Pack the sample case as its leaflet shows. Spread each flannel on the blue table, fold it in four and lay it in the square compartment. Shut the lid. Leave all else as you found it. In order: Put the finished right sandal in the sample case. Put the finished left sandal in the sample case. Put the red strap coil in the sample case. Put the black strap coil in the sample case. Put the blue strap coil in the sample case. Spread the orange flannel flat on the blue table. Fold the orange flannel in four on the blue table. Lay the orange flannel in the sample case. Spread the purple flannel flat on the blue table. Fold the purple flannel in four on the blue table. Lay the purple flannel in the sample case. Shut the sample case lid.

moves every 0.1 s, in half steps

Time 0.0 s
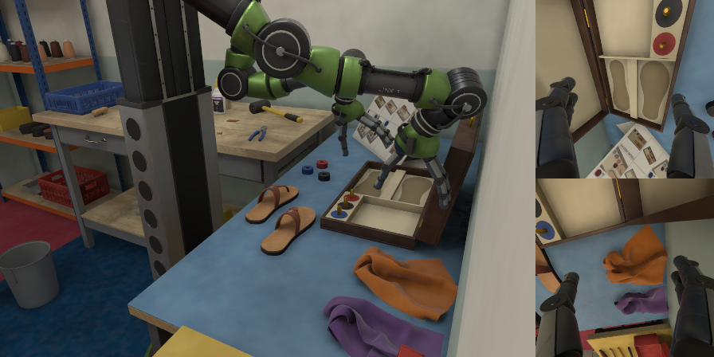C525 R575600442500600500579500439126t500425646i512574647m488574647e506522441 L567600517546588486432545557126t500575645i512426647m488426647e475556548

R496498500t500501500i500499500m500499500 L498498500
R488508494500508498500t500509500i500491500m500491500
R476526484498518496500t500512500i500488500m500488500
R450548467498538494500t500511500i500489500m500489500
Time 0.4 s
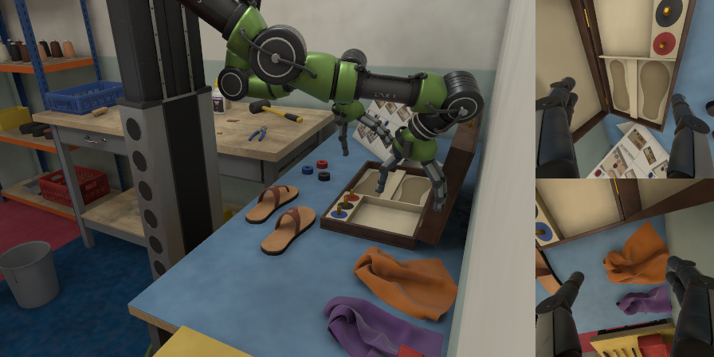C525 R573603440501600499576499435112t500435646i512564647m488564647e503524441 L567600517546588486431545557126t500575645i512426647m488426647e475556548

R427568451498556492500t500510499i500490499m500490499
R399572435498570490500t500511500i500489500m500489500
R379562422498576488500t500511500i500489500m500489500
R363540418500576490500t500512500i500488500m500488500
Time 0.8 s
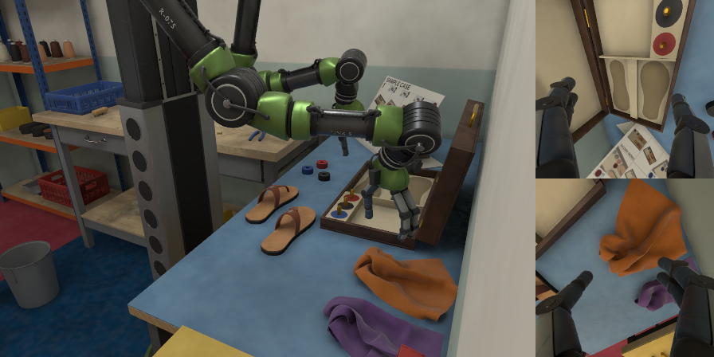C525 R557614429506600497544495411087t500447646i512551647m488551647e482543438 L567600516546588486431545557126t500575645i512426647m488426647e475556548

R355520418502574492500t500511500i500489500m500489500
R351502420502568494500t500511500i500489500m500489500
R351492422502564496500t500511500i500488500m500488500
R349486426502562496500t500512500i500488500m500488500 L498500500
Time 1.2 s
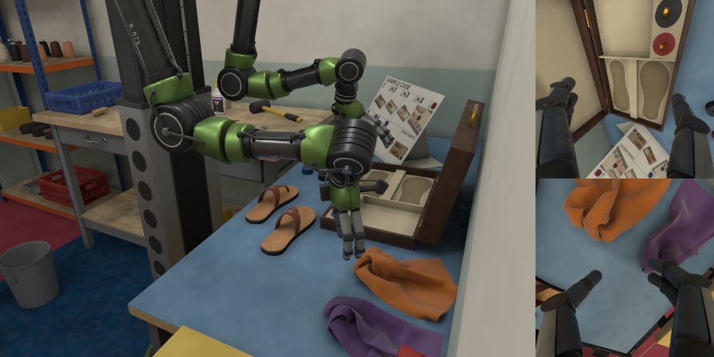C525 R532615415508600496506495400060t500461646i512538647m488538647e455556439 L567600516546588486432545557126t500575645i512426647m488426647e475556548

R349482426502560498500t500505499i500497499m500497499
R347480428500560498500t500516497i500488498m500488498
R347480430500562498500t500504499i500497499m500497499
R347482432500564496500t500514497i500489498m500489498
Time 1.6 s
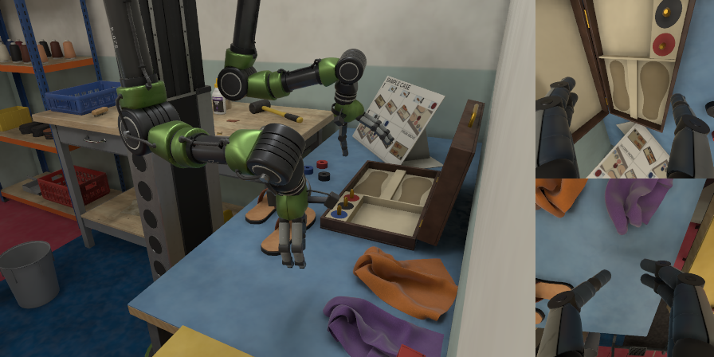C525 R507612403508599494470497405040t500472644i512529646m488529646e435559447 L567600516546588486432545557126t500575645i512426647m488426647e475556548

R347482432498564496500t500496501i500502501m500502501
R351482434498564496500
R357482438496562496500
R377486446498554498500
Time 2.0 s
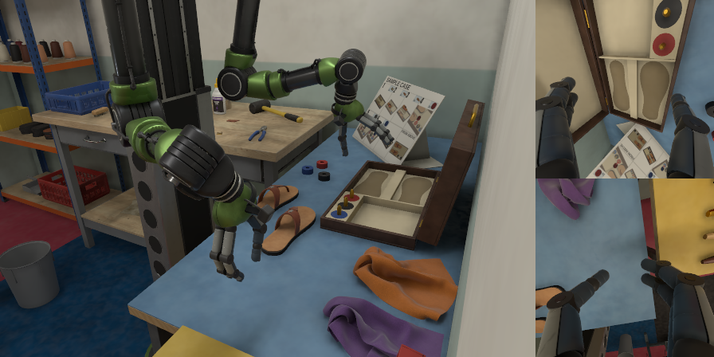C525 R482609393509599491438499422045t500469645i512531646m488531646e426559458 L567600516546588486432545557126t500575645i512426647m488426647e475556548

R403490459498542498500
R436494473498526500500
R466496484
R488498494498506502500
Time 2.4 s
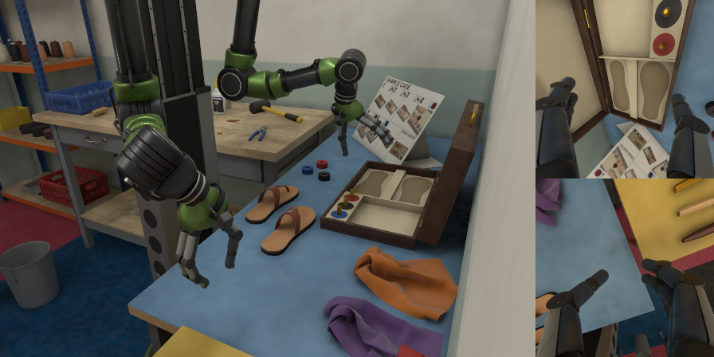C525 R472608388509599489427499432045t500469645i512531647m488531647e426558464 L567600516546588486432545557126t500575645i512426647m488426647e475556548

R496500498
hold
hold
B499499501
B492494506
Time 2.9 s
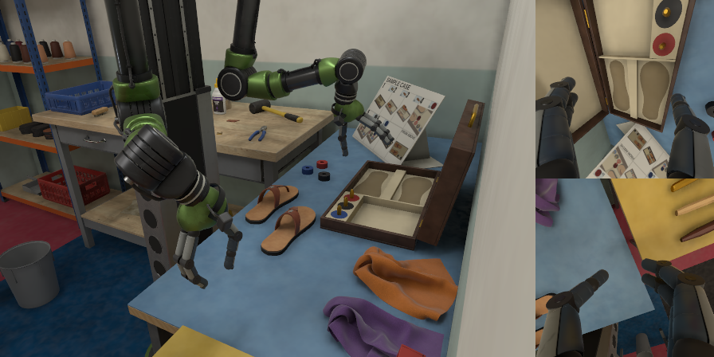C525 R472608388508599489426498433045t500469645i512531647m488531647e426558464 L567600516546588486431545557126t500575645i512426647m488426647e475556548

B480485514
B468476522
B460469527
B456466530
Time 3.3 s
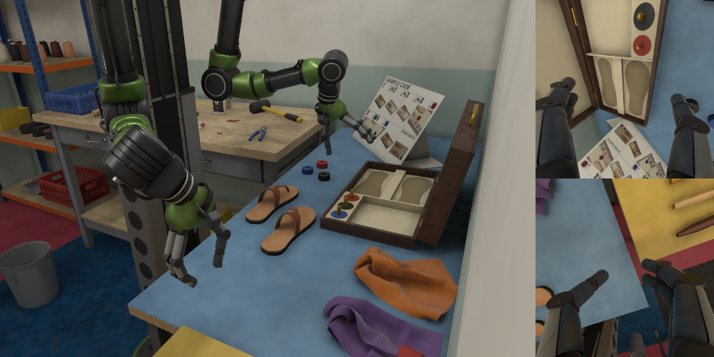C525 R464608390508599489430498429045t500469645i512531647m488531647e414558463 L552601523546588488428545553126t500575645i512426647m488426647e457556549

B457466530
B463471526
B474479520
B486489511
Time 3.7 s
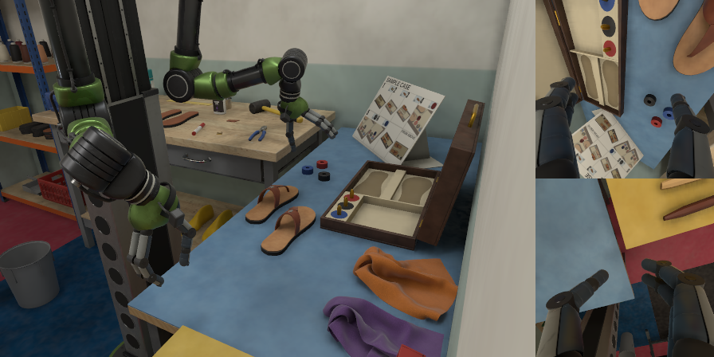C525 R451607390510599490436499423045t500469645i512531647m488531647e397558459 L528599530548587492425546548126t500575645i512426647m488426647e434556549

L514506502
hold
hold
hold
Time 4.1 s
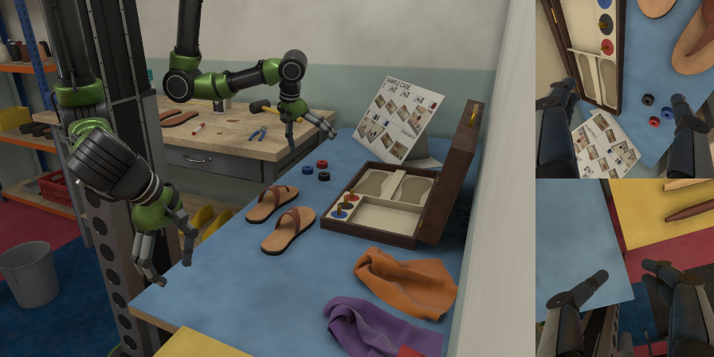C525 R453608390509599490436498423045t500469645i512531647m488531647e396558459 L529601531547588492424545547126t500575645i512426647m488426647e433556549

hold
hold
hold
hold
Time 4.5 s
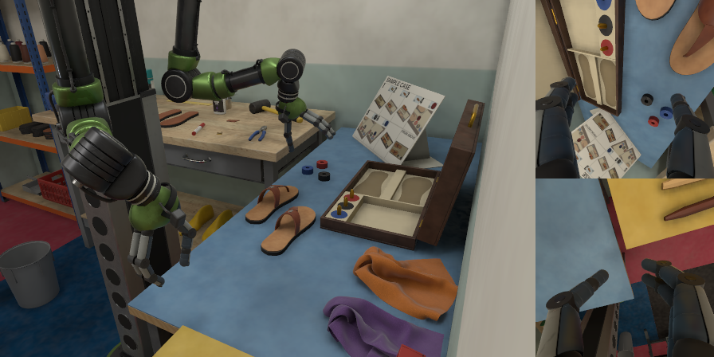C525 R452608390510599490436498423045t500469645i512531647m488531647e396558459 L528600531547588492424545547126t500575645i512426647m488426647e433556549

hold
E497500
E478499
E449499
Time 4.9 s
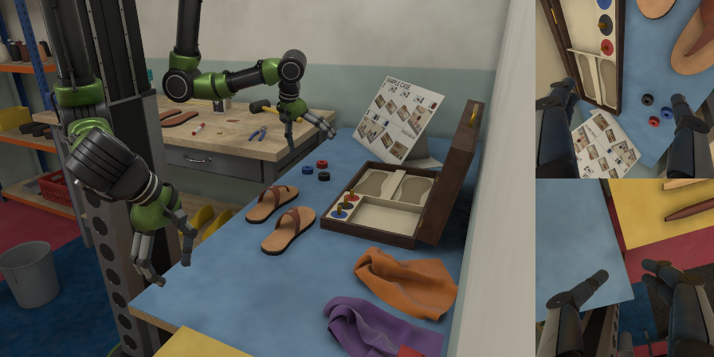C525 R452608390509599490436498423045t500469645i512531647m488531647e396558459 L528600531547588492424545547126t500575645i512426647m488426647e433556549

E421498
E408498
E418498
E446499
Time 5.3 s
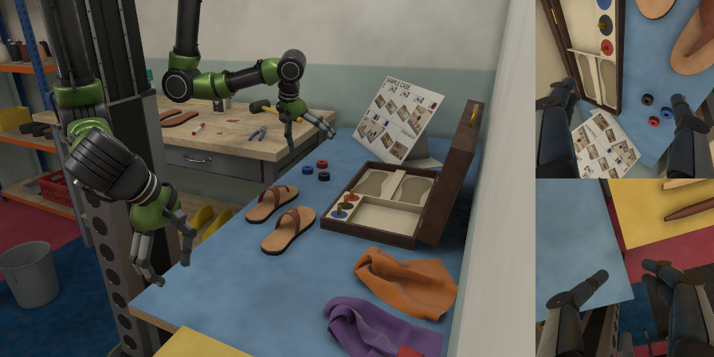C525 R452608390509599490436498423045t500469645i512531647m488531647e396558459 L528600531547588492424545547126t500575645i512426647m488426647e433556549

hold
hold
hold
hold
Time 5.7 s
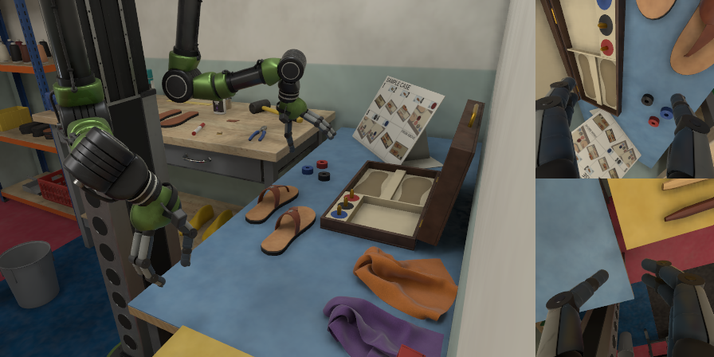C525 R452608390509599490436498423045t500469645i512531647m488531647e396558459 L528600531547588492424545547126t500575645i512426647m488426647e433556549

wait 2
L507512487498500501500t500495500i500505500m500505500
L516526470496502499500t500488500i500512500m500512500
L529544445492502500500t500488500i500512500m500512500
L532556423487504500500t500489500i500511500m500511500
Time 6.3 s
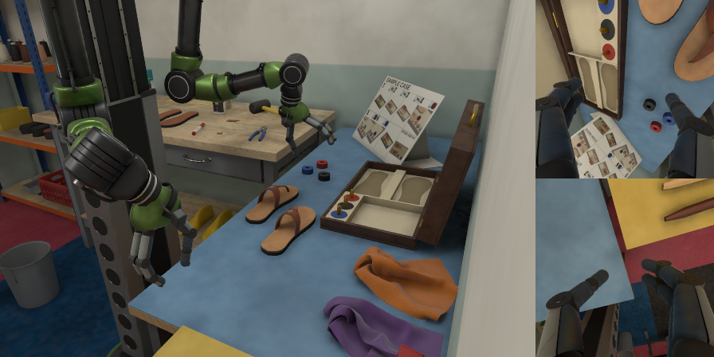C525 R452608390509599490436498423045t500469645i512531647m488531647e396558459 L530604527547588490424546547112t500565646i512436647m488436647e436557549

L518562398484504503500t500489500i500511500m500511500
L495556382482504508500i500506500m500506500
L459540375480504510500t500491501i500506501m500506501
L430522377479502513500t500499500i500502500m500502500
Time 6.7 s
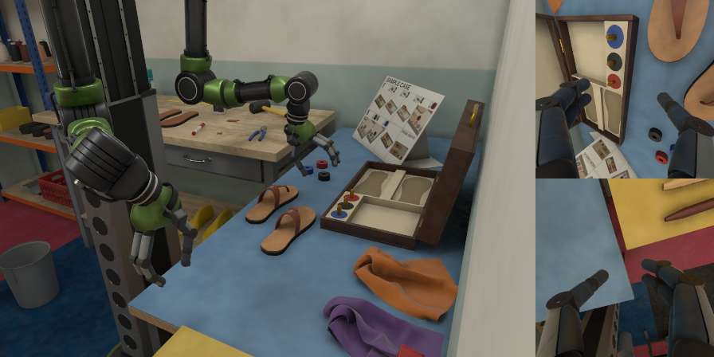C525 R452608390509599490436498423045t500469645i512531647m488531647e396558459 L531613508544588481424548544092t500554646i512445647m488445647e443558550

L409512382480502517500t500497500i500504500m500504500
L404512386483504520500t500499499i500503499m500503499
L410522394489506524500t500489500i500507500m500507500
L423532402493506525500t500499500i500501500m500501500
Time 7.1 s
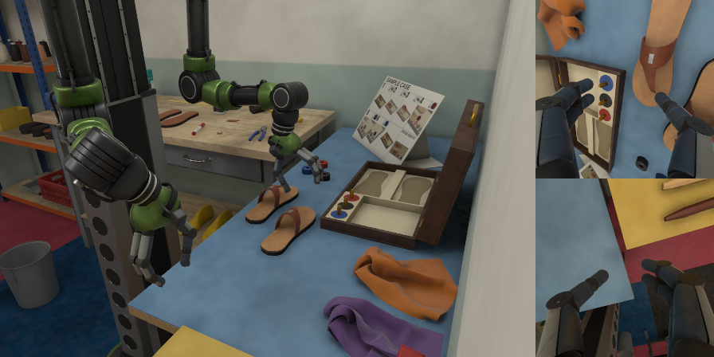C525 R452608390509599490436498423045t500469645i512531647m488531647e396558459 L516616488535590473420544541083t500550646i512450647m488450647e446558552

L440536422496504522500t500501500
L457530442497504518500
L473518467
L487508485498502507500
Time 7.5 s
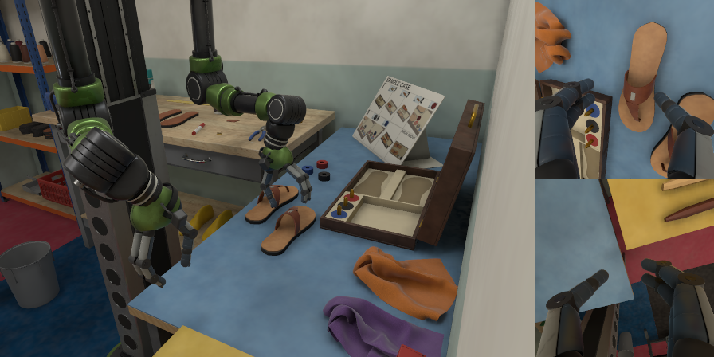C525 R452608390509599490436498423045t500469645i512531647m488531647e396558459 L508622477525592471417536542084t500551646i512450647m488450647e451559549

L495502497
hold
hold
hold
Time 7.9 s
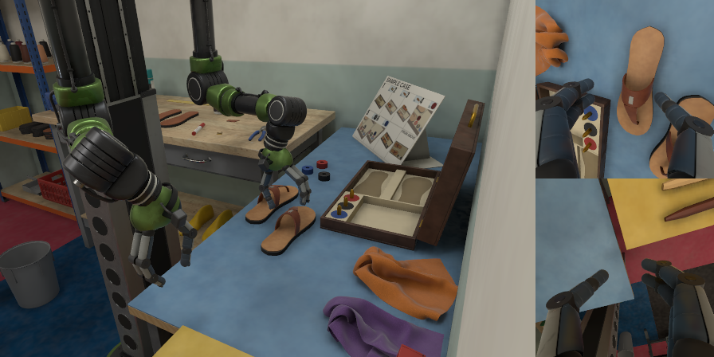C525 R452608390509599490436498423045t500469645i512531647m488531647e396558459 L508622476524593471416535542084t500551646i512450647m488450647e451559549

hold
hold
L497498503
hold
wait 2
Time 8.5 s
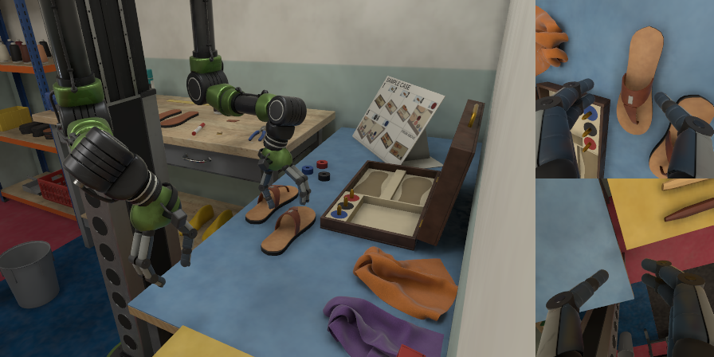C525 R452608390509599490436498423045t500469645i512531647m488531647e396558459 L507622477524593471416535542084t500551646i512450647m488450647e451559549

hold
L499516503505500503500
L499536503508500506500
L501550502514500510500
L503556501519500513500
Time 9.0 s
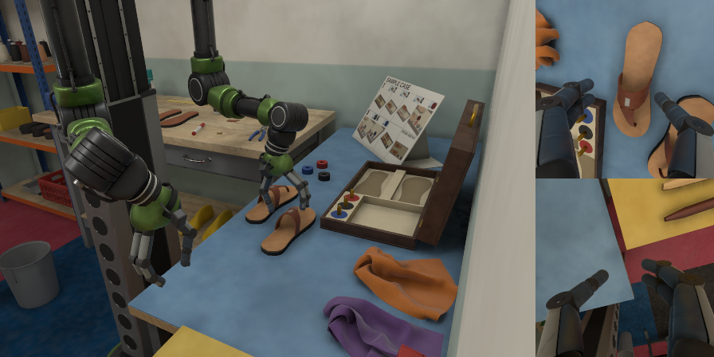C525 R452608390509599490436498423045t500469645i512531647m488531647e396558459 L507627477521594474415530543084t500551646i512450647m488450647e453559547

L503552501521500514500
L501550502522500516500
L500546500520500517500
L500540500520500517500
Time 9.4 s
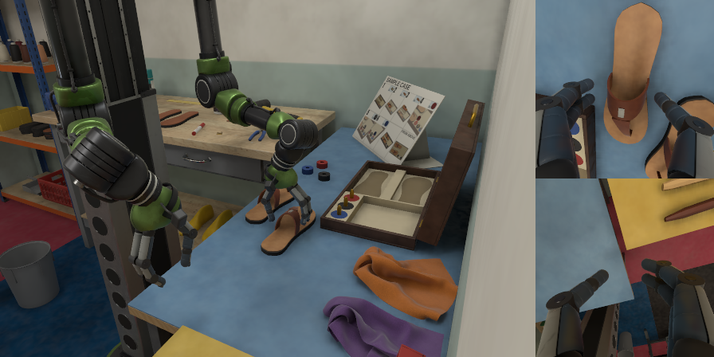C525 R452608390509599490436498423045t500469645i512531647m488531647e396558459 L508636477512598486413517546084t500551646i512450647m488450647e460559539

L500528500
L500514500508500506500
hold
hold
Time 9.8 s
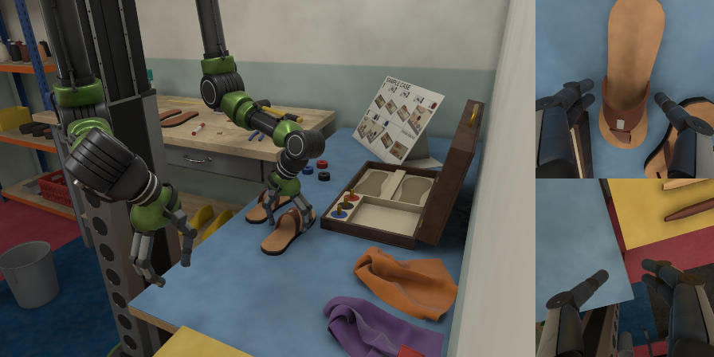C525 R452608390509599490436498423045t500469645i512531647m488531647e396558459 L508639477507599493412510547084t500551646i512450647m488450647e464559535

hold
hold
Lt500493500i500507500m500507500
Lt500489500i500511500m500511500
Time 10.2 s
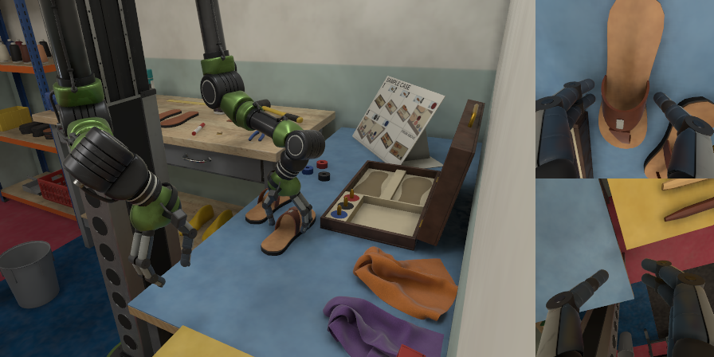C525 R452608390509599490436498423045t500469645i512531647m488531647e396558459 L508639477507599493412510547078t500548646i512453647m488453647e464559535

Lt500489500i500511500m500511500
Lt500489500i500512500m500512500
Lt500488500i500512500m500512500
Lt500499500i500500499m500500499
Lt500497499i500502499m500501499
Lt500492498i500505499m500504499
Lt500490498i500507499m500507499
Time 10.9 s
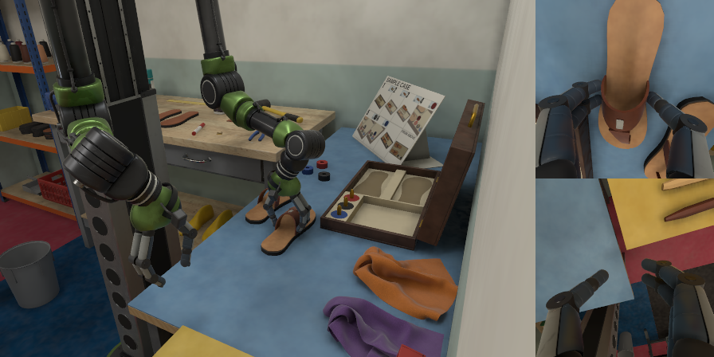C525 R452608390509599490436498423045t500469645i512531647m488531647e396558459 L508639477507599493412510547058t500537645i512462647m488462647e464559535

hold
Lt500490499i500510499m500509499
hold
L499486503494500495500
L497466503484500488500
L495442506475500481500
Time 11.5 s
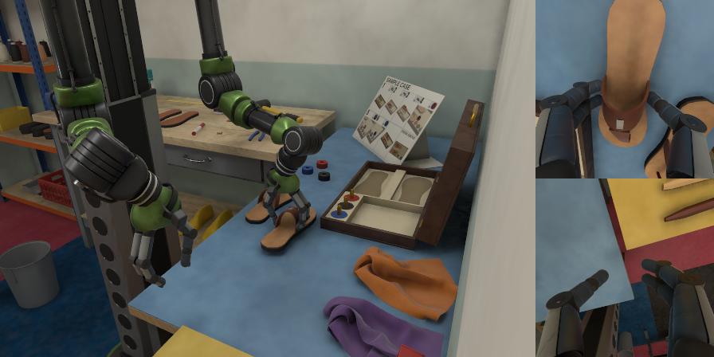C525 R452608390509599490436498423045t500469645i512531647m488531647e396558459 L508636477510599488413515547057t500538646i512463647m488463647e462559537

L495420506467500475500
L499404509467494475500
L507398515468484479500
L522404524474462491500
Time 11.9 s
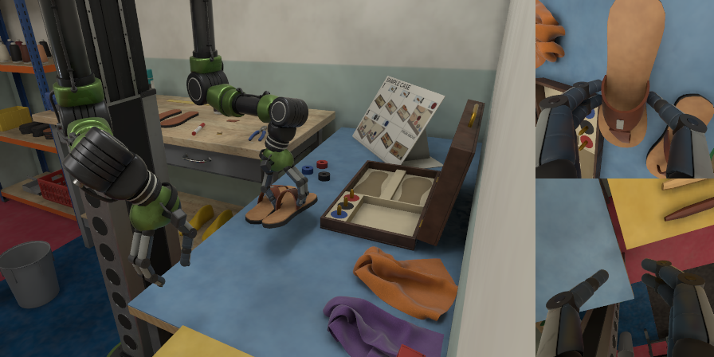C525 R452608390509599490436498423045t500469645i512531647m488531647e396558459 L508621478525592471414535537057t500538646i512463647m488463647e451559549

L543422537479436507500
L562440550485412519500
L573458559487400527500
L579468565489396531500
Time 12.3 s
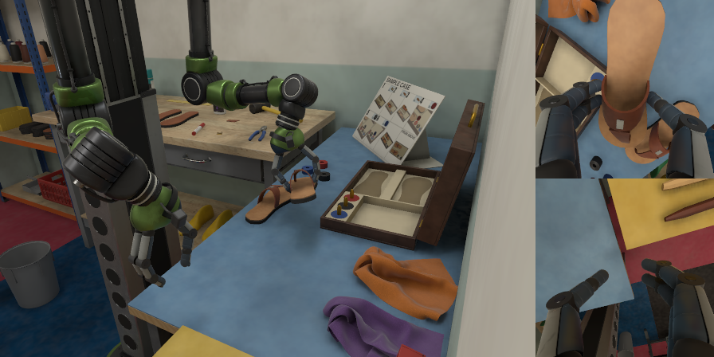C525 R452608390509599490436498423045t500469645i512531647m488531647e396558459 L519611486528593476404526489057t500538646i512463647m488463647e447559549

L583478572489394533500
L587488578490394535500
L592496580491394532500
L595502583493394531500
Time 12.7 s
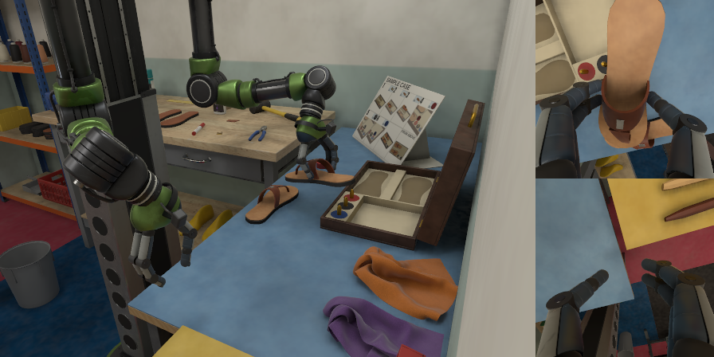C525 R452608390509599490436498423045t500469645i512531647m488531647e396558459 L534609499521597486426506433057t500538646i512463647m488463647e452559544

L596504587494394529500
L598508591496392526500
L596510594499392523500
L597512595502390520500
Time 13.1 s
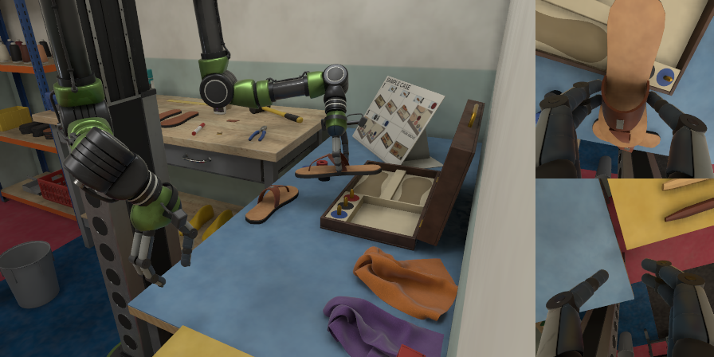C525 R452608390509599490436498423045t500469645i512531647m488531647e396558459 L550611514511599494479496402057t500538646i512463647m488463647e461559542

L597512597504390520500
L597510597507390517500
L597510597509390514500
L595508596512390511500
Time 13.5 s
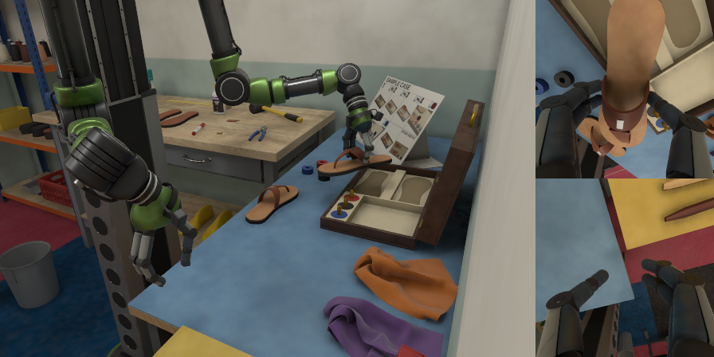C525 R452608390509599490436498423045t500469645i512531647m488531647e396558459 L567614531501600501542500409057t500538646i512463647m488463647e471558543

L595510596513392508500
L586522586513402507500
L570542570512422505500
L546558546509448503500
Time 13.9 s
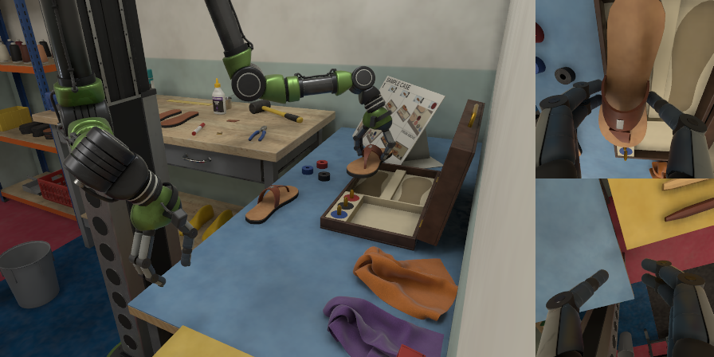C525 R452608390509599490436498423045t500469645i512531647m488531647e396558459 L581618545493600505583508445057t500538646i512463647m488463647e482556545

L525564526506472500500
L507552510
L501530502
hold
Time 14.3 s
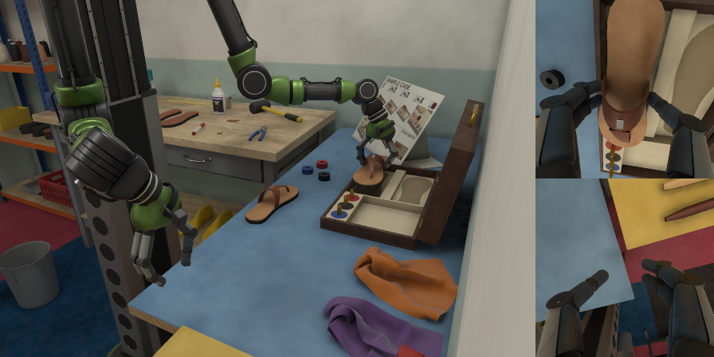C525 R452608390509599490436498423045t500469645i512531647m488531647e396558459 L583627547493600507587509452057t500538646i512463647m488463647e486555545

L497500499502500499500
L497498499
hold
hold
hold
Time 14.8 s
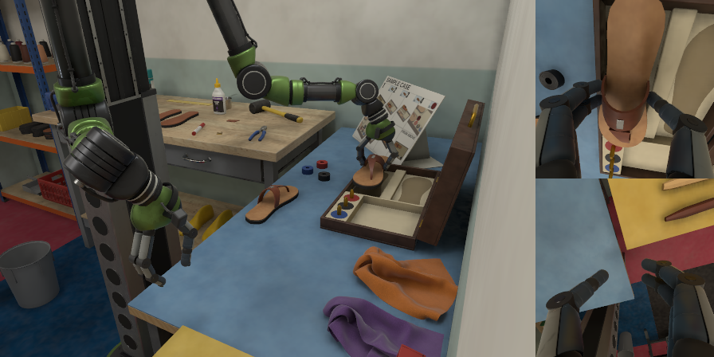C525 R452608390509599490436498423045t500469645i512531647m488531647e396558459 L583627547493599507587510452057t500538646i512463647m488463647e486555545

hold
hold
L497496499
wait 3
L497500499
L499504496
L499510496
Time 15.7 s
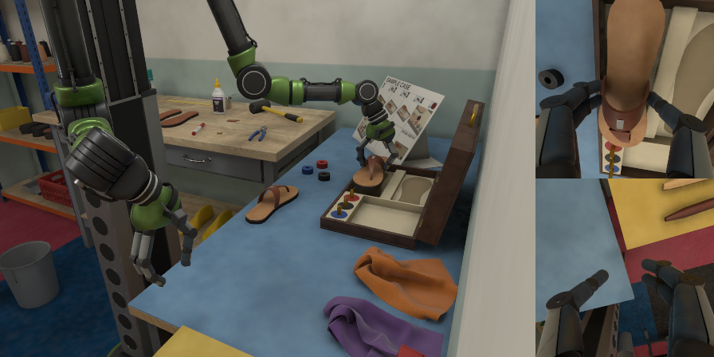C525 R452608390509599490436498423045t500469645i512531647m488531647e396558459 L583627546493599507587510452057t500538646i512463647m488463647e486555545

L499516498
L497522499
L496528499
L498532501
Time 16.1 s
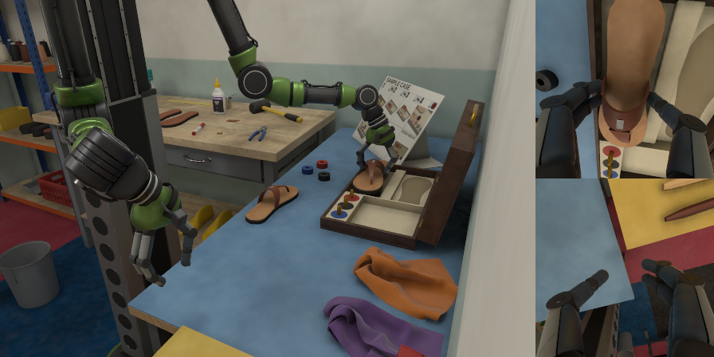C525 R452608390509599490436498423045t500469645i512531647m488531647e396558459 L583631546493599507587510452057t500538646i512463647m488463647e487554545

L498534501
L498530501
L498524501
L498514501
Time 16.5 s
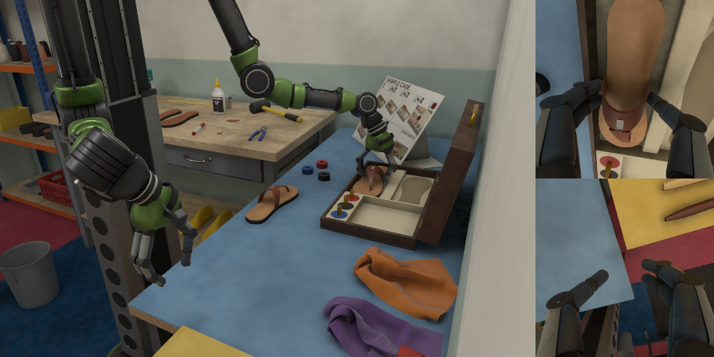C525 R452608390509599490436498423045t500469645i512531647m488531647e396558459 L583637546493599508587510452057t500538646i512463647m488463647e489554545

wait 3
L497500499t500492498i500506499m500506499
Lt500497500i500502500m500502500
Lt500501500i500499500m500499500
Lt500502500i500498500m500498500
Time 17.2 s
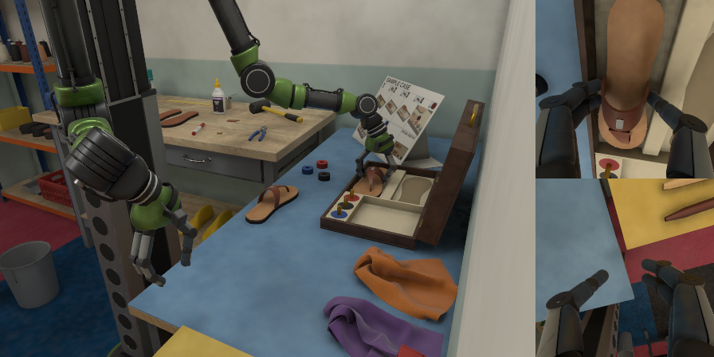C525 R452608390509599490436498423045t500469645i512531647m488531647e396558459 L583637546493599507587510452060t500539646i512461647m488462647e489554545

Lt500503500i500498500m500498500
L498498501m500498500
L498498501
hold
L498494501
L498476501
L498454501
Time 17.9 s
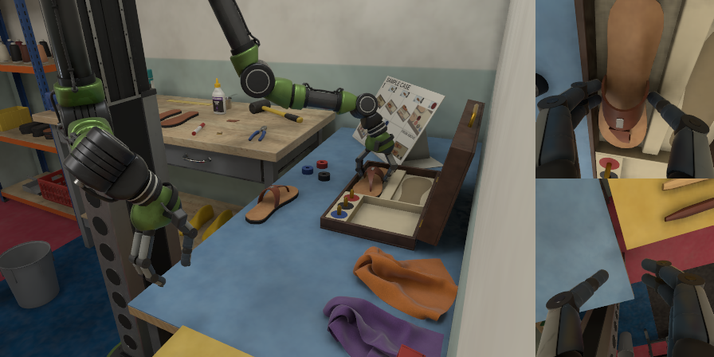C525 R452608390509599490436498423045t500469645i512531647m488531647e396558459 L583637546493599507587510452064t500541645i512460647m488460647e489554545

L498430501
L497416499502502499500
L495410491505512494500
L492412482510528491500
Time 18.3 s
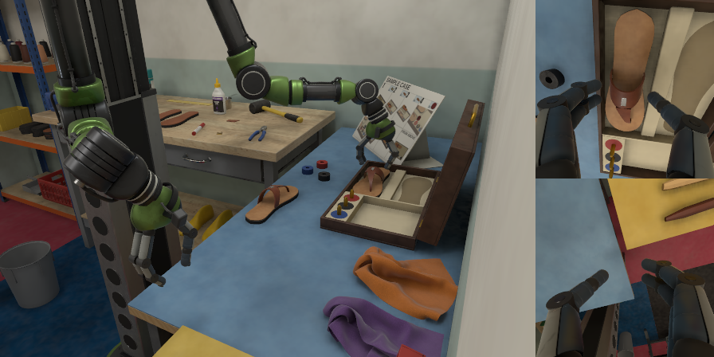C525 R452608390509599490436498423045t500469645i512531647m488531647e396558459 L583624546494599508586509450064t500541645i512460647m488460647e485555544

L489434464519552481500
L484462448532576475500
L481486439544592474500
L482498434550598474500
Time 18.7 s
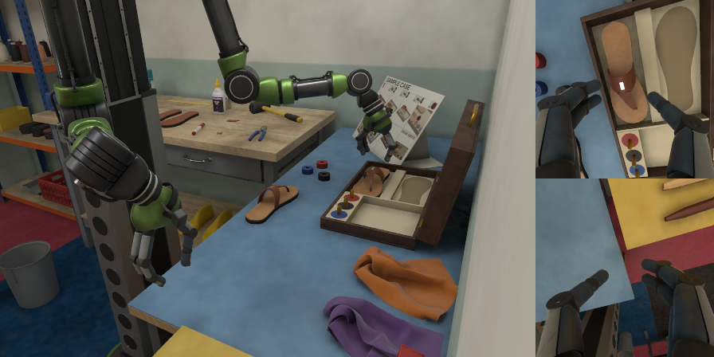C525 R452608390509599490436498423045t500469645i512531647m488531647e396558459 L581616539512597523563510423064t500541645i512460647m488460647e477557542

L482500434551600476500
L482502434552600478500
L480500437549600476500
L481500439551600476500
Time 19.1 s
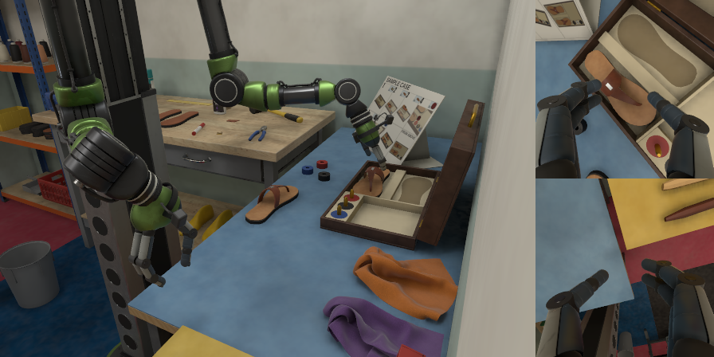C525 R452608390509599490436498423045t500469645i512531647m488531647e396558459 L579616528543583535515531406064t500541645i512460647m488460647e468559541

L479498440553600475500
L478498438555600474500
L476496436554600477500
L473494435552600480500
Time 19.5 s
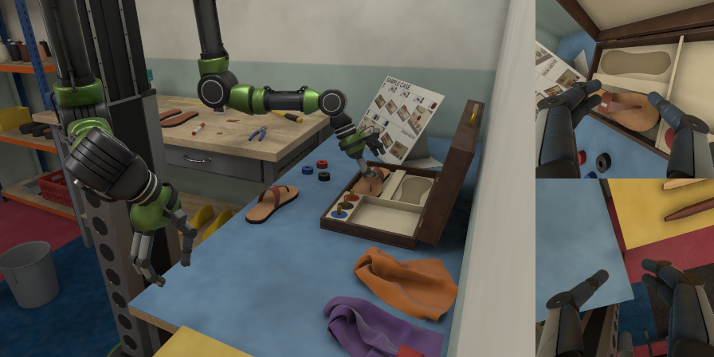C525 R452608390509599490436498423045t500469645i512531647m488531647e396558459 L576615518572565524471560425064t500541645i512460647m488460647e459559542

L470494436552600478500
L465496435553600475500
L461496437554598473500
L458496438556598472500
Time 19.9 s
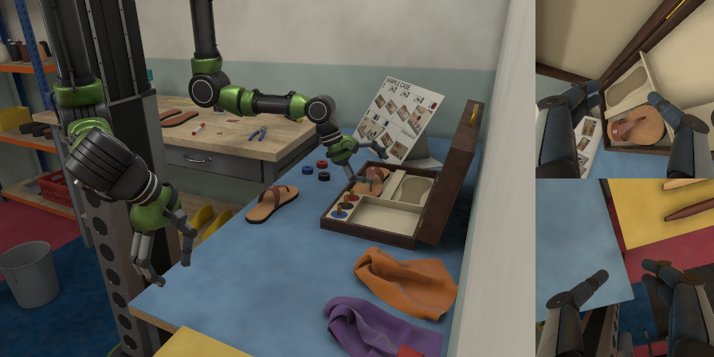C525 R452608390509599490436498423045t500469645i512531647m488531647e396558459 L572614506586551496450582472064t500541645i512460647m488460647e453559544

L453496443557598474500
L446498448558598478500
L438500450558598478500
L435502453555598474500
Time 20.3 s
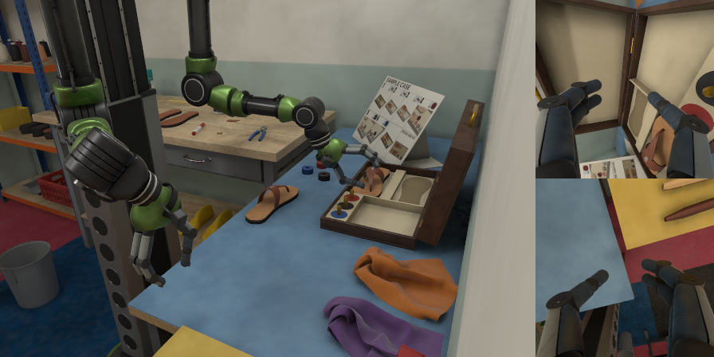C525 R452608390509599490436498423045t500469645i512531647m488531647e396558459 L563614496581546463463589528064t500541645i512460647m488460647e447559547

L430504463554596473500
L426506471556596470500
L419508483560594471500
L418510492563594472500
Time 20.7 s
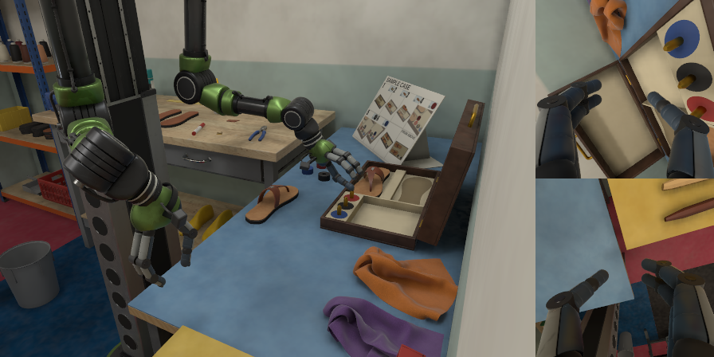C525 R452608390509599490436498423045t500469645i512531647m488531647e396558459 L551615489560550438504576565064t500541645i512460647m488460647e441558551

L415512502561596475500
L414512506559596475500
L413512517559596473500
L412512527560594471500
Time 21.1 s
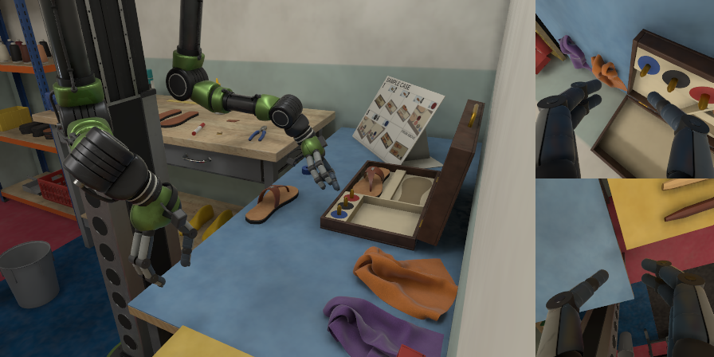C525 R452608390509599490436498423045t500469645i512531647m488531647e396558459 L536617490532567433553546571064t500541645i512460647m488460647e434556555

L411512538562594470500
L411510544563594472500
L411510551561596473500
L410510555559596473500
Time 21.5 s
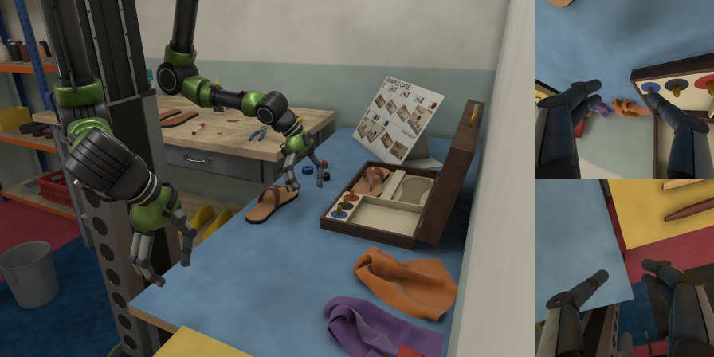C525 R452608390509599490436498423045t500469645i512531647m488531647e396558459 L521619497511585449590513541064t500541645i512460647m488460647e426552561

L410510560557596474500
L408508562556596472500
L411506563555594474500
L417506562552588478500
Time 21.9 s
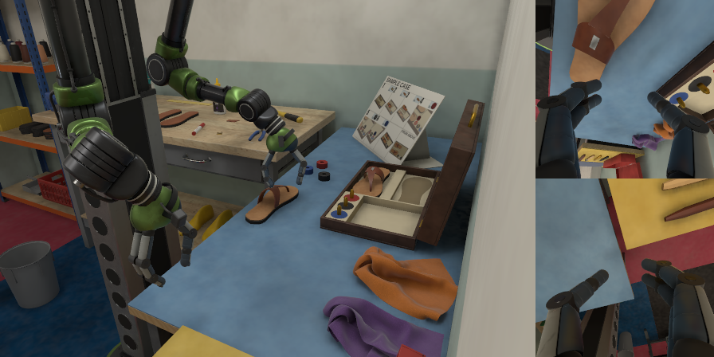C525 R452608390509599490436498423045t500469645i512531647m488531647e396558459 L505621507504597475599493488064t500541645i512460647m488460647e416546570

L430504551541574485500
L447504539533556492500
L469502522520534496500
L485502511510518499500
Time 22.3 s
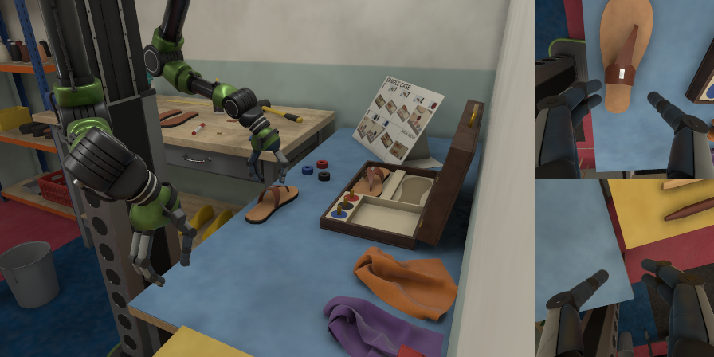C525 R452608390509599490436498423045t500469645i512531647m488531647e396558459 L495622515506600495587492452064t500541645i512460647m488460647e413541578

hold
hold
hold
hold
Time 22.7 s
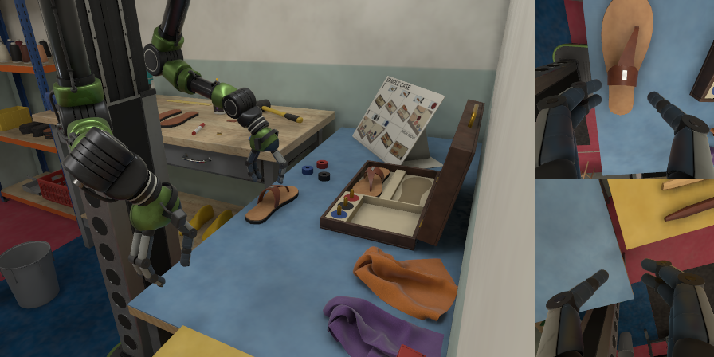C525 R452608390509599490436498423045t500469645i512531647m488531647e396558459 L495622516506600496586493449064t500541645i512460647m488460647e413540578

hold
hold
L501500502
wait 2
L500500500
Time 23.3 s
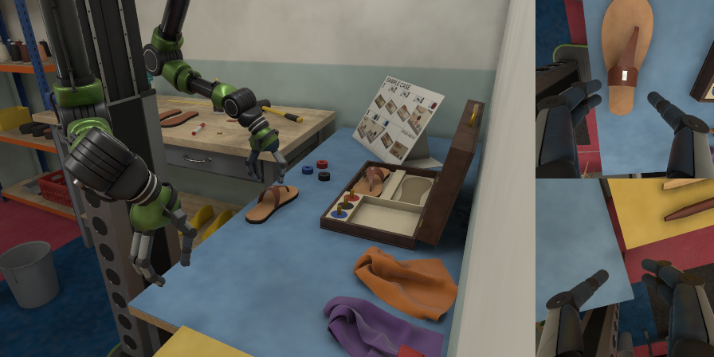C525 R452608390509599490436498423045t500469645i512531647m488531647e396558459 L495622516506600496586493449064t500541645i512460647m488460647e412541577

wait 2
L500518500t500508500i500491500m500492500
L499536498t500511500i500489500m500490500
L499552498t500509500m500491500
L499556498
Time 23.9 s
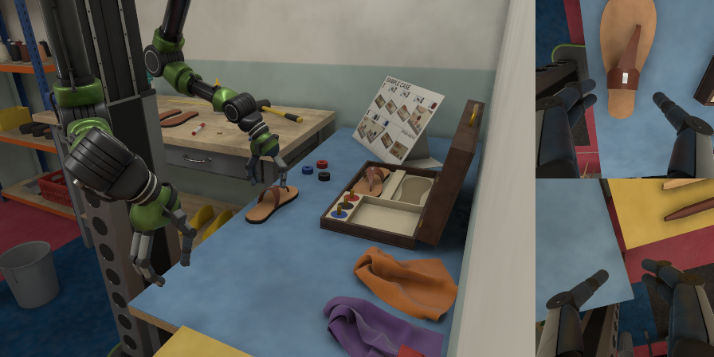C525 R452608390509599490436498423045t500469645i512531647m488531647e396558459 L495627516506600496586493449081t500550646i512451647m488452647e414542577

L500554500
L500550500
L500546500
L500542500
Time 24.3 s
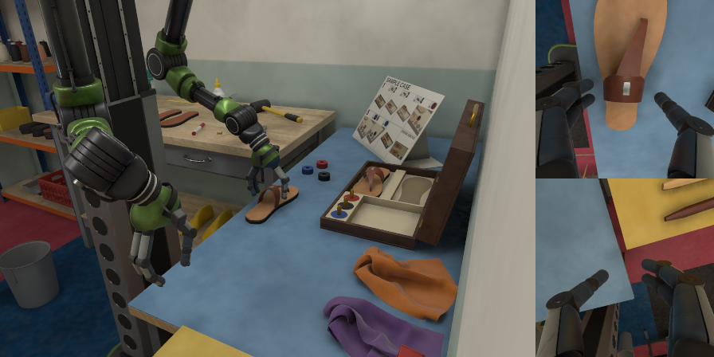C525 R452608390509599490436498423045t500469645i512531647m488531647e396558459 L495636516506600496586493449084t500551646i512450647m488450647e416544575

L498528501
L500514500
L500504500
hold
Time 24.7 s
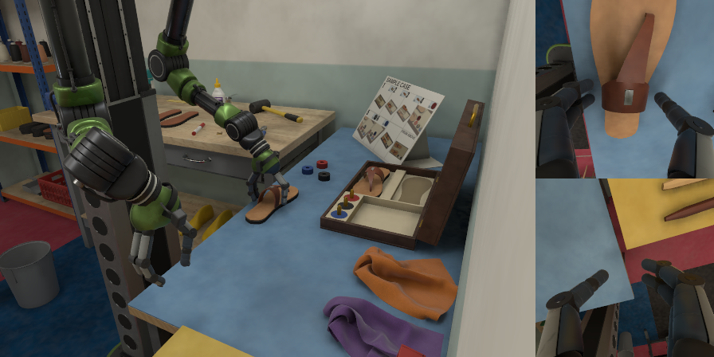C525 R452608390509599490436498423045t500469645i512531647m488531647e396558459 L495640516506600496586493449084t500551646i512450647m488450647e417545574

hold
Lt500492500i500508500m500508500
Lt500488500i500512500m500512500
Lt500488500i500512500m500512500
Lt500488500i500512500m500512500
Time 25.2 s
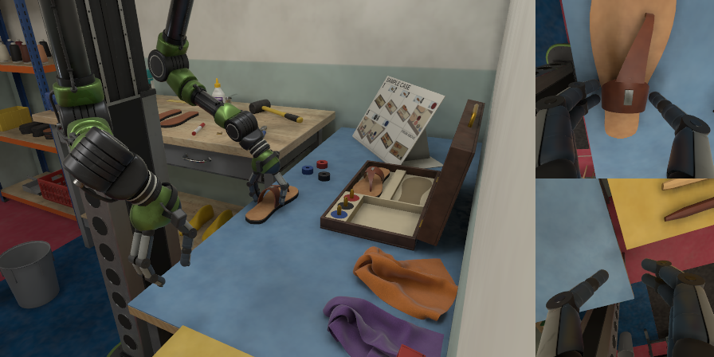C525 R452608390509599490436498423045t500469645i512531647m488531647e396558459 L495639516506600496586493449064t500541646i512459647m488460647e417545574

Lt500488500i500512500m500512500
Lt500499500i500501500m500501500
Lt500496499i500502499m500504499
Lt500492498i500505499m500506499
Lt500491498m500507499
Lt500489498i500508499m500510499
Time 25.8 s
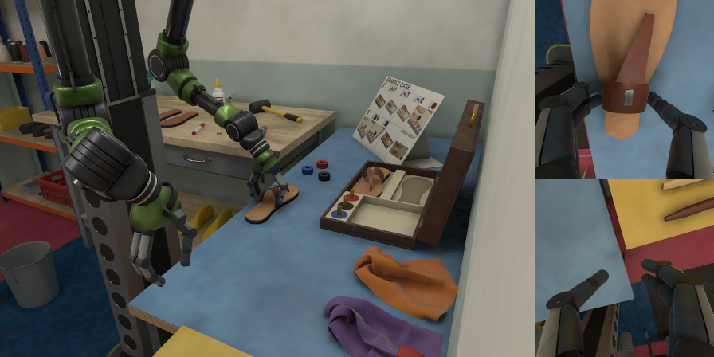C525 R452608390509599490436498423045t500469645i512531647m488531647e396558459 L495640516506600496586493449057t500537645i512463647m488462647e417545574

L500486500
L498464501
L498436501499500498500
L499414503497500497500
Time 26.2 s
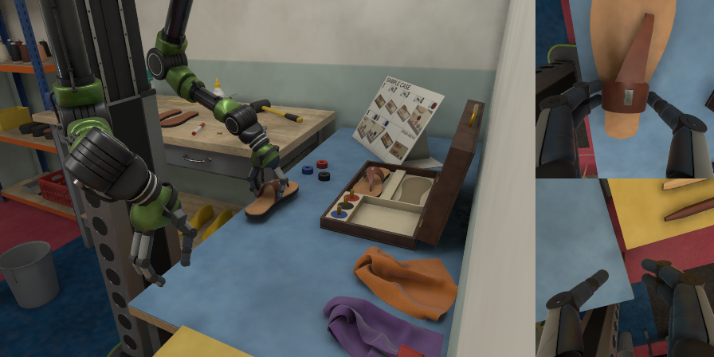C525 R452608390509599490436498423045t500469645i512531647m488531647e396558459 L495633515506600496586492449057t500537645i512463647m488462647e416543576

L505402503494488494500
L520398502490470495500
L537412503487444500500
L556432506484416509500
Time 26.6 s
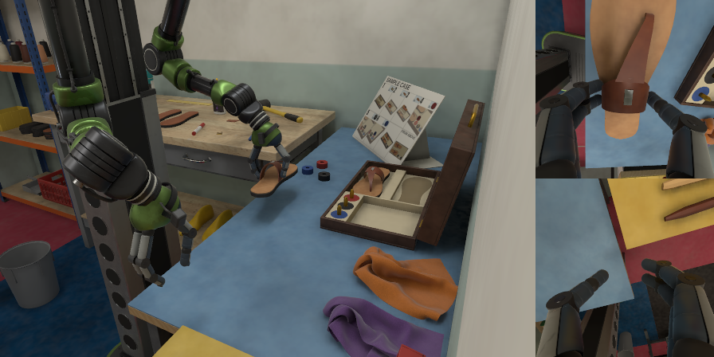C525 R452608390509599490436498423045t500469645i512531647m488531647e396558459 L499617516509599491594489467057t500537645i512463647m488462647e412540579

L571452507483396514500
L577464505484386516500
L577472505484382516500
L572480503481382514500
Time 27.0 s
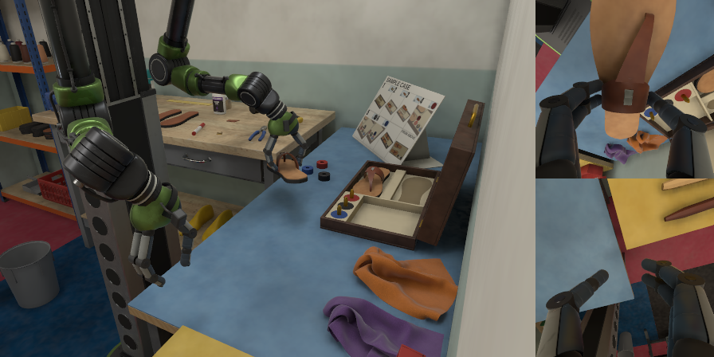C525 R452608390509599490436498423045t500469645i512531647m488531647e396558459 L511611516507599485595498531057t500537645i512463647m488462647e419547570

L566486503478382511500
L561492502476382510500
L559496502475384508500
L561498500473384506500
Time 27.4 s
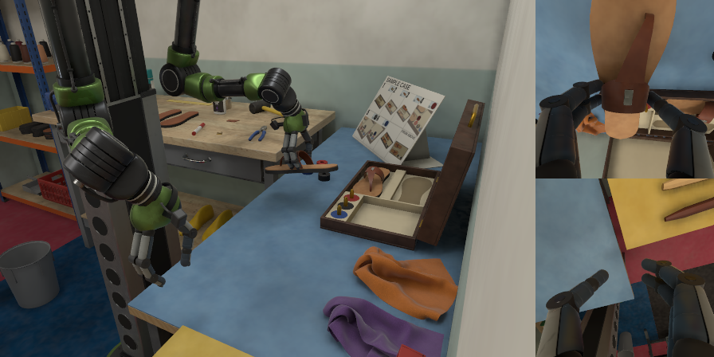C525 R452608390509599490436498423045t500469645i512531647m488531647e396558459 L521610516514596478554512584057t500537645i512463647m488462647e429554560

L562500497471384507500
L563502495470384505500
L563506493468386506500
L565506492466386504500
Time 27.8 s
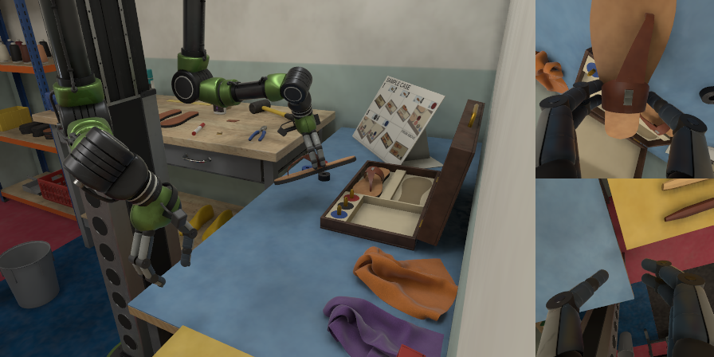C525 R452608390509599490436498423045t500469645i512531647m488531647e396558459 L532611515528593474490529595057t500537645i512463647m488462647e440558551

L565506494464386507500
L566506498465386509500
L568506502468386510500
L569504506469386510500
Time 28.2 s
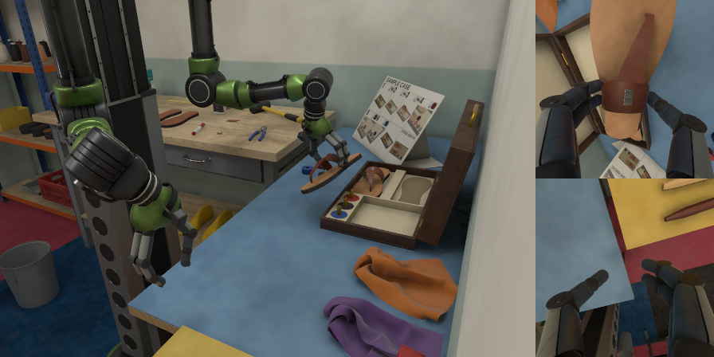C525 R452608390509599490436498423045t500469645i512531647m488531647e396558459 L544612515540589479434544561057t500537645i512463647m488462647e451559545

L570504510469386510500
L571502511468386510500
L569500514468386512500
L569498514467386516500
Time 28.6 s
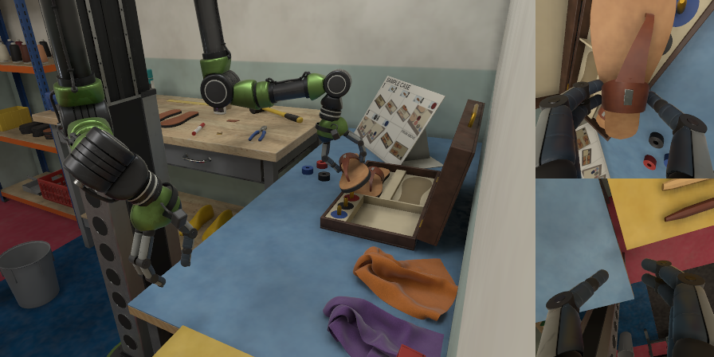C525 R452608390509599490436498423045t500469645i512531647m488531647e396558459 L557613516544589491410544499057t500537645i512463647m488462647e462559541

L567496515468386518500
L567494515471386520500
L567492515471386520500
L570492516471386520500
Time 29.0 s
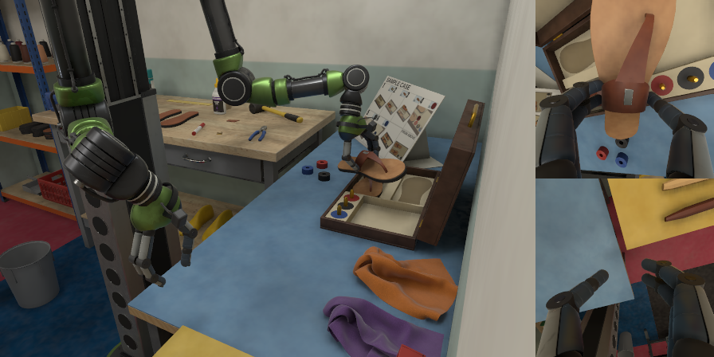C525 R452608390509599490436498423045t500469645i512531647m488531647e396558459 L568612519536593503428529437057t500537645i512463647m488462647e474558540

L574492515471384520500
L576490514471386520500
L579490511471386520500
L579490513472386519500
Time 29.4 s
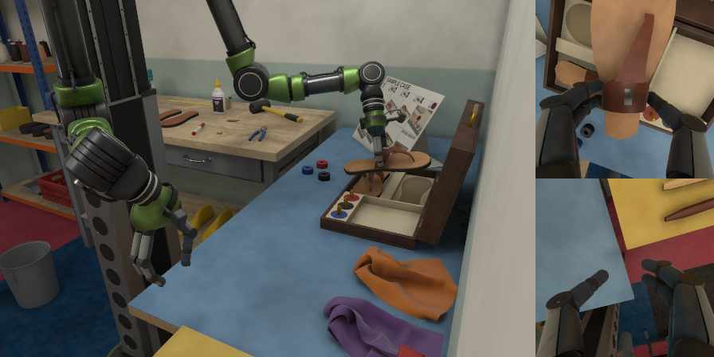C525 R452608390509599490436498423045t500469645i512531647m488531647e396558459 L581612521520598506482510402057t500537645i512463647m488462647e485555541

L583496512474384517500
L586502513475384514500
L588508514478384509500
L591516516479384507500
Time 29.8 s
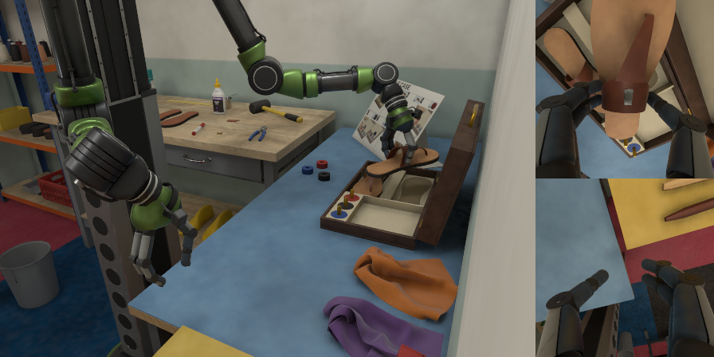C525 R452608390509599490436498423045t500469645i512531647m488531647e396558459 L596612523508600502548498412057t500537645i512463647m488462647e496551541

L584530514481392506500
L573550513484406503500
L553564509490432501500
L529568506496460499500
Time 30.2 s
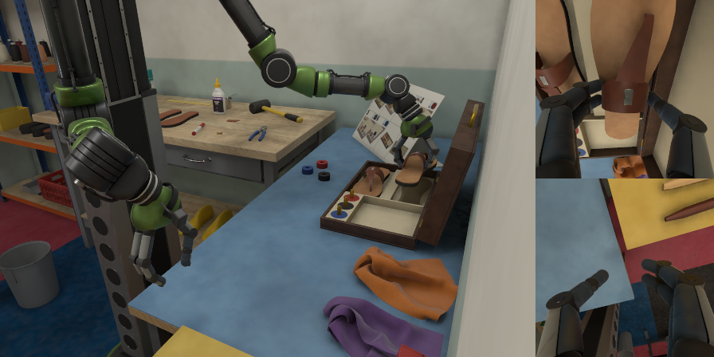C525 R452608390509599490436498423045t500469645i512531647m488531647e396558459 L608621525505600495585493448057t500537645i512463647m488462647e505546541

L511554503499482498500
L501532502
L496512501
hold
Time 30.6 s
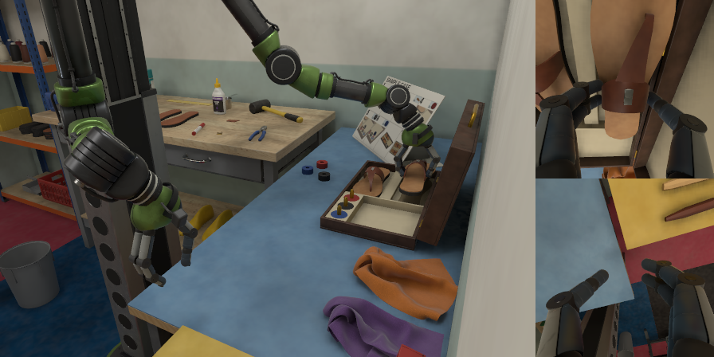C525 R452608390509599490436498423045t500469645i512531647m488531647e396558459 L609627525506600496587493452057t500537645i512463647m488462647e509544540

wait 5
L497496499
hold
hold
hold
L496500499
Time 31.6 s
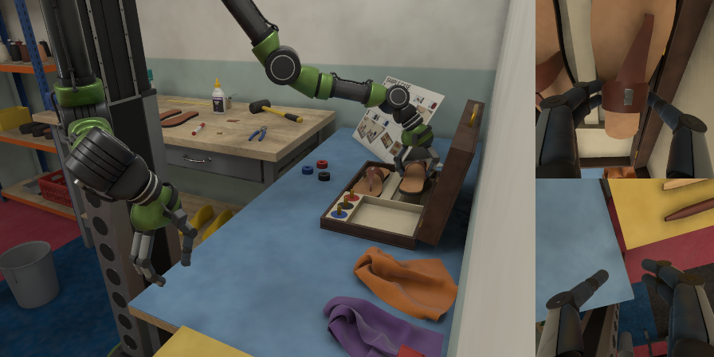C525 R452608390509599490436498423045t500469645i512531647m488531647e396558459 L609627525506600496587493452057t500537645i512463647m488462647e508544540

L495504497500498500500
L495510497
L497516499
L497522499
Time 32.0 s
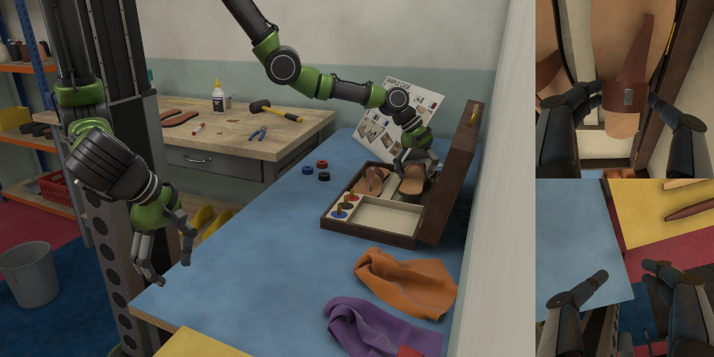C525 R452608390509599490436498423045t500469645i512531647m488531647e396558459 L609629525506600496588493452057t500537645i512463647m488462647e509544540

L498528501
L498530501
L498532501
L498530501
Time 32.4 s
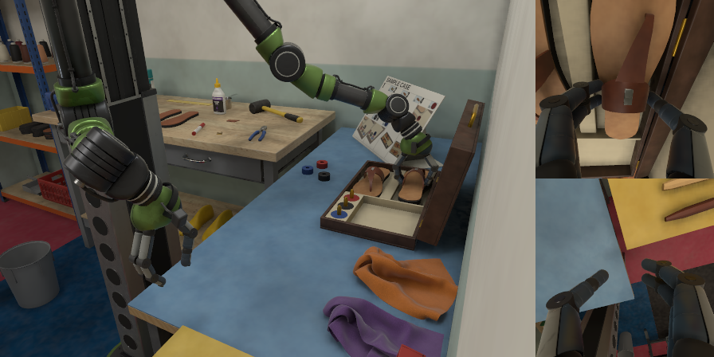C525 R452608390509599490436498423045t500469645i512531647m488531647e396558459 L609634525506600496588493452057t500537645i512463647m488462647e512542540

L498524501
hold
hold
L498500501
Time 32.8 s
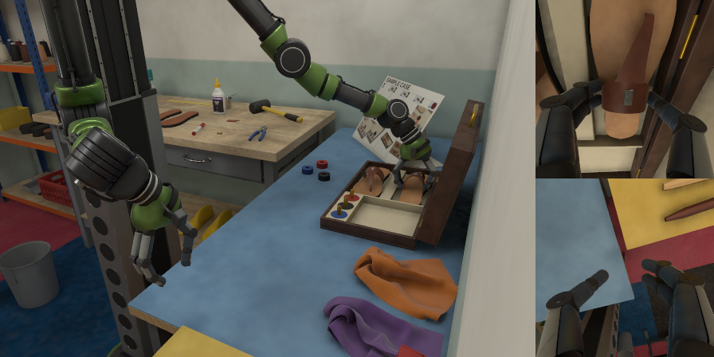C525 R452608390509599490436498423045t500469645i512531647m488531647e396558459 L609637525506600496588493452057t500537645i512463647m488462647e515539540

hold
hold
L496498499
hold
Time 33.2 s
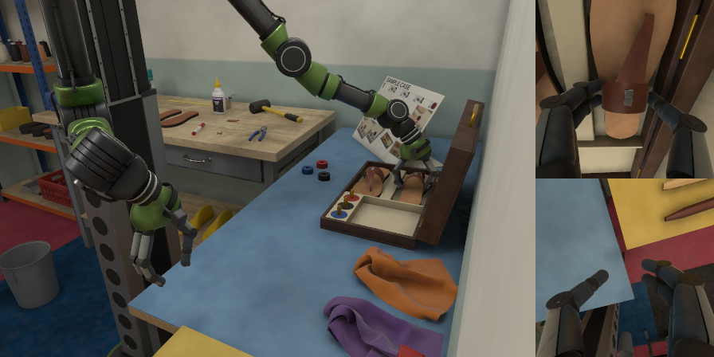C525 R452608390509599490436498423045t500469645i512531647m488531647e396558459 L609638525506600496588493452057t500537645i512463647m488462647e516539539

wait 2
Lt500495499i500504499m500505499
Lt500499500i500500501m500500501
Lt500501500i500498500m500498500
L498498501t500503500i500497500m500497500
Li500497500
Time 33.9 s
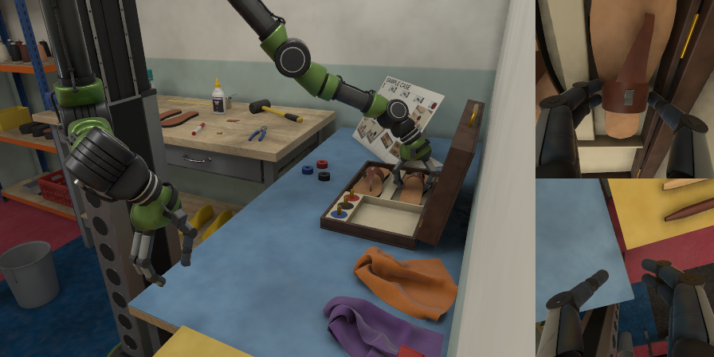C525 R452608390509599490436498423045t500469645i512531647m488531647e396558459 L609638525506600496588493452061t500539645i512462647m488460647e515539539

hold
hold
hold
L497486499m500501500
L497464499
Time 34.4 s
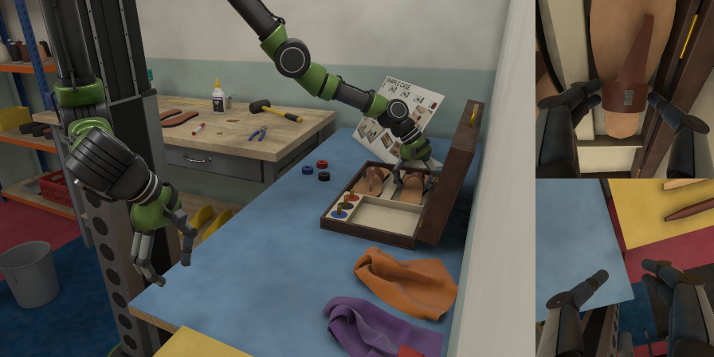C525 R452608390509599490436498423045t500469645i512531647m488531647e396558459 L609637525506600496588493452064t500540645i512460647m488459647e515539540

L498440501t500501500
L496420501
L492410507498502501500
L482406516
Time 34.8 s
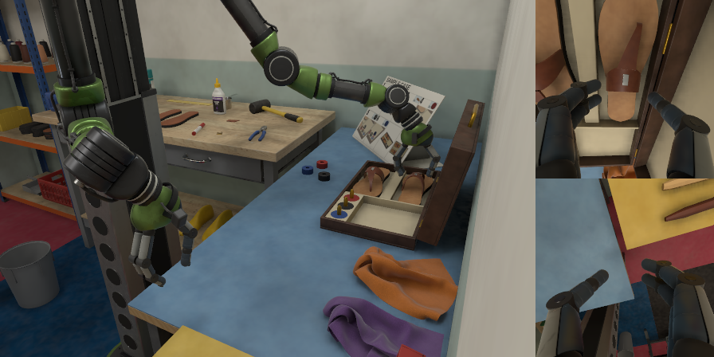C525 R452608390509599490436498423045t500469645i512531647m488531647e396558459 L608624525506600495587493452064t500541645i512460647m488460647e507545540

L461422542501506502500
L431456576503512503500
L404488603504516505500
L388506619502520506500
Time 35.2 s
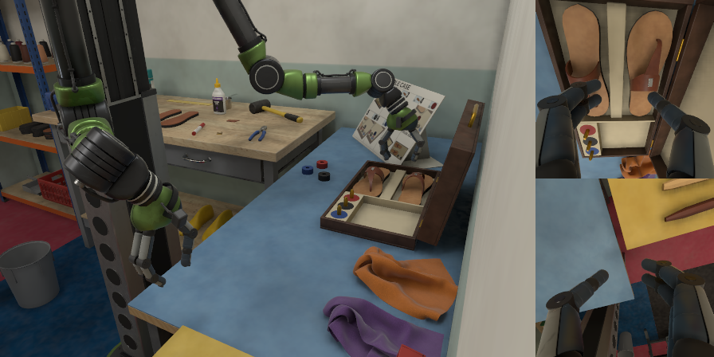C525 R452608390509599490436498423045t500469645i512531647m488531647e396558459 L597617538504600497584495446064t500541645i512460647m488460647e496551544

L383512622501520504500
L381512623503520503500
L381514621503520503500
L381514621504520505500
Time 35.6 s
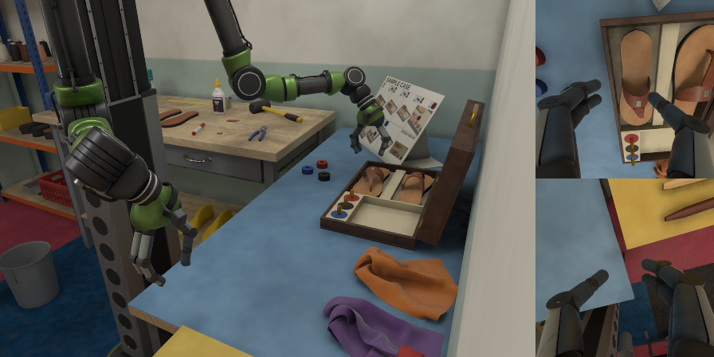C525 R452608391509599490436498423045t500469645i512531647m488531647e396558459 L578619558502600497577496437064t500541645i512460647m488460647e481556548

L380516619504518505500
L380520619503518503500
L383528614503518503500
L387536609503518503500
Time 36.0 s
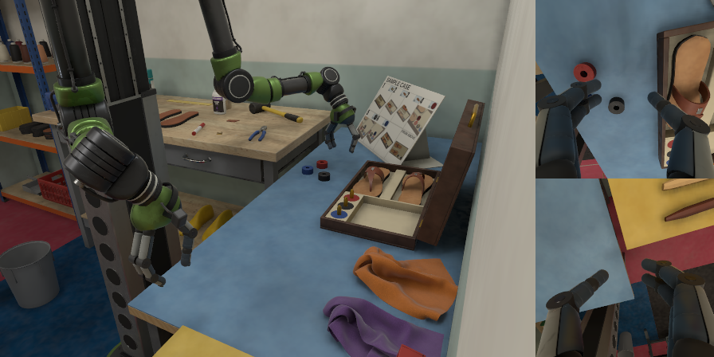C525 R452608390509599490436498423045t500469645i512531647m488531647e396558459 L558623578501600499570499429064t500541645i512460647m488460647e471558550

L401536594503516503500
L422532573503512501500
L448522550
L470512526
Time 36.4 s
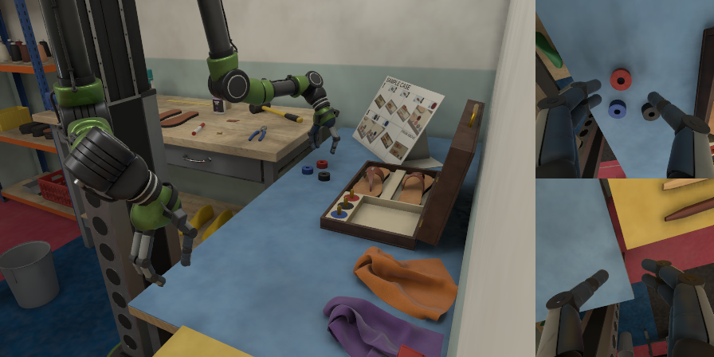C525 R452608390509599490436498423045t500469645i512531647m488531647e396558459 L546628590500600499566499425064t500541645i512460647m488460647e467559551

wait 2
L498500501
hold
L498502501m500499500
L498520501
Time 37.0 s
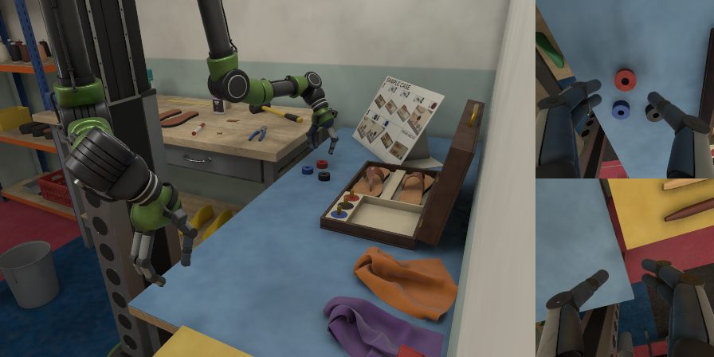C525 R452608390509599490436498423045t500469645i512531647m488531647e396558459 L545628590500600500566500425064t500541645i512460647m488460647e467559551

L498540501
L496556499
L496560501
L498556501
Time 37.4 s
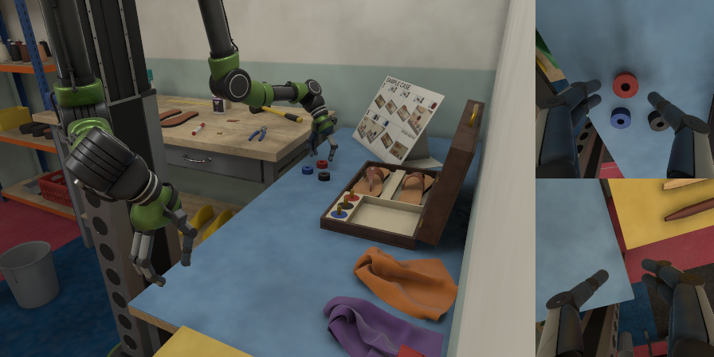C525 R452608390509599490436498423045t500469645i512531647m488531647e396558459 L545636590500600500566500425064t500541645i512460647m488459647e468558552

L498548501
L497532499
hold
L498504501
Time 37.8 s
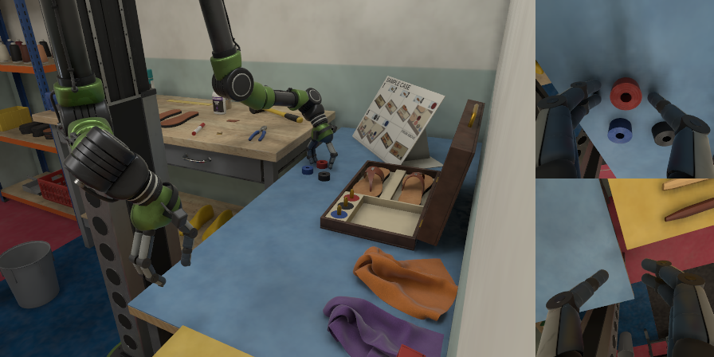C525 R452608390509599490436498423045t500469645i512531647m488531647e396558459 L545643590500600500566500425064t500541645i512460647m488459647e470558553

hold
hold
Lt500496501i500504500m500504500
Lt500488501i500512500m500512500
Lt500488500
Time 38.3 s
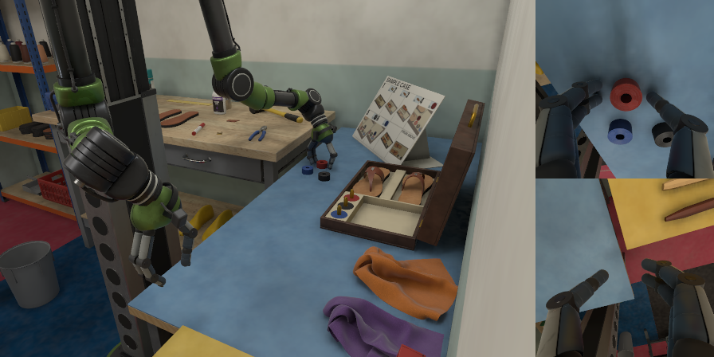C525 R452608390509599490436498423045t500469645i512531647m488531647e396558459 L545643591500600500566500425057t500537646i512463647m488463647e470558553

Lt500488500i500512500m500512500
Lt500497499i500502499m500502499
Lt500494499i500505499m500505499
Lt500499500i500501500m500502500
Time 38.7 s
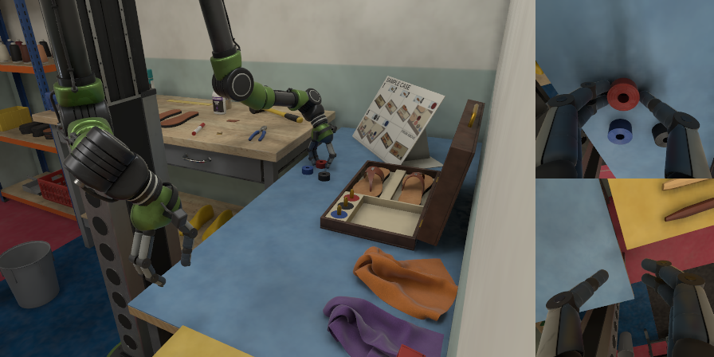C525 R452608390509599490436498423045t500469645i512531647m488531647e396558459 L545643591500600500566500425038t500528645i512472646m488472646e470558553

Lt500495499i500504499m500504499
Lt500493498i500506499m500506499
Lt500490497i500508498m500508498
L497496499
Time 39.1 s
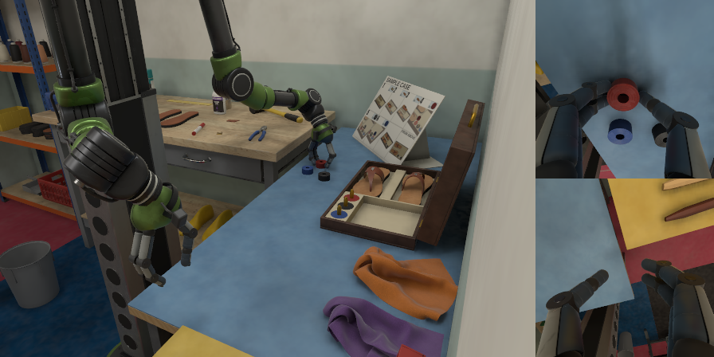C525 R452608390509599490436498423045t500469645i512531647m488531647e396558459 L545643591500600500566500425035t500526645i512474646m488474646e470558553

L497476499
L497450499i500508498
L499418496
L500400485500502500500
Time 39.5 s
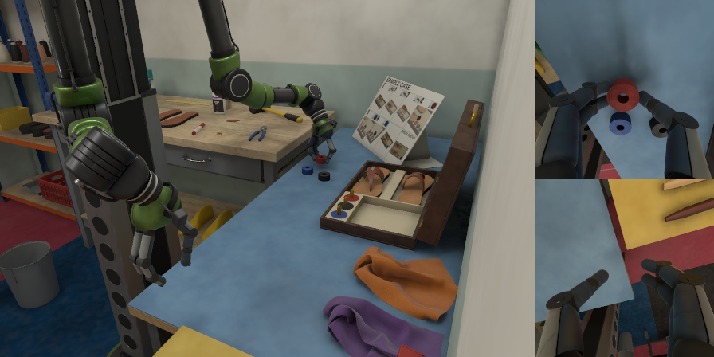C525 R452608391509599490436498423045t500469645i512531647m488531647e396558459 L545637590500600500566500425034t500525645i512474646m488474646e468558552

L509402447500504500500
L516416405500506500500
L523440365498506501500
L525458345498508501500
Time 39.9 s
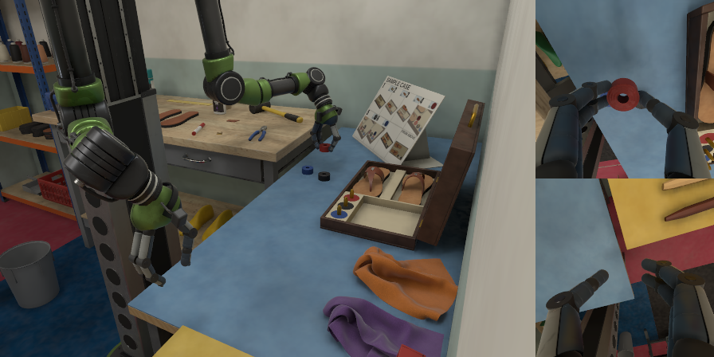C525 R452608391509599490436498423045t500469645i512531647m488531647e396558459 L547622578500600501564500423034t500525645i512474646m488474646e463559546

L525474337498508501500
L523486333500508500500
L521494332498508501500
L521498332497508499500
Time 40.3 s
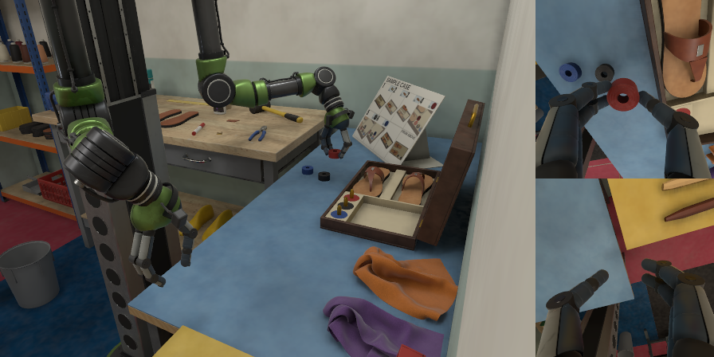C525 R452608390509599490436498423045t500469645i512531647m488531647e396558459 L552619550499600501560501420034t500525645i512474646m488474646e458559543

L521498332497508499500
L521500332497508499500
L520506341497508499500
L517516359497508499500
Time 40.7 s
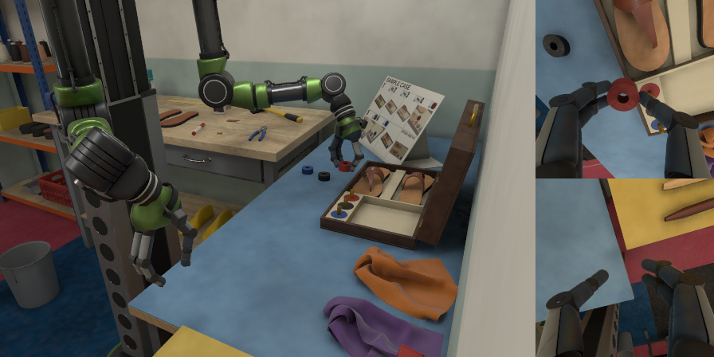C525 R452608390509599490436498423045t500469645i512531647m488531647e396558459 L555619522499600501556501417034t500525645i512474646m488474646e460559542

L511532400
L504544444
L501538477
hold
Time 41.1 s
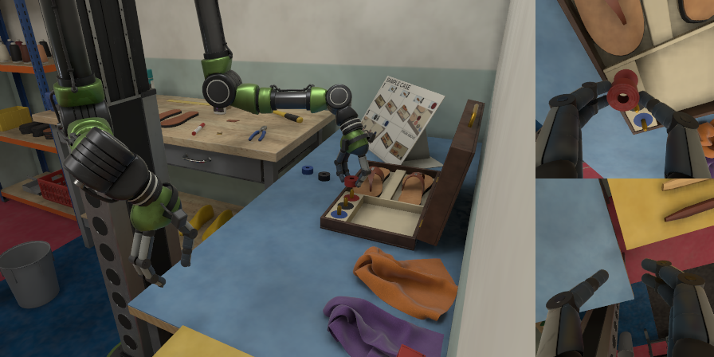C525 R452608390509599490436498423045t500469645i512531647m488531647e396558459 L557625509499600501554501416034t500525645i512474646m488474646e463559541

hold
hold
hold
hold
L501506502
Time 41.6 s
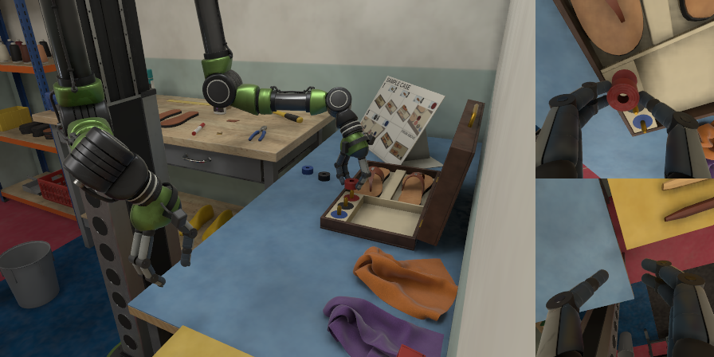C525 R452608390509599490436498423045t500469645i512531647m488531647e396558459 L557626509500600500554500416034t500525645i512474646m488474646e464559541

L501514502499500498500
L501520502
L501522502
L499524503
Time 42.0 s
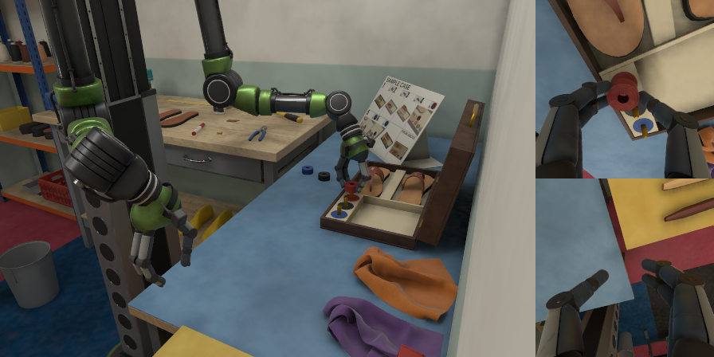C525 R452608390509599490436498423045t500469645i512531647m488531647e396558459 L557629509500600500554500416034t500525645i512474646m488474646e464559541

L498524501
L498526501
L500526500
hold
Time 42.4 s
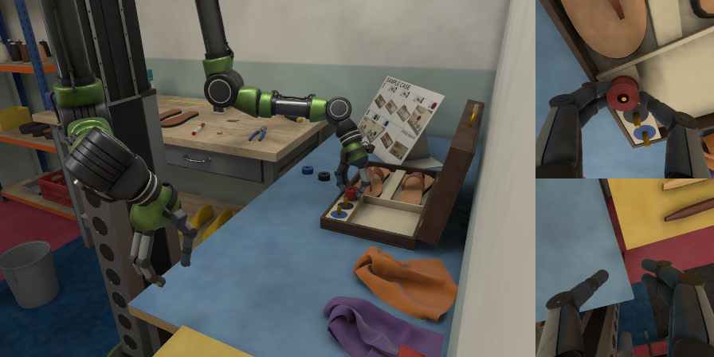C525 R452608390509599490436498423045t500469645i512531647m488531647e396558459 L557633509500600500554500416034t500525645i512474646m488474646e465559541

L498508501
hold
hold
hold
Lt500494499i500506499m500506499
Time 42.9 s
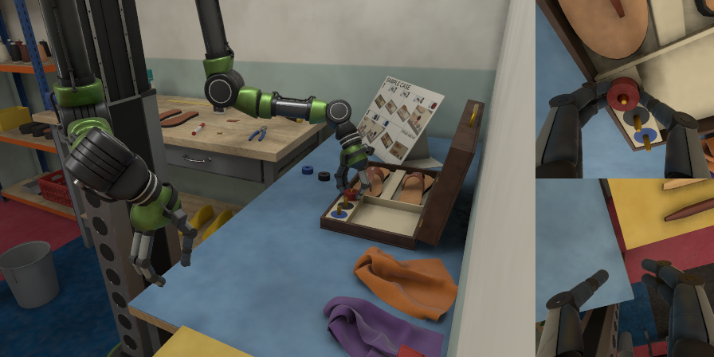C525 R452608390509599490436498423045t500469645i512531647m488531647e396558459 L557634509500600500554500416034t500525645i512474646m488474646e465559541

Lt500498500i500502500m500502500
Lt500501500i500499500m500499500
Lt500502500i500498500m500498500
Lt500503500i500496500m500496500
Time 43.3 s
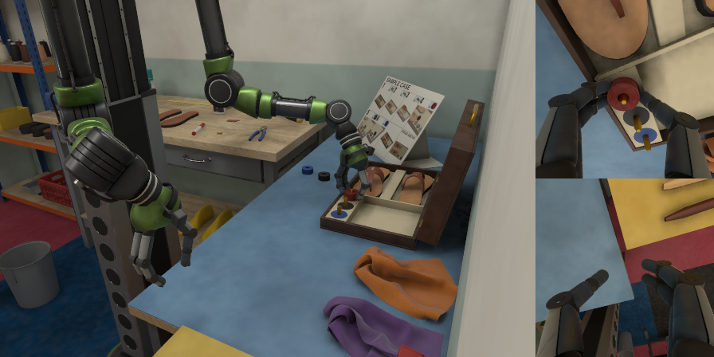C525 R452608390509599490436498423045t500469645i512531647m488531647e396558459 L557634509500600500554500416038t500528645i512472646m488473646e465559541

Lt500504500i500496500m500495500
Lt500505500i500496500m500494500
Li500497500m500493500
Lt500503500
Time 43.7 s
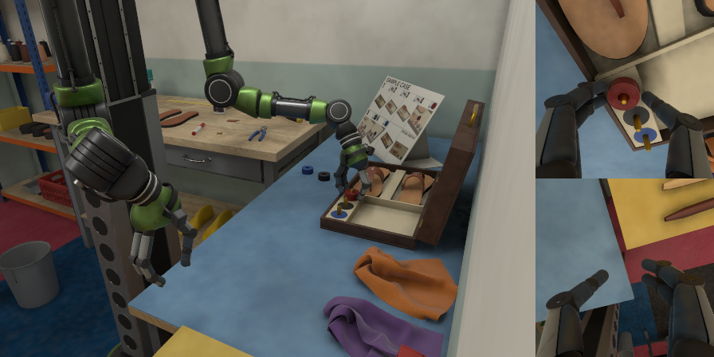C525 R452608390509599490436498423045t500469645i512531647m488531647e396558459 L557634509500600500554500416048t500532645i512468647m488467646e465559541

Lm500496500
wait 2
L498496501m500499501
L500480500
L500460500m500502500
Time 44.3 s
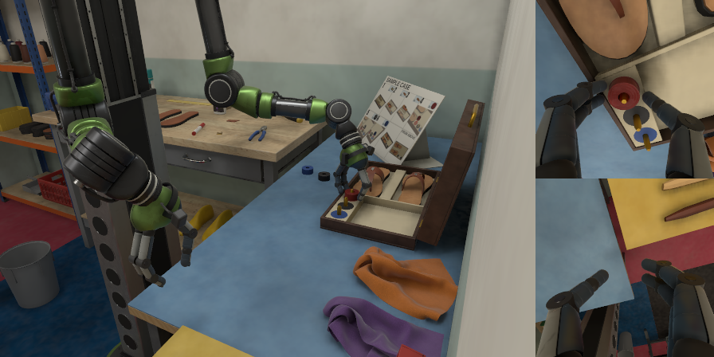C525 R452608390509599490436498423045t500469645i512531647m488531647e396558459 L557634509500600500554500416050t500533645i512468647m488464647e465559541

L500438500m500503500
L497426503501502502500
L493426523503506501500
L488436548503514501500
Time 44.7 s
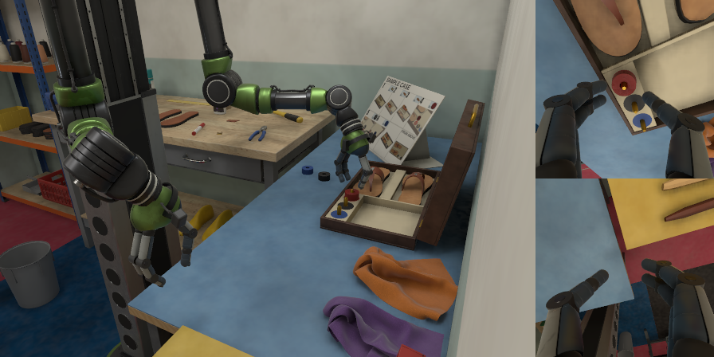C525 R452608390509599490436498423045t500469645i512531647m488531647e396558459 L557623510500600500553500415049t500533645i512468647m488467647e463559541

L481462586501524502500
L474486617501534502500
L470504639501540502500
L466510647501542502500
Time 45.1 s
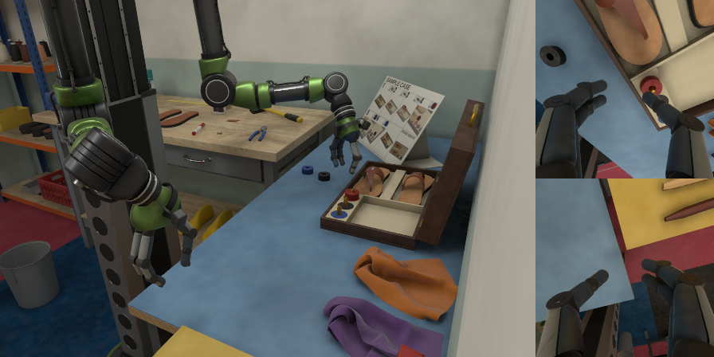C525 R452608390509599490436498423045t500469645i512531647m488531647e396558459 L554619527500600501538501408049t500533645i512468647m488467647e461559543

L466516647500542500500
L466520645500542500500
L466530634500538500500
L468536619501534502500
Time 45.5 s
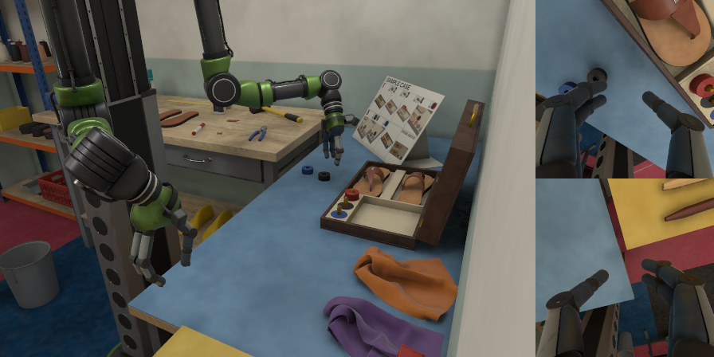C525 R452608390509599490436498423045t500469645i512531647m488531647e396558459 L548622551500600500515500401049t500533645i512468647m488467647e463559544

L473536594501528502500
L480532569501520502500
L488520542502512499500
hold
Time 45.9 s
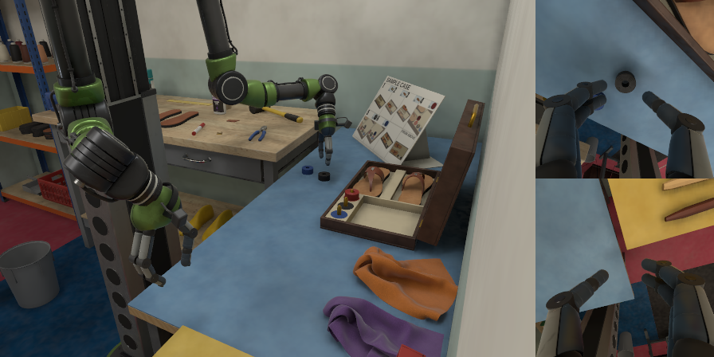C525 R452608390509599490436498423045t500469645i512531647m488531647e396558459 L545627564500600500502500400049t500533645i512468647m488467647e467559547

hold
hold
hold
L495512497t500505500i500495500m500496500
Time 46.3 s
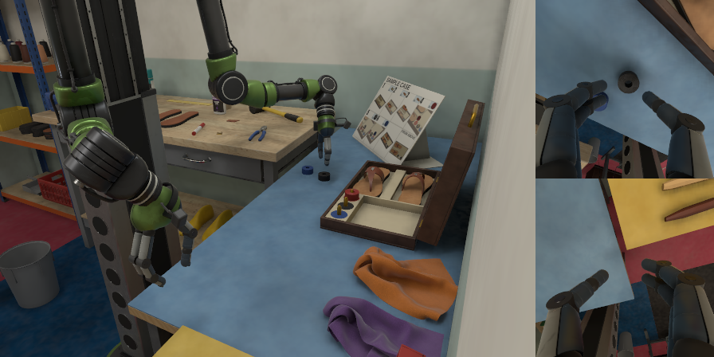C525 R452608390509599490436498423045t500469645i512531647m488531647e396558459 L545628565500600500501500400049t500533645i512468647m488467647e467559547

L492528496t500508500i500492500m500492500
L492542494i500492500m500493500
L492548494
L494548494
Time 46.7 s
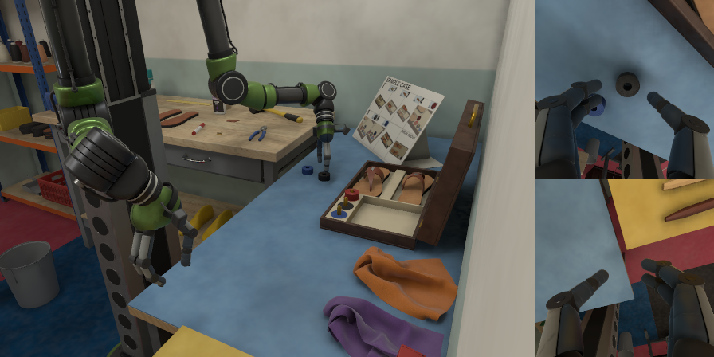C525 R452608390509599490436498423045t500469645i512531647m488531647e396558459 L544634564500600500501500400063t500541645i512460647m488460647e467559547

L494546495
L495542497
L498536501
L498524501
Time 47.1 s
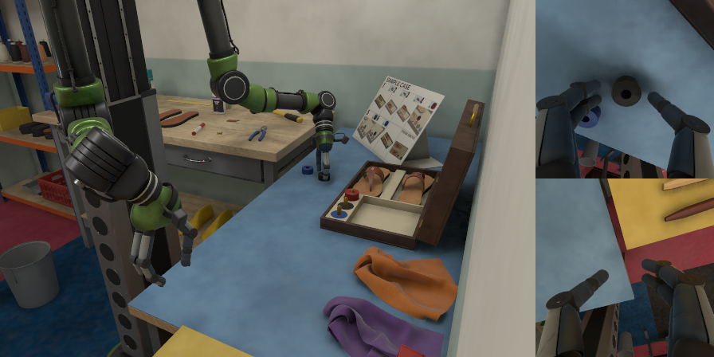C525 R452608390509599490436498423045t500469645i512531647m488531647e396558459 L543641563500600500501500400064t500541645i512460646m488460647e468559548

hold
hold
hold
hold
Lt500492500i500508500m500508500
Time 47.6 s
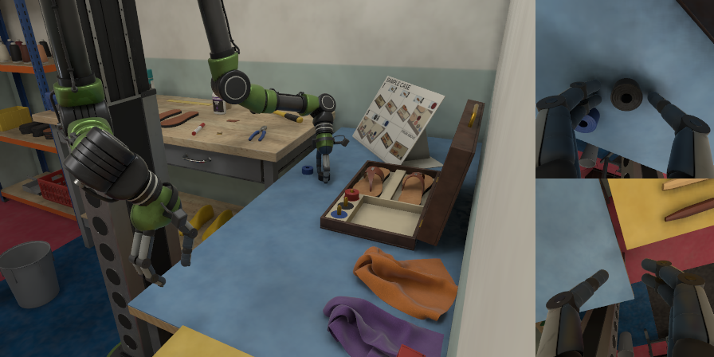C525 R452608390509599490436498423045t500469645i512531647m488531647e396558459 L543643563500600500502500400064t500541645i512460646m488460647e469559548

Lt500488500i500512500m500512500
Lt500488500i500512500m500512500
Lt500489500i500512500m500512500
Lt500497500i500502500m500503500
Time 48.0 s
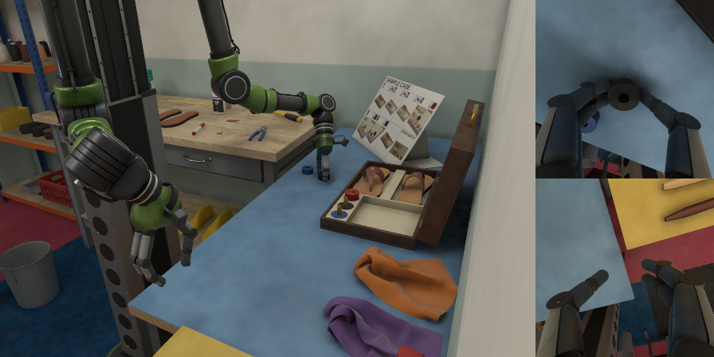C525 R452608390509599490436498423045t500469645i512531647m488531647e396558459 L543643563500600500502500400037t500528645i512473647m488473647e469559548

Lt500498500i500502500m500503500
Lt500498499i500502499m500502499
Lt500494499i500505499m500505499
Lt500490498i500508499m500508498
Li500508498m500508498
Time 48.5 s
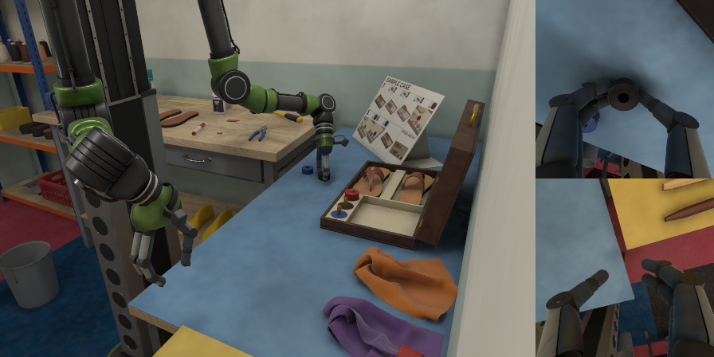C525 R452608390509599490436498423045t500469645i512531647m488531647e396558459 L543643563500600500502500400035t500526645i512474647m488475647e469559548

L498486501i500508498m500508498
L498464501t500491498
L497434499m500508498
L499408496500498500500
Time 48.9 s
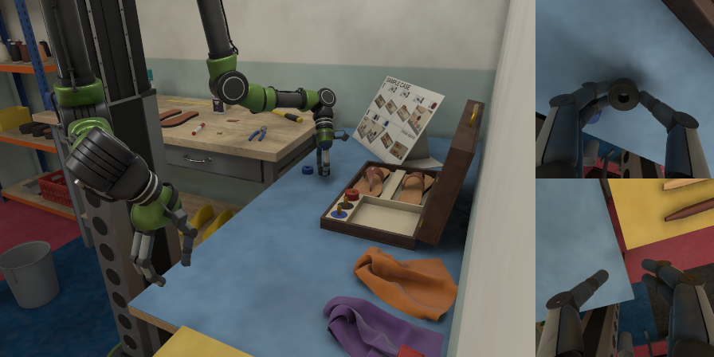C525 R452608390509599490436498423045t500469645i512531647m488531647e396558459 L543636563500600500502500400034t500526645i512474646m488475647e467559547

L502398472500492500500
L508404431501482502500
L513424387501472502500
L517446354498466501500
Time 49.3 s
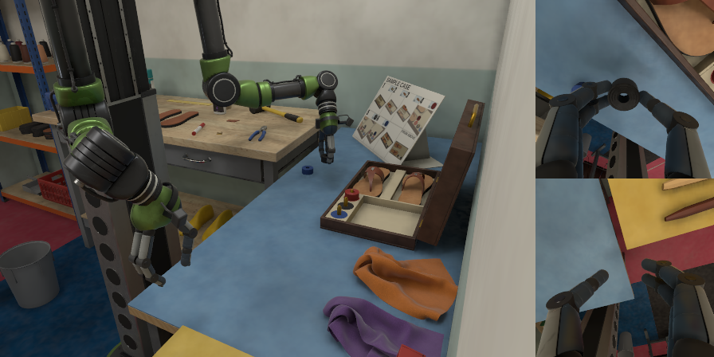C525 R452608390509599490436498423045t500469645i512531647m488531647e396558459 L545621551499600501512501401034t500526645i512474646m488475647e462559544

L517466340498462501500
L517482333497460499500
L515492332497460499500
L515496332497458499500
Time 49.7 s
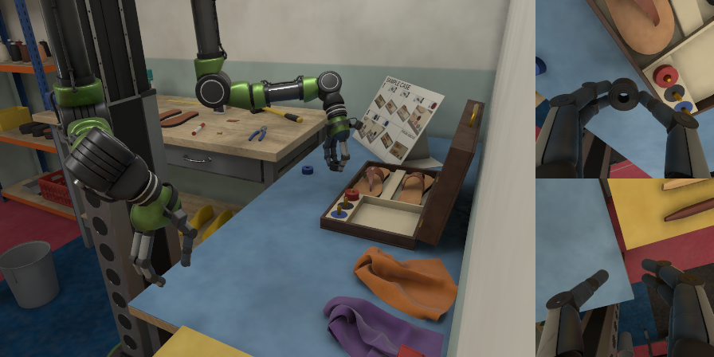C525 R452608390509599490436498423045t500469645i512531647m488531647e396558459 L548618524499600501534502406034t500526645i512474646m488475647e457559543

L513502339497460499500
L513508347497462497500
L509524380497470497500
L503540424
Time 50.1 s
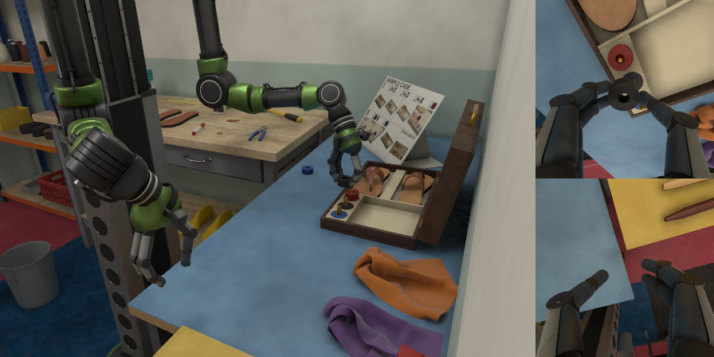C525 R452608390509599490436498423045t500469645i512531647m488531647e396558459 L550620500499600501553501415034t500526645i512474646m488475647e459559542

L502544466
L499530490
hold
hold
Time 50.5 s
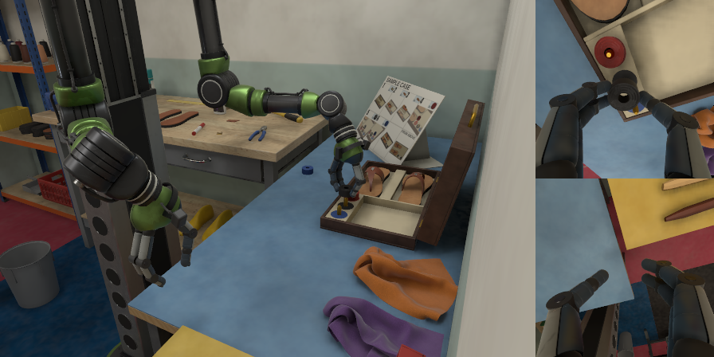C525 R452608390509599490436498423045t500469645i512531647m488531647e396558459 L550625497500600500554500416034t500526645i512474646m488475647e460559541

hold
hold
L500508500
L502516499
L500522500
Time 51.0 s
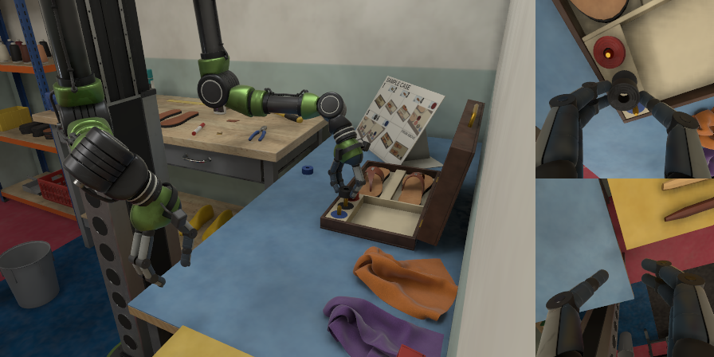C525 R452608390509599490436498423045t500469645i512531647m488531647e396558459 L551627497500600500554500416034t500526645i512474646m488475647e461559541

L500524500
L498526501
L498526501
L498526501
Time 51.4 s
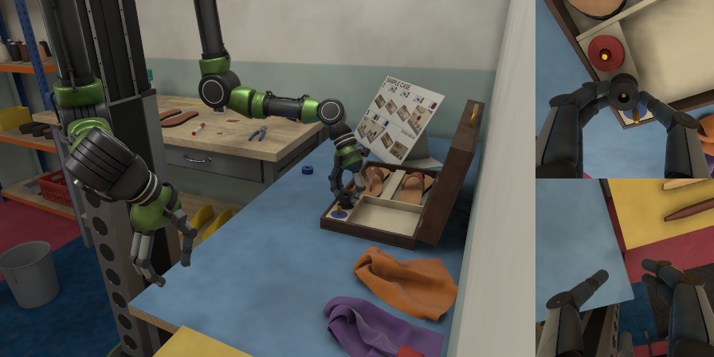C525 R452608390509599490436498423045t500469645i512531647m488531647e396558459 L551631497499600500554500416034t500526645i512474646m488475647e461559541

L500526500499498498500
hold
hold
L498502501
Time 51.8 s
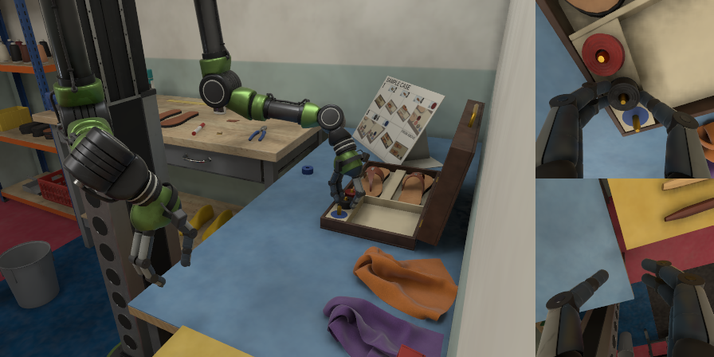C525 R452608390509599490436498423045t500469645i512531647m488531647e396558459 L551634497500600500555500416034t500526645i512474646m488475647e462559541

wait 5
L499500503
hold
hold
Lt500495498i500504499m500504499
Lt500500499i500501500m500500501
Lt500502500i500498500m500498500
Lt500503500i500497500m500497500
Lt500503500i500496500m500496499
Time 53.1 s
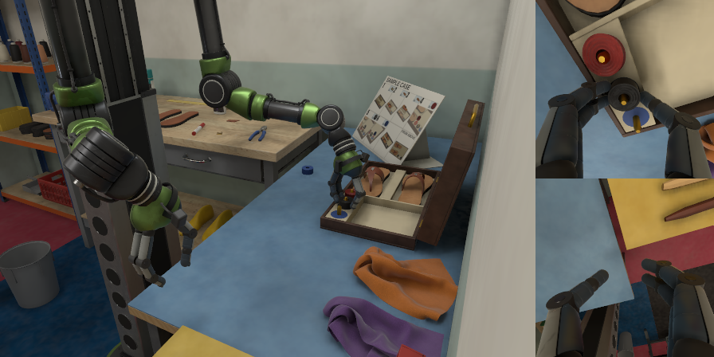C525 R452608390509599490436498423045t500469645i512531647m488531647e396558459 L551635497500600500555500416038t500528645i512472646m488474647e462559541

Lt500505500i500495500m500493500
Lm500492500
hold
Lm500492500
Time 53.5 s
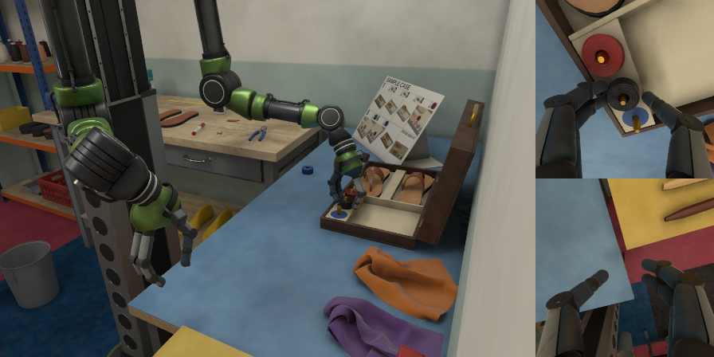C525 R452608390509599490436498423045t500469645i512531647m488531647e396558459 L551635497500600500555500416046t500533645i512468646m488471646e462559541

Lm500492501
hold
Lm500495501
L498488501m500496501
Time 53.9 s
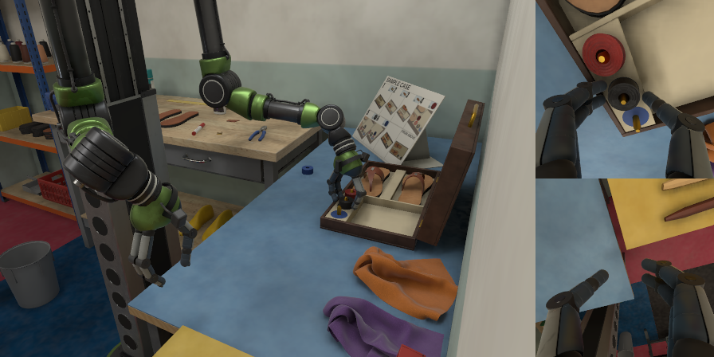C525 R452608390509599490436498423045t500469645i512531647m488531647e396558459 L551634497500600500555500416049t500533645i512468646m488466646e462559541

L499468503500502500500
L499442503m500500501
L499420503m500504500
L493420523
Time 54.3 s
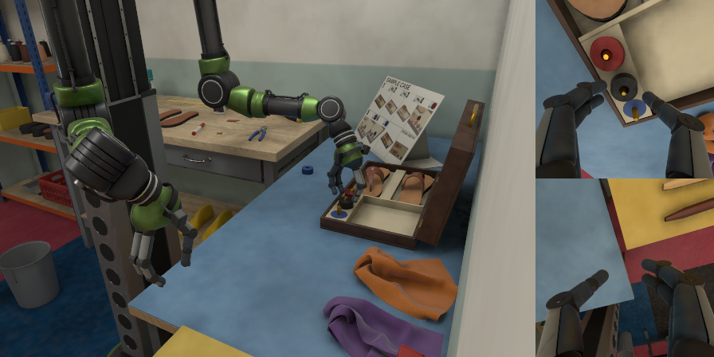C525 R452608390509599490436498423045t500469645i512531647m488531647e396558459 L551627497500600500554500416050t500533645i512468646m488464647e460559541

L486434561501502502500
L476458604
L470482637m500501500
L463498656501502502500
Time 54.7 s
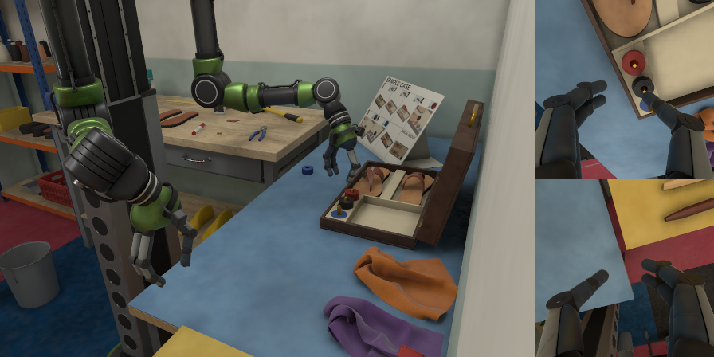C525 R452608390509599490436498423045t500469645i512531647m488531647e396558459 L548618511500600500554500416049t500533645i512468646m488467647e454559543

L461506663
L459508666503502501500
L458510666
L455514665503502501500
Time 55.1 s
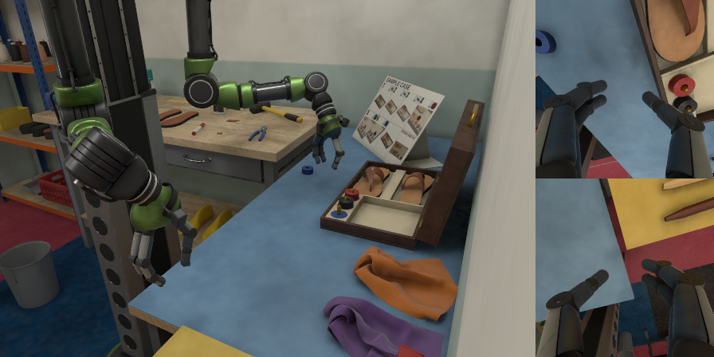C525 R452608390509599490436498423045t500469645i512531647m488531647e396558459 L541619539499600499553500415049t500533645i512468646m488467647e447559541

L455518665502502499500
L456526660
L458534654502502499500
L463536631
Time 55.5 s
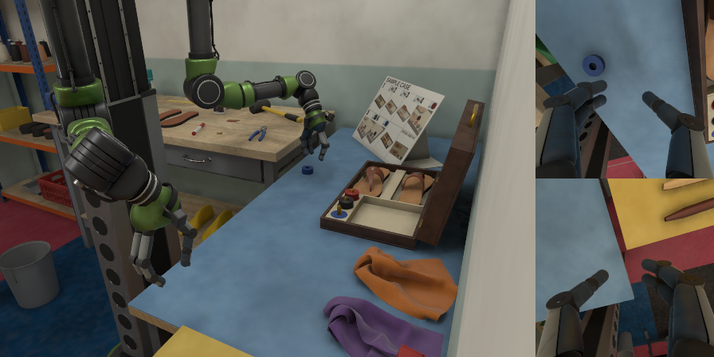C525 R452608390509599490436498423045t500469645i512531647m488531647e396558459 L534623565500600499552499415049t500533645i512468646m488467647e450559539

L470532604
L480522569
L489512537
hold
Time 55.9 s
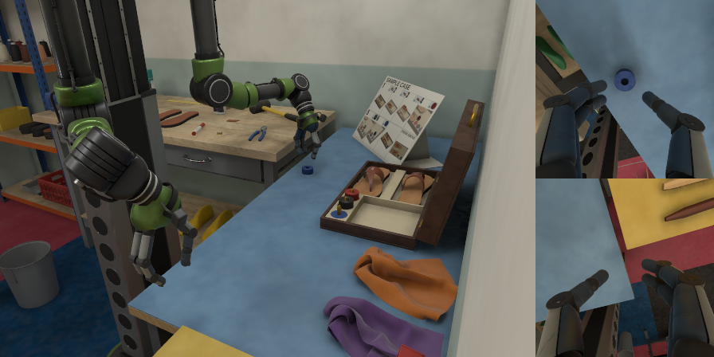C525 R452608390509599490436498423045t500469645i512531647m488531647e396558459 L530628579500600500551500414049t500533645i512468646m488467647e455559541

hold
L498500501
hold
L498502501t500505501i500495501m500496500
L497514499t500508501i500492501m500492500
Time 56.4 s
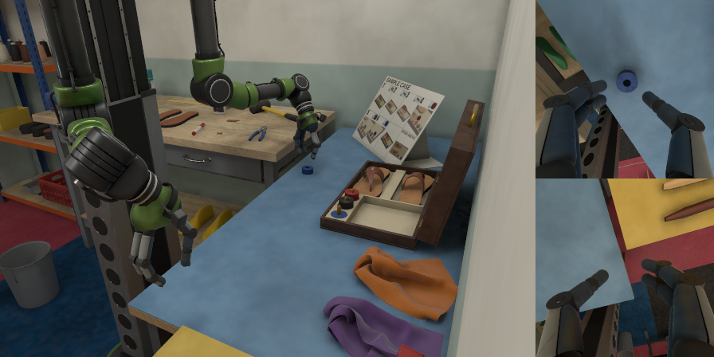C525 R452608390509599490436498423045t500469645i512531647m488531647e396558459 L530628580500600500552500414050t500534645i512467647m488467647e455559541

L497528497i500492500
L496542495t500505500
L496548495499502498500
L497550497
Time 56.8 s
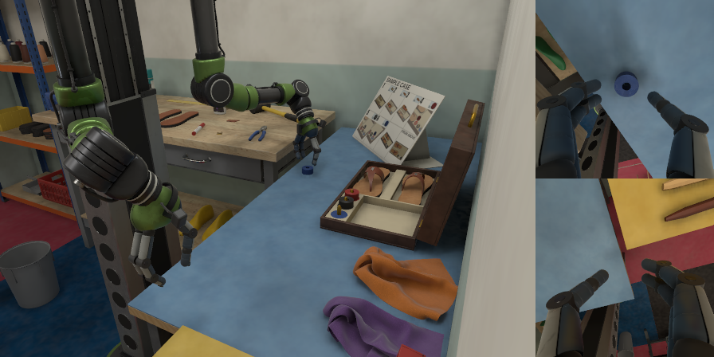C525 R452608390509599490436498423045t500469645i512531647m488531647e396558459 L530634579500600500551500414065t500541646i512459647m488460647e456559542

L497546499
L498540501
L498534501
L498524501
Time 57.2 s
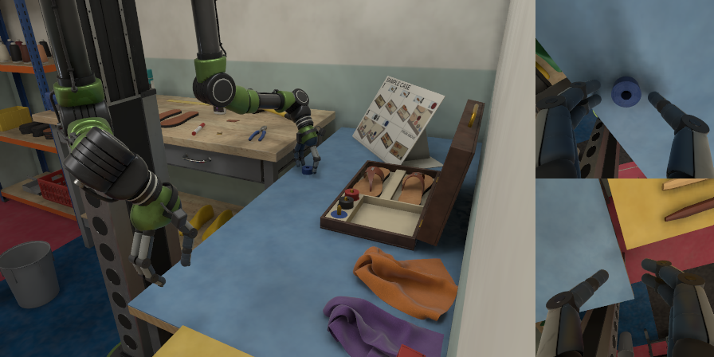C525 R452608390509599490436498423045t500469645i512531647m488531647e396558459 L530641579500600500551500414066t500542646i512459647m488459647e457559543

hold
hold
hold
hold
Lt500492500i500508500m500508500
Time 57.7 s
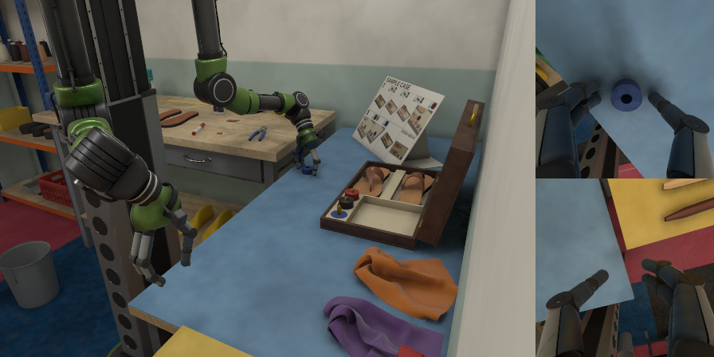C525 R452608390509599490436498423045t500469645i512531647m488531647e396558459 L530643579500600500551500414065t500542646i512459647m488459647e457559543

Lt500488500i500512500m500512500
Lt500488500i500512500m500512500
Lt500488500i500512500m500512500
Lt500497499i500502499m500503499
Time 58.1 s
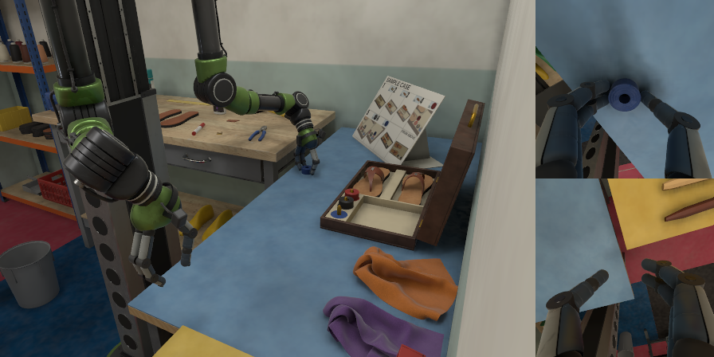C525 R452608390509599490436498423045t500469645i512531647m488531647e396558459 L530643579500600500551500414038t500528646i512473647m488473647e457559543

Lt500493498i500505499m500506499
Lt500498500i500501500m500501500
Lt500495499i500504499m500504499
Lt500492498i500506499m500507498
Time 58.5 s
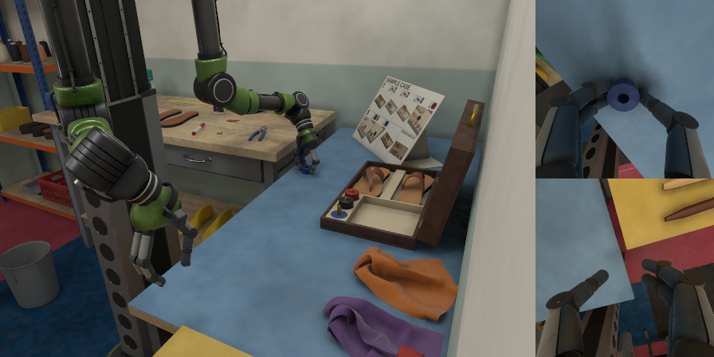C525 R452608390509599490436498423045t500469645i512531647m488531647e396558459 L530643579500600500551500414035t500526645i512474646m488474647e457559543

Lt500490497i500508498m500509498
L498486501
L498464501
L499436498
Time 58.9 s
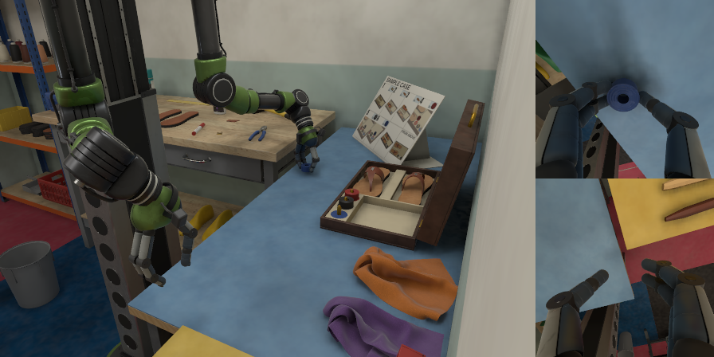C525 R452608390509599490436498423045t500469645i512531647m488531647e396558459 L530640579500600500551500414034t500525645i512474646m488474646e457559542

L500410494
L505402469500498500500
L511410427
L519430387
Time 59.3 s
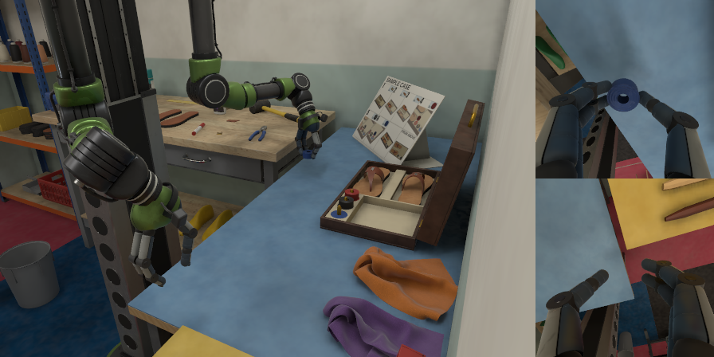C525 R452608390509599490436498423045t500469645i512531647m488531647e396558459 L531625572500600500552500414034t500525645i512474646m488474646e452559539

L525448358
L526464343500498500500
L527478337
L524488335498498501500
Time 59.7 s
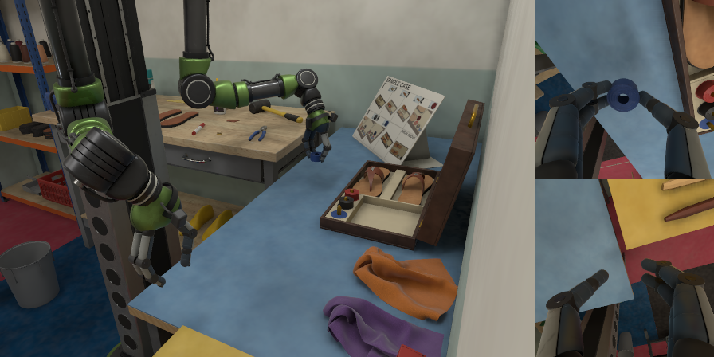C525 R452608390509599490436498423045t500469645i512531647m488531647e396558459 L536619546499600502552502415034t500525645i512474646m488474646e444559539

L524494335
L522498336497498499500
L522500334497498499500
L522500334
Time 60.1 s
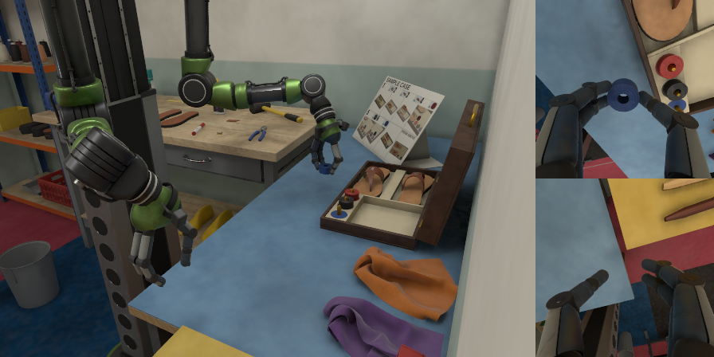C525 R452608390509599490436498423045t500469645i512531647m488531647e396558459 L540619519499600502553502415034t500525645i512474646m488474646e445559544

L521498332497498499500
L519502339
L517512348497496497500
L513526381
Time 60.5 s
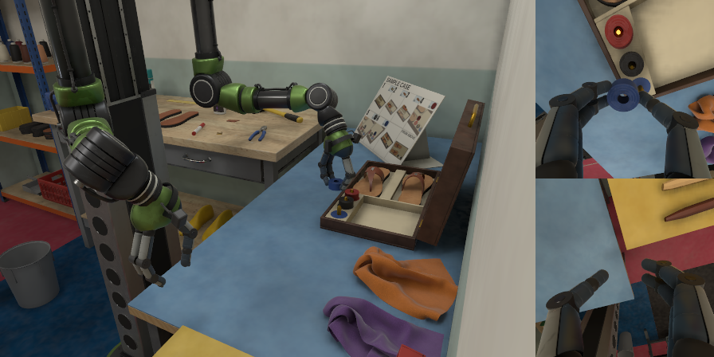C525 R452608390509599490436498423045t500469645i512531647m488531647e396558459 L543620492500600501554501416034t500525645i512474646m488474646e455559544

L508542424
L503542463
hold
hold
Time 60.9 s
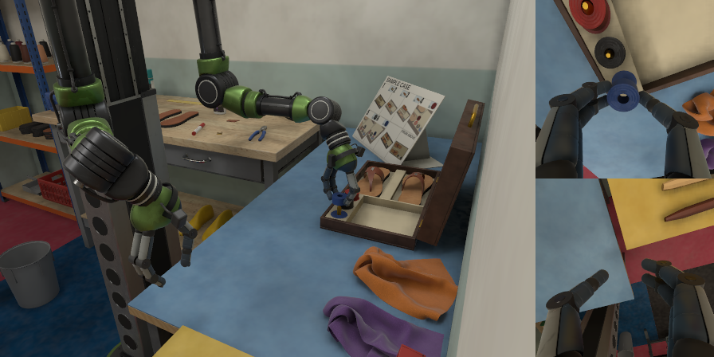C525 R452608390509599490436498423045t500469645i512531647m488531647e396558459 L544626485500600501555500416034t500525645i512474646m488474646e459559541

L498502501
hold
hold
L498508501
L498514501
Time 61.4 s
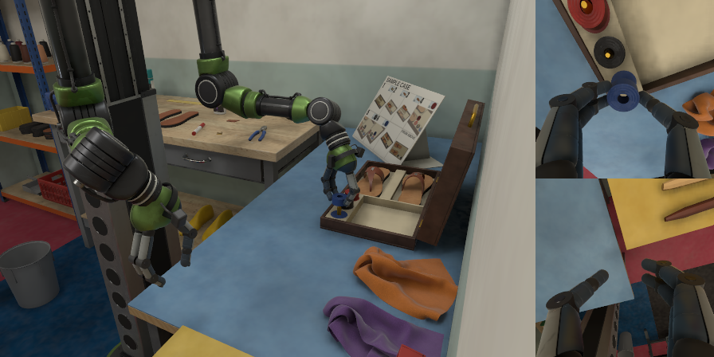C525 R452608390509599490436498423045t500469645i512531647m488531647e396558459 L544626485500600500555500416034t500525645i512474646m488474646e459559541

L498520501498500501500
L498522501
L498524501
L498526501
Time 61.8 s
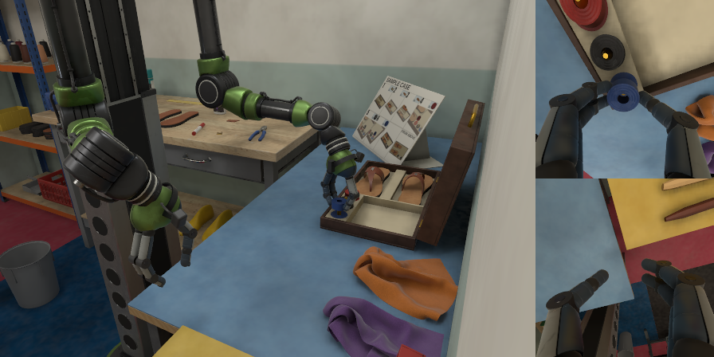C525 R452608390509599490436498423045t500469645i512531647m488531647e396558459 L544630485500600500555500416034t500525645i512474646m488474646e460559541

L500526500
L499526503
L499518503
hold
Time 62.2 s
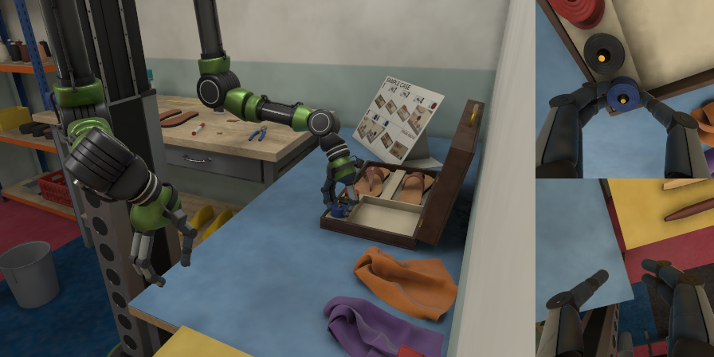C525 R452608390509599490436498423045t500469645i512531647m488531647e396558459 L544634485500600500555500416034t500525645i512474646m488474646e460559541

hold
hold
R511504507494484500500t500503500i500496500m500496500 Lt500494499i500506499m500506499
R527508513488466502500t500504500i500495500m500495500 Lt500498500i500502500m500502500
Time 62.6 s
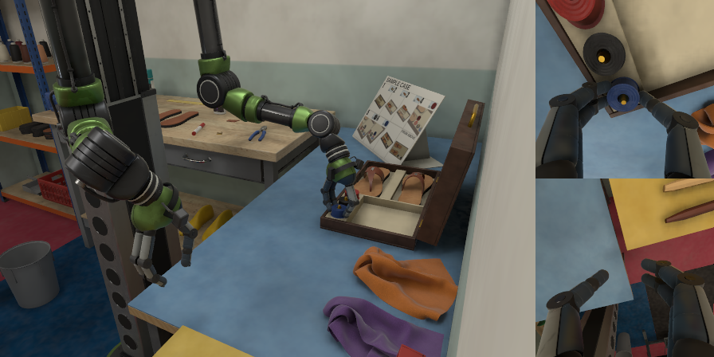C525 R453608391510599488439497421043t500470645i512529647m488529647e396558459 L544635485500600500555500416034t500526645i512474646m488474647e460559541

R548516521478442505500 Lt500501500i500499500m500499500
R567520525471422509500t500504500i500495500m500495500 L498496501t500502500i500498500m500498500
R579524532464406511500t500502500i500498500m500498500 L498478501t500503500i500496500m500497500
R586524534460396513500t500511497i500491498m500491498 L498454501502500499500t500504500i500495500m500495500
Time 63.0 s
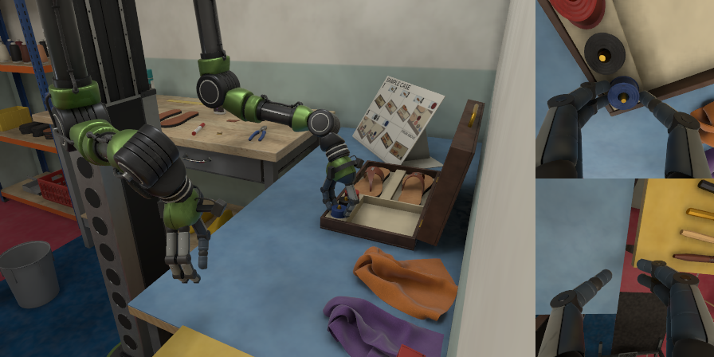C525 R464612394512596476481479404034t500474645i512525646m488525646e396559455 L544633485500600499555500416040t500528645i512471646m488472647e460559541

R589526535461392514500t500502500i500498500m500498500 L500432500t500505500m500495500
R589524535461392514500t500509498i500492498m500492498 L498420501502506499500i500497500
R589524537461392516500t500496502i500503501m500503501 L494424502505528494500t500503500
R589522537461392516500 L489438505509554489500
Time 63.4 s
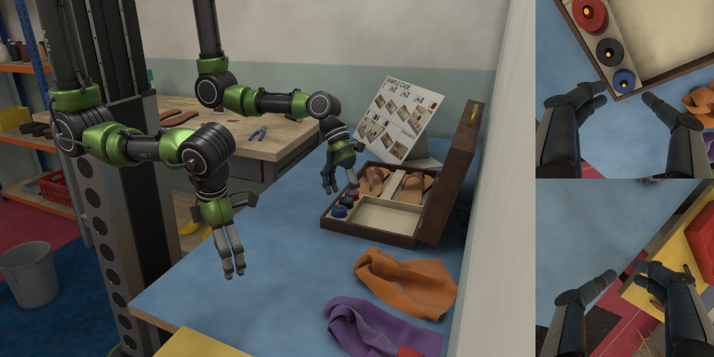C525 R480616400522591465542458419024t500479644i512520646m488520646e399559449 L544621485502600501548500412048t500533645i512468646m488468647e459559542

R589520537461390516500 L486462509516580484500
R589518537462390518500 L482482510522596483500
R587516538462392518500 L482494510524606482500
R587514538460392519500 L483500512522610483500
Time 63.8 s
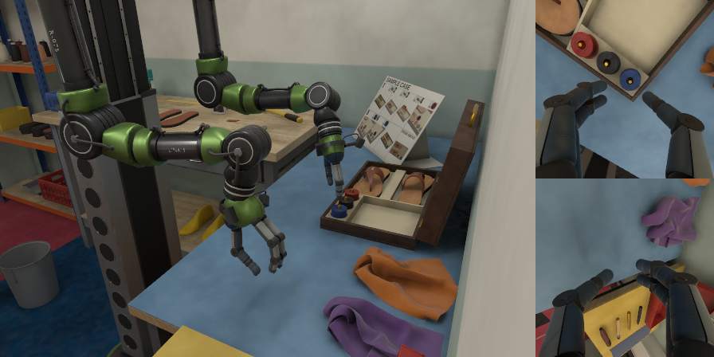C525 R495619406536586463583452471031t500475646i512524646m488524646e406559445 L541617487515598509496510401048t500533645i512468646m488468647e458559542

R587514538460392519500 L483502512522610483500
R589512537460392521500 L483502514520610483500
R587510538458392521500 L483502514522610483500
R589508537458392521500 L486502515522610483500
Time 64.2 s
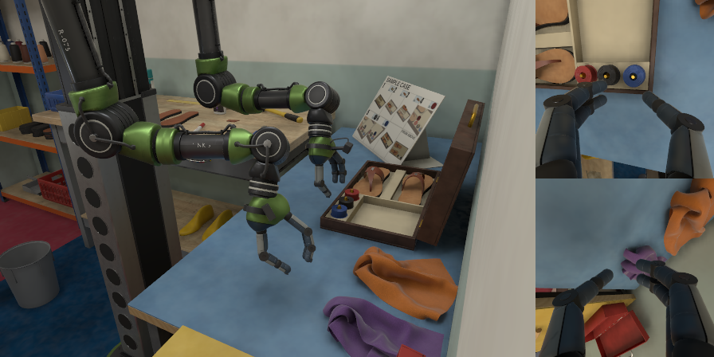C525 R511622412547583470586464536031t500475646i512524647m488524647e413559445 L539618489531595506439525425048t500533645i512468646m488468647e458559542

R587508538458394521500 L486502515522610483500
R589506537458394521500 L488500514521610485500
R589506535457394522500 L487500512521610485500
R589506535457394522500 L489498512522610485500
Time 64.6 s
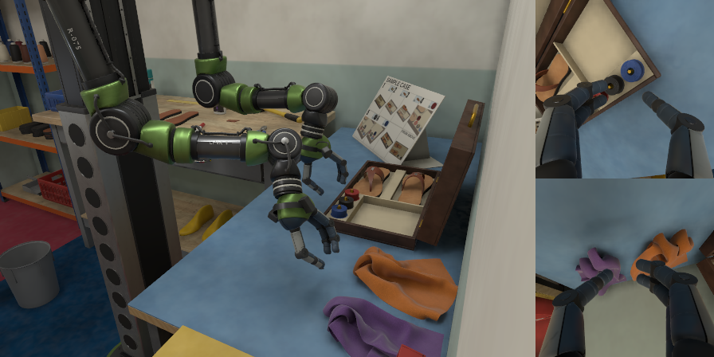C525 R526623418552584481550489586031t500475646i512524647m488524647e421558446 L538618491540591494410538479048t500533645i512468646m488468647e457559543

R589506537457394522500 L487498510522610485500
R587506538457394522500 L488496510523610487500
R588506540456394520500 L488496510524610488500
R587504538456394520500 L488494510524610488500
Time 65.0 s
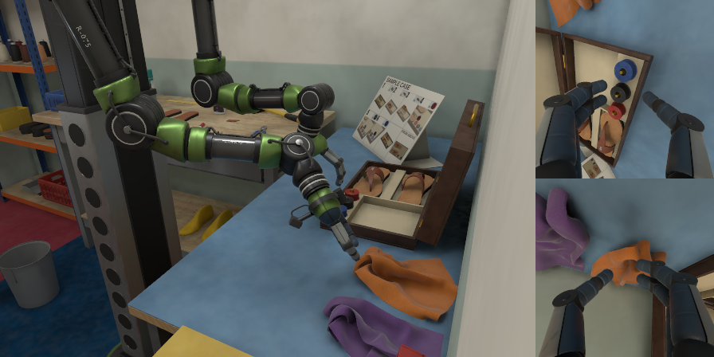C525 R542624425548587491490516598031t500475646i512524647m488524647e428556447 L536618493539590479420544541048t500533645i512468646m488468647e456559544

R585506538457398518500 L488494510524612488500
R578506536459404517500 L488492510526612488500
R564504530468422512500 L488492510526610490500
R548502521476440510500 L490490509527610492500
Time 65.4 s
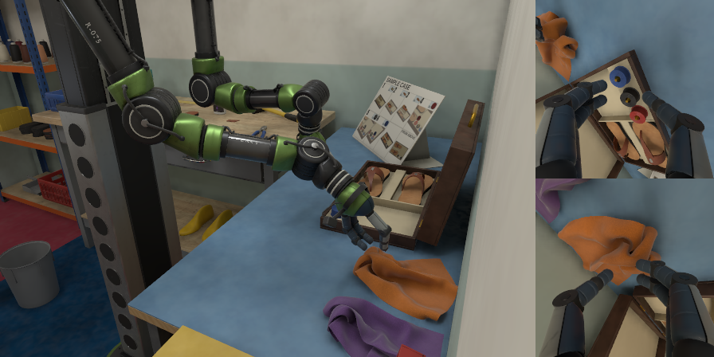C525 R554626431543590495441532574031t500475646i512524647m488524647e437553447 L534617494528591470465539585048t500533645i512468646m488468647e454559545

R528500510487464504500 L492488509527610492500
L492486509527610492500
L492486509529610491500
L494486508529610491500
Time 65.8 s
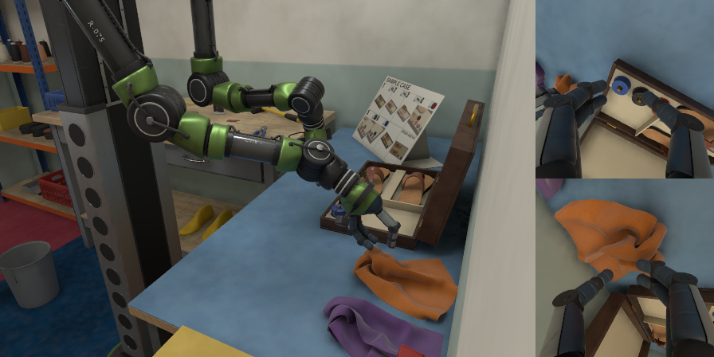C525 R557626431542591496432535565031t500475646i512524647m488524647e440552446 L533615496513595471526525593048t500533645i512468646m488468647e452559546

R496498501 L496484508529610491500
L495484506529610491500
L495484506529610491500
L495486504529608491500
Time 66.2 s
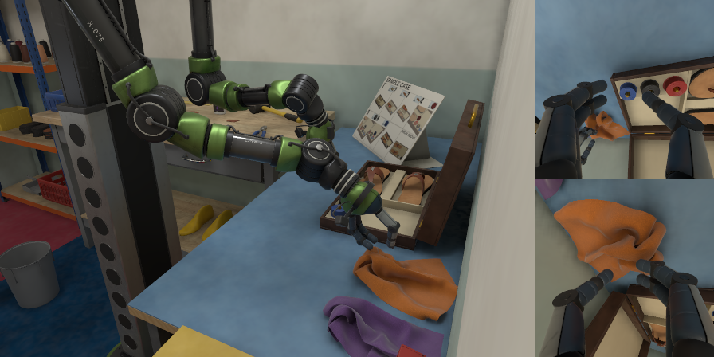C525 R557626432542591496432534565031t500475646i512524647m488524647e440552446 L533612497502598483579509561048t500533645i512468646m488468647e450559548

L495486504529604491500
L494484502527596492500
L495488504522580495500
L496490501516560497500
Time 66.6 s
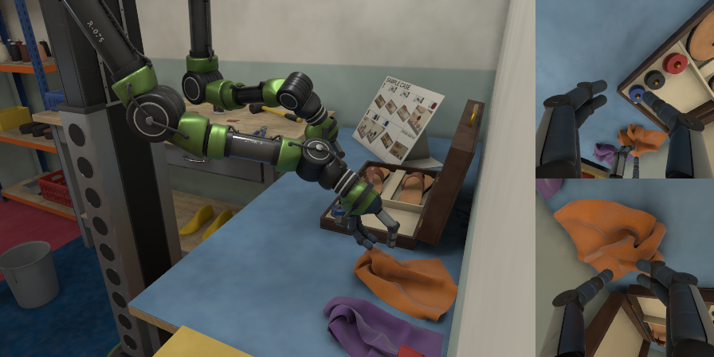C525 R557626432542591496432534565031t500475646i512524647m488524647e440552446 L532610497500600497599501513048t500533645i512468646m488468647e447559550

L498494501510536499500
L498496501
L498498501502506499500
hold
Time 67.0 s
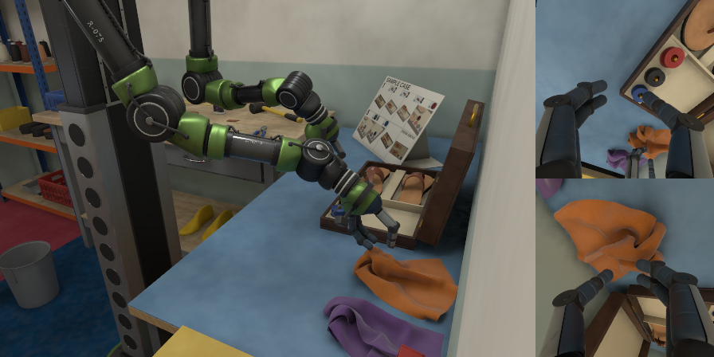C525 R557626432542591496432534565031t500475646i512524647m488524647e440552446 L532610497500600501600500502048t500533645i512468646m488468647e447559551

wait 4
R496498499 L496498499
hold
hold
hold
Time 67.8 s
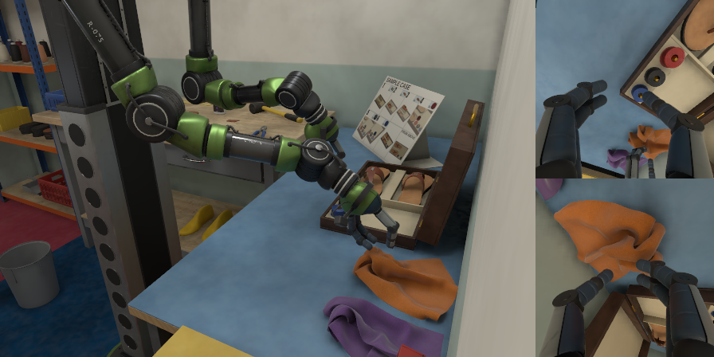C525 R557626432542591496432534565031t500475646i512524647m488524647e440552446 L532610497500600500600500501048t500533645i512468646m488468647e447559551

R498518501
R498542501
R498560501
R498566501
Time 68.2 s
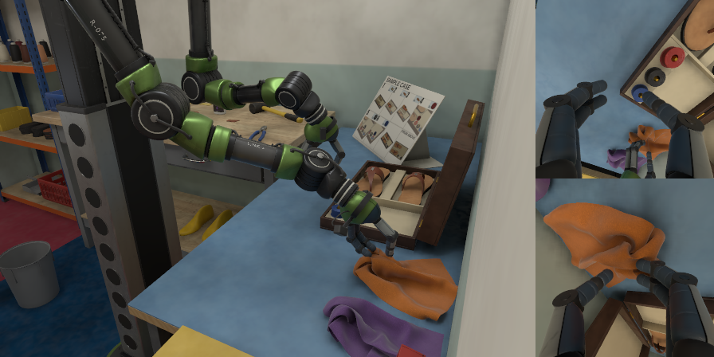C525 R557633431542591496432534565031t500475646i512524646m488524647e443551446 L532610497500600500600500502048t500533645i512468646m488468647e447559551

R500562500
R496556499501500502500
R480540498502500518500
R465524496502500535500
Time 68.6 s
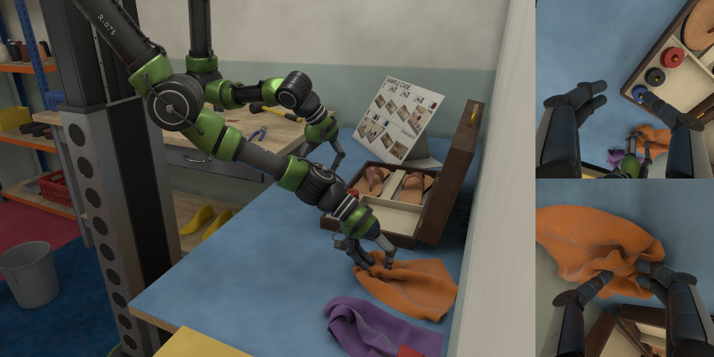C525 R556641431538592496431531565029t500475646i512520645m488523646e451546446 L532610498500600500600500502048t500533645i512468646m488468647e447559551

R441514493503500551500
R421510495506500561500i500505502
R401508499507498556500i500507503
R387506502505498544500i500507503
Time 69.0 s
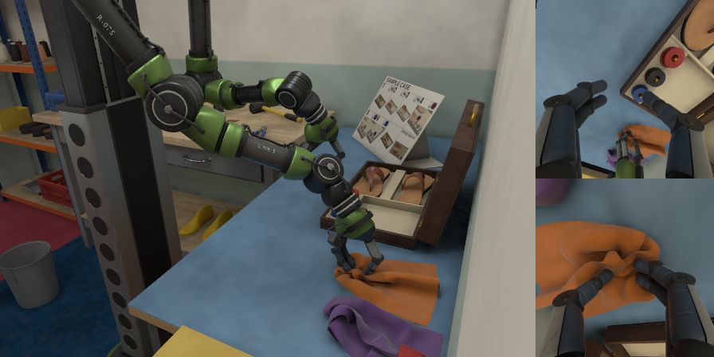C525 R543642430508600499425507566029t500475646i512520646m488522646e451546445 L532610497500600500600500502048t500533645i512468646m488468647e447559551

R375504503504498526500i500507502m500503501
R369504503i500507502
R366504506i500507502m500503502
R369504510m500503502
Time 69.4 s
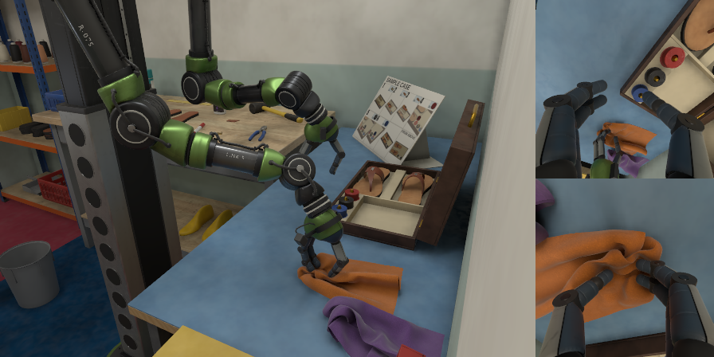C525 R523643431501600500425501566031t500475646i512524647m488523647e431555445 L532610498500600500600500502048t500533645i512468646m488468647e447559551

R372504519i500505501
R376504526m500503501
R382504537
R387504546
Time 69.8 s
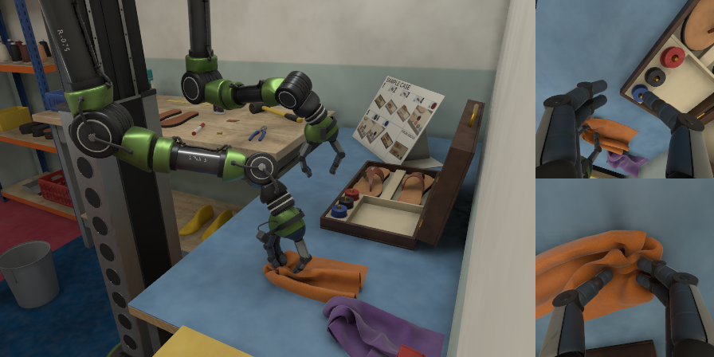C525 R504643436501600500425501566032t500475646i512525647m488523647e410559446 L532610497500600500600500502048t500533645i512468646m488468647e447559551

R389504554i500503501
R392504557i500502501m500504501
R401504552i500502500
R417504543i500501500
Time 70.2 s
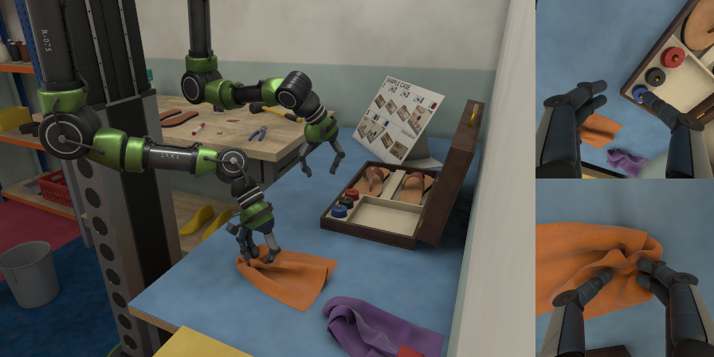C525 R487643444501600500425501566032t500475646i512525647m488523647e394559445 L532610497500600500600500502048t500533645i512468646m488468647e447559551

R442504529
Rm500504501
Ri500501501
hold
Rm500505501
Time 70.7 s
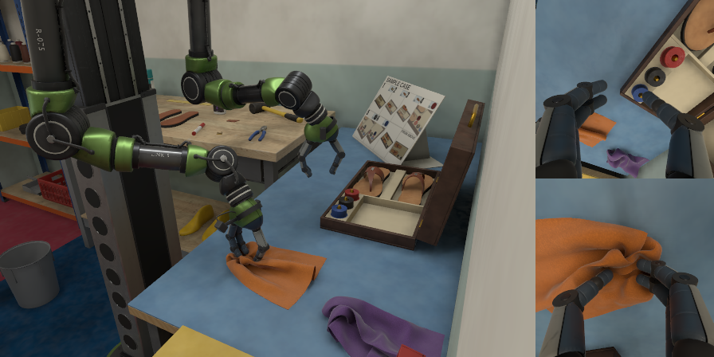C525 R482643447500600500425500566031t500475646i512524647m488523646e389558444 L532610497500600500600500502048t500533645i512468646m488468647e447559551

Ri500501500
hold
Ri500501500
hold
R494500502 L497500497t500496500i500504500m500504500
R492482502 L494504481500506500500t500495500i500505500m500505500
R490458503 L491512457501512502500m500505500
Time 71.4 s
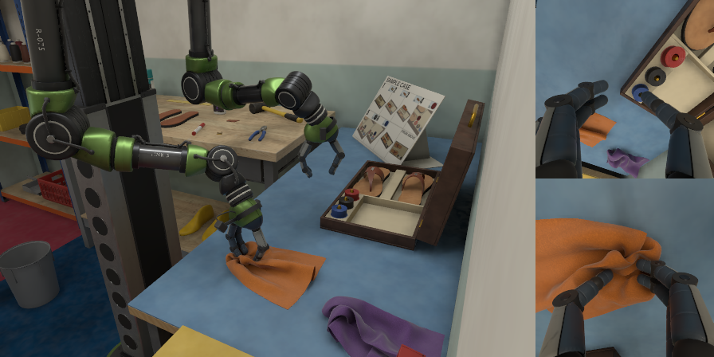C525 R482642447500600500425500566033t500475646i512524647m488525647e388558444 L532610497500600501600500501043t500531645i512470646m488470647e447559551

R494430502501498502500 L483520426499520503500t500495500i500505500m500505500
R501416489i500499500m500498500 L479528398499526503500t500495500i500505500m500505500
R516422451m500497499 L471534375499530503500t500493498i500506499m500506498
R530438409m500496499 L469538361499534503500t500498500i500502500m500502500
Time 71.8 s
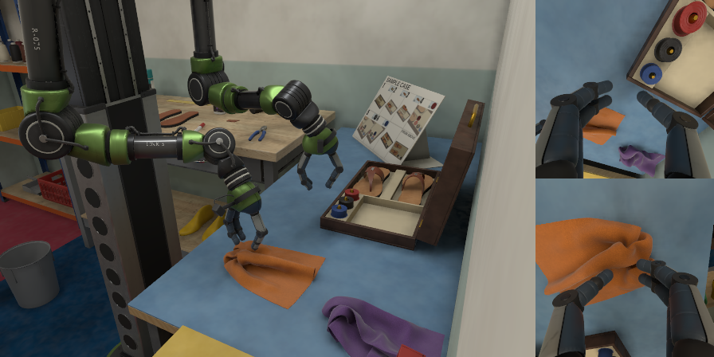C525 R482630445499600500424499565033t500475646i512524647m488526647e385558444 L529614482499600501599501488032t500525645i512476646m488476646e453559547

R544460373500498500500 L465540354499536503500t500494499i500505499m500506499
R551476354498496501500 L465540354499536503500t500502501i500499501m500499501
R550488350 L465536360499534503500t500502501
R544492359497496499500 L468532372498530501500t500503501
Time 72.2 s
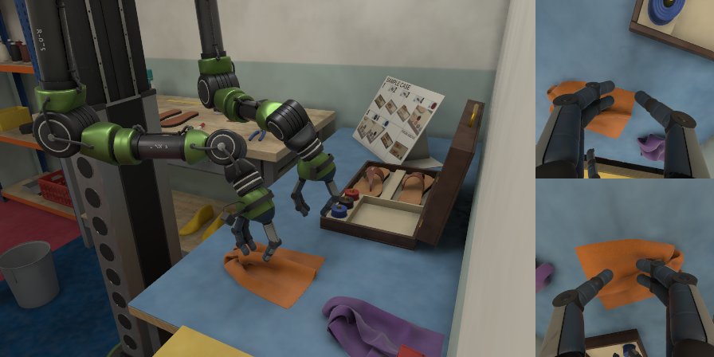C525 R490625423499600501423499564032t500475646i512524647m488524646e393559448 L523621457498600502595503468029t500523645i512477647m488478646e462559535

R533494385 L472526398498526501500i500499500m500499500
R524494415 L479518425498520501500
R514496450497498499500 L486510456
hold
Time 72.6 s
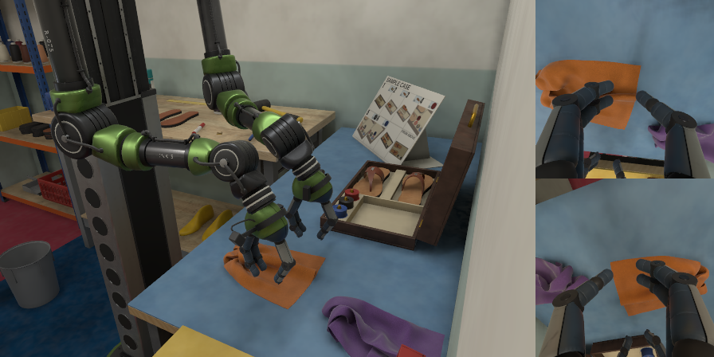C525 R495624406499600501423499563031t500475646i512524647m488524646e401559447 L520625442498600502590503456031t500524645i512477647m488477647e466558526

hold
hold
hold
hold
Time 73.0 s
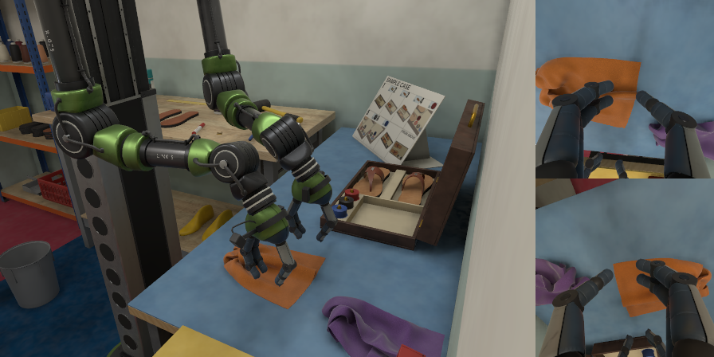C525 R495624405500600500422500563031t500475646i512524647m488524646e402559447 L519625442497600501589503455031t500524645i512477647m488477647e466557525

hold
R501498504 L501500502
hold
hold
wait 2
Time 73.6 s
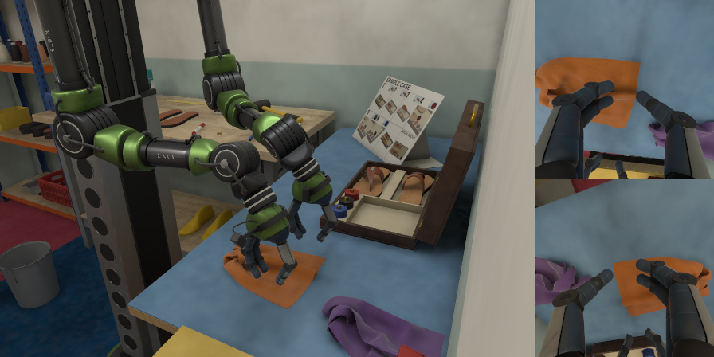C525 R496624405500600500422500563031t500475646i512524647m488524646e402559447 L520625442497600501590503456031t500524645i512477647m488477647e466557525

L499520504
L498544507500502500500
L499566509
R501500504 L498574507498504501500
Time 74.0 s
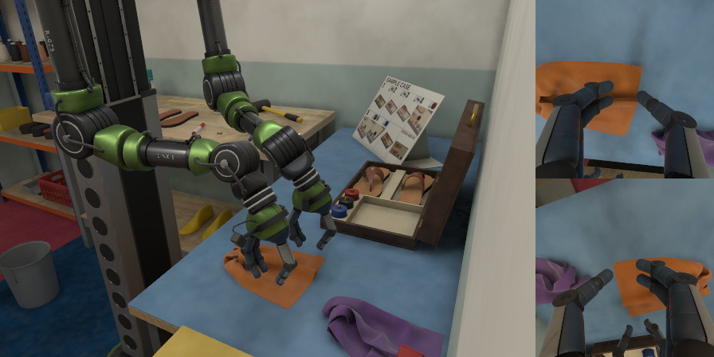C525 R496624405500600500422500563031t500475646i512524647m488524646e402559447 L520633443497600502589503455031t500524645i512477647m488477647e466557525

R513500521500494500500 L498570507
R528502542501488502500 L499560509
R542502562503482501500 L506544519
R550504574503478503500 L515528535499502498500
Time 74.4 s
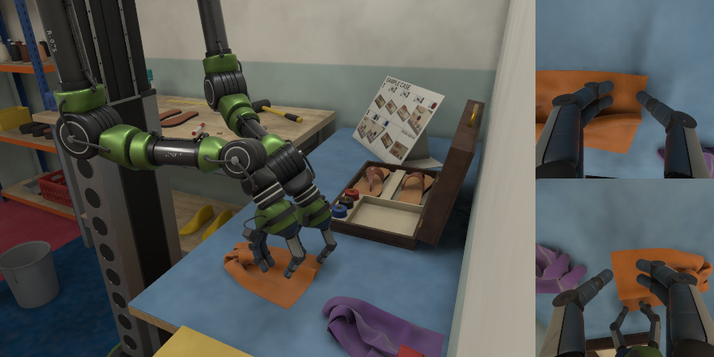C525 R501625412499600500418499557031t500475646i512524647m488524646e404559446 L520643444497600501589503454031t500524645i512477647m488477647e467557523

R549504575503478501500 L526514555
R544502566503482501500 L533506571
R527500546503488501500 L539506584500502500500
L539506586
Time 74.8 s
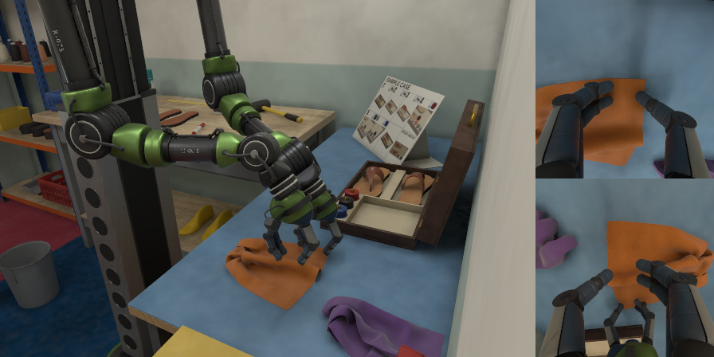C525 R507625422497600501413497549031t500475646i512524647m488524646e409559445 L526643455498600500588502452030t500523645i512477647m488477647e466558529

R504500507 L536506583503502501500t500502501
R501500502 L531506572503502501500
L521506552
Lt500503501
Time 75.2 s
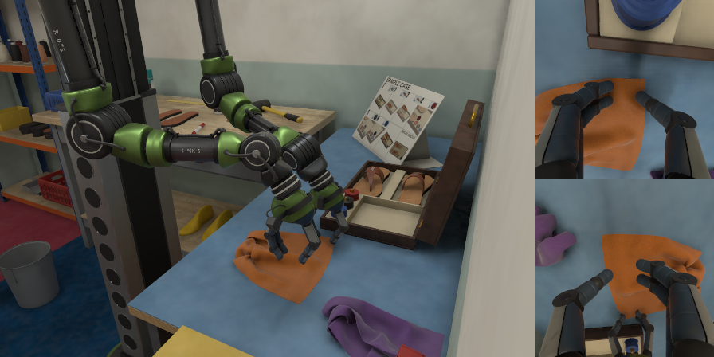C525 R508625422497600502413497549031t500475646i512524647m488524646e409559445 L531643465498600500587502452030t500523645i512477646m488477647e463559535

hold
hold
hold
R502516493499502498500
R504536486499506498500 Lt500503501
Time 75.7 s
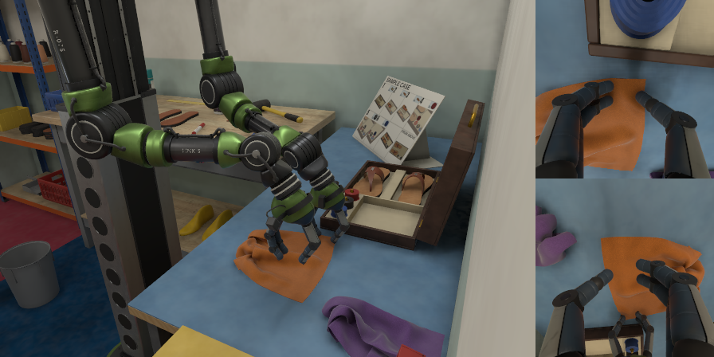C525 R508626422498600502413497549031t500475646i512524647m488524646e410559445 L532643466498600500587502452030t500524645i512477646m488477647e463559536

R506556479499508498500
R508564479500510500500 Lt500504502
R507564481
R505560488500506500500
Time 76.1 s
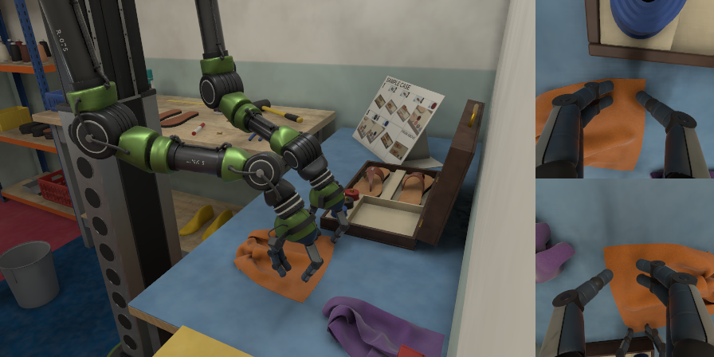C525 R509636419498600502415497553031t500475646i512524647m488524646e413559444 L532643466498600500587502452030t500524645i512477646m488477647e463559536

R502550493
R501540497497502499500
R500526500
hold
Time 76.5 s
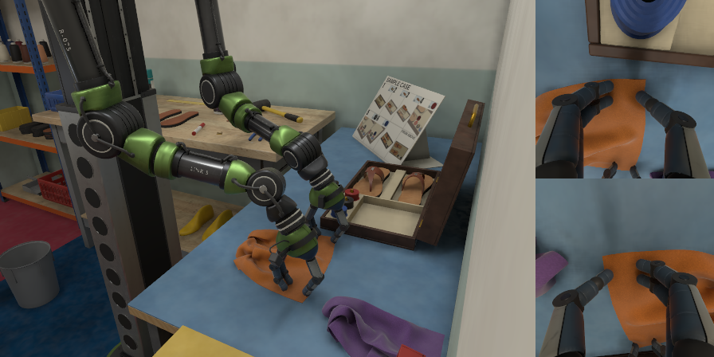C525 R510643417498600501416498554030t500476645i512524647m488524646e416558444 L531643466498600500587502452030t500524646i512477646m488477647e463559536

Lt500504501
Lt500504501
Lt500504501
hold
Rt500504501i500495500m500495500 Lt500496500i500505500m500505500
Lt500495500
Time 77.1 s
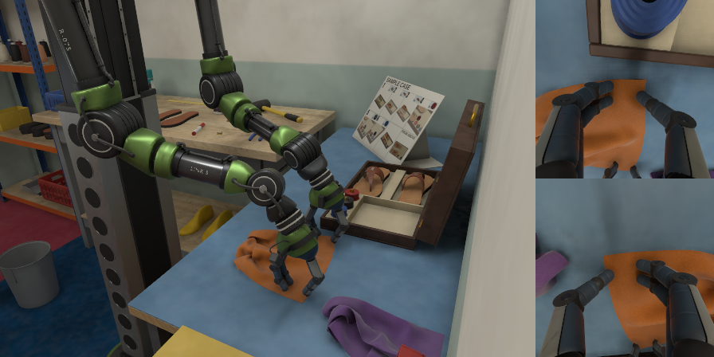C525 R510643417499600501416499554029t500477645i512523647m488523646e416558444 L531643466498600500587502452030t500524646i512477647m488477647e463559536

Ri500495500 L497506503t500495500m500505500
Rt500505500i500495500m500495500 Lt500495500i500505500m500505500
Rt500505500i500495500m500495500 Lt500495500i500505500m500505500
Ri500495500m500495500 Lt500496500i500505500m500505500
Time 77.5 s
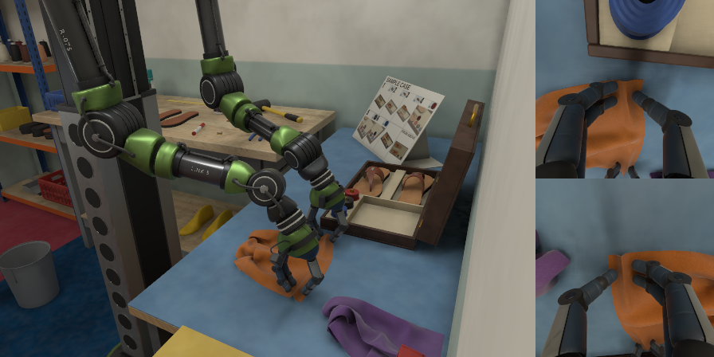C525 R510643417499600500416499554017t500483645i512517647m488517647e416558444 L532643466498600500587502452017t500518645i512483647m488484647e463559535

Rt500504500i500495500m500495500 Lt500496500i500505500m500505500
Rt500504500i500495500m500495500 Lt500496501i500505500m500505500
Ri500495500m500495500 Li500505500m500505500
Rt500503501i500496500m500495500 Lt500496501i500505500m500505500
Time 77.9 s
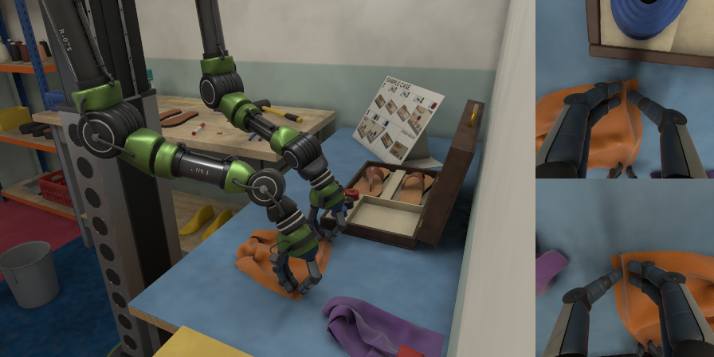C525 R510643418499600501416498554006t500488645i512511646m488511646e416558444 L532643466498600501587502452006t500512645i512489647m488489647e463559535

Rt500503501i500496500m500495500 Lt500496500i500505500m500505500
Rt500503501i500496500m500496500 Lt500496500i500505500m500505500
Rt500504500i500496500m500495500 Lt500496500i500505500m500505500
Rt500504500i500496500m500495500 Lt500501500i500505500m500506500
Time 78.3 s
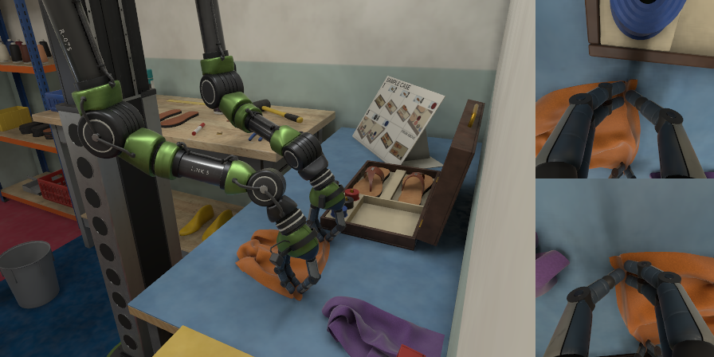C525 R510643417499600501416498554000t500492645i512507646m488507647e416558444 L532643466498600501587502452000t500509646i512493647m488493647e463559535

Rt500499500i500495500m500495500 Li500506500m500506500
Ri500495500m500494500 Li500507499m500506499
Ri500494500 Lt500495498i500503498m500503498
Rt500503499i500498499m500498499 Lt500490497i500505497m500505497
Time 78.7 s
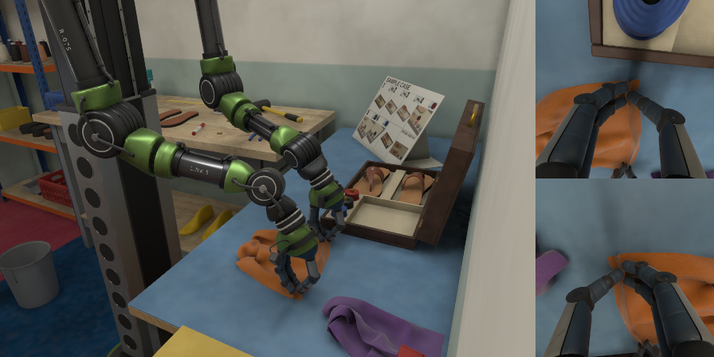C525 R510643418498600501416498554000t500489646i512504647m488503647e416558444 L531643466498600501587502452000t500512646i512496647m488497648e463559535

Rt500508497i500496497m500496497 Lt500488496i500506496m500507496
Rt500511496i500494496m500493496
Rt500511496
hold
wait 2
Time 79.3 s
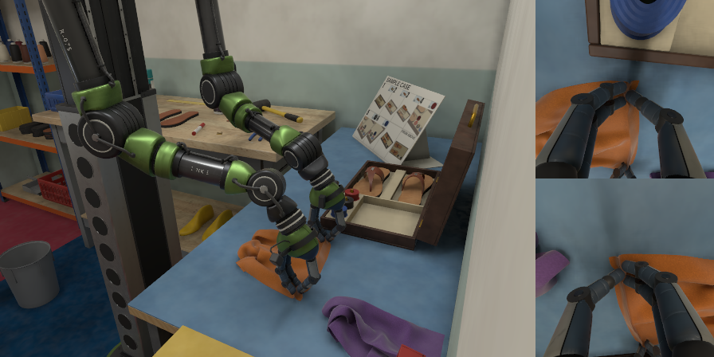C525 R510643417499600501416498554000t500492645i512504646m488504647e416558444 L532643466498600501587502452000t500510645i512494647m488496647e463559535

R484484509 L487484506500500500500
R473462515 L478462509
R461428523499498498500 L466428511499498498500
R450402528 L455402512499496498500
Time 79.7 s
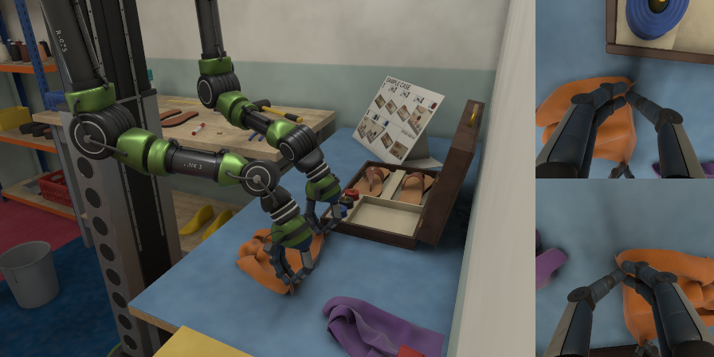C525 R506636420499600501416499554000t500492645i512504646m488504647e411559445 L528636467498600501588502452000t500509645i512494647m488496647e460559539

R443388532 L448388516499494498500
R439384534 L447384517
R439384534499500498500 L447384519499496498500
R437386534 L445386519499496498500
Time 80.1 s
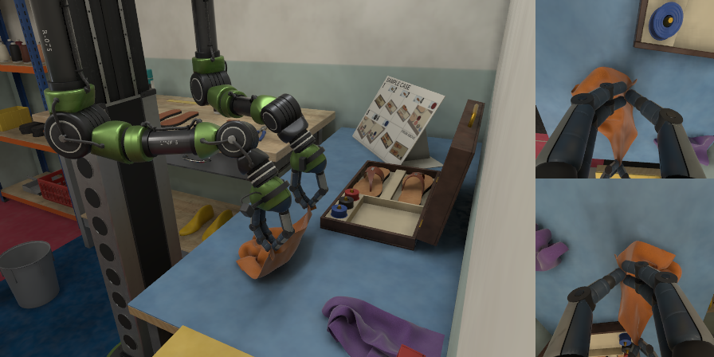C525 R496617425500600500416500553000t500492645i512504646m488504647e397559447 L520617470500600500589500455000t500509645i512494647m488496647e454559547

R435386535 L440388523
R430388537500498500500 L435388527
R425390536 L429390533
R421394535 L426394538
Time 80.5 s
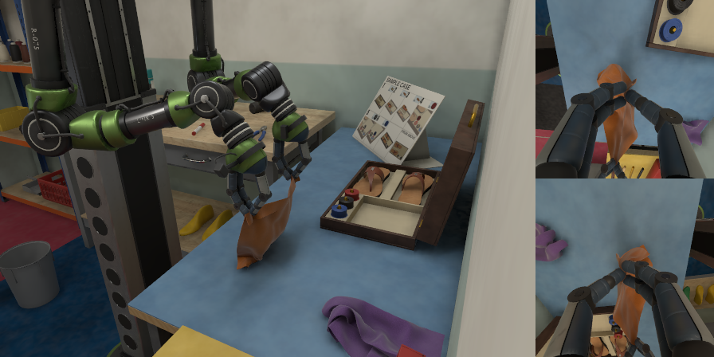C525 R485598431501600500415501553000t500492645i512504646m488504647e386558448 L509598475501600499590499456000t500509645i512494647m488496647e450558555

R421398535 L424398538
R423402535 L426402538
R434416529 L437416532
R446432523 L450434526501498502500
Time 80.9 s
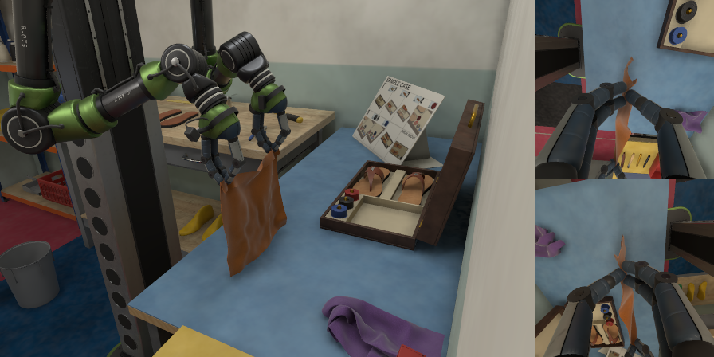C525 R473583436501600500415501553000t500492645i512504646m488504647e376556447 L497583481501600499590499456000t500509645i512494647m488496647e448557562

R466458513 L469460516
R483480507 L483480507
R494494502
hold
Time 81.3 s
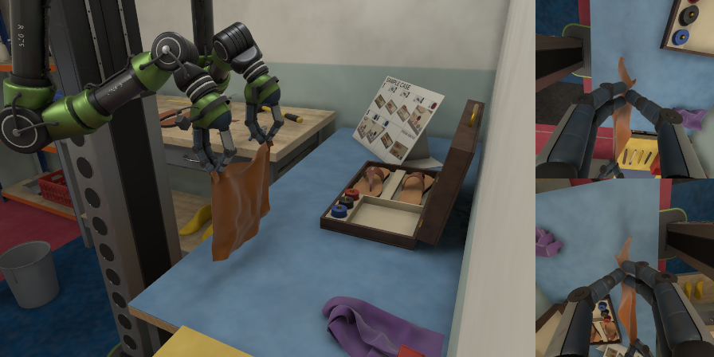C525 R470579437501600500415501553000t500492645i512504646m488504647e374555446 L494579482500600499590500456000t500509645i512494647m488496647e448557563

hold
hold
hold
R504518499 L504518499
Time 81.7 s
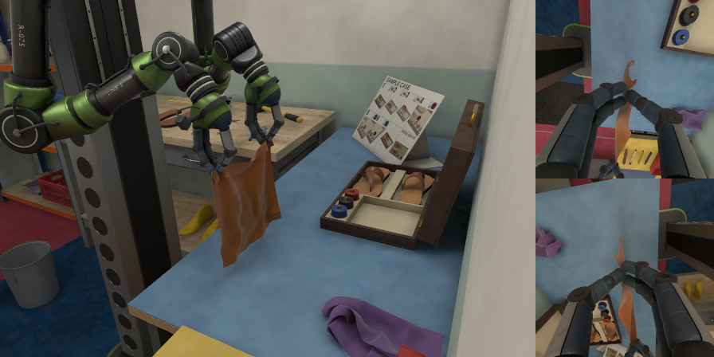C525 R470579437501600500415500553000t500492645i512504646m488504647e374555446 L494579482500600500590500456000t500509645i512494647m488496647e449557563

R509538495 L509538495
R522554489 L522554489
R536558480 L536560480
R552556473 L552558471
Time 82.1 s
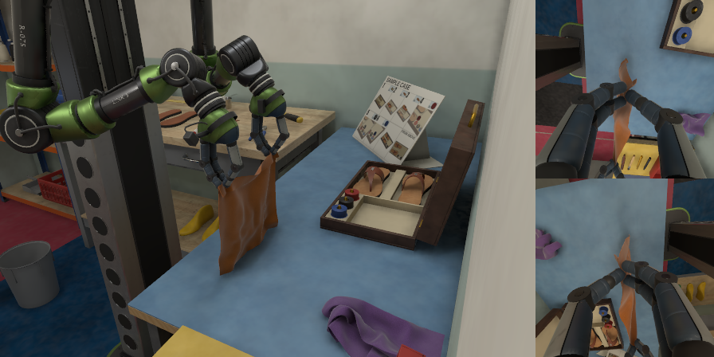C525 R474588435500600500415500553000t500492645i512504646m488504647e375555447 L499588480500600500590500456000t500509645i512494647m488496647e448557563

R563556466 L565554465
R570556461 L570554461
R570560461 L570560461
R566566463 L565568465
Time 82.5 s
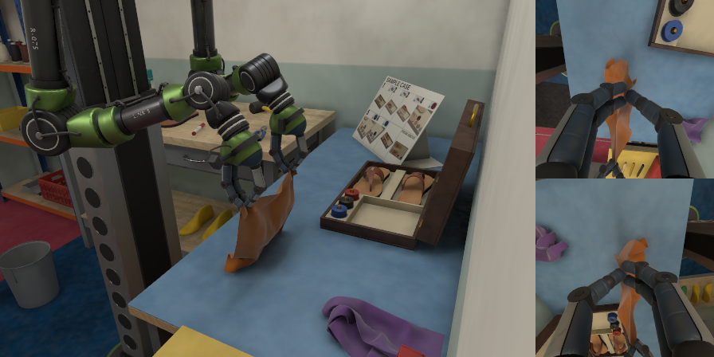C525 R486598429500600500415500553000t500492645i512504646m488504647e385558448 L510598473499600500590501456000t500509645i512494647m488496647e450559554

R561574466 L561574466
R557580468 L556580470
R554584471 L554584471
R552586471 L550588472
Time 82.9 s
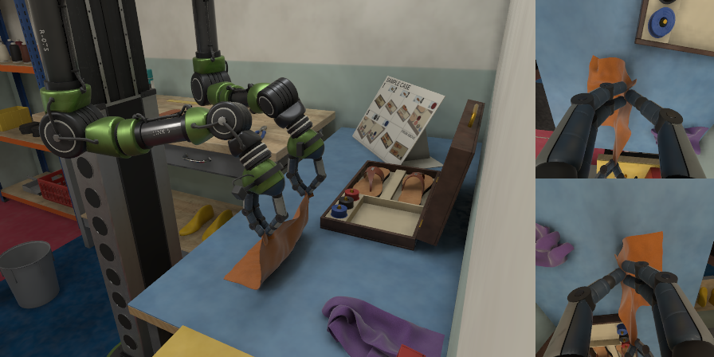C525 R495611423500600500415500553000t500492645i512504646m488504647e394559448 L520611468499600500590501456000t500509645i512494647m488496647e454559547

R550588474 L550590472
R550588472 L550588472
R550586472 L550586472
R548580472 L549578474
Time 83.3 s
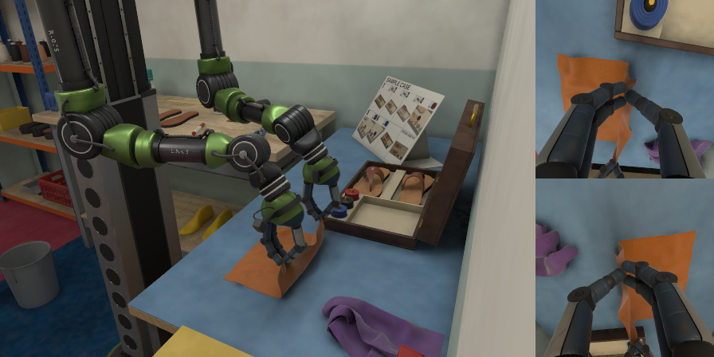C525 R504626418500600500415500553000t500492645i512504646m488504647e404559446 L529626463499600500590501456000t500509645i512494647m488496647e460559539

R545570476 L545570477
R539558477 L540558479
R535546479 L536548482
R532538482 L533540484
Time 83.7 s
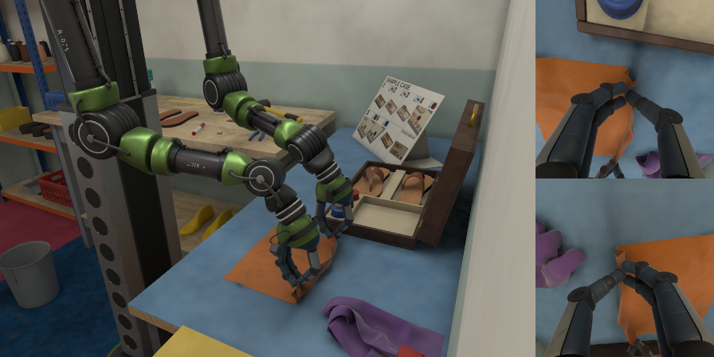C525 R511637414500600500415500553000t500492645i512504646m488504647e414559444 L536637459499600500590501456000t500509645i512494647m488496647e466558532

R528534483 L531534484
R526532483 L529532487
R524530484 L527528487
R517520488 L518520492
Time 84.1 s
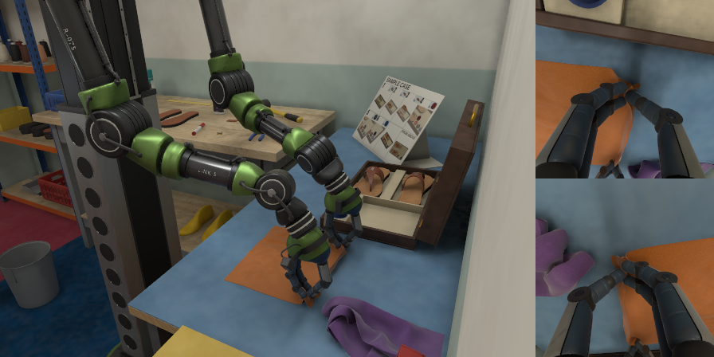C525 R516642411500600500415500553000t500492645i512504646m488504647e421558442 L541642457500600500590500456000t500509645i512494647m488496647e471557526

hold
hold
hold
hold
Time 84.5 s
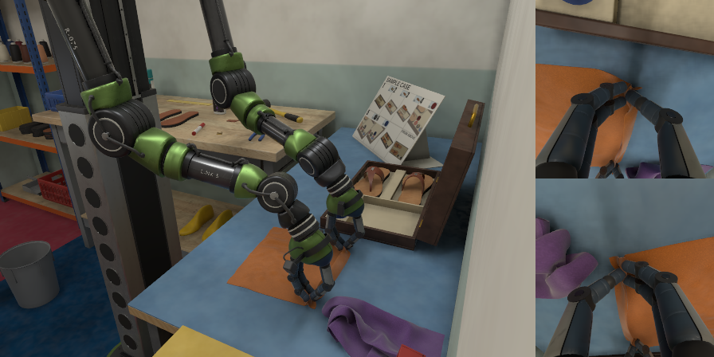C525 R517643411501600500415500553000t500492645i512504646m488504647e423557441 L542643456500600500590500456000t500509645i512494647m488496647e472556525

hold
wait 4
R502500499 L502500499
R506500498t500505497i500497498m500496497 L505500496t500494497i500504498m500504497
R507500496t500495499i500507500m500507499 L507498496t500504499i500494499m500493499
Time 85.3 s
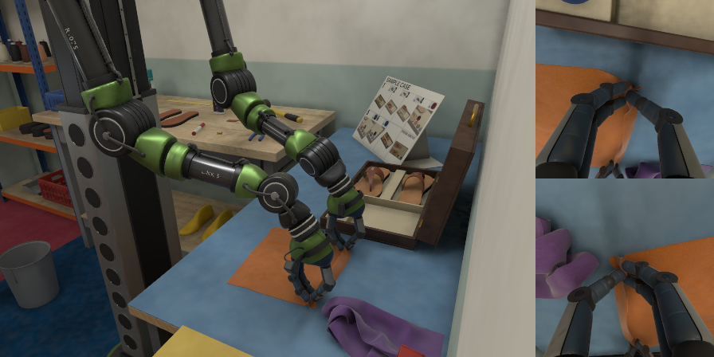C525 R517643411500600500415500553000t500492645i512505646m488504647e423557441 L542643456500600500590500456000t500509645i512494647m488495647e473556525

R509498495t500486500i500517500m500517500 L507498496t500513500i500485500m500483500
R509498495t500483501i500519500m500519500 L508498498t500516500i500483500m500481500
R510494497i500518501 L508494498t500512501
R504480499i500513500 L506478498m500493500
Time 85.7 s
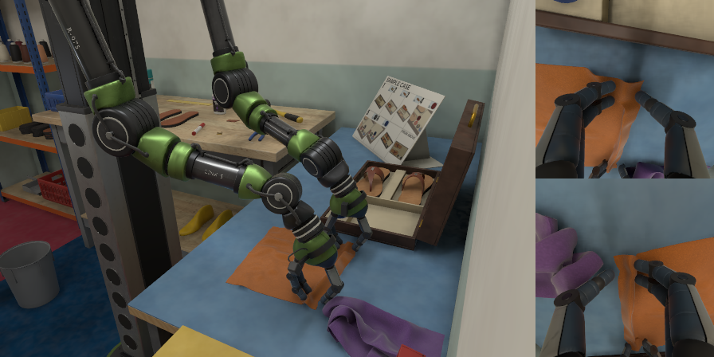C525 R519643410500600500415500553029t500476645i512523646m488522646e425557440 L544643455500600500590500456029t500524645i512478646m488478646e474556524

R498460501t500498500i500509500 L500460500
R487444506i500501500 L487444506
R473438515i500497500 L469438514
R444454530500496500500 L436454530500498500500
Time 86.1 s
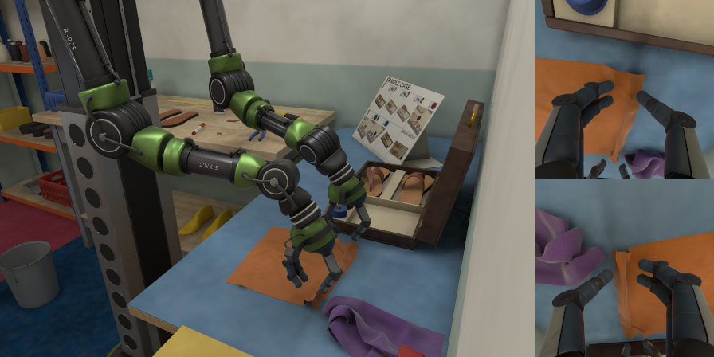C525 R517634411501600500415501553033t500475645i512526646m488524646e421558442 L541634456500600499590500456031t500524646i512477647m488477647e471557527

R417474543500494500500i500497500 L407476544500496500500
R397496551500494500500 L385496555500494500500
R387506554500494500500 L376506560500492500500
R386510557501492502500 L372510561500492500500
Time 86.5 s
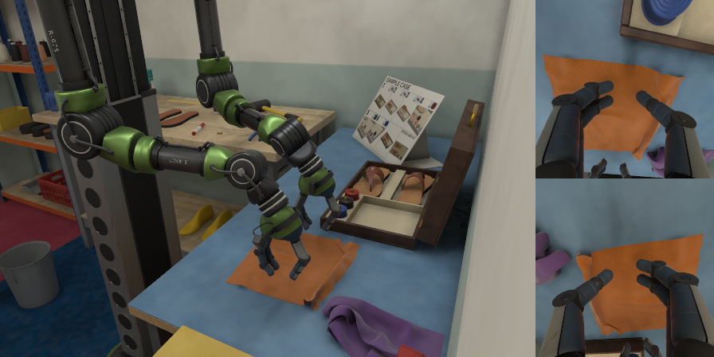C525 R500633419501600500413501550032t500475645i512524646m488524646e404559446 L523633465500600499591499460031t500524646i512477647m488477647e459559540

R388512556501492502500 L376512560501492502500
R400520550501494502500 L389520554501494502500
R416530541501494502500 L407530544501494504500
R446540527 L438540530
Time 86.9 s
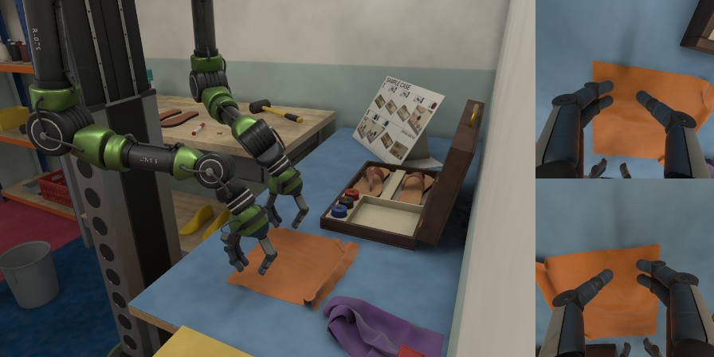C525 R484637427500600500411500546032t500475645i512524646m488524646e387558449 L505636474500600500593500463031t500524646i512477647m488477647e451559554

R467544516503498503500 L466544517501498504500
R478540511 L481540512501500504500
R477532513501502504500 L483532514501502504500
R463520522501504502500 L474520523501504502500
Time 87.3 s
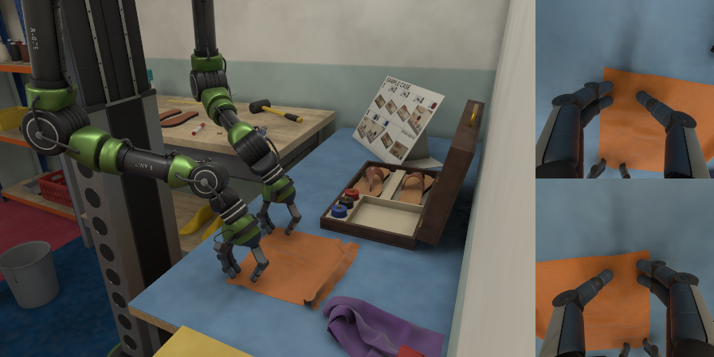C525 R480643430498600501411498546032t500475645i512524646m488524646e385558449 L501643476498600500593502463031t500524646i512477647m488477647e451558555

R451508530501508502500 L464508532501508502500
R440504536500508500500 L456504539500508500500
R436504537501508502500t500502500i500499500m500499500 L454504542500508500500
R436504537501508502500t500506498i500497499m500496499 L456504541500508500500
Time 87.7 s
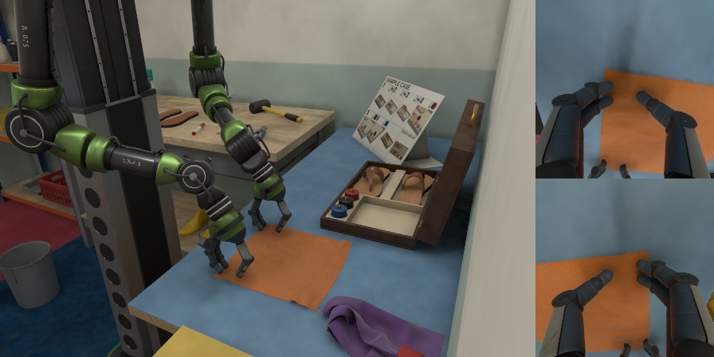C525 R471643435499600501413498550031t500476645i512524646m488523646e377556448 L494643482498600500591502459031t500525646i512477647m488477647e449557562

R440502536501508502500t500509498i500494499m500494499 L459500538501508502500
R459482523500506500500t500507498i500495499 L473482527500506500500
R484458509499504496500t500503500i500497500 L493460511499504498500
R519440488t500493502i500504501m500505501 L524440490
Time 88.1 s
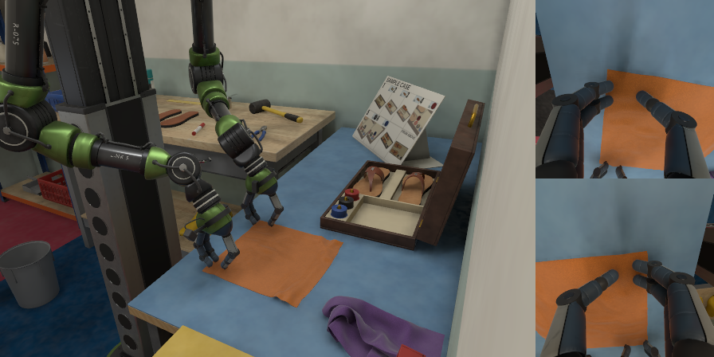C525 R465640439500600500415499553019t500483643i512519645m488518645e370554446 L491639485499600500590501456031t500525646i512477646m488477647e447555569

R547434471 L552434478499500498500
R572434455m500505501 L577434465
R583438445 L590440459
R578448448 L588448460
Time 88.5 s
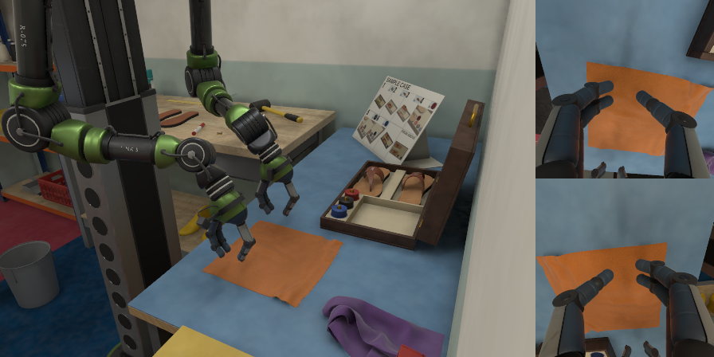C525 R476629431500600501415500553030t500476645i512523646m488523646e376555449 L503629480499600500590501456031t500525646i512477646m488477647e446557563

R566460456 L571460467
R540474473497500499500 L544474480
L520486492
R503494497
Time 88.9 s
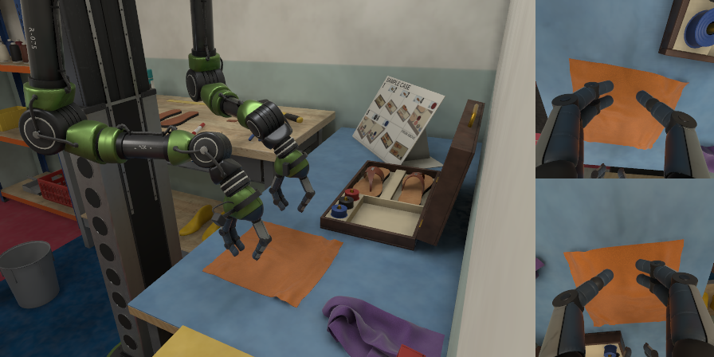C525 R483625427500600500415500553031t500475645i512523646m488523646e383557449 L511625476499600500590501456031t500525646i512477646m488477647e448558556

hold
R498500501500500500500
R500500500
hold
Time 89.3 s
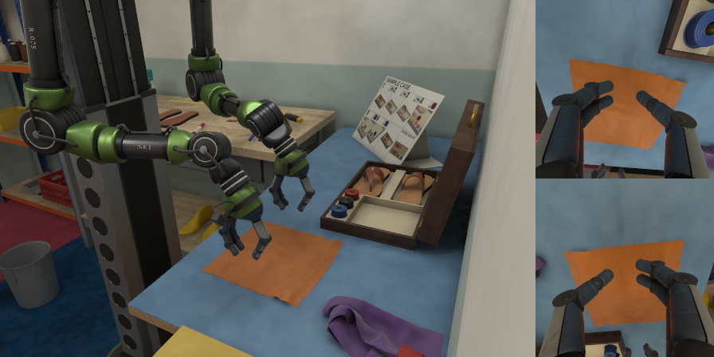C525 R483625427500600500415500553031t500475645i512523646m488523646e384557449 L511625476499600500590500456031t500525646i512477646m488477647e448558556

hold
R501518504500502500500 L501518496500502500500
R504538505501502502500 L503538491500504500500
R506558506503504503500 L506558486503504501500
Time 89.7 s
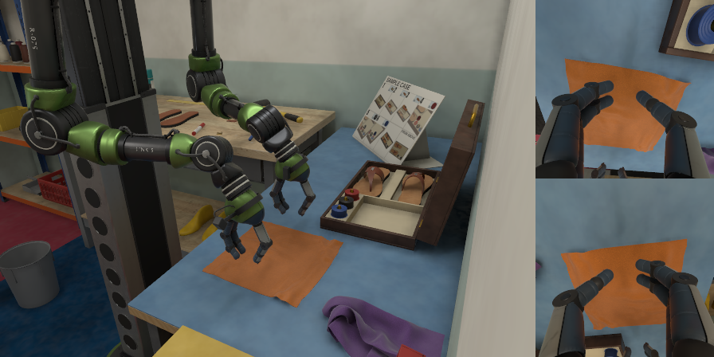C525 R484629427500600500416500554031t500475645i512523646m488523646e385558449 L511628475499600500589501455031t500525646i512477646m488477647e449558555

R510566505503504503500 L507566483503506501500
R508566504503504503500 L506566486
R505560503501504502500 L503560489501504502500
R501550502 L501550496
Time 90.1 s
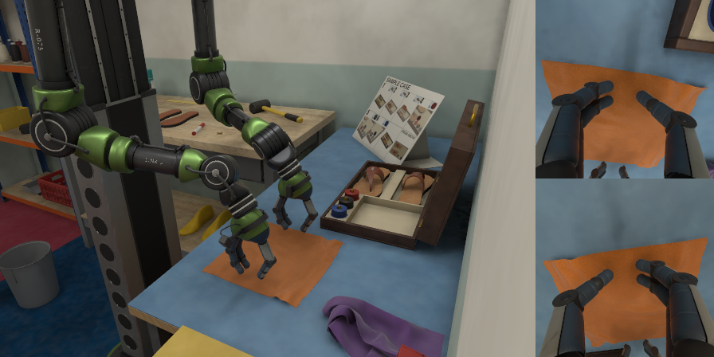C525 R485640427498600502417497556031t500475645i512523646m488523646e389559448 L512639473498600501588502453031t500525646i512477646m488477647e452559550

R499540503 L499540498
R497524503 L499526503
R499512503
hold
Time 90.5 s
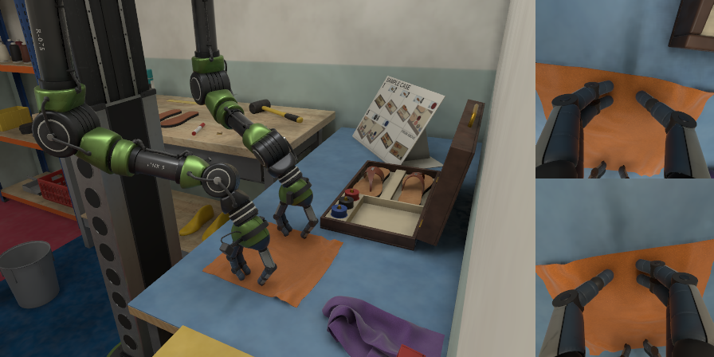C525 R485643427498600501417498556030t500476645i512523646m488523646e391559448 L512643473498600501588502453030t500524645i512477646m488477647e453559548

hold
hold
Rt500504500i500496500m500496500 Lt500496500i500505500m500505500
hold
R496504501m500496500 Lt500496500m500505500
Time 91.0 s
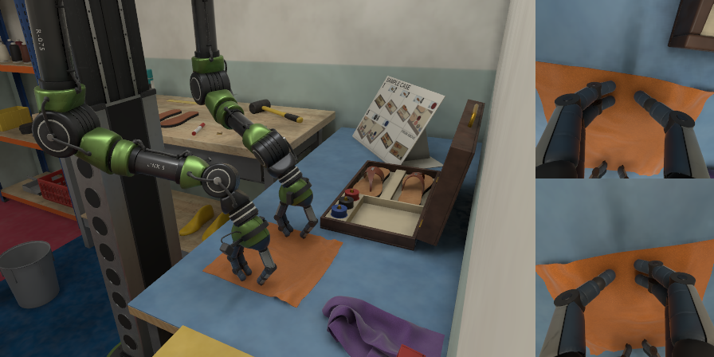C525 R485643427499600501417498556024t500479645i512520646m488521646e391559448 L513643472499600501588502453023t500521645i512480646m488481647e453559549

Rt500503501i500496500m500496500 L497506503t500496500i500505500m500505500
Rt500503501i500496500m500496500 Lt500496500i500505500m500505500
Rt500503501m500496501 Lm500505500
Rt500504500i500496500m500496500 Lt500497501i500505500m500505500
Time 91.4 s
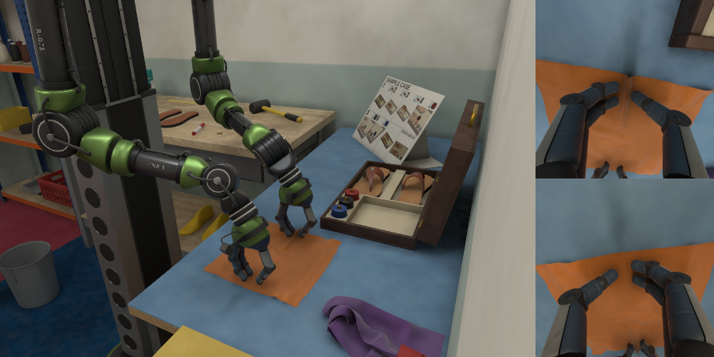C525 R485643427499600501417498556017t500482645i512516646m488517647e391559448 L512643473499600501588502453014t500517645i512485646m488486646e453559548

Rt500504500i500496500m500495500 Lt500497501i500504500m500505500
Rt500504501m500494500 Lt500497501i500504500m500505500
Rt500504501i500496501m500495500 Lt500496500i500504500m500505500
Rt500504501i500496501m500495500 Lt500496500i500504500m500505500
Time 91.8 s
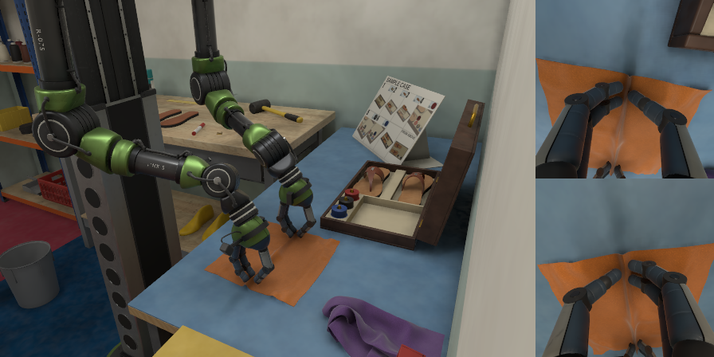C525 R485643427499600501417498556007t500488645i512512647m488511647e391559448 L513643472499600501588502453005t500512645i512490646m488491647e453559548

Rt500504500i500495500m500494500 Lt500496500i500504500m500505500
Rt500505500i500494500 Lt500497501i500504500m500505500
Rt500505500i500494500m500494500 Lt500497500i500504500m500505500
Ri500495500m500494500 Lt500496500i500505500m500505500
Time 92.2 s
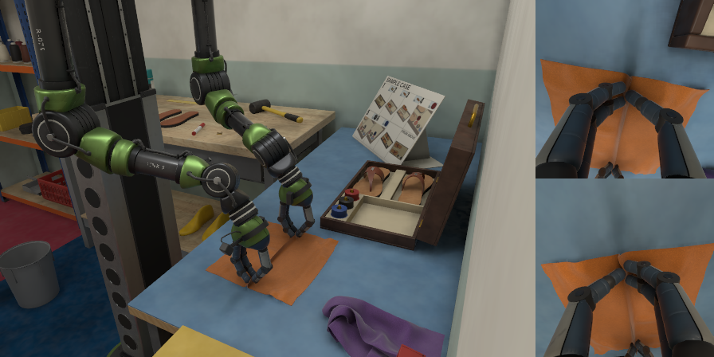C525 R485643428498600501417498556000t500492646i512506647m488507647e391559448 L513643473499600501588502452000t500509645i512493647m488495647e453559548

Rt500501500i500494500 Lt500501500i500505500m500505500
Ri500496500m500498499 Li500505500m500501500
Rt500506498i500496498m500495498 Lt500499499i500502499m500502499
Rt500509497i500494497m500493497 Lt500494498i500503498m500504498
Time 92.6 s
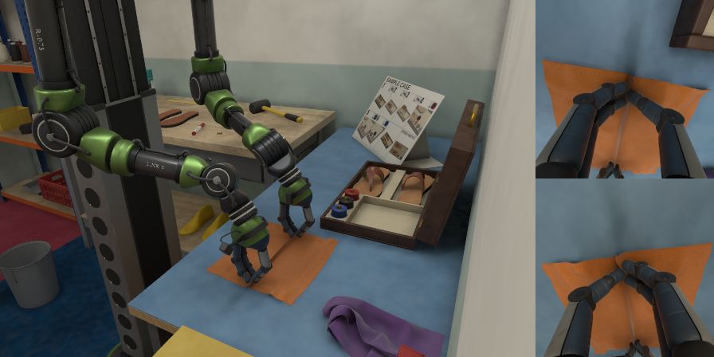C525 R485643428498600501417498556000t500492646i512505647m488505647e391559448 L512643473498600501588502453000t500511645i512496647m488497647e453559549

Rt500511495i500493496m500491496 Lt500491497i500505497m500506497
Lt500490496i500506497m500508496
Li500506497
hold
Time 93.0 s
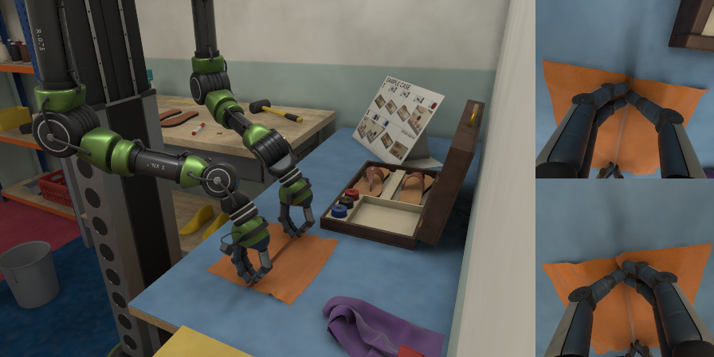C525 R485643428498600501417498556000t500493645i512505647m488505647e391559448 L512643473498600501588502453000t500509645i512496646m488497647e453559548

hold
hold
hold
R492484507 L489484504500498500500
R487462512500498500500 L481462506
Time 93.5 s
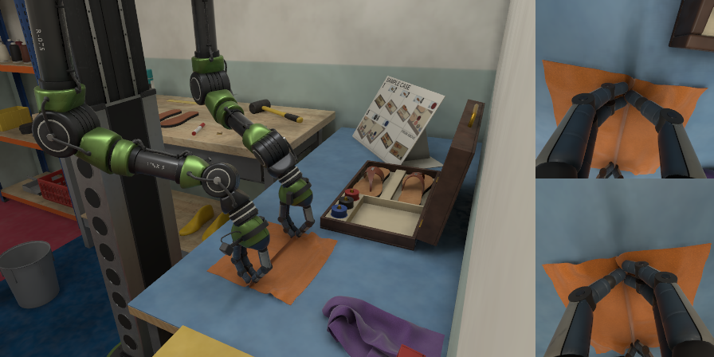C525 R485643428498600501417498556000t500493645i512505647m488505647e391559448 L512643473498600501588502453000t500509645i512496646m488497646e453559549

R481432519499498498500 L471430509499498498500
R477410522499498496500 L464410511499498496500
R474398523497498497500 L462398514
R474394523497496499500 L465394515499498498500
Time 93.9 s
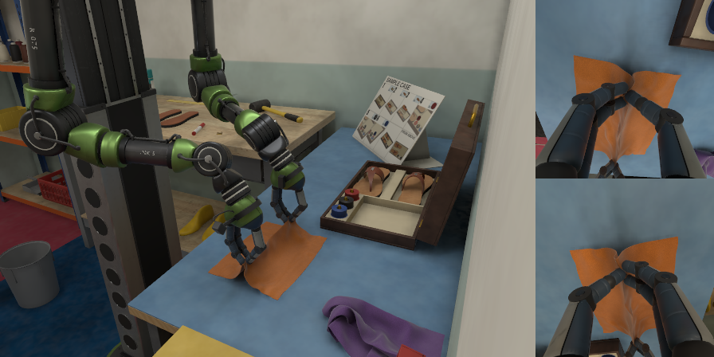C525 R482630431500600501417499555000t500493645i512505647m488505647e383557448 L507630474500600500589500454000t500509645i512496646m488497646e449558556

R476394516 L469394516500496500500
R482402510500496500500 L477400513500496500500
R499436498 L497436503
R521478487 L520480492
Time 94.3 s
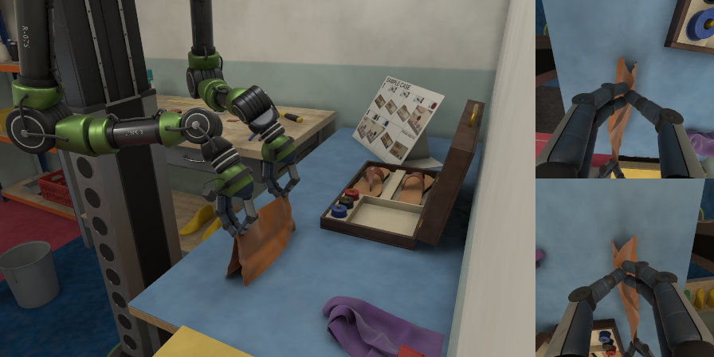C525 R479614433500600500415500553000t500493645i512505647m488505647e378556448 L503614476501600500590499455000t500509645i512496646m488497646e448557561

R541518477 L540518479
R552538471 L552538473
R559544467 L561544466
R564544463 L565544465
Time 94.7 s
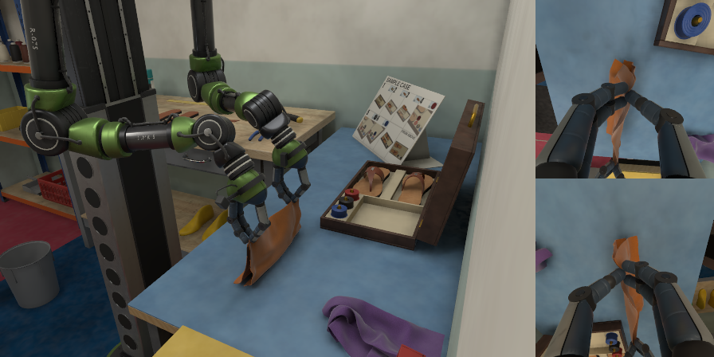C525 R487618428500600500415500553000t500493645i512505647m488505647e386558448 L511618472500600500590500456000t500509645i512496646m488497646e450559553

R566544463 L565544465
R565546465 L565544465
R561550466 L563548466
R557552468 L559552467
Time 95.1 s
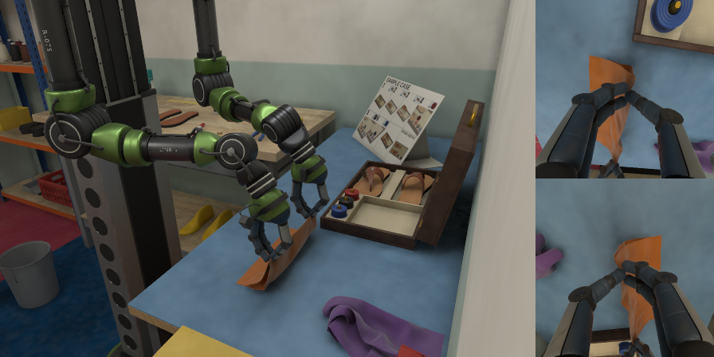C525 R498626422500600500415500553000t500493645i512505647m488505647e399559447 L522626466500600500590500456000t500509645i512496646m488497646e457559543

R555558468 L556558470
R554558471 L552560473
R548556472 L549556474
R544550474 L545550477
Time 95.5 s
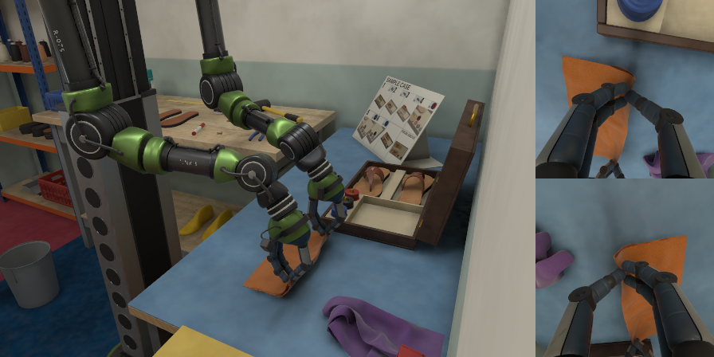C525 R507636417500600500415499553000t500493645i512505647m488505647e411559445 L532636461500600500590500456000t500509645i512496646m488497646e464559534

R537542476 L540542481
R531534480 L535532485
R519520488 L522520491
hold
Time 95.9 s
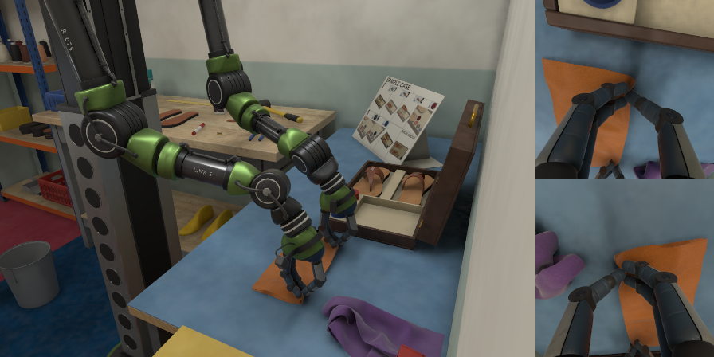C525 R513642413500600500415500553000t500493645i512505647m488505647e419558442 L538642458500600500590500456000t500509645i512496646m488497646e469557528

hold
hold
hold
hold
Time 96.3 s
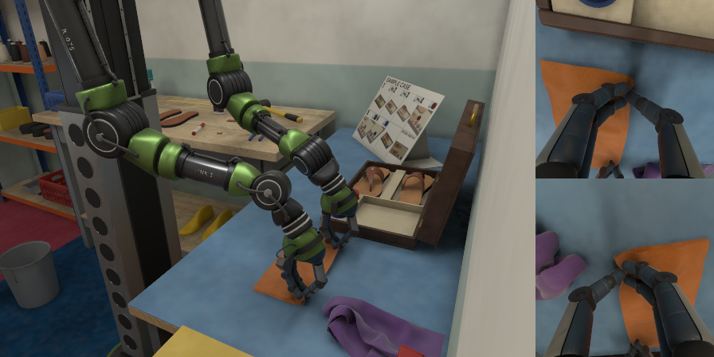C525 R513643413500600500415500553000t500493645i512505647m488505647e419558442 L538643458500600500590500456000t500509645i512496646m488497646e470557527

hold
R504500499t500508496i500495497m500494497 L501500497t500494498i500502499m500504498
R505500496t500498499i500505499m500504499 L505498496t500507500i500490501m500490500
R509500495t500487500i500515500m500515500 L509498495t500520501i500476501m500476501
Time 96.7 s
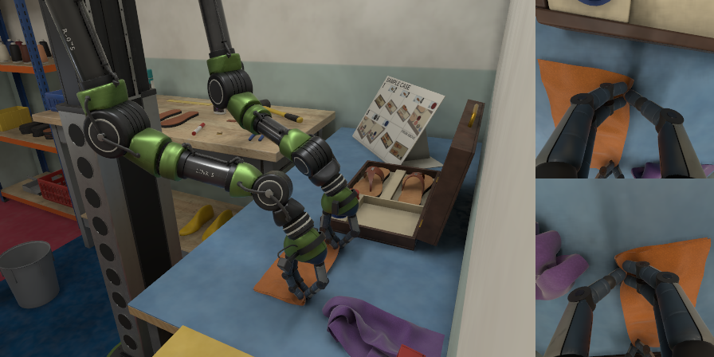C525 R514643412500600500415500553000t500492645i512506646m488506646e420558442 L539643457500600500590500456001t500511645i512492646m488494646e470557527

R508500493t500483501i500518501m500518500 L511498496t500525501i500472501m500476501
R508498493t500484501i500515501 L511500496m500477500
R508494493t500492500 L510496497
R505478496i500505500 L505478496i500494499
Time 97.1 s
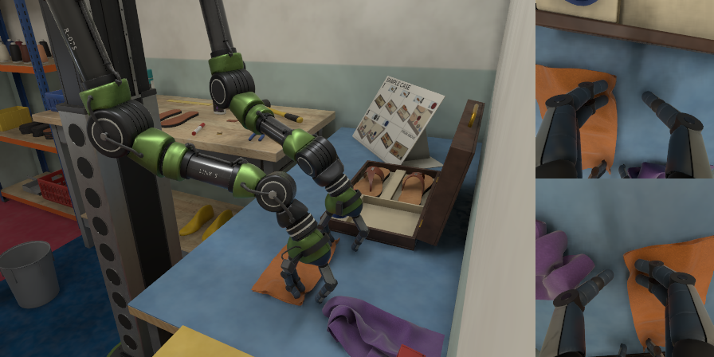C525 R516642411500600500415500553030t500476646i512523647m488523647e422557441 L541642456500600500590500456048t500533646i512468647m488469647e472557526

R501456497 L499454498500496500500
R487432493500504500500i500501500 L492430494500484500500i500499500m500499500
R472418484500510500500 L480418489501468502500
R440416462500520500500i500499500 L464422478499440504500
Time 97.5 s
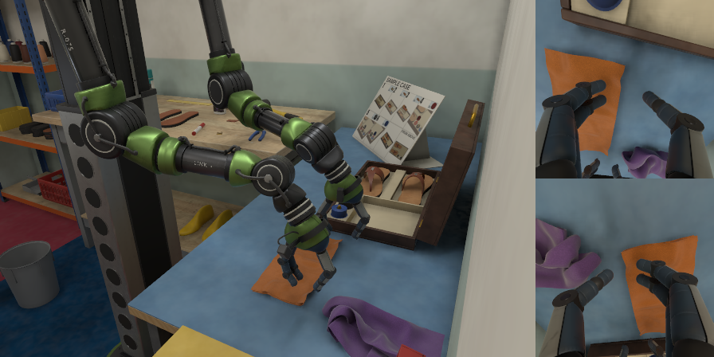C525 R514632409500600500417500556031t500475645i512524647m488523647e418558442 L540632455500600500594500466050t500534646i512466647m488467647e470557527

R413420443500532500500 L448434468499414504500
R387438426501540502500 L439458460501396504500
R376454419501544502500 L436480457501388504500
R375466422500544500500 L434496458503386501500
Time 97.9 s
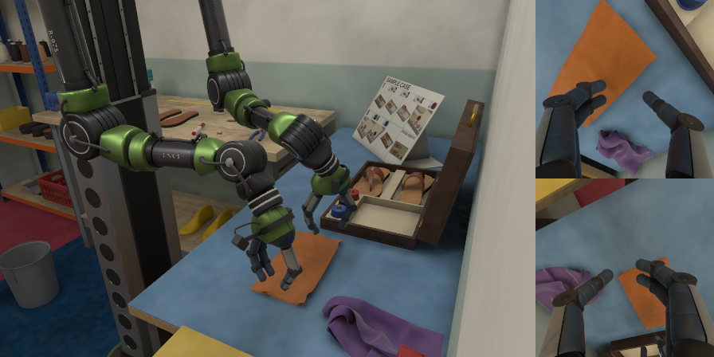C525 R496621397500600501432500573031t500475645i512523647m488523647e406559445 L530625449497600498597503523050t500534646i512466647m488467647e470556521

R383472428498542501500 L434502462503388501500
R405476444498536501500 L433504466502392499500
R428482457499526503500 L437504472502400499500
R457490476499516503500 L447504479502418499500
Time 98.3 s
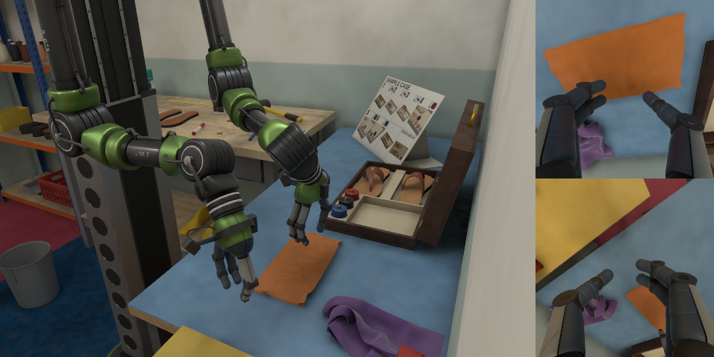C525 R481618388501600500447500585031t500475645i512523647m488523647e398559449 L519626443499600497566503575050t500534646i512466647m488467647e472552509

L462502485503440501500
L477500493503464501500
hold
hold
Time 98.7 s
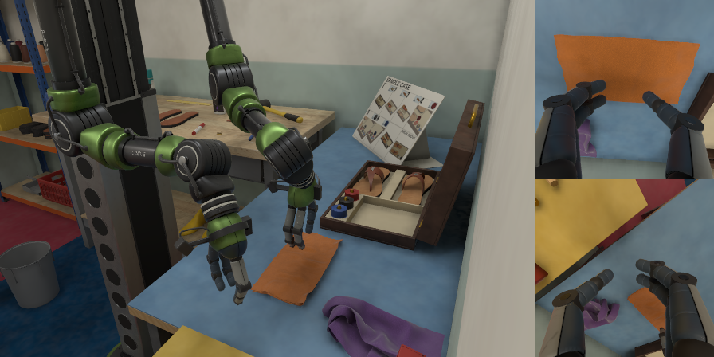C525 R479618387500600500449500586031t500475645i512523647m488523647e398559450 L515626441499600498549502587050t500534646i512466647m488467647e473550504

hold
hold
R499498503 L497516503498498501500
L495534504498496501500
L491554505498492501500
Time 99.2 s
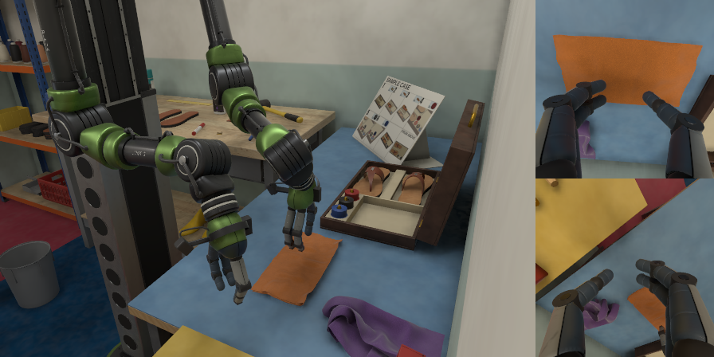C525 R479617387500600500449500586031t500475645i512523647m488523647e398559450 L515628441499600498548502588050t500534646i512466647m488467647e474549504

L489562505498492501500
L491560505498492501500
L495554506
L497544503
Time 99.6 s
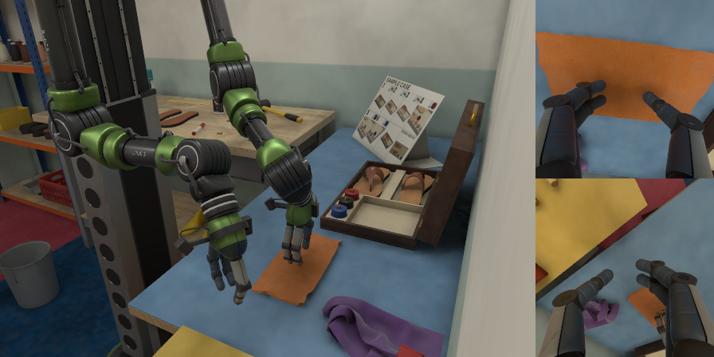C525 R479617387500600500449500586031t500475645i512523647m488523647e398559450 L513638442499600497544503590050t500534646i512466647m488467647e475547500

L497538503
L499524503
hold
hold
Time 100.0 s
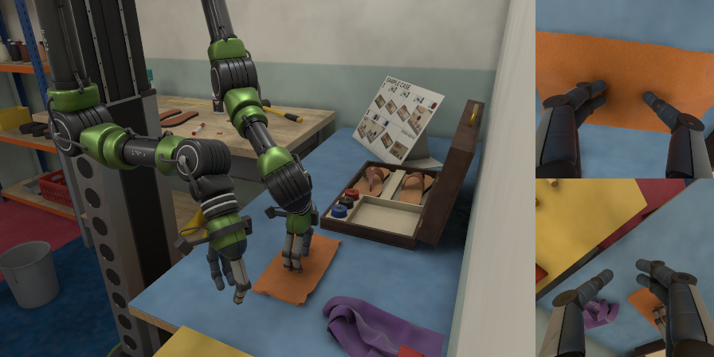C525 R479617387500600500449500586031t500475645i512523647m488523647e398559450 L513643442499600497544503590050t500534645i512466647m488467647e476545497

hold
L499504503
Lt500501500
Lt500495500i500505500m500505500
hold
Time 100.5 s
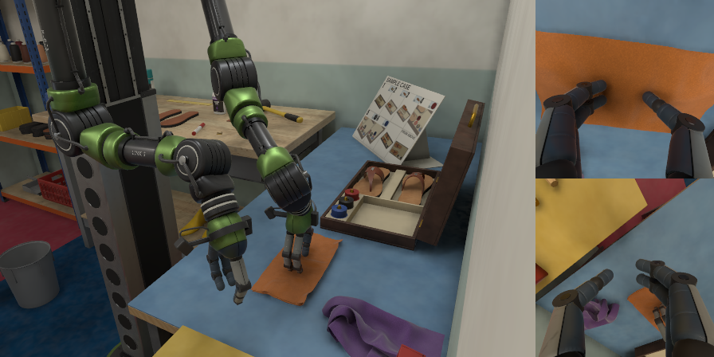C525 R479617387500600500449500586031t500475645i512523647m488523647e398559450 L513643442499600498544502590047t500533645i512468647m488469647e476545497

Li500505500m500505500
Lt500496500i500506500m500505500
Lt500496501i500506500m500505500
Li500506500m500505500
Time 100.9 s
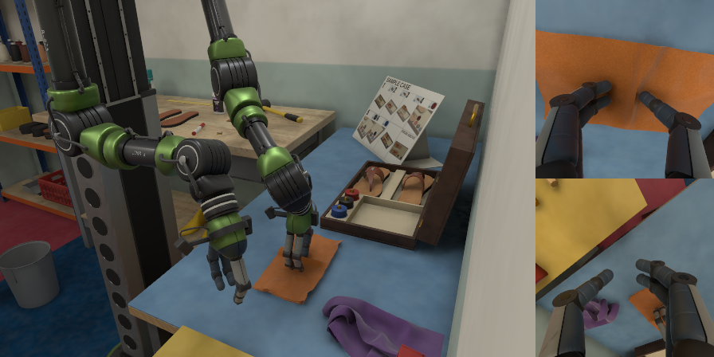C525 R479617387500600500449500586031t500475645i512523647m488523647e398559450 L513643442499600498544502590037t500529645i512474647m488474647e476545497

Lt500496500i500506500m500505500
Lt500495500i500506500m500505500
Lt500495500i500506500m500505500
Lt500496500i500506500m500505500
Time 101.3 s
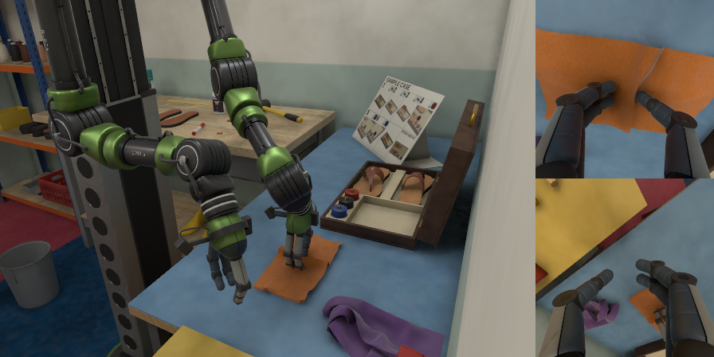C525 R479617387500600500449500586031t500475645i512523647m488523647e398559450 L513643442499600498544503590027t500524645i512481647m488480647e476545497

Lt500496500i500506500m500505500
Lt500496500i500506499m500505500
Li500506500m500505500
Lt500496501i500506500m500505500
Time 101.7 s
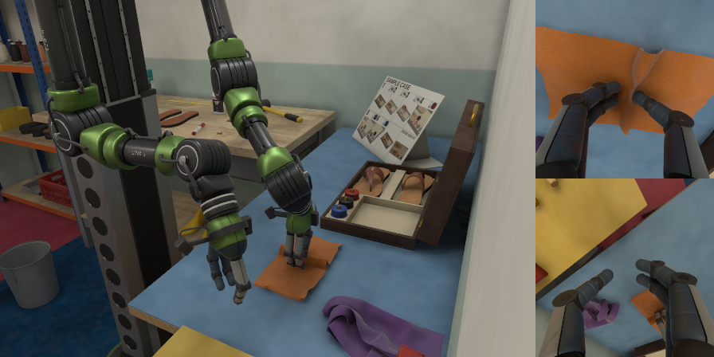C525 R479617387500600500449500586031t500475645i512523647m488523647e398559450 L513643442499600497544503590017t500520645i512486647m488485647e476545497

Lt500496501i500505500m500505500
Li500506500m500505500
Lt500499500i500506500m500506500
Lt500501500i500506500m500506500
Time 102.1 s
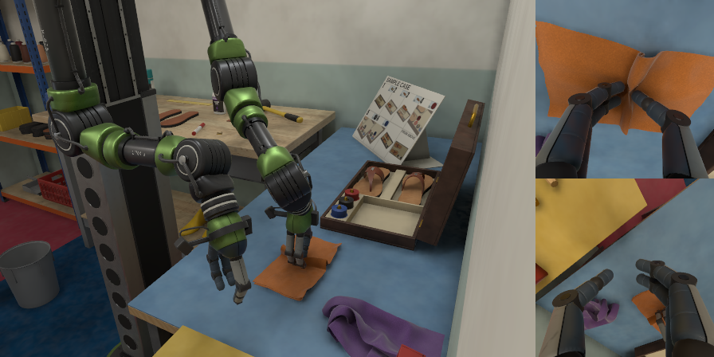C525 R479617387500600500449500586031t500475645i512523647m488523647e398559450 L513643442499600497544503590011t500518646i512492647m488489648e476545497

Li500506499m500507499
Li500507499m500508499
Lm500508499
Lm500506499
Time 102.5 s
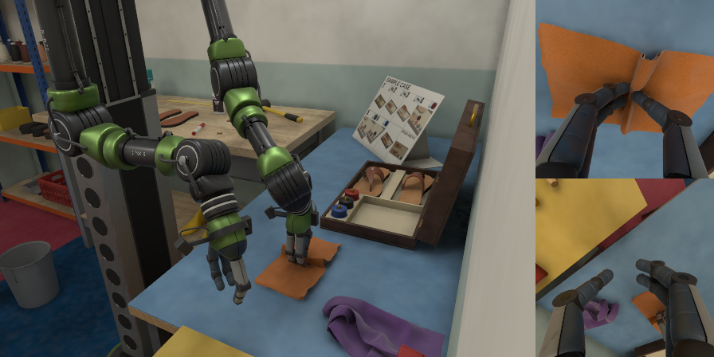C525 R479617387500600500449500586031t500475645i512523647m488523647e398559450 L513643441499600497544503590005t500519645i512498647m488496647e476545497

Lt500498499m500502499
Lt500494498i500504498m500504498
Lt500491497i500506497m500506497
Lt500491497i500506497
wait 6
L501480502500502500500
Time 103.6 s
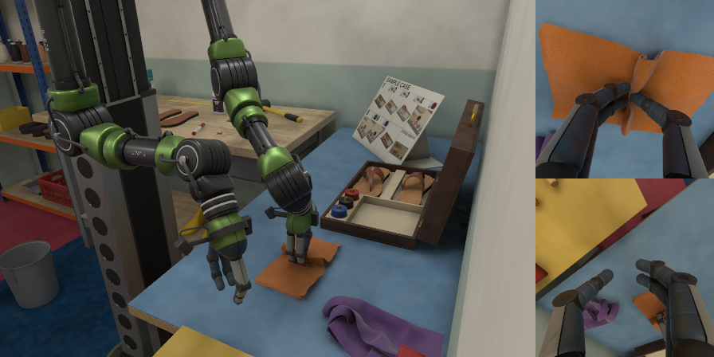C525 R479617387500600500449500586031t500475645i512523647m488523647e398559450 L513643442499600497544503590001t500517644i512499646m488498646e476545497

L501454502502504499500
L502426499502506499500t500493498
L504408499502508499500
L512400498502508499500
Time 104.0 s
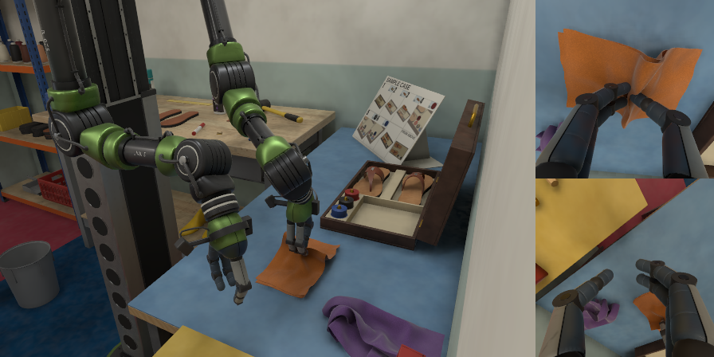C525 R479617387500600500449500586031t500475645i512523647m488523647e398559450 L514634441499600498546502589000t500516644i512500646m488498646e474548502

L525398499502510499500
L544406499502510499500
L564416497502510499500
L580426496502508499500
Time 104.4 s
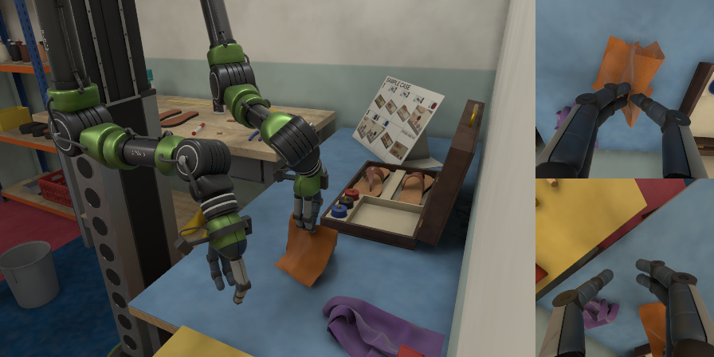C525 R479617387500600500449500586031t500475645i512523647m488523647e398559450 L520618440499600499551501586000t500516644i512500646m488498646e475549504

L591436497502508499500
L599444501
L601454508499506498500
L603468520499502498500
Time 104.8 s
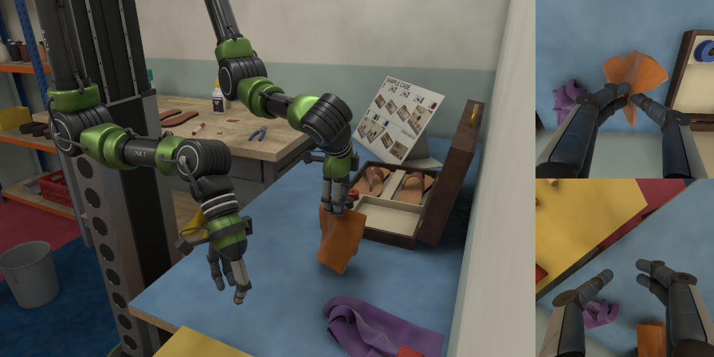C525 R479617387500600500449500586031t500475645i512523647m488523647e398559450 L536608440499600499554501584000t500516644i512500646m488498646e483545500

L602484533
L598498547500496500500
L591506557500494500500
L578512570499492498500
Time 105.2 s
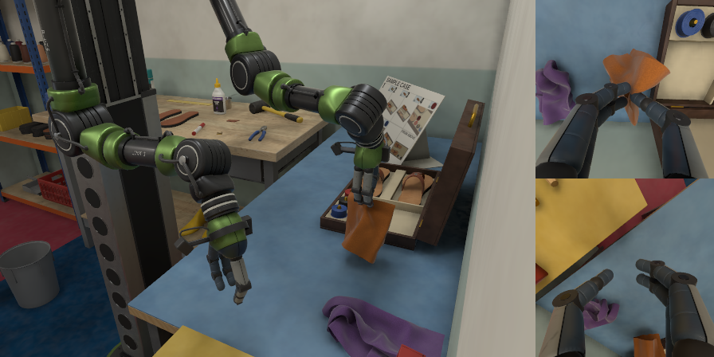C525 R479617387500600500449500586031t500475645i512523647m488523647e398559450 L553607446499600499553501585000t500516644i512500646m488498646e491542499

L567514580499492498500
L554520586499492498500
L548524588
L544532587502496499500
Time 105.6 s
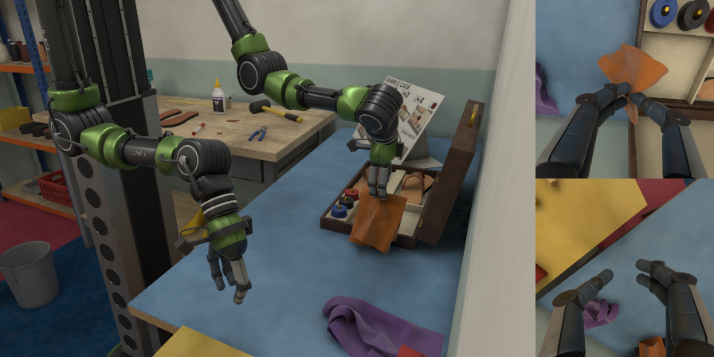C525 R479617387500600500449500586031t500475645i512523647m488523647e398559450 L564610460499600499550501587000t500516644i512499646m488498646e494543506

L545538584
L542544581
L541548577
L538550574
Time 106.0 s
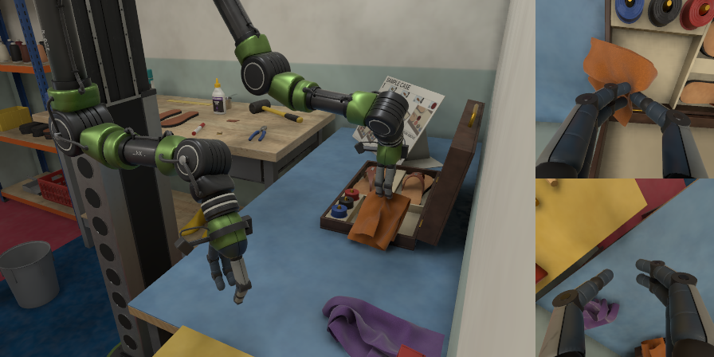C525 R479617387500600500449500586031t500475645i512523647m488523647e398559450 L571617473499600500549501587000t500516644i512499646m488498646e497545511

L534552569
L530554562
L527554552
L522552543
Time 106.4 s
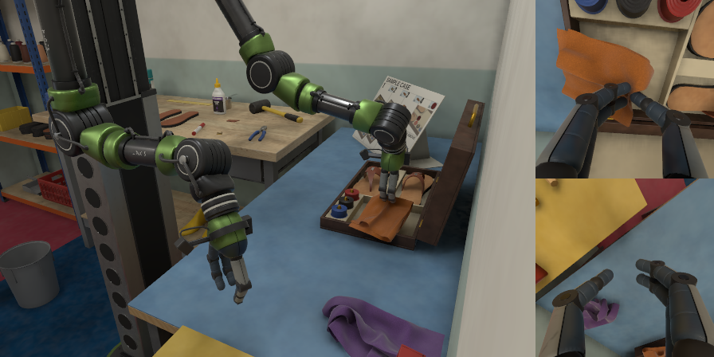C525 R479617387500600500449500586031t500475645i512523647m488523647e398559450 L577626484499600500549501587000t500516644i512499646m488498646e500544514

L516550533
L512546526
L509544522499500498500
L508542520496500495500
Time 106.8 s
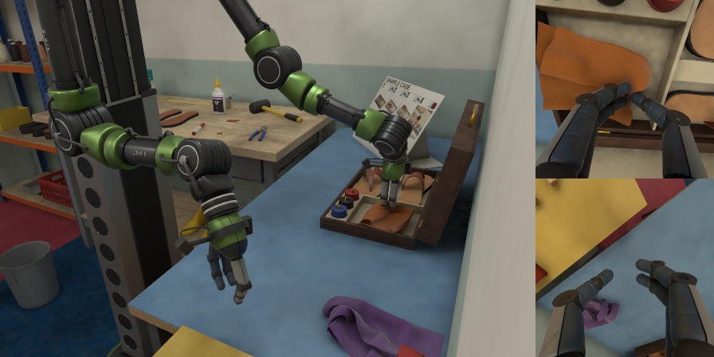C525 R479617387500600500449500586031t500475645i512523647m488523647e398559450 L580635489499600500549500587000t500516644i512500646m488498646e505541514

L506540519496500493500
L502528514
hold
hold
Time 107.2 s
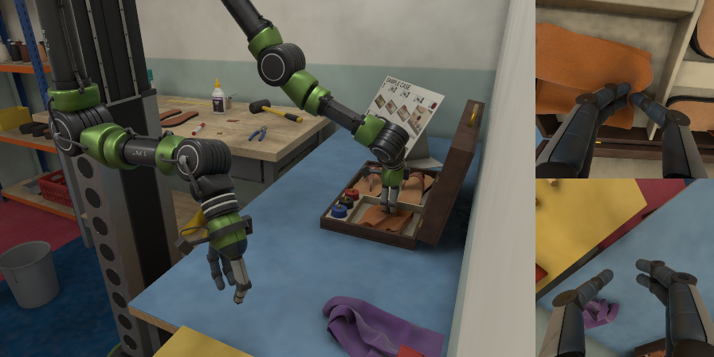C525 R479617387500600500449500586031t500475645i512523647m488523647e398559450 L581640491502600498549501587000t500515644i512500646m488498646e507540514

hold
hold
L498498501
hold
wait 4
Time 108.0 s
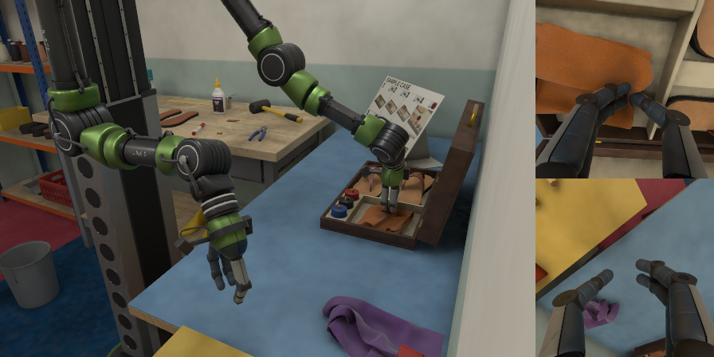C525 R479617387500600500449500586031t500475645i512523647m488523647e398559450 L581640491502600498549501587000t500515644i512500646m488498646e507540514

hold
L499498503
R503500501
R520502504500496500500 Lt500497499i500498499m500499499
R542506506500492500500 Lt500502500i500488500m500489500
R572510509500488500500 Lt500505501i500482501m500484501
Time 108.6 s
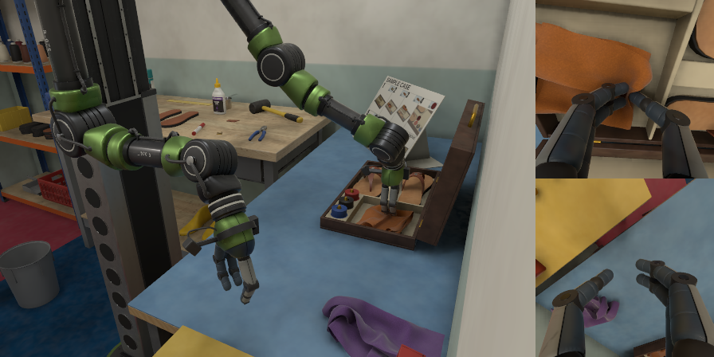C525 R483618388500600500446500584031t500475645i512523647m488523647e399559449 L581640491502600498549501587005t500516644i512494645m488493646e507540514

R598514511499484498500 L498494501i500482501m500484501
R622518514501480497500 L498476501499500498500i500489501m500490501
R636518518501476497500 L497456503499498498500m500496500
R643518520500476500500 L495432504
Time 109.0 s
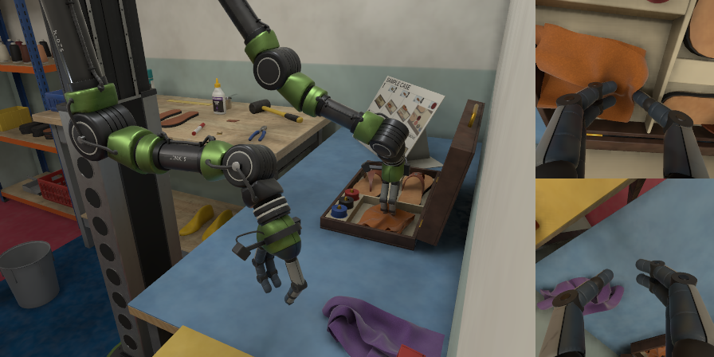C525 R504622390500600500437500578031t500475645i512523647m488523647e412559442 L581636491503600498549500587022t500520645i512481646m488481647e504542516

R641516521500476500500 L491418505500502500500
R632516520499478498500 L475410506500512500500
R619512517501480497500 L448414508501530502500
R593510515499484498500 L406430513503556501500
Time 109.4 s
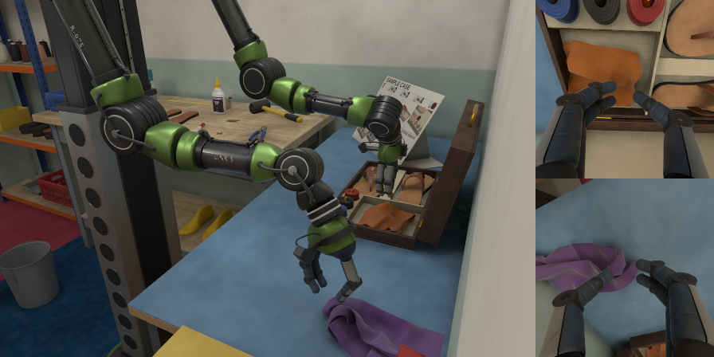C525 R526625393499600500428499569031t500475645i512523647m488523647e431554436 L577622492503600498557500582022t500520645i512481646m488481647e494549521

R566504511499488498500 L369448518503580501500
R536502508499492498500 L343460522504594501500
L338464523504598501500
L341466522504594501500
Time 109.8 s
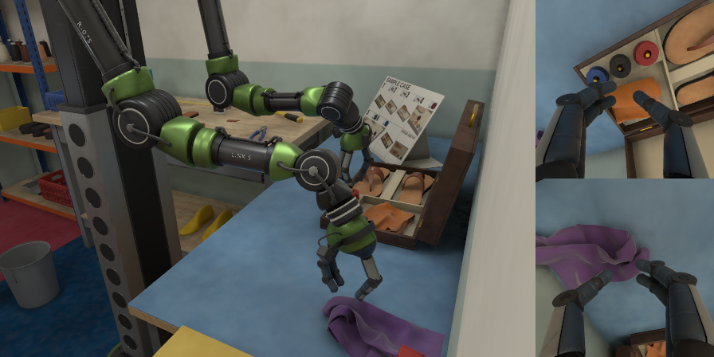C525 R532625394500600500425500566031t500475645i512523647m488523647e439551434 L552615495502600499590499544022t500520645i512481646m488481647e467559535

L357468519503586501500
L385474515503570501500
L416482512501552502500
L450490507501532502500
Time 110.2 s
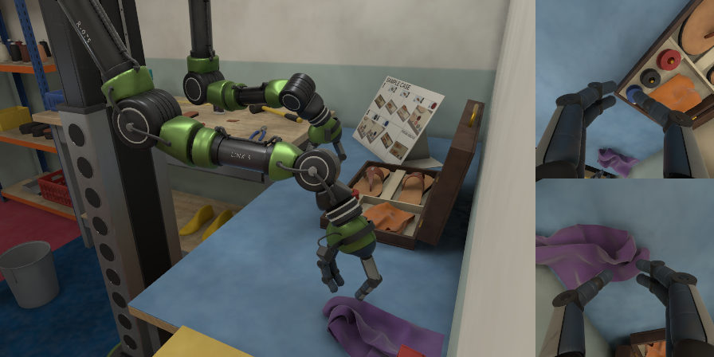C525 R532625394500600500425500566031t500475645i512523647m488523647e439551434 L533611497501600500600499506022t500520645i512481646m488481647e449559549

hold
hold
hold
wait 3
L496498501
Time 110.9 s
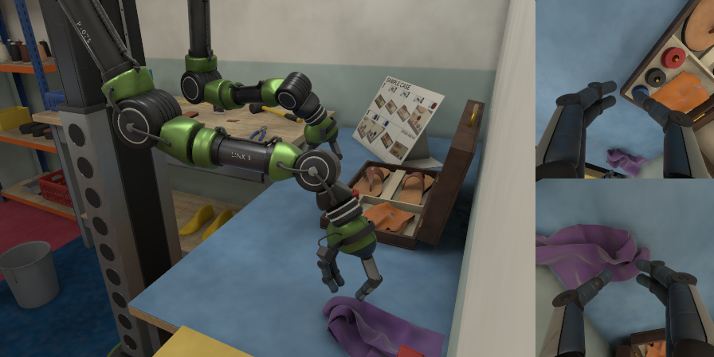C525 R533625394500600500425500566031t500475645i512523647m488523647e439551434 L532610498500600500600500502022t500520645i512481646m488481647e446558551

R497498499
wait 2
R498498501
L498500501
hold
R498504501
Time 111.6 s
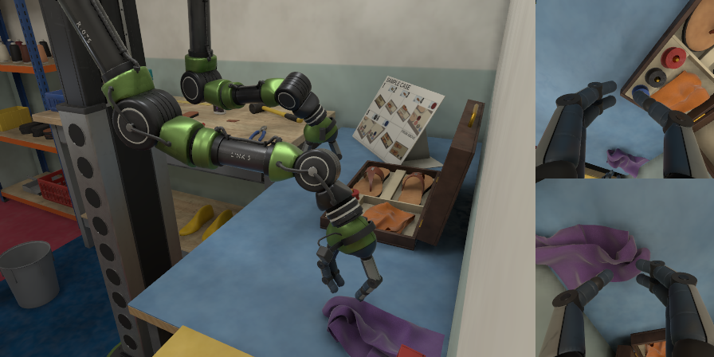C525 R532625394500600500425500566031t500475645i512523647m488523647e439551434 L532610498500600500600500502022t500520645i512481646m488481647e446558551

R498522501
R498542501
R499558503
R499566503
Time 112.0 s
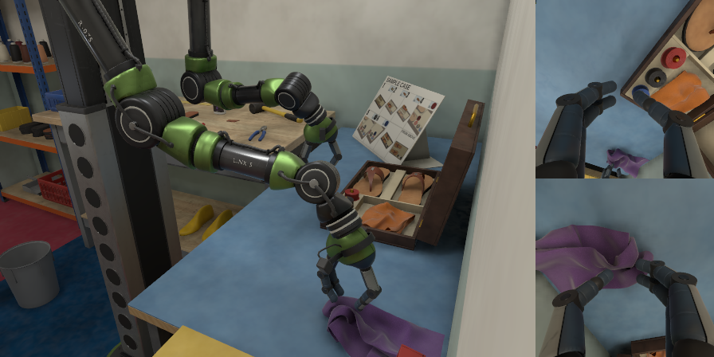C525 R533632394500600500425500566031t500475645i512523647m488523647e441550433 L532610498500600500600500502022t500520645i512481646m488481647e446558551

R497564503
R493556504
R479540515
R463528530
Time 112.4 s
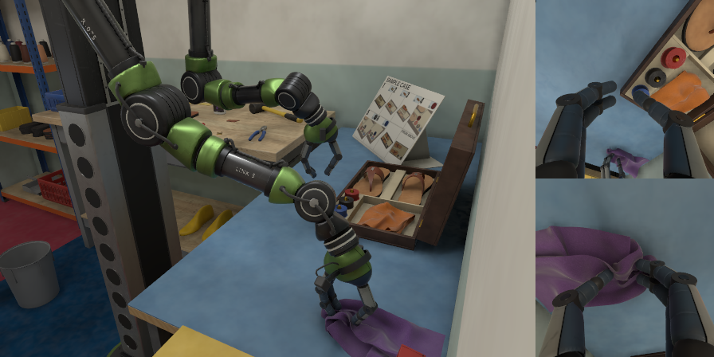C525 R531641395500600500425500566031t500475645i512523647m488523647e444549432 L532610498500600500600500502022t500520645i512481646m488481647e446558551

R443516545
R428508558
R416504566
R407504571m500501500
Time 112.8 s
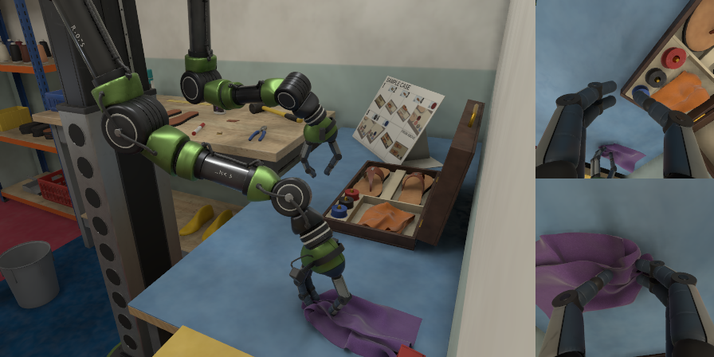C525 R520643404501600500425501566031t500475645i512523647m488523647e431555438 L531610498500600500600500502022t500520645i512481646m488481647e446558551

R402504575i500501500
R400504575
R397504574
R397504572
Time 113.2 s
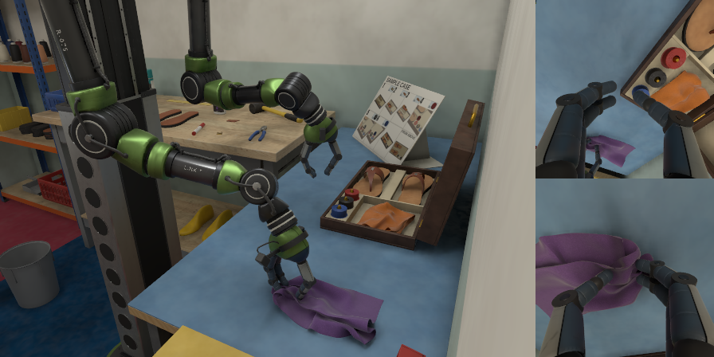C525 R504643416501600499425501566031t500475645i512523647m488523646e412559444 L532610498500600500600500502022t500520645i512481646m488481647e446558551

R396504568
R396502564t500501501
R397502559
R396504557i500501500
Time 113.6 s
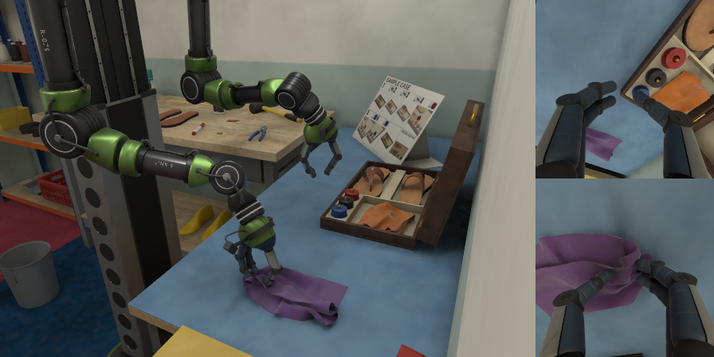C525 R488642427501600499425501566031t500475646i512523647m488523646e395559447 L532610498500600500600500502022t500520645i512481646m488481647e446558551

R396504556t500501500
R400504554m500501501
R411504549
R426504540
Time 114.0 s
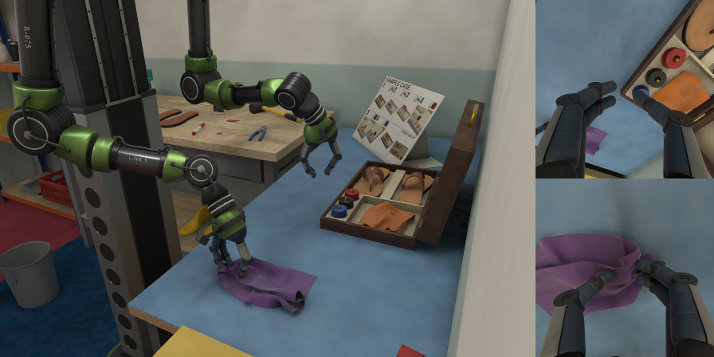C525 R472642436501600499425501566031t500476646i512524646m488524647e379556446 L531610498500600500600500502022t500520645i512481646m488481647e446558551

R453504523m500501500
R474504512
hold
hold
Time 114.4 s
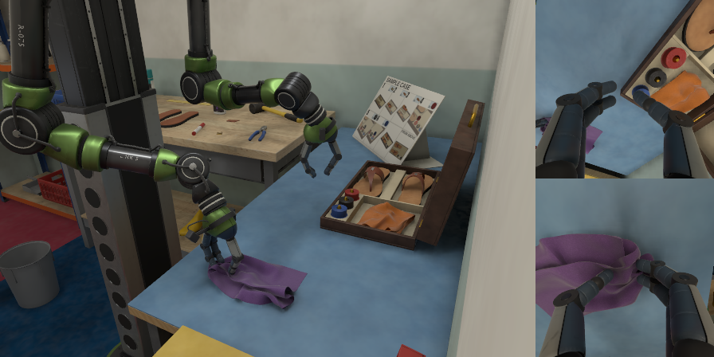C525 R468642438501600500424501566031t500476646i512524646m488524647e374555445 L532610498500600500600500502022t500520645i512481646m488481647e446558551

hold
R496484501 L492504480500504500500t500505500i500496500m500496500
R496462501501502504500t500500499 L484508455500510500500
R497436499 L471516421500518500500m500496500
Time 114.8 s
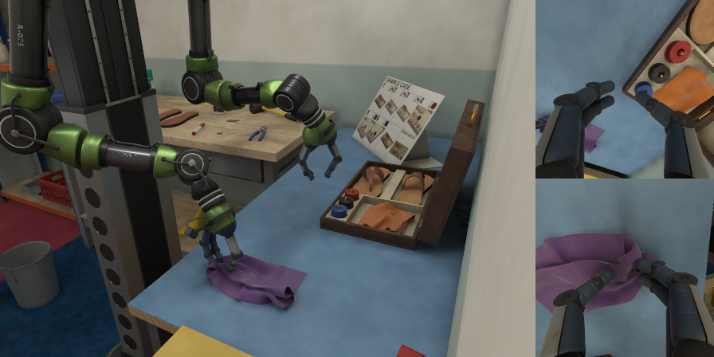C525 R468639438500600500425500566031t500476645i512524647m488524647e373555445 L530611494500600500600500499029t500524645i512478646m488478647e447559551

R503422491m500499500 L462522392501524502500t500501500
R515426462497498497500t500499500 L456528371499528503500
R529438426495498491500 L450530359499530503500
R542456393491498486500 L448530353499532503500
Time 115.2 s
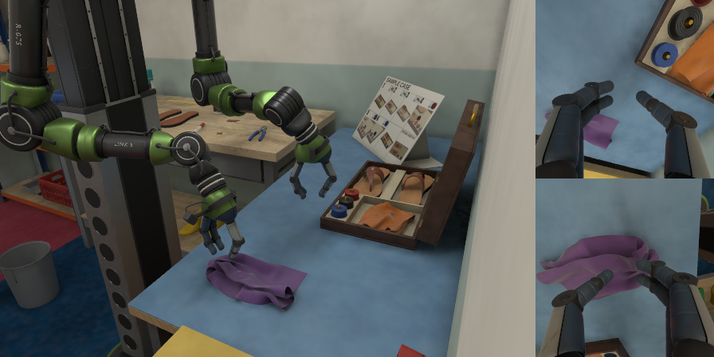C525 R471627430502600499424502566031t500475645i512524647m488523647e372554447 L523616472499600501599501483031t500525645i512477646m488477647e454559546

R550472371488498483500 L445530350499532503500
R553484360486496481500 L445530350499532503500
R554494357483496480500 L443530352499532503500
R549496363483498480500 L445526358499530503500
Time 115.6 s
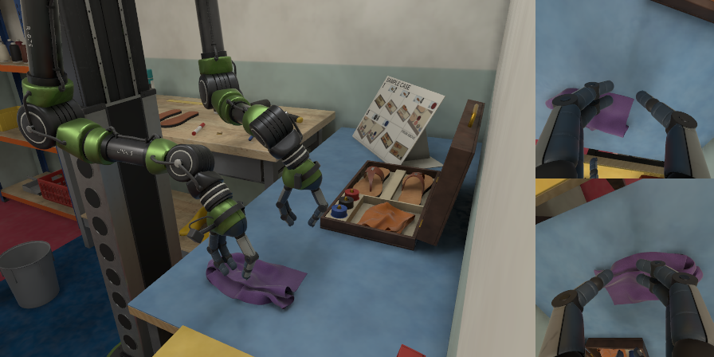C525 R480625407512599492424515563031t500475645i512524647m488523647e380556455 L514621447498600501594502465031t500525645i512477646m488477647e462559533

R545498375486498481500 L449524369499528503500
R535498399489498485500 L457518394498522501500
R525498425490500488500 L467514422498518501500
R514496458 L480506456
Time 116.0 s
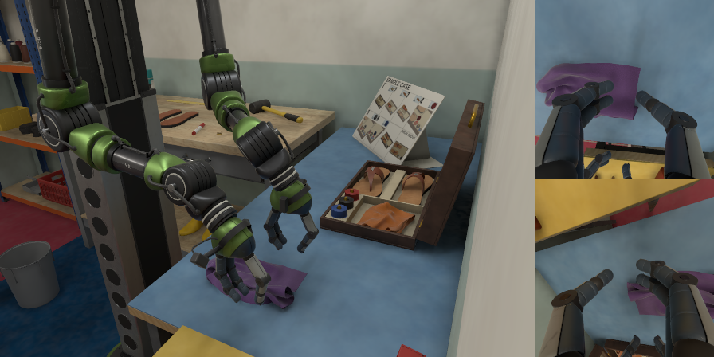C525 R486625390521597486425525562031t500475645i512524647m488523647e389558455 L507625430498600502588502453031t500525645i512477646m488477647e465556519

R507496481 L490502482
R501498496497500499500
hold
hold
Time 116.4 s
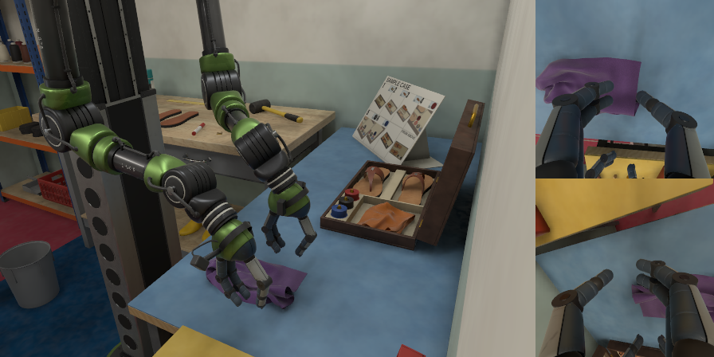C525 R487625389521597485426526562031t500475645i512524647m488523647e391558454 L506625428498600501588502452031t500525645i512477646m488477647e465556517

hold
R501498502
hold
L501498504
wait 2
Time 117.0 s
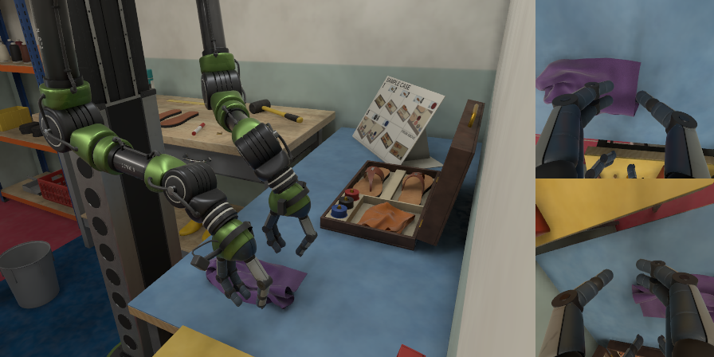C525 R487625389521597485426526562031t500475645i512524647m488523647e391558454 L507625428498600501588502452031t500525645i512477646m488477647e465556517

hold
hold
L499520504500502500500
L500540506
L500562508500504500500
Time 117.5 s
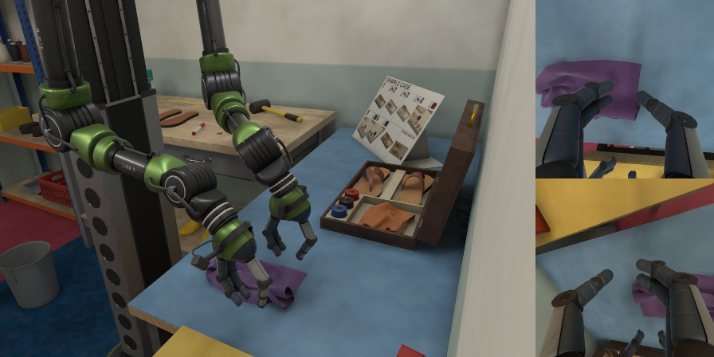C525 R487625389521597485426526562031t500475645i512524647m488523647e391558454 L507629429498600501587503451031t500525645i512477646m488476647e465556517

L500568508500504500500
L500568508500504500500
L500558506
L503546510
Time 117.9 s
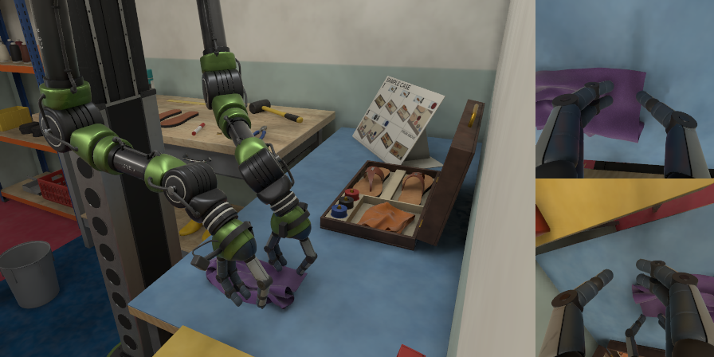C525 R487625389521597485426526562031t500475645i512524647m488523647e391558454 L507640430498600502586503450031t500525645i512477647m488476647e466555515

R500498506 L508534518
R512500526501496504500 L520522538
R528500548505492509500 L532510557
R542498568507490515500 L539504572
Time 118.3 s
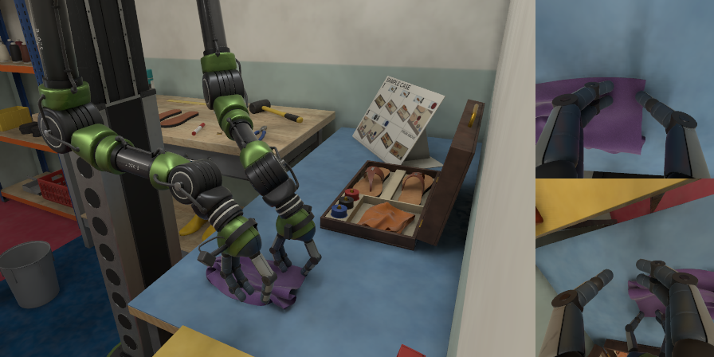C525 R489625393519597487423523560031t500475645i512524647m488523647e391558453 L511643435498600501586502450030t500524645i512477646m488476647e467555517

R550498581510488518500 L543504579t500501501
R556498585510486520500 L545504578500498500500
R557500589512486519500 L545504578t500502501
R557500589512486519500 L543504579
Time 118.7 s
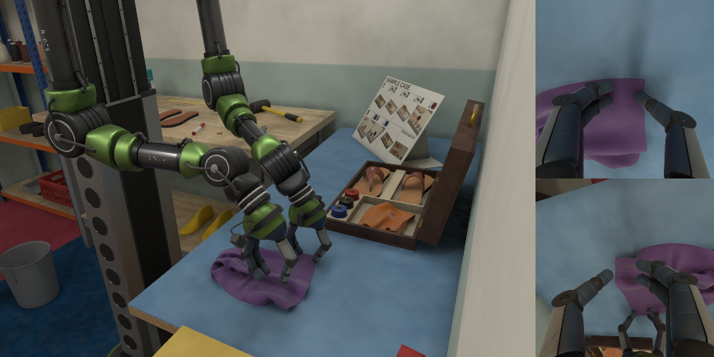C525 R498625407509599494417511555031t500475645i512524647m488523647e397559449 L518643448498600500587502450029t500523645i512477646m488476647e465558526

R555500588512486519500 L543504579503498501500t500503501
R551498583512488517500 L543502579
R544498572510490513500 L543504579t500503501
R528498550507492510500 L540504575
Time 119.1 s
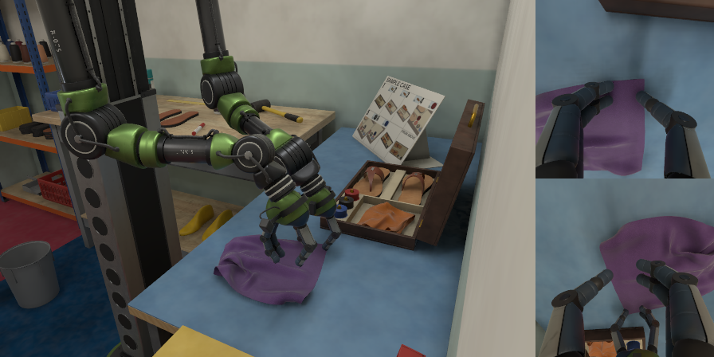C525 R507625421499600500413500549031t500475645i512524647m488523647e406559446 L526643460498600501587502451030t500524645i512477646m488476647e464559533

L535504566
R502498508503498501500 L523504545502498499500
L510504526
hold
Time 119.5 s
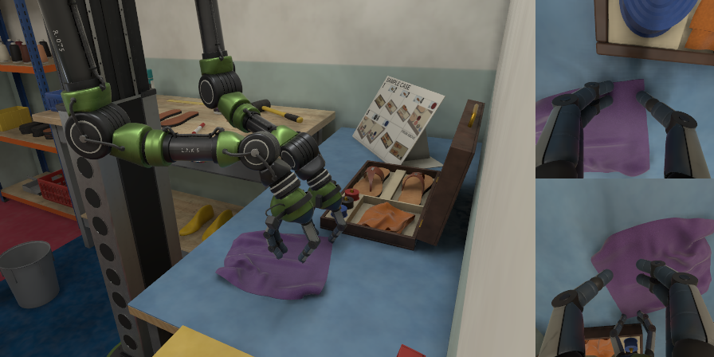C525 R507625423498600501412498548031t500475645i512524647m488523647e409559445 L530643467498600501587502451031t500525645i512477646m488476647e462559537

hold
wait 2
Lt500503501
R501500502
hold
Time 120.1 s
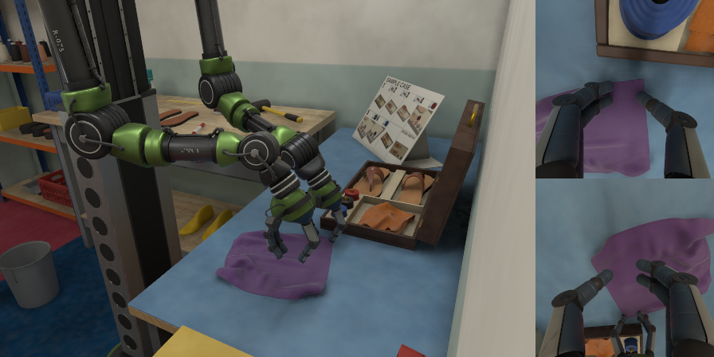C525 R508625423498600501412498548031t500475645i512524647m488523647e409559445 L530643467498600501587502452031t500525645i512477646m488476647e462559537

hold
hold
R503498510500496500500 L486504515
R507498517500492500500 L470504526
R510498524500490500500 L458504538
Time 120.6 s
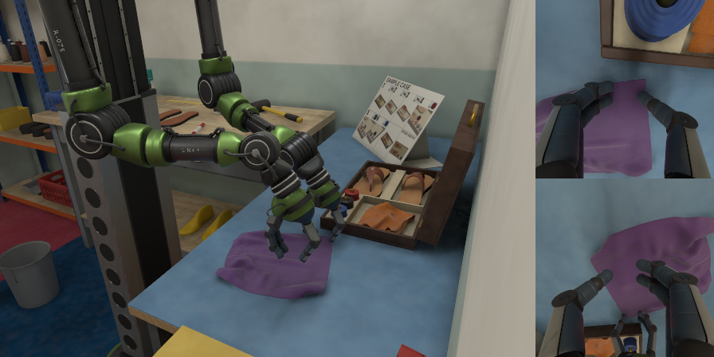C525 R508625423498600501412498547031t500475645i512524647m488523647e409559445 L529643468499600501587502452033t500527646i512477646m488476647e461559538

R510498526500488500500 L452504542t500500501
R510500524500488500500 L451504545t500499501
R512500524500488500500 L453504544t500498500
R512500524500488500500 L455506545t500497500
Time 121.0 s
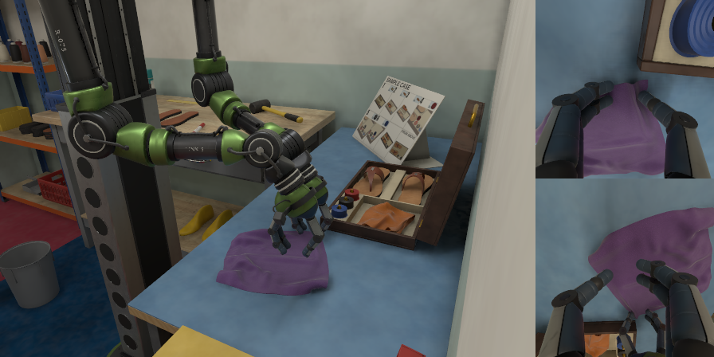C525 R510625428498600501409498540031t500475645i512524647m488523647e410559445 L522643475499600501587501452034t500527647i512477646m488476647e454559546

R512498526500488500500 L460506548t500497500
R510498524500486500500 L467504548t500497500
R510498526500486500500 L472504551
R510500526500488500500 L478504551t500498499
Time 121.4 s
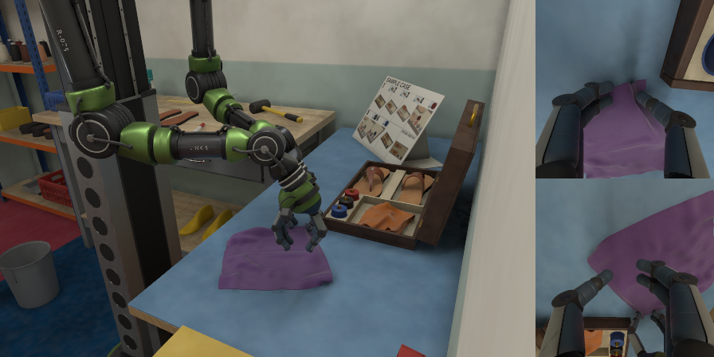C525 R512625432497600501406497533031t500475645i512524647m488523647e412559446 L516643482499600501587502452031t500525646i512477646m488476647e449559552

R512500526500488500500 L483504552
R512500524500488500500 L484504551
R510498524500488500500 L488504550
R510498524500488500500 L488502550
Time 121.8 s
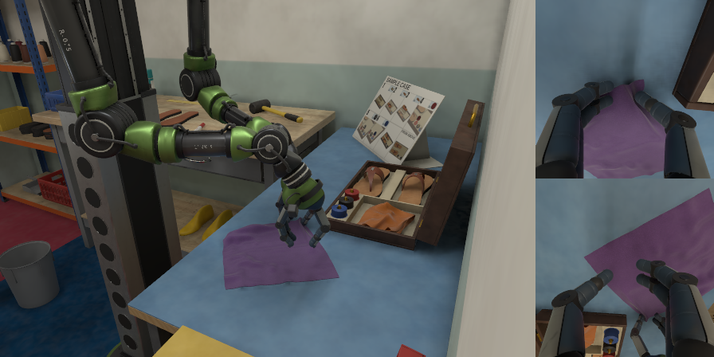C525 R514625436497600500404497527031t500475645i512524647m488523647e413559446 L514643490498600501587502452029t500523645i512477646m488477647e443557557

R510498524500488500500 L489502545t500501501
L491502532
Lt500502501
L496504508
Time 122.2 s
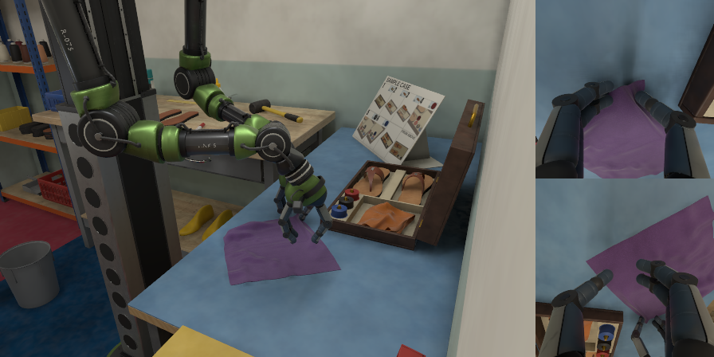C525 R516625439497600500402497522031t500475645i512524647m488523647e415559446 L513643496498600501588502452030t500524645i512477646m488477647e440556559

hold
L497504503
Lt500502500
R506502505 L497494503
R519504509 L497476503
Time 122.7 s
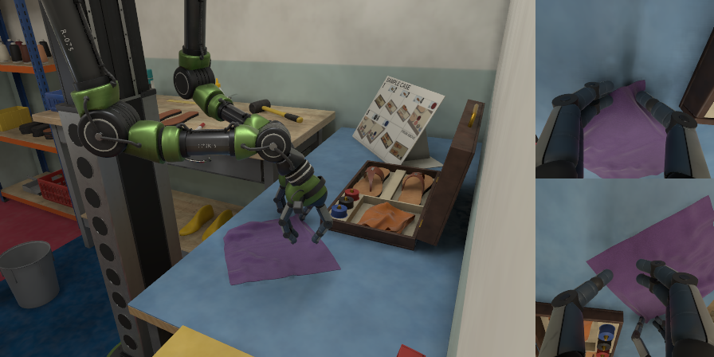C525 R516625439497600500402497522031t500475645i512524647m488523647e415559446 L513643496498600501587502452031t500525645i512477646m488477647e439556559

R531508511 L499462496501486502500
R538510513500498500500 L502454487501466502500
R540510513 L505454477500440500500t500499500
R540510515 L507454469500420500500
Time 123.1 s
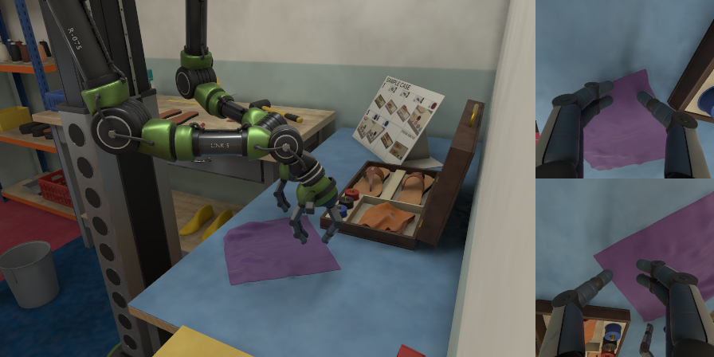C525 R523627441497600500402497521031t500475645i512524647m488523647e421558446 L513636494497600501596503471031t500525645i512477646m488477647e441557560

R538508515501500497500 L508458466499414498500
R538508515 L507464469499422498500
R531508511 L505474477499444498500
L503486489502468499500
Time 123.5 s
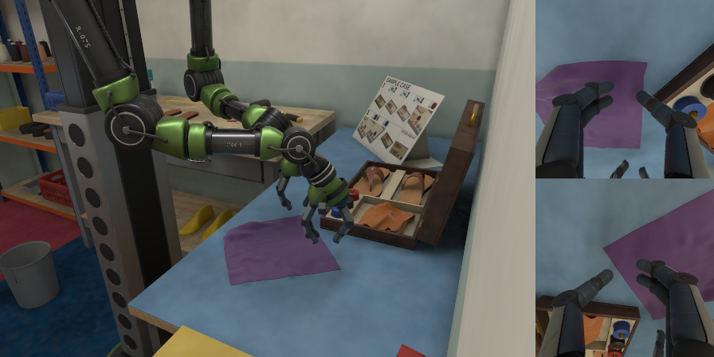C525 R529629443497600501402497521031t500475645i512524647m488523647e428556446 L515630489498600499599502512031t500524645i512477646m488477647e447558556

L499494496
hold
hold
hold
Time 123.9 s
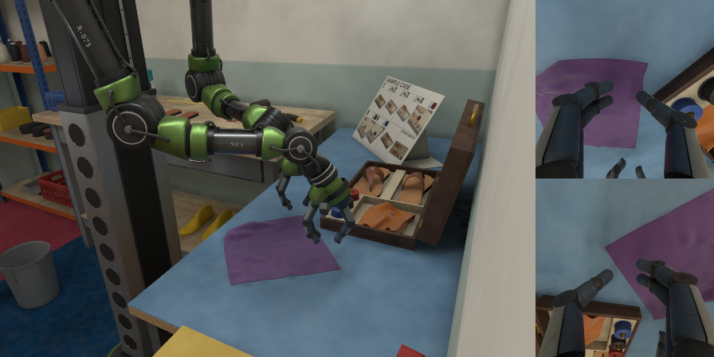C525 R530629443498600501402498521031t500475645i512524647m488523647e429556446 L515630489498600500599502516031t500524645i512477646m488477647e448558555

hold
hold
L497500499
R497498499
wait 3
R496520493500496500500 L500518508
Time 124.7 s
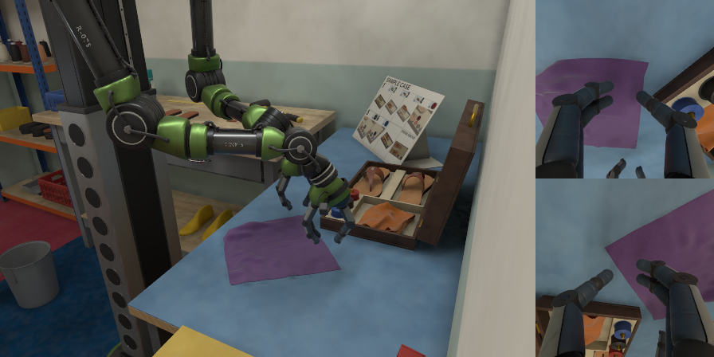C525 R530629443498600501402498521031t500475645i512524647m488523647e429556446 L515630489498600500599502516031t500524645i512477646m488477647e448558554

R494542487500492500500 L505538517498500501500
R493560485500492500500 L507554521
R496564487500492500500 L508558518
R496558493 L504554511
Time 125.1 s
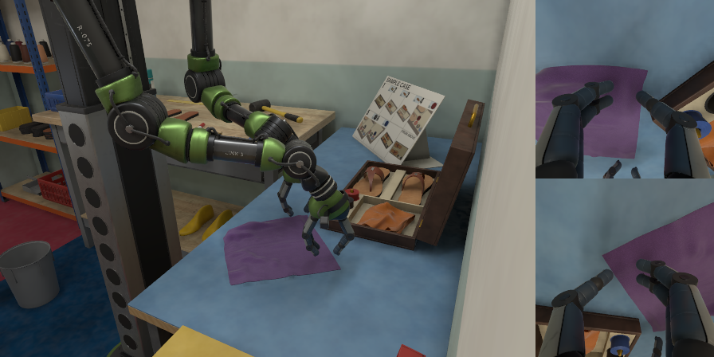C525 R529637441497600501401497517031t500475645i512524647m488523647e430555446 L516638491497600499599503516031t500524645i512477646m488477647e448558554

R497548497 L502546506
R497530499 L499530503
hold
hold
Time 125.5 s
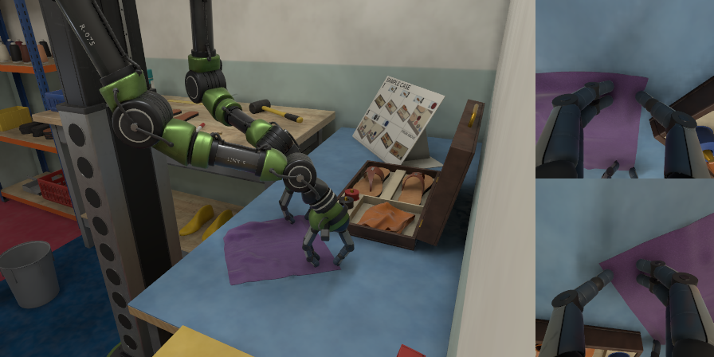C525 R529643440498600501401498516031t500476645i512524647m488523647e433554445 L517643492498600499599503516030t500524645i512477646m488477647e449558553

Lt500501501
Rt500500501 Lt500501501
hold
Rt500503501i500495500m500495500 Lt500496500i500505500m500505500
Rt500504501
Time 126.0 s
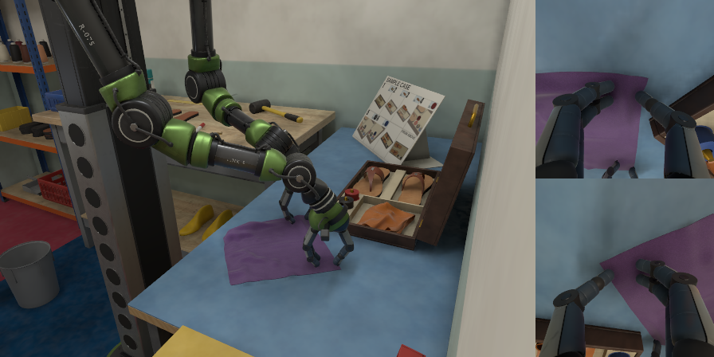C525 R529643440498600500401498516028t500477645i512522647m488521647e433554445 L517643492498600499599502516027t500522645i512479646m488478647e449559553

R496506499t500504500i500495500m500495500 Lt500496500m500505500
Rt500505500i500495500m500495500 Lt500496500i500505500m500505500
Rt500505500i500495500m500495500 Li500505500m500505500
Ri500495500m500495500 Lt500497501m500505500
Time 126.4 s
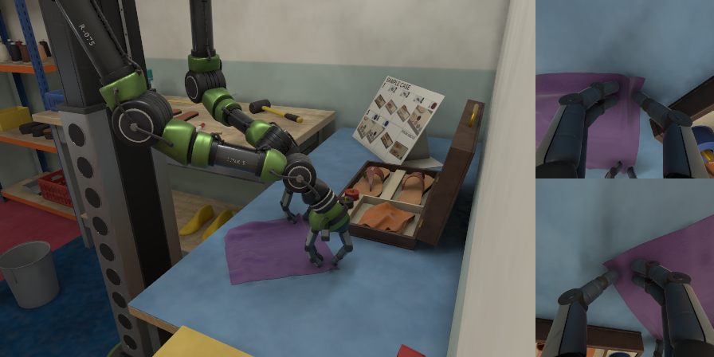C525 R529643440498600500401498516016t500483645i512516647m488516647e433554445 L517643492498600499599502516016t500518645i512484646m488484647e449559553

Rt500504501i500495500m500495500 Lt500497501i500504500m500505500
Rt500504501i500495500m500495500 Lt500497501i500504500m500505500
Rt500504501i500495500m500495500 Lt500496500i500504500m500505500
Rt500504500i500495500m500495500 Lt500496500i500504500m500505500
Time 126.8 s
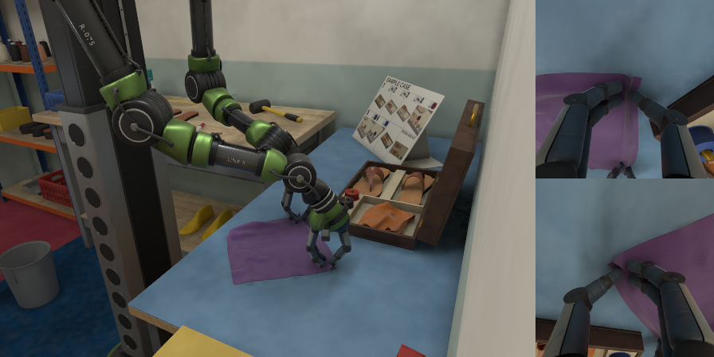C525 R530643440498600500401498516005t500488645i512511647m488510647e433554445 L517643492498600499599502516007t500513645i512488646m488490647e449559553

Rt500505500i500495500m500495500 Lt500496500i500504500m500505500
Rt500504500i500495500m500495500 Lt500497501i500504500m500505500
Rt500504501i500495500m500495500 Lt500497501i500504500m500505500
Rt500504500i500495500m500495500 Lt500496501i500504501m500505500
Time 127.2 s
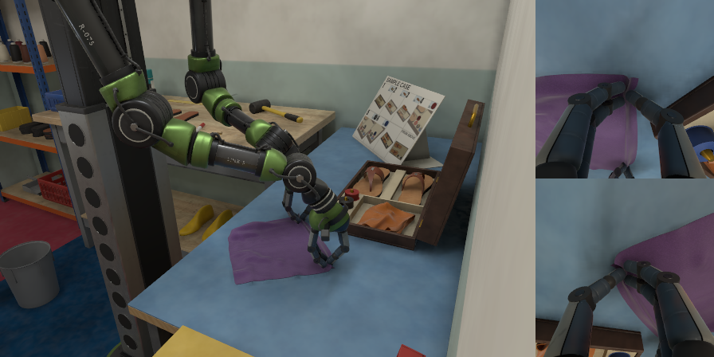C525 R529643440498600501401498516000t500493646i512507647m488506647e433554445 L517643492498600499599502516000t500509645i512493646m488495647e449559553

Rt500505500i500494500m500494500 Lt500496500i500505500m500506499
Rt500500499i500493499 Lt500501500i500505500m500505499
Rt500505498i500495498m500495498 Li500507499
Rt500509496i500493496m500493496 Lt500495498i500504498m500504498
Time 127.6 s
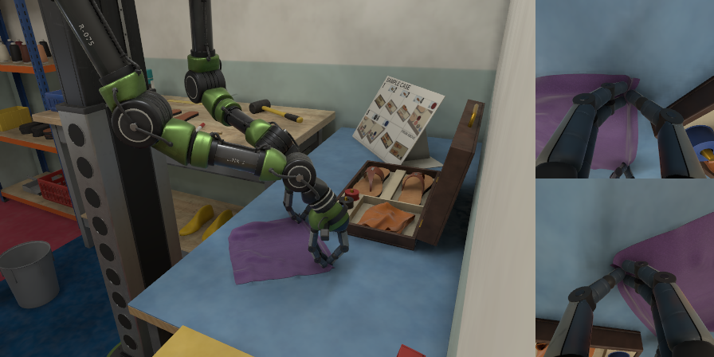C525 R529643440498600501401498516000t500492646i512505648m488504648e433554445 L516643492498600499599502516000t500510646i512496647m488497647e449559553

Rt500513495i500492496m500491496 Lt500491497i500505497m500506497
Rm500491496 Lt500488496i500506496m500508496
hold
hold
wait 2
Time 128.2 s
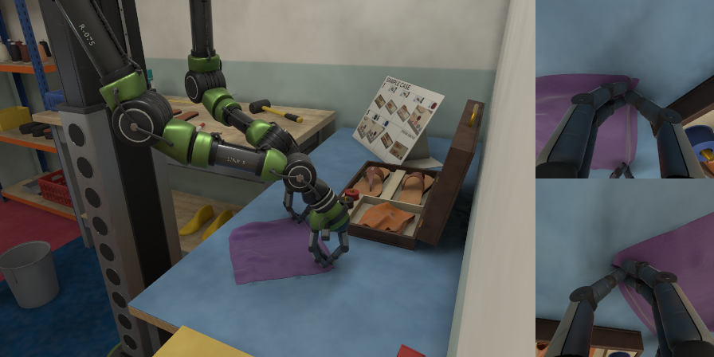C525 R529643440498600501401498516000t500493646i512505647m488504647e433554445 L517643492498600499599502516000t500508645i512495647m488496647e449559553

R477490501498506501500 L495488497500508500500
R458470500498512501500 L496468493500518500500
R435444499497518499500 L498442486500530500500
R420420500499524498500 L497422482499538498500
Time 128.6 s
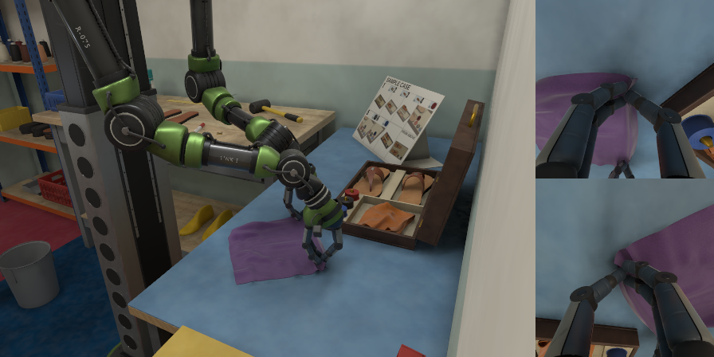C525 R524639440498600500402498521000t500494646i512505647m488504647e426557446 L517639491497600499600503507000t500508646i512495647m488496647e448558554

R410410501499528498500 L497410478499542498500
R406406500499530498500 L497406478499544498500
R406406500500530500500 L499406477499544498500
R408406499500528500500 L499408477499544498500
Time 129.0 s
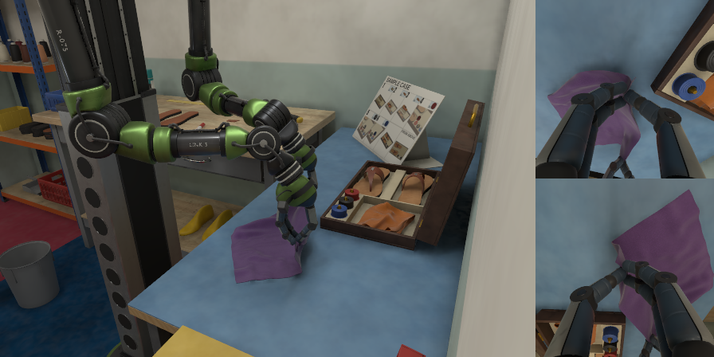C525 R509624440500600500407500536000t500494646i512505647m488504647e407559446 L516624487499600500598501483000t500508646i512495647m488496647e445558557

R408404499500526500500 L493406479499540498500
R407404498500524500500 L483404480499536498500
R407402498500520500500 L470404484499528498500
R408400495500516500500 L456402487499522498500
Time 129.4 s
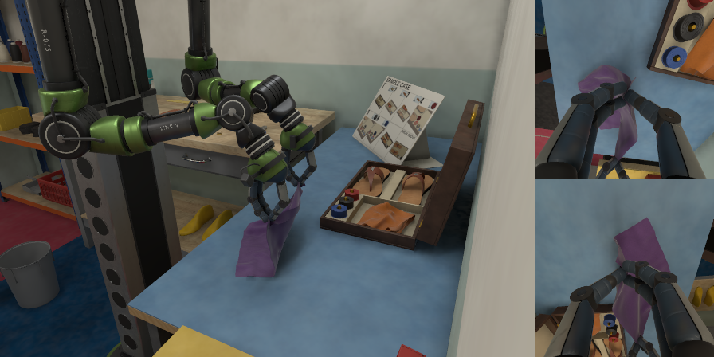C525 R494608440501600500413500549000t500494646i512505647m488504647e393559446 L514608484500600500592500462000t500508646i512495647m488496647e445557558

R412400494i500491496 L443402491500514500500
R414398491 L432400492
R415400491499502503500 L427402494
R420404492 L425404496
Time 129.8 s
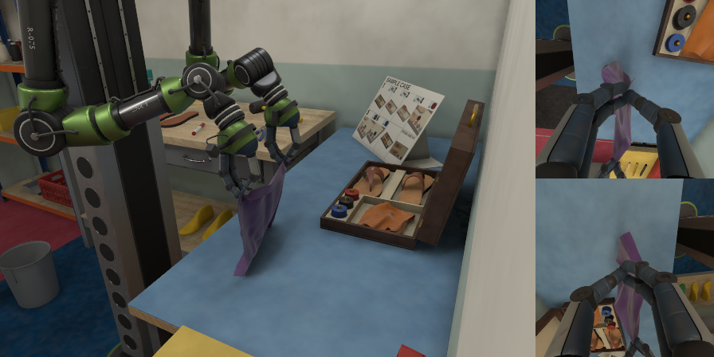C525 R480592438501600500415501553000t500494646i512505647m488504647e381557446 L504591482500600499590499456000t500508646i512495647m488496647e445557562

R431418494 L434418497
R446434496 L448436500
R465458496 L468462499
hold
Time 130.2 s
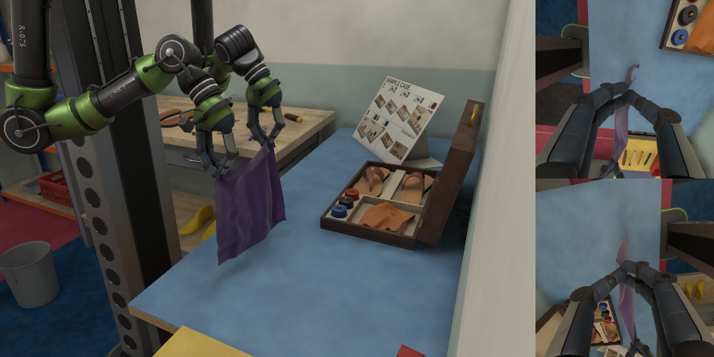C525 R470580437501600500415501553000t500494646i512505647m488504647e375555446 L495580482500600499590499456000t500508646i512495647m488496647e448557563

R494494500 L496494499
L498498501
hold
hold
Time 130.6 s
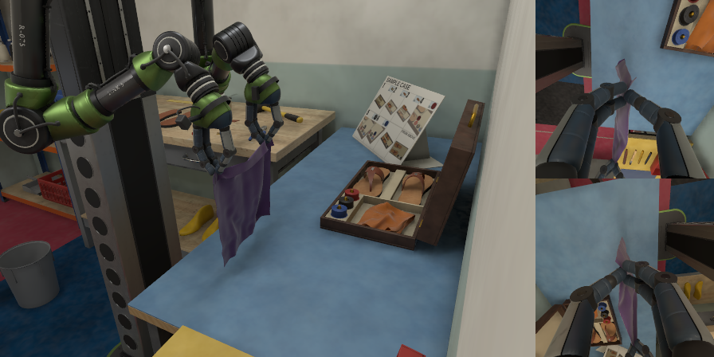C525 R470579437500600500415500553000t500494646i512505647m488504647e375555446 L494579482500600500590500456000t500508646i512495647m488496647e449557563

hold
hold
hold
R503518497 L503518497
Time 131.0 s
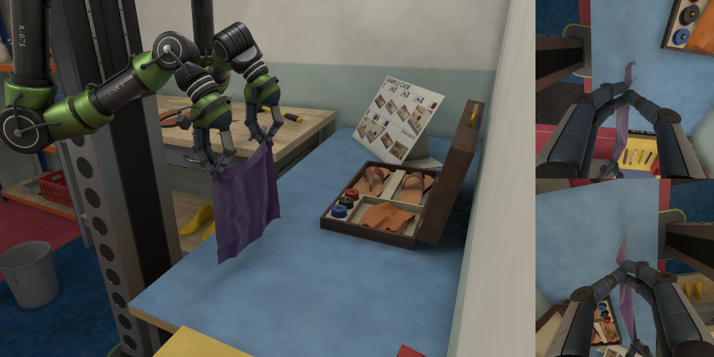C525 R470579437500600500415500553000t500494646i512505647m488504647e375555446 L494579482500600500590500456000t500508646i512495647m488496647e449557563

R511536495 L511538495
R521554487 L523554487
R536558480 L536558480
R550558472 L550558472
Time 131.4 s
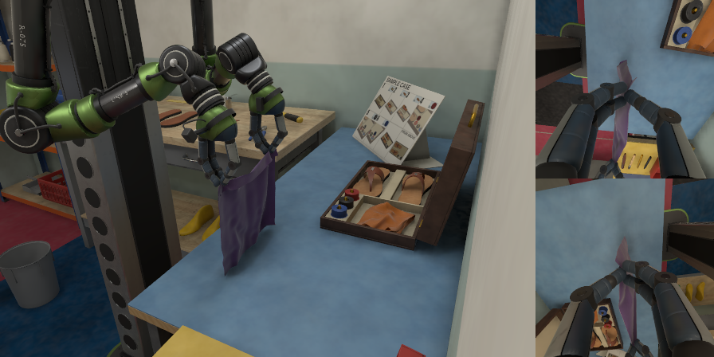C525 R473586436500600500415500553000t500494646i512505647m488504647e376555447 L497586480499600500590500456000t500508646i512495647m488496647e448557562

R563554466 L563556466
R568556462 L570556461
R570560461 L570560461
R566568463 L566566463
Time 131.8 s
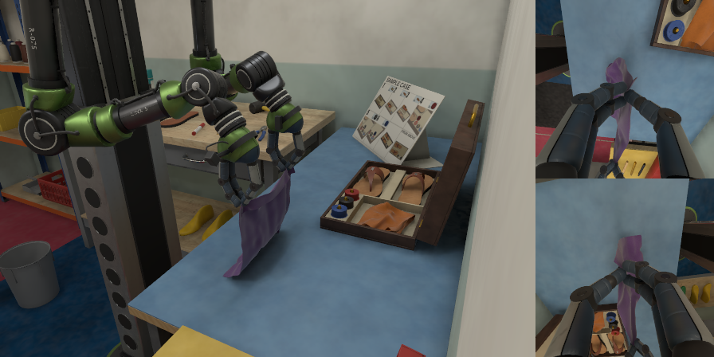C525 R484596430499600500415499553000t500494646i512505647m488504647e385558448 L509596474499600500590501456000t500508646i512495647m488496647e450559554

R563574466 L561574466
R557580468 L556580470
R554584471 L552584471
R550588472 L552588471
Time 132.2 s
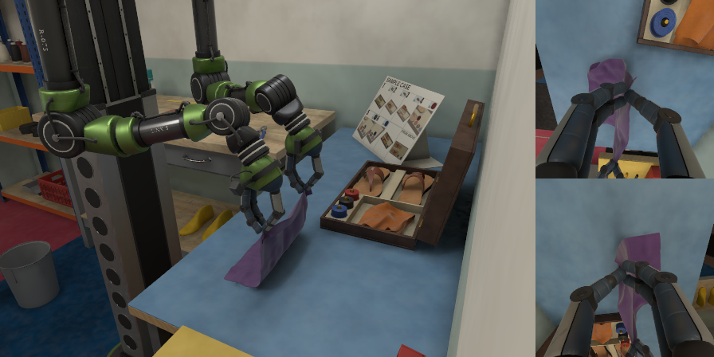C525 R494610424499600500415499553000t500494646i512505647m488504647e395559448 L519609468499600500590501456000t500508646i512495647m488496647e454559547

R550588474 L550590472
R550588474 L550588472
R550586472 L550586472
R546578473 L549578474
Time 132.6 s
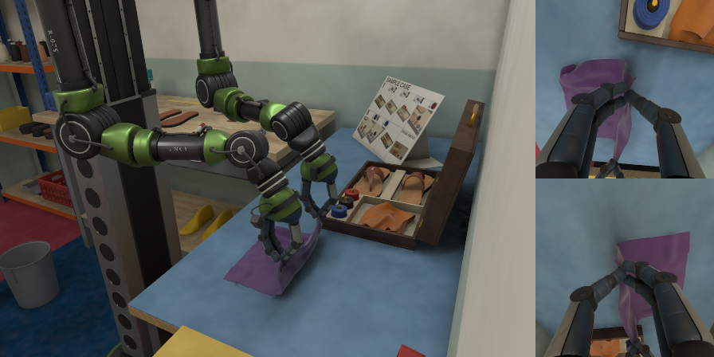C525 R503625419499600500415499553000t500494646i512505647m488504647e404559446 L527625463499600500590501456000t500508646i512495647m488496647e460559539

R544570474 L545570477
R539558477 L540558479
R535548479 L536548482
R532540482 L533540484
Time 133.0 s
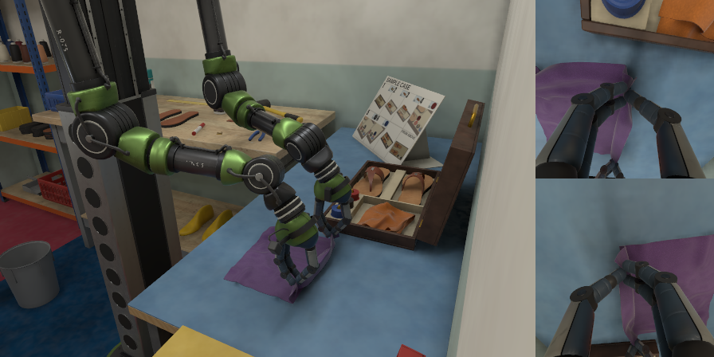C525 R510636415499600500415500553000t500494646i512505647m488504647e414559444 L535636459499600500590501456000t500508646i512495647m488496647e466558532

R530534482 L531534484
R526532483 L529532485
R524528484 L527528487
R517520488 L518520492
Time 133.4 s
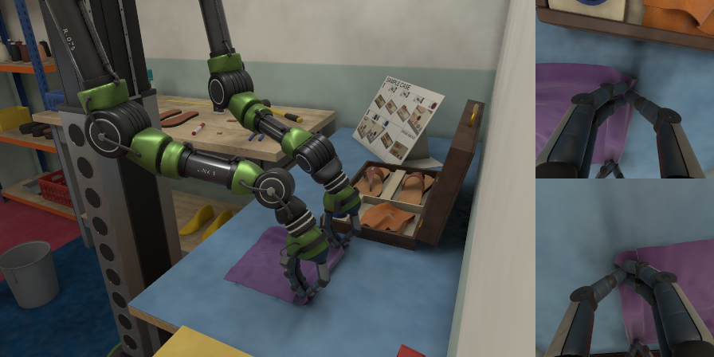C525 R515642412500600500415500553000t500494646i512505647m488504647e421557442 L540642456499600500590500456000t500508646i512495647m488496647e471557526

hold
hold
hold
hold
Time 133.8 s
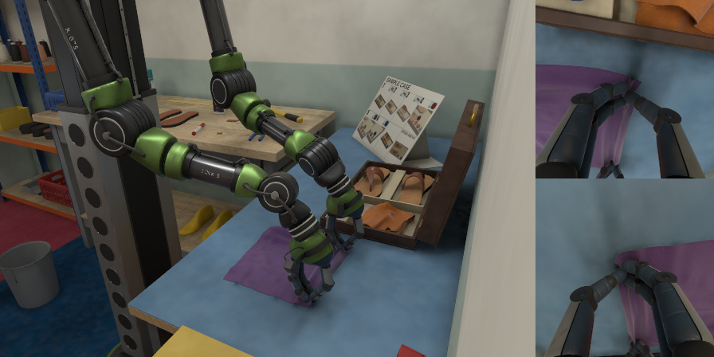C525 R517643411500600500415500553000t500494646i512505647m488504647e423557441 L541643456500600500590500456000t500508646i512495647m488496647e473556525

R500502500t500508496i500494497m500494497 L501500497t500493497i500505498m500506497
R504500499t500498499i500504499m500504499 L505500496t500503499i500496500m500495499
R505500496t500486500i500514500m500516500 L507498496t500513500i500486500m500484500
R507500496t500482500i500518500m500519500 L507498496t500516500i500482500m500481500
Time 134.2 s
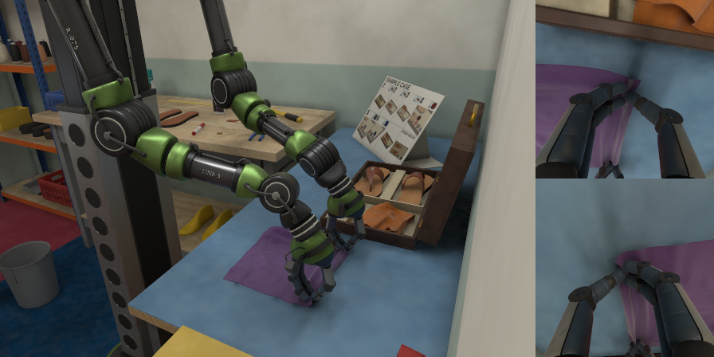C525 R517643410500600500415500553000t500491645i512509646m488508646e424557441 L542643455500600500590500456002t500511645i512491646m488492646e473556524

R507498496t500483500i500516500m500517500 L507498496t500514500m500484500
R505496496t500492500i500513500m500509500 L507496496
R505488496i500509500 L505486496t500503500
R504476499i500505500 L503474497i500499500m500499500
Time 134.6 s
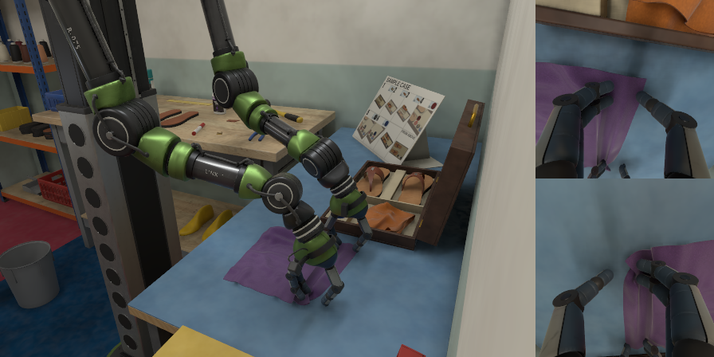C525 R519643409500600500415500553032t500475646i512525646m488523647e425557440 L544643454500600500590500456031t500524645i512477647m488477646e474556523

R499458503i500499500 L498458501
R488446508i500497500 L487446506
R463446522500502500500 L462446514500502500500
R434458537500504500500i500498500 L432458525500504500500
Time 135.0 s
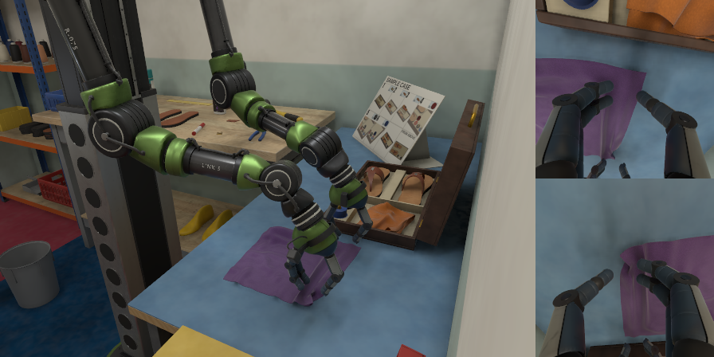C525 R517635410500600500415500553032t500475646i512525646m488524647e421558442 L542635455500600500590500456031t500525645i512476647m488477647e471557526

R405478553500506500500 L406478534500506500500
R391494561500506500500 L389494539500506500500
R385504567500506500500 L381506541500506500500
R383510568500506500500 L379510542500506500500
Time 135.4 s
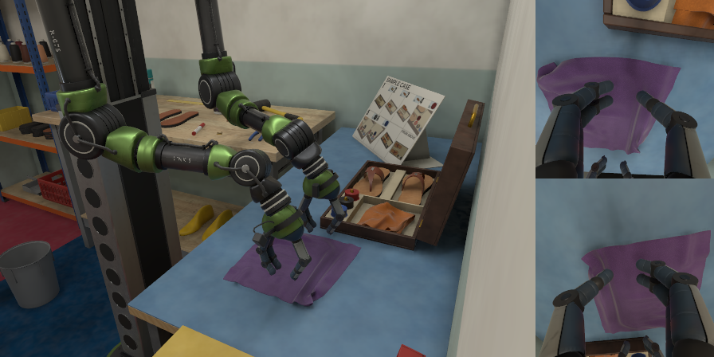C525 R501633420500600499417501556031t500475646i512524646m488524647e403559446 L525633461500600499588500453031t500525645i512476647m488477647e460559538

R385514567500506500500 L381514541501506502500
R391518561503506501500 L389516539501506502500
R412528548 L413526531501506502500
R441538533503504503500 L440538523501504504500
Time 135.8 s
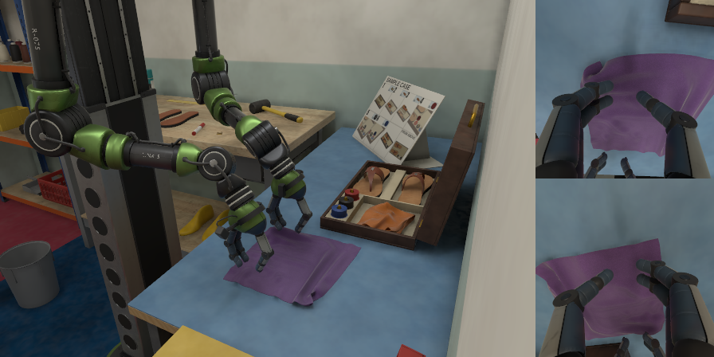C525 R483636430500600500419500559031t500475646i512524646m488524647e385558448 L507635467500600500587500450031t500525645i512476647m488477647e453559550

R468544518 L468546512
R486544509503500503500 L483544507501500504500
R482534508501498504500 L484532516501498504500
R473520513501496502500 L474520531501496502500
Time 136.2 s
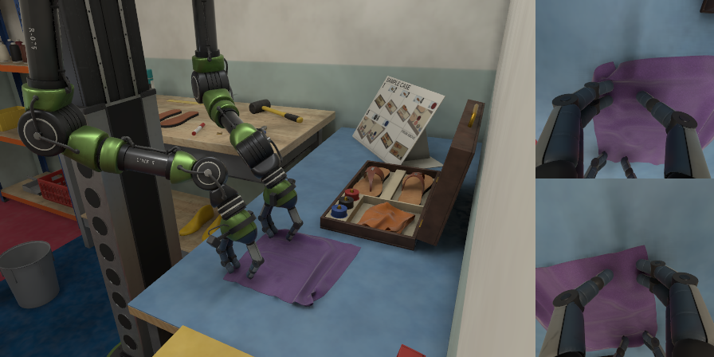C525 R478643433498600501419498559031t500475646i512524646m488524647e384558448 L502642469498600501586502450031t500525645i512477647m488477647e453559552

R458508519500494500500 L464508545501494502500
R448504522501494502500 L456504554500494500500
R445504524501494502500 L455504558500494500500
R446504523501494502500 L457502557500494500500
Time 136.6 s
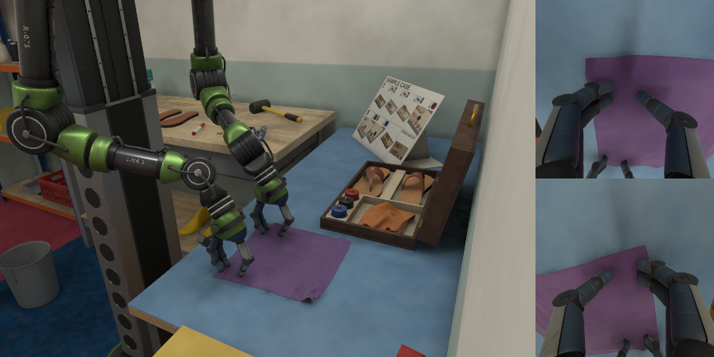C525 R472643436498600501417498556031t500475645i512524646m488524647e378556447 L496643477498600500588502452031t500525645i512477647m488477647e450558559

R448504521501492502500 L459502557503494501500
R453498519501492502500 L462496552503492501500
R470480511500496500500 L475476535500494500500
R492458500499498498500 L497456516499496496500t500500501
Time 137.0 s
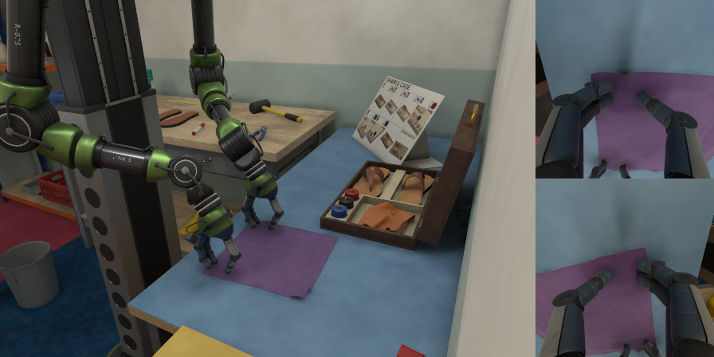C525 R464643439498600501415498553031t500475646i512524646m488524647e370554445 L490642485498600501590502456031t500525645i512477647m488477647e448556568

R524440482499500496500 L529440491
R553434467 L555436476
R574436454 L579438463499500498500
R584440447 L589442457t500500499
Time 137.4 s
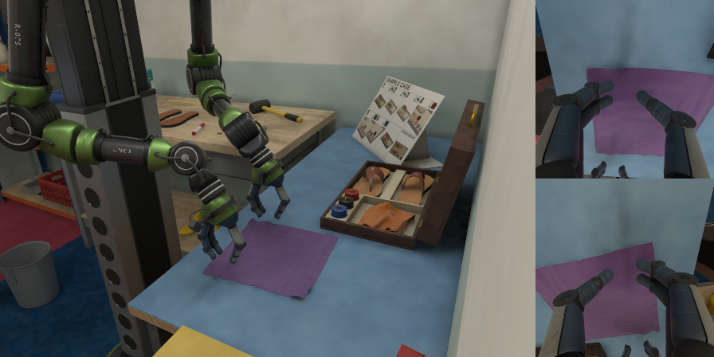C525 R471632435500600500415500553031t500475646i512524646m488524647e373555448 L497632482499600500590500456031t500525646i512477647m488477647e446556566

R576452449 L584450461
R562460458 L570460468
R538474474 L543474482
L518486492
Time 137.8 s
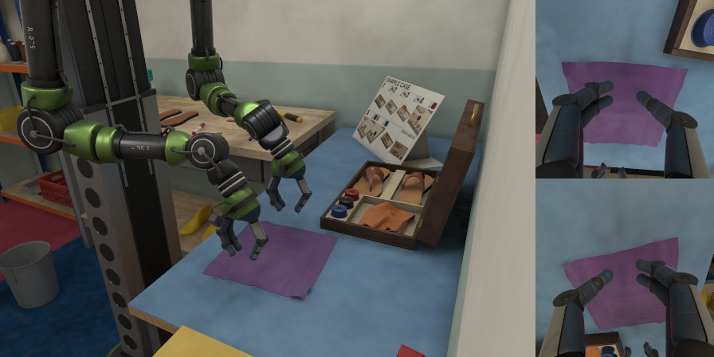C525 R482625427500600500415499553031t500475646i512524646m488524647e383557450 L509625476500600500590500456031t500525645i512477647m488477647e448558557

hold
hold
hold
L500500500
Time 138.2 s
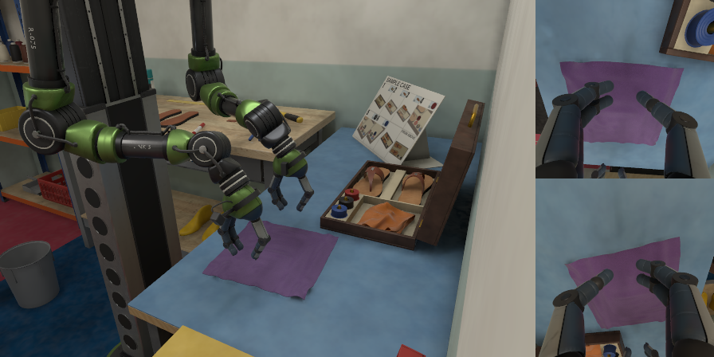C525 R483625427500600500415500553031t500475646i512524646m488524647e383557450 L510625476500600500590500456031t500525645i512477647m488477647e448558556

hold
R501500502
hold
hold
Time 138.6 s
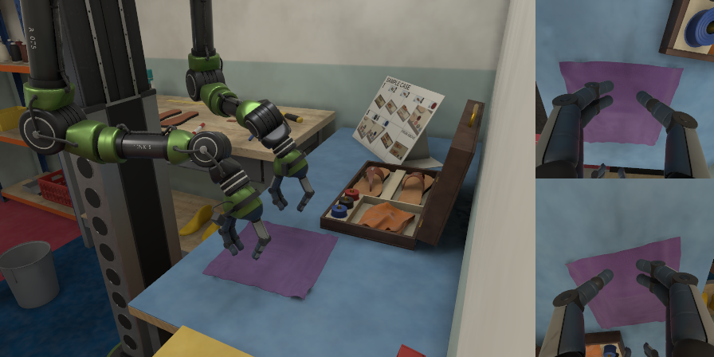C525 R483625427500600500415500553031t500475646i512524646m488524647e383557449 L510625476500600500590500456031t500525645i512477647m488477647e448558556

R499500503
hold
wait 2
R505516503500496500500 L496518501501498502500
R511536507500494500500 L495538504501494502500
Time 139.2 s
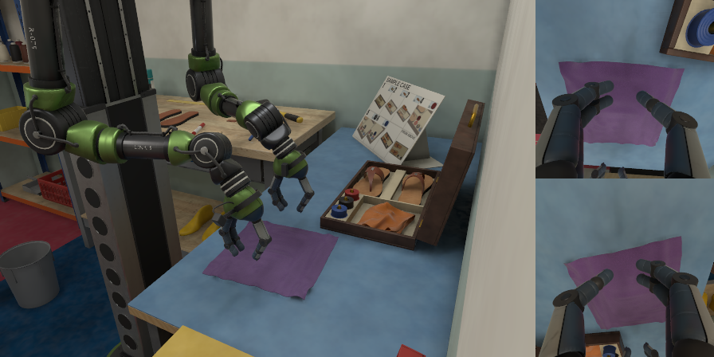C525 R483626427500600500415500552031t500475646i512524646m488524647e384557449 L510626476499600500590500457031t500525645i512477647m488477647e448558556

R516556510501490502500 L493558504501490504500
R518566511501490502500 L491568505503490503500
R516566510501490502500 L493566504503490503500
R511560507 L495560504
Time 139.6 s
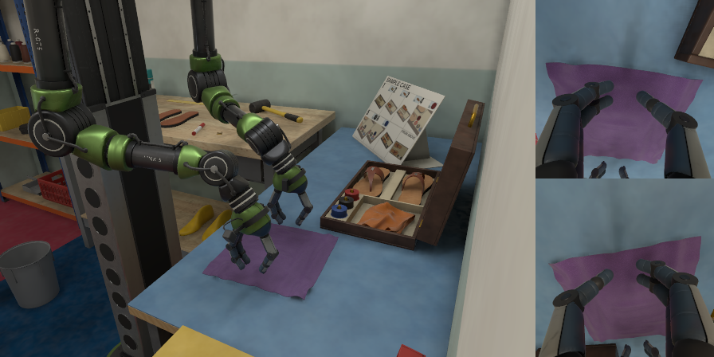C525 R486637429498600500412498547031t500475646i512524646m488524647e389558448 L509637477497600501592503462031t500525645i512477647m488477647e450559554

R506550505 L497550503
R501540502500498500500 L496540501
R499526503 L496526501
hold
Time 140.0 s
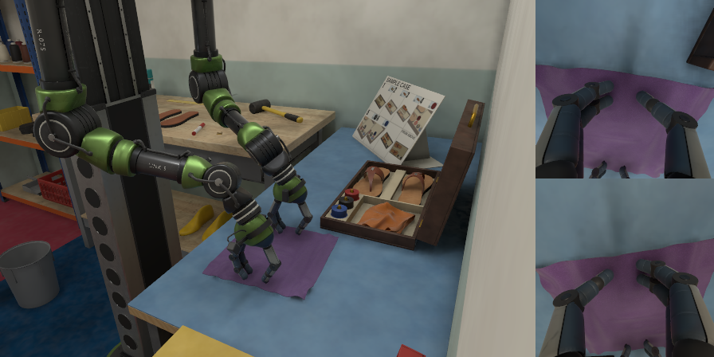C525 R487643429498600500411498546030t500476645i512524646m488524647e392559448 L509643477497600501593503463031t500524645i512477647m488477647e451559552

hold
Lt500500501
Rt500499500
hold
Rt500504500i500496500m500495500 Lt500496501i500505500m500505500
hold
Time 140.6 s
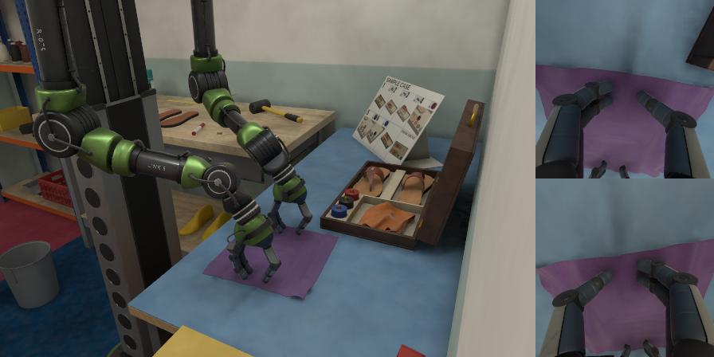C525 R487643429499600500411499546030t500476645i512523646m488523647e391559448 L509643477498600501593502463029t500523645i512477647m488477647e451559552

Ri500496500m500495500 Lt500495500i500505500m500505500
Rt500504500i500496500m500495500 Lt500495500i500505500m500505500
Rt500504500i500496500m500495500 Lt500495500i500505500m500505500
Ri500496500m500495500 Lt500495500i500505500m500505500
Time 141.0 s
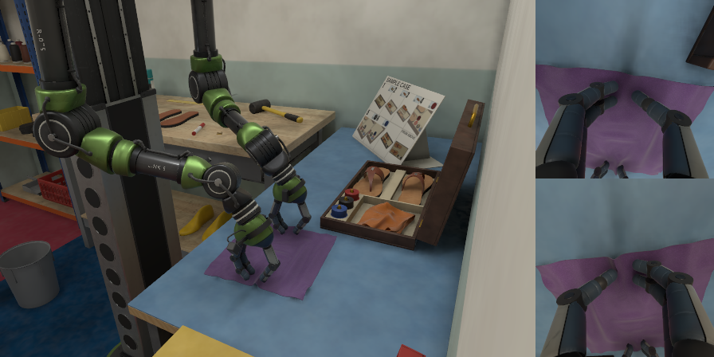C525 R487643429499600500411499546019t500482645i512518646m488517647e392559448 L509643477498600501593502463017t500517645i512484647m488483647e451559552

Rt500503501i500496501m500495500 Lt500496500i500505500m500505500
Rt500503501i500496500m500495500 Lt500496500i500505500m500505500
Rt500504500i500495500m500495500 Lt500496501i500505500m500505500
Rt500505500i500495500m500495500 Li500505500m500505500
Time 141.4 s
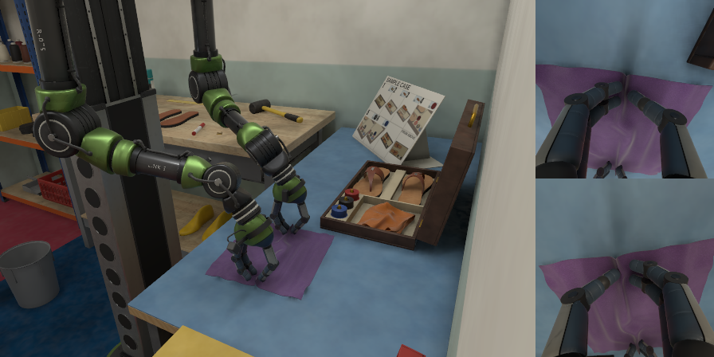C525 R487643429499600500411499546011t500485645i512514647m488512647e392559448 L509643477498600501593502463006t500512645i512489647m488489647e451559552

Rt500505500i500495500m500495500 Lt500496501i500505500m500505500
Ri500495500m500494500 Lt500496500i500505500m500505500
Rt500504501i500494500m500494500 Lt500495500i500505500m500505500
Rt500504500i500495500m500495500 Lt500499500i500506500m500506500
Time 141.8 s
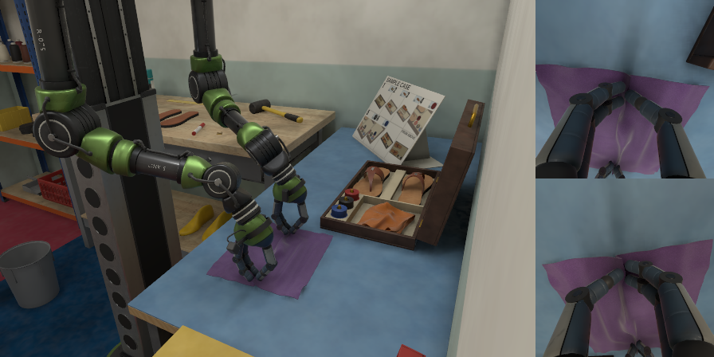C525 R487643429498600500411498546000t500490645i512508647m488506647e392559448 L509643477498600501593502463000t500509646i512493647m488493647e451559552

Rt500504500i500495500m500494500 Li500507499m500506499
Rt500501500i500494500 Lt500496498i500504498m500504498
Ri500493499 Lt500492497i500506497m500505497
Rt500503499i500497499 Lt500488495i500507496m500507496
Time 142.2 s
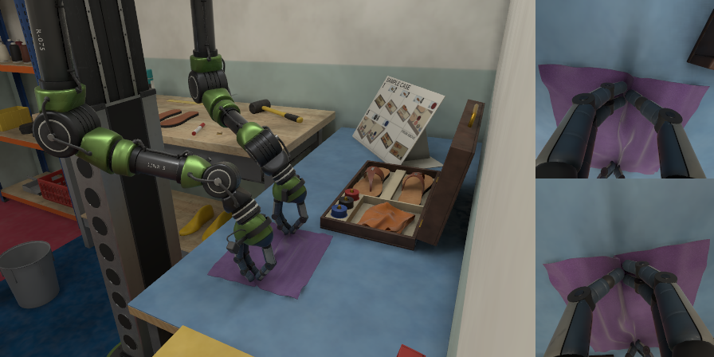C525 R487643429499600500411499546000t500490646i512505648m488504648e391559448 L508643477498600501593502463000t500509646i512495647m488495647e451559552

Rt500508497i500495497m500494497 Li500508496m500508496
Rt500511496i500493496m500492496
R497506499t500511495i500492496m500491496
hold
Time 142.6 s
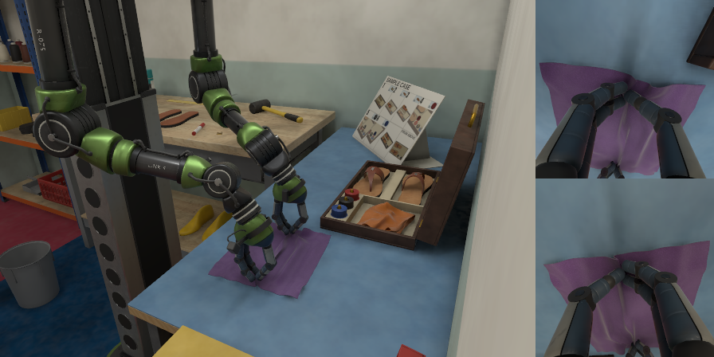C525 R487643429499600500411499546000t500492646i512505647m488503647e392559448 L509643477498600501593503463000t500508645i512495647m488495647e451559552

hold
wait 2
R491484505500502500500 L493484504500500500500
R484462509 L487460504499502498500
R478432515499504498500t500510496 L482430502499504498500i500507497
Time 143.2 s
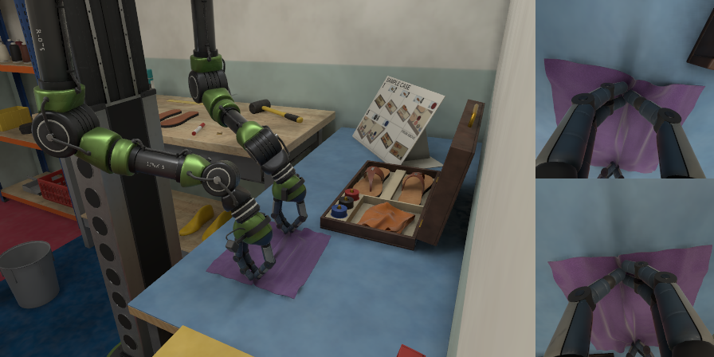C525 R486641430499600501412498547000t500492645i512504647m488503647e390559448 L508641477498600501593502463000t500507645i512495646m488495647e450559554

R472410519499506498500 L475408500499506496500
R468398518499506496500 L473398500499506498500
R469394516499506498500 L475394501499506498500
R470392511499508498500 L480394502500508500500
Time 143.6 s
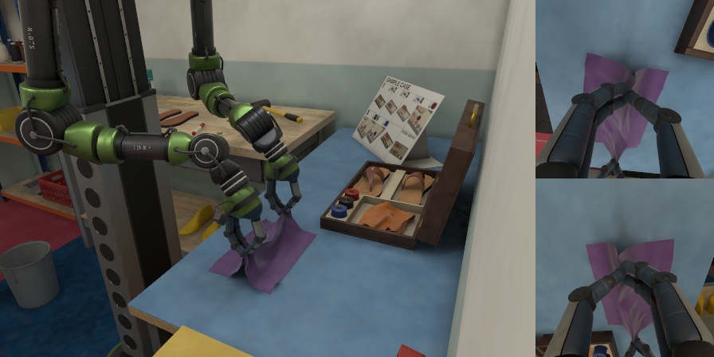C525 R482625432501600500413501549000t500492645i512504647m488503647e381557448 L504625477500600500591500459000t500507645i512495646m488495647e448558559

R475400506500508500500 L488400502500508500500
R494438495 L507438496500506500500
R518480484 L527480485
R538520475499502503500 L543520476
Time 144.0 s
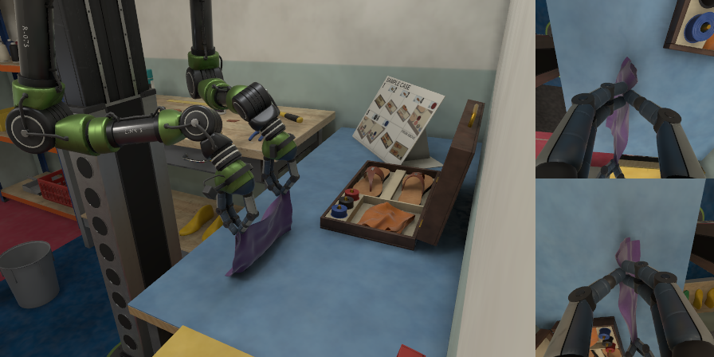C525 R480613432501600500415501552000t500492645i512504647m488503647e379556448 L504613476500600500590500456000t500507645i512495646m488495647e448557560

R552538471 L553540469
R561544466 L561546466
R564544463 L565544465
R566544463 L565542465
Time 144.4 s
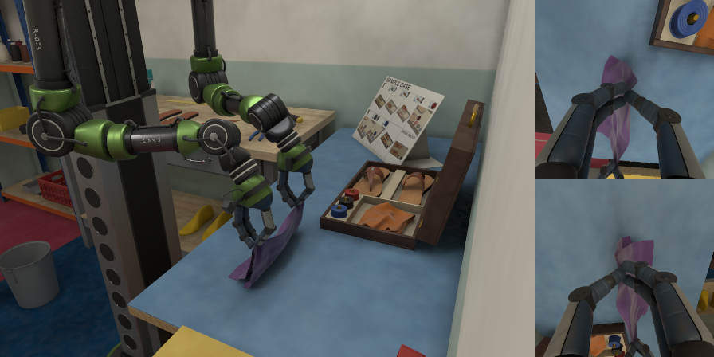C525 R490620427500600500415500553000t500493645i512504647m488503647e389559448 L514620471500600501590501456000t500507645i512495646m488495647e452559551

R564544463 L563544466
R561548466 L561548466
R559552469 L559554467
R556558470 L555558468
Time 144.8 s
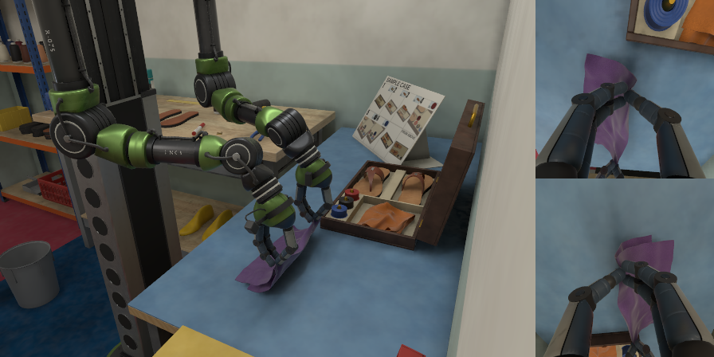C525 R500628421500600500415500553000t500493645i512504647m488503647e402559447 L525628465499600501590501456000t500507645i512495646m488495647e458559541

R552558471 L552560471
R548556472 L549556474
R544550474 L545550477
R538540475 L540540481
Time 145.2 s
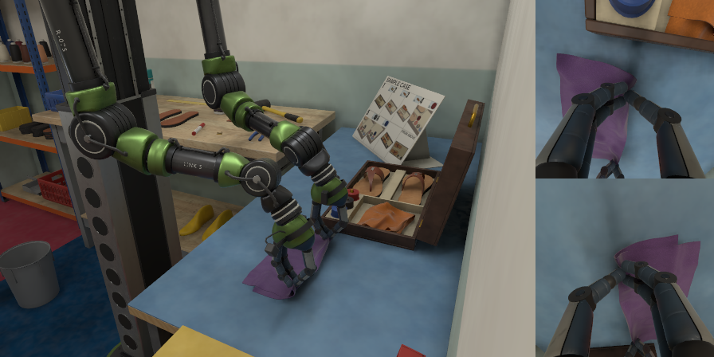C525 R509638416500600499415500553000t500493645i512504647m488503647e413559444 L533638460499600501590501456000t500507645i512495646m488495647e466558532

R531532480 L533532485
R519520488 L522520491
hold
hold
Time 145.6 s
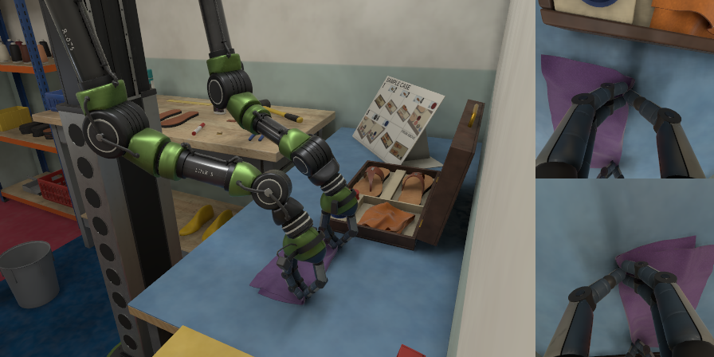C525 R514642413500600499415500553000t500493645i512504647m488503647e419558442 L538643458500600500590501456000t500507645i512495646m488495647e470557527

hold
hold
hold
R503500497t500507497i500495498m500494497 L504500499t500494497i500504498m500504498
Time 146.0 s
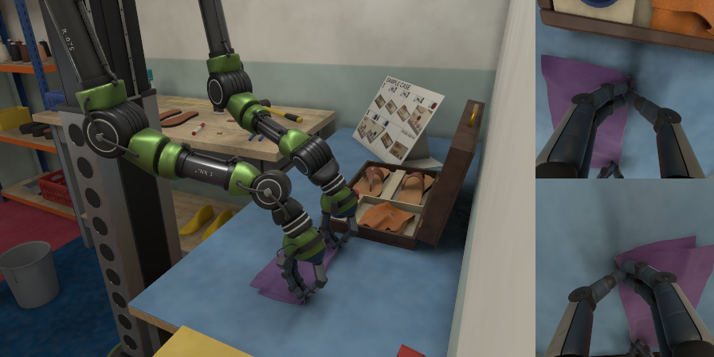C525 R513642413500600499415500553000t500493645i512504647m488503647e419558442 L538643458500600500590500456000t500507645i512495646m488495647e470557527

R507500496t500497499i500505500m500505499 L507500496t500507500i500491500m500491500
R508500493t500487500i500516500m500516499 L509498495t500521500i500477500m500477500
R508500493t500483500i500519500m500520499 L509498495t500526500i500475500m500475500
R508498493t500485501 L509498495t500521500i500478500m500478500
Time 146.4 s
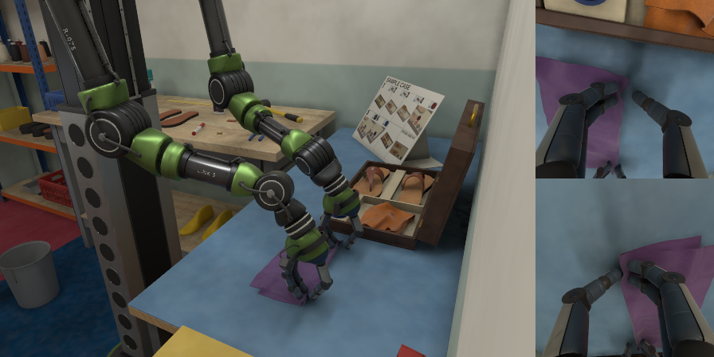C525 R515643412500600499415500553015t500483645i512515647m488514646e421558442 L540643457500600500590500456027t500523645i512479647m488479647e471557526

R509494495t500492500 L509496495i500488500m500488500
R505476496i500503500 L506478498
R499456498 L502454499500498500500
R487432493499504498500 L492430494500486500500
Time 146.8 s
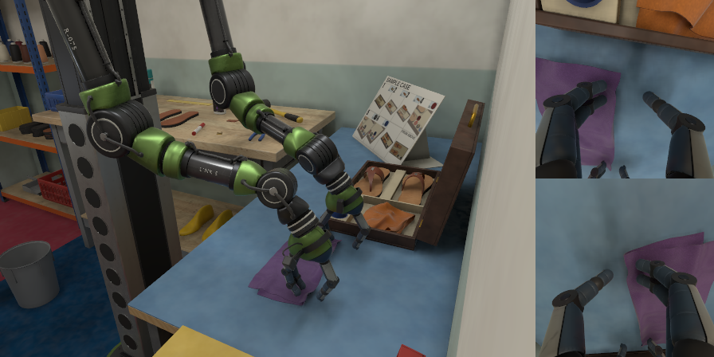C525 R516640411500600499415500553031t500475645i512523647m488524646e421558442 L541640456500600500590500456050t500534645i512468646m488468647e471557526

R472420484502510499500 L480418489501468502500
R440416462502522499500 L462422478499438504500
R413420443500532500500 L448434468500414506500
R387438426500540500500 L439458460501396504500
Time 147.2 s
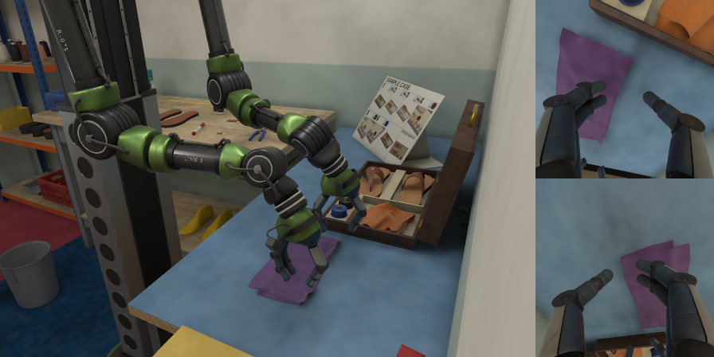C525 R508626406501600500421501561031t500475645i512523647m488524646e412559443 L536627453498600499599502484050t500534645i512467646m488467647e470557525

R376454419500544500500 L437478459501390502500
R375466422501546502500 L433494460503386501500
R384472429499542503500 L432502463503388501500
R405476444499534503500 L435504466503392501500
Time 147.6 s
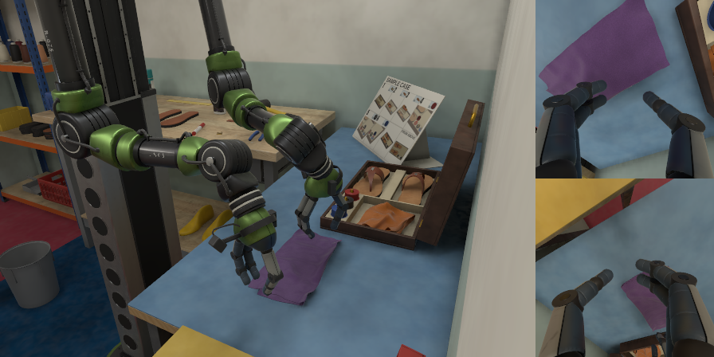C525 R488619393501600500439500579031t500475645i512523647m488524646e401559447 L525625446497600498589504546050t500534645i512467646m488467647e471554515

R428482457498526501500 L438504469502400499500
R457490476498516501500 L449504476502418499500
R478496490 L459502483503440501500
L477502493503464501500
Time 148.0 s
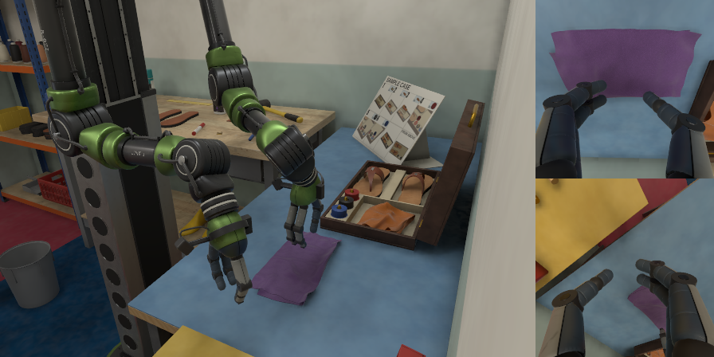C525 R479617387501600500448501586031t500475645i512523647m488524646e397559450 L516626442499600497555503583050t500534645i512467646m488467647e473550506

hold
hold
hold
hold
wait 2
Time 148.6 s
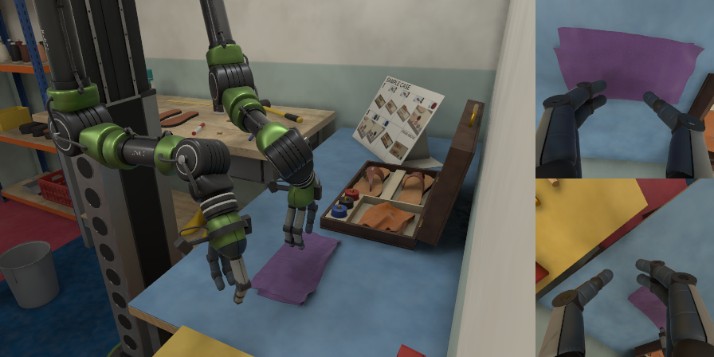C525 R479617387500600499448501586031t500475645i512523647m488524646e397559450 L515626441499600498549502587050t500534645i512467646m488467647e474550504

R499496503 L499498503
hold
hold
hold
L495516506
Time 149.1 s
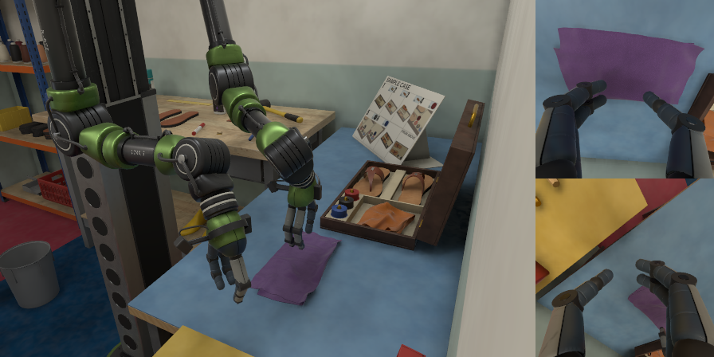C525 R479617387500600499448501586031t500475645i512523647m488524646e397559450 L515626441499600498549502587050t500534645i512467646m488467647e474550504

L492532507
L487552510498502501500
L487560510
L488560510
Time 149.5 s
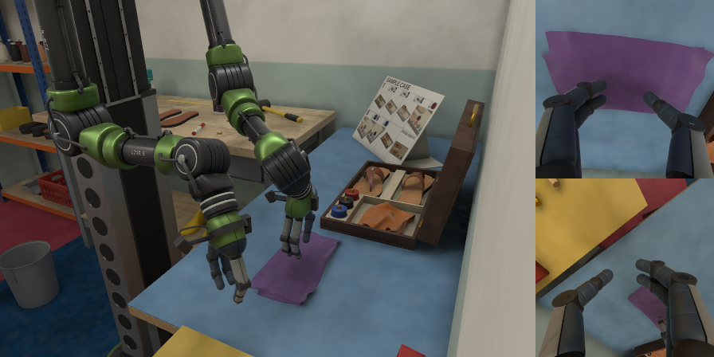C525 R479617387500600499448501586031t500475645i512523647m488524646e397559450 L513635443498600498550503587050t500534645i512467646m488467647e473550504

L492554507
L495544504
L497538503
L499524503
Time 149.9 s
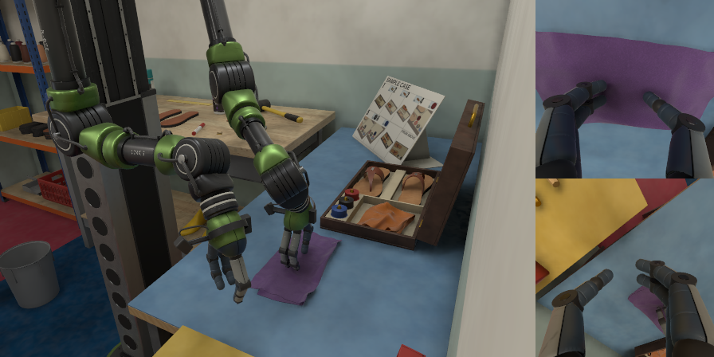C525 R479617387500600499448501586031t500475645i512523647m488524646e397559450 L512643443498600497550503587050t500534645i512467646m488467647e474548501

hold
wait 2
Lt500500501
hold
Lt500496501i500505500m500505500
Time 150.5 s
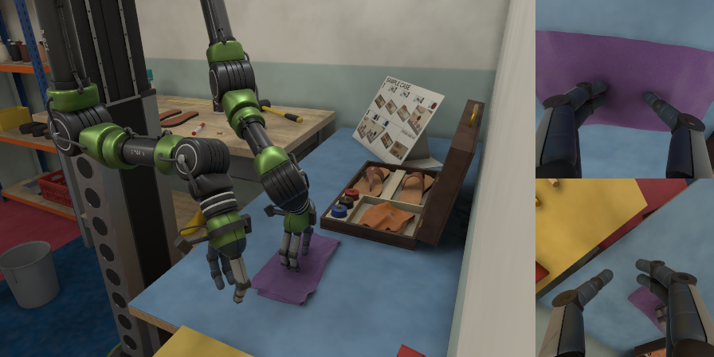C525 R479617387500600499448501586031t500475645i512523647m488524646e397559450 L512643443499600498550503587050t500534645i512467646m488467647e475547500

L499504503t500495500
Li500505500m500505500
Lt500495500i500505500m500505500
Lt500495500i500505500m500505500
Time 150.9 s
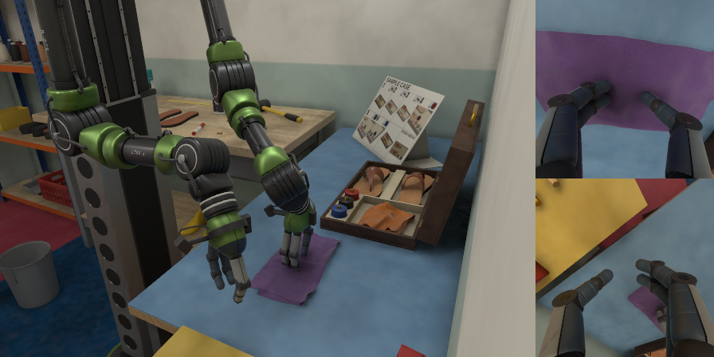C525 R479617387500600499448501586031t500475645i512523647m488524646e397559450 L513643443499600498550502587041t500530645i512473646m488473647e475547500

Li500505500m500505500
Lt500496500i500505500m500505500
Lt500496500i500505500m500505500
Lt500496500i500505500m500505500
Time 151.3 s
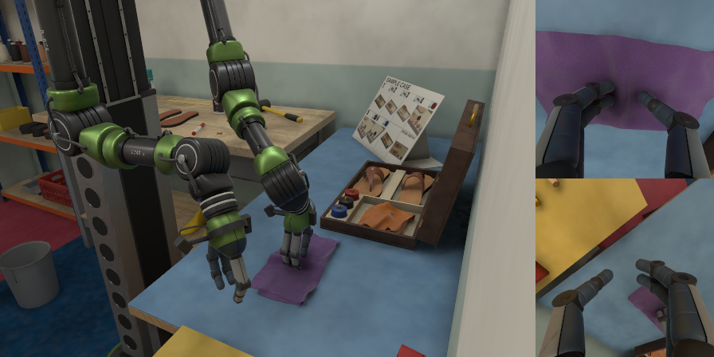C525 R479617387500600499448501586031t500475645i512523647m488524646e397559450 L513643443499600498550502587031t500526645i512478646m488478647e475547499

Lt500496500i500505500m500505500
Lt500496500i500505500m500505500
Lt500496501i500505500m500505500
Lt500496501i500505500m500505500
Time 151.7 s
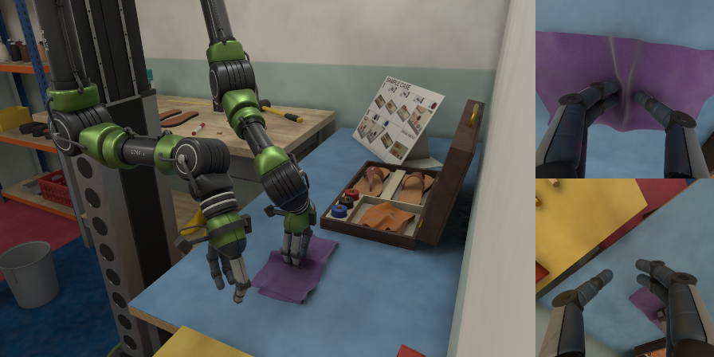C525 R479617387500600499448501586031t500475645i512523647m488524646e397559450 L512643443499600498550503587021t500522645i512484647m488484647e475547500

Lt500496501i500505500m500506500
Lt500495500i500505500m500506500
Lt500495500i500505500m500506500
Lt500495500i500505500m500506500
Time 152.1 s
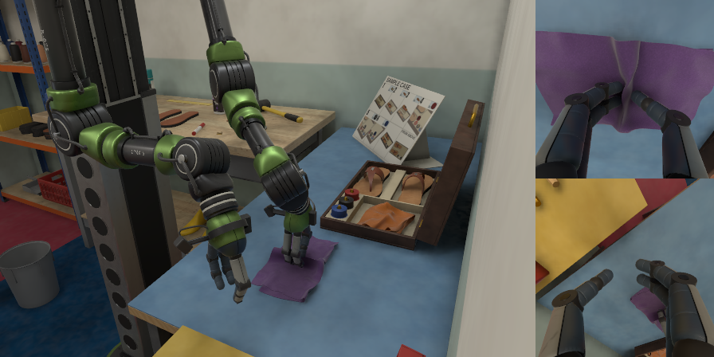C525 R479617387500600499448501586031t500475645i512523647m488524646e397559450 L512643443499600498550503587010t500517645i512489647m488490647e475547500

Lt500496500i500505500m500506499
Lt500496500i500505500m500506499
Lt500495500i500505500m500506500
Lt500501500i500506500m500505500
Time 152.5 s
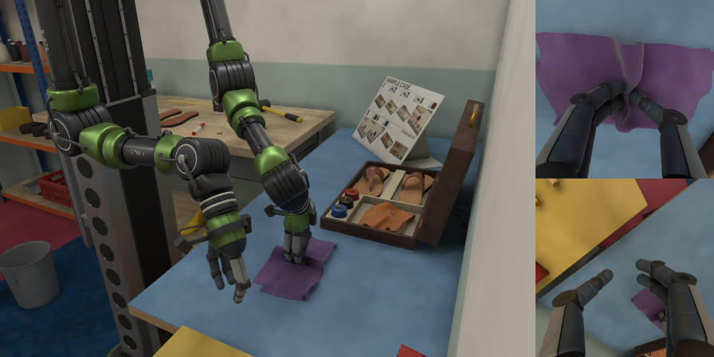C525 R479617387500600499448501586031t500475645i512523647m488524646e397559450 L513643443499600497550503587002t500513645i512494647m488494647e475547500

Lt500501500i500506499m500506499
Lt500495498i500504498m500504498
Lt500491497i500505497m500506497
Lt500489496i500506496m500507496
hold
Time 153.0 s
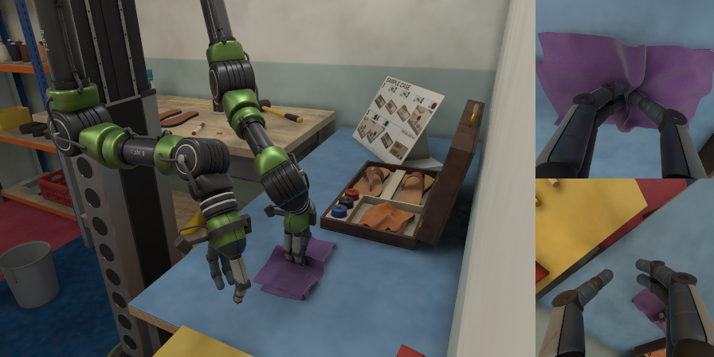C525 R479617387500600499448501586031t500475645i512523647m488524646e397559450 L512643442499600497550503587000t500512645i512496646m488497647e475547500

hold
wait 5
L499480504502502499500
L501456504502504499500
L503426501502506499500
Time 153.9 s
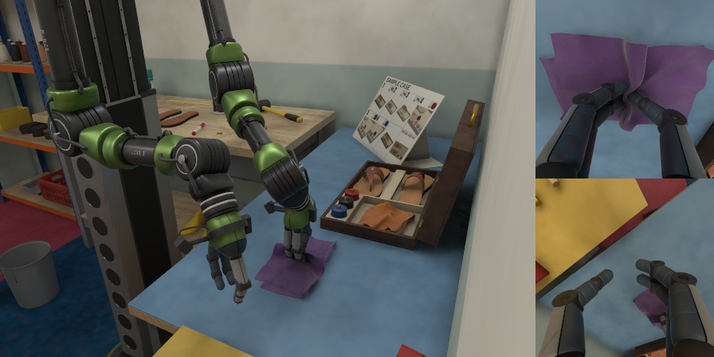C525 R479617387500600499448501586031t500475645i512523647m488524646e397559450 L513639443499600498551502586000t500512645i512496646m488497647e474548501

L504410499502508499500
L510402499502508499500
L522402497501508497500
L542408495
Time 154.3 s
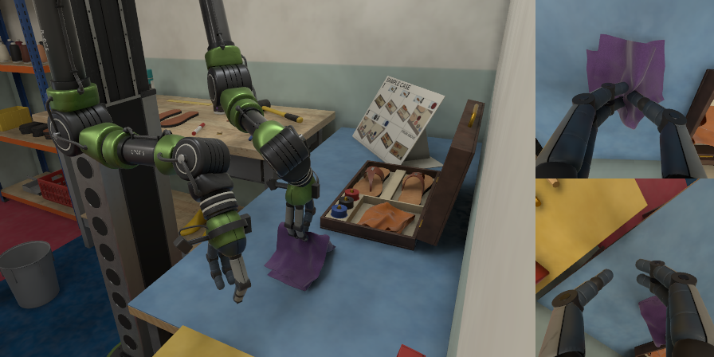C525 R479617387500600499448501586031t500475645i512523647m488524646e397559450 L515623442499600499555501584000t500512645i512496646m488497647e472551506

L561416494502504499500
L579426492
L590436493
L597444497
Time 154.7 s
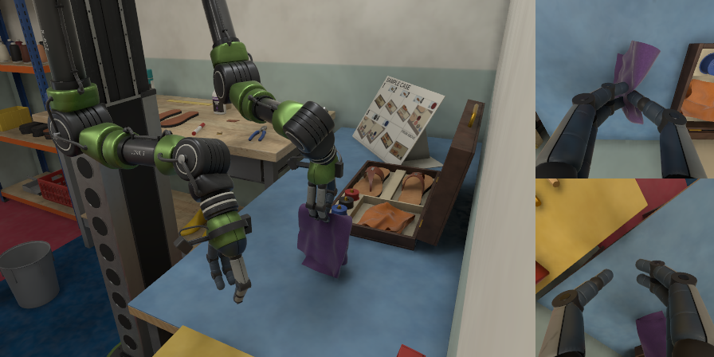C525 R479617387500600499448501586031t500475645i512523647m488524646e397559450 L528611440499600499556501583000t500512645i512496646m488497647e477548503

L599452503
L601466515501498497500
L602478525
L599494540499494498500
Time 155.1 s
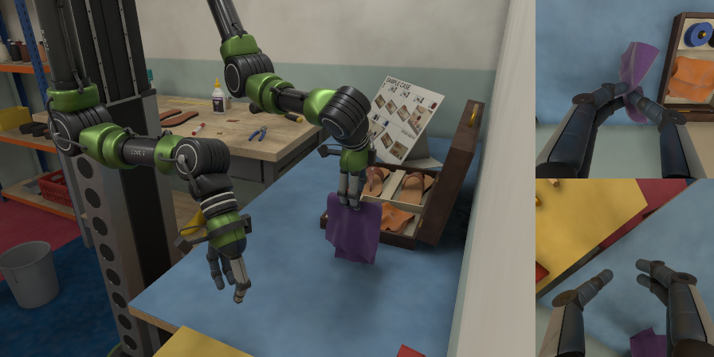C525 R479617387500600499448501586031t500475645i512523647m488524646e397559450 L545606442500600500555500583000t500512645i512496646m488497647e486544499

L594504552500494500500
L583510566500492500500
L569512575500492500500
L559516582499492498500
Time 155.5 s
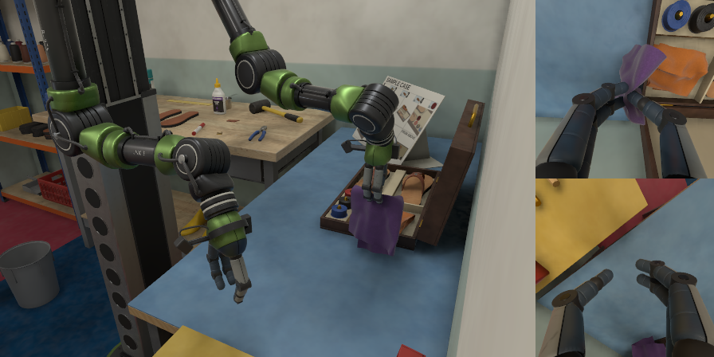C525 R479617387500600499448501586031t500475645i512523647m488524646e397559450 L559608453499600500551501586000t500512645i512496646m488497647e493542501

L550520587499492498500
L546526588
L544530587
L545534582
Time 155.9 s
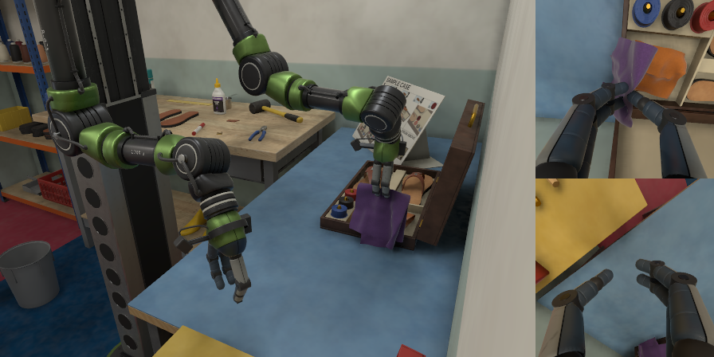C525 R479617387500600499448501586031t500475645i512523647m488524646e397559450 L568612467499600499549501587000t500512645i512496646m488497647e495544508

L541538579
L538544576
L537546570
L533550565
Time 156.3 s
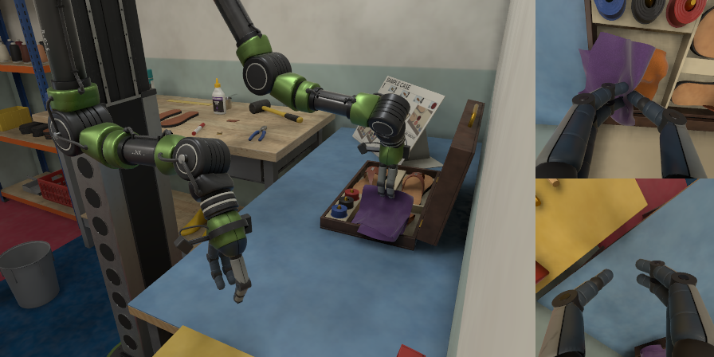C525 R479617387500600499448501586031t500475645i512523647m488524646e397559450 L575620479499600500549501587000t500512645i512496646m488497647e497545513

L531550558
L524550549
L518550538
L514548531
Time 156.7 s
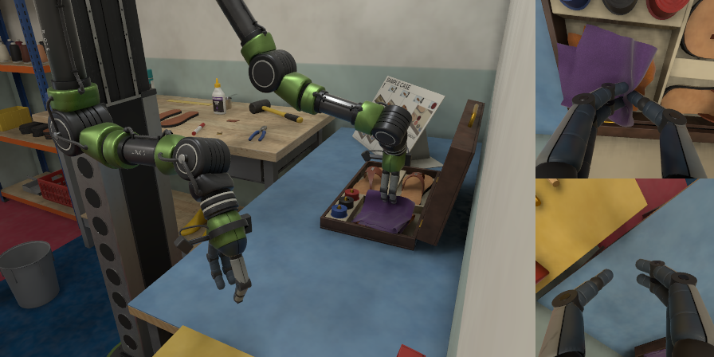C525 R479617387500600499448501586031t500475645i512523647m488524646e397559450 L579629487499600500549501587000t500512645i512496646m488497647e501544515

L510546524
L509542522
L508538518
L504526513
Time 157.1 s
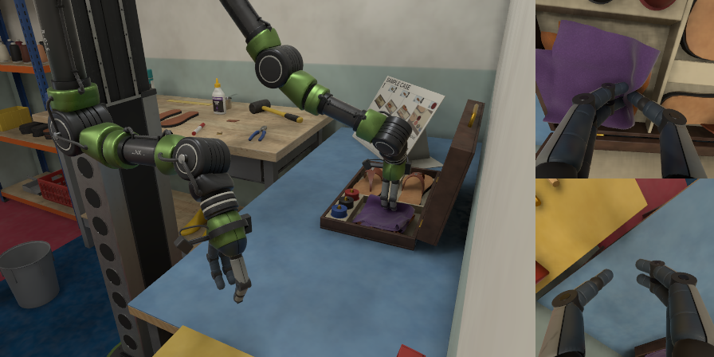C525 R479617387500600499448501586031t500475645i512523647m488524646e397559450 L581636491500600500549501587000t500512645i512496646m488496647e505541514

hold
hold
hold
hold
R498500501 Lt500493497i500504498m500505497
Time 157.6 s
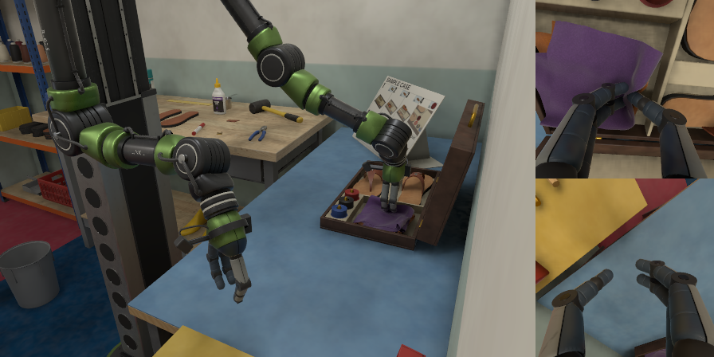C525 R479617387500600499448501586031t500475645i512523647m488524646e397559450 L581637491500600500549501587000t500512645i512497646m488496647e506540514

R500502500503500501500 Lt500499499i500496500m500497499
Lt500506501i500488501m500488500
L500494500t500509501i500485500m500485500
R498500501 L500476500i500487501m500487501
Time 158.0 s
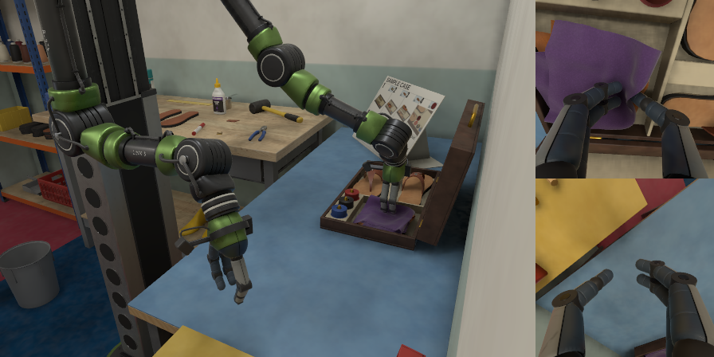C525 R479617387500600500448499586031t500475645i512523647m488524646e398559450 L581637491500600500549500587015t500518645i512486646m488486646e506540514

L498452501i500493500
L496430501m500497500
L496416501500496500500m500499500
L503410501494480500500
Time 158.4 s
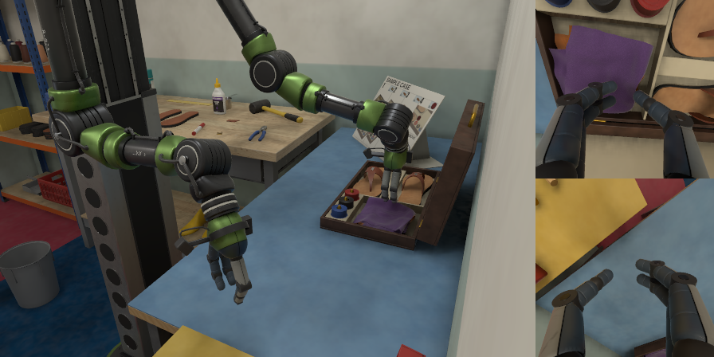C525 R479617387500600500448500586031t500475645i512523647m488524646e398559450 L581626491500600499548500588022t500520645i512481646m488481647e501544517

L509412501484460503500
L518430503473434508500
L526448502466414513500
L530462503461400516500
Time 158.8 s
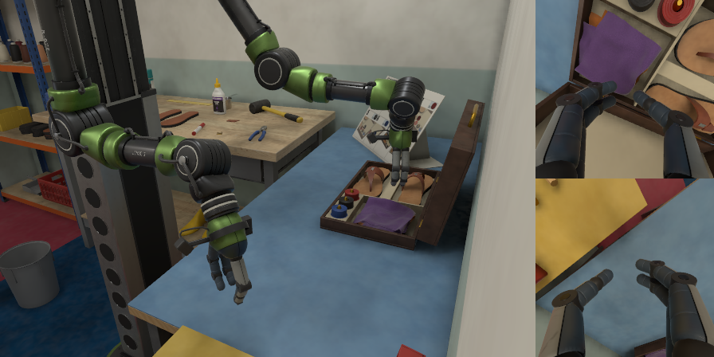C525 R479617387500600500448499586031t500475645i512523647m488524646e398559450 L584615491499599484511516598023t500521645i512481646m488481647e504543519

L530468503460394519500
L528470504458394521500
L526468502459394523500
L526466504459394523500
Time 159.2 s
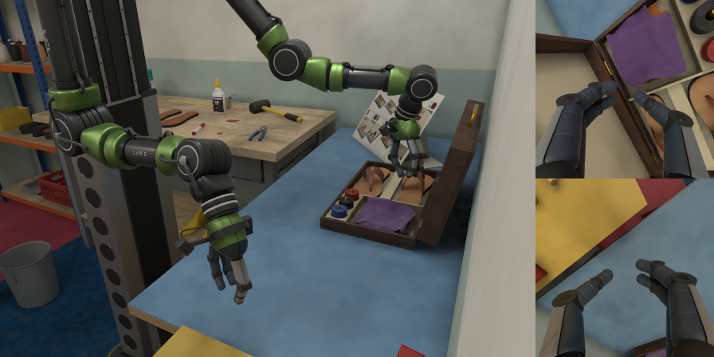C525 R479617387500600500448500586031t500475645i512523647m488524646e398559450 L589610490505592462451536579023t500521645i512481646m488481647e513538523

L528464504460394525500
L529462506460394527500
L529460506460394527500
L528456508459394530500
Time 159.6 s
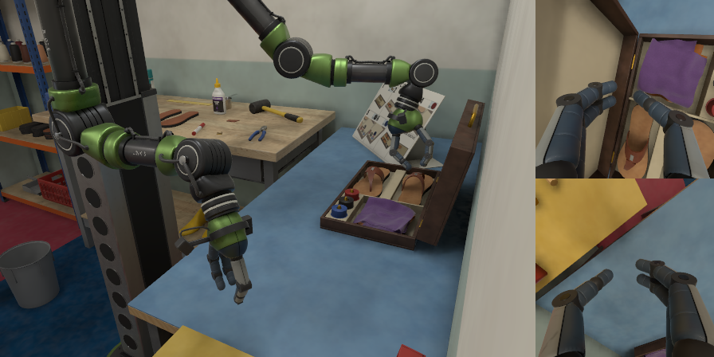C525 R479617387500600500448500586031t500475645i512523647m488524646e398559450 L595603491520584450411537526023t500521645i512481646m488481647e516538530

L528452508460396531500
L528448508458398534500
L528444508456398535500
L528440508455398537500
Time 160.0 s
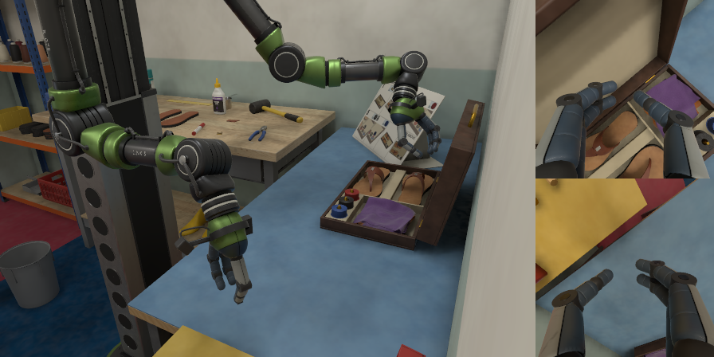C525 R479617387500600500448500586031t500475645i512523647m488524646e398559450 L601595492536577448409518463023t500521645i512481646m488481647e512542536

L525436507456400539500
L525432507454400542500
L527428506454402542500
L527428506452402542500
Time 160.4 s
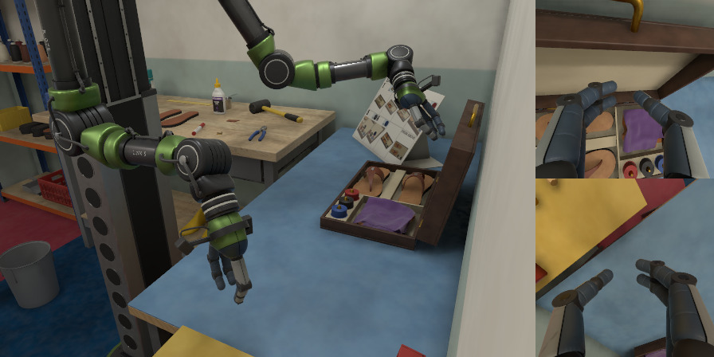C525 R479617387500600500448500586031t500475645i512523647m488524646e398559450 L606584493547575453445484418023t500521645i512481646m488481647e504547539

L529428506452402542500
L527430506450402543500
L530430508450404541500
L532432509447404539500
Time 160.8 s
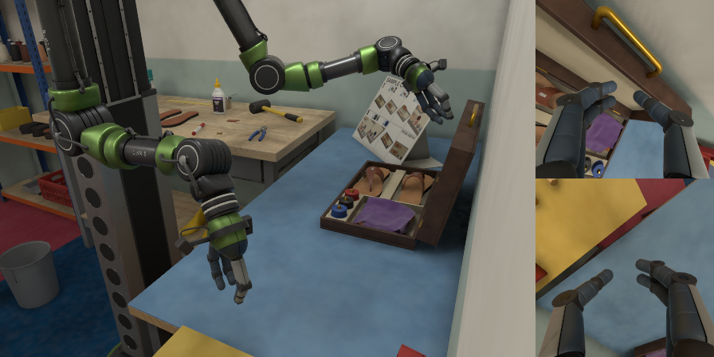C525 R479617387500600500448500586031t500475645i512523647m488524646e398559450 L612572495552576461503453412023t500521645i512481646m488481647e497550539

L535434510447404539500
L535436510448408535500
L533440511451414530500
L526450509459430523500
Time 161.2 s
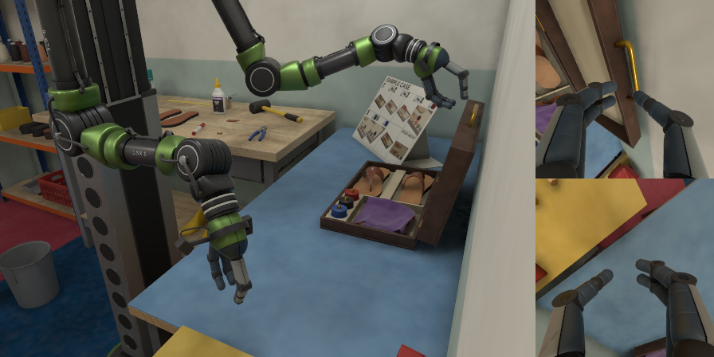C525 R479617387500600500448500586031t500475645i512523647m488524646e398559450 L618562497555577467554437444023t500521645i512481646m488481647e495551537

L521462506467446516500
L512476505480468510500
hold
L501494502498494501500
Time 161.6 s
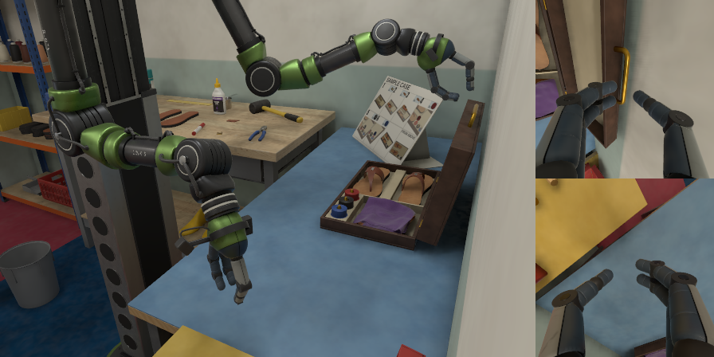C525 R479617387500600500448500586031t500475645i512523647m488524646e398559450 L620558497556577468567436463023t500521645i512481646m488481647e495551536

hold
hold
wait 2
L496498499
R497500499
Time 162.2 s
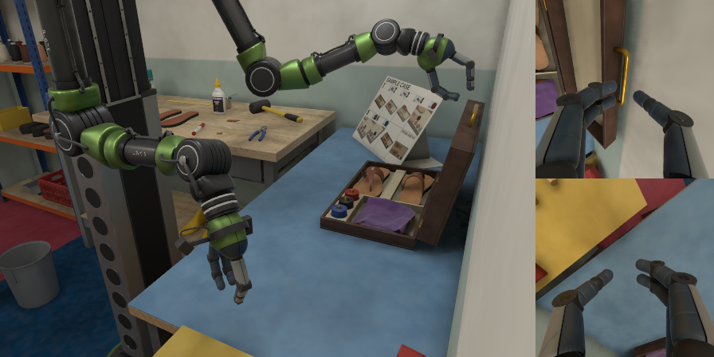C525 R479617387500600500448500586031t500475645i512523647m488524646e398559450 L620558497556576469567436463023t500521645i512481646m488481647e495551536

hold
hold
hold
L507512496
L518526490t500499500m500501500
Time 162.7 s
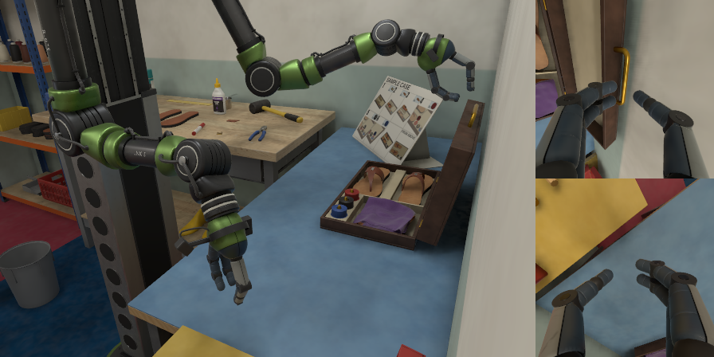C525 R479617387500600500448500586031t500475645i512523647m488524646e398559450 L621559497556576469567436463023t500521645i512481646m488481647e495551536

L526540483
L530544482
L526540483
L523534487
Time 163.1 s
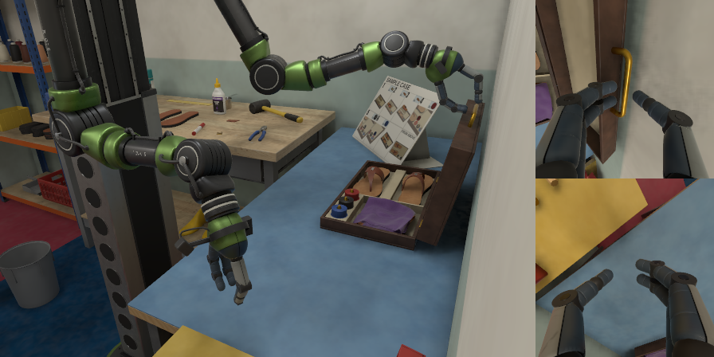C525 R479618387500600500448500586031t500475645i512523647m488524646e398559450 L626567494556577469567436463021t500520645i512481646m488482646e499549535

L517526488
L514522491
L508516493
L505506496500500500500
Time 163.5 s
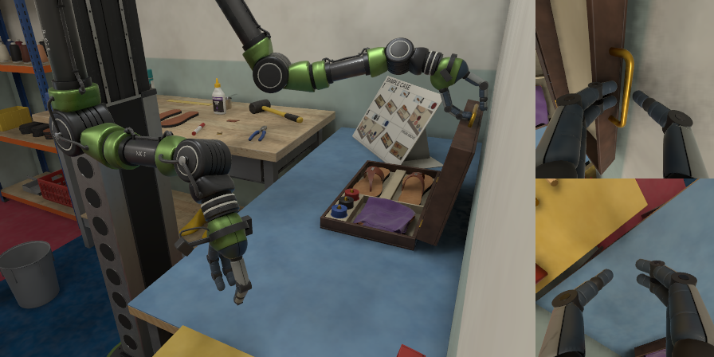C525 R479617387500600500448500586031t500475645i512523647m488524646e398559450 L629570492556576469567436463021t500520645i512481646m488482646e501548534

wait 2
L498500501i500501500m500499500
hold
L500502500t500495500i500504500m500505500
L503506497i500504500m500504500
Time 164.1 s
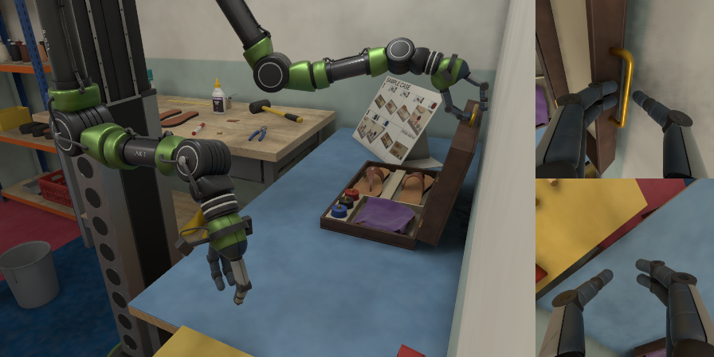C525 R479617387500600500448500586031t500475645i512523647m488524646e398559450 L629570492556577469567436463020t500519645i512482646m488482646e501548534

L505508496t500495500i500504500m500504500
L505510496t500495500i500504500m500505500
Lt500495500i500503500
L496506501t500495500i500503501m500504501
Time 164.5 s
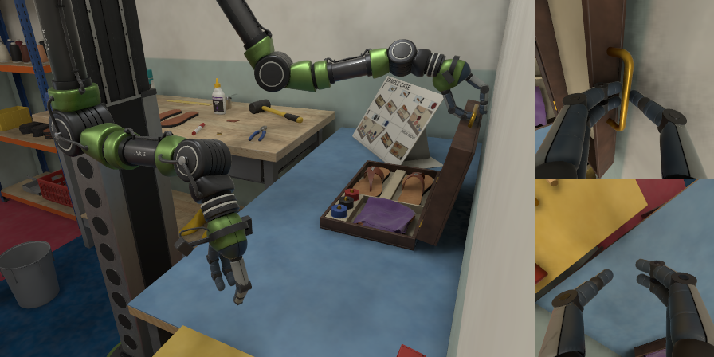C525 R479618387500600500448500586031t500475645i512523647m488524646e398559450 L630571492556577469567436463006t500512645i512489646m488489646e502547533

L483502507t500495500i500503501m500504500
L467498516t500495500i500503501m500504500
L452492528498502501500t500499500i500504501m500505500
R496498501 L439490534t500498499i500499500m500499500
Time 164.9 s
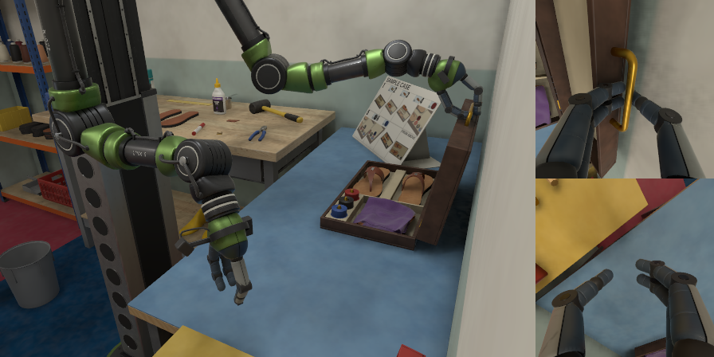C525 R479618387500600500448499586031t500475645i512523647m488524646e398559450 L626572494556577469567436463000t500510646i512493647m488494646e499549534

L425490542497502499500t500494497i500502499m500502499
L411494549496502499500t500490495i500504497m500504497
L395500558493504498500t500488495i500506497m500506497
L386508563491506499500t500492496
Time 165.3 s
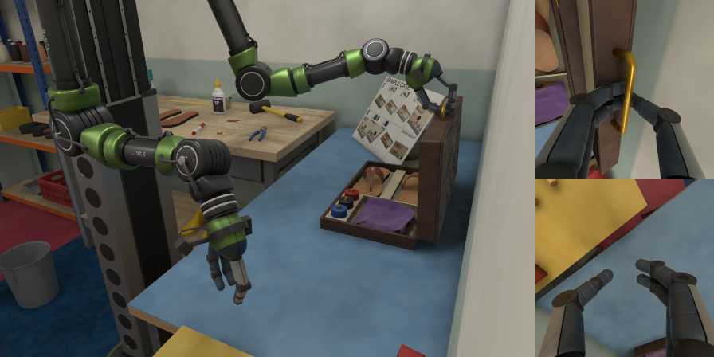C525 R479617387500600500448500586031t500475645i512523647m488524646e398559450 L613571501556576466566435463000t500504644i512495645m488496645e485555539

L380520567491506499500t500493497m500505498
L380530567491506499500
L382542564491506499500
L385552561491508499500t500499500i500500501m500501500
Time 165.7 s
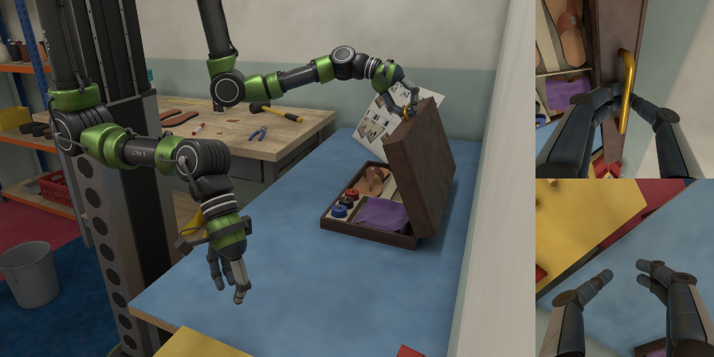C525 R479617387500600500448500586031t500475645i512523647m488524646e398559450 L593575512555573461564432464000t500503643i512496645m488496645e465559543

L389564560t500500501
L395574558492506500500t500496498i500503499m500504499
L402586554492506500500t500492497i500505498m500506498
L410594549491508499500t500492496
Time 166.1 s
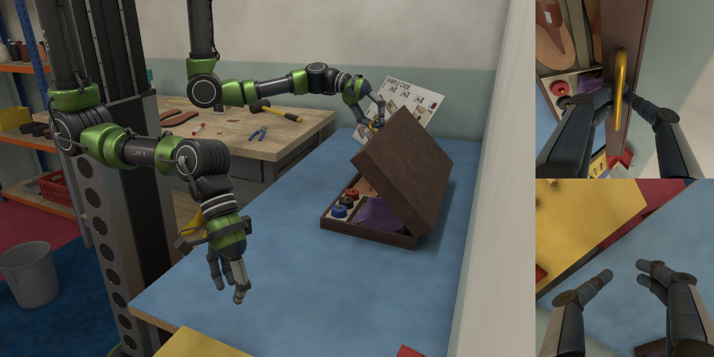C525 R479617387500600500448500586031t500475645i512523647m488524646e398559450 L575587522554571455563430465000t500503644i512496645m488495646e448559541

L418602545491508499500
L423610541491506499500i500504499m500507497
L432612536493506498500
L441610531
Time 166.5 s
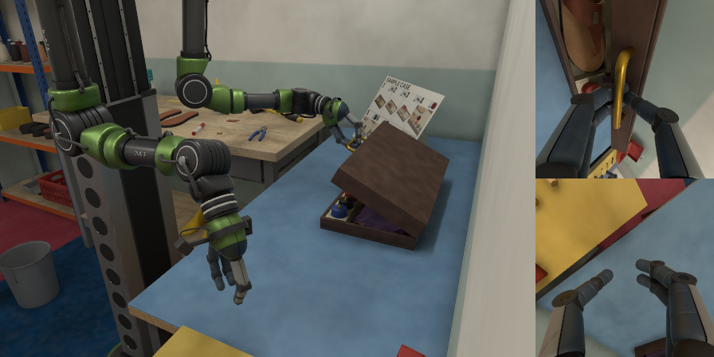C525 R479617387500600500448500586031t500475645i512523647m488524646e398559450 L562604529553568450561428466000t500503643i512496645m488495646e442558538

L453602525497504499500i500505498
L462590520497502499500
L471578515
L479566513497500499500
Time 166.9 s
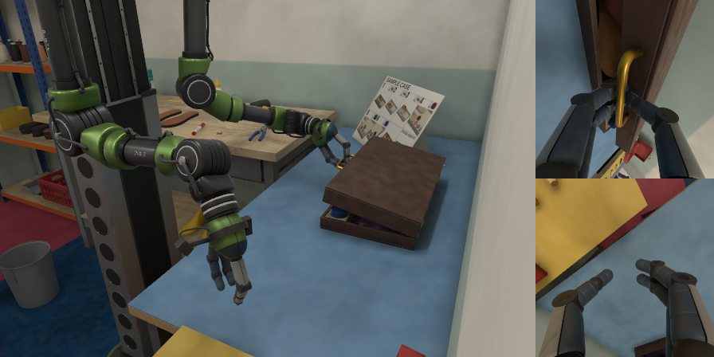C525 R479617387500600500448499586031t500475645i512523647m488524646e398559450 L555621533554566448559426467000t500503643i512496645m488495646e444558537

L484554509
L489540505
L491530505t500495497m500506497
L492522502t500494497m500507497
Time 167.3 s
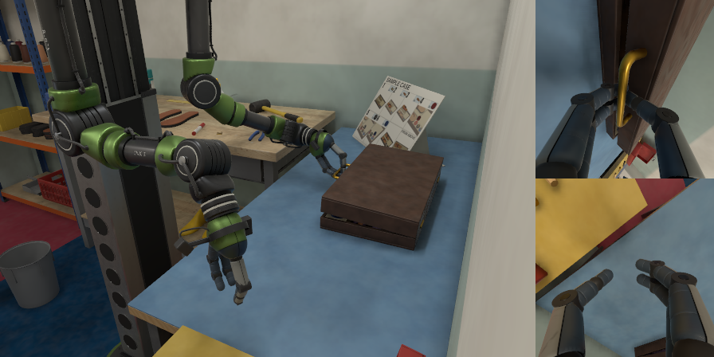C525 R479617387500600500448500586031t500475645i512523647m488524646e398559450 L554629534554566447559426467000t500503643i512496645m488495646e447559538

L494516502500500500500
L494512502t500493497
L494510502
L494510502
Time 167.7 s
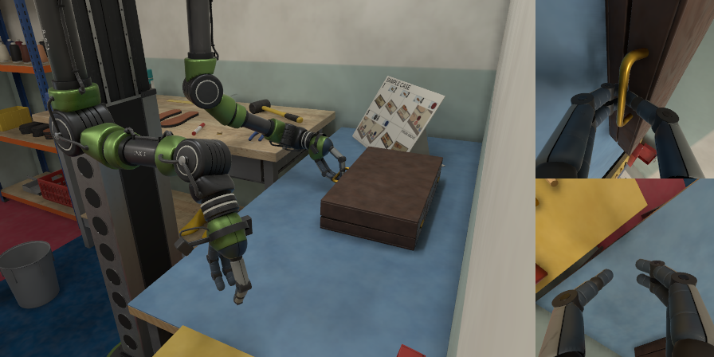C525 R479617387500600500448500586031t500475645i512523647m488524646e398559450 L553632534554566447559426468000t500503644i512496645m488495646e449559539

L496510501
L496508501
L494506502
Lt500496498i500503499m500504498
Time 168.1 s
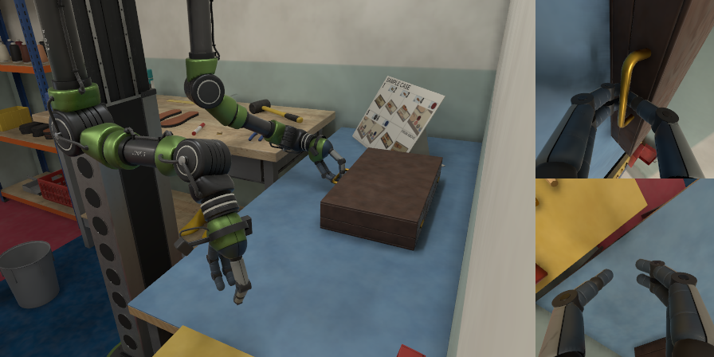C525 R479617387500600500448500586031t500475645i512523647m488524646e398559450 L553633534554566447559426467000t500503644i512496645m488496646e450559539

L496502501t500495498i500504499m500505498
Lt500493497i500504498
Lt500492496i500505497m500506497
hold
L496500501499500498500i500505498
Lt500498498i500500499m500500499
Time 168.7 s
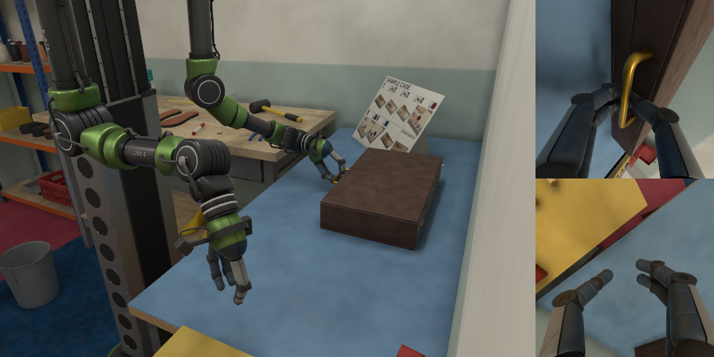C525 R479617387500600500448500586031t500475645i512523647m488524646e398559450 L553634534554566447558426467000t500504644i512497645m488497645e450559539

Lt500509500i500491501m500491500
Lt500516501i500485501m500485501
Lt500516502i500485502m500485502
Lm500490501
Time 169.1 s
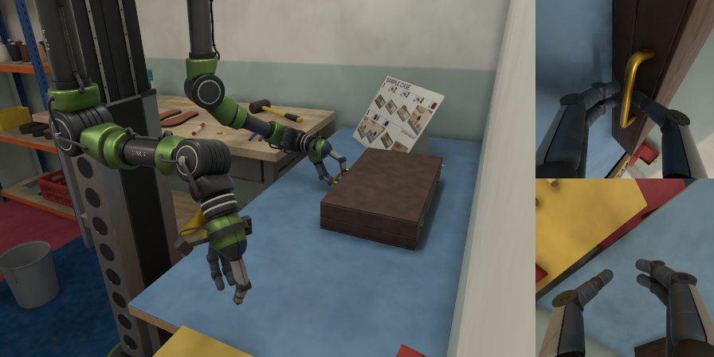C525 R479617387500600500448500586031t500475645i512523647m488524646e398559450 L552634534554565447558426468015t500516644i512484646m488483646e450559539

hold
Lt500506501
hold
Lt500507502
L501496502t500507502
L491484511500500500500t500508502
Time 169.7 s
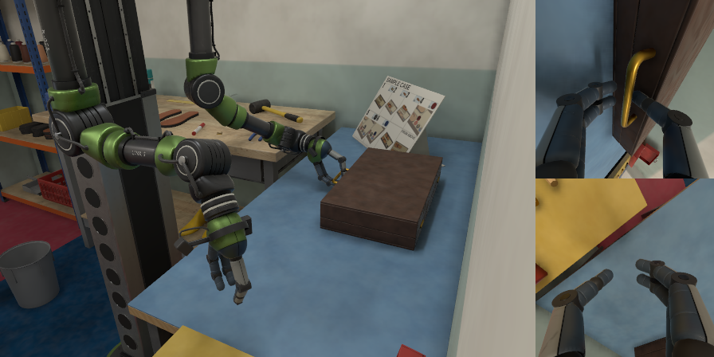C525 R479617387500600500448500586031t500475645i512523647m488524646e398559450 L552634534554565447558426468020t500518644i512481647m488481646e450559539

L482468522503500501500t500508502
L476448537504502505500t500507502
L476434550507502510500t500501500
L486418561514504519500t500497499
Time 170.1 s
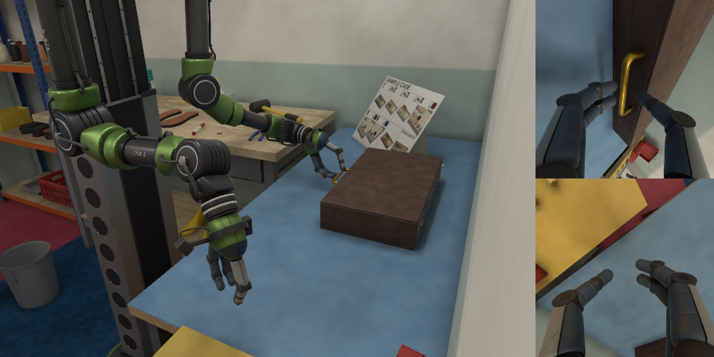C525 R479617387500600500448500586031t500475645i512523647m488524646e398559450 L549627539552568448560428466027t500525646i512481647m488481646e446559536

L499408570520506525500t500496499
R498498501 L509400575524508530500
L513400576525508532500t500498500
L513412567522506531500
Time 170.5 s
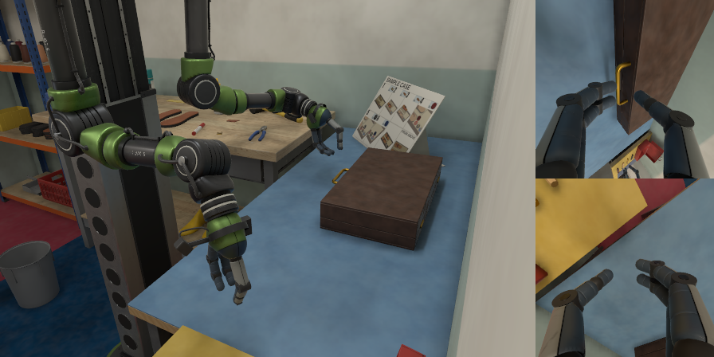C525 R479617387500600500448500586031t500475645i512523647m488524646e398559450 L550612551539581456568443455024t500521645i512481647m488481646e447559536

L511428555518506526500
L504454534512504517500
L502476518
hold
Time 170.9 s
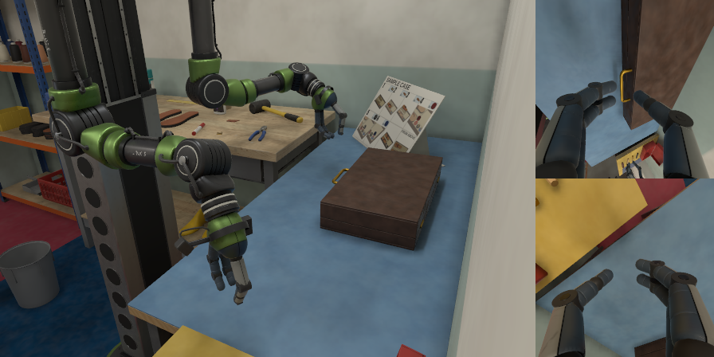C525 R479617387500600500448500586031t500475645i512523647m488524646e398559450 L551603559528588462573455449023t500521646i512481647m488481646e452559539

hold
hold
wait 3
L499498498
hold
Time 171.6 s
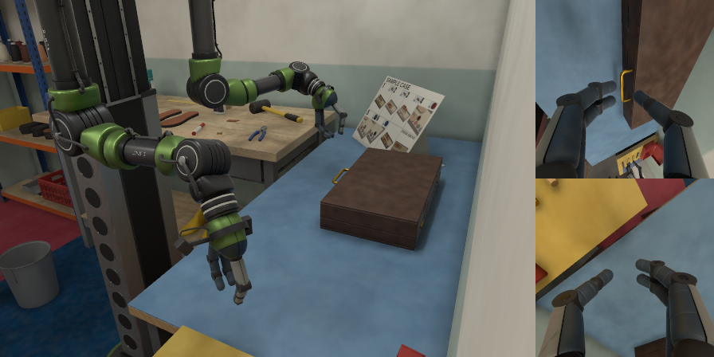C525 R479617387500600500448500586031t500475645i512523647m488524646e398559450 L551603559527588462573455449023t500521646i512481647m488481646e452559539

hold
hold
hold
hold
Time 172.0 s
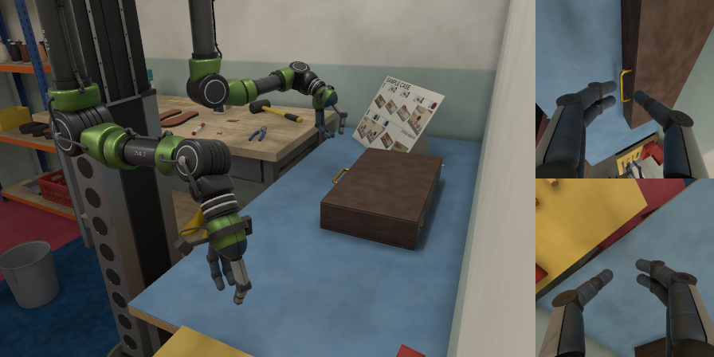C525 R479617387500600500448500586031t500475645i512523647m488524646e398559450 L551603558527588462573455449023t500521646i512481647m488481646e452559539

hold
hold
hold
hold
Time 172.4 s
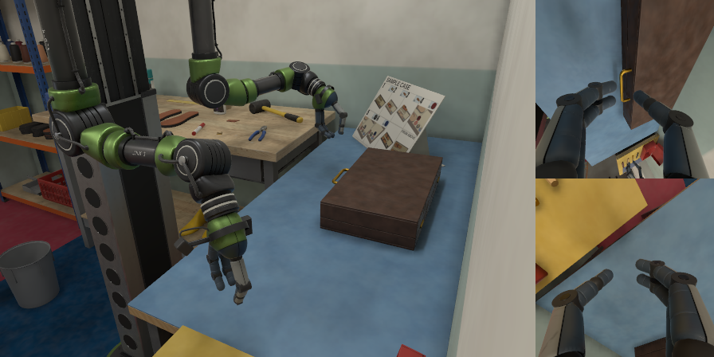C525 R479617387500600500448500586031t500475645i512523647m488524646e398559450 L551603558527588462573455449023t500521646i512481647m488481646e452559539

done
